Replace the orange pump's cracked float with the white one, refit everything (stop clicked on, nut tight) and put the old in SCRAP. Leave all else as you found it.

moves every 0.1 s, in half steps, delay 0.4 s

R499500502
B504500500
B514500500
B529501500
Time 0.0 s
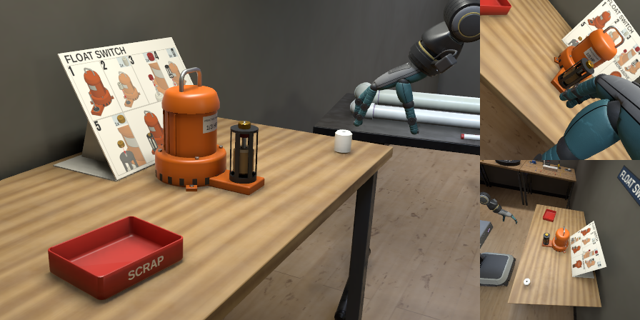C519 R564567485500600500414500550081t513490603i518589604m503590605e657489456

B543502501
B554502501
B561502501
B565502500
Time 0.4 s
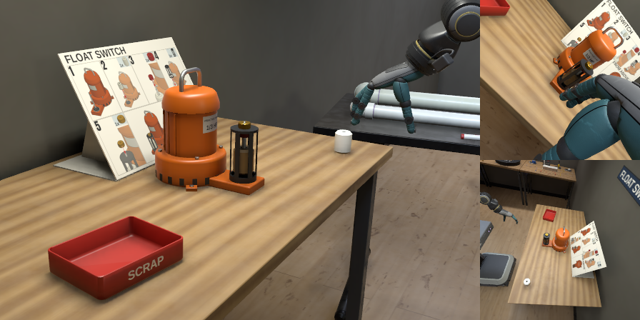C519 R559566487500600500413500550081t513490603i518589604m503590605e652489458

B565502501
B561502501
B553502501
B542501500
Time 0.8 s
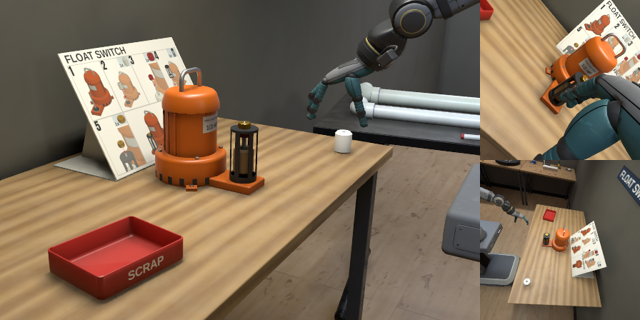C519 R538567499500600500413500550081t513490603i518589604m503590605e632489469

B529501500
B514500500
hold
hold
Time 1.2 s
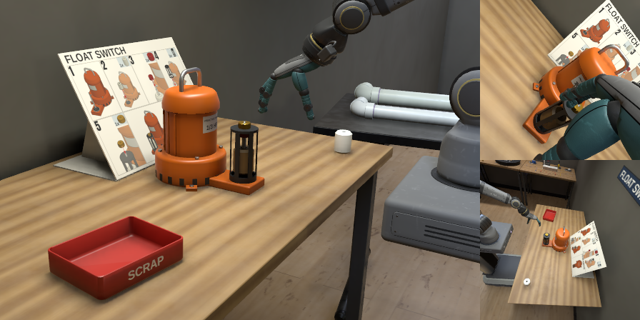C519 R518567509500600500413500550081t513490603i518589604m503590605e613489479

hold
hold
hold
hold
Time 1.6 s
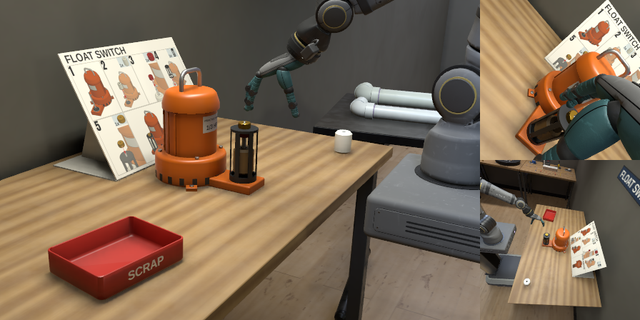C519 R516567510500600500413500550081t513490603i518589604m503590605e610489481

Ri501500500m501500500
Ri502500500
Rm502500500
hold
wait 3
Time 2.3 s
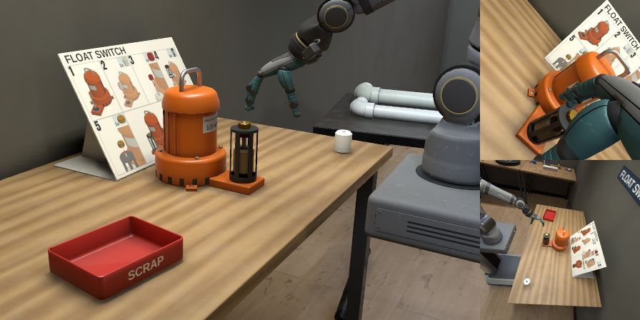C519 R516567510500600500413500550081t513490603i520589604m505590605e610489481

R495494509500514500500t500502501i500495501m500498500
R491488516500530500500t500507501i500490501m500492500
R485478526500556500500t500512501i500486501m500488500
R481470537500576500500t500512501i500488500m500488500
R477464544500594500500i500489500m500488500
R475462548500600500500t500506499i500496500m500488500
R477464544500592500500t500503498i500496500m500495500
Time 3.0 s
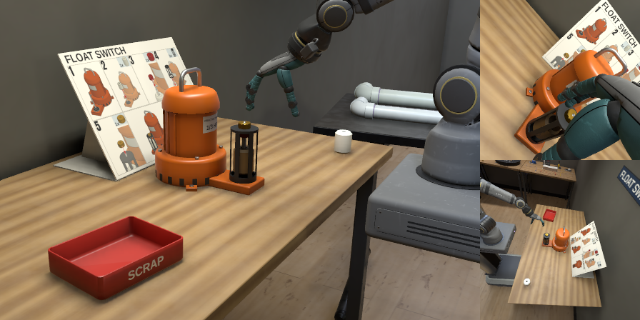C519 R515566511500600500417500556078t513493604i520581606m505585605e608489480

R481468537502578501500t500507499i500497500m500495500
R482468531501566503500t500501500e450498660
R482466531501562503500t500506500i500494499m500494499e445512672
R479464536501574503500t500503500i500499500m500499500e428532662
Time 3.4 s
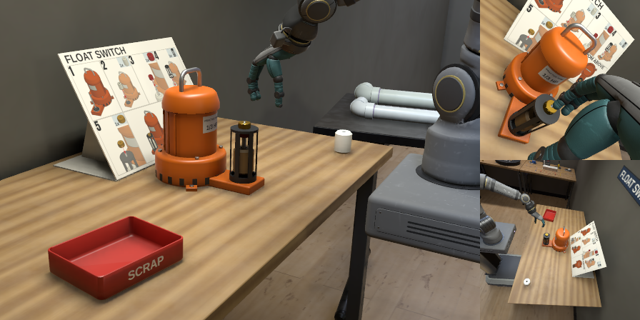C519 R512561517501600499451501587052t513505605i520570606m505570605e598489482

R477466544502588501500t500506500i500498500m500498500e405548625
R473468547503600499500t500501500i500502500m500502500e390558591
R475468548502604497500e386562562
R476468546502600497500e394558529
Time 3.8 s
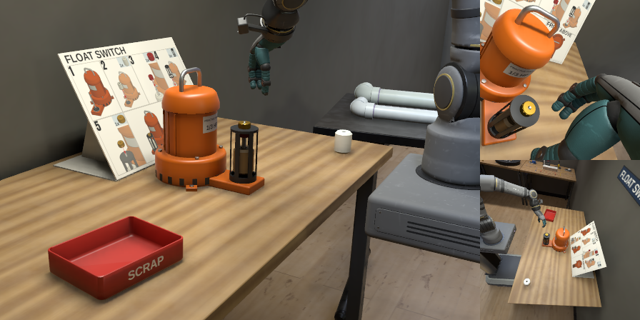C519 R509556522500600499484501599043t513510605i520565605m505565605e591489504

R480472539502590497500e406552504
R483476529502572497500e427538486
R488482521501552498500e446528481
hold
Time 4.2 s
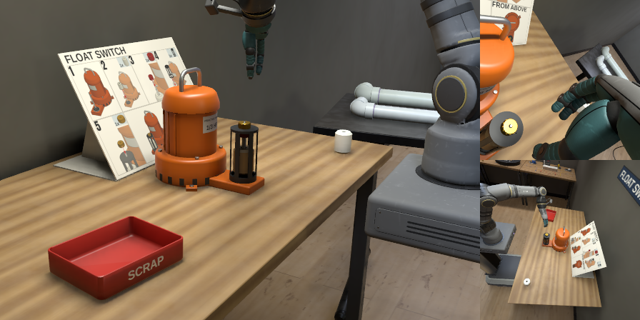C519 R506550529499600499534501594042t513512605i520566605m505566605e575498517

R496494507500516500500
hold
hold
hold
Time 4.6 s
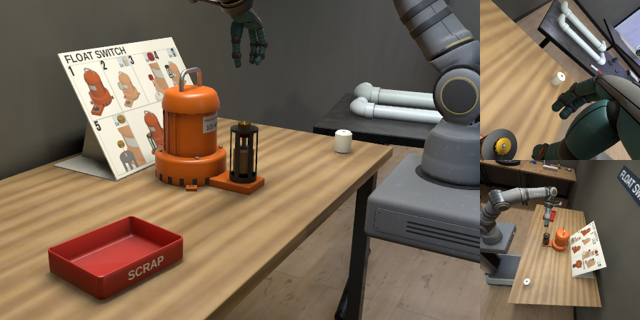C519 R503547533500600500566500575042t513512605i520567605m505567605e566503515

hold
hold
hold
R501498503
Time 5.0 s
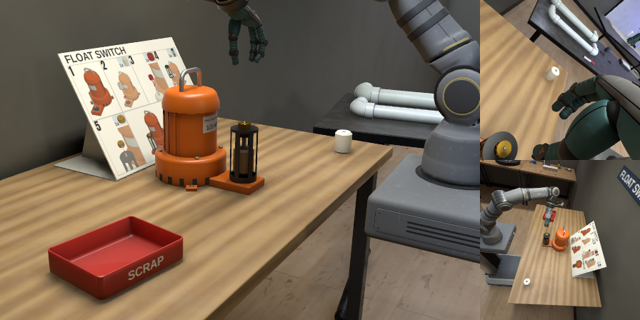C519 R503546534500600500569500572042t513512605i520567605m505567605e565503515

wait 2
R501500503
R501510503e500508500
R501526503e500526500
R501546503e502542501
R502564501e502554501
R500568500e502558501
R500566500e502558501
R500558500e500558500
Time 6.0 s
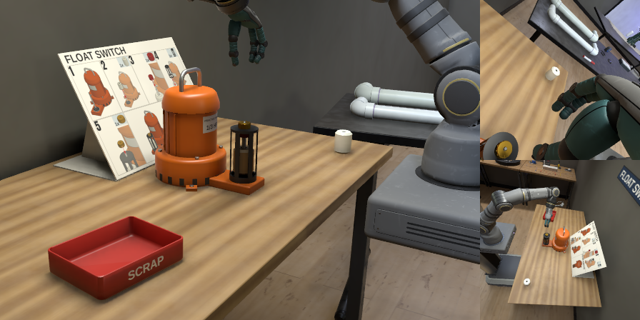C519 R503548534500600500569500572042t513512605i520567605m505567605e565506515

R501554503e500558500
R501544503e501558498
R501528503e501542498
hold
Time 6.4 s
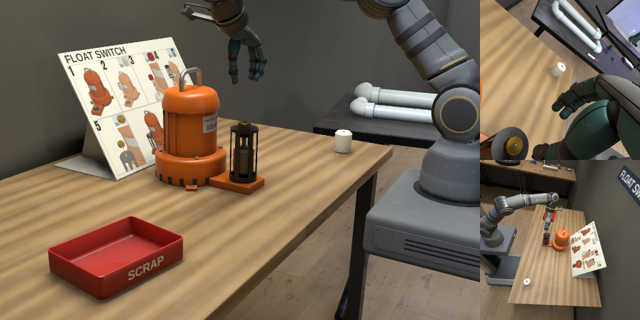C519 R503558534500600500569500572042t513512605i520567605m505567605e565515515

hold
hold
hold
R503518499500506500500t500503500i500498500m500498500
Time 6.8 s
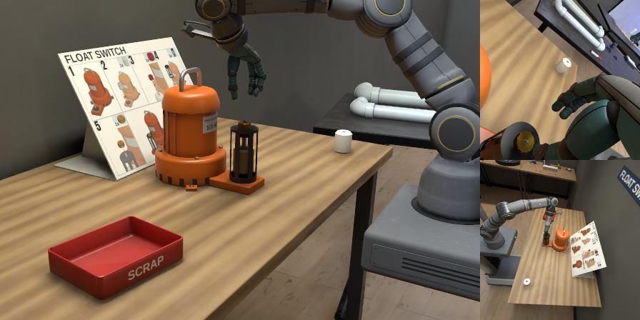C519 R503565534500600500569500572042t513512605i520567605m505567605e565522515

R504536498500512500500t500504500i500499500m500499500e497502494
R505558496500518500500t500509499i500496500m500496500
R505572496500518500500t500502500i500499500m500499500
R504568498500514500500t500499500m500499500
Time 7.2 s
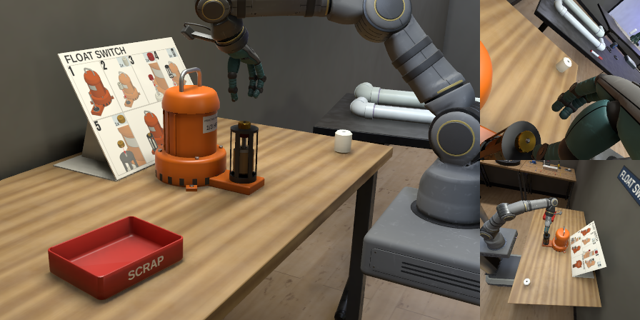C519 R503565534500600500570500572042t513512605i520566605m505566605e565522515

R504556500
R502536501
R502518501
hold
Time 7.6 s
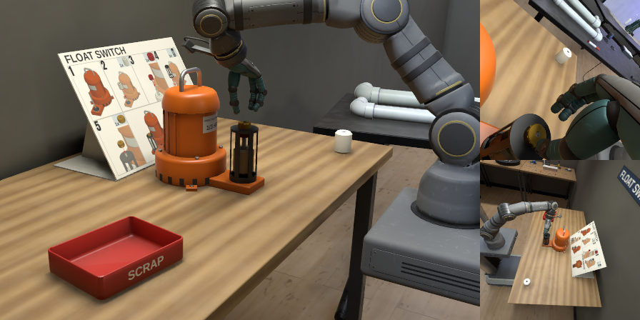C519 R503575533500600500576500565035t513517604i520564605m505564605e563523514

hold
hold
R502500501500498500500t500503500i500498500m500498500
R501500503500486500500t500508500i500492500m500492500
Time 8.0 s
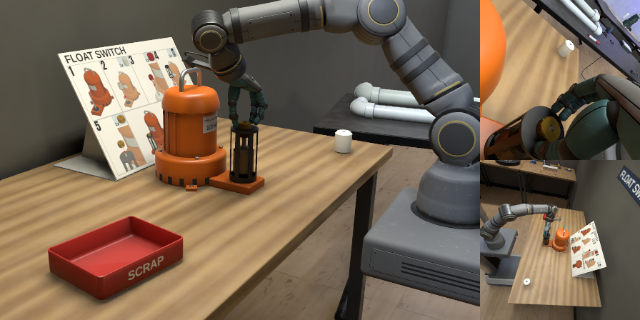C519 R504579533500600500577500564037t513515604i520564605m505564605e563524515

R501500503499448502500t500512500i500489500m500489500
R499500502499404502500t500511500i500488500m500488500
R502498501501368503500t500501499i500501500m500501500e598432473
R502498501502350501500t500506497i500502499m500501498
R503498499503342499500t500512495i499499498m500498497
R504500500503342499500t500515496i499496499m500496498
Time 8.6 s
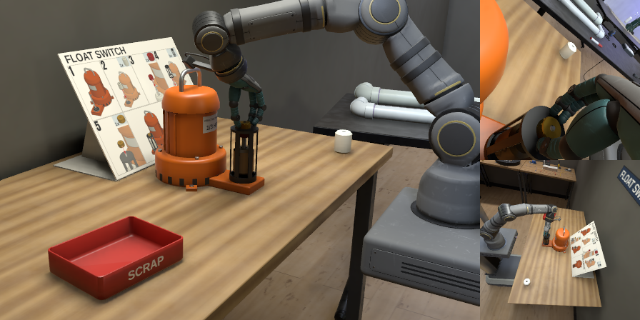C519 R503579534500600500569500573022t513522605i520556605m505556605e567520514

R504500500503348499500t500515496i499494499m500494499
R503500502503358499500t499513497
R502500504502368501500i499493498m500492498
R502498504501380503500
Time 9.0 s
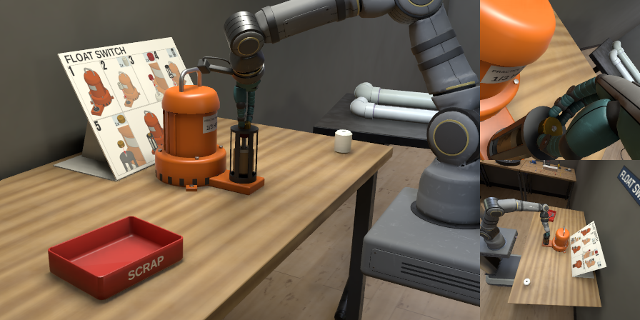C519 R503579533499600499501501600020t515524604i519556604m505556604e584510507

R501498505501388503500i499492498
R501498505502392504500
R500498504502390504500
R500498504500388504500
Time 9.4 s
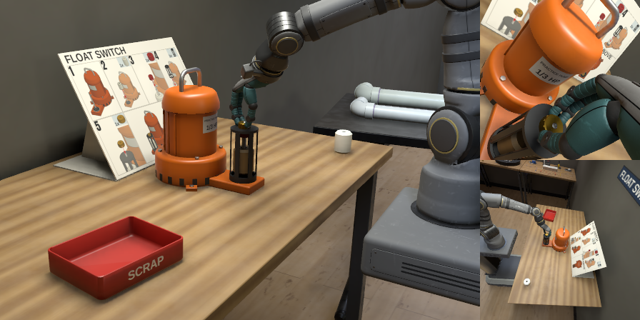C519 R504579533502600499433502574018t516526604i520557605m505557605e595507495

R498498503498376503500
R498498503498362503500
R498498503498350503500
R499498502496342502500
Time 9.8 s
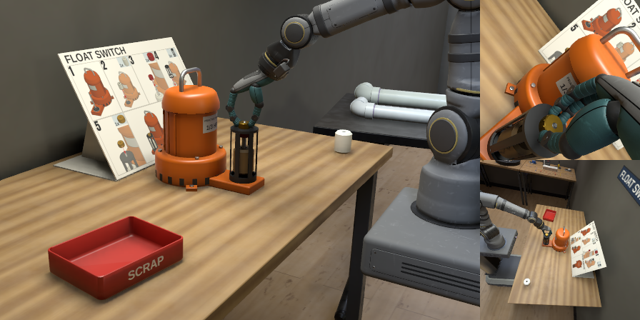C519 R504579533502600501404501527018t516526604i520557605m506557605e595507497

R499498502496338502500
R499498502497338501500t498513496i499494498
R501498503497340501500
R501498503498342499500
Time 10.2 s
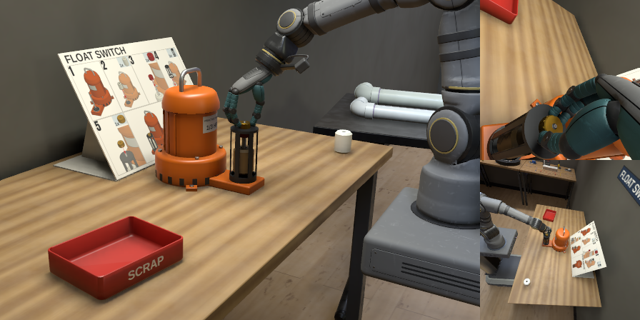C519 R504579533501600501409501459019t515525604i520556605m505556605e589510511

R501500503498374499500
R501500503498418499500
hold
hold
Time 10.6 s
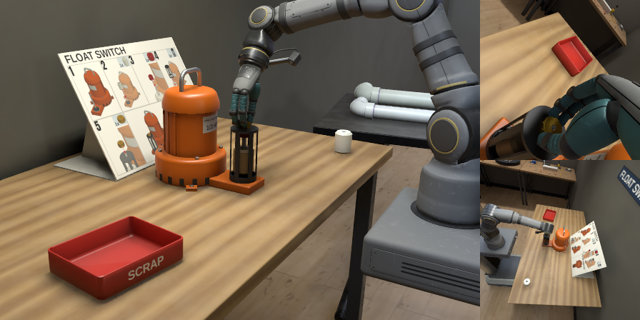C519 R504579533499600501470501405019t514524604i519555605m505556605e576521526

hold
R500498500t499513496i500495499
Rt499509498i500497500m500495498
Rt499508498i500498500
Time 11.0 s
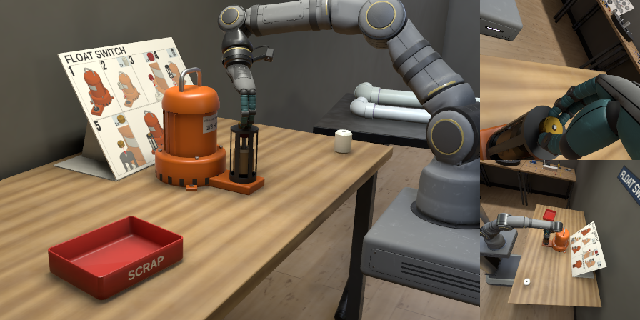C519 R504579534499600500514500401019t514524604i519555604m506556605e569528529

R500498500500502500500t499504499i499499499m500498499
R500500500500506500500t500500499i500500499m500499500
R500500500500538500500t500499500i500501500m500501500
R500498500500582500500t500499500i500502500m500502500
R502498501500622500500t500498500i500502500m500503500
R502498501500646500500t500497500i500504500m500504500
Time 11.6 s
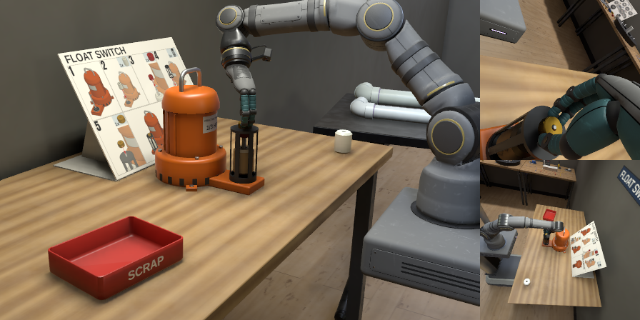C519 R504579534500600500515500401020t514523604i520556605m506556605e569528529

R502500501500656500500t499494500i500505500m500504500
R501500503499660502500t499496500m500503500
R502500504499662502500t499497500m500502500
R502500504499662502500i500501501
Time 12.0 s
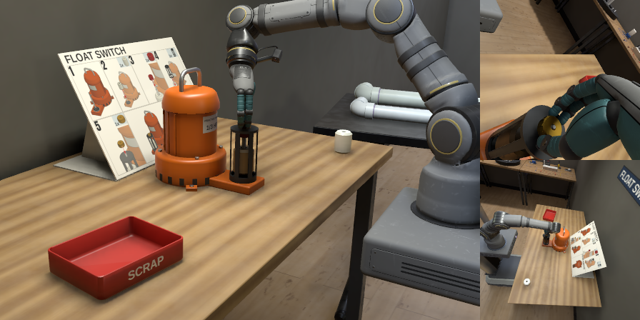C519 R503579533500600501476500403025t514521604i520558605m506559605e578519525

R502500504499652502500
R502500504499638502500
R501498503501624503500
R500498500501614503500
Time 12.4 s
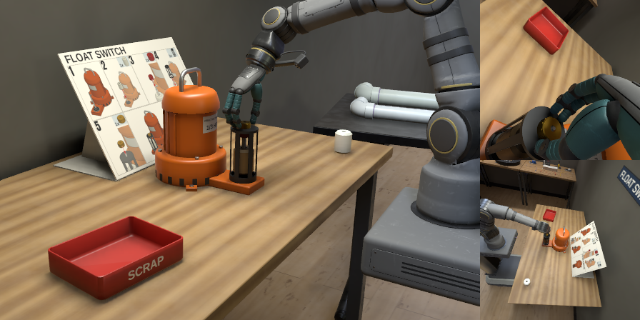C519 R503579533501600501413501451033t513516604i520562605m506562605e590509508

R497496498501608503500
R497496498502604501500
R496498500502610501500
R496496502503618502500
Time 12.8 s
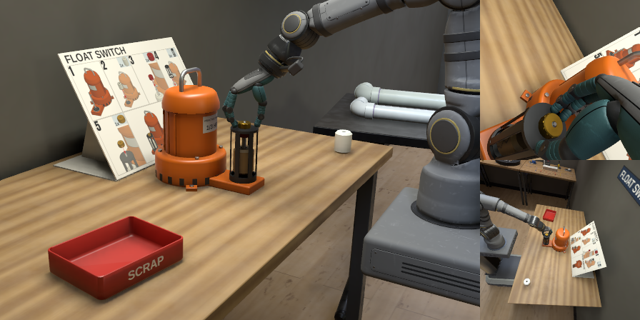C519 R504579534502600499402502521034t513516604i520563606m506563605e596507496

R497496505505630503500e447512564
R496496507505642503500
R496494507505654503500
R497496505503660502500
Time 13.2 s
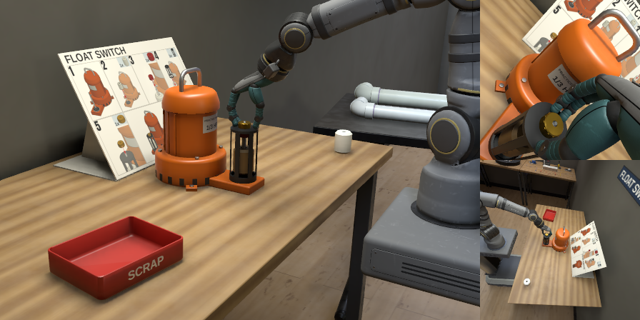C519 R504580533502600498428503569034t513516604i520562606m506563605e594507496

R500498504503662499500
R502502501502662497500
R503502499503644495500
R504504498503602495500
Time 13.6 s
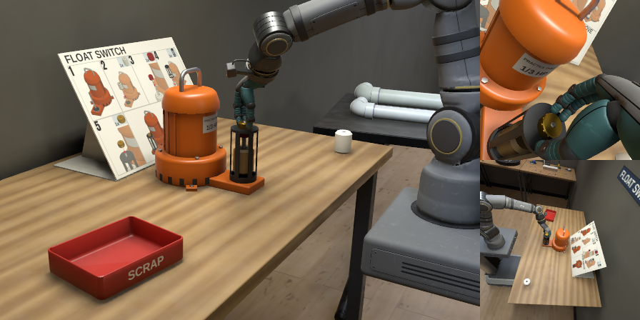C519 R504579533499600498491502600034t513516604i520562606m506563605e582511509

hold
hold
R502500501498508499500
hold
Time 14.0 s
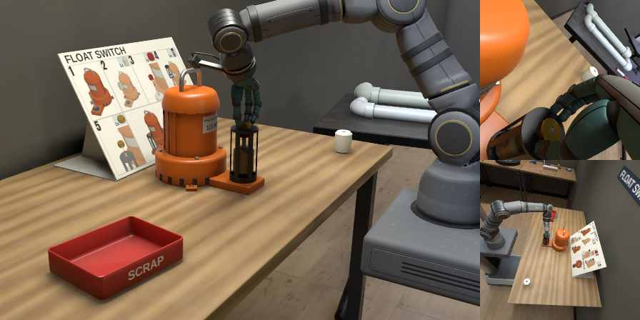C519 R503579534498600500565501576034t513516604i520562606m506563605e565521514

hold
hold
R500500500500496500500t500504500i500494500m500496500
R498500499500486500500t500510500i500489500m500490500
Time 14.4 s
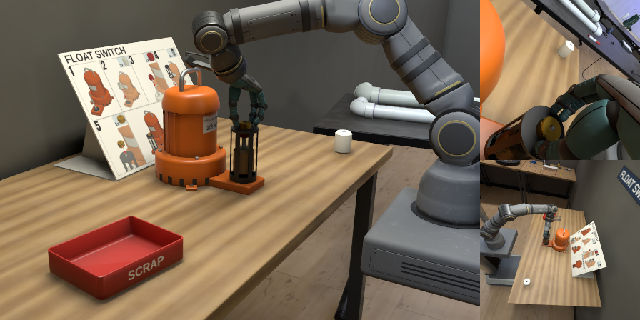C519 R504579533500600501577500564034t513516604i520562606m506563605e563523515

R498498499500446500500t500512500i500489500m500488500e533474498
R500498500500404500500t500504499i500497499m500498499
R500498500500368500500t500508497i499497498m500499498
R500498500500350500500t501514495i499494497m499497497
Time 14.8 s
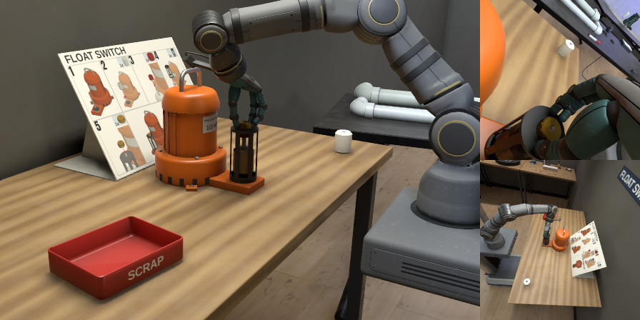C519 R504579533500600500576500565026t513519604i520557606m506559605e563523515

R503498499500344500500t501515496m499495498
R503498499502342501500i499492498m500494498
R504498500502348501500t500514496
R504498500502356501500m500494498
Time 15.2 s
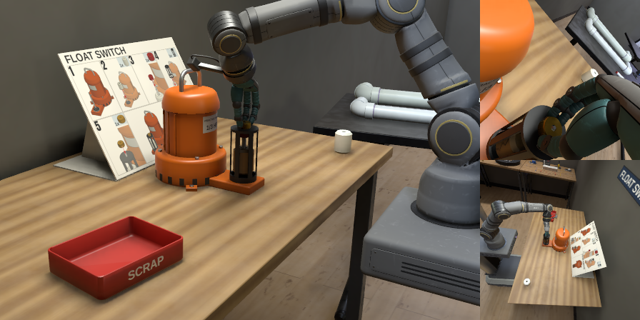C519 R503579533499600499531501595020t513523604i520555605m505556604e574515512

R502498501502368501500i498491497
R502498501502380501500
R501498503502388504500
R501496505502392504500
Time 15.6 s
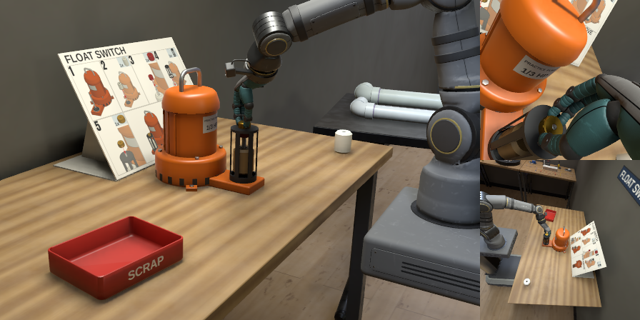C519 R503579533501600498453502588019t514525604i520555605m506556604e591507500

R500496504500390504500
R500496504500388504500
R498496503498376503500
R498496503498362503500
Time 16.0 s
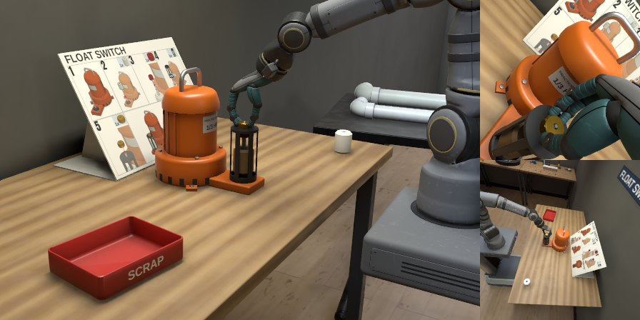C519 R504579533502600500411502546019t513525604i520556605m505557604e596506495

R498496503498350503500
R498496503496342502500e443546628
R499496502496340502500
R499496502496340502500
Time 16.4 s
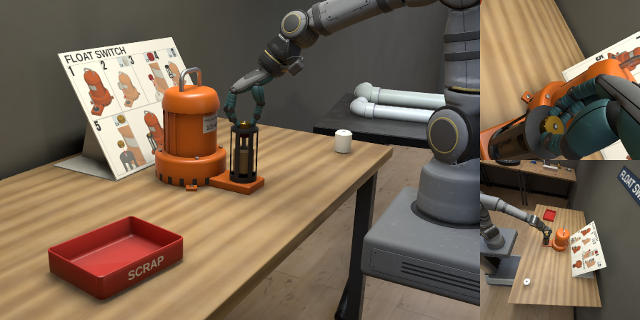C519 R504579533502600501401502487019t513525604i519556605m505556604e593507502

R499496502497340501500
R499498502497340501500
R499498502498372499500
R499498502497418498500t498515495i500493498
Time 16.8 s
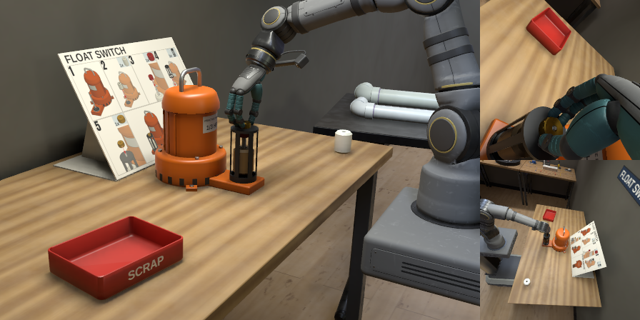C519 R504579533500600501441501419019t513523604i519554605m505555604e584515520

hold
hold
hold
R498498499500498500500
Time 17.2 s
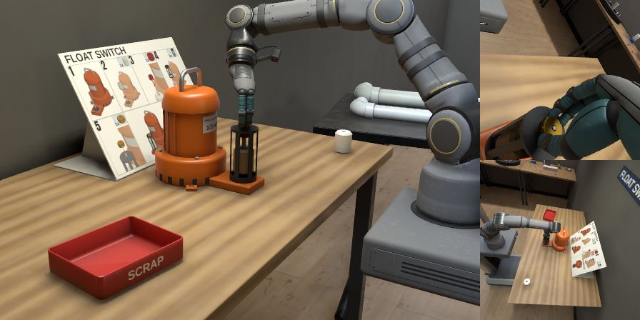C519 R504579533499600501508501400019t514523604i520554605m505555604e571527530

hold
hold
R498496499500502500500t500513496
R498496499498512499500t500506498i499497499m500498499
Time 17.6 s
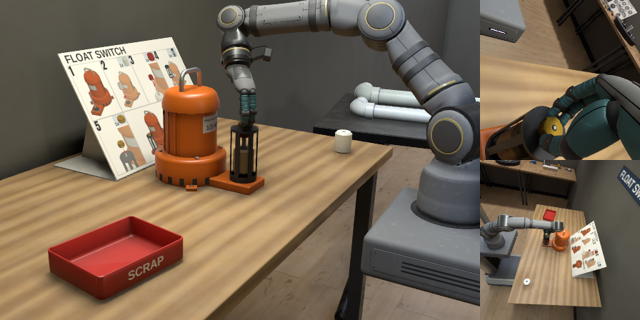C519 R504579534500600500515500401019t513524604i521554605m505555604e569528531

R498496499498552499500t500499500i500501500m500501500
R498498499498596499500
R500498500500632500500t500499500i500502500m500502500
R502498501500650500500t500499500i500502500m500502500
R502498501498658499500t500497500i500504500m500504500
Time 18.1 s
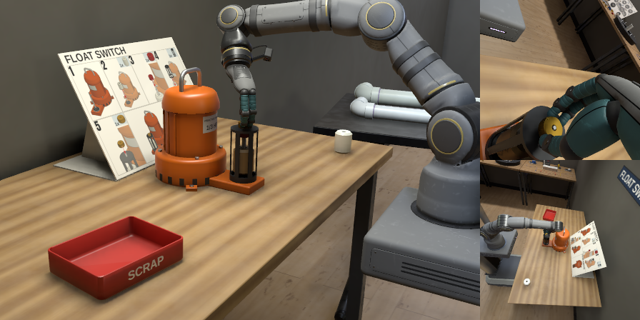C519 R503579533499600500509500400020t513522604i521555605m505556604e570527530

R503500502497662501500t501495500i500506500m500504500
R502500504499662502500m500504500
R502500504499660502500
R502498504499648502500t500499500
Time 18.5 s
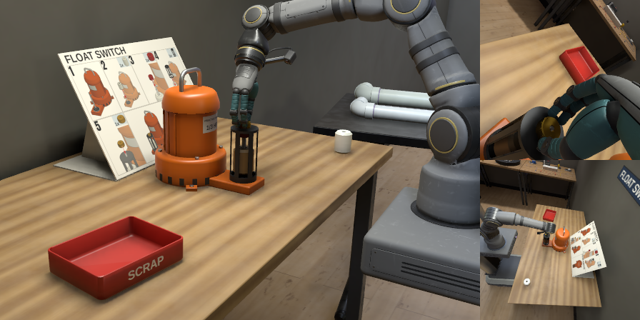C519 R503579533500600501443501418026t512519604i521557605m505558604e584515522

R501498503499634502500m500501500
R501498503501620503500
R498498499501612503500
R497496498501608503500m500500501
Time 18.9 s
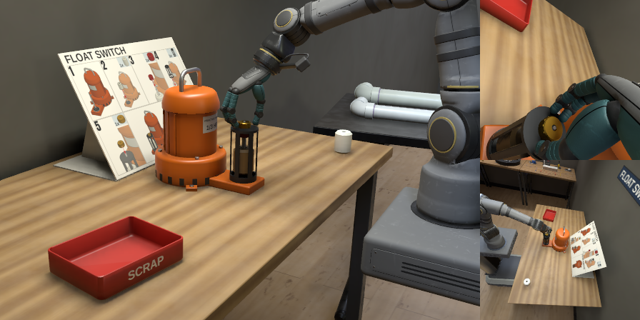C519 R504579533501600500401501486034t513516604i521562605m505562604e593507503

R497496498502608501500
R497496501502616501500
R495496504503624502500
R496494507505638503500
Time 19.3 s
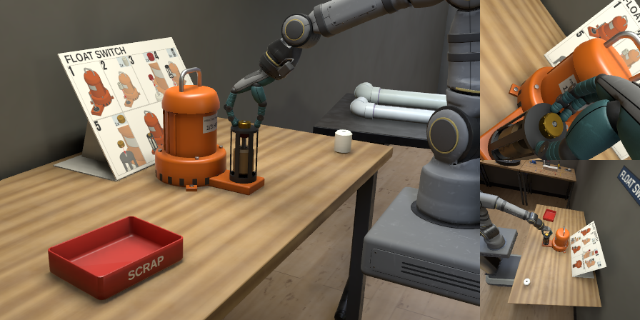C519 R504579533501600499411502545035t513515604i521562605m505563605e596507495

R495494509505648503500
R496494507505656503500e387550597
R497496505504660500500
R501500503504662498500
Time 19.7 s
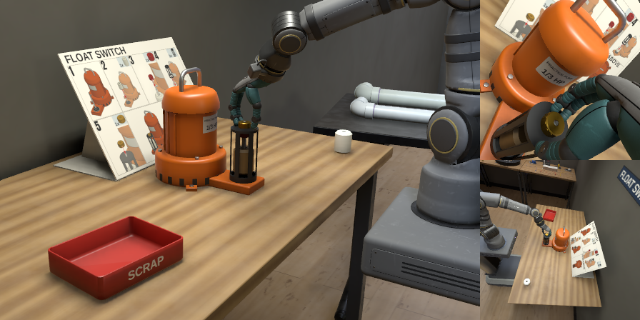C519 R504579533502600498452503588034t513515604i521562605m505563605e592507500

R502502501502660497500
R503504499503628495500
R504504498500584496500
hold
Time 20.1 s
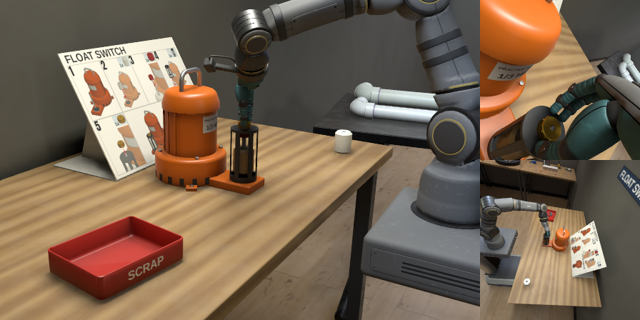C519 R503578533498600499530502595034t513515604i521562605m505563605e575515513

R503500499
hold
hold
R500500500500496500500m500498500
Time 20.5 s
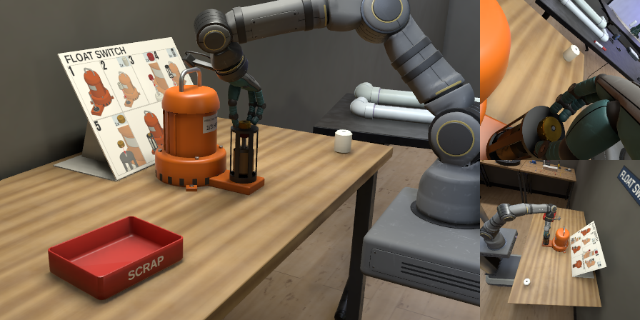C519 R503579533499600500576500565034t513515604i521562605m505563605e564523515

R500500500500484500500t500506501i499494501m500493500
R499500502500446500500t500512500i499489500m500488499
R501500503500404500500i500489500m500492500
R501498503500370500500t500505500m500495500
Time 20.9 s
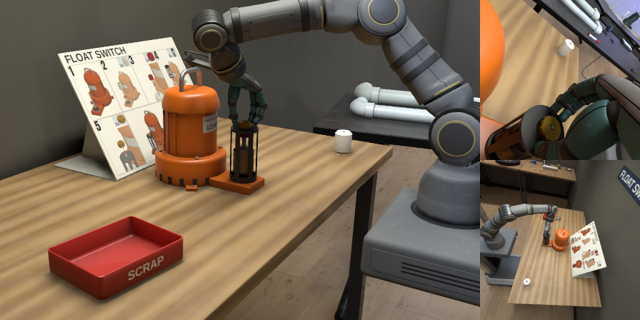C519 R503579533500600500577500564034t513515604i521562605m505562605e563524515

R502498501500350500500t500502499i500498499m500498499
R500498500501342498500t501509497i499496498m500495497
R501500498503342499500t502516495i498494498m500493497
R501500498503348499500t501517495i498493498m500493497
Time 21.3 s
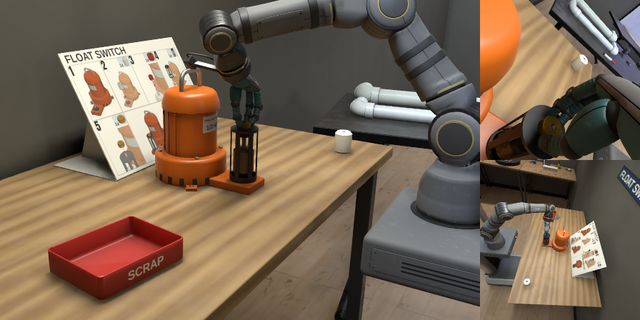C519 R503579533499600499549501587020t513522605i521554606m505555606e570518513

R501500498500354500500i498492498m500492497
R501500498500366500500i498491497
R502498501501378503500t500514496i498490497m500490496
R501498503501386505500t500513496
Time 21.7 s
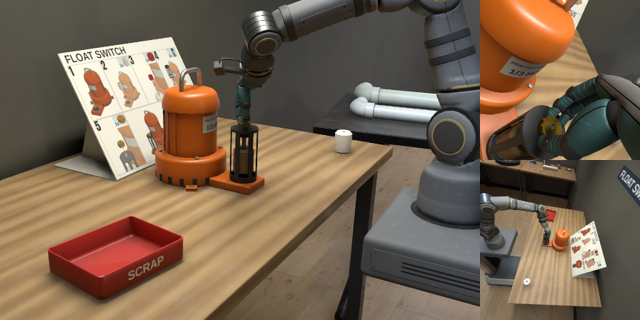C519 R503579533501600499471501596018t514524604i520555606m505555605e588508503

R501498503500390504500
R498498503500390504500
R499498502501388503500
R497498501498376503500
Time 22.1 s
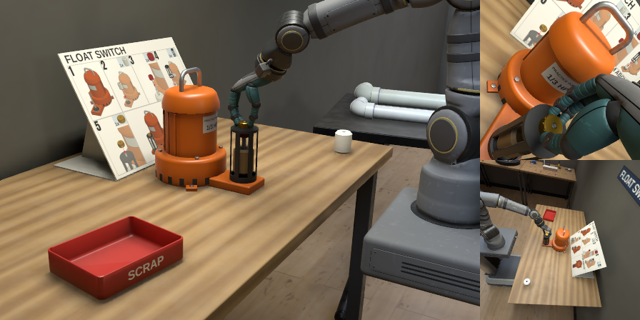C519 R504579533502600499418502557018t513526604i520556606m505556605e596507494

R497496501498360503500
R497496501496348502500e448532618
R498496499496342502500
R500496500496340502500
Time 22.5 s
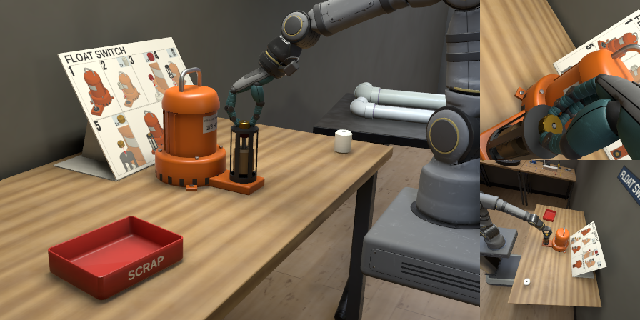C519 R504579533501600501400501503018t513525604i520556606m505556605e594507499

R500498500497340501500
R502498501497340501500
R502498501498342499500
R502498501498378499500
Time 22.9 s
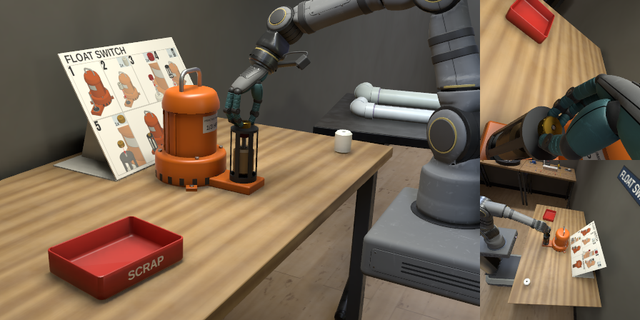C519 R503579533501600501428501431018t513523604i520554605m505554605e586512517

R501498503498422499500t501517495i499493498m500493497
hold
Rt500512497i500494499m500494498
Rt500511497
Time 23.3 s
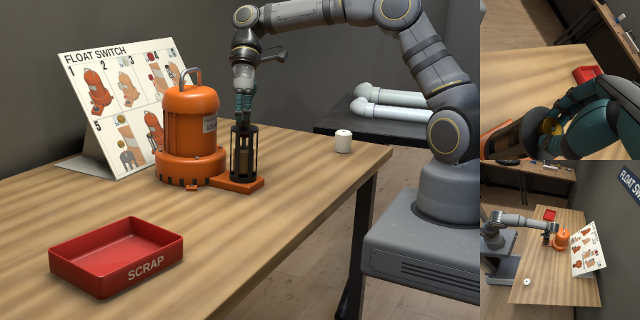C519 R503579533500600500499500400018t513523604i520553605m505554605e572525530

Ri499494498
Rt500509498i499495498m500495498
R502498501500504500500t500504499i499498499m500498499
R502498501500508500500t500499500i500501500m500501500
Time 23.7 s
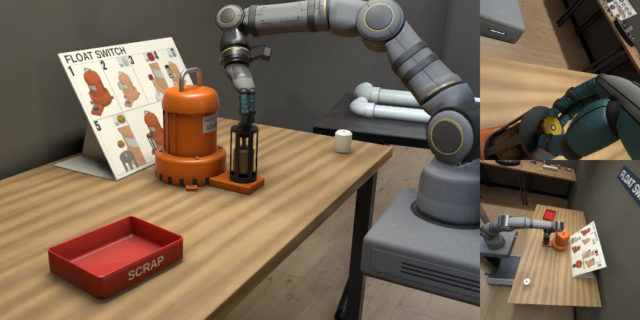C519 R503579533500600500515500401018t513523604i521554606m505554605e569529530

R500498500500544500500t500499500m500501500
R500498500500586500500t500498500i500502500m500502500
R500498500500626500500t500498500i500502500m500502500
R502498501500648500500t500496500i500505500m500505500
R502500501500656500500t501493500i500507500m500506500
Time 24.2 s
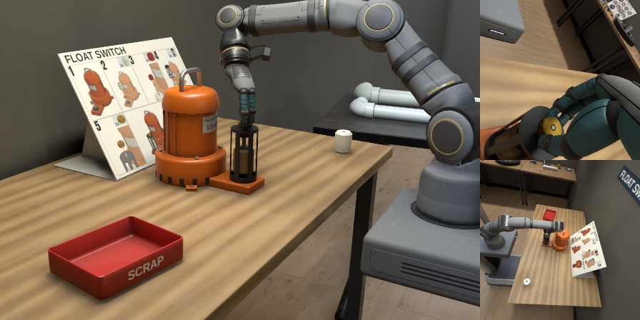C519 R503579533500600500513500401021t513522605i521555606m505556606e570528530

R503500502500660500500
R502500504500662500500t500498500
R502500504502662501500
R502500504501650503500i499500500
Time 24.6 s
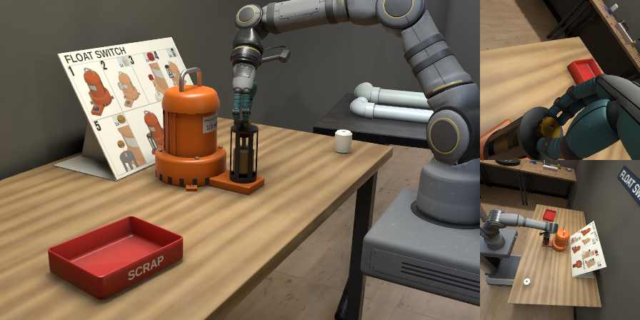C519 R503578533500600500455500411028t512518605i521559606m505559606e583516522

R502498504501636503500t500501500
R501498503501622503500
R500498500501614503500
R498498499501608503500
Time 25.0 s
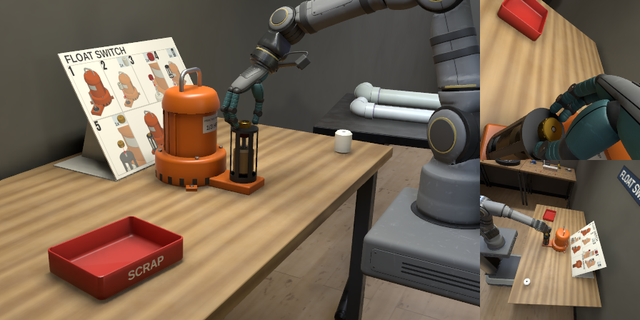C519 R503579533502600500404502473035t513515605i521563606m505563606e592508504

R497496498503608502500
R496498500502614501500
R495496504503626502500
R494494506505638503500
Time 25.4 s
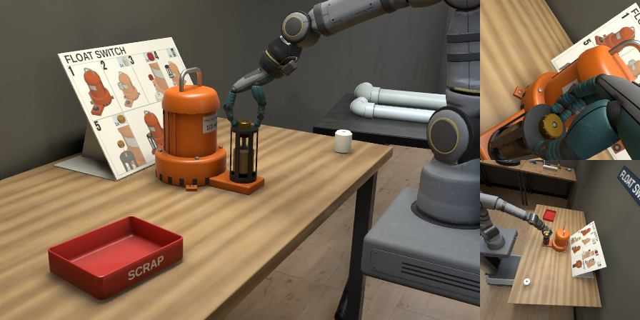C519 R504579533502600499407502536035t513516605i520563606m505563606e596507495

R496492507505650503500
R496492507506656501500
R497496505504660500500e374562582
R499500502504662498500
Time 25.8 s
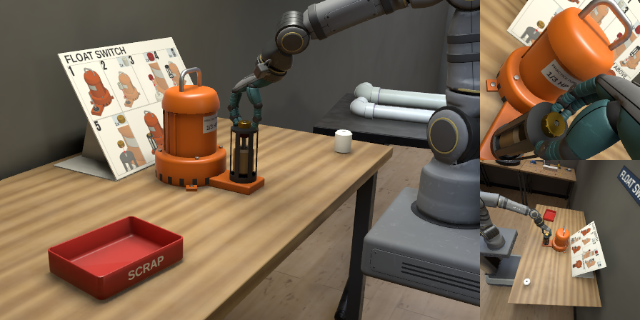C519 R504579532502600498442503582035t513516605i520563606m505563606e592507499

R502502501504662498500
R503504499503634495500
R504504498503588495500
hold
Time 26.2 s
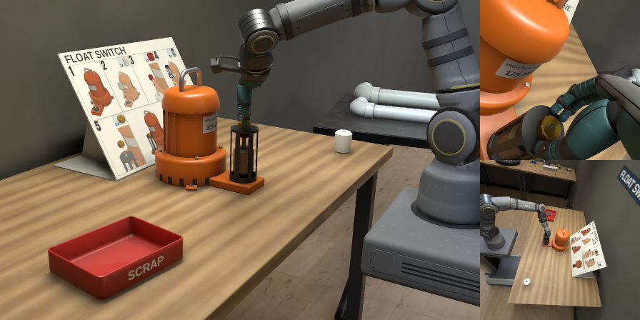C519 R503578533499600498517502598035t513516605i520563606m505563606e576514512

hold
R502500501498506499500
hold
hold
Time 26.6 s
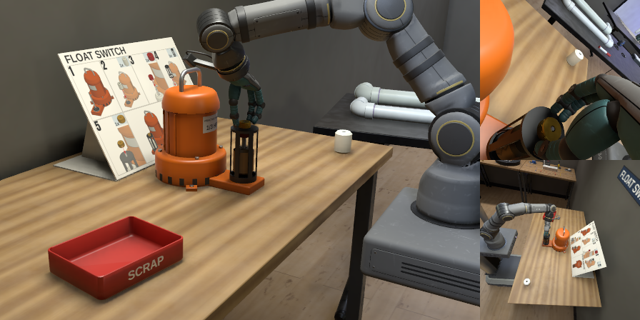C519 R503578533500600500574500567035t513516605i520563606m505563606e563523515

Rt500501500i500499500m500499500
R502500501500496500500t500506500i500493500m500493500
R500500500500486500500t500512500i500488500m500488500
R499500502500446500500t500505500i500495500m500496500e536472498
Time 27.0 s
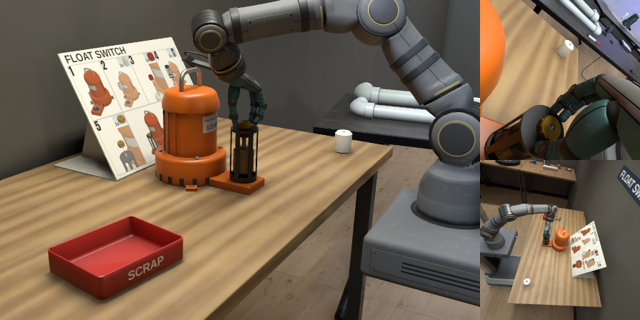C519 R503579533500600500577500564035t513516605i520563606m505563606e563524515

R499498502499404502500t500506499i500497499m500498499
R501498503499368502500t501511497i499496498m500497497
R502498501500350500500t501516495i499493498m500493497
R503498499502342501500
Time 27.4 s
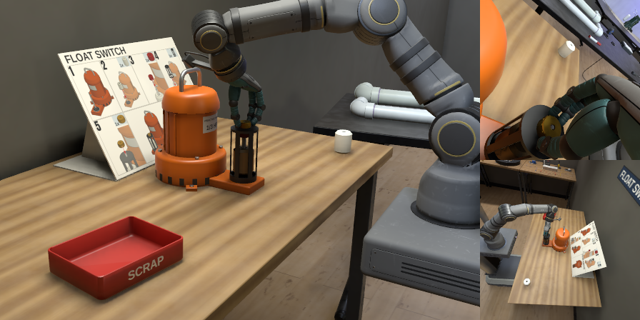C519 R503579533500600500573500569021t513522605i520556606m505555606e564523515

R503498499503342499500t500515495i499492498m500492497
R503498499502350501500
R503500499502358501500
R502498501502370501500
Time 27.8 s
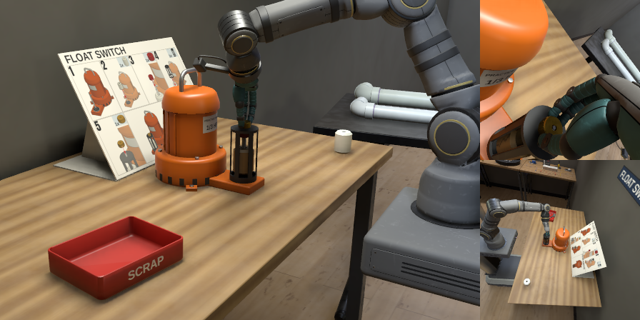C519 R503579533500600499511501599019t514524604i520555605m505555605e579512510

R501498503501380503500
R501496503501388503500
R500496504501390503500
R500496504500388504500t499512496m500490496
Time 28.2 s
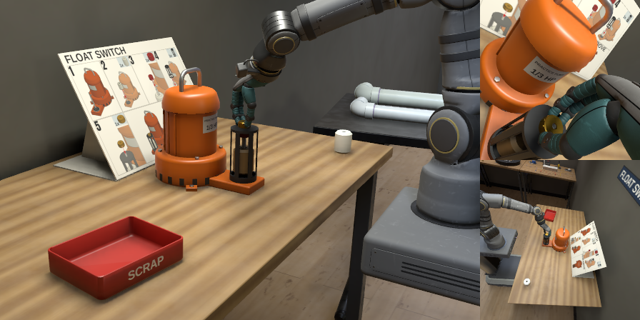C519 R504579533501600499439502579018t514525604i520556605m505556605e594507497

R498496503500384504500
R498496503498372503500
R499496502498360503500
R497496501496348502500
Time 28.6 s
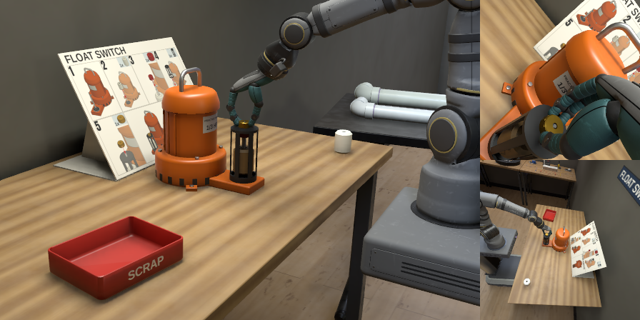C519 R504579533502600500406502533018t514525604i520556605m505556605e596507496

R497496501496342502500e441548632
R499496502496340502500
R501496503496340502500t500515496m500493498
R501496503496340502500
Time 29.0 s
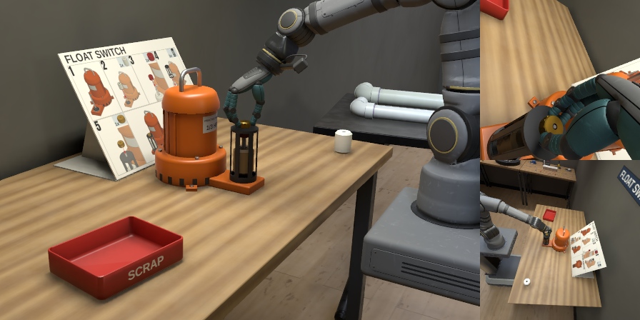C519 R504579533502600501406502466018t513524604i520555605m505556605e591508507

R501496503497342501500
R499498502498378499500
R499498502498422499500
hold
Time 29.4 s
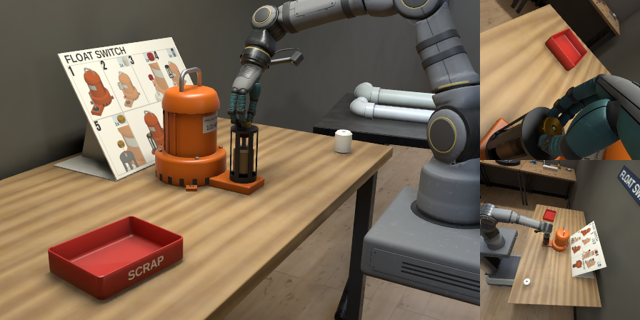C519 R504579533500600501462501408019t513523604i520554605m505555605e580518525

R500498500
hold
hold
R500498500500504500500t499513496i499494498
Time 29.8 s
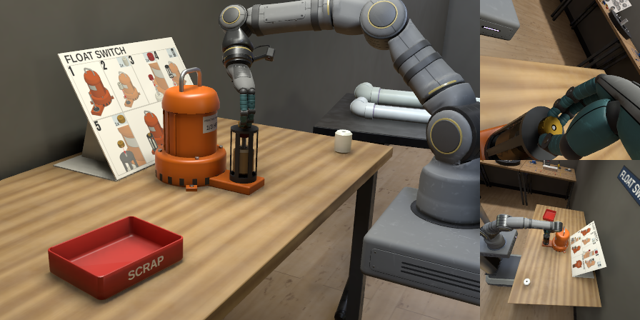C519 R504579534500600500513500401018t513524604i520554605m505555605e570528531

R500498500500514500500t500505499i500497499m500497499
R500498500500552500500t500499500i500501500m500501500
R500498500500594500500t500499500i500501500
R500498500500630500500t500499500i499502500m500502500
R500498500500650500500t500499500i500502500m500503500
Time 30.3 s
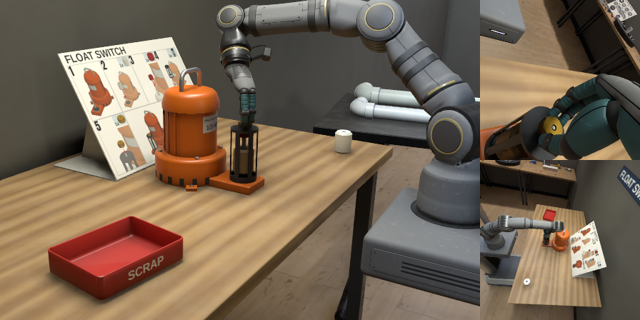C519 R503579533500600500514500401019t513524604i520554605m505555605e570528531

R502498501500658500500t501497500i500505500m500505500
R502500501500662500500t500494500i500506500m500505500
R502500504500662500500m500504500
R504500505500660500500
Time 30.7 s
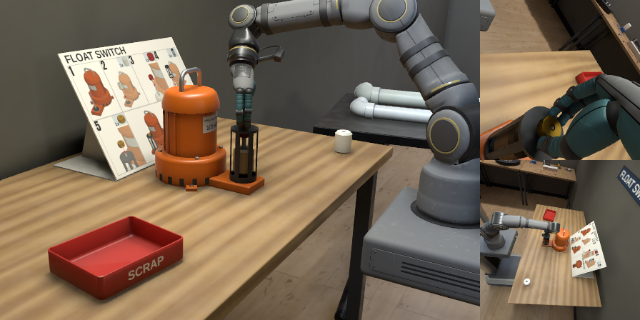C519 R503578533500600500470500404023t513520605i520556605m505557605e580519526

R504500505499648502500t500499500
R502500504501636503500t500501500
R501498503501624503500
R498498499501616503500
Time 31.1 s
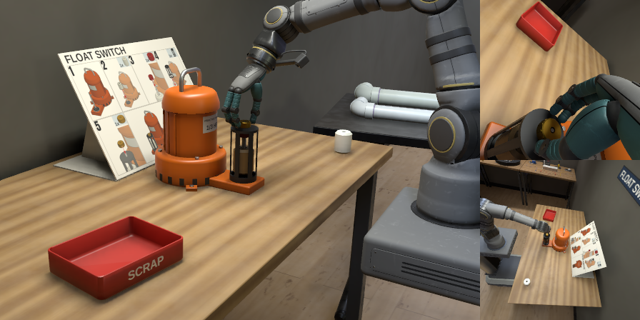C519 R503579533501600500410501457034t513515605i520562605m505562605e591508507

R498496499501610503500
R496498500502610501500
R496498502502616501500
R495496504503624502500
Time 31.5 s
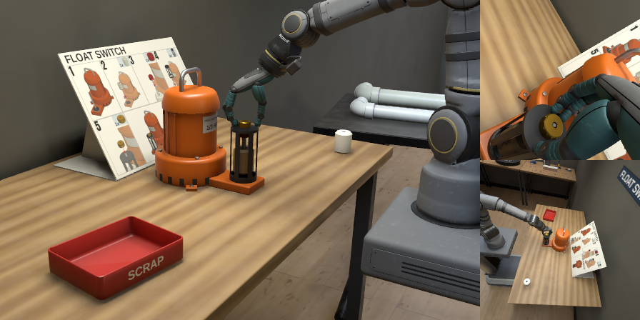C519 R504579533502600499404502526034t513516605i520563605m505563605e596507496

R494492506505638503500e438520589
R496492507508648502500e409536602
R496492507506656501500e385554600
R499496506504660500500e371568580
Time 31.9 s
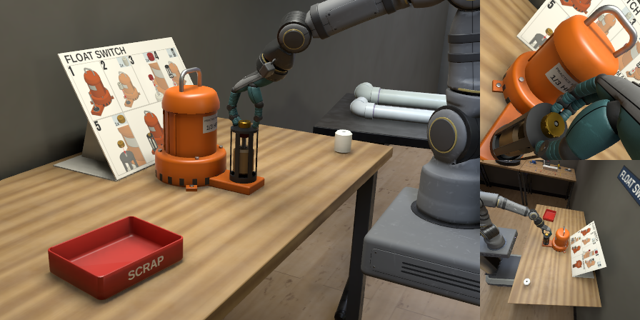C519 R504579533502600497433503574034t513516605i520563605m505563605e594507497

R501500503504662498500
R503504499502660497500
R504504498503626495500
hold
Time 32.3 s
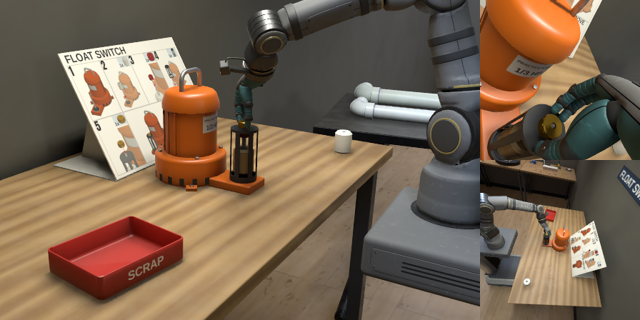C519 R503578533499600498501502600034t513516605i520563605m505563605e580513512

hold
R503500499499514497500
hold
hold
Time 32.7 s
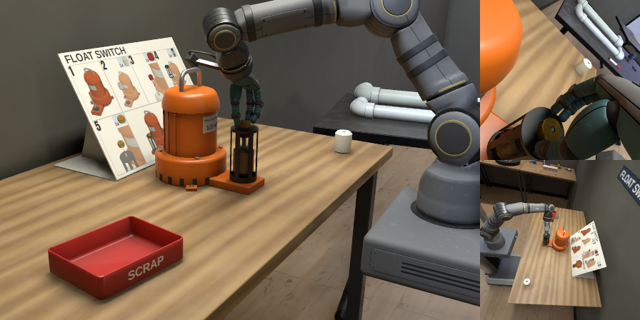C519 R503578534499600500570501571034t513516605i520563605m505563605e564523516

R499500502500500500500
Rt500502500i500499500m500498500
R499500502500496500500t500508500i500493500m500493500
R502500501500490500500t500512500i500488500m500488500
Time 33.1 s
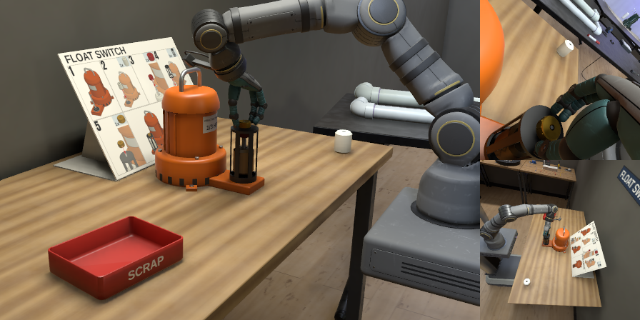C519 R504578533500600500577500564034t513516605i520563605m505563605e563524516

R502500501500456500500t500505500i500495500m500496500
R502500501499412502500t500506498i500499499m500498499
R502500501499374502500t501512496i499498498m500497497
R502498501500352500500t501516495i499494498m500494497
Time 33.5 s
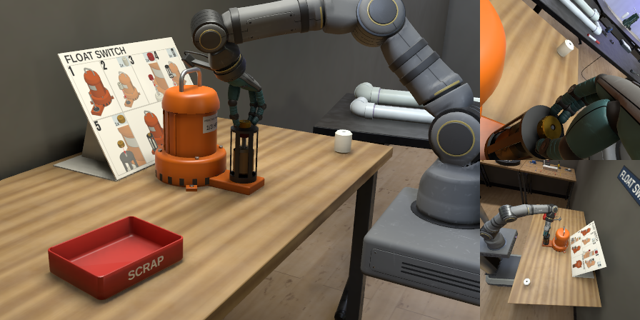C519 R503579533500600500576500565022t513522605i520557606m505556606e563524516

R502496501502344501500t500513496i499494499m500495498
R502496501503342499500t500514496m500495498
R502498501503348499500
R502500501502356501500t500515496i499492498m500493498
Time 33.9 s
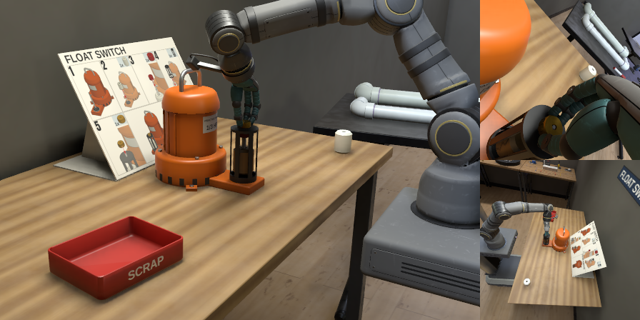C519 R503579533499600499534501594019t514524604i519556605m505555604e574516513

R502498501502366501500
R501498503501376503500
R501496503502386504500
R500496504501390505500
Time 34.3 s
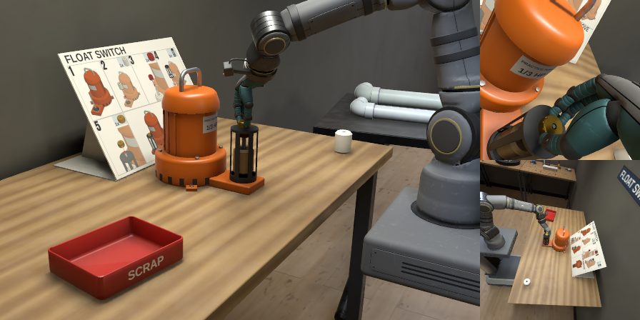C519 R504579533501600499457502590019t514525604i520557605m505556605e591508501

R500496504500390504500
R498496503500386504500t499512496i499490497m500490497
R496498502498376503500
R496496502498362503500
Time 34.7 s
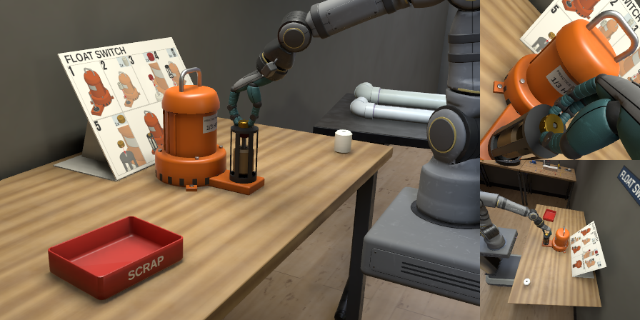C519 R504579533502600500412502548019t513526604i520557605m505557605e596507494

R497496501498350503500e453530618
R497496501496342502500
R499496502496340502500t500515495i499493498m500493497
R499496502496340502500
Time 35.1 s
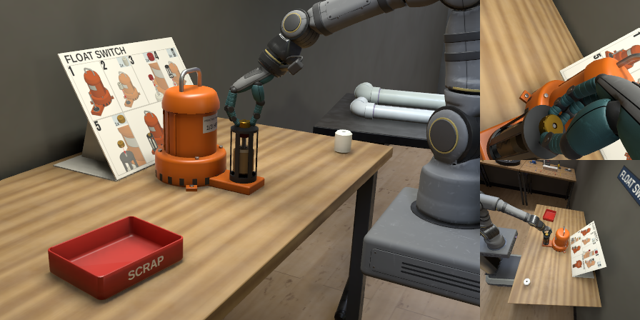C519 R504579533502600501401502489018t513525604i520556605m505556605e593507502

R499496502497340501500
R499498502497340501500
R500498500498368499500
R500498500498414499500
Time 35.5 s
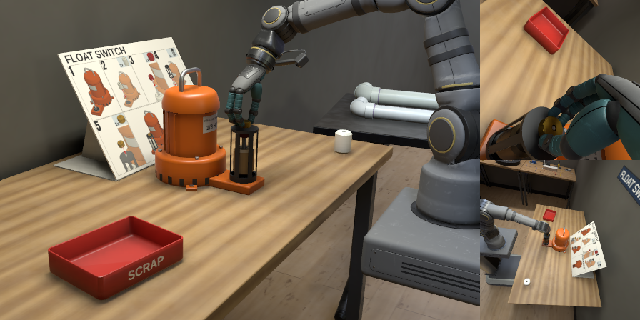C519 R504579533500600501440501420019t512523604i520554605m505555605e585515521

hold
hold
Rt500513496i499495499m500494498
Rt500511497i499496499m500496498
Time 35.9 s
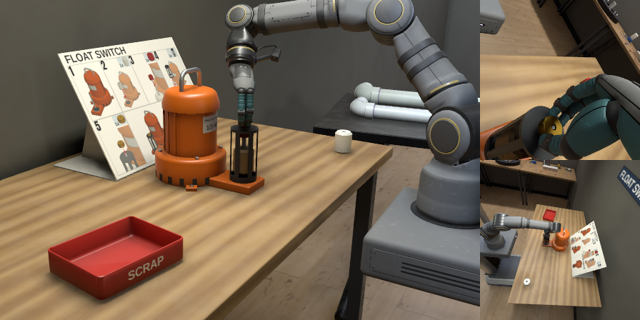C519 R503579534500600500508500400019t513524604i520555605m505555605e571527531

Rt500512497m500495498
Rt500506498i500498499m500498499
R500498500500504500500t499500500i500499500m500499500
R500498500500534500500t500499500i500501500m500501500
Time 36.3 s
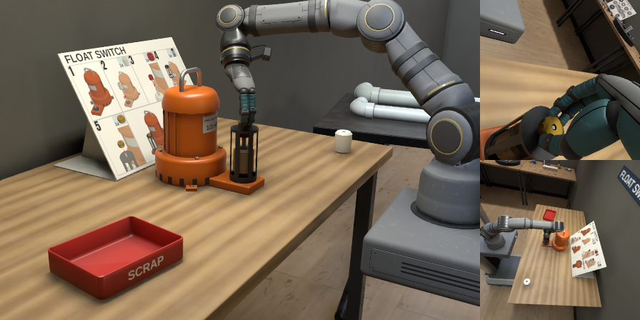C519 R503579533500600500515500401019t513523604i520555605m505555605e569529531

R500498500502578501500t500499500i500502500m500502500
R502498501500618500500t500499500i500503500m500503500
R502498501500644500500t500498500i500504500m500504500
R502498501500656500500t500495500i500504500m500505500
R502500501500662500500i500504500m500504500
R502500504499662502500m500503500
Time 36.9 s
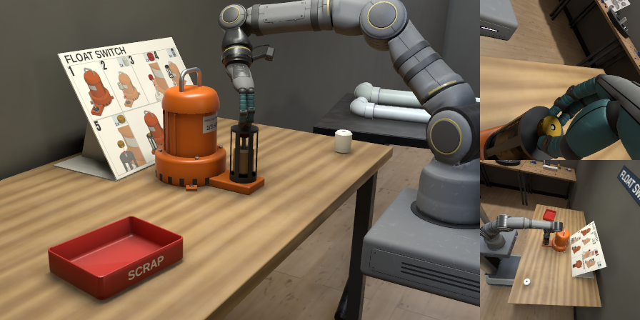C519 R503578533500600500495500400023t513521605i520557605m505556605e575524529

R502500504499662502500
R503500506499654502500
R502500504501640503500
R502498504501628503500
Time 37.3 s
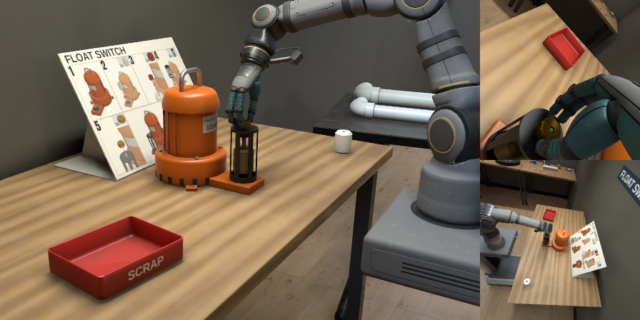C519 R503578533501600501426501433033t513517605i520562605m505562605e588511515

R500498500501618503500
R498498499501612503500
R496498500502608501500
R497498501502614501500
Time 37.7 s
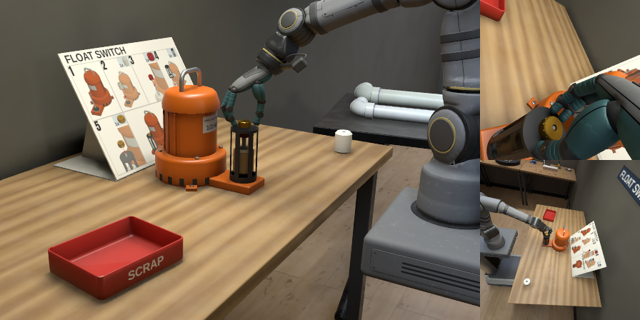C519 R504579533501600500400502505034t513516605i520562605m505563605e595507498

R496496502503622502500
R495494504505634503500e448514583
R496492507505644503500
R495492509505654503500
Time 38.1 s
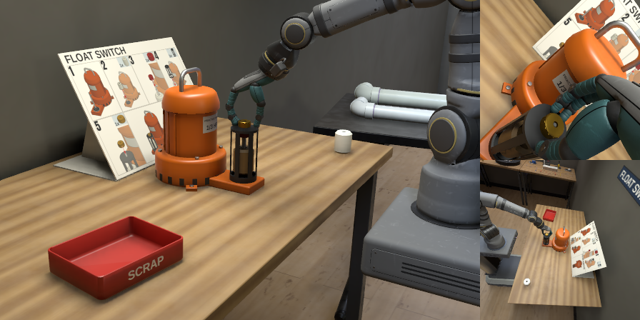C519 R504579533502600498419502559034t513516605i520562605m505563605e595507494

R496494507506660501500
R500498504504662498500
R502502501503662495500
R503504499503640495500
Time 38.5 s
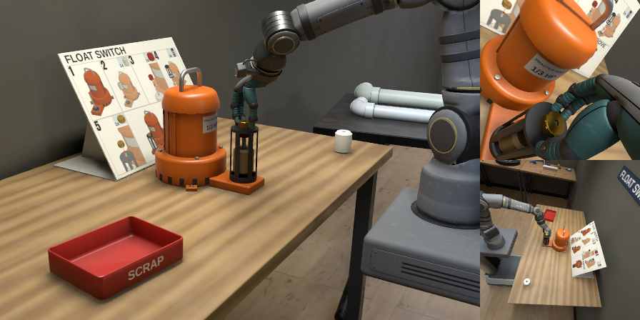C519 R504579533501600498473502596034t513516605i520562605m505563605e586509507

R504504498503596495500
R504502498502552497500
R503500499
hold
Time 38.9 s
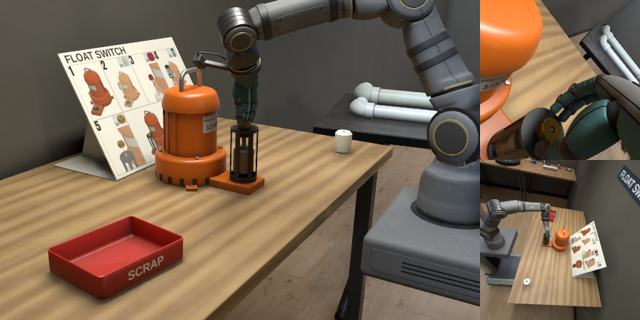C519 R503578534498600499553502585034t513516605i520563605m505563605e568520515

hold
hold
R500502500498496499500t500506500i500496500m500495500
R500502500498486499500t500512500i500490500m500490500
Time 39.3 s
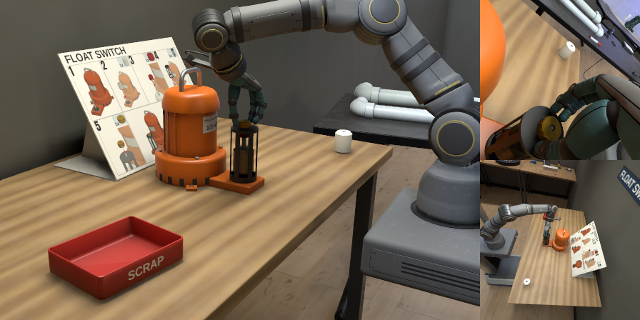C519 R504578533500600501577500564034t513516605i520563605m505563605e563524516

R499502502498448499500t500512500i500489500m500488500
R501500503500404500500t500503499i499499500m500499500
R501498503499368502500t501507497i499500499m500499498e599432476
R502498501500350500500t501514495i499497498m500496497
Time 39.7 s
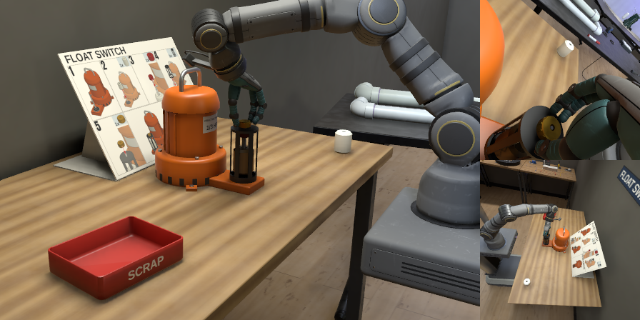C519 R503578533500600500576500565026t513520605i520559605m505558605e563524516

R503498499500344500500t500516495i499494498m500494497
R504498500502342501500m500494498
R504498500502348501500m500493498
R504500500502356501500
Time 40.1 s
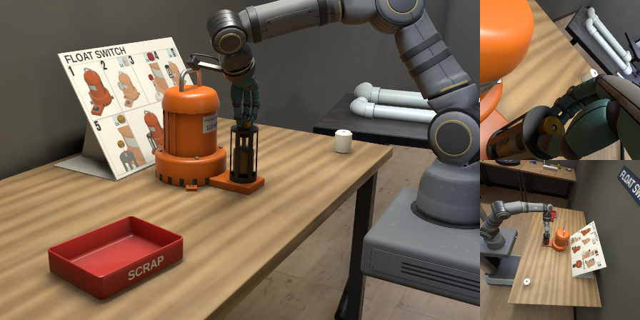C519 R503579533499600499531501595020t514523604i520556605m505556605e575515513

R503498502502368501500t499514496i499494499
R501498503502380504500t498513496
R500496504502388504500
R499496506501390505500t498511497i499492498m500491497
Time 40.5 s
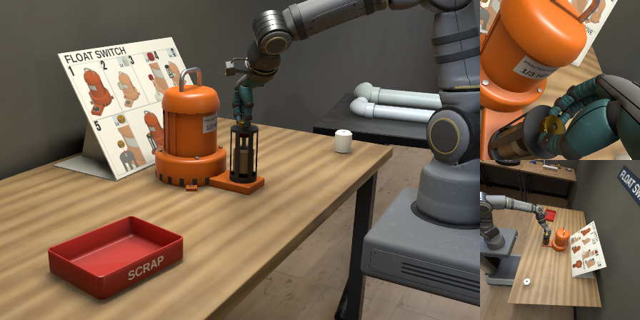C519 R503579533501600498454502589019t514525604i520556605m505556605e592508500

R499496506500388504500
R497496505500384504500
R497498505498374503500
R496498502498360503500
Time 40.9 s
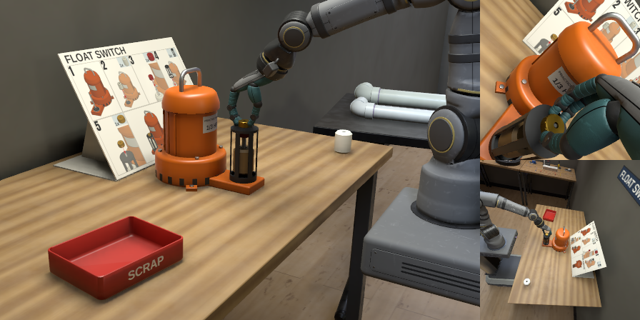C519 R504579533502600499411502546019t513526604i520557605m505557605e596507494

R496496502498348503500
R497496501495342504500e443548636
R497496501496338502500
R499494502496338502500t499514496i499495499
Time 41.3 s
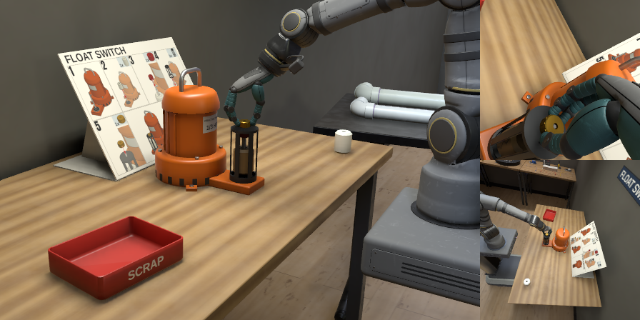C519 R504579533502600501401502485019t513525604i520556605m505557605e593508503

R499494502497338501500
R499494502497342501500
R499494502498378499500
R499496502497422498500
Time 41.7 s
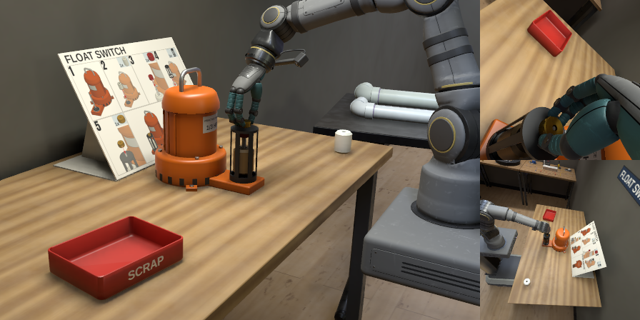C519 R504578533501600501443501418019t513523605i520554605m505555605e584515522

R500496500
R500496500498486499500
hold
hold
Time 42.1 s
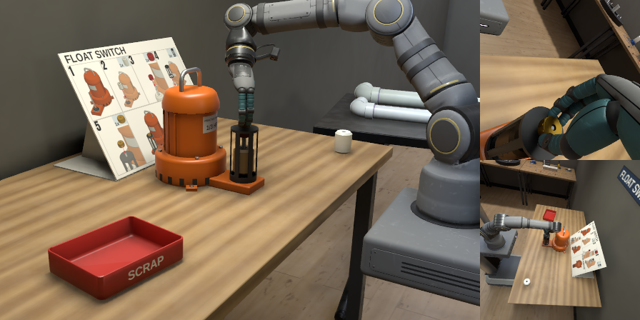C519 R503578534500600501509501400019t513524605i520555605m505555605e571527531

R500498500
Rt498514495m500494497
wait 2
Rt498513496m500494498
R500496500500502500500t499506498i500498499m500497499
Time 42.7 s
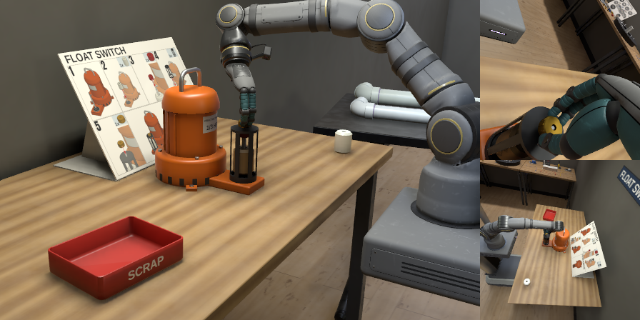C519 R503578534500600500515500401019t513524605i520555605m505555605e569529531

R499494497500512500500t501500500i500501500m500500501
R499494497500550500500t500499500m500501500
R499496497500594500500t500499500i500502500m500502500
R500498500500632500500t500499500i500502500m500503499
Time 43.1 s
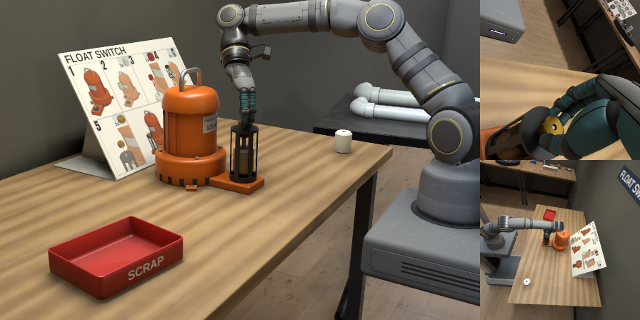C519 R504578534500600500515500401019t513524604i520555605m505556605e569529531

R502500501500650500500t500498500i500504500m500504500
R503500502500660500500t501495500i500505500m500504500
R502502504500662500500t501495499m500503500
R504502505500664500500t501495499m500502500
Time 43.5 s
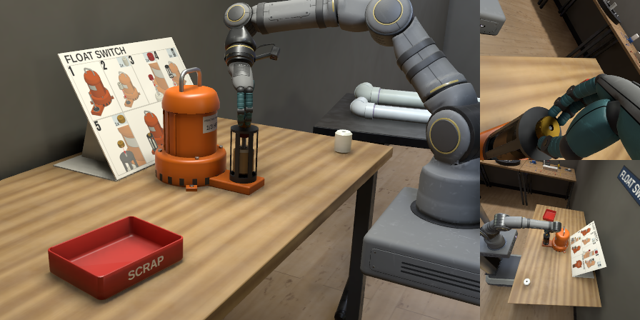C519 R503578533500600500480500402025t512520605i520557605m505558605e577522529

R503502506499660502500t500499500
R503500506499648502500
R502500504501636503500
R501500503501624503500
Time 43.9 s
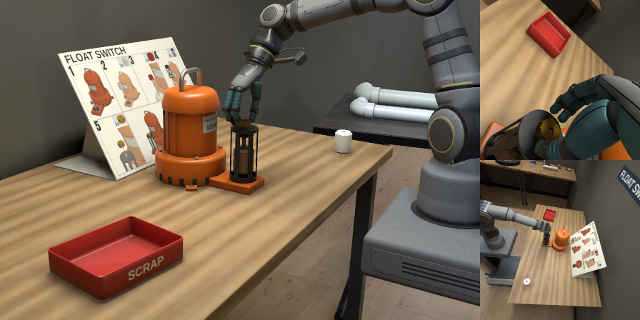C519 R503578533501600500415501448034t513515604i520562605m505562605e589510513

R500498500502614501500
R498498499502610501500
R497498501502610501500
R496498502503616502500
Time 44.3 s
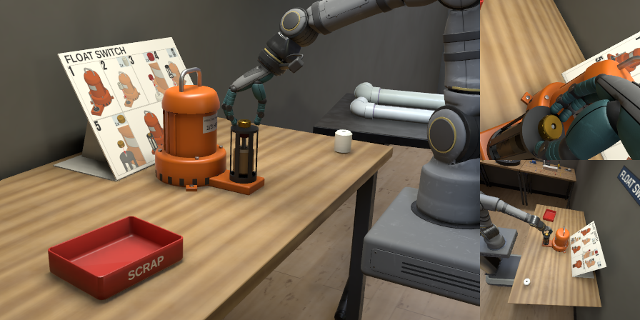C519 R504578533502600499402502519034t513515604i520562605m505562605e595507497

R495496504505626503500
R494494506505638503500
R496494507505648503500e408536604
R496496507506656501500e385554600
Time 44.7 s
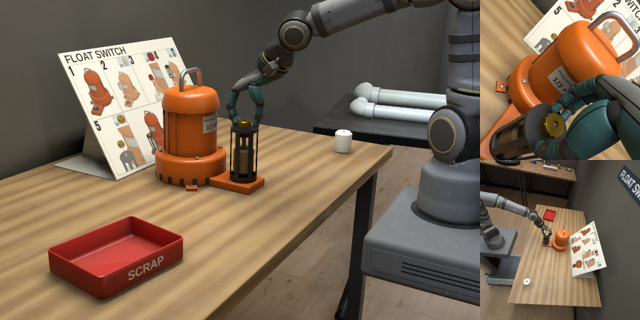C519 R504579533502600498428503569034t513515604i520562605m505562605e595507495

R499498506504660500500e371568580
R501502503504662498500
R503504499502660497500
R504504498503626495500
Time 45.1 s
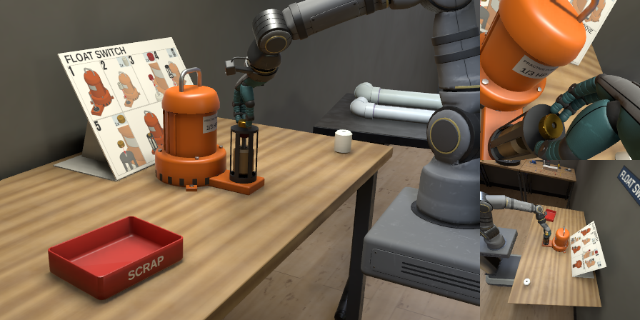C519 R503578533500600498491502600034t513515604i520562605m505562605e584510508

hold
hold
R503502499499514497500
hold
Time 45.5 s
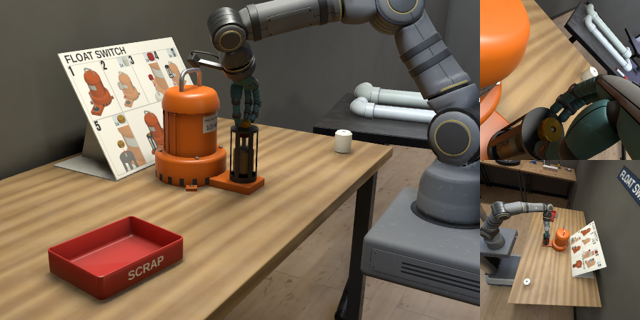C519 R503578534498600499566502575034t513515604i520562605m505562605e566521516

hold
hold
R501500503500496500500t500502500i500499500m500499500
R501500503500484500500t500507500i500493500m500493500
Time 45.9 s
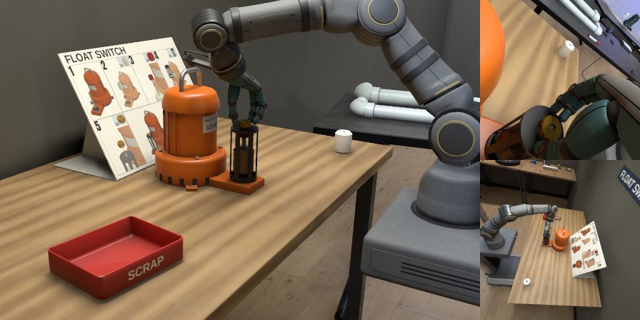C519 R503578533500600500577500564034t513515604i520562605m505562605e563524516

R501498503500446500500t500512500i500489500m500489500
R499498502499404502500t500507500i500493500m500494500
R500498500499368502500t500505499i499499500m500499500
R502498501500350500500t500510497i499498499m500498498
R503498499502342501500t500515495i499495498m500494497
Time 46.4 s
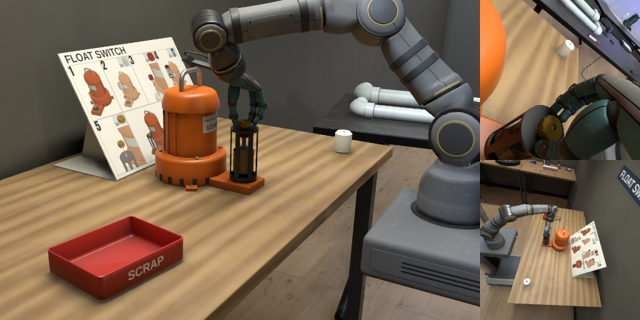C519 R503579533500600500575500566027t513519604i520559605m505559605e564523516

R504498500503342499500
R504498500502350501500t500515495i499493498m500492497
R504500500500358500500
R503498502502370501500t499514496i499492498
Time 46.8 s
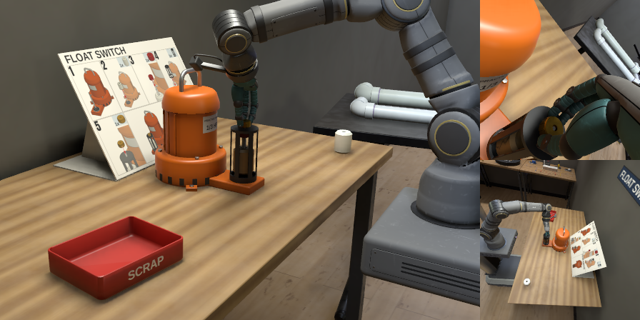C519 R503579533500600499521501598020t514523604i520555605m505556605e579513510

R501498503501380503500
R501496505501388505500
R501496505500390504500
R500496504500388504500
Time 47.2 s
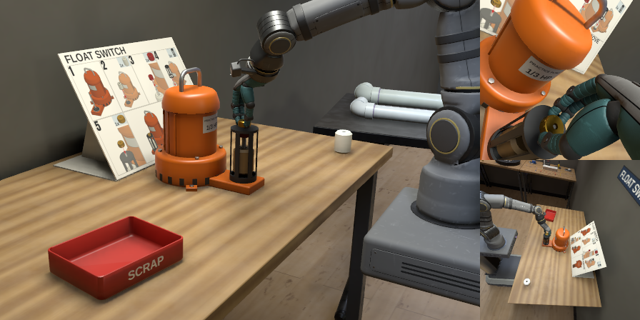C519 R503579533502600498446502584018t515525604i520556605m506556605e593507497

R500496504500384504500
R498496503500372504500
R498496503498360503500
R496496502498348503500e451532622
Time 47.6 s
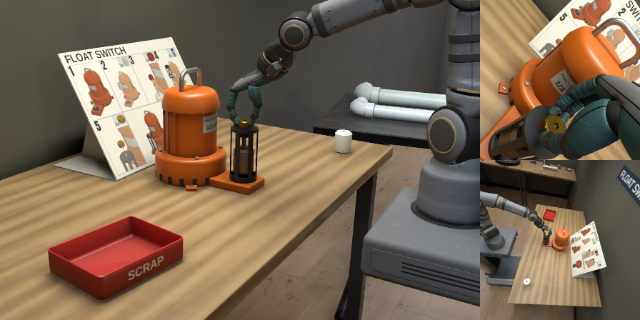C519 R504579533502600499408502539018t514526604i521556605m506557605e596507495

R496496502496342502500
R498496503496340502500
R498494503495340501500
R498494503496340500500
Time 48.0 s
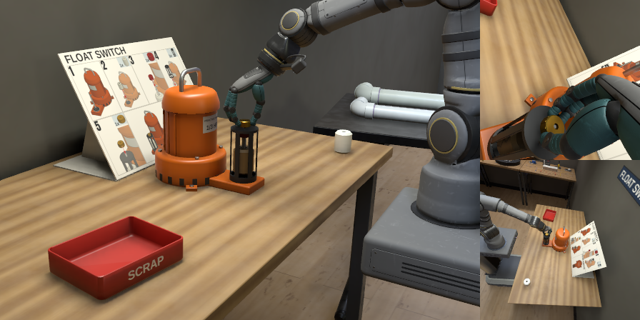C519 R504579533502600501403502476018t513525604i520555605m506556605e591508507

R498496503496342500500
R499498502498376499500
R499500502498422499500
hold
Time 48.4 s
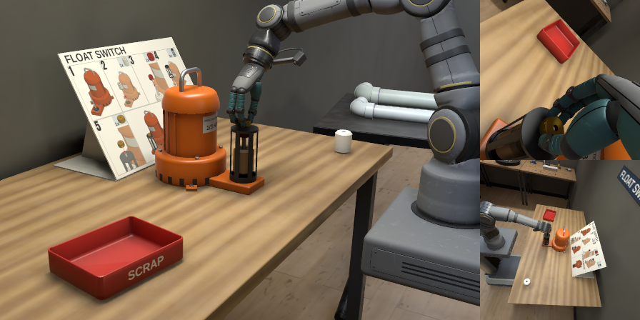C519 R504578533500600501452501412018t513524604i520554605m506555605e581518525

hold
hold
hold
R500482500
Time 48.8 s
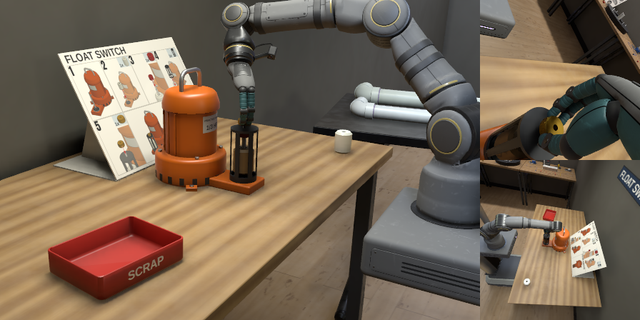C519 R504578533499600500512501401018t513524604i520554605m506555605e570528531

R503464499500504500500
R514446496500516500500
R528446491500530500500
R548472484498542499500
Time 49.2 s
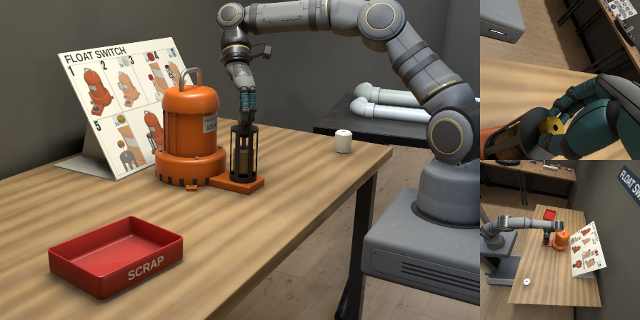C519 R503578533500600500515500401018t513524604i520554605m506555605e569528531

R566510478498550499500
R572556475498554499500i499495498
R571594476500558500500
R562618480500560500500
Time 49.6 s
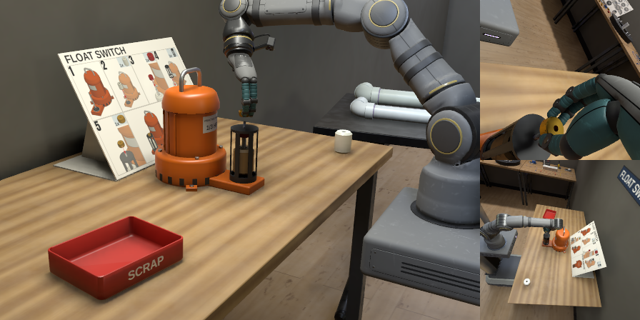C519 R505571533500600500507500400018t513524604i520553605m506555605e575523529

R554630482500562500500
R547634486498562499500
R541634489499558497500
R533622491501552498500
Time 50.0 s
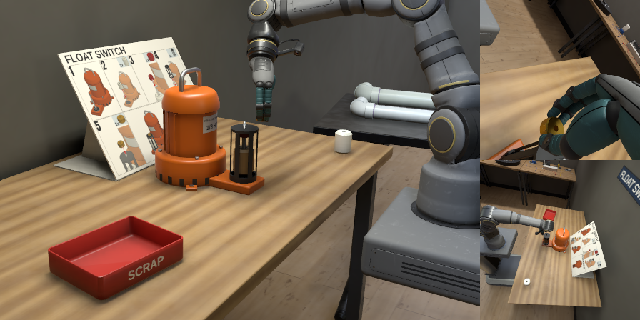C519 R515579529499600500479500402018t513524604i520553604m506555605e587514521

R523604492501544498500
R515580495500532500500
R508556498
R504534500
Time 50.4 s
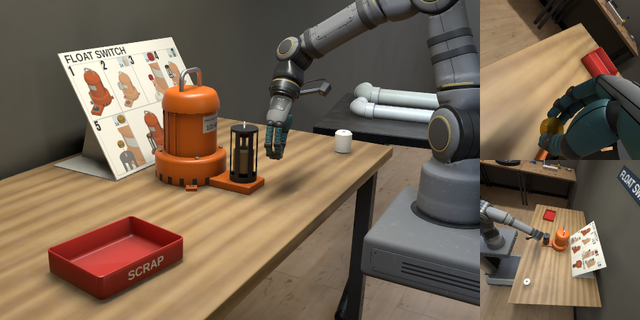C519 R522599527500600499450499413018t513524604i520553604m506555605e591512518

hold
hold
hold
hold
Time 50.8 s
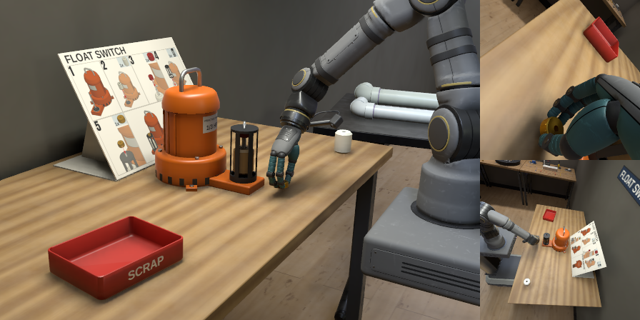C519 R525611526500600499436499423018t513524604i520553604m506555605e590513521

Rt501512497i499497499m499494498
Rt500504499i500499500m500498499
Rt500499500i500501500m500501500
R499496502t500499500i500501500
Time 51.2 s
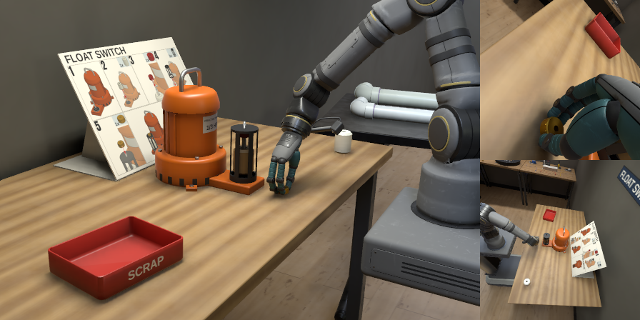C519 R525613526500600499436499423018t513524604i520553604m506555605e590513521

R499480502500502500500t500498500i500502500m500502500
R496458500500506500500t500498500i500502500m500502500
R486428492500520500500t500494500i500506500m500506500
R471404483500536500500t500489500i500512500m500511500
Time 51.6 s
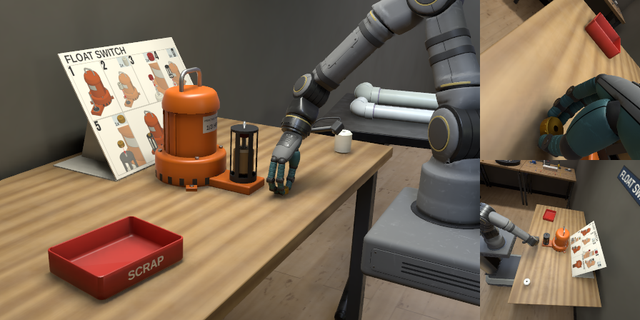C519 R525613526500600499436499423021t513522604i520555605m506557605e590513521

R450390474500550500500t500485500i500517501m500515500
R433386468500560500500t500482500i500519501m500517500
R422384479500564500500t500484500i500515500m500515500
R420382498500568500500
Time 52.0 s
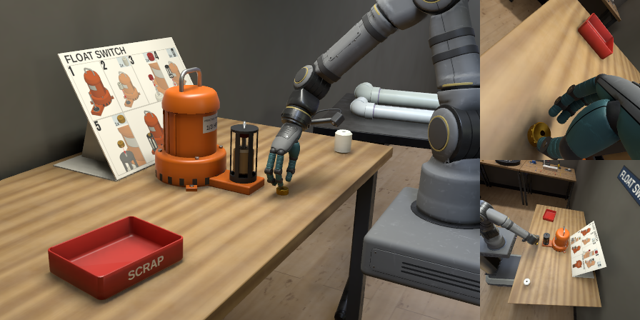C519 R523604525500600500430500428033t513517605i520561605m506563605e592510514

R431384527500568500500
R441392554499566502500i500502500
R456420565499564502500
R466452563499558502500
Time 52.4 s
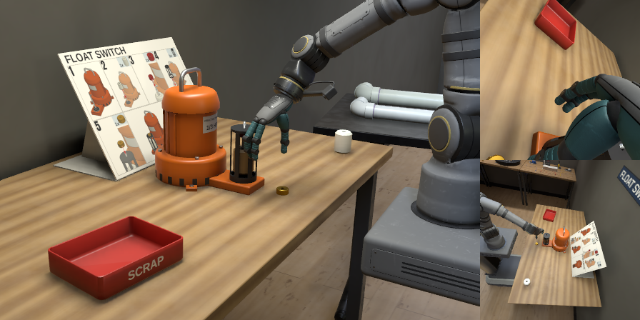C519 R513587522500600500411501454071t513498605i520581605m506581605e595507500

R478500547499548502500
R486536529500534500500
R494554515
R497552505
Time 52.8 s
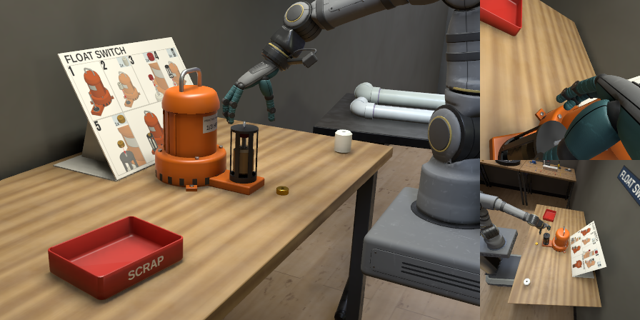C519 R505573530500600500401500485074t513496605i520583605m506583605e595507498

R501536503
R500520500
hold
hold
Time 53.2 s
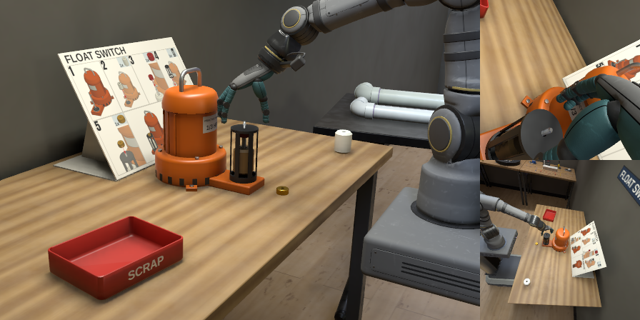C519 R503579533500600500400500500074t513496605i520583605m506583605e594507500

hold
hold
Rt500505500i500495500m500494500
R501500503500502500500t500511500i500489500m500488500
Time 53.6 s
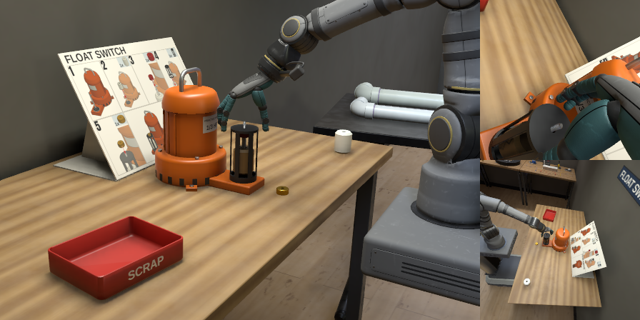C519 R503582533500600500400500500074t513496605i520583605m506583605e594507501

Rt500511500i500489500m500488500
R501500503500500500500t500510500i500490500m500495500
Rt500499500i500496500
Rt500502500i499500500m500498500
Rt500507500i499498500m500495500
Rt500514499i499495500m499493499
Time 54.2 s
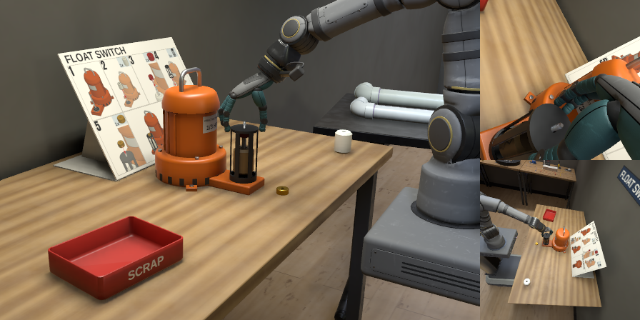C519 R503582533500600500400500501055t513505605i520572605m506573605e594507501

Rt500514499i500494500m499493499
Rt500514499i500493500m500492499
R499496502m500491499
R499480502
R499456502
R500418500
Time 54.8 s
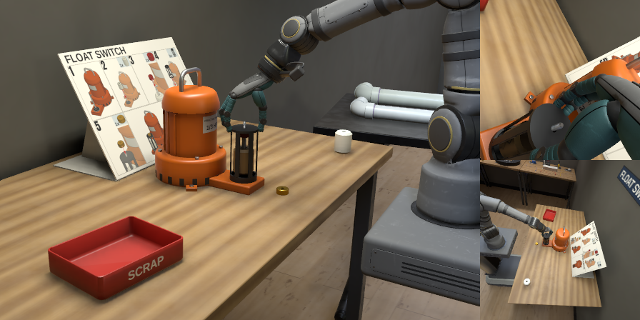C519 R503582533500600500400500500052t513507605i520571606m505572605e594507501

R501384503
R502360501
R502348501
R504354505
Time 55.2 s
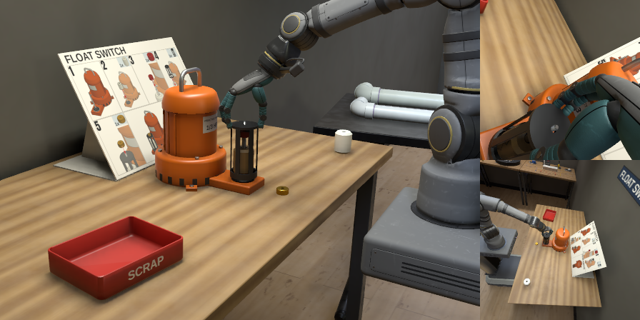C519 R503577533500600500400500500052t513507605i520571606m505572605e595507499

R506370513
R520410534
R532456557
R541516577
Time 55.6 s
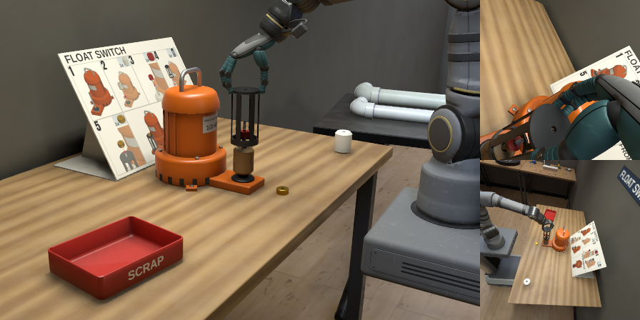C519 R503556533500600500400500500052t513507605i520570606m505572605e596507495

R545566583
R542608579
R538630570
R532642560
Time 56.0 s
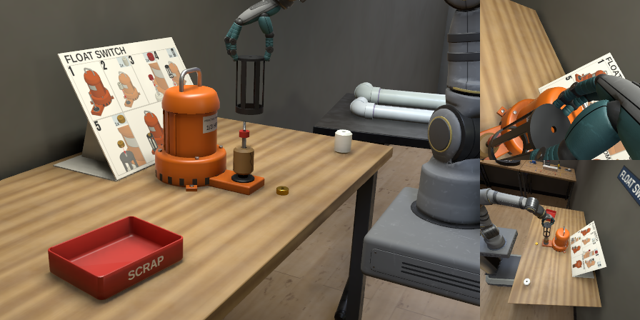C519 R507546539500600500400500500052t513507605i520570606m505572605e596507497

R528644551
R524634539
R520620530
R512594519e498508543
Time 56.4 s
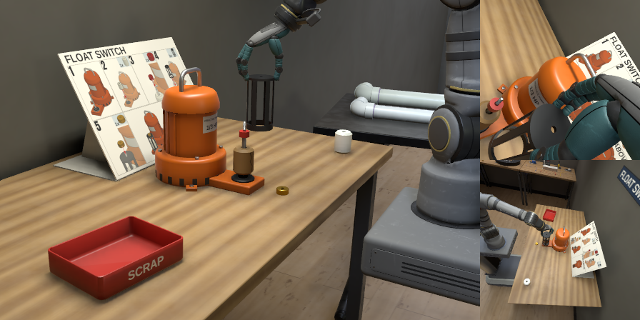C519 R513563550500600500400500500052t513507605i520570606m505572605e596507501

R506568510
R502540504
hold
R500508500
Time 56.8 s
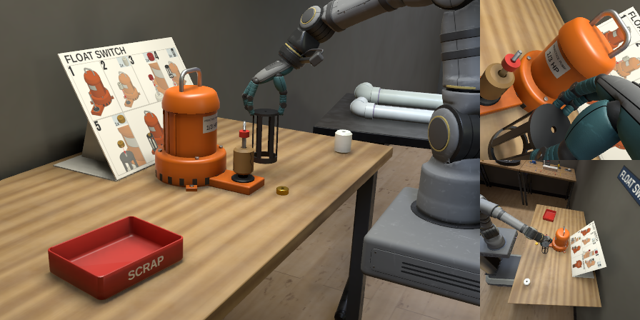C519 R516582556500600500400500500052t513507605i520570606m505572605e595508507

hold
hold
hold
Rt500507500i499497500m500496500
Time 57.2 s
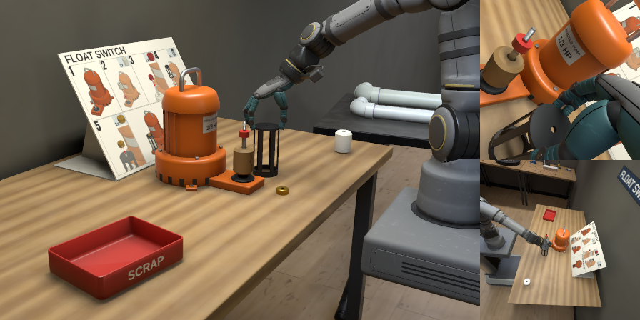C519 R517587556500600500400500500052t513507605i520570606m505572605e595509510

R499500502499498502500t500501500i500501500m500500501
Rt500499500m500501500
R499496502500500500500t500499500i500502500m500502500
R500480500t500498500i500502500m500502499
R498458496t500498500i500503500m500503500
R485434473t500493500i500507500m500507500
R469420445t500495500i500507500m500506500
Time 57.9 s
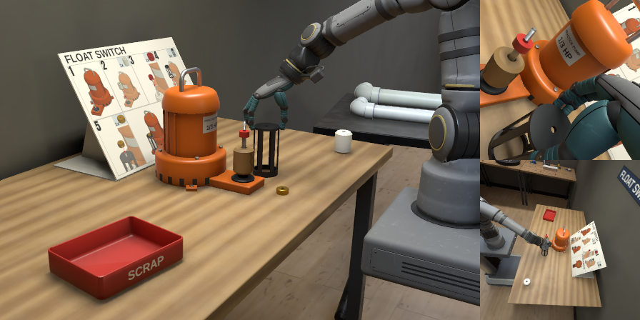C519 R517587556500600500400500499055t513504605i520572606m505573606e595509510

R451422412
R439434393t500499500
R440464392
R446496405
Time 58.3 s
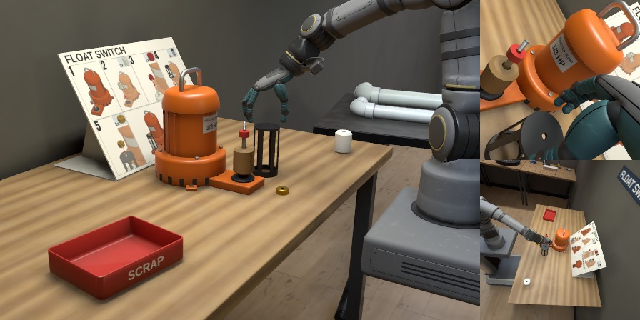C519 R515579553500600500400500500067t513499605i520578606m505579606e595508506

R462536434
R478568462
R491576483
R497568494
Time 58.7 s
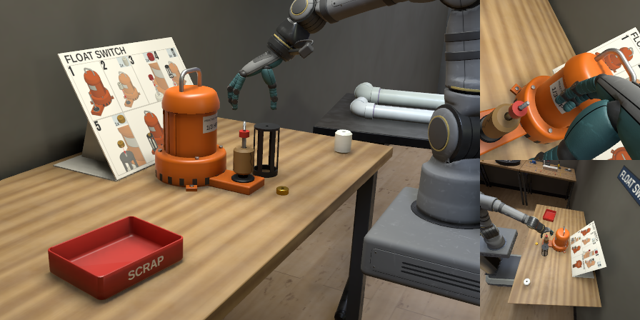C519 R506572538500600501400500500070t513498605i520580606m505580605e595507498

R498544499
hold
hold
hold
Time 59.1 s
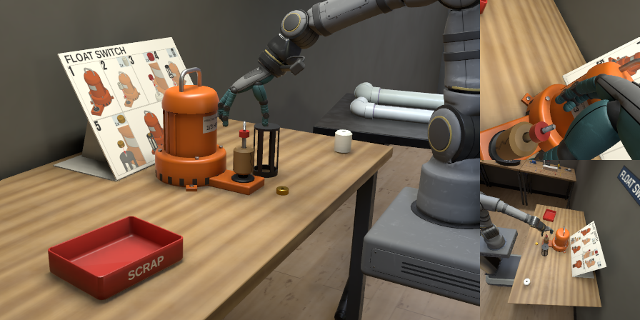C519 R504582533500600500400500500070t513498605i520580606m505580605e594507501

hold
R502500501500502500500t500502500i500499500m500497500
Rt500508500i500493500m500492500
Rt500511500i500490500m500488500
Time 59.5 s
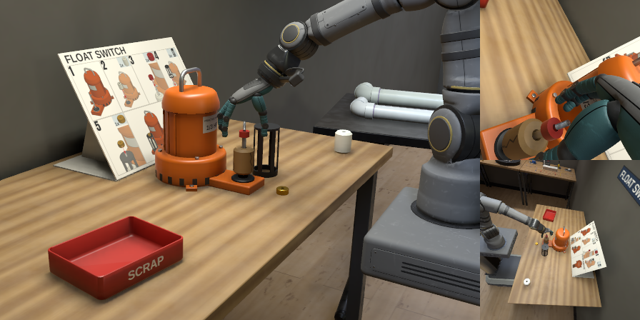C519 R503585533500600500400500500070t513498605i520580606m505580605e593507503

Rt500511500i500490500m500488500
R499500502t500511500i500490500m500488500
Rt500510500i500490500m500488500
Rt500510500i500488500m500488500
Rt500510500i500486500m500488500
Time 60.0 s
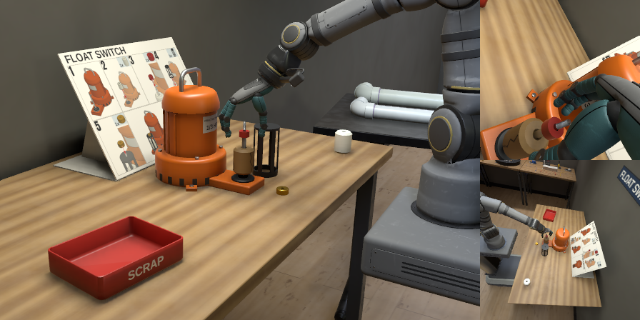C519 R504585533500600500400500501050t513508605i520571606m505569605e594507502

Rt500511500i500486500m500489500
Rt500511500i500492500m500497500
Rt500501499i499498499m500498498
Rt501508496i498495497m500493496
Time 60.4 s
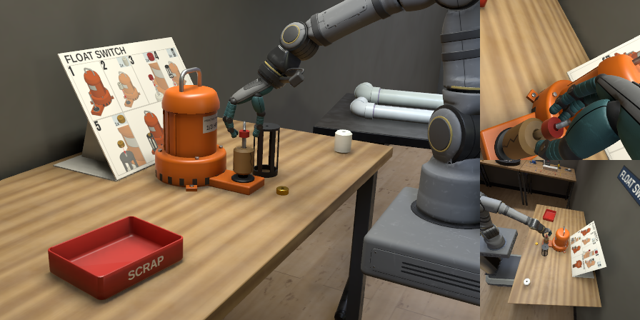C519 R503585533500600500400500501024t513519605i520557606m505555606e594507502

R502500501500498500500t502516493i498491496m499489495
Rt501515495m499490496
Rt501516495m499489496
R501498503t501513496i499493497m500490496
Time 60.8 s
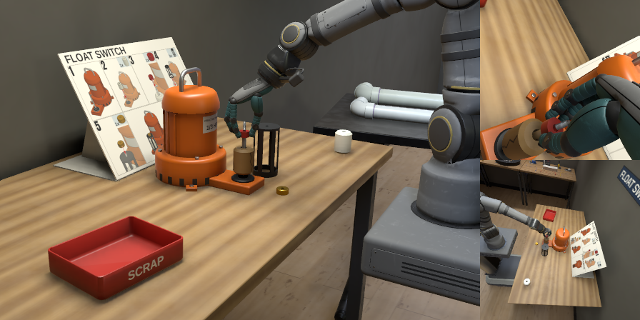C519 R503585533500600500400500501015t513525604i520551606m506554606e593507502

Rt501516495i498492497
Rt502518493i498491496m500488494
R501494503t502519492i498490496
R501478503
R502456501t501519493
R503430499
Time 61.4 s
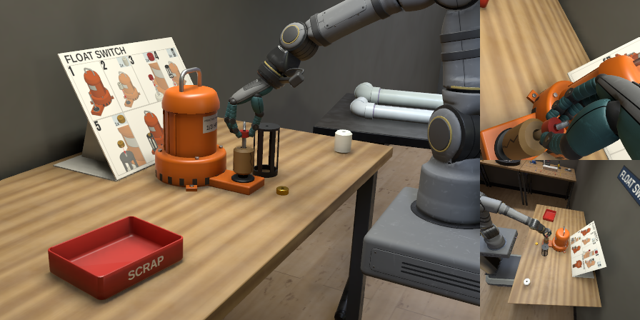C519 R503585533500600500400500500013t513526604i520550605m506553605e593507503

R503422495500496500500t500512496i499494498m499492497
R508440482500492500500
R516472463498488499500
R522522441498484499500
R527566425498482499500
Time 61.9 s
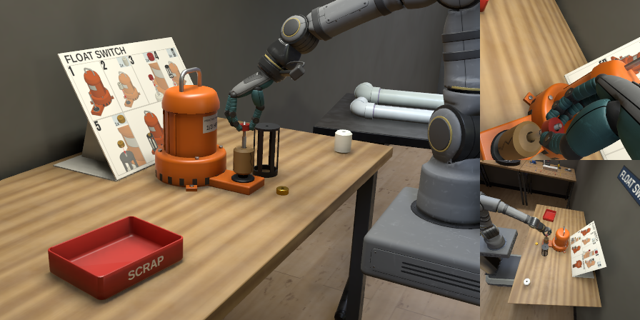C519 R503578533500600500400500500013t513526604i520550605m506552605e595507499

R531600418500480500500
R531620418500480500500
R529630425500480500500
R527634433500480500500t501514496m499491496
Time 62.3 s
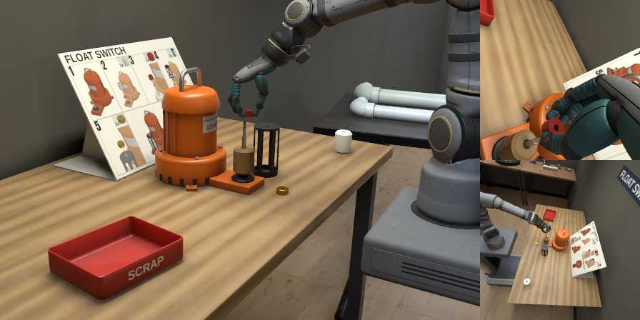C519 R506575527500600500400500494013t513525603i520550605m506552605e597506493

R524628447500482500500
R517616462500484500500t501516495i498493498m499490496
R511592476500488500500t501519493i498492497m500489495
R507568488t501520493i498491497e471514566
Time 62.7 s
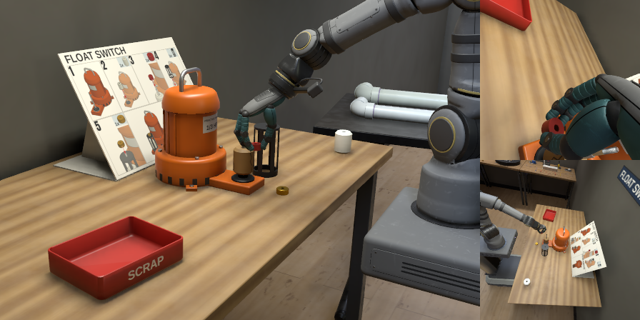C519 R510592515500600500401500484013t513525603i520550605m506552605e596507494

R503540495t501521492i498489496m500487495
Rt500515496i499493498m499490497
hold
hold
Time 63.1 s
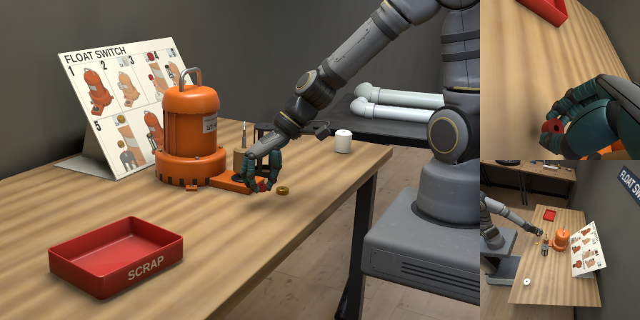C519 R512609509500600500403500476013t513525604i520550605m505552605e590508504

Rt500515495
hold
Rt500512497i499495499m500493497
R501500503500498500500t500504499i500498499m500498499
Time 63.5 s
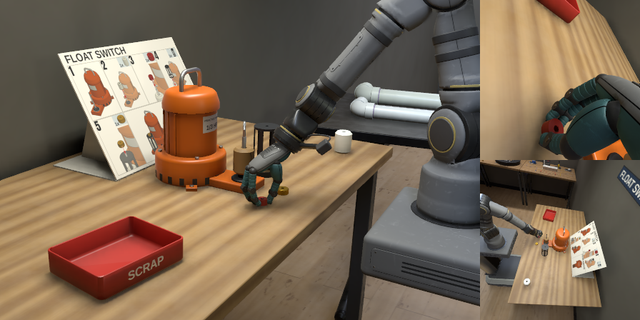C519 R512613508500600500403500475013t513525604i520549605m505552606e590509508

Rt500499500i500501500m500501500
R501498503t500499500m500501500
R499494502t500498500i500502500m500502500
R499478502500502500500t500498500i500503500m500502500
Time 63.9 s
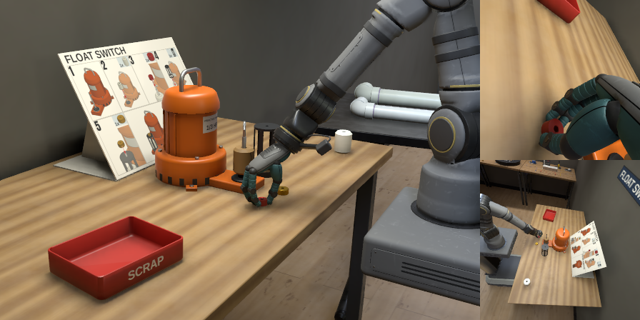C519 R512613508500600500403500475013t513525604i520550605m505552606e590509508

R498458503t500495500i500507500m500507500
R496428516500508500500t500490500i500512500m500511499
R489400531498512499500t500486500i500516500m500515499
R482382552498518499500t500484500i500518500m500516499
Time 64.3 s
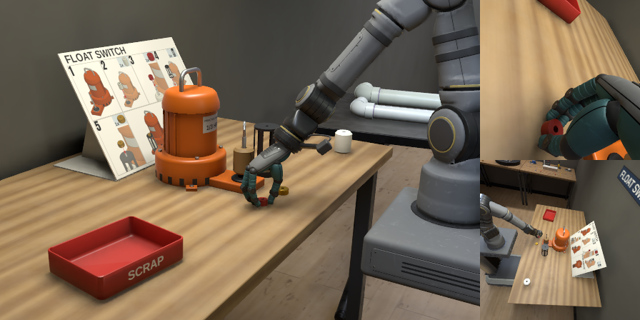C519 R512613509500600500404500474018t513522604i520551605m505554606e590509507

R477376565498520499500t500489500
R471376578501522498500
R470378584501522498500
R470390584501522498500
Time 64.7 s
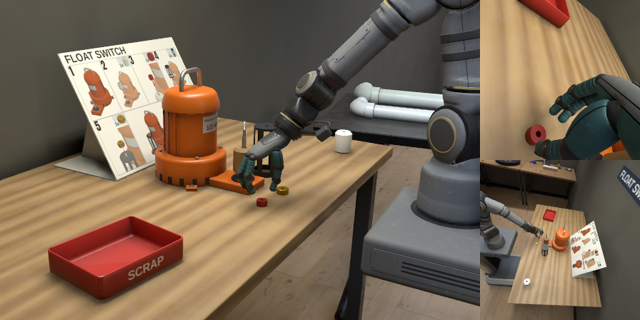C519 R511602511499600500403499477042t513511605i520566605m505567605e595507497

R472406581500520500500
R477440568500520500500
R481476554500518500500
R488524532
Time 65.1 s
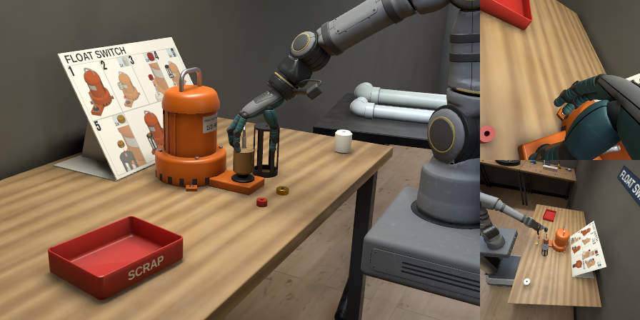C519 R507584522500600500401500488060t513503605i520575605m505575605e596506494

R492564518
R496592507
R499602502
R500590500
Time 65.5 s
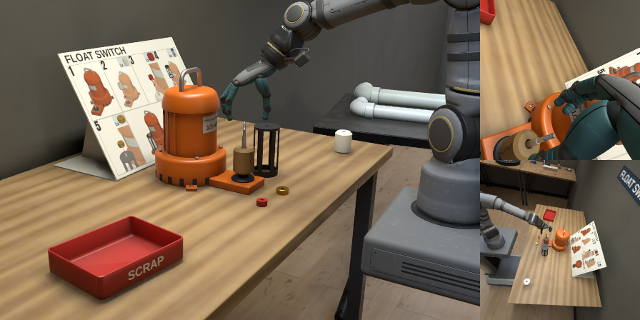C519 R504575532500600500400500498060t513503605i520575605m505575605e595507498

R500570500
R500544500
hold
hold
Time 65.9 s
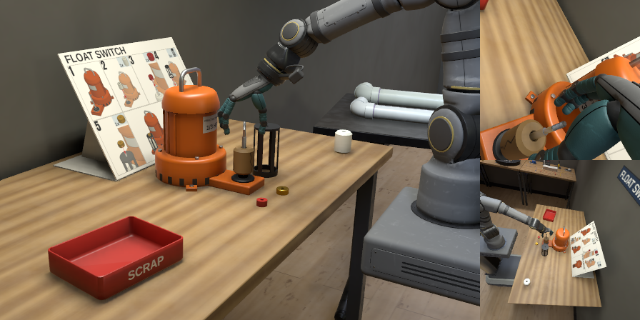C519 R503587533500600500400500500060t513503605i520575605m505575605e592508505

hold
hold
hold
R499498502500502500500t500505500i500494500m501494500
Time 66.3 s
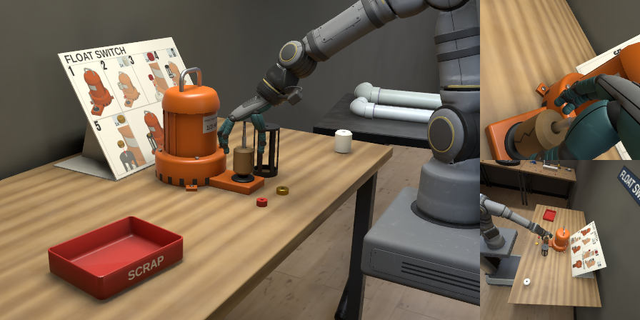C519 R503594533500600500400500500060t513503605i520575605m505575605e591509508

Rt500511500i500489500m501489500
Rt500512500i500488500m500488500
Rt500511500i500488500m500488500
Rt500510500i500495500m500495500
R502500501500498500500t500501500i499500500m500500499
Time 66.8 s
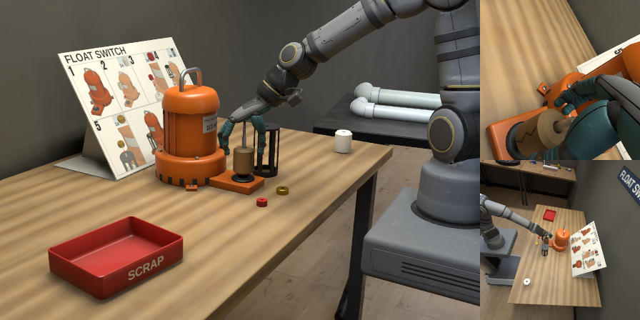C519 R503594533500600500400500501051t513507605i520570605m506570605e591509508

Rt501507499i499498499m500498499
Rt501512498i499495499m500495498
Rt501513498i500494499m500493499
R499500502t501514498i500491499m500491499
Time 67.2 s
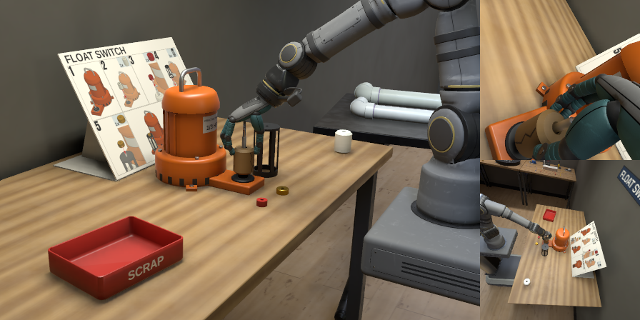C519 R503594533500600500400500501039t512512605i520563606m506564605e591508508

R499496502
R499478502i499492499m499492498
R500454500
R500416500
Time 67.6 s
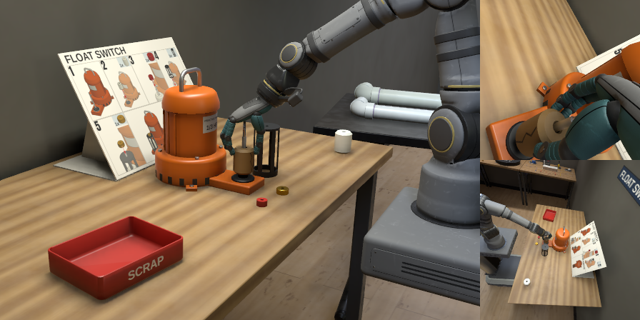C519 R503594533500600500400500500037t513514605i520563605m506564605e591509508

R502384501
R501362503
R500360500
R495376493
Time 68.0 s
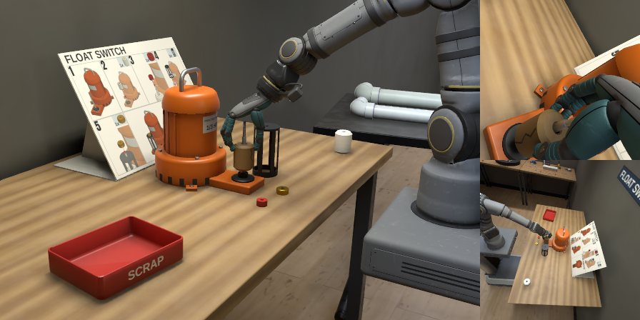C519 R503589533500600500400500500037t513513605i520562606m505563605e592508505

R486404476
R468440443500498500500
R450472411500496500500
R435500384
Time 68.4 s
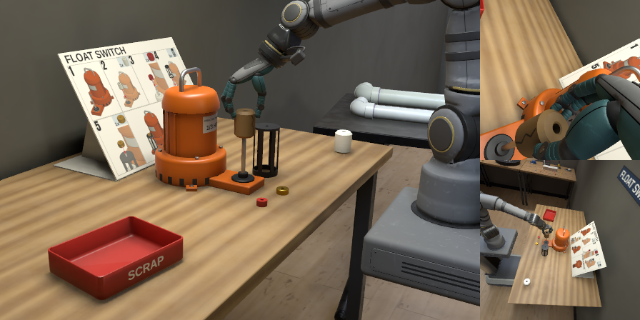C519 R503569533500600500400500500037t513513605i520562606m505563605e595507497

R428518371499494502500
R425528365
R424534364499494502500e452512548
R423538361
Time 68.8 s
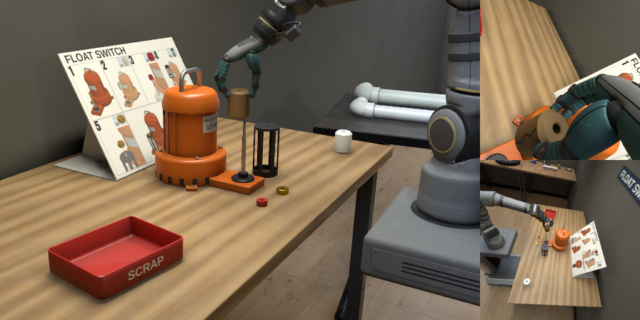C519 R497562522500600500400500499037t513513605i520562606m505563605e595507496

R420538362499496502500
R421536360499496502500
R421538360499496502500t500515497
R423540361499496502500
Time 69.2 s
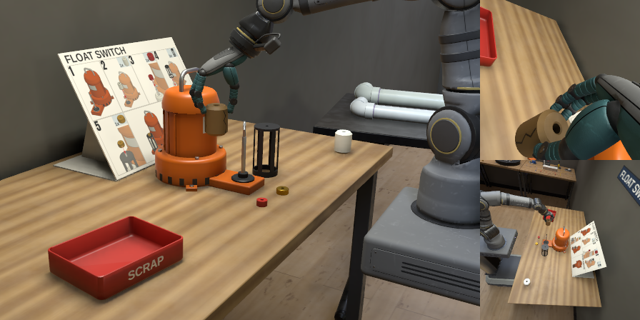C519 R486567502501600500400501496037t513513605i520562606m505563605e589508502

R423542361499496502500
R425544362499496502500
R425546365500494500500
R426552368
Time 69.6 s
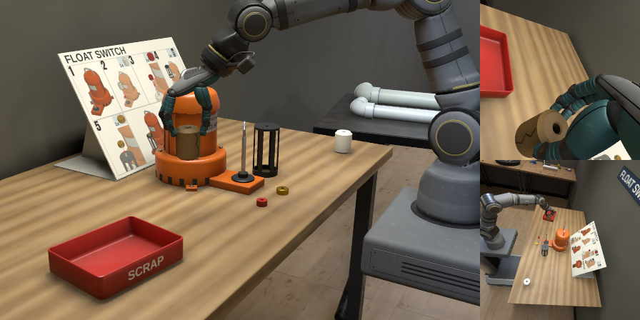C519 R474573482500600500400500494037t512513605i520562606m505563605e575513505

R429560374502496501500
R443570398501496503500
R458578425
R476582457
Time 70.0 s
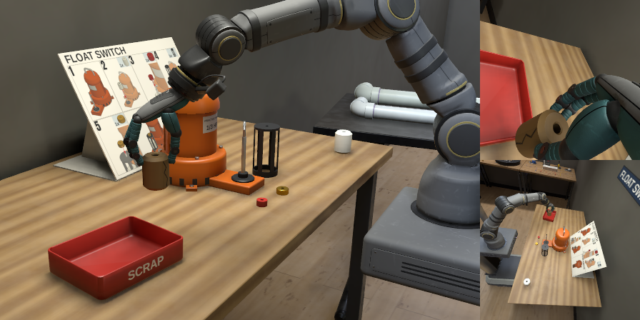C519 R462579461501600499400501491037t512513605i520562606m505563605e559522498

R489582480
R496574495
R500560500
R501540503
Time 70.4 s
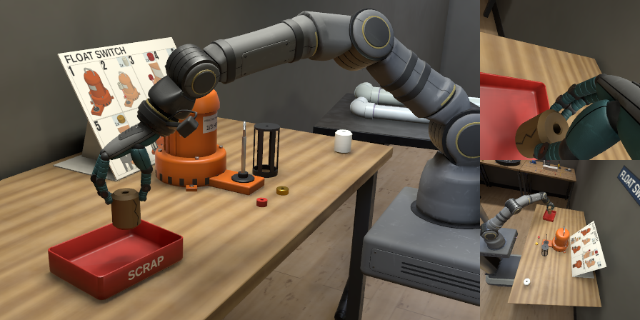C519 R455590447500600500401500490037t512513605i520562606m505563605e549533490

hold
R501508503
hold
hold
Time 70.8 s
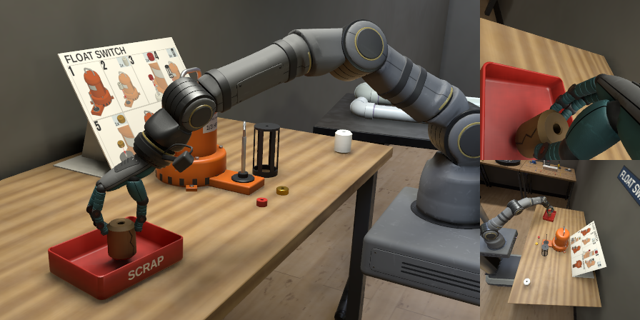C519 R454601446500600500401500490037t512513605i520562606m505563605e548536488

hold
R500498500500498500500t501511498i499495499m501494498
Rt500504500i500498500m500498500
Rt500499500i500501500m500501500
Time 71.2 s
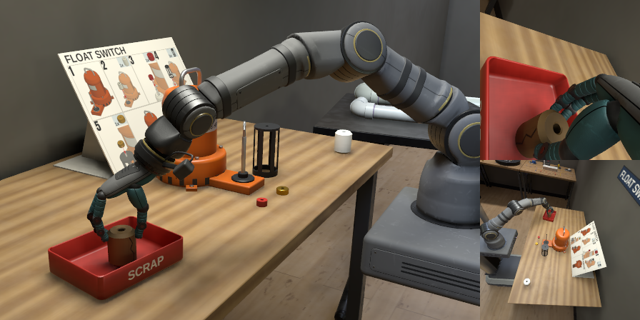C519 R454602446500600500401500490037t512513605i520562606m505563605e547536488

R501494503500500500500t500499500i500502500
R501476503t500499500i500502500m500502500
R503456506t500498500i500502500m500502500
R512436523500502500500t500495500i500507500m500506500
R526424547t500491500i500512500m500510500e533452539
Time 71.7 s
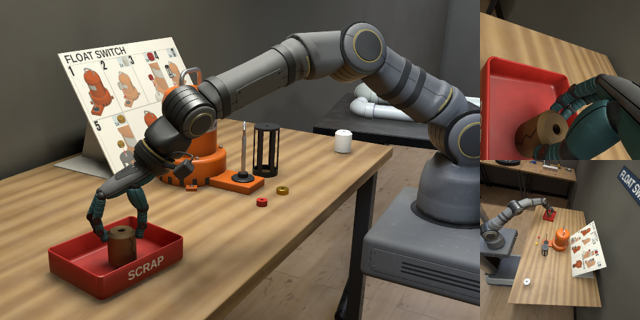C519 R454602446500600500401500489040t512511605i520563606m505564606e547536488

R545424579t501493500i500510500
R559430606500502500500t501496500
R571440626
R576450633
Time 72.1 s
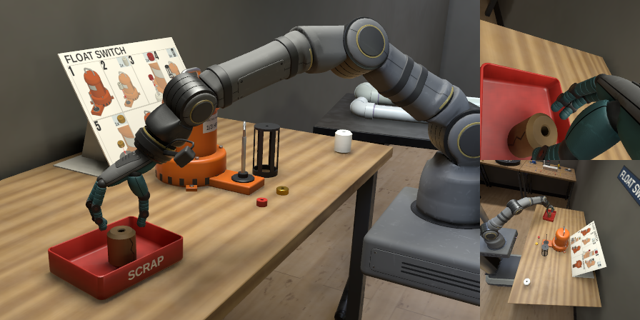C519 R455594448499600500401499490051t512507605i520570606m505570606e550533490

R579456640501502498500
R579460640499504497500
R581460641
R581462641
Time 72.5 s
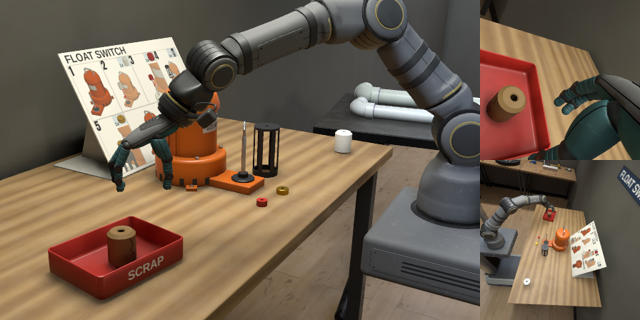C519 R464585465499600500400499490060t513503605i520576606m505575606e561521501

R580462643501502498500
R578462642501502498500
R578462642
R581464641501502498500
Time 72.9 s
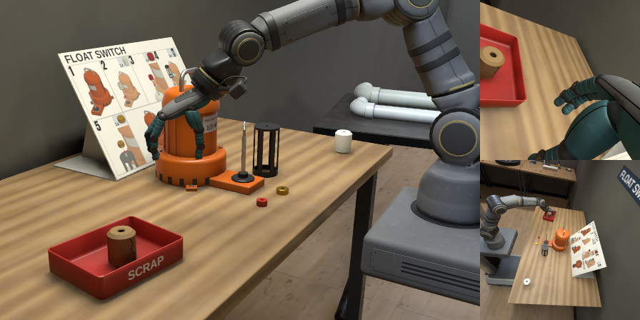C519 R476578485499600499400499492060t513503605i520576606m505575606e577512506

R583468640
R586472639500502500500
R588480636498502499500
R593486636
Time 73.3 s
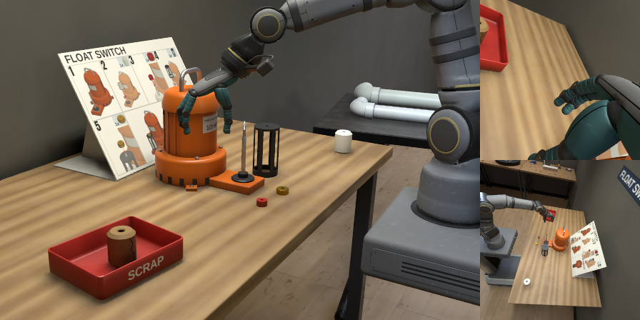C519 R488573506499600500400499493060t513503605i520576606m505575606e590508504

R596496634500502500500
R600504631500504500500
R605514627
R608520622
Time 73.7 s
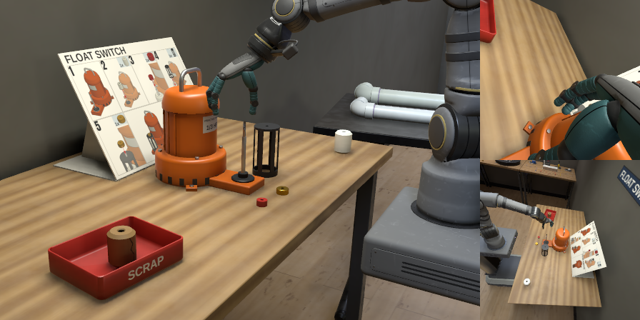C519 R501570526500600500400500494060t513503605i520576606m505575606e595507496

R609528620
R610532618500502500500
R611536617
R611538617501504498500
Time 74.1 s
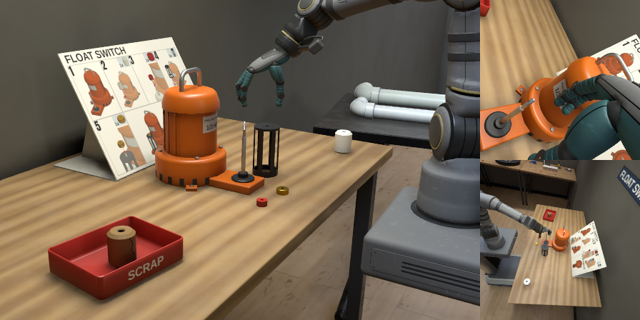C519 R516571545499600500400499496060t513503605i520576606m505575606e596506496

R612538615e526512570
R612538615
R612536615500502500500
R612538615500502500500
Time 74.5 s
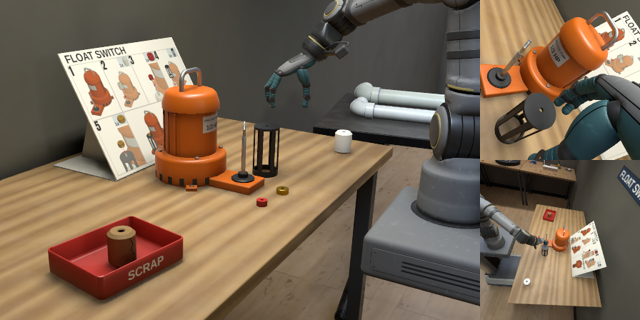C519 R533576563499600500400499496060t513503605i520576606m505575606e598507503

R610542614500504500500
R608546613
R600552603
R588556592
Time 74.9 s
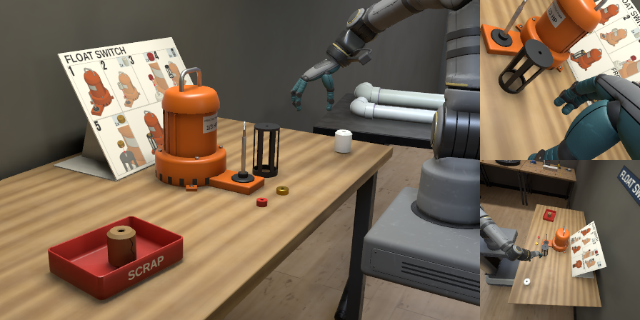C519 R549581580499600499400499497060t513503605i520576606m505575606e603510515

R565556567501502498500
R541548544
R523534525
hold
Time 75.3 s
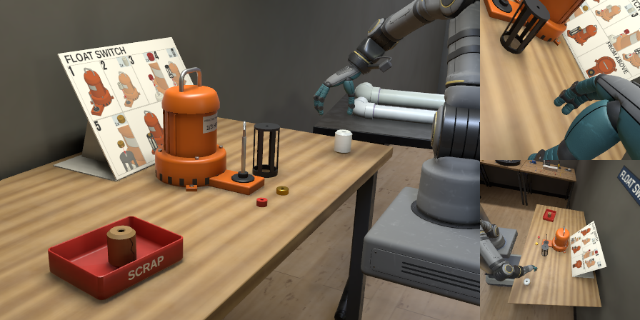C519 R565589596499600499400499499060t513503605i520576606m505575606e609516528

hold
hold
hold
R498500499
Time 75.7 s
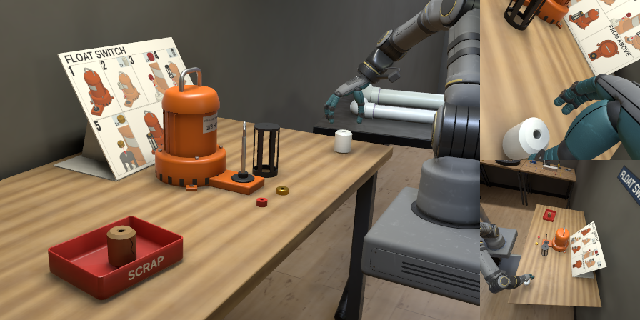C519 R570595601500600499400500500060t513503605i520576606m505575606e612520533

hold
hold
R498500499
R497500498
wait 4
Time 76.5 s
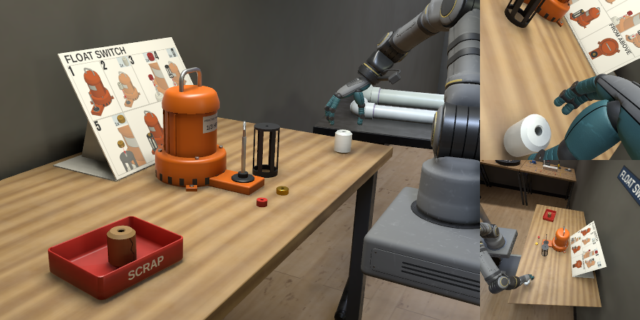C519 R571595601500600500400500500060t513503605i520576606m505575606e612520533

R497510498
R495522497
R495536497
R497544498
R498544499
R498536499
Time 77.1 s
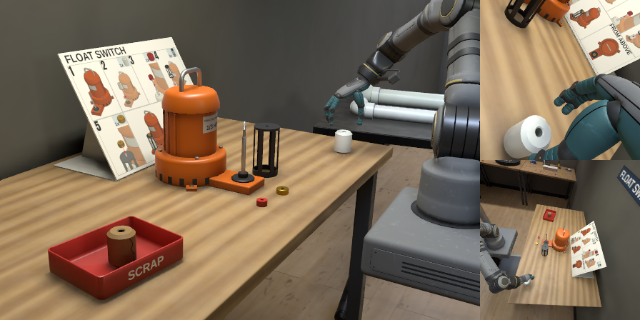C519 R570596601500600500400500500060t513503605i520576606m505575606e611520534

R498524499
hold
hold
hold
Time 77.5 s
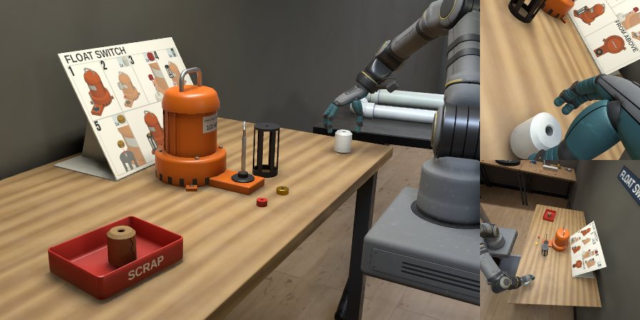C519 R570602601500600500400500500060t513503605i520576606m505575606e612522536

R500500500
hold
hold
hold
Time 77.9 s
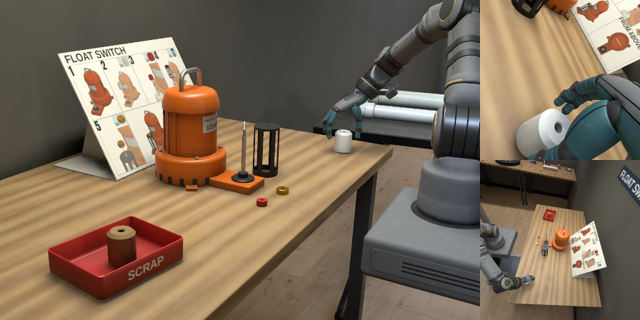C519 R570604601500600500400500500060t513503605i520576606m505575606e612522536

hold
R501500503
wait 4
R498500499500502500500t500505500i500496500m500494500
Rt500510500i500490500m500489500
Rt500511500i500490500m500488500
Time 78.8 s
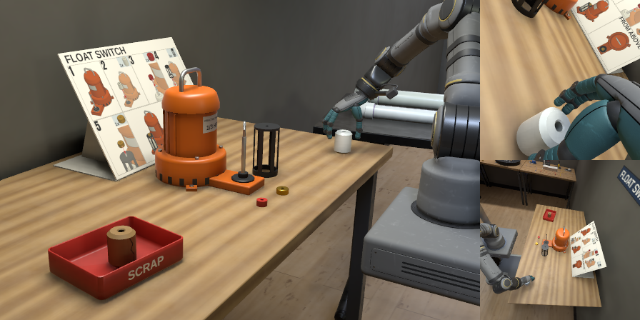C519 R570604601500600500400500500060t513503605i520576606m505575606e612522536

R500498500500500500500t500511500i500490500m500488500
Rt500510500i500493500m500494500
Rt500497499i500494499m500500499
Rt500501499i499498499m500497498
Rt500507499i499496499m500494498
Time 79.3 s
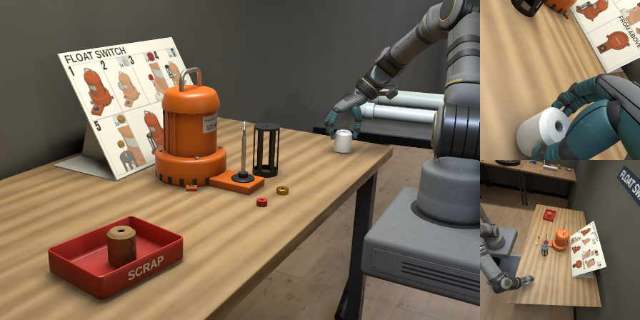C519 R570604601500600500400500500040t513512605i520565606m505564606e612522536

Rt501514498i499496499m500493498
Rt501511499i500497500m500495499
R498496499t501511499i500496500m500495499
R495482497t500511499m500494499
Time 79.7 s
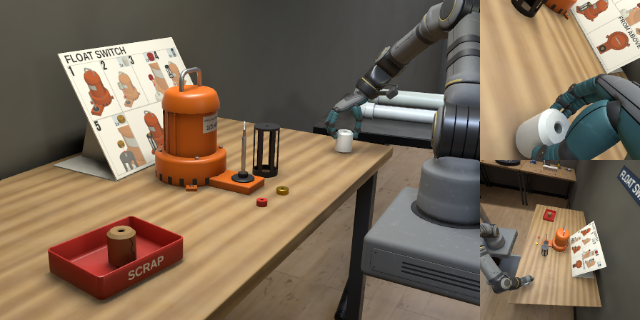C519 R570604601500600500400500500039t513511604i520562605m505562605e612522536

R488460489i499495499
R470436471
R448420450
R429412427t500512498
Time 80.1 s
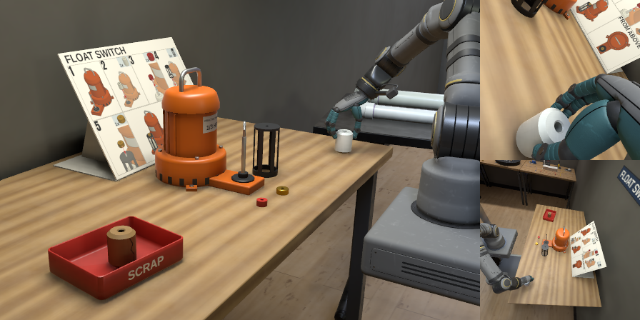C519 R570604601500600500400500500038t513512604i520563606m505563605e612522536

R415414415t501513498i500495499m500493498
R409418406t501514498i500494499
R404422401t501514498m500492498
R402426398
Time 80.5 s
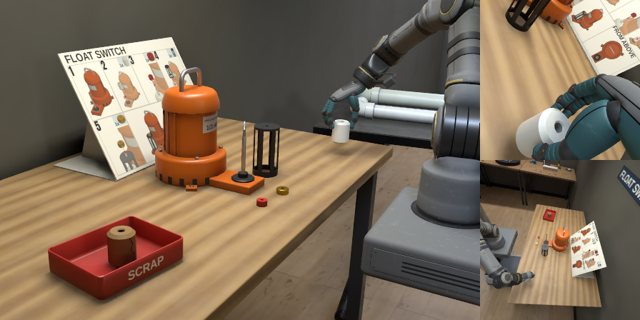C519 R564593595500600500400500500038t513512604i520562605m505562605e609516529

R402430398
R400434397
R400438397
R398442396
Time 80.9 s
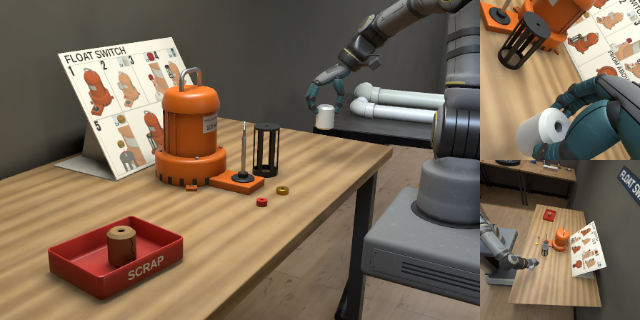C519 R550581581500600500400500500037t513512604i521562605m505562605e603509515

R397446395
R395450394
R393452393
R394458391e487502458
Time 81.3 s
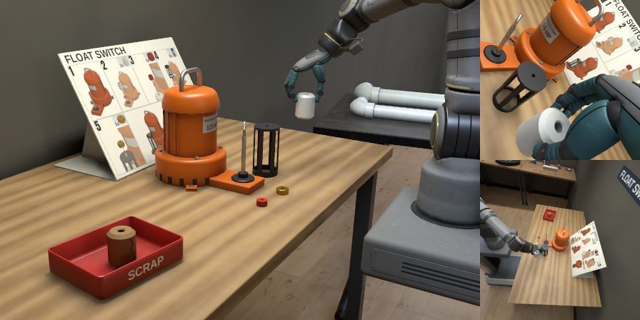C519 R535571566500600500400500500037t513512604i521562605m505562605e598507502

R394464391e487502470
R402480398
R413496411
R437514436
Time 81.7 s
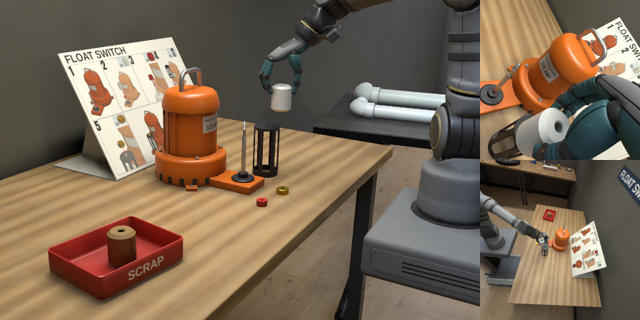C519 R519564550500600500400500500037t513512604i521562605m505562605e596507494

R460526461
R480524482
hold
hold
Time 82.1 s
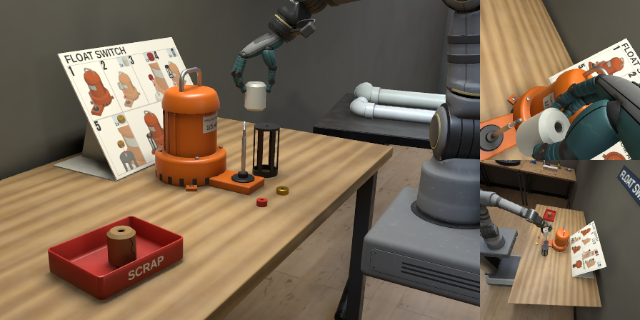C519 R506562535500600500400500500037t513512604i521562605m505562605e595507493

hold
hold
hold
hold
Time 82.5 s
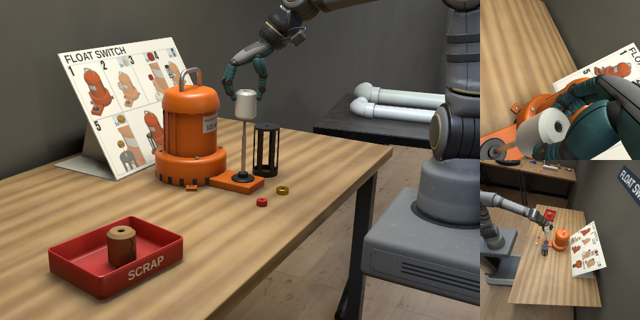C519 R503565533500600500400500500037t513512604i521562605m505562605e595507495

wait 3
R498506503
R498516503
R498526503
R499536502
R499552502
R499570502
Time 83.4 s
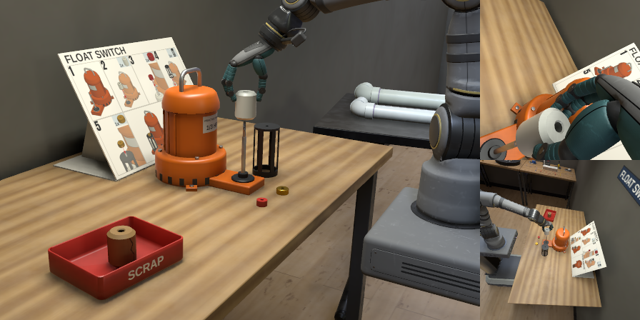C519 R503566533500600500400500500037t513512604i521562605m505562605e595507495

R499586502
R501596503
R500598500
R500594500
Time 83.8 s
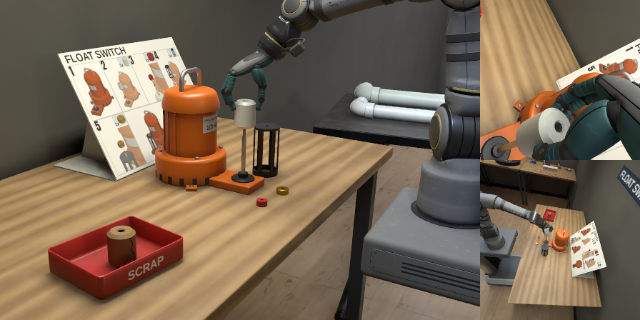C519 R503573533500600500400500500037t513512604i521562605m505562605e595507499

R500580500
R500562500
R500540500
hold
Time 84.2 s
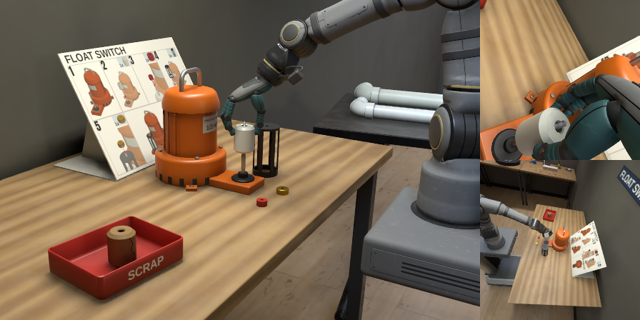C519 R503587533500600500400500500037t513512604i521562605m505562605e594508508

hold
hold
hold
Rt501511499i499495499m500494498
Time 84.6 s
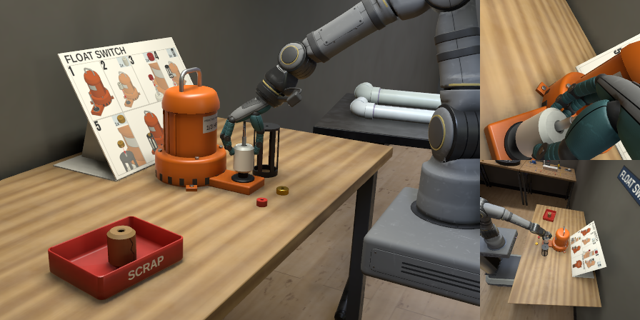C519 R503595533500600500400500500037t513512604i521562605m505562605e593510513

R501498503500498500500t500504500i500498500m500498500
R501498503500500500500t500499500i500501500m500501500
R499494502t500499500i500502500
R500478500t500498500i500502500m500502500
R500456500t500498500i500502500m500502500
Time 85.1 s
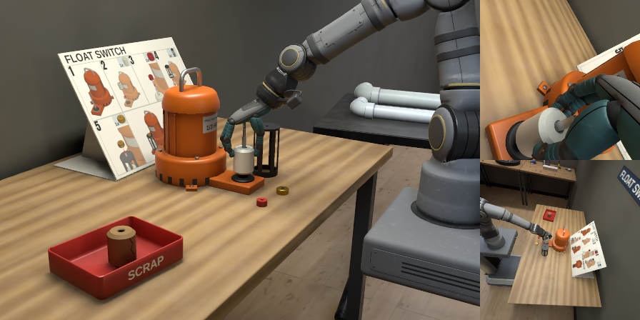C519 R503596533500600500400500500038t513512605i521562605m505562605e593510513

R500422500t500495500i500507500m500507500
R501396503t500494500i500509500m500509500
R500390500t500496500
R503404495500496500500t500499500
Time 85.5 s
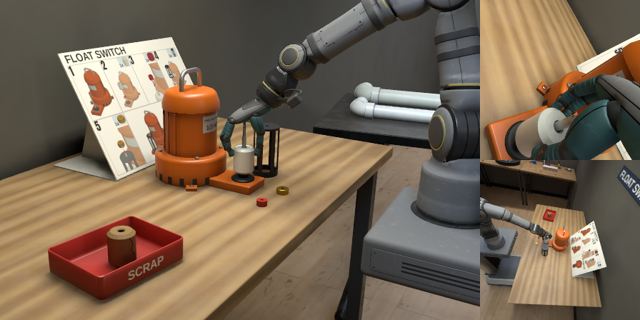C519 R503594533500600500400500500042t513510605i521564605m505564606e594509512

R509444475500490500500i499501500
R518488457500484500500
R526536434500480500500
R532574419500478500500
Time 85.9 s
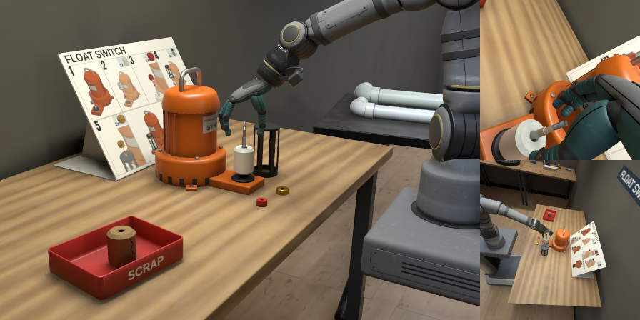C519 R503580533500600500400500500056t513505605i521573605m505573606e595507501

R535600411500476500500
R536614410498478499500
R534616420498478499500
R529610434498480499500
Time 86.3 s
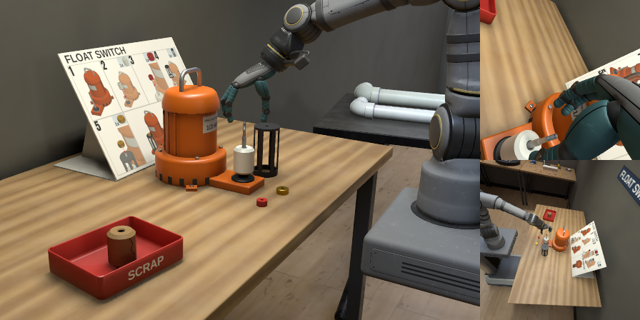C519 R505578527500600500400500493056t513505605i520573605m505573606e595507492

R521592452500484500500
R512572470501488498500
R507544483
R503524495
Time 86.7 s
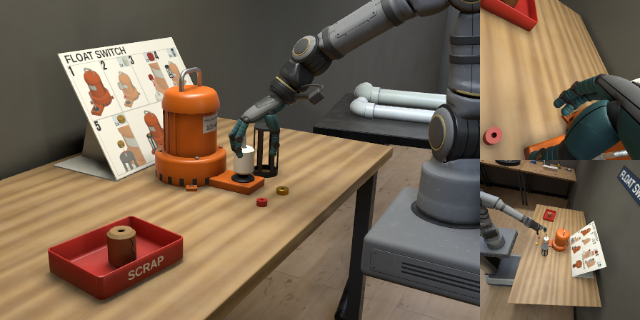C519 R510594514499600500402499481056t513505605i520573605m505573606e595507493

hold
hold
hold
hold
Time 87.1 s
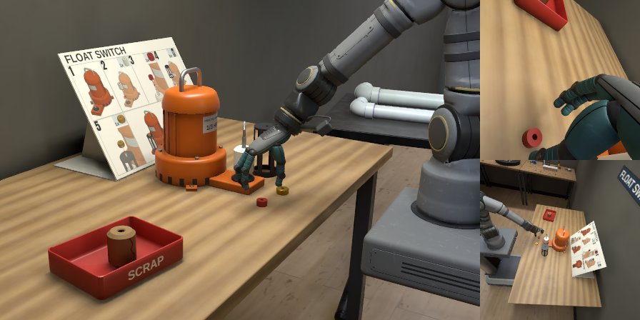C519 R512605509500600500403500475056t513505605i520573605m505573606e593507501

R500514504t500505500i500495500m500495500e497504533
R498528508
R499540509i500495500m500495500
R499540506t499504500i500495500m500494500
R501530503t499504500i500495500
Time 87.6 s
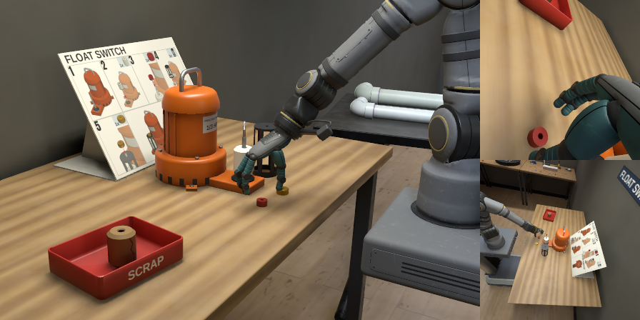C519 R512606509500600500403500475055t513505605i520573605m505573606e593507502

R500518500t500504500
Rt500502500i500499500
Rt501507499i500496500m500496499
Rt500501500i500499500m500499500
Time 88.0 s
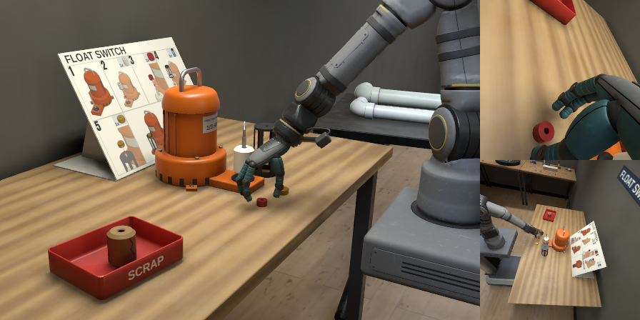C519 R512611509500600500403500475043t513511605i520567605m505566606e592509512

Ri500501500m500501500
Rt500501500i500497500m500497500
Rt500508500i500491500m500491500
R499500502499502502500t500512500i500488500m500488500
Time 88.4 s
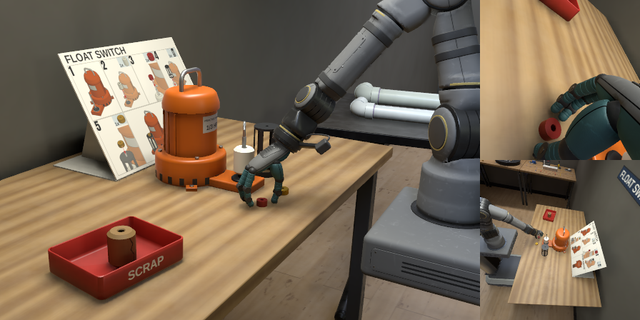C519 R512613509500600500403500475034t513516604i520563605m505562605e591510514

Rt500512500i500488500m500488500
R499500502499500502500t500509500i500494500m500494500
Rt500501499i500498499m500498499
R501500503500498500500t500508497i499497498m500496497
Rt501514495i499494497m500493496
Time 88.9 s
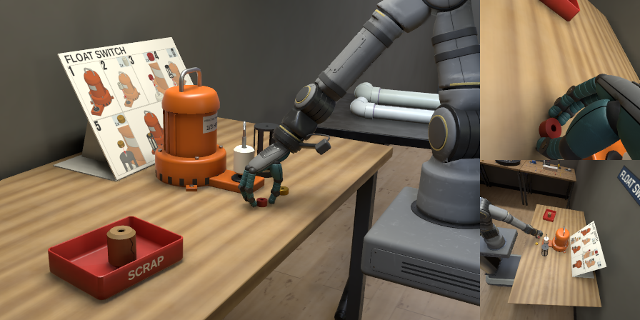C519 R512613509500600500403500475018t513523605i520554606m505554606e592510514

Rt501512496i499496498m500494497
Rt501510497i499496499
hold
R500496500t500510497
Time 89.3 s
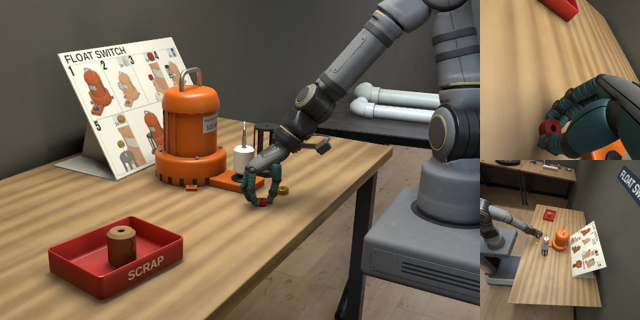C519 R512613509499600500403499475015t513524605i520551605m505552605e592510515

R499480502500502500500
R497458505500504500500
R494426515500508500500
R489400528498512499500
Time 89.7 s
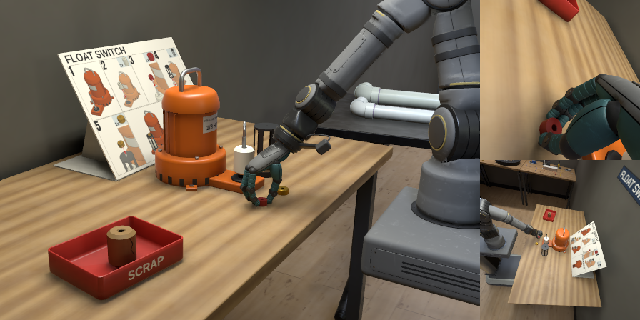C519 R512613510499600500403500474014t514525604i520551605m506552605e592510514

R484380544498516499500
R480370555498518499500t500512496i499495498
R477368565500520500500t500513496i499494498m499493497
R474370573500520500500t501515496i499493498m499492497
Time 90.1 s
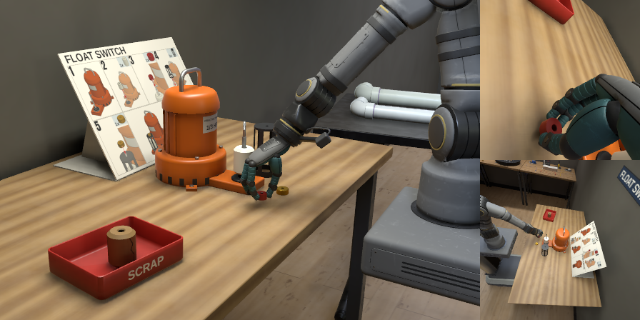C519 R512606511499600500403499477014t513525604i520551605m506552605e594507502

R472382576501520498500
R472396576501518498500
R474428570500518500500
R478460559500516500500t500509497i500496499m500494498
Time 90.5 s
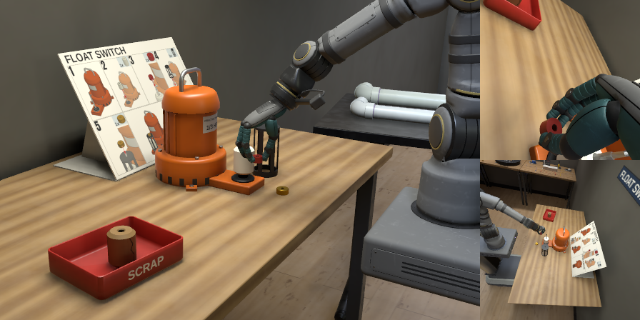C519 R509587518499600500401499486014t513525604i520551605m505552605e595507489

R485494542500512500500
R491516525500508500500
R495520513
hold
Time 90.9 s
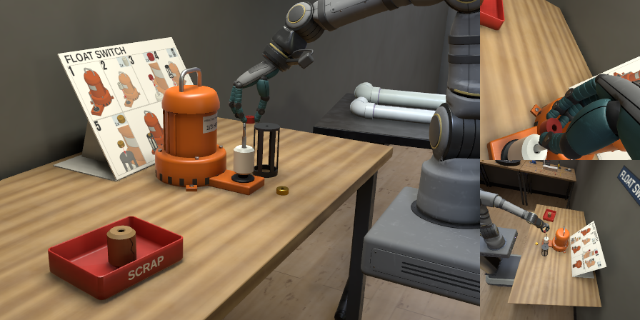C519 R505573529500600500400500495014t513525604i520551605m505552605e595507494

hold
hold
hold
hold
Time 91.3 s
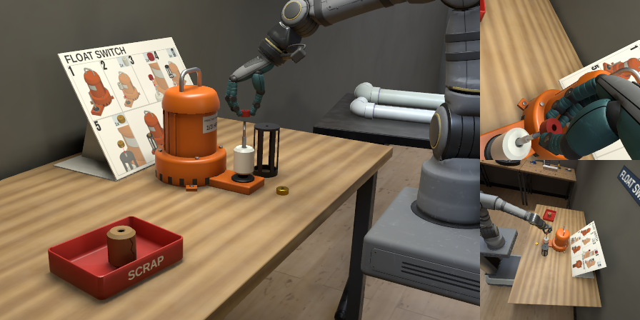C519 R503574533500600500400500500014t513525604i520551605m505552606e595507499

hold
R502502501500502500500
R502504501
R502508501
R502512501
R499514502
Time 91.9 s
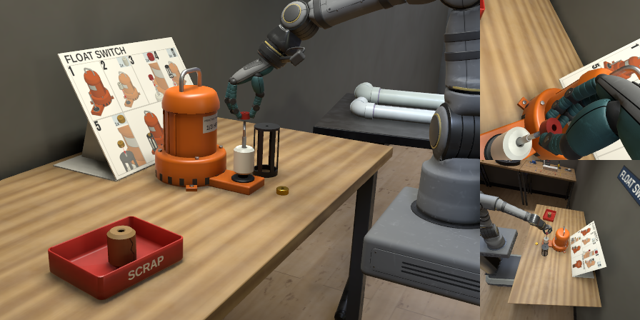C519 R503575533500600500400500500014t513525604i521551605m505552606e595507499

R499516502
R499516502
R500516500
R500516500
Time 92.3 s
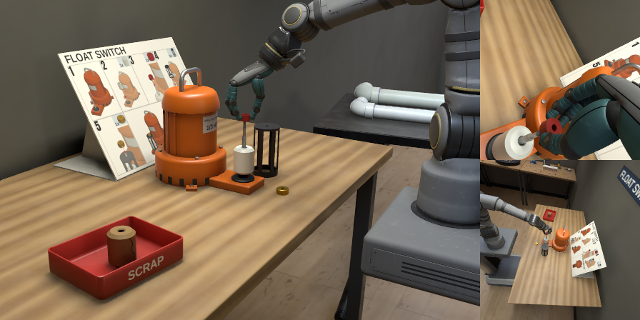C519 R503576533500600500400500501014t513525604i521551605m505552606e595507499

R500516500
R499516502
R499514502
R501514503
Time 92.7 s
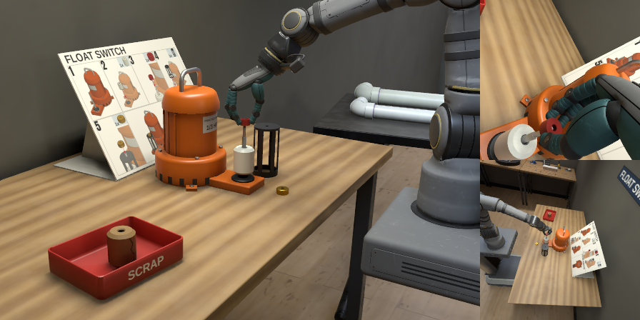C519 R503578533500600500400500501014t513525604i521551605m505552606e595507501

R502514501
R502516501
R500516500
R500516500
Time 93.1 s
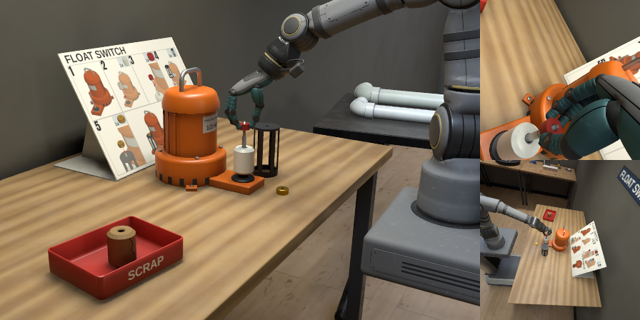C519 R503581533500600500400500500014t513525604i521551605m505552606e595507503

R499514502
hold
hold
hold
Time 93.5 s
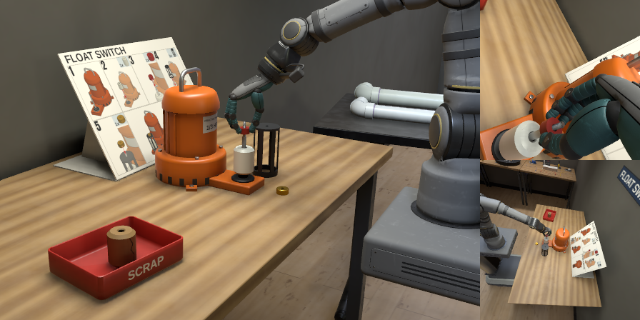C519 R503583533500600500400500500014t513525604i521551605m505552606e595507504

Rt500511497i498495498m500493497
Rt500513496i498494498
Rt500515495m500492496
Rt501522492i499490496m499489494
R502502501500502500500t502524491i498489496m499488494
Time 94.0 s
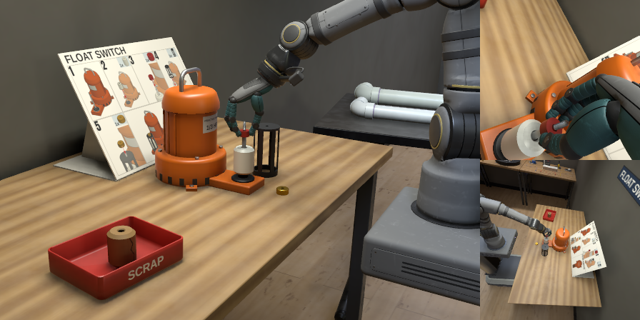C519 R503584533500600500400500501014t513525604i520551605m505552606e595507505

Rt502522492i498490496m499488495
R502500501500500500500t501517494i498492497m500490496
R501502503t501520493i499491497m500489496
R501506503t501522491i499489496m499488494
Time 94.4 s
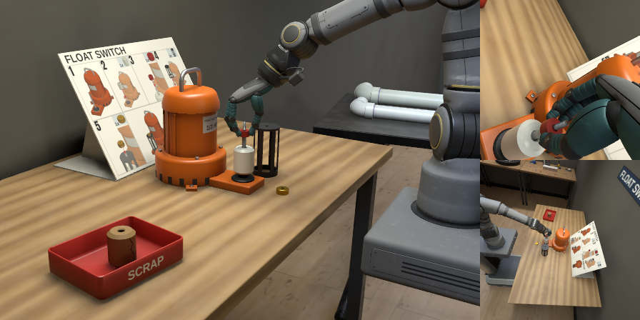C519 R503584533500600500400500501013t513525604i520550605m505552605e595507505

R499508502t502525490i498488496m499486494
R500512500m499486493
R499514502
R501516503
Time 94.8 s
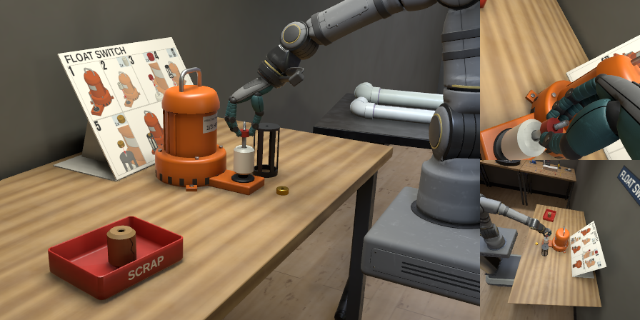C519 R503584533500600500400500501013t513526604i520550605m506552605e595507505

R501518503
hold
hold
hold
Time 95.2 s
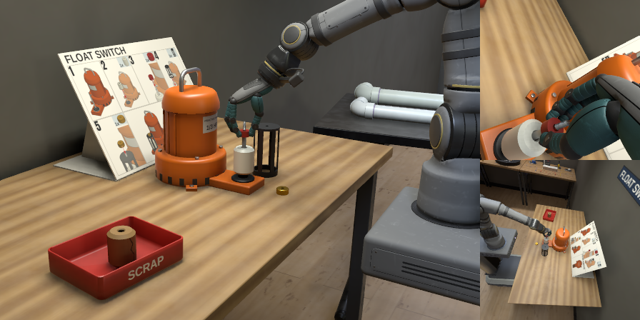C519 R503585533500600500400500501013t513525604i520550605m506551604e595507506

R502508501t502524490m498488495
R502502501t502522492i498490496m498489496
R502496501t502520492i499491496m499490496
R501494503t501519493
R501494503t501518494i499492497m500490496
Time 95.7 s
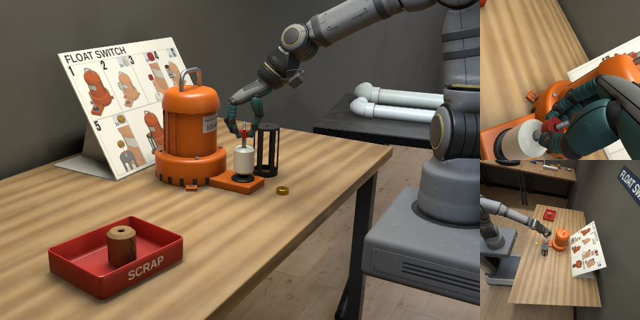C519 R503585533499600500400499501013t513525604i520550605m506551604e595508506

hold
Rt500512497i498495499m499493498
Rt500513496i498494498m499492497
Rt501515495i498492497m499491496
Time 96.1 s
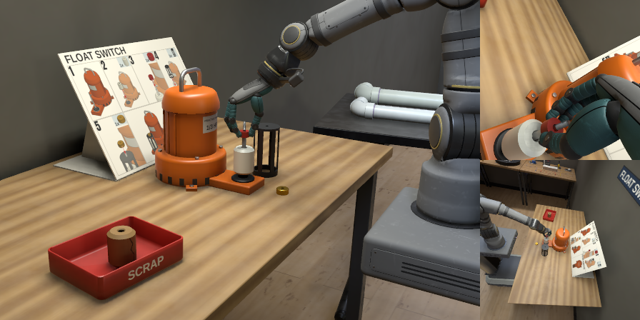C519 R503585533500600500400500501013t514525604i520550605m506552605e595508505

Rt501517494i499491497m499490496
Rt501513496i499493498m500492497
R501496503500498500500t500504499i500498499m500498499
Rt500499500i499501500m500501500
Rt500499500i499502500m500501500
R502494501t500498500i499502500m500502500
R502480501500502500500t500498500i500502500m500502500
R502462501t500495500i500506500m500506500
R502440504t499490500i500513500m500511500
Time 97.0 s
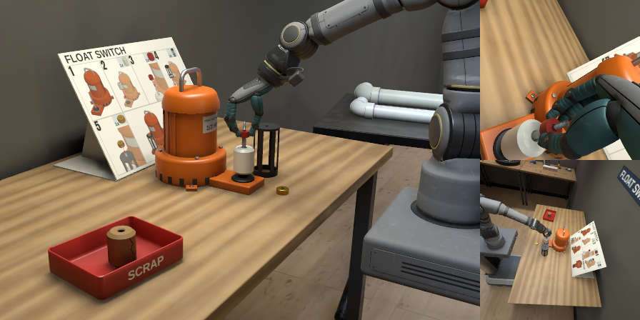C519 R503584533500600500400500500016t514524605i520552605m505553606e595507505

R507428511t499486500i500516500m500515500
R519436536t499483500i500517500m500517500
R534454561t500482500i501517500m500517500
R550482589m500513500
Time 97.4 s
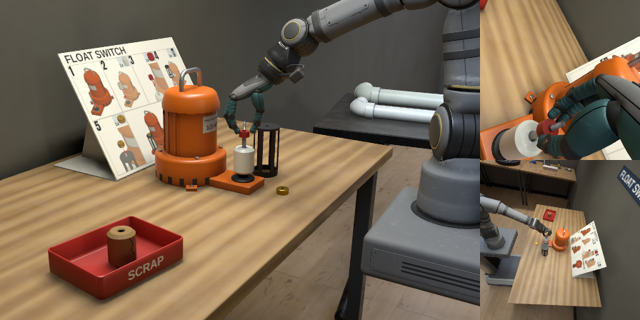C519 R503581533500600500400500500024t514520605i519557606m505558606e595507501

R558506605i500507499m500507499
R558528600
R549544588t500499500
R535548559e515508555
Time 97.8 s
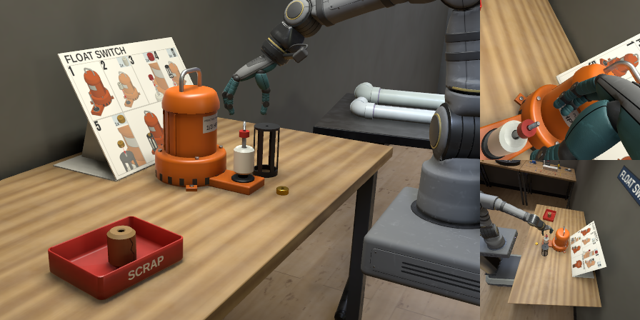C519 R506572538500600500400500501065t513501605i520578606m506578606e595507498

R522544538e514508545
R511530518e509506528
Re504504514
hold
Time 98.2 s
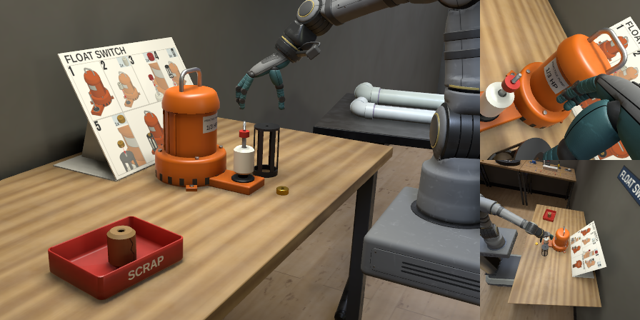C519 R515576553500600500400500501074t513496605i520582605m506582605e597507506

hold
hold
R500514504
R499528506
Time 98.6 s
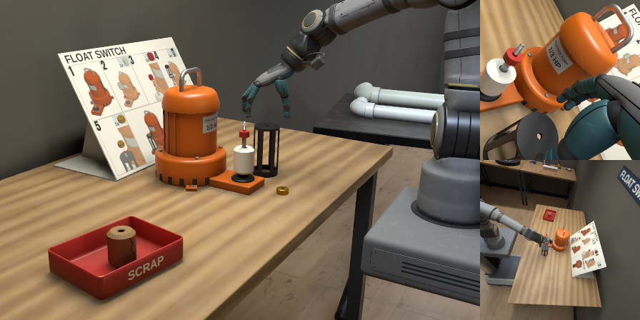C519 R517580556500600500400500500074t513496605i520582605m506582605e598508510

R500540507
R500542504
R499532502
hold
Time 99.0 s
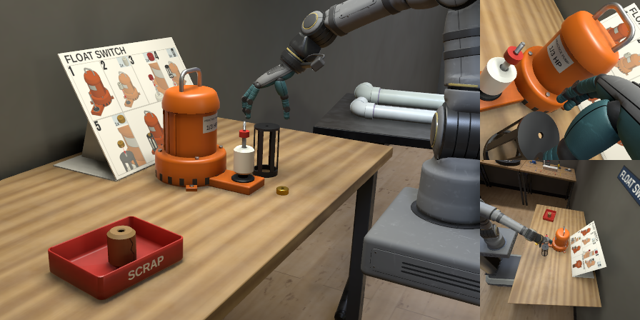C519 R517582556500600500400500501074t513496605i520582605m506582605e598508511

hold
hold
hold
Rt500502500i500496500m500497500
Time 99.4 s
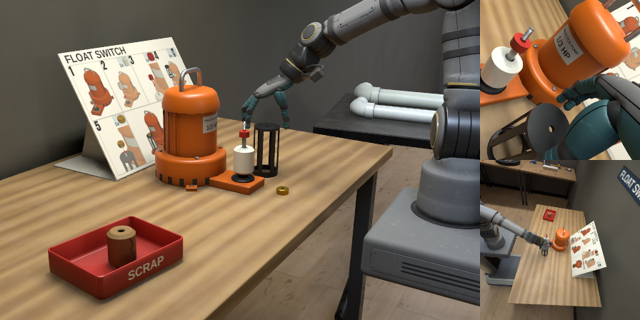C519 R517587557500600500400500501074t513496605i520582605m506582605e599509514

Rt500508500i500490500m500491500
Rt500511500i500487500m500488500
Rt500511500i500494500m500489500
Rt500504500i500495500m500495500
Rt500501500i500498500m500499500
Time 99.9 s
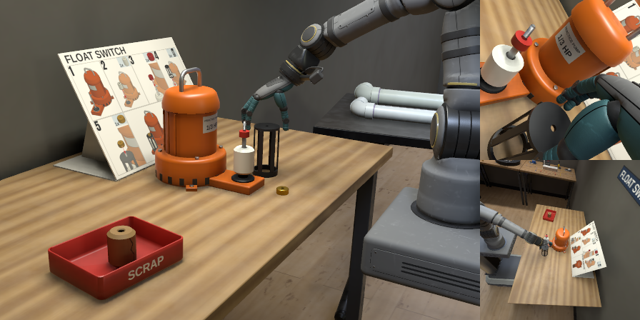C519 R516587557500600500400500501067t513499605i520578605m506579605e599510514

Rt500506500i500495500m500498499
Rt500513500i500493500m500495499
Rt501514499m500494499
Rt501515499i499492500m500493499
R500496500
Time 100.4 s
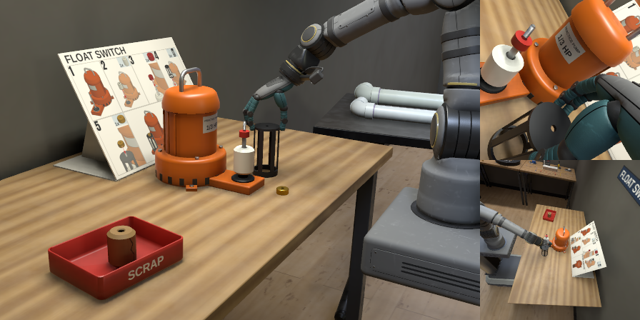C519 R516587557500600500400500501055t513504605i520572605m506572605e599510514

R500482500
R498460499
R493428492
R488400481
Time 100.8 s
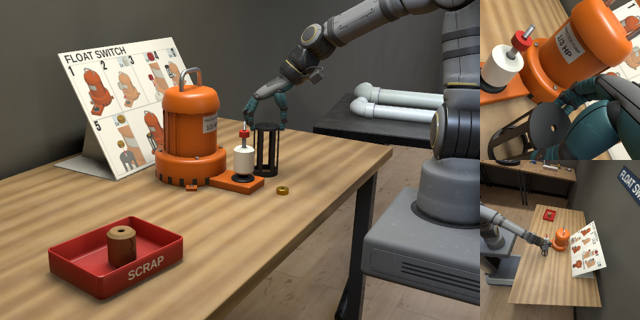C519 R517587557500600500400500501052t513506605i521571605m505571605e599509514

R483378469
R479368460
R475364456
R472366449
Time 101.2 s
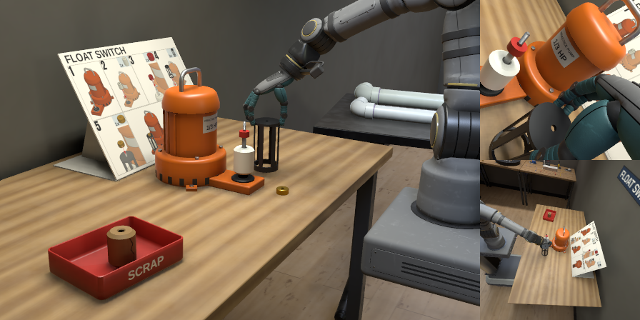C519 R516581556500600500400500501052t513506605i520571605m505571605e598508509

R466372439498498499500
R460384429
R457416422
R459452423
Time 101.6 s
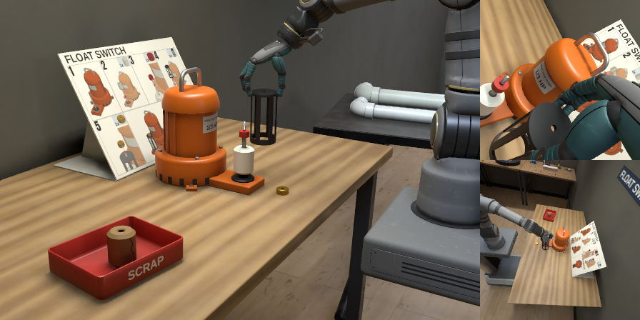C519 R513562551500600500400500501052t513506605i520571605m505571605e596507499

R466500439
R476540458
R487568479
R493580492
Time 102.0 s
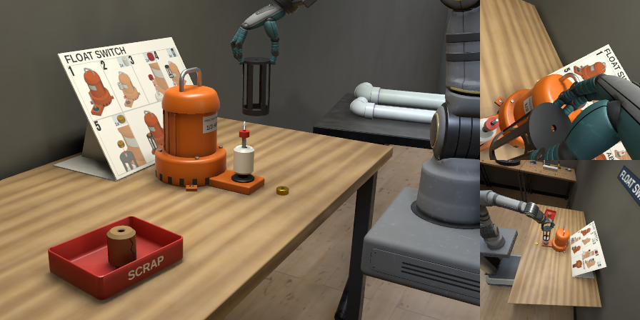C519 R507545540500600500400500500052t513506605i520571605m505571605e595507495

R498572499
R500558500
R500538500
hold
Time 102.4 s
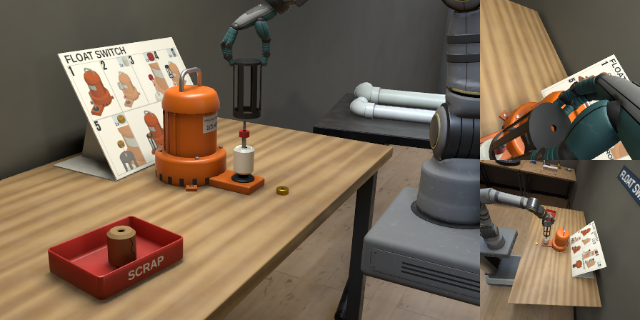C519 R503550533500600500400500500052t513506605i520571605m505571605e595507493

hold
R501502503
hold
hold
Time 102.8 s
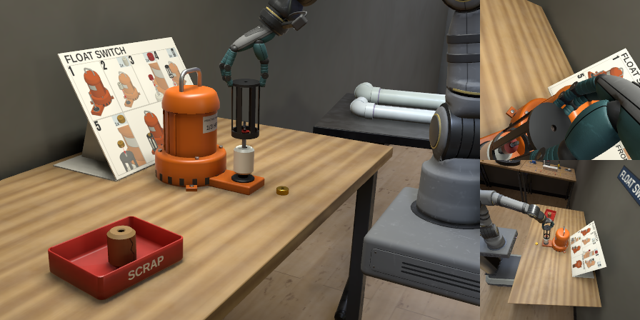C519 R503559533500600500400500500052t513506605i520571605m505571605e595507494

R501510503496500502500
R501522503494500503500
R501542503492500502500
R501558503
R499570502495500501500
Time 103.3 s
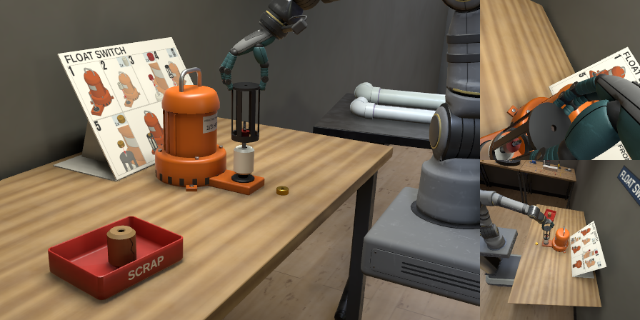C519 R503560533500600500400500500052t513506605i520571605m505571605e595507494

R499574502
R499564502
R499550502
R500530500
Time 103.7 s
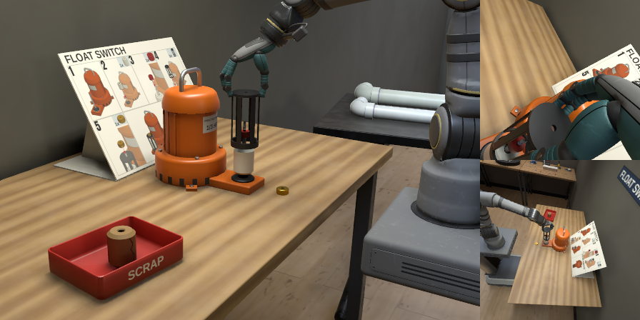C519 R503566533499600496400499500052t513506605i520571605m505571605e595507497

hold
R500506500
hold
hold
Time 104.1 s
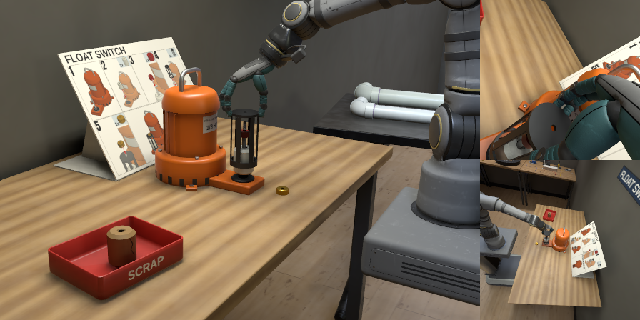C519 R503575533498600495400498500052t513506605i520571605m505571605e595507501

hold
hold
R501500503
R501504503
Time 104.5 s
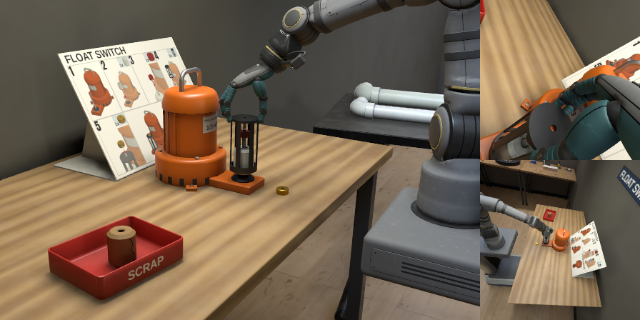C519 R503577533498600495400498500052t513506605i520571605m505571605e595507501

R501508503
R499510502
R499512502t502514499i498491499
R500514500
R500514500
R500514500e504502514
R499514502
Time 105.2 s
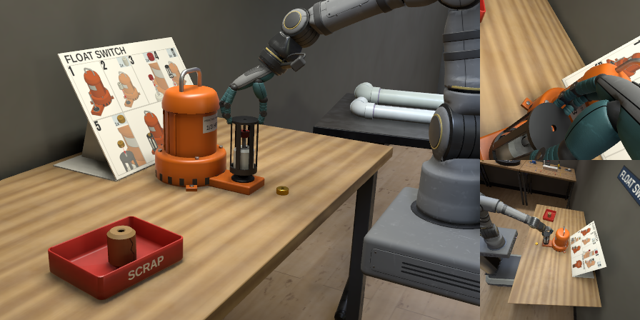C519 R503578533498600495400498500052t513506605i520570605m505571605e595507502

R501514503
R501514503
hold
R500508500
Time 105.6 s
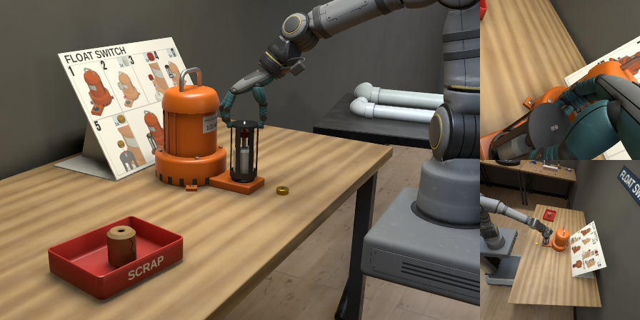C519 R503580533498600495400498500052t514506605i519570605m505570605e595507504

Rt500514499i499492499
hold
hold
Rt499511500i499494500m501496500
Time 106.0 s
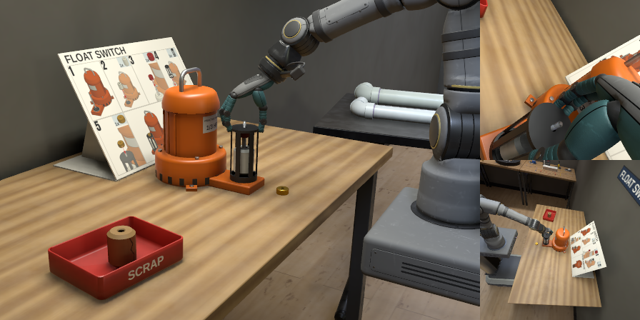C519 R503582533498600495400498500052t514506605i519570605m505570605e595508506

R501500503t500504500i500498500m500499500
Rt500499500i500501500m500501500
R499496502t500499500i500501500m500501500
R499480502t500498500i500502500m500502500
R500460500t500498500i500502500m500502500
R503442495502490501500t500494500i500507500m500506500
R506442485503478499500i500508500m500507500
R516472463503460499500t499496500i500506500m500506500
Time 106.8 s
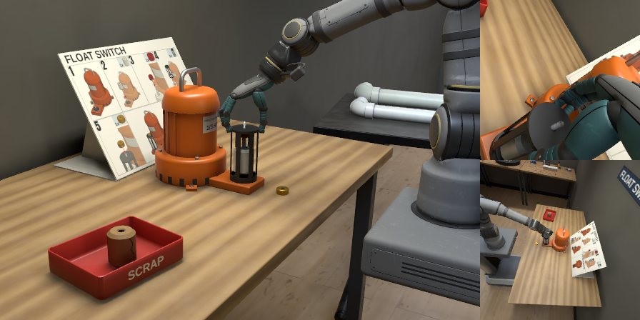C519 R503582533498600495400498500056t514504605i520572605m505572605e595508506

R527510441503446499500t499499500
R543556433503434499500
R557586436503428499500
R575606465503426499500
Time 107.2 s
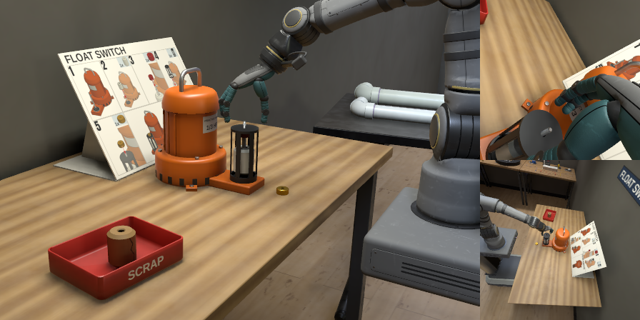C519 R504575532499600496400498494068t514498605i520579605m505578605e595507500

R586612494502426501500
R585610516502430501500e517518611
R573604526502436501500e517528623
R550588522502450501500e511532610
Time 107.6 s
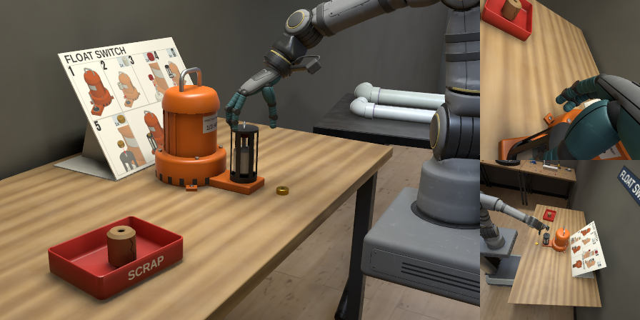C519 R510582523500600498407499462070t513498605i520581605m505580605e595507499

R530568515502464501500e504530585
R515544506503478499500
hold
hold
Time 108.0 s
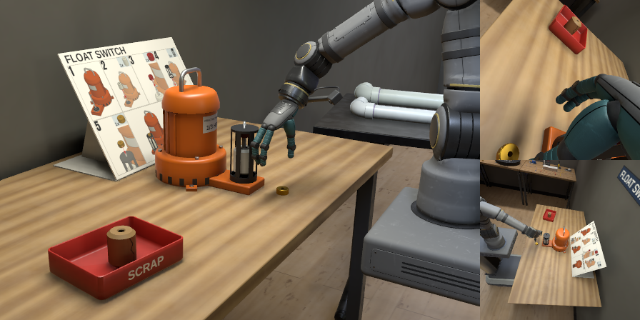C519 R522599524500600499426499432070t513498605i520581605m505580605e597510516

hold
hold
hold
R497514501t500505500i500494500m500494500
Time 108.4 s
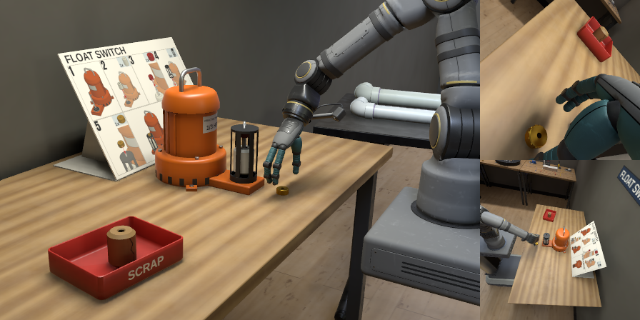C519 R525606526500600500435500424070t513498605i520581605m505580605e597513522

R495528501t500511500i500488500m500488500
R495540501t500511500i500487500m500488500
R496542502t500510500i500495500m500495500
R499530502t500504500i500497500m500496500
R499518502t500503500m500498500
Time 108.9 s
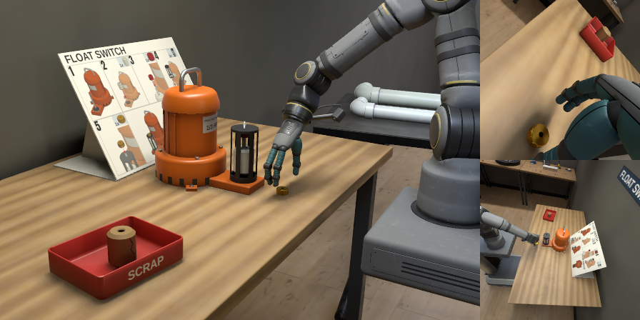C519 R525607526500600500435500424064t513500605i520577605m505577605e597513524

Rt500502500i500497500m500497500
Rt500501500i500499500m500499500
Rt500504500i500498500m500498500
Rt499500500i500501500m500501500
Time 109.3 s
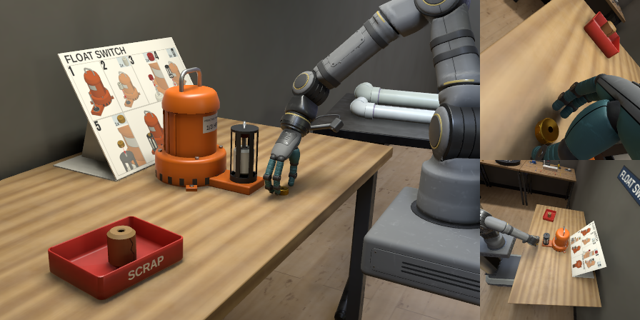C519 R524612526500600500436500424045t513511605i520568605m505568605e596516528

Rt500502500i500497500m500498500
Rt500507500i500492500m500492500
R500500500499502502500t500512500i500488500m500488500
Rt500512500i500488500m500488500
R500500500500500500500t500509500i500492500
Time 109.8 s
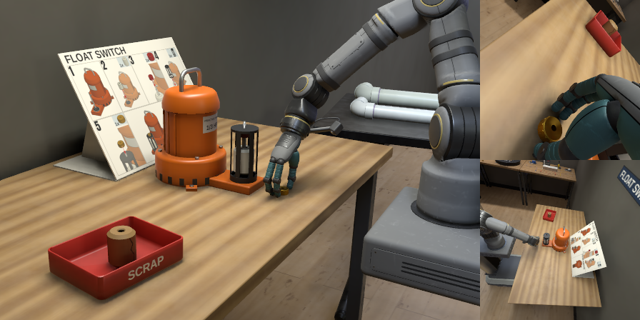C519 R524613526500600500435500424041t513513605i520566605m505566605e596516528

Rt500503498i500499499m500499499
Rt501510496i499498498m500497497
Rt502515495i499495498m500494497
hold
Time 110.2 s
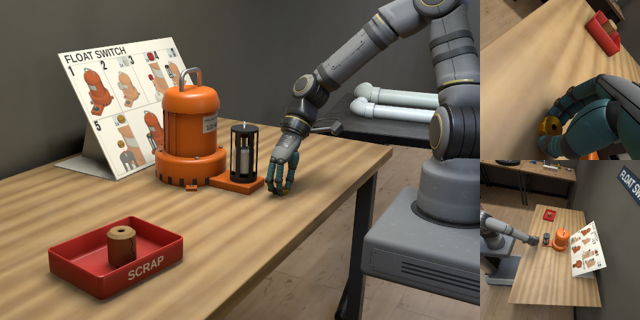C519 R524613526500600500435500424020t513522605i520555606m505555606e596516528

Rt501514496i499493498m500492497
Ri499492498m500491497
R499496502500498500500
R499480502500494500500
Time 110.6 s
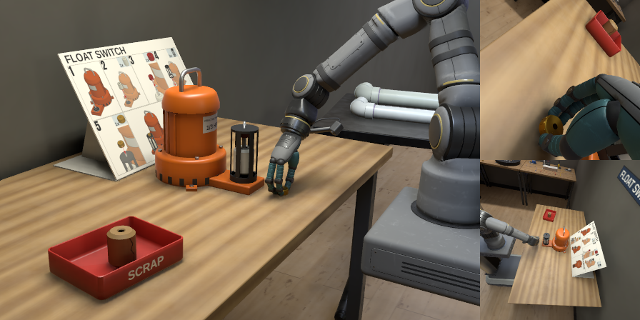C519 R524613526500600500435500424019t513524604i520555605m505556605e596516528

R496456502500486500500
R490422506500472500500
R482392508500458500500
R471370511500448500500
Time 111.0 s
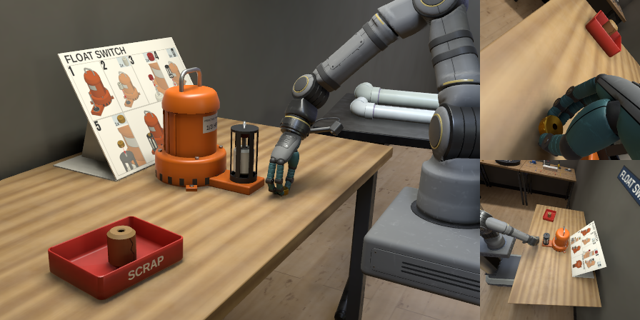C519 R524613526500600500436500423018t513524604i520554605m506555605e596516528

R464358514498442499500
R456354516498438499500
R450356520498436499500
R440370523500436500500
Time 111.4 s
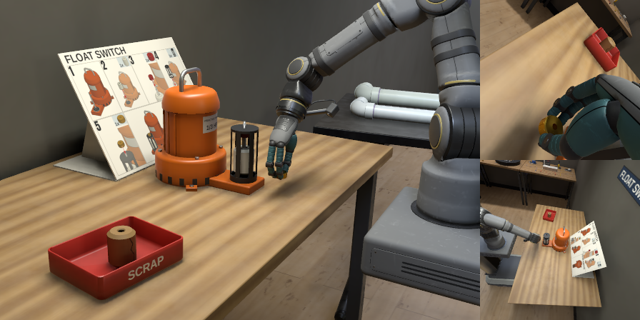C519 R522599527500600501450500413018t513524604i520554605m506555605e595514524

R431392527500440500500
R430436529500444500500
R435482525499448497500
R452520519499460497500
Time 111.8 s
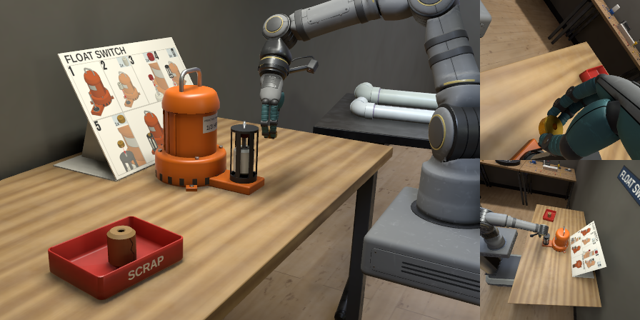C519 R515578529499600500480500402018t513524604i520554605m506555605e589517528

R472536509501472498500
R486530504500484500500
R496518502
hold
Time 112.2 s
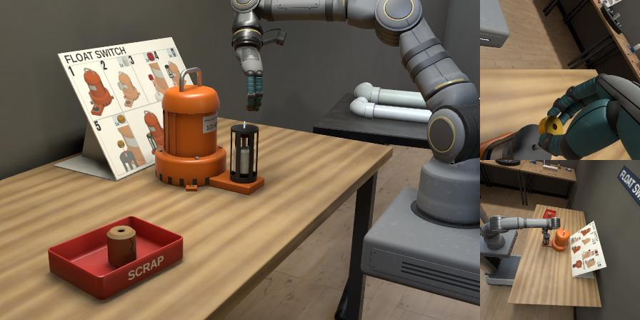C519 R505571533500600500508500400018t513524604i520554605m506555605e574528534

hold
hold
hold
R500500500
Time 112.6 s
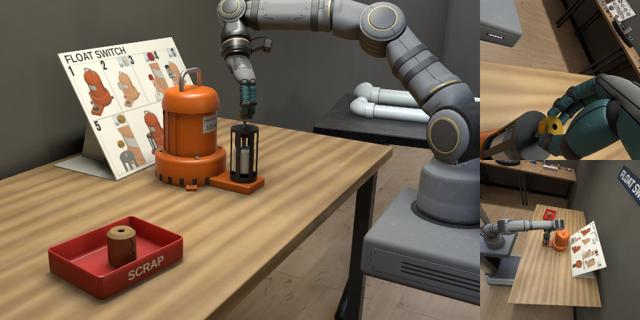C519 R504574533500600500515500401018t513524604i520554605m506555605e571531535

R499500502
R499502502
R499506502
R499510502
R499512502
R499514502
R500514500
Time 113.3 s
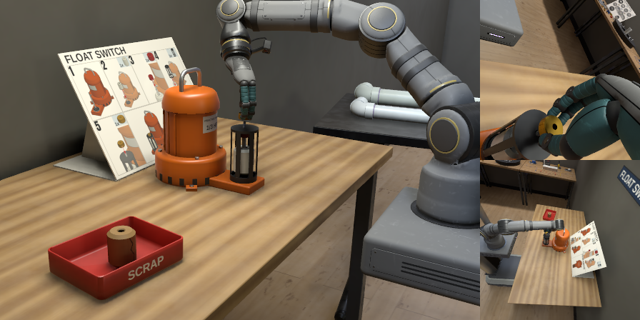C519 R503575534500600500515500401018t513524604i520554605m506555605e570532535

R500514500
R502514501
R500510500
R500506500
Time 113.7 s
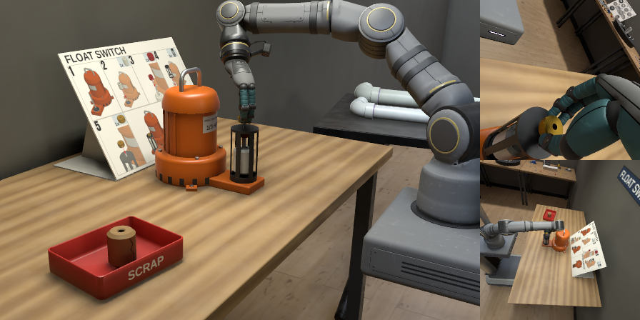C519 R503577534500600499515499401018t513524604i520554605m506555605e570532536

hold
R499502502
hold
hold
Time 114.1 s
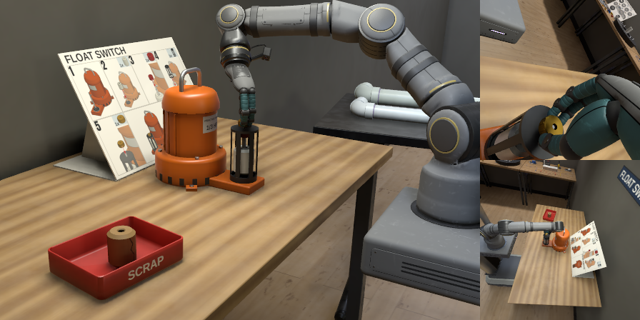C519 R503579534500600499515500401019t513524604i520555605m506555605e571532536

R500500500502504501500
R500500500502516501500
R498500499502554501500
R498500499500596500500
R498500499500632500500
R500500500498650499500
R500502500498658499500
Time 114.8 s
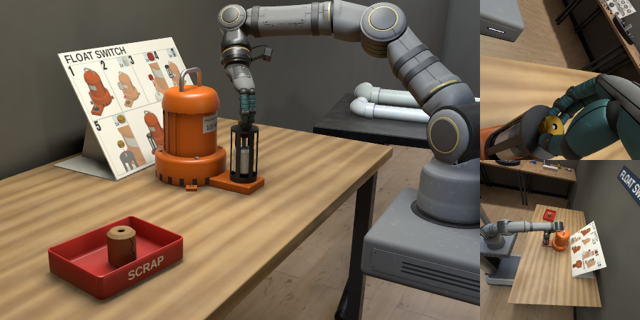C519 R503579533499600500508500400019t513524604i520554605m506555605e573530536

R499502502497660501500
R499502502499660502500
R501502503500660500500t501517495i499496498
R501502503502652501500
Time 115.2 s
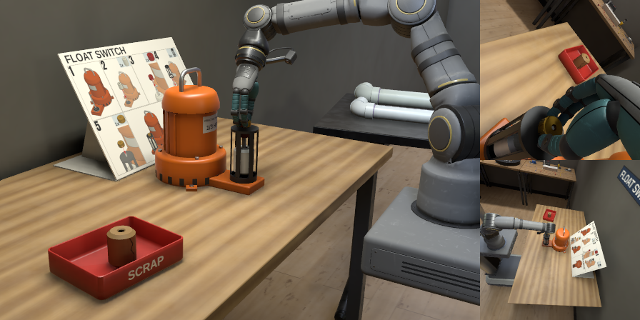C519 R503579533500600500442500419019t513522604i520553605m506554605e587517528

R501500503502642501500
R501498503501634503500e504494389
R499498502501630503500t502515496i499494499e484506387
R499498502501632503500
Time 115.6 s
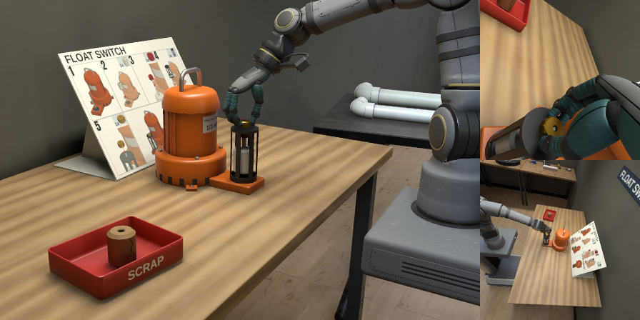C519 R503579533501600500401501487018t512523604i520553604m506555605e594508505

R499500502502640501500
R498502503502650501500
R498504503501656498500
R499504502501660498500
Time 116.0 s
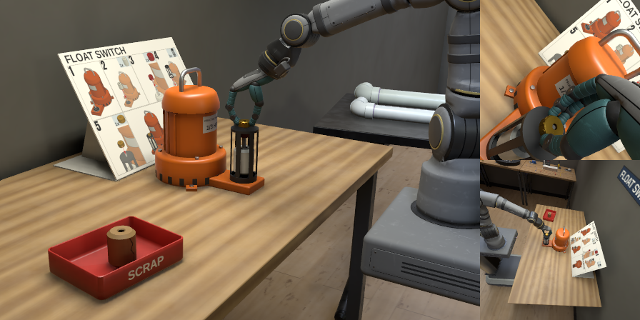C519 R503579533500600499415500553019t512524604i520555605m506556605e593507487

R499504502500660500500
R499504502500660500500
R500504500500660500500
R500502500501650498500
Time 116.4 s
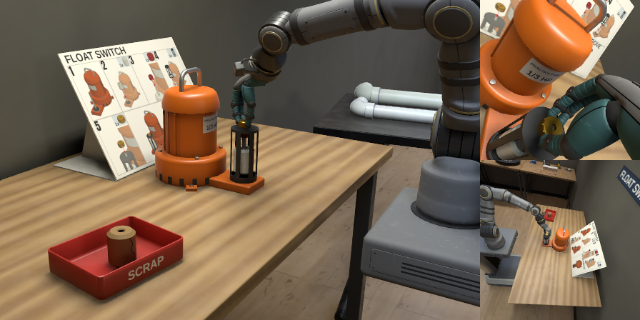C519 R503579533500600499477501597019t512524604i520554605m506555605e576520464

R502502501499610497500t503515495m499491496
R502502501499566497500
hold
hold
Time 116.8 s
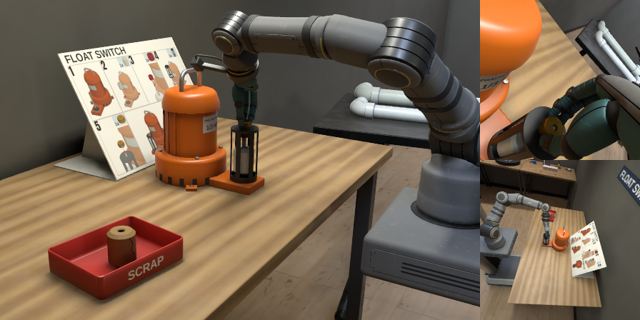C519 R503579533499600500556501583018t512524604i520554605m506555605e555536465

hold
R500500500
R501500503500500500500
hold
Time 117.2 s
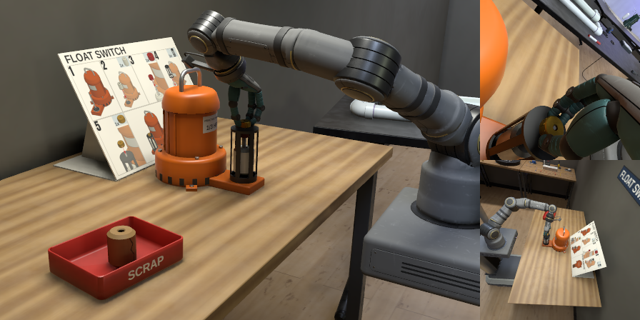C519 R503579534500600500577500563018t513523604i520553605m505554604e549541471

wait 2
R500500500499494502500t502512497i500496499m499494498
R500500500499484502500t501505499i500499499m500498499
R498500499499444502500t500499500i500501500m500501500
R498498499499402502500t500499500i500501500
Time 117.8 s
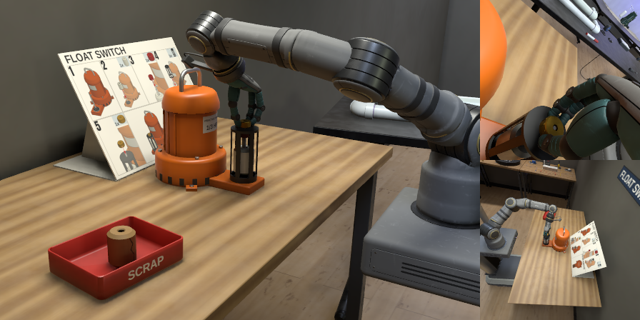C519 R503579534500600501578499562018t513523604i520553605m505554604e549541472

R501496498500366500500t500498500i500502500m500502500
R501494498500348500500t499498500i500502500m500502500
R503496499501340498500t499495500i500506500m500505500
R500498500503338499500i500506500m500506500
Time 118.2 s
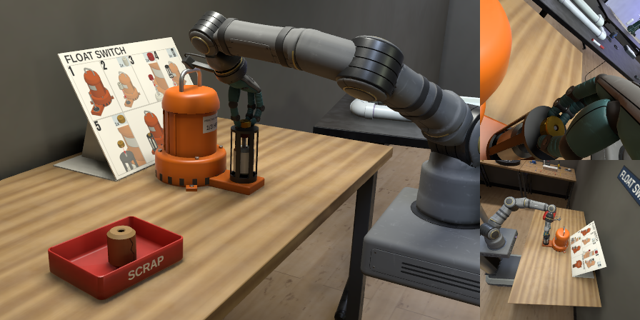C519 R503580534500600500565500576021t514521604i520555605m505556604e553538467

R501498498502336501500m500504501
R501498498502338501500i500503501m500502501
R500500500502346501500
R500506500500358500500i500501500
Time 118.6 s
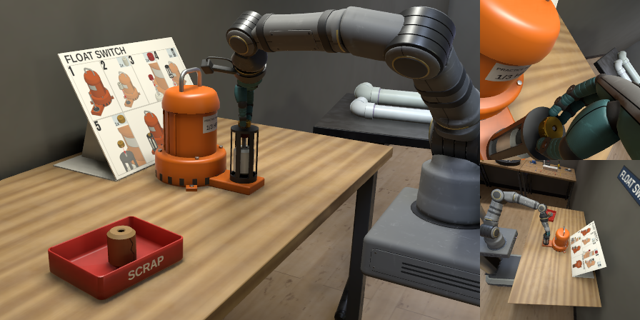C519 R503579534500600499492501600030t513517604i520560605m505560604e571524462

R501512503500366500500
R501514503501368498500
R500512504500366500500
R498504503500358500500
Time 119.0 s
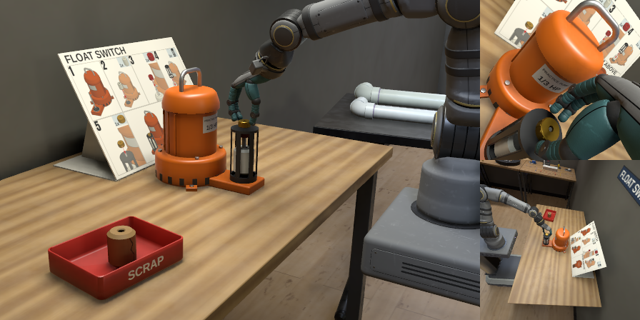C519 R503577533500600500422499563034t512516604i520563606m505562605e591508483

R498500503499348502500
R498498503498342503500
R501496503498340503500
R500496504498340503500
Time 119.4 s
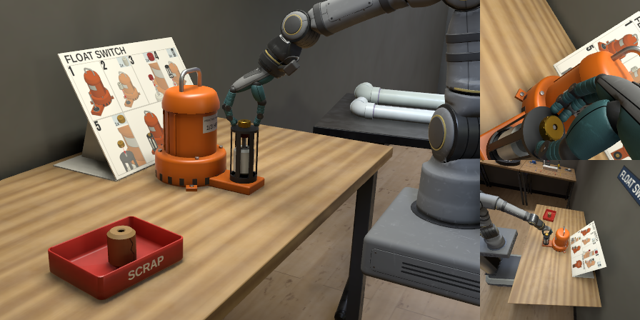C519 R503579533501600500400501500034t512516604i520563605m505562605e594507501

R501498505499340502500
R501500505500340500500
R501500505500350500500
R502500504501390498500
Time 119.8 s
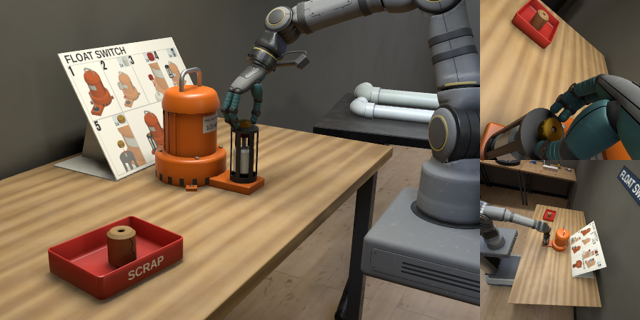C519 R503578533500600500432500427034t512516604i520563605m505562605e589515524

hold
hold
hold
hold
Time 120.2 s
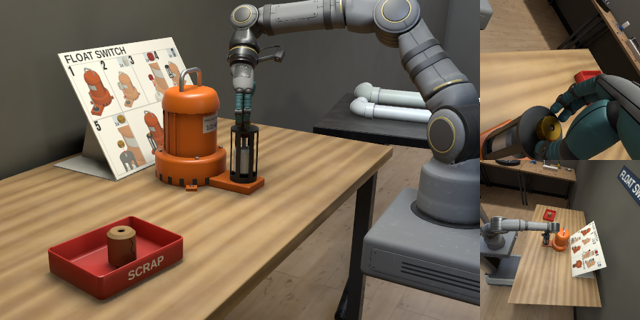C519 R503579533499600500503500400034t512516604i520563605m505562605e574529535

hold
R499498502500504500500t500503500i500497500m500497500
R499498502500514500500t500509500i500492500m500491500
R499498502500552500500t500512500i500489500m500488500
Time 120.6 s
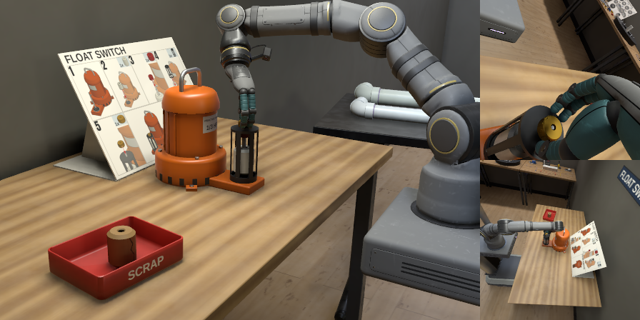C519 R503579533500600500515500401034t512516604i520563605m505562605e571531535

R502500501500594500500t500511500i500489500m500492500
R502500501500630500500t501503499i499500500m500500499
R502500501499650502500t502509497i498499499m500498498
R502500501499658502500t504516494i498496497m500495496
R502500501497662501500t504515495i499495498
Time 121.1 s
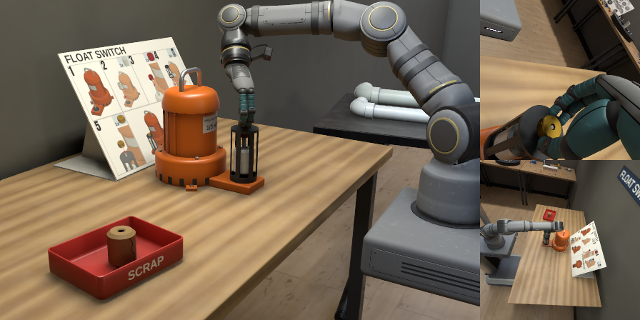C519 R503578533500600500503500400020t512522605i521556605m505554606e575528535

R503500499497662501500t504517495i499493498m500493498
R503500499500662500500
R503500499500654500500
R502500501501644503500
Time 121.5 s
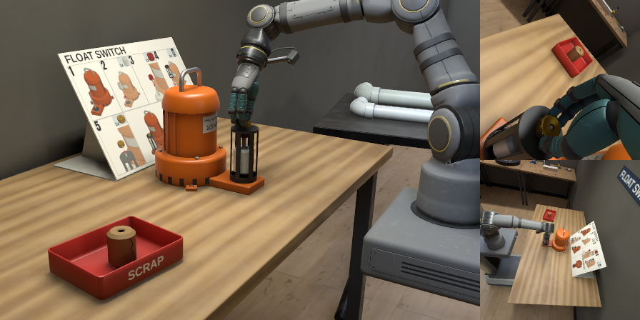C519 R503578533500600501435501424019t511523604i519555605m505554604e590514523

R501498498501636503500e507492391
R499498497501630503500e490502397
R499496497501630503500
R497498498502638501500e427540350
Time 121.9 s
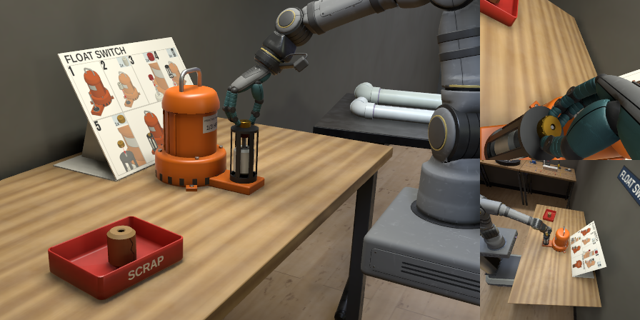C519 R503579534502600500400502496018t511524604i519555605m506554605e594507500

R497500498502648501500
R496502500503656499500t505515496i499491498m499491497
R497508501501660498500
R497514501501660498500t502509497i500496499m499493497
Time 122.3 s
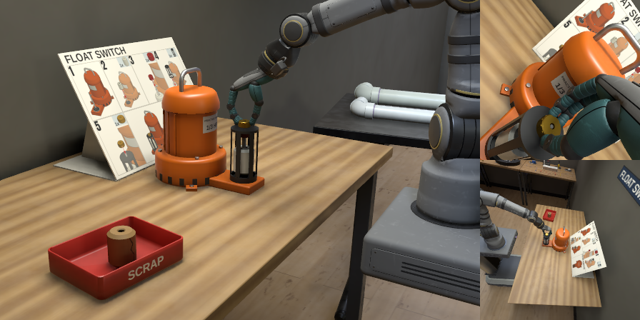C519 R504578534500600499419501559018t511524604i519556605m506554605e592508484

R498514499501662498500t501510497
R498514499501662498500t501512496i500496499m500493497
R498514499501654498500
R498514499499614497500
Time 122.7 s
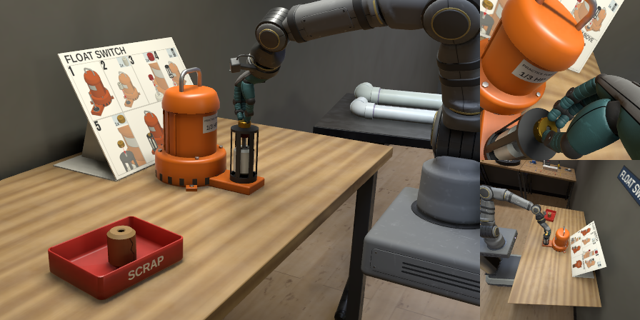C519 R504577534499600499485501599011t513528603i519551604m505552605e572522464

R498514499499570497500
hold
hold
hold
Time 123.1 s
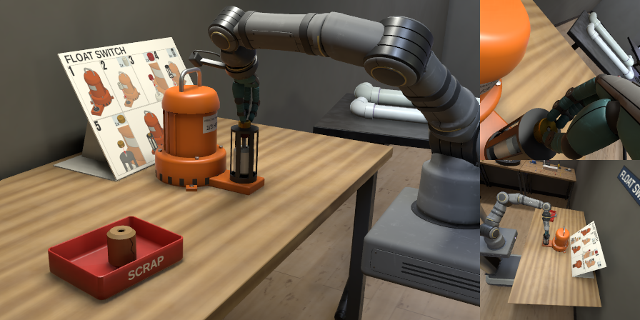C519 R503577533499600500562500579011t511528603i520550604m505553605e553537469

hold
R498500503500500500500
hold
hold
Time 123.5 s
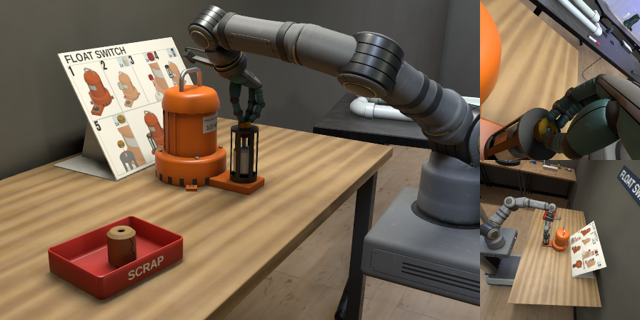C519 R504577533499600501577500564011t511528603i520550604m505553605e550539472

hold
R501500503
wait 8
R499506502500498500500t503511497i499498499m500494497
R497512501498486499500t502502499i500503500m500500499
R497514501498448499500t502492501i500510501m500507500
R497514501498404499500t501488501i501512501m500510500
R499512502500368500500t501486502i501511501m500510501
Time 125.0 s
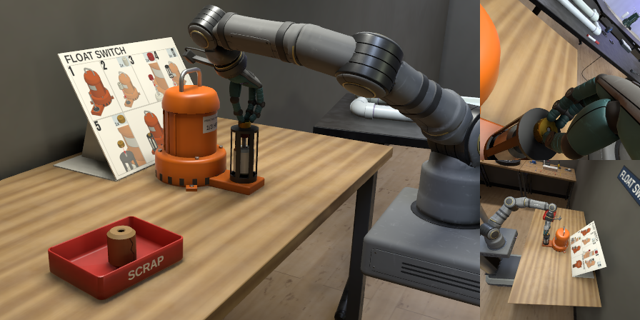C519 R504577533499600501577500564011t511528603i520550604m505553605e550539471

R498510499501350498500t501484502i500505500m500505500
R499510497501342498500t500483502
R501504498503338499500t500492501e643384536
R503502499503338499500t500501500
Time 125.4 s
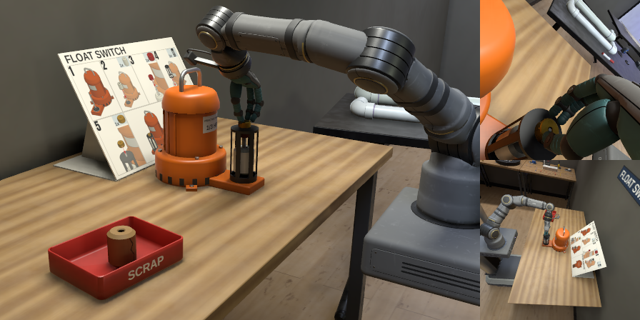C519 R503577534499600500550501587023t513526603i520562605m505562605e557534465

R503502499502340501500t500504500
R500504500502350501500
R500508500502362501500
R501514503500372500500
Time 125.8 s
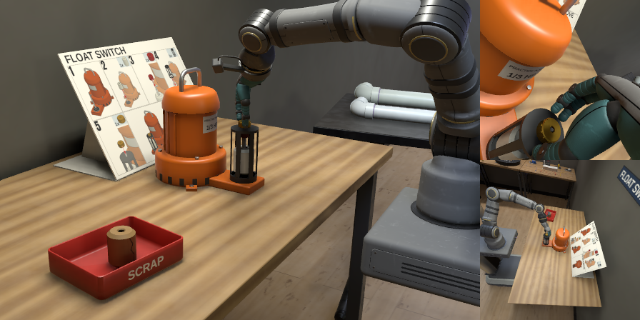C519 R503578533500600499471501596039t513512605i520563605m505563605e578518466

R501514503501376498500t500501500
R500510504501374498500
R498504503502366501500
R496500502501354503500
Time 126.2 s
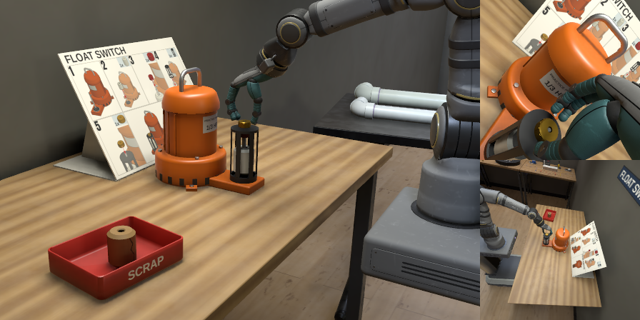C519 R503577533500600500413500550036t513515605i520563605m505563605e594507489

R497498501498346503500
R499496502498340503500
R500498504499338502500
R501498505499338502500
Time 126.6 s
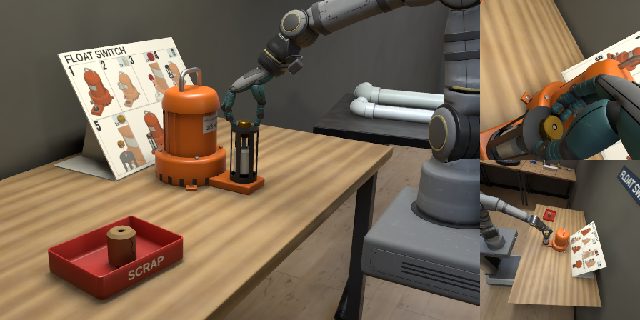C519 R503579533501600500401502486035t513515605i520563605m505563605e594508505

R501500505500340500500
R501500505500344500500
R501502505500378500500
R502500504501424498500
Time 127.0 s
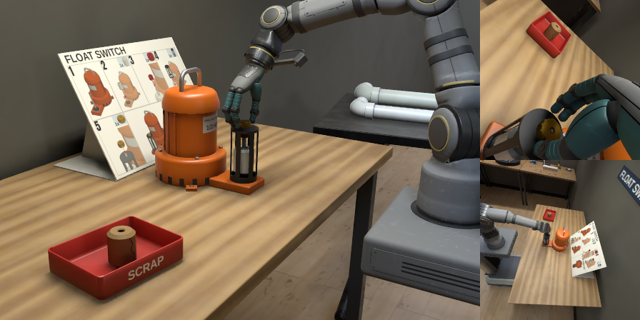C519 R503578533500600500444500417035t513516605i520563605m505563605e586517527

R502500504501464498500
hold
hold
hold
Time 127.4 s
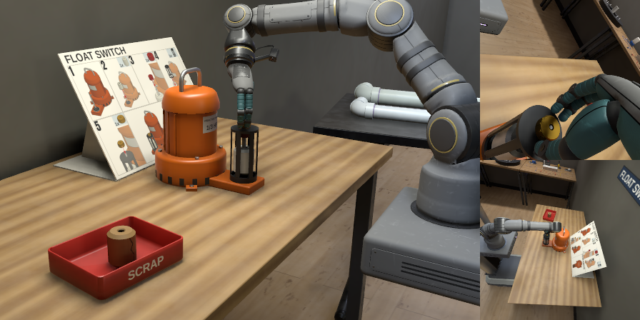C519 R503579533499600500509500400035t513516605i520563605m505563605e572530535

R502498501500504500500t500502500i500499500m500499500
R502498501500514500500t500508500i500493500m500493500
R502498501500552500500t500512500i500489500m500488500
R502498501500596500500t500512500i500489500m500488500
R500498500500632500500t500502499i500501500m500500499
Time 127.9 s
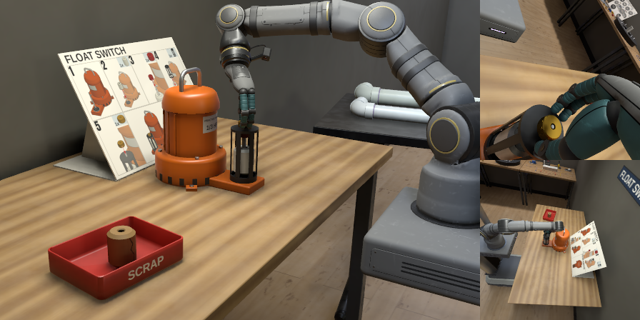C519 R503579533500600500515500401035t513516605i520563605m505563605e570531535

R502498501500650500500t501508497i499500499m500500498
R502500501498658499500t503515495i499497498m500497497
R502500501497662501500t503517495i499494498m500495498
R503500499499662502500t503517495i500493498m500494498
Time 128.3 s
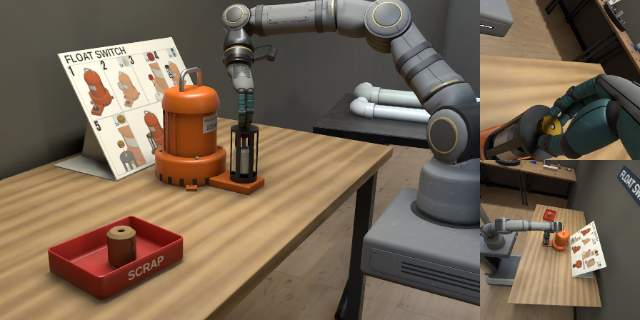C519 R503578533500600501488501401020t512522606i520555606m505554606e579524533

R501500498499662502500
R503500499500654500500
R500500500501644503500t505517495i499495499
R501498498501634503500t506516495m499494498e510494395
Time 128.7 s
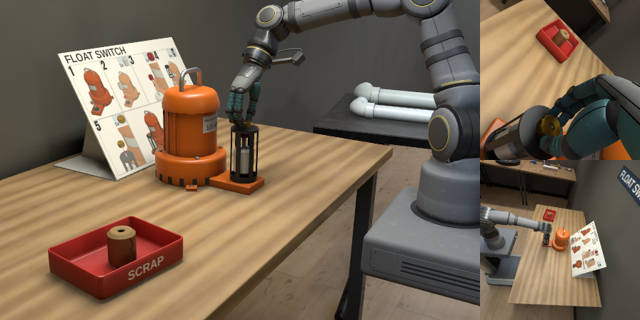C519 R503579534501600500421501439019t510523604i519555604m506554604e591511516

R499498497502630504500m499493498e494502402
R498496499501630503500e467514389
R497496498502638501500
R496498500502648501500i499492498
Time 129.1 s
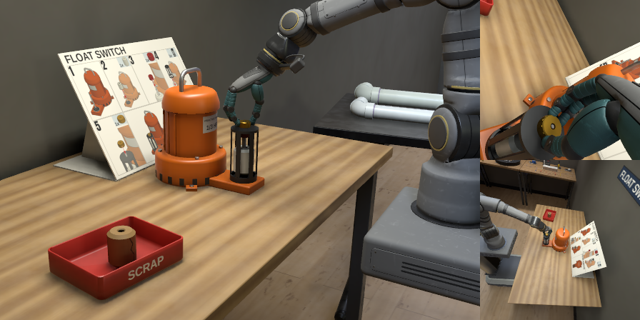C519 R504579534502600500401502514018t510525604i520555605m506555604e595507497

R496504500503656499500
R496512500501660498500t502510497i499496499
R497512501501660498500t502511497
R497512501501662498500
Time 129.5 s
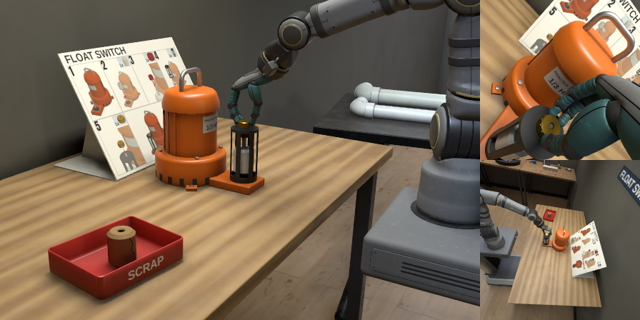C519 R504577534500600499431501573015t511527603i520555605m505554604e588510478

R497512501501662498500
R497514501501654498500t503512496
R499514502501614498500
R499514502499570497500
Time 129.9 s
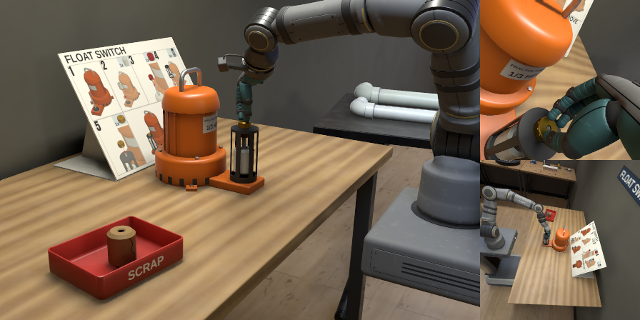C519 R504577533499600499506501600011t511529603i519552604m505554605e567525464

R500514500499532497500
hold
hold
hold
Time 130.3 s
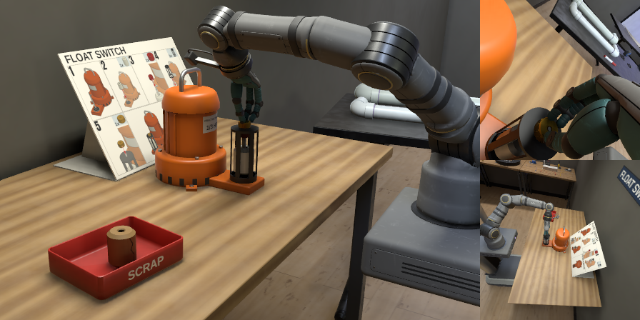C519 R503577533499600500571500570011t510529603i519552604m505554605e552537471

R498500503500500500500
hold
hold
hold
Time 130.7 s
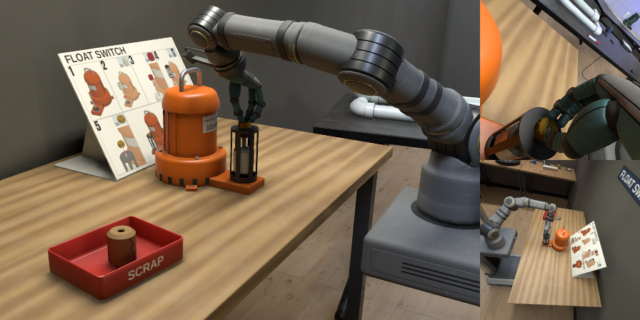C519 R503577533499600500577500564011t510529603i519552604m505554605e550538472

R501500503500500500500
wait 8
R501506503500496500500t504510497i500497499m500495498
R499512502500486500500t503502499i500502500m500500499
R499512502500448500500t502491501i501508501m501506500
R499512502499406497500t502487501i501510501m501509501
R499512502499370497500t502485502i501510501
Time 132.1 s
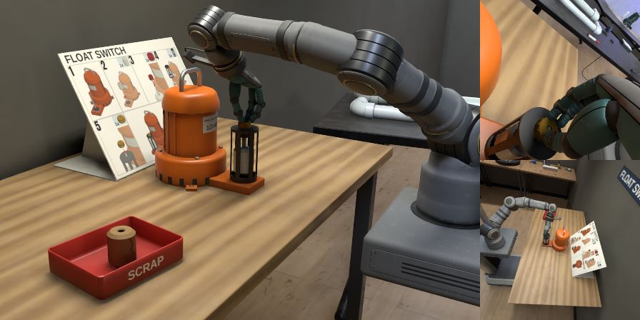C519 R503577533499600500577500564011t510529603i519552604m505554605e551538472

R500510500501350498500t502484502i500505500
R499510497501340498500t501483502i500501500e640396493
R501504498503338499500t500493501e647384541
R503502499503336499500t500501500
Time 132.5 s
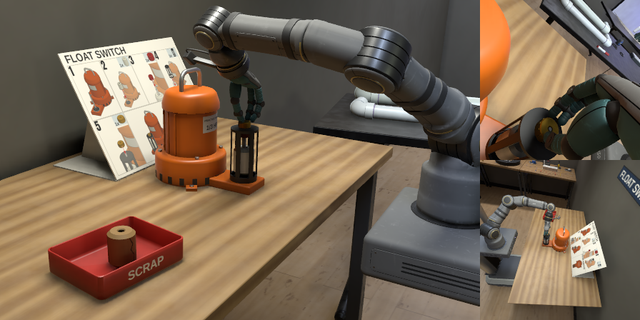C519 R503577534499600500558501582021t512526602i520560605m506560605e558533466

R501504498502340501500t499504500
R501506498500350500500t499504500
R500510500500364500500
R499514502500372500500
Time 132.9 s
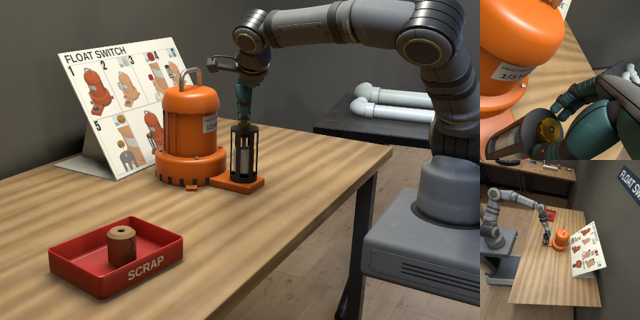C519 R503578534500600500481500598039t513511605i520563605m506563605e578517467

R499514502501376498500
R498510503500374500500
R498504503502364501500
R498500503501354503500
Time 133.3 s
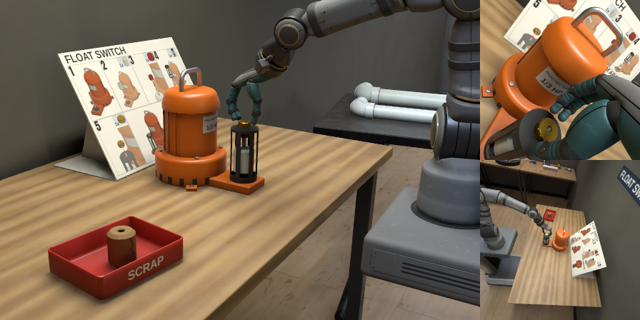C519 R503577533500600500418500557035t512515605i520562605m506563605e594507490

R498496503498344503500
R499496502498340503500
R500498504499338502500
R501498505499340502500
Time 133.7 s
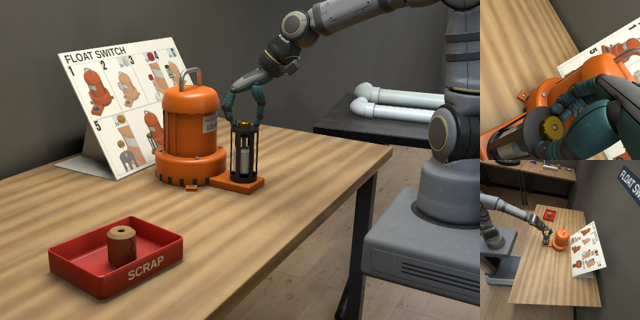C519 R503579533502600500400502495035t512516605i520562605m506563605e594508504

R501500505500340500500
R503502506500344500500
R501502505498378499500
R502502504499424497500
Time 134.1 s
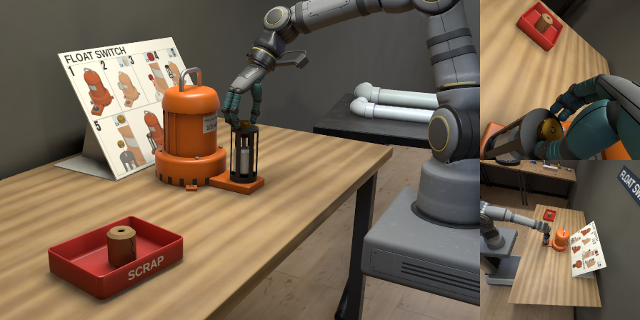C519 R503579533500600500435500424035t512516605i520562605m506563605e586517526

R502498504501464498500
R502498501
hold
hold
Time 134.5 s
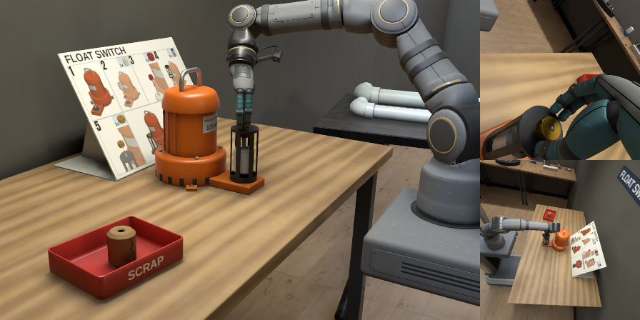C519 R503579533499600500505500400035t512516605i520562605m506563605e572530535

R500498500500504500500t500502500i500499500m500498500
R502498501500514500500t500507500i500493500m500492500
R502498501500552500500t500512500i500488500m500488500
R502498501500596500500t500512500i500488500m500489500
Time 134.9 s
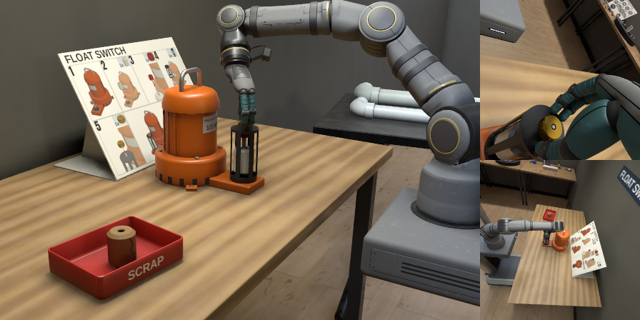C519 R503579533500600500515500401035t512516605i520562605m506563605e570531535

R502498501500632500500t501504499i499499500m500499499
R502498501500650500500t502510496i499499498m499498497
R502500501498658499500t504516494i498496497m499495496
R502500501497662501500t504517495
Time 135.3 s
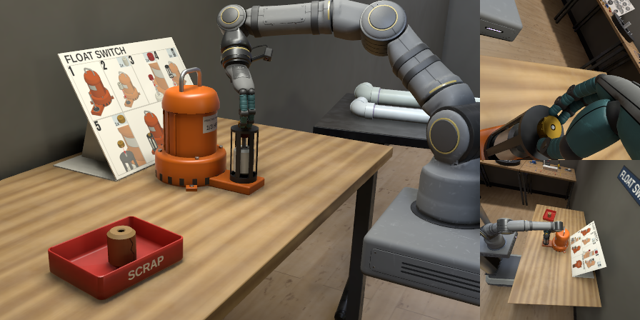C519 R503579533500600500503500400020t512522605i521555606m506555606e575527534

R502500501499662502500t504517495i499493498m500494498
R502500501500662500500
R502500501502654501500t504517495
R502498501501644503500
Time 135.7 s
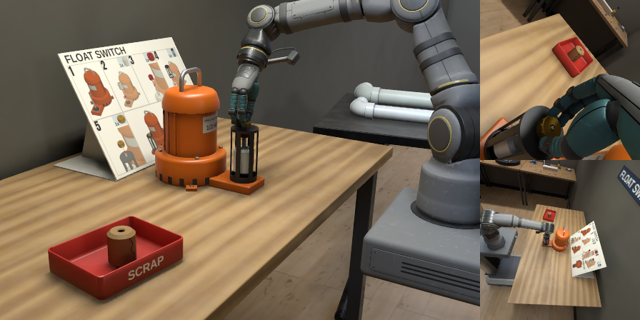C519 R503579533501600501435501424019t511523604i520554605m505554604e589514522

R500496500501636503500e510492395
R499496497501630503500
R498496499501630503500e462516381
R498496499503638502500
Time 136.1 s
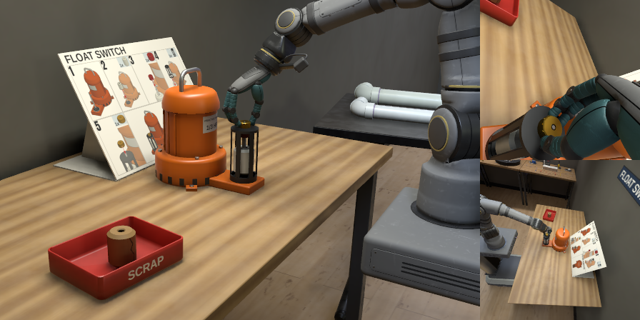C519 R503579533502600500400502496018t511523604i520554605m505554604e594507500

R497498501503648502500
R497502501503656499500
R497512501501660498500t502509497i499496499
R497512501501662498500t502510497m500493498
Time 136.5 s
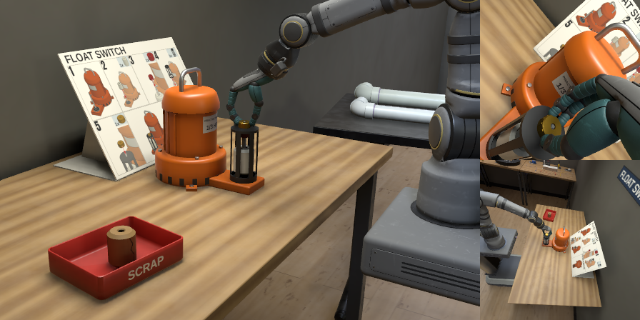C519 R504578533501600499419501559019t511524604i520555605m505555605e592508484

R497514501501662498500
R497514501501662498500t502511496e361606529
R498514499501654498500e377586566
R500514500499614497500e414558566
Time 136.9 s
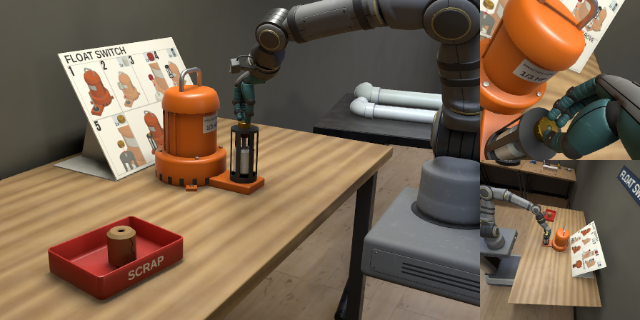C519 R503577533499600499485501599012t512529603i519552604m505554605e572522464

R500514500499570497500e450534547
hold
hold
hold
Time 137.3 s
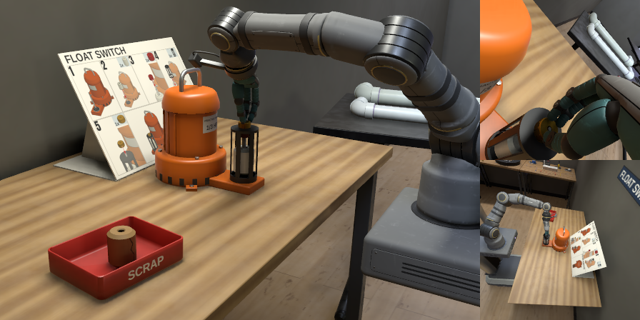C519 R503577533499600500562500579012t511529603i519552604m506554605e553536469

hold
R499500502500500500500
hold
hold
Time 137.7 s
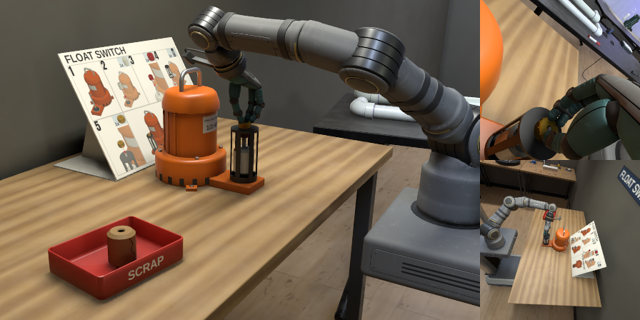C519 R503577533500600500577500564012t511528603i519552604m506554605e551537473

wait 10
R501506503500498500500t503509497i500497499m499494497
R499512502498488499500t502501500i500502501m499499499
R499512502498448499500t502492501i501508501m500506500
R499512502498404499500t501487502i501511501m500509500
R500512500500368500500t501485502i501511501m500509501
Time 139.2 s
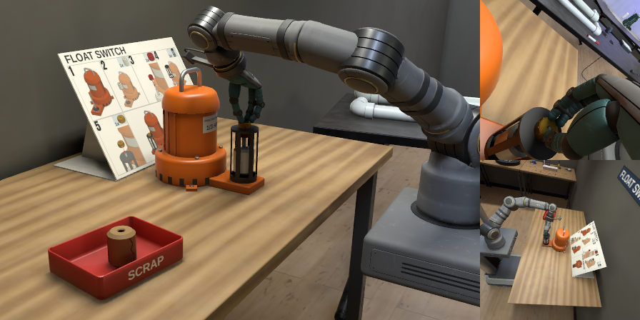C519 R503577533500600501577500564012t511529603i519552604m506554605e551537472

R501510498501350498500t501484502i500505500m500505500e629408461
R501512498501342498500t500483502
R502504501503338499500t500495501
R502502501502338501500t500501500
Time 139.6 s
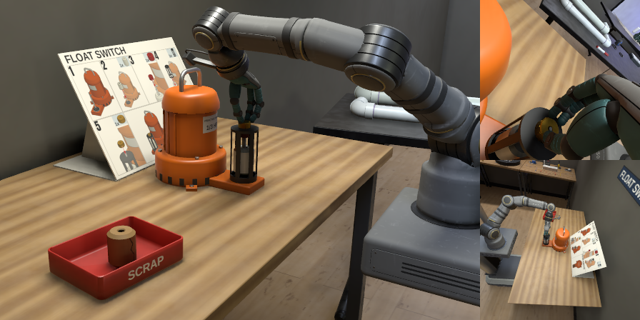C519 R503577534499600500557501582021t513527602i520560605m505560605e558532466

R501502498502340501500t500504500
R501506498500350500500
R500512500500360500500
R499516502501368498500
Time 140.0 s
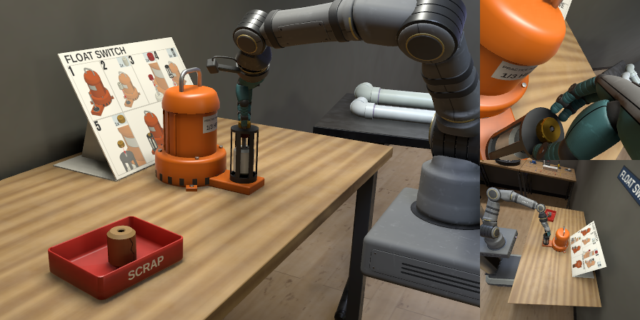C519 R503578534500600500481500598039t513512605i520563605m505563605e579516469

R499514502501372498500
R498508503502372501500
R498502503501364503500
R498498503501352503500
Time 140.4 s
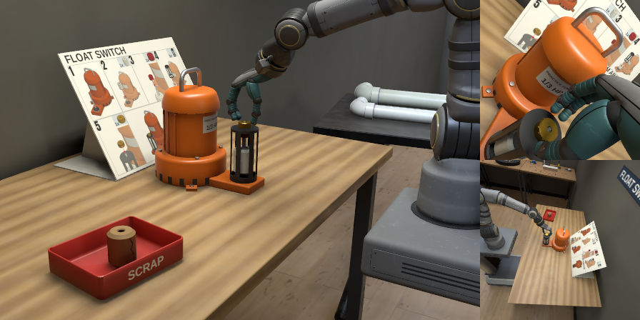C519 R503577533500600499418500557036t513515605i520563605m505563605e595507490

R498496503498344503500
R499496502498340503500e447556645
R500498504499340502500
R501500505499340502500
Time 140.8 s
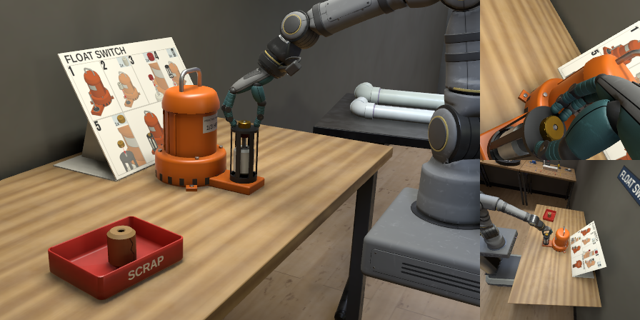C519 R503579533501600500400501493035t513515605i520563605m505563605e594508505

R501500505500340500500
R501502505498344499500
R502500504499382497500
R502500504499428497500
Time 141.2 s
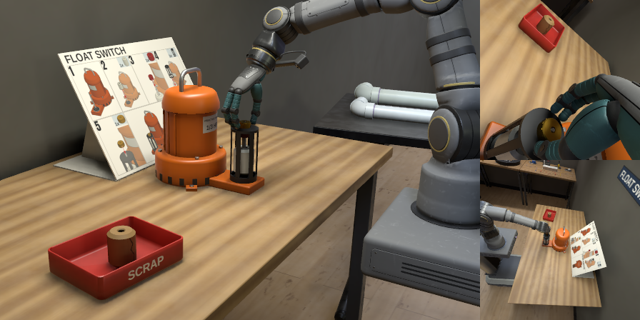C519 R503579533500600500437500423035t513515605i520563605m505563605e585517526

R502498504501468498500
hold
hold
hold
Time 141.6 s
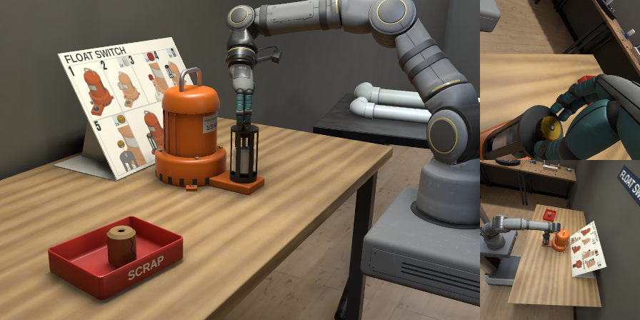C519 R503579533500600499506499400035t513515605i520563605m505563605e571530534

R500498500500502500500t500502500i500498500m500498500
R500498500500514500500t500508500i500493500m500493500
R500498500500552500500t499512500i500488500m500488500
R502498501500596500500t499512500i500488500m500488500
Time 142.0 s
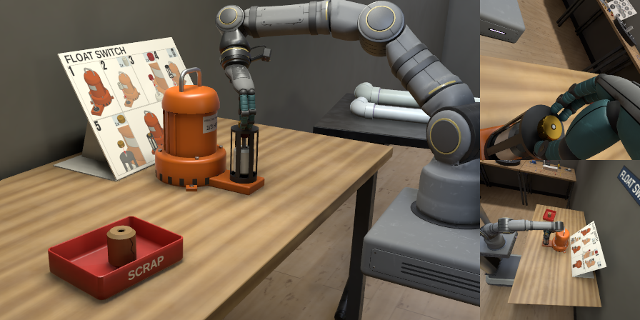C519 R503579533500600500515500401035t513515605i520563605m505563605e570531534

R502498501500632500500t500502499i500500499m500500499
R502500501500650500500t502508497i499499498m500501498
R502500501500658500500t504515495i498497498m500498497
R502500501500660500500t504516495i499495499m500495498
R503500499499662502500t504517495i499494499m500494499
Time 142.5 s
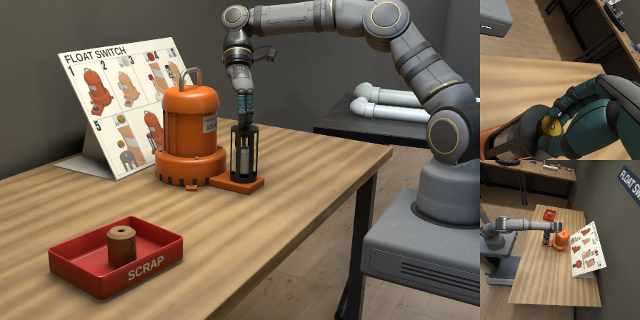C519 R503579533500600500488500401019t511522605i521554606m506554606e578524532

R503500499499660502500
R503500499501652503500t505516495
R501500498502640501500m499495498
R501498498501632503500i499493498e515492405
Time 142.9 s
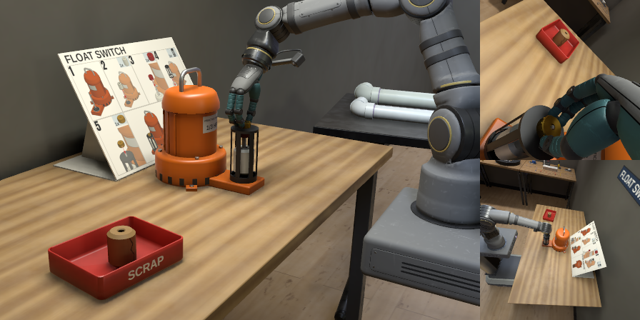C519 R503579533501600500421501439019t511523604i520555605m506554604e590511515

R499496497501626503500e496500410
R497496498501624503500e471510398
R497496498502632501500
R497498498502642501500
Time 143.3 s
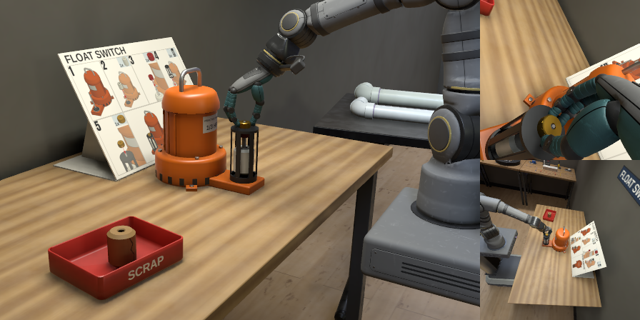C519 R504579534502600500401502513018t512524604i520556605m505555604e595507497

R496502500503654499500
R498512499501658498500t501509498i500495499
R497512501501660498500t501510497m500494498
R497514501501662498500
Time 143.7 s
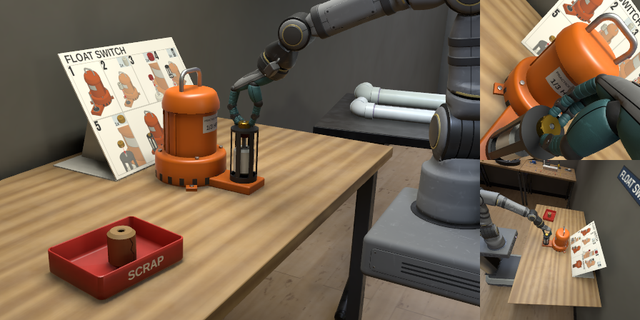C519 R504578533500600499429501570017t512525604i520555605m505554604e589509480

R497514501501662498500
R498514499499658497500e370594557
R500514500499624497500e405566565
R500514500499578497500
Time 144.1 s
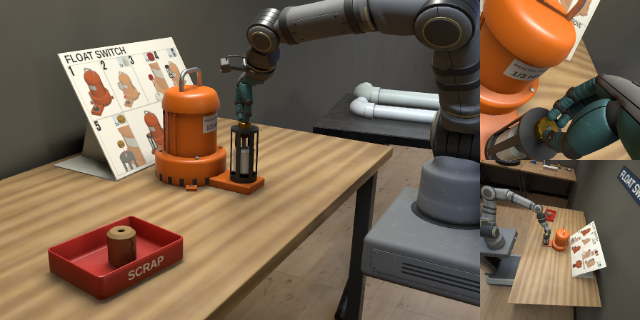C519 R503577533499600499501501600011t512528603i520551604m505554604e568525464

hold
hold
hold
hold
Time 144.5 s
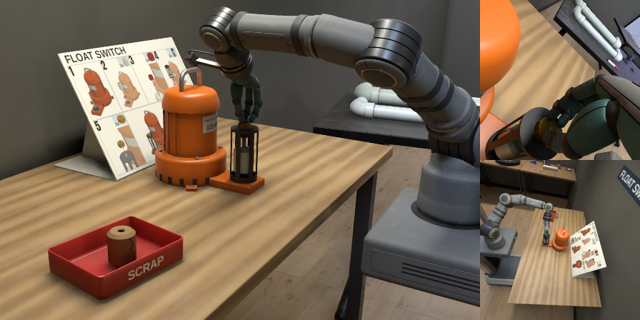C519 R503577533499600500570501572011t511529603i520551604m505554604e552536471

R499500502500500500500
hold
hold
hold
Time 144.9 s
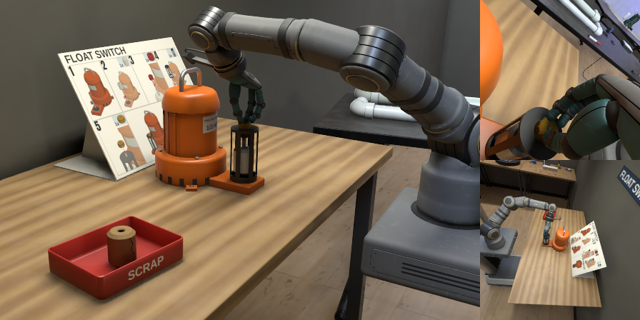C519 R503577533499600500577500564011t511529603i520551604m505554604e551537473

R501500503
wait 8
R499506502500498500500m500495498
R500512500498488499500t502503499i500501500m500499499
R500514500498450499500t502493501i500508501m500505500
R499512502499406497500t501488502i500511501m500509501
R499512502501368498500t501486502i500511501
R500512500501348498500t500484502e628408465
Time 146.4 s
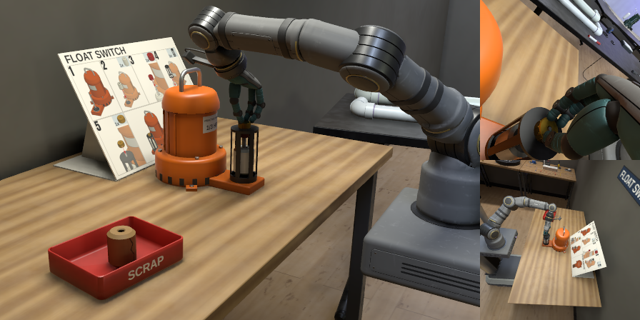C519 R503577533499600501576500565011t512529603i520551604m505554604e552537472

R499512497501340498500t499483502i500502500e641396503
R500510496501338498500t498482502e647390550
R501504498503338499500t499496500e646392600
R501502498502340501500t500503500
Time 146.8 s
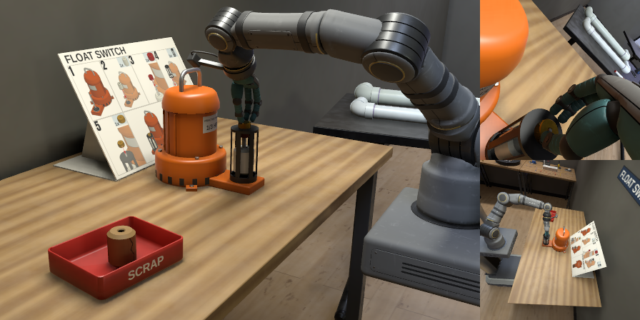C519 R503577534499600500532501595025t514525603i520563605m505562605e563528465

R501508498500350500500t500506500e611434649
R500512500500362500500e576462633
R499514502501372498500
R500510504502376501500
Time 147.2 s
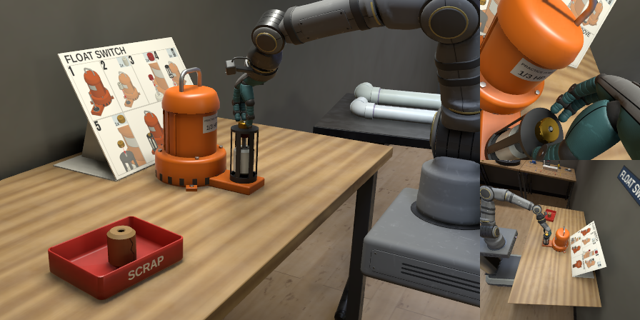C519 R503577533500600500451500587039t512511605i520563605m505563605e585512475

R500506504502374501500
R498502503501366503500
R496498502499354502500
R496496502499346502500
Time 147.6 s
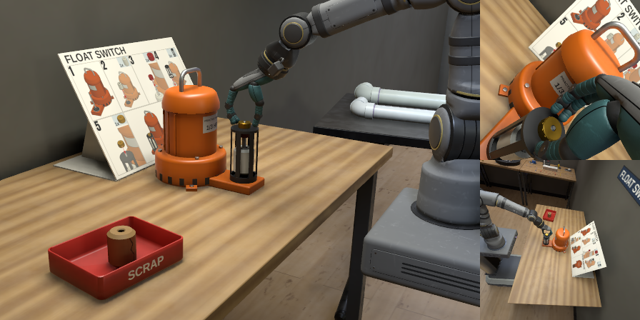C519 R504579533501600500407501536035t513515605i520563605m505563605e595507493

R498498503499340502500
R501498505499340502500
R502500504499338502500
R501500505497340501500
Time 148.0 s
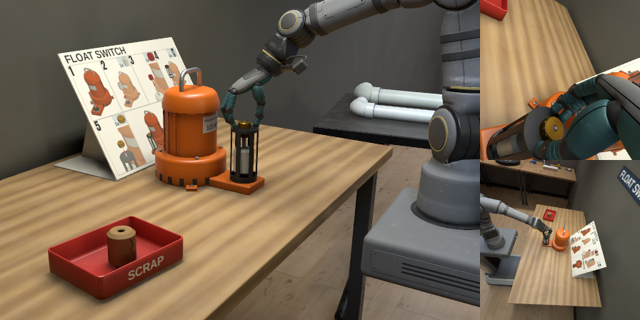C519 R503579533501600500406501466035t512516605i520563605m505563605e593509510

R501502505498342499500
R501502505498378499500
R502502504501424498500
hold
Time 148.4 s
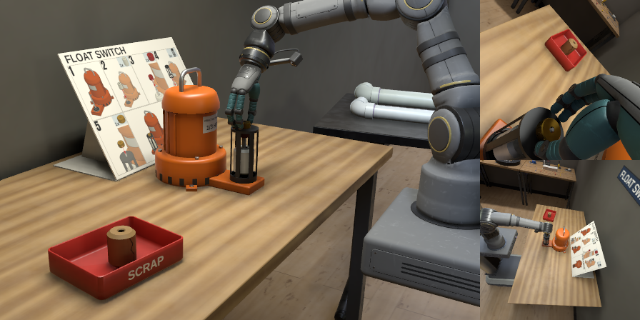C519 R503579533500600500462500407035t512516605i520563605m505563605e582521530

hold
hold
hold
R502496501500502500500t500502500i500498500m500498500
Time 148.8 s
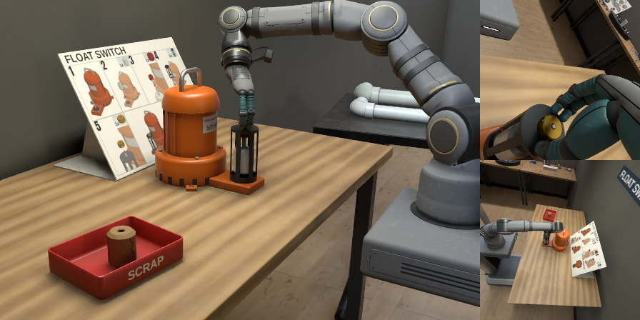C519 R503579533500600500513500401035t512516605i520563605m505563605e571531535

R500496500500514500500t500508500i500493500m500493500
R500496500500552500500t500512500i500488500m500488500
R500498500500596500500m501491500
R502498501500632500500t501504499i500499499m500499499
R502498501500650500500t502510496i499499498m500499497
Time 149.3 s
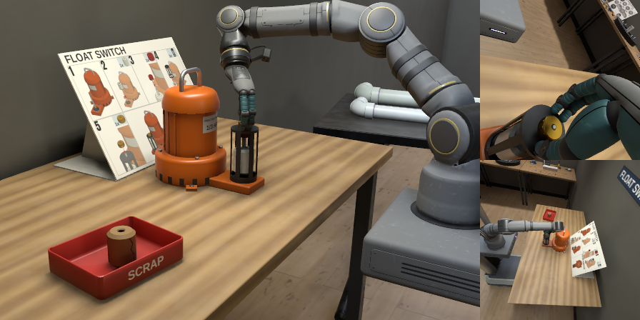C519 R503579533500600500514500401030t513518605i520561605m505560605e571531535

R502500501499658502500t503517494i499496498m499496497
R502500501499660502500t503516495
R500500500499662502500t503516495i499494498m500494498
R500502500499662502500
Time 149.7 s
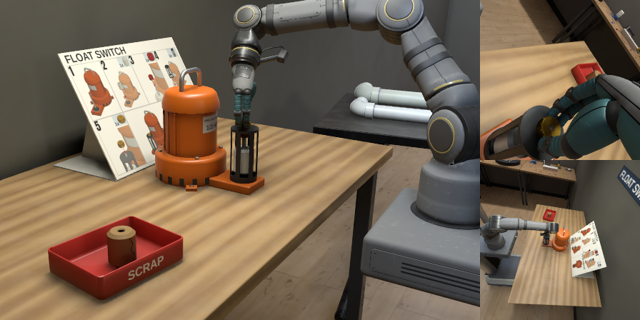C519 R503579533500600501461501408021t512522605i520555605m505555605e583521530

R500500500499654502500
R502500501501644503500t504516496
R500498500501634503500i499494499e510492398
R500496500501630503500e490502400
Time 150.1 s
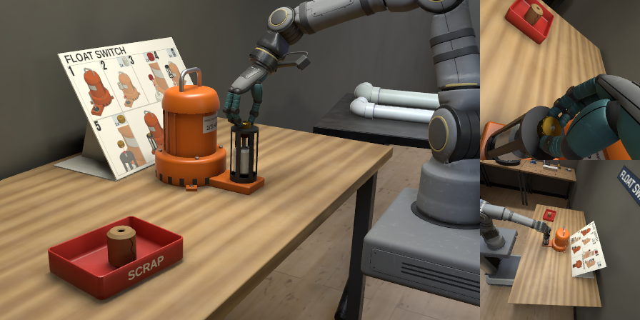C519 R503579533501600500406501466018t511523604i520554604m505554604e593509510

R498496499501630503500e461516379
R497498501502638501500
R497502501502648501500
R497508501501656498500t503511497i499492498m500492498
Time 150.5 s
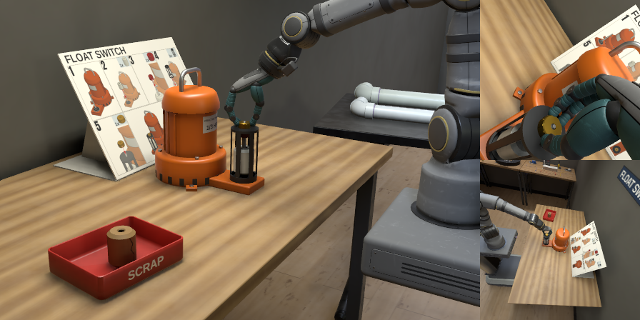C519 R504579533501600499407501538018t512525604i520556605m505555605e595507493

R497514501501660498500t501509497i500496499m500493498
R497514501501660498500t500504499i500498500m500496499
R497514501501660498500t500501499i500501500m500498499
R497514501501660498500t501502499i499500500
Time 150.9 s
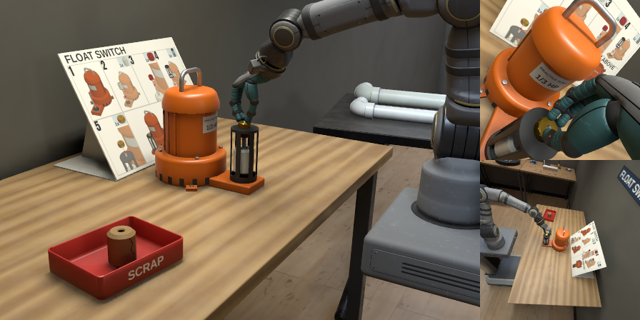C519 R504577533499600499456500590011t513530603i520552604m505554605e583514471

R498514499499654497500t501504499m500497499e377588566
R500514500499616497500e414560566
Rt502506499i500499500m500496499
R500514500499532497500t502507498
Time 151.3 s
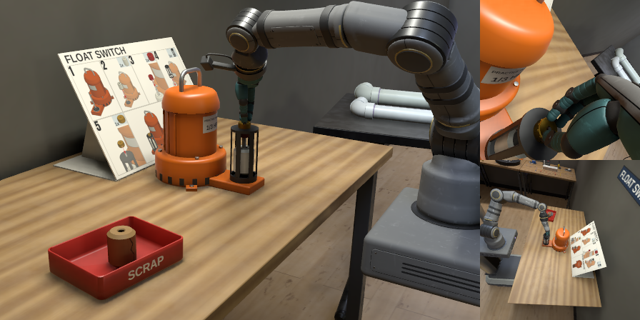C519 R503577533499600500536500593011t512528603i519551604m505553605e561531463

Rt502508497i500498499m500495498
Rt502510497i500497499
hold
R498500503500500500500t502512497m499494498
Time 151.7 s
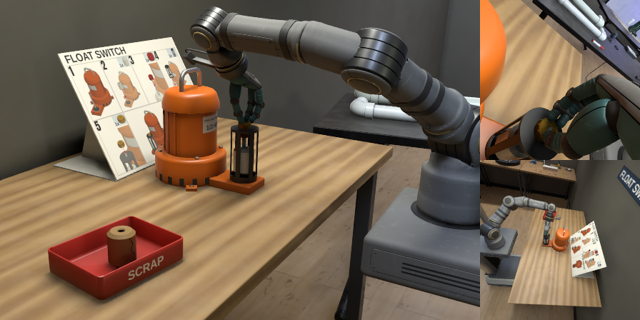C519 R503577533499600501576500565011t512528603i519551604m505553605e551538472

hold
hold
hold
R501502503
R501500503
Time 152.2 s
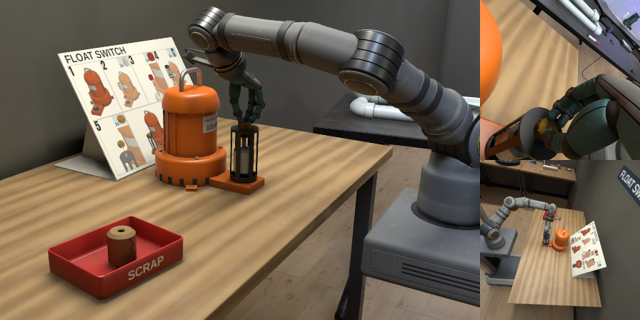C519 R503577533499600501577500564011t511529603i520551604m505553605e551538472

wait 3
R500506500498496499500t503511496i499496499
R500512500498486499500t503506498i499500500m501497498
R500514500498448499500t502495500i500507501m501504500
R500514500499406497500t501488501i501511501m501509500
R500512500499368497500t501486501i501512501m500510500
R501512498501348498500t501485502m500506500
R499510497501340498500t500484502e641396495
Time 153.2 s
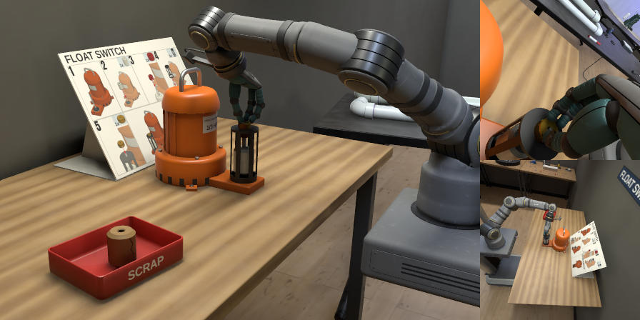C519 R503577534499600501575500566011t512529603i519551604m505553605e552537471

R501504498503338499500t500492501e645386544
R501500498503338499500t500500501
R501502498503338499500t500503500
R499506497502348501500t500504500
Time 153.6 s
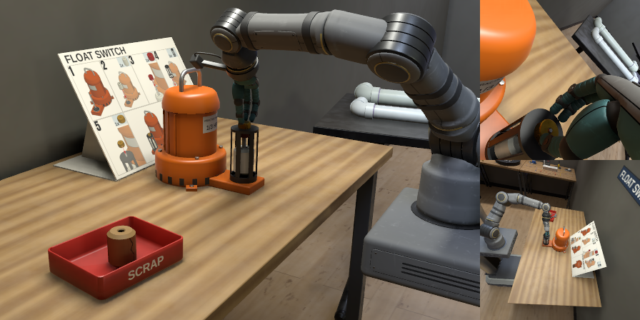C519 R503579534499600499522501597033t513517604i520563605m505563605e568526463

R500510500500360500500
R499514502500368500500
R499514502501372498500
R498510503500368500500
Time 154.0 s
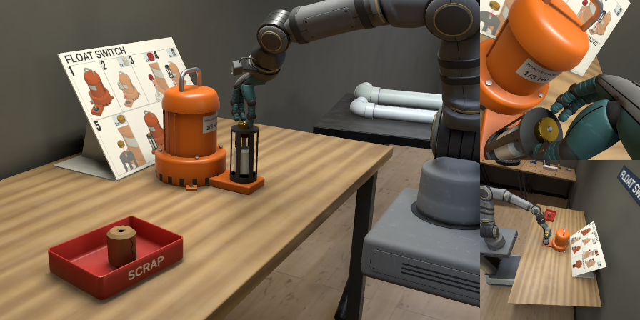C519 R503577533500600500443500582036t513514605i520563605m505563605e589510480

R498502503502360501500
R498498503501350503500
R498496503498342503500e461542641
R499496502498338503500
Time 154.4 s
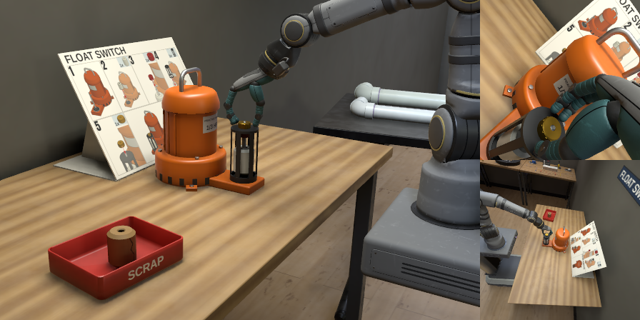C519 R504579533501600500404501527035t513516605i520563605m505563605e595507497

R500498504499338502500
R502500504499338502500
R501500505500340500500
R501500505498348499500
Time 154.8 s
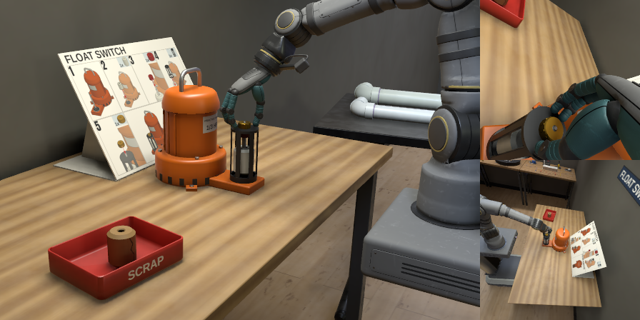C519 R503579533501600501412501453035t513516605i520563605m505563605e590512516

R501500505499388497500
R501500505499432497500
R502498504501470498500
hold
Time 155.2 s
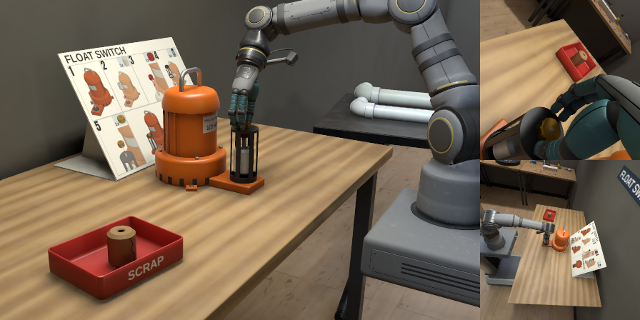C519 R503579533499600500476500403035t513516605i520563605m505563605e577525532

hold
hold
R502498501500504500500t500503500i500498501m500498501
R502498501500514500500t500509500i500492501m500493501
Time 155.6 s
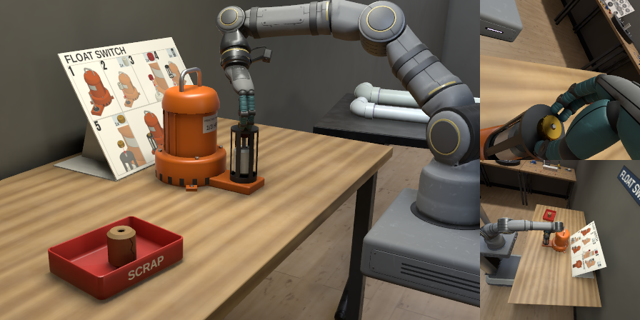C519 R503579533500600500515500401035t513516605i520563605m505563605e570531534

R502498501500554500500t500512500i500488500m500488500
R502498501500596500500t500505500i500494500m500495500
R502498501500634500500t500507498i499497499m500498499
R502498501500652500500t502517494i498494497m500495497
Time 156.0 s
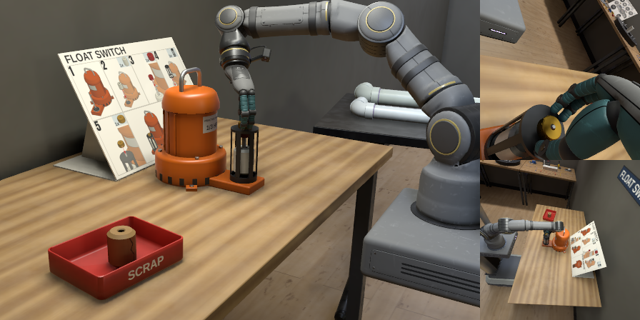C519 R503579533500600500514500401030t513519605i520561606m505561606e570531534

R502500501500660500500t505526489i498489495m499490494
R500500500499664502500t505526490m499490495
R500498500499664502500t506527490i499487496m499489496
R502498501501662503500
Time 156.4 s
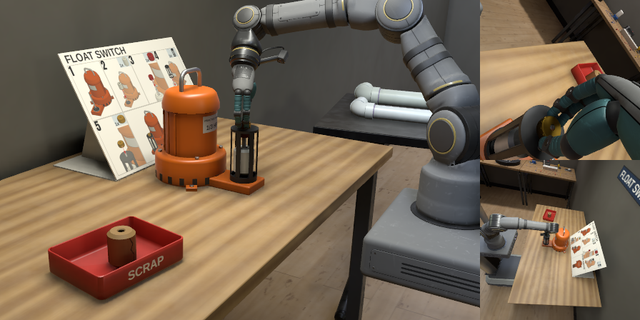C519 R503579533500600501460501408019t511523605i520555605m506555605e582520529

R502498501501650503500t506527489
R503498499501638503500t507527489
R501498498501624503500
R499498497501614503500
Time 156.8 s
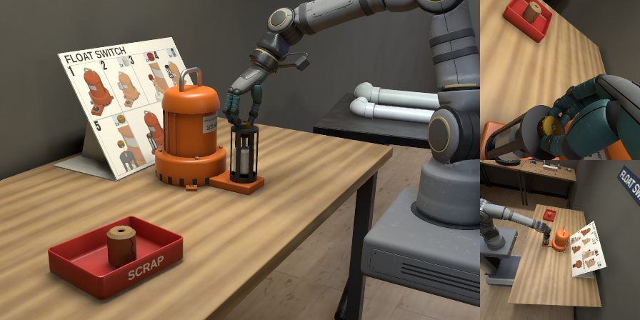C519 R503579534501600500405501468017t510524604i521554605m505553604e592509509

R499500497501606503500
R498500496502602501500
R498500496502600501500
R497498498502600501500
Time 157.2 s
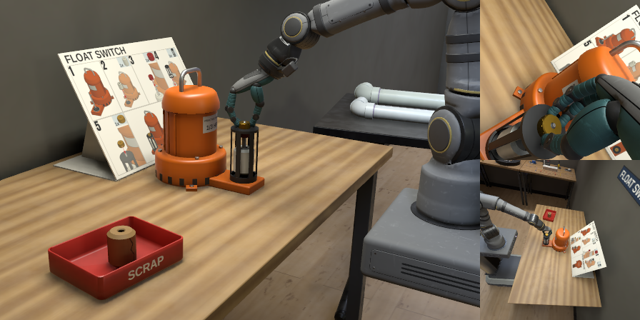C519 R504579534501600500406501535017t512525604i521555605m505554605e595507495

R497496501503600502500t506524490i497485495m500488495e467512594
R496496500503600502500
R495496501503600502500
R495498501503600502500
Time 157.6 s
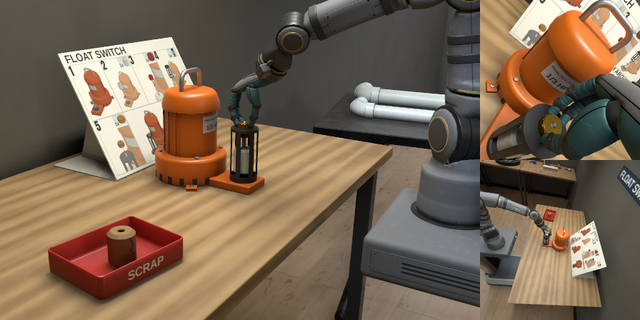C519 R504580533502600499436502577017t511526604i521556605m504555605e594507496

R495498501503600502500
R496498502503600499500
R496498502503600499500
R496498502501600498500t508525489e414554529
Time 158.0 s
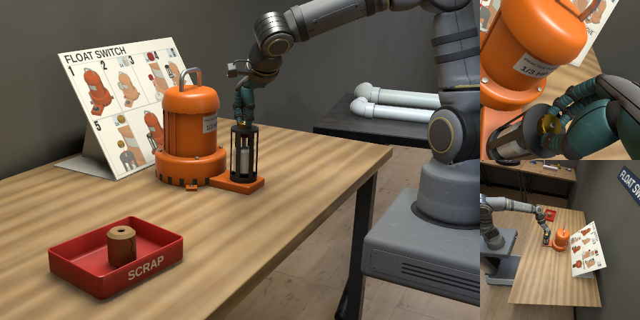C519 R504579533500600499482501598017t512525604i521555605m504554605e587511510

R497498501501600498500
R499498502501600498500
R499498502503590499500e434544494
R499498502503566499500
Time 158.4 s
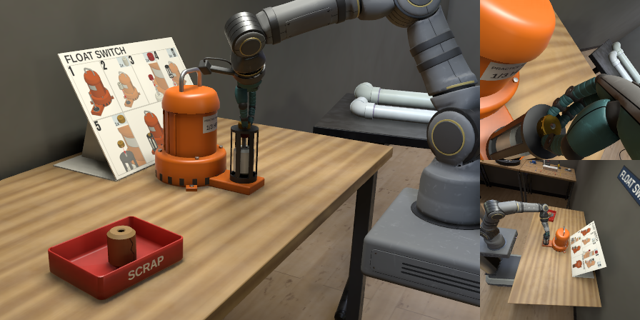C519 R504579533500600499533501595017t510525604i521554605m504554605e574517516

Rt511526490
hold
R501500503500498500500
hold
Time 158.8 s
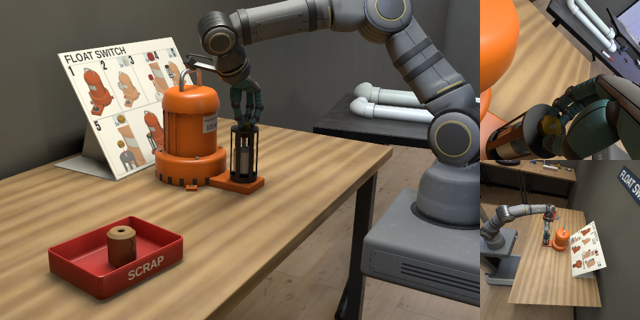C519 R503579533500600500572500570016t509525604i521554605m505554605e564524517

Rt513526489i496486495
hold
hold
R501498503t512522491i497487495m500491496
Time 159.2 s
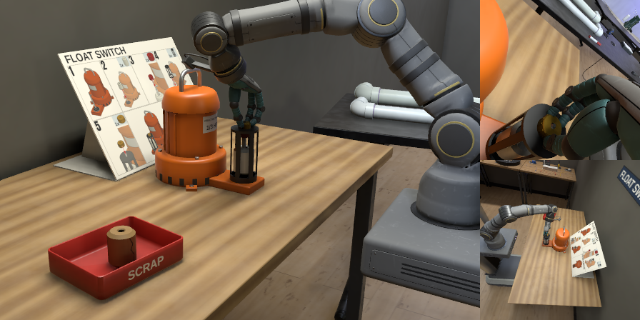C519 R503579533500600501575500566016t508525604i522554605m505554605e563524516

R501498503500500500500t505510498i499495499m500496499
Rt500499500i501500500m500501500e500496493
R501496503500502500500t500499500i500501500
R499482502t501499500i500502500m500502500
R502462501500500500500t501499500i500503500m500502500
R514436496500488500500t501496500i500505500m500505500
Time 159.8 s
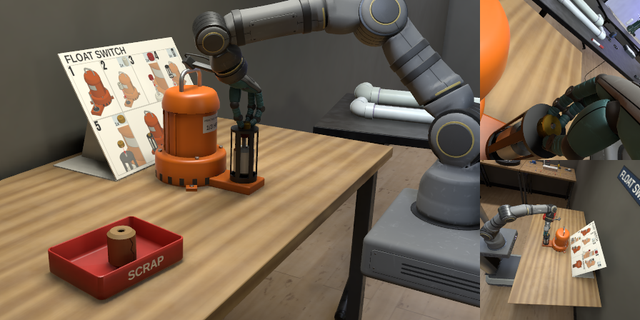C519 R504579533500600501574500568018t508524604i521555605m505554605e564524516

R529416489500476500500t502490500i499509500m500510500
R549400482498464499500t503486500i499514500m500515500
R564394477498458499500t503483500i499516500m501517500
R570400474498458499500m501511500
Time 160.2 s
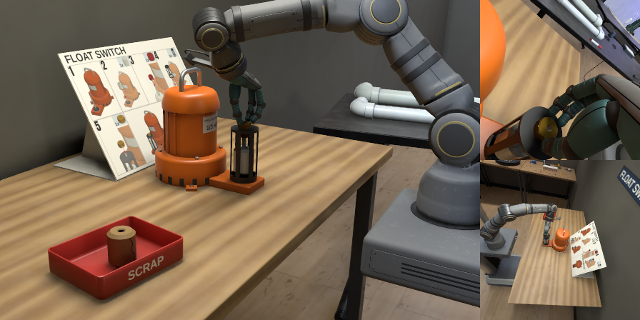C519 R504575533500600501574500568023t509522604i522558605m505557605e564523515

R568412474500464500500
R554432478500472500500t501497500m500502500
R541452484501480498500
R524472491
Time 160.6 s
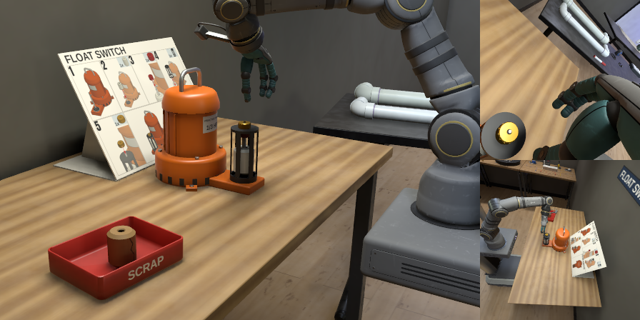C519 R512560530500600500559500581057t512505604i521575606m505575605e577513509

hold
R504494500
R501498503498498499500
R501498503
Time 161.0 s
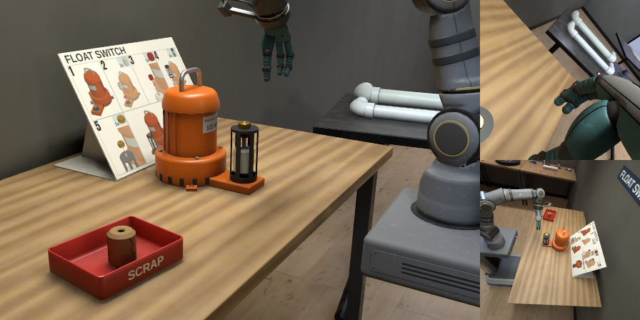C519 R519551527500600500548500588062t512502604i520576605m505576605e587509501

hold
R501498503500500500500
hold
hold
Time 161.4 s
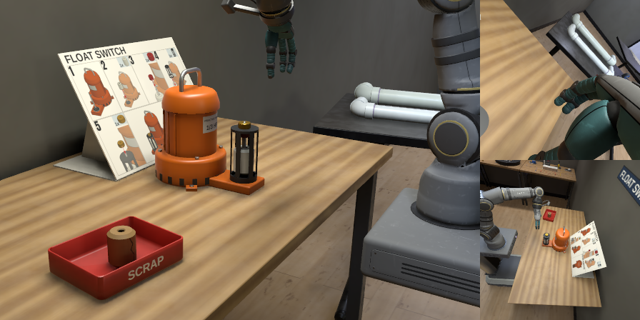C519 R519551527500600500547500588062t513502604i520576605m505576605e588509501

hold
R499498502
hold
hold
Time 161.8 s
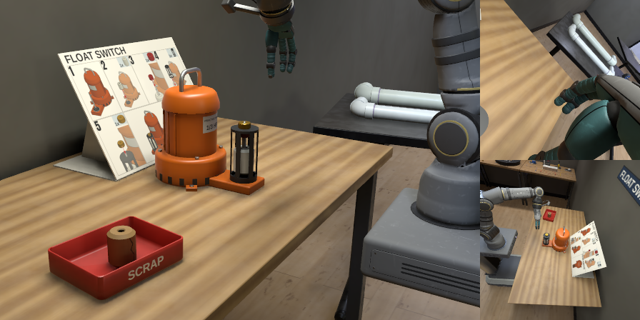C519 R519551527500600500547500588062t513502604i520576605m505576605e588509501

hold
hold
hold
hold
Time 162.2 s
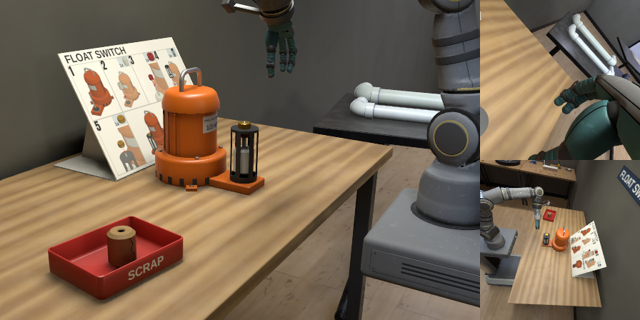C519 R519550527500600500547500588062t513502604i520576605m505576605e588509501

done
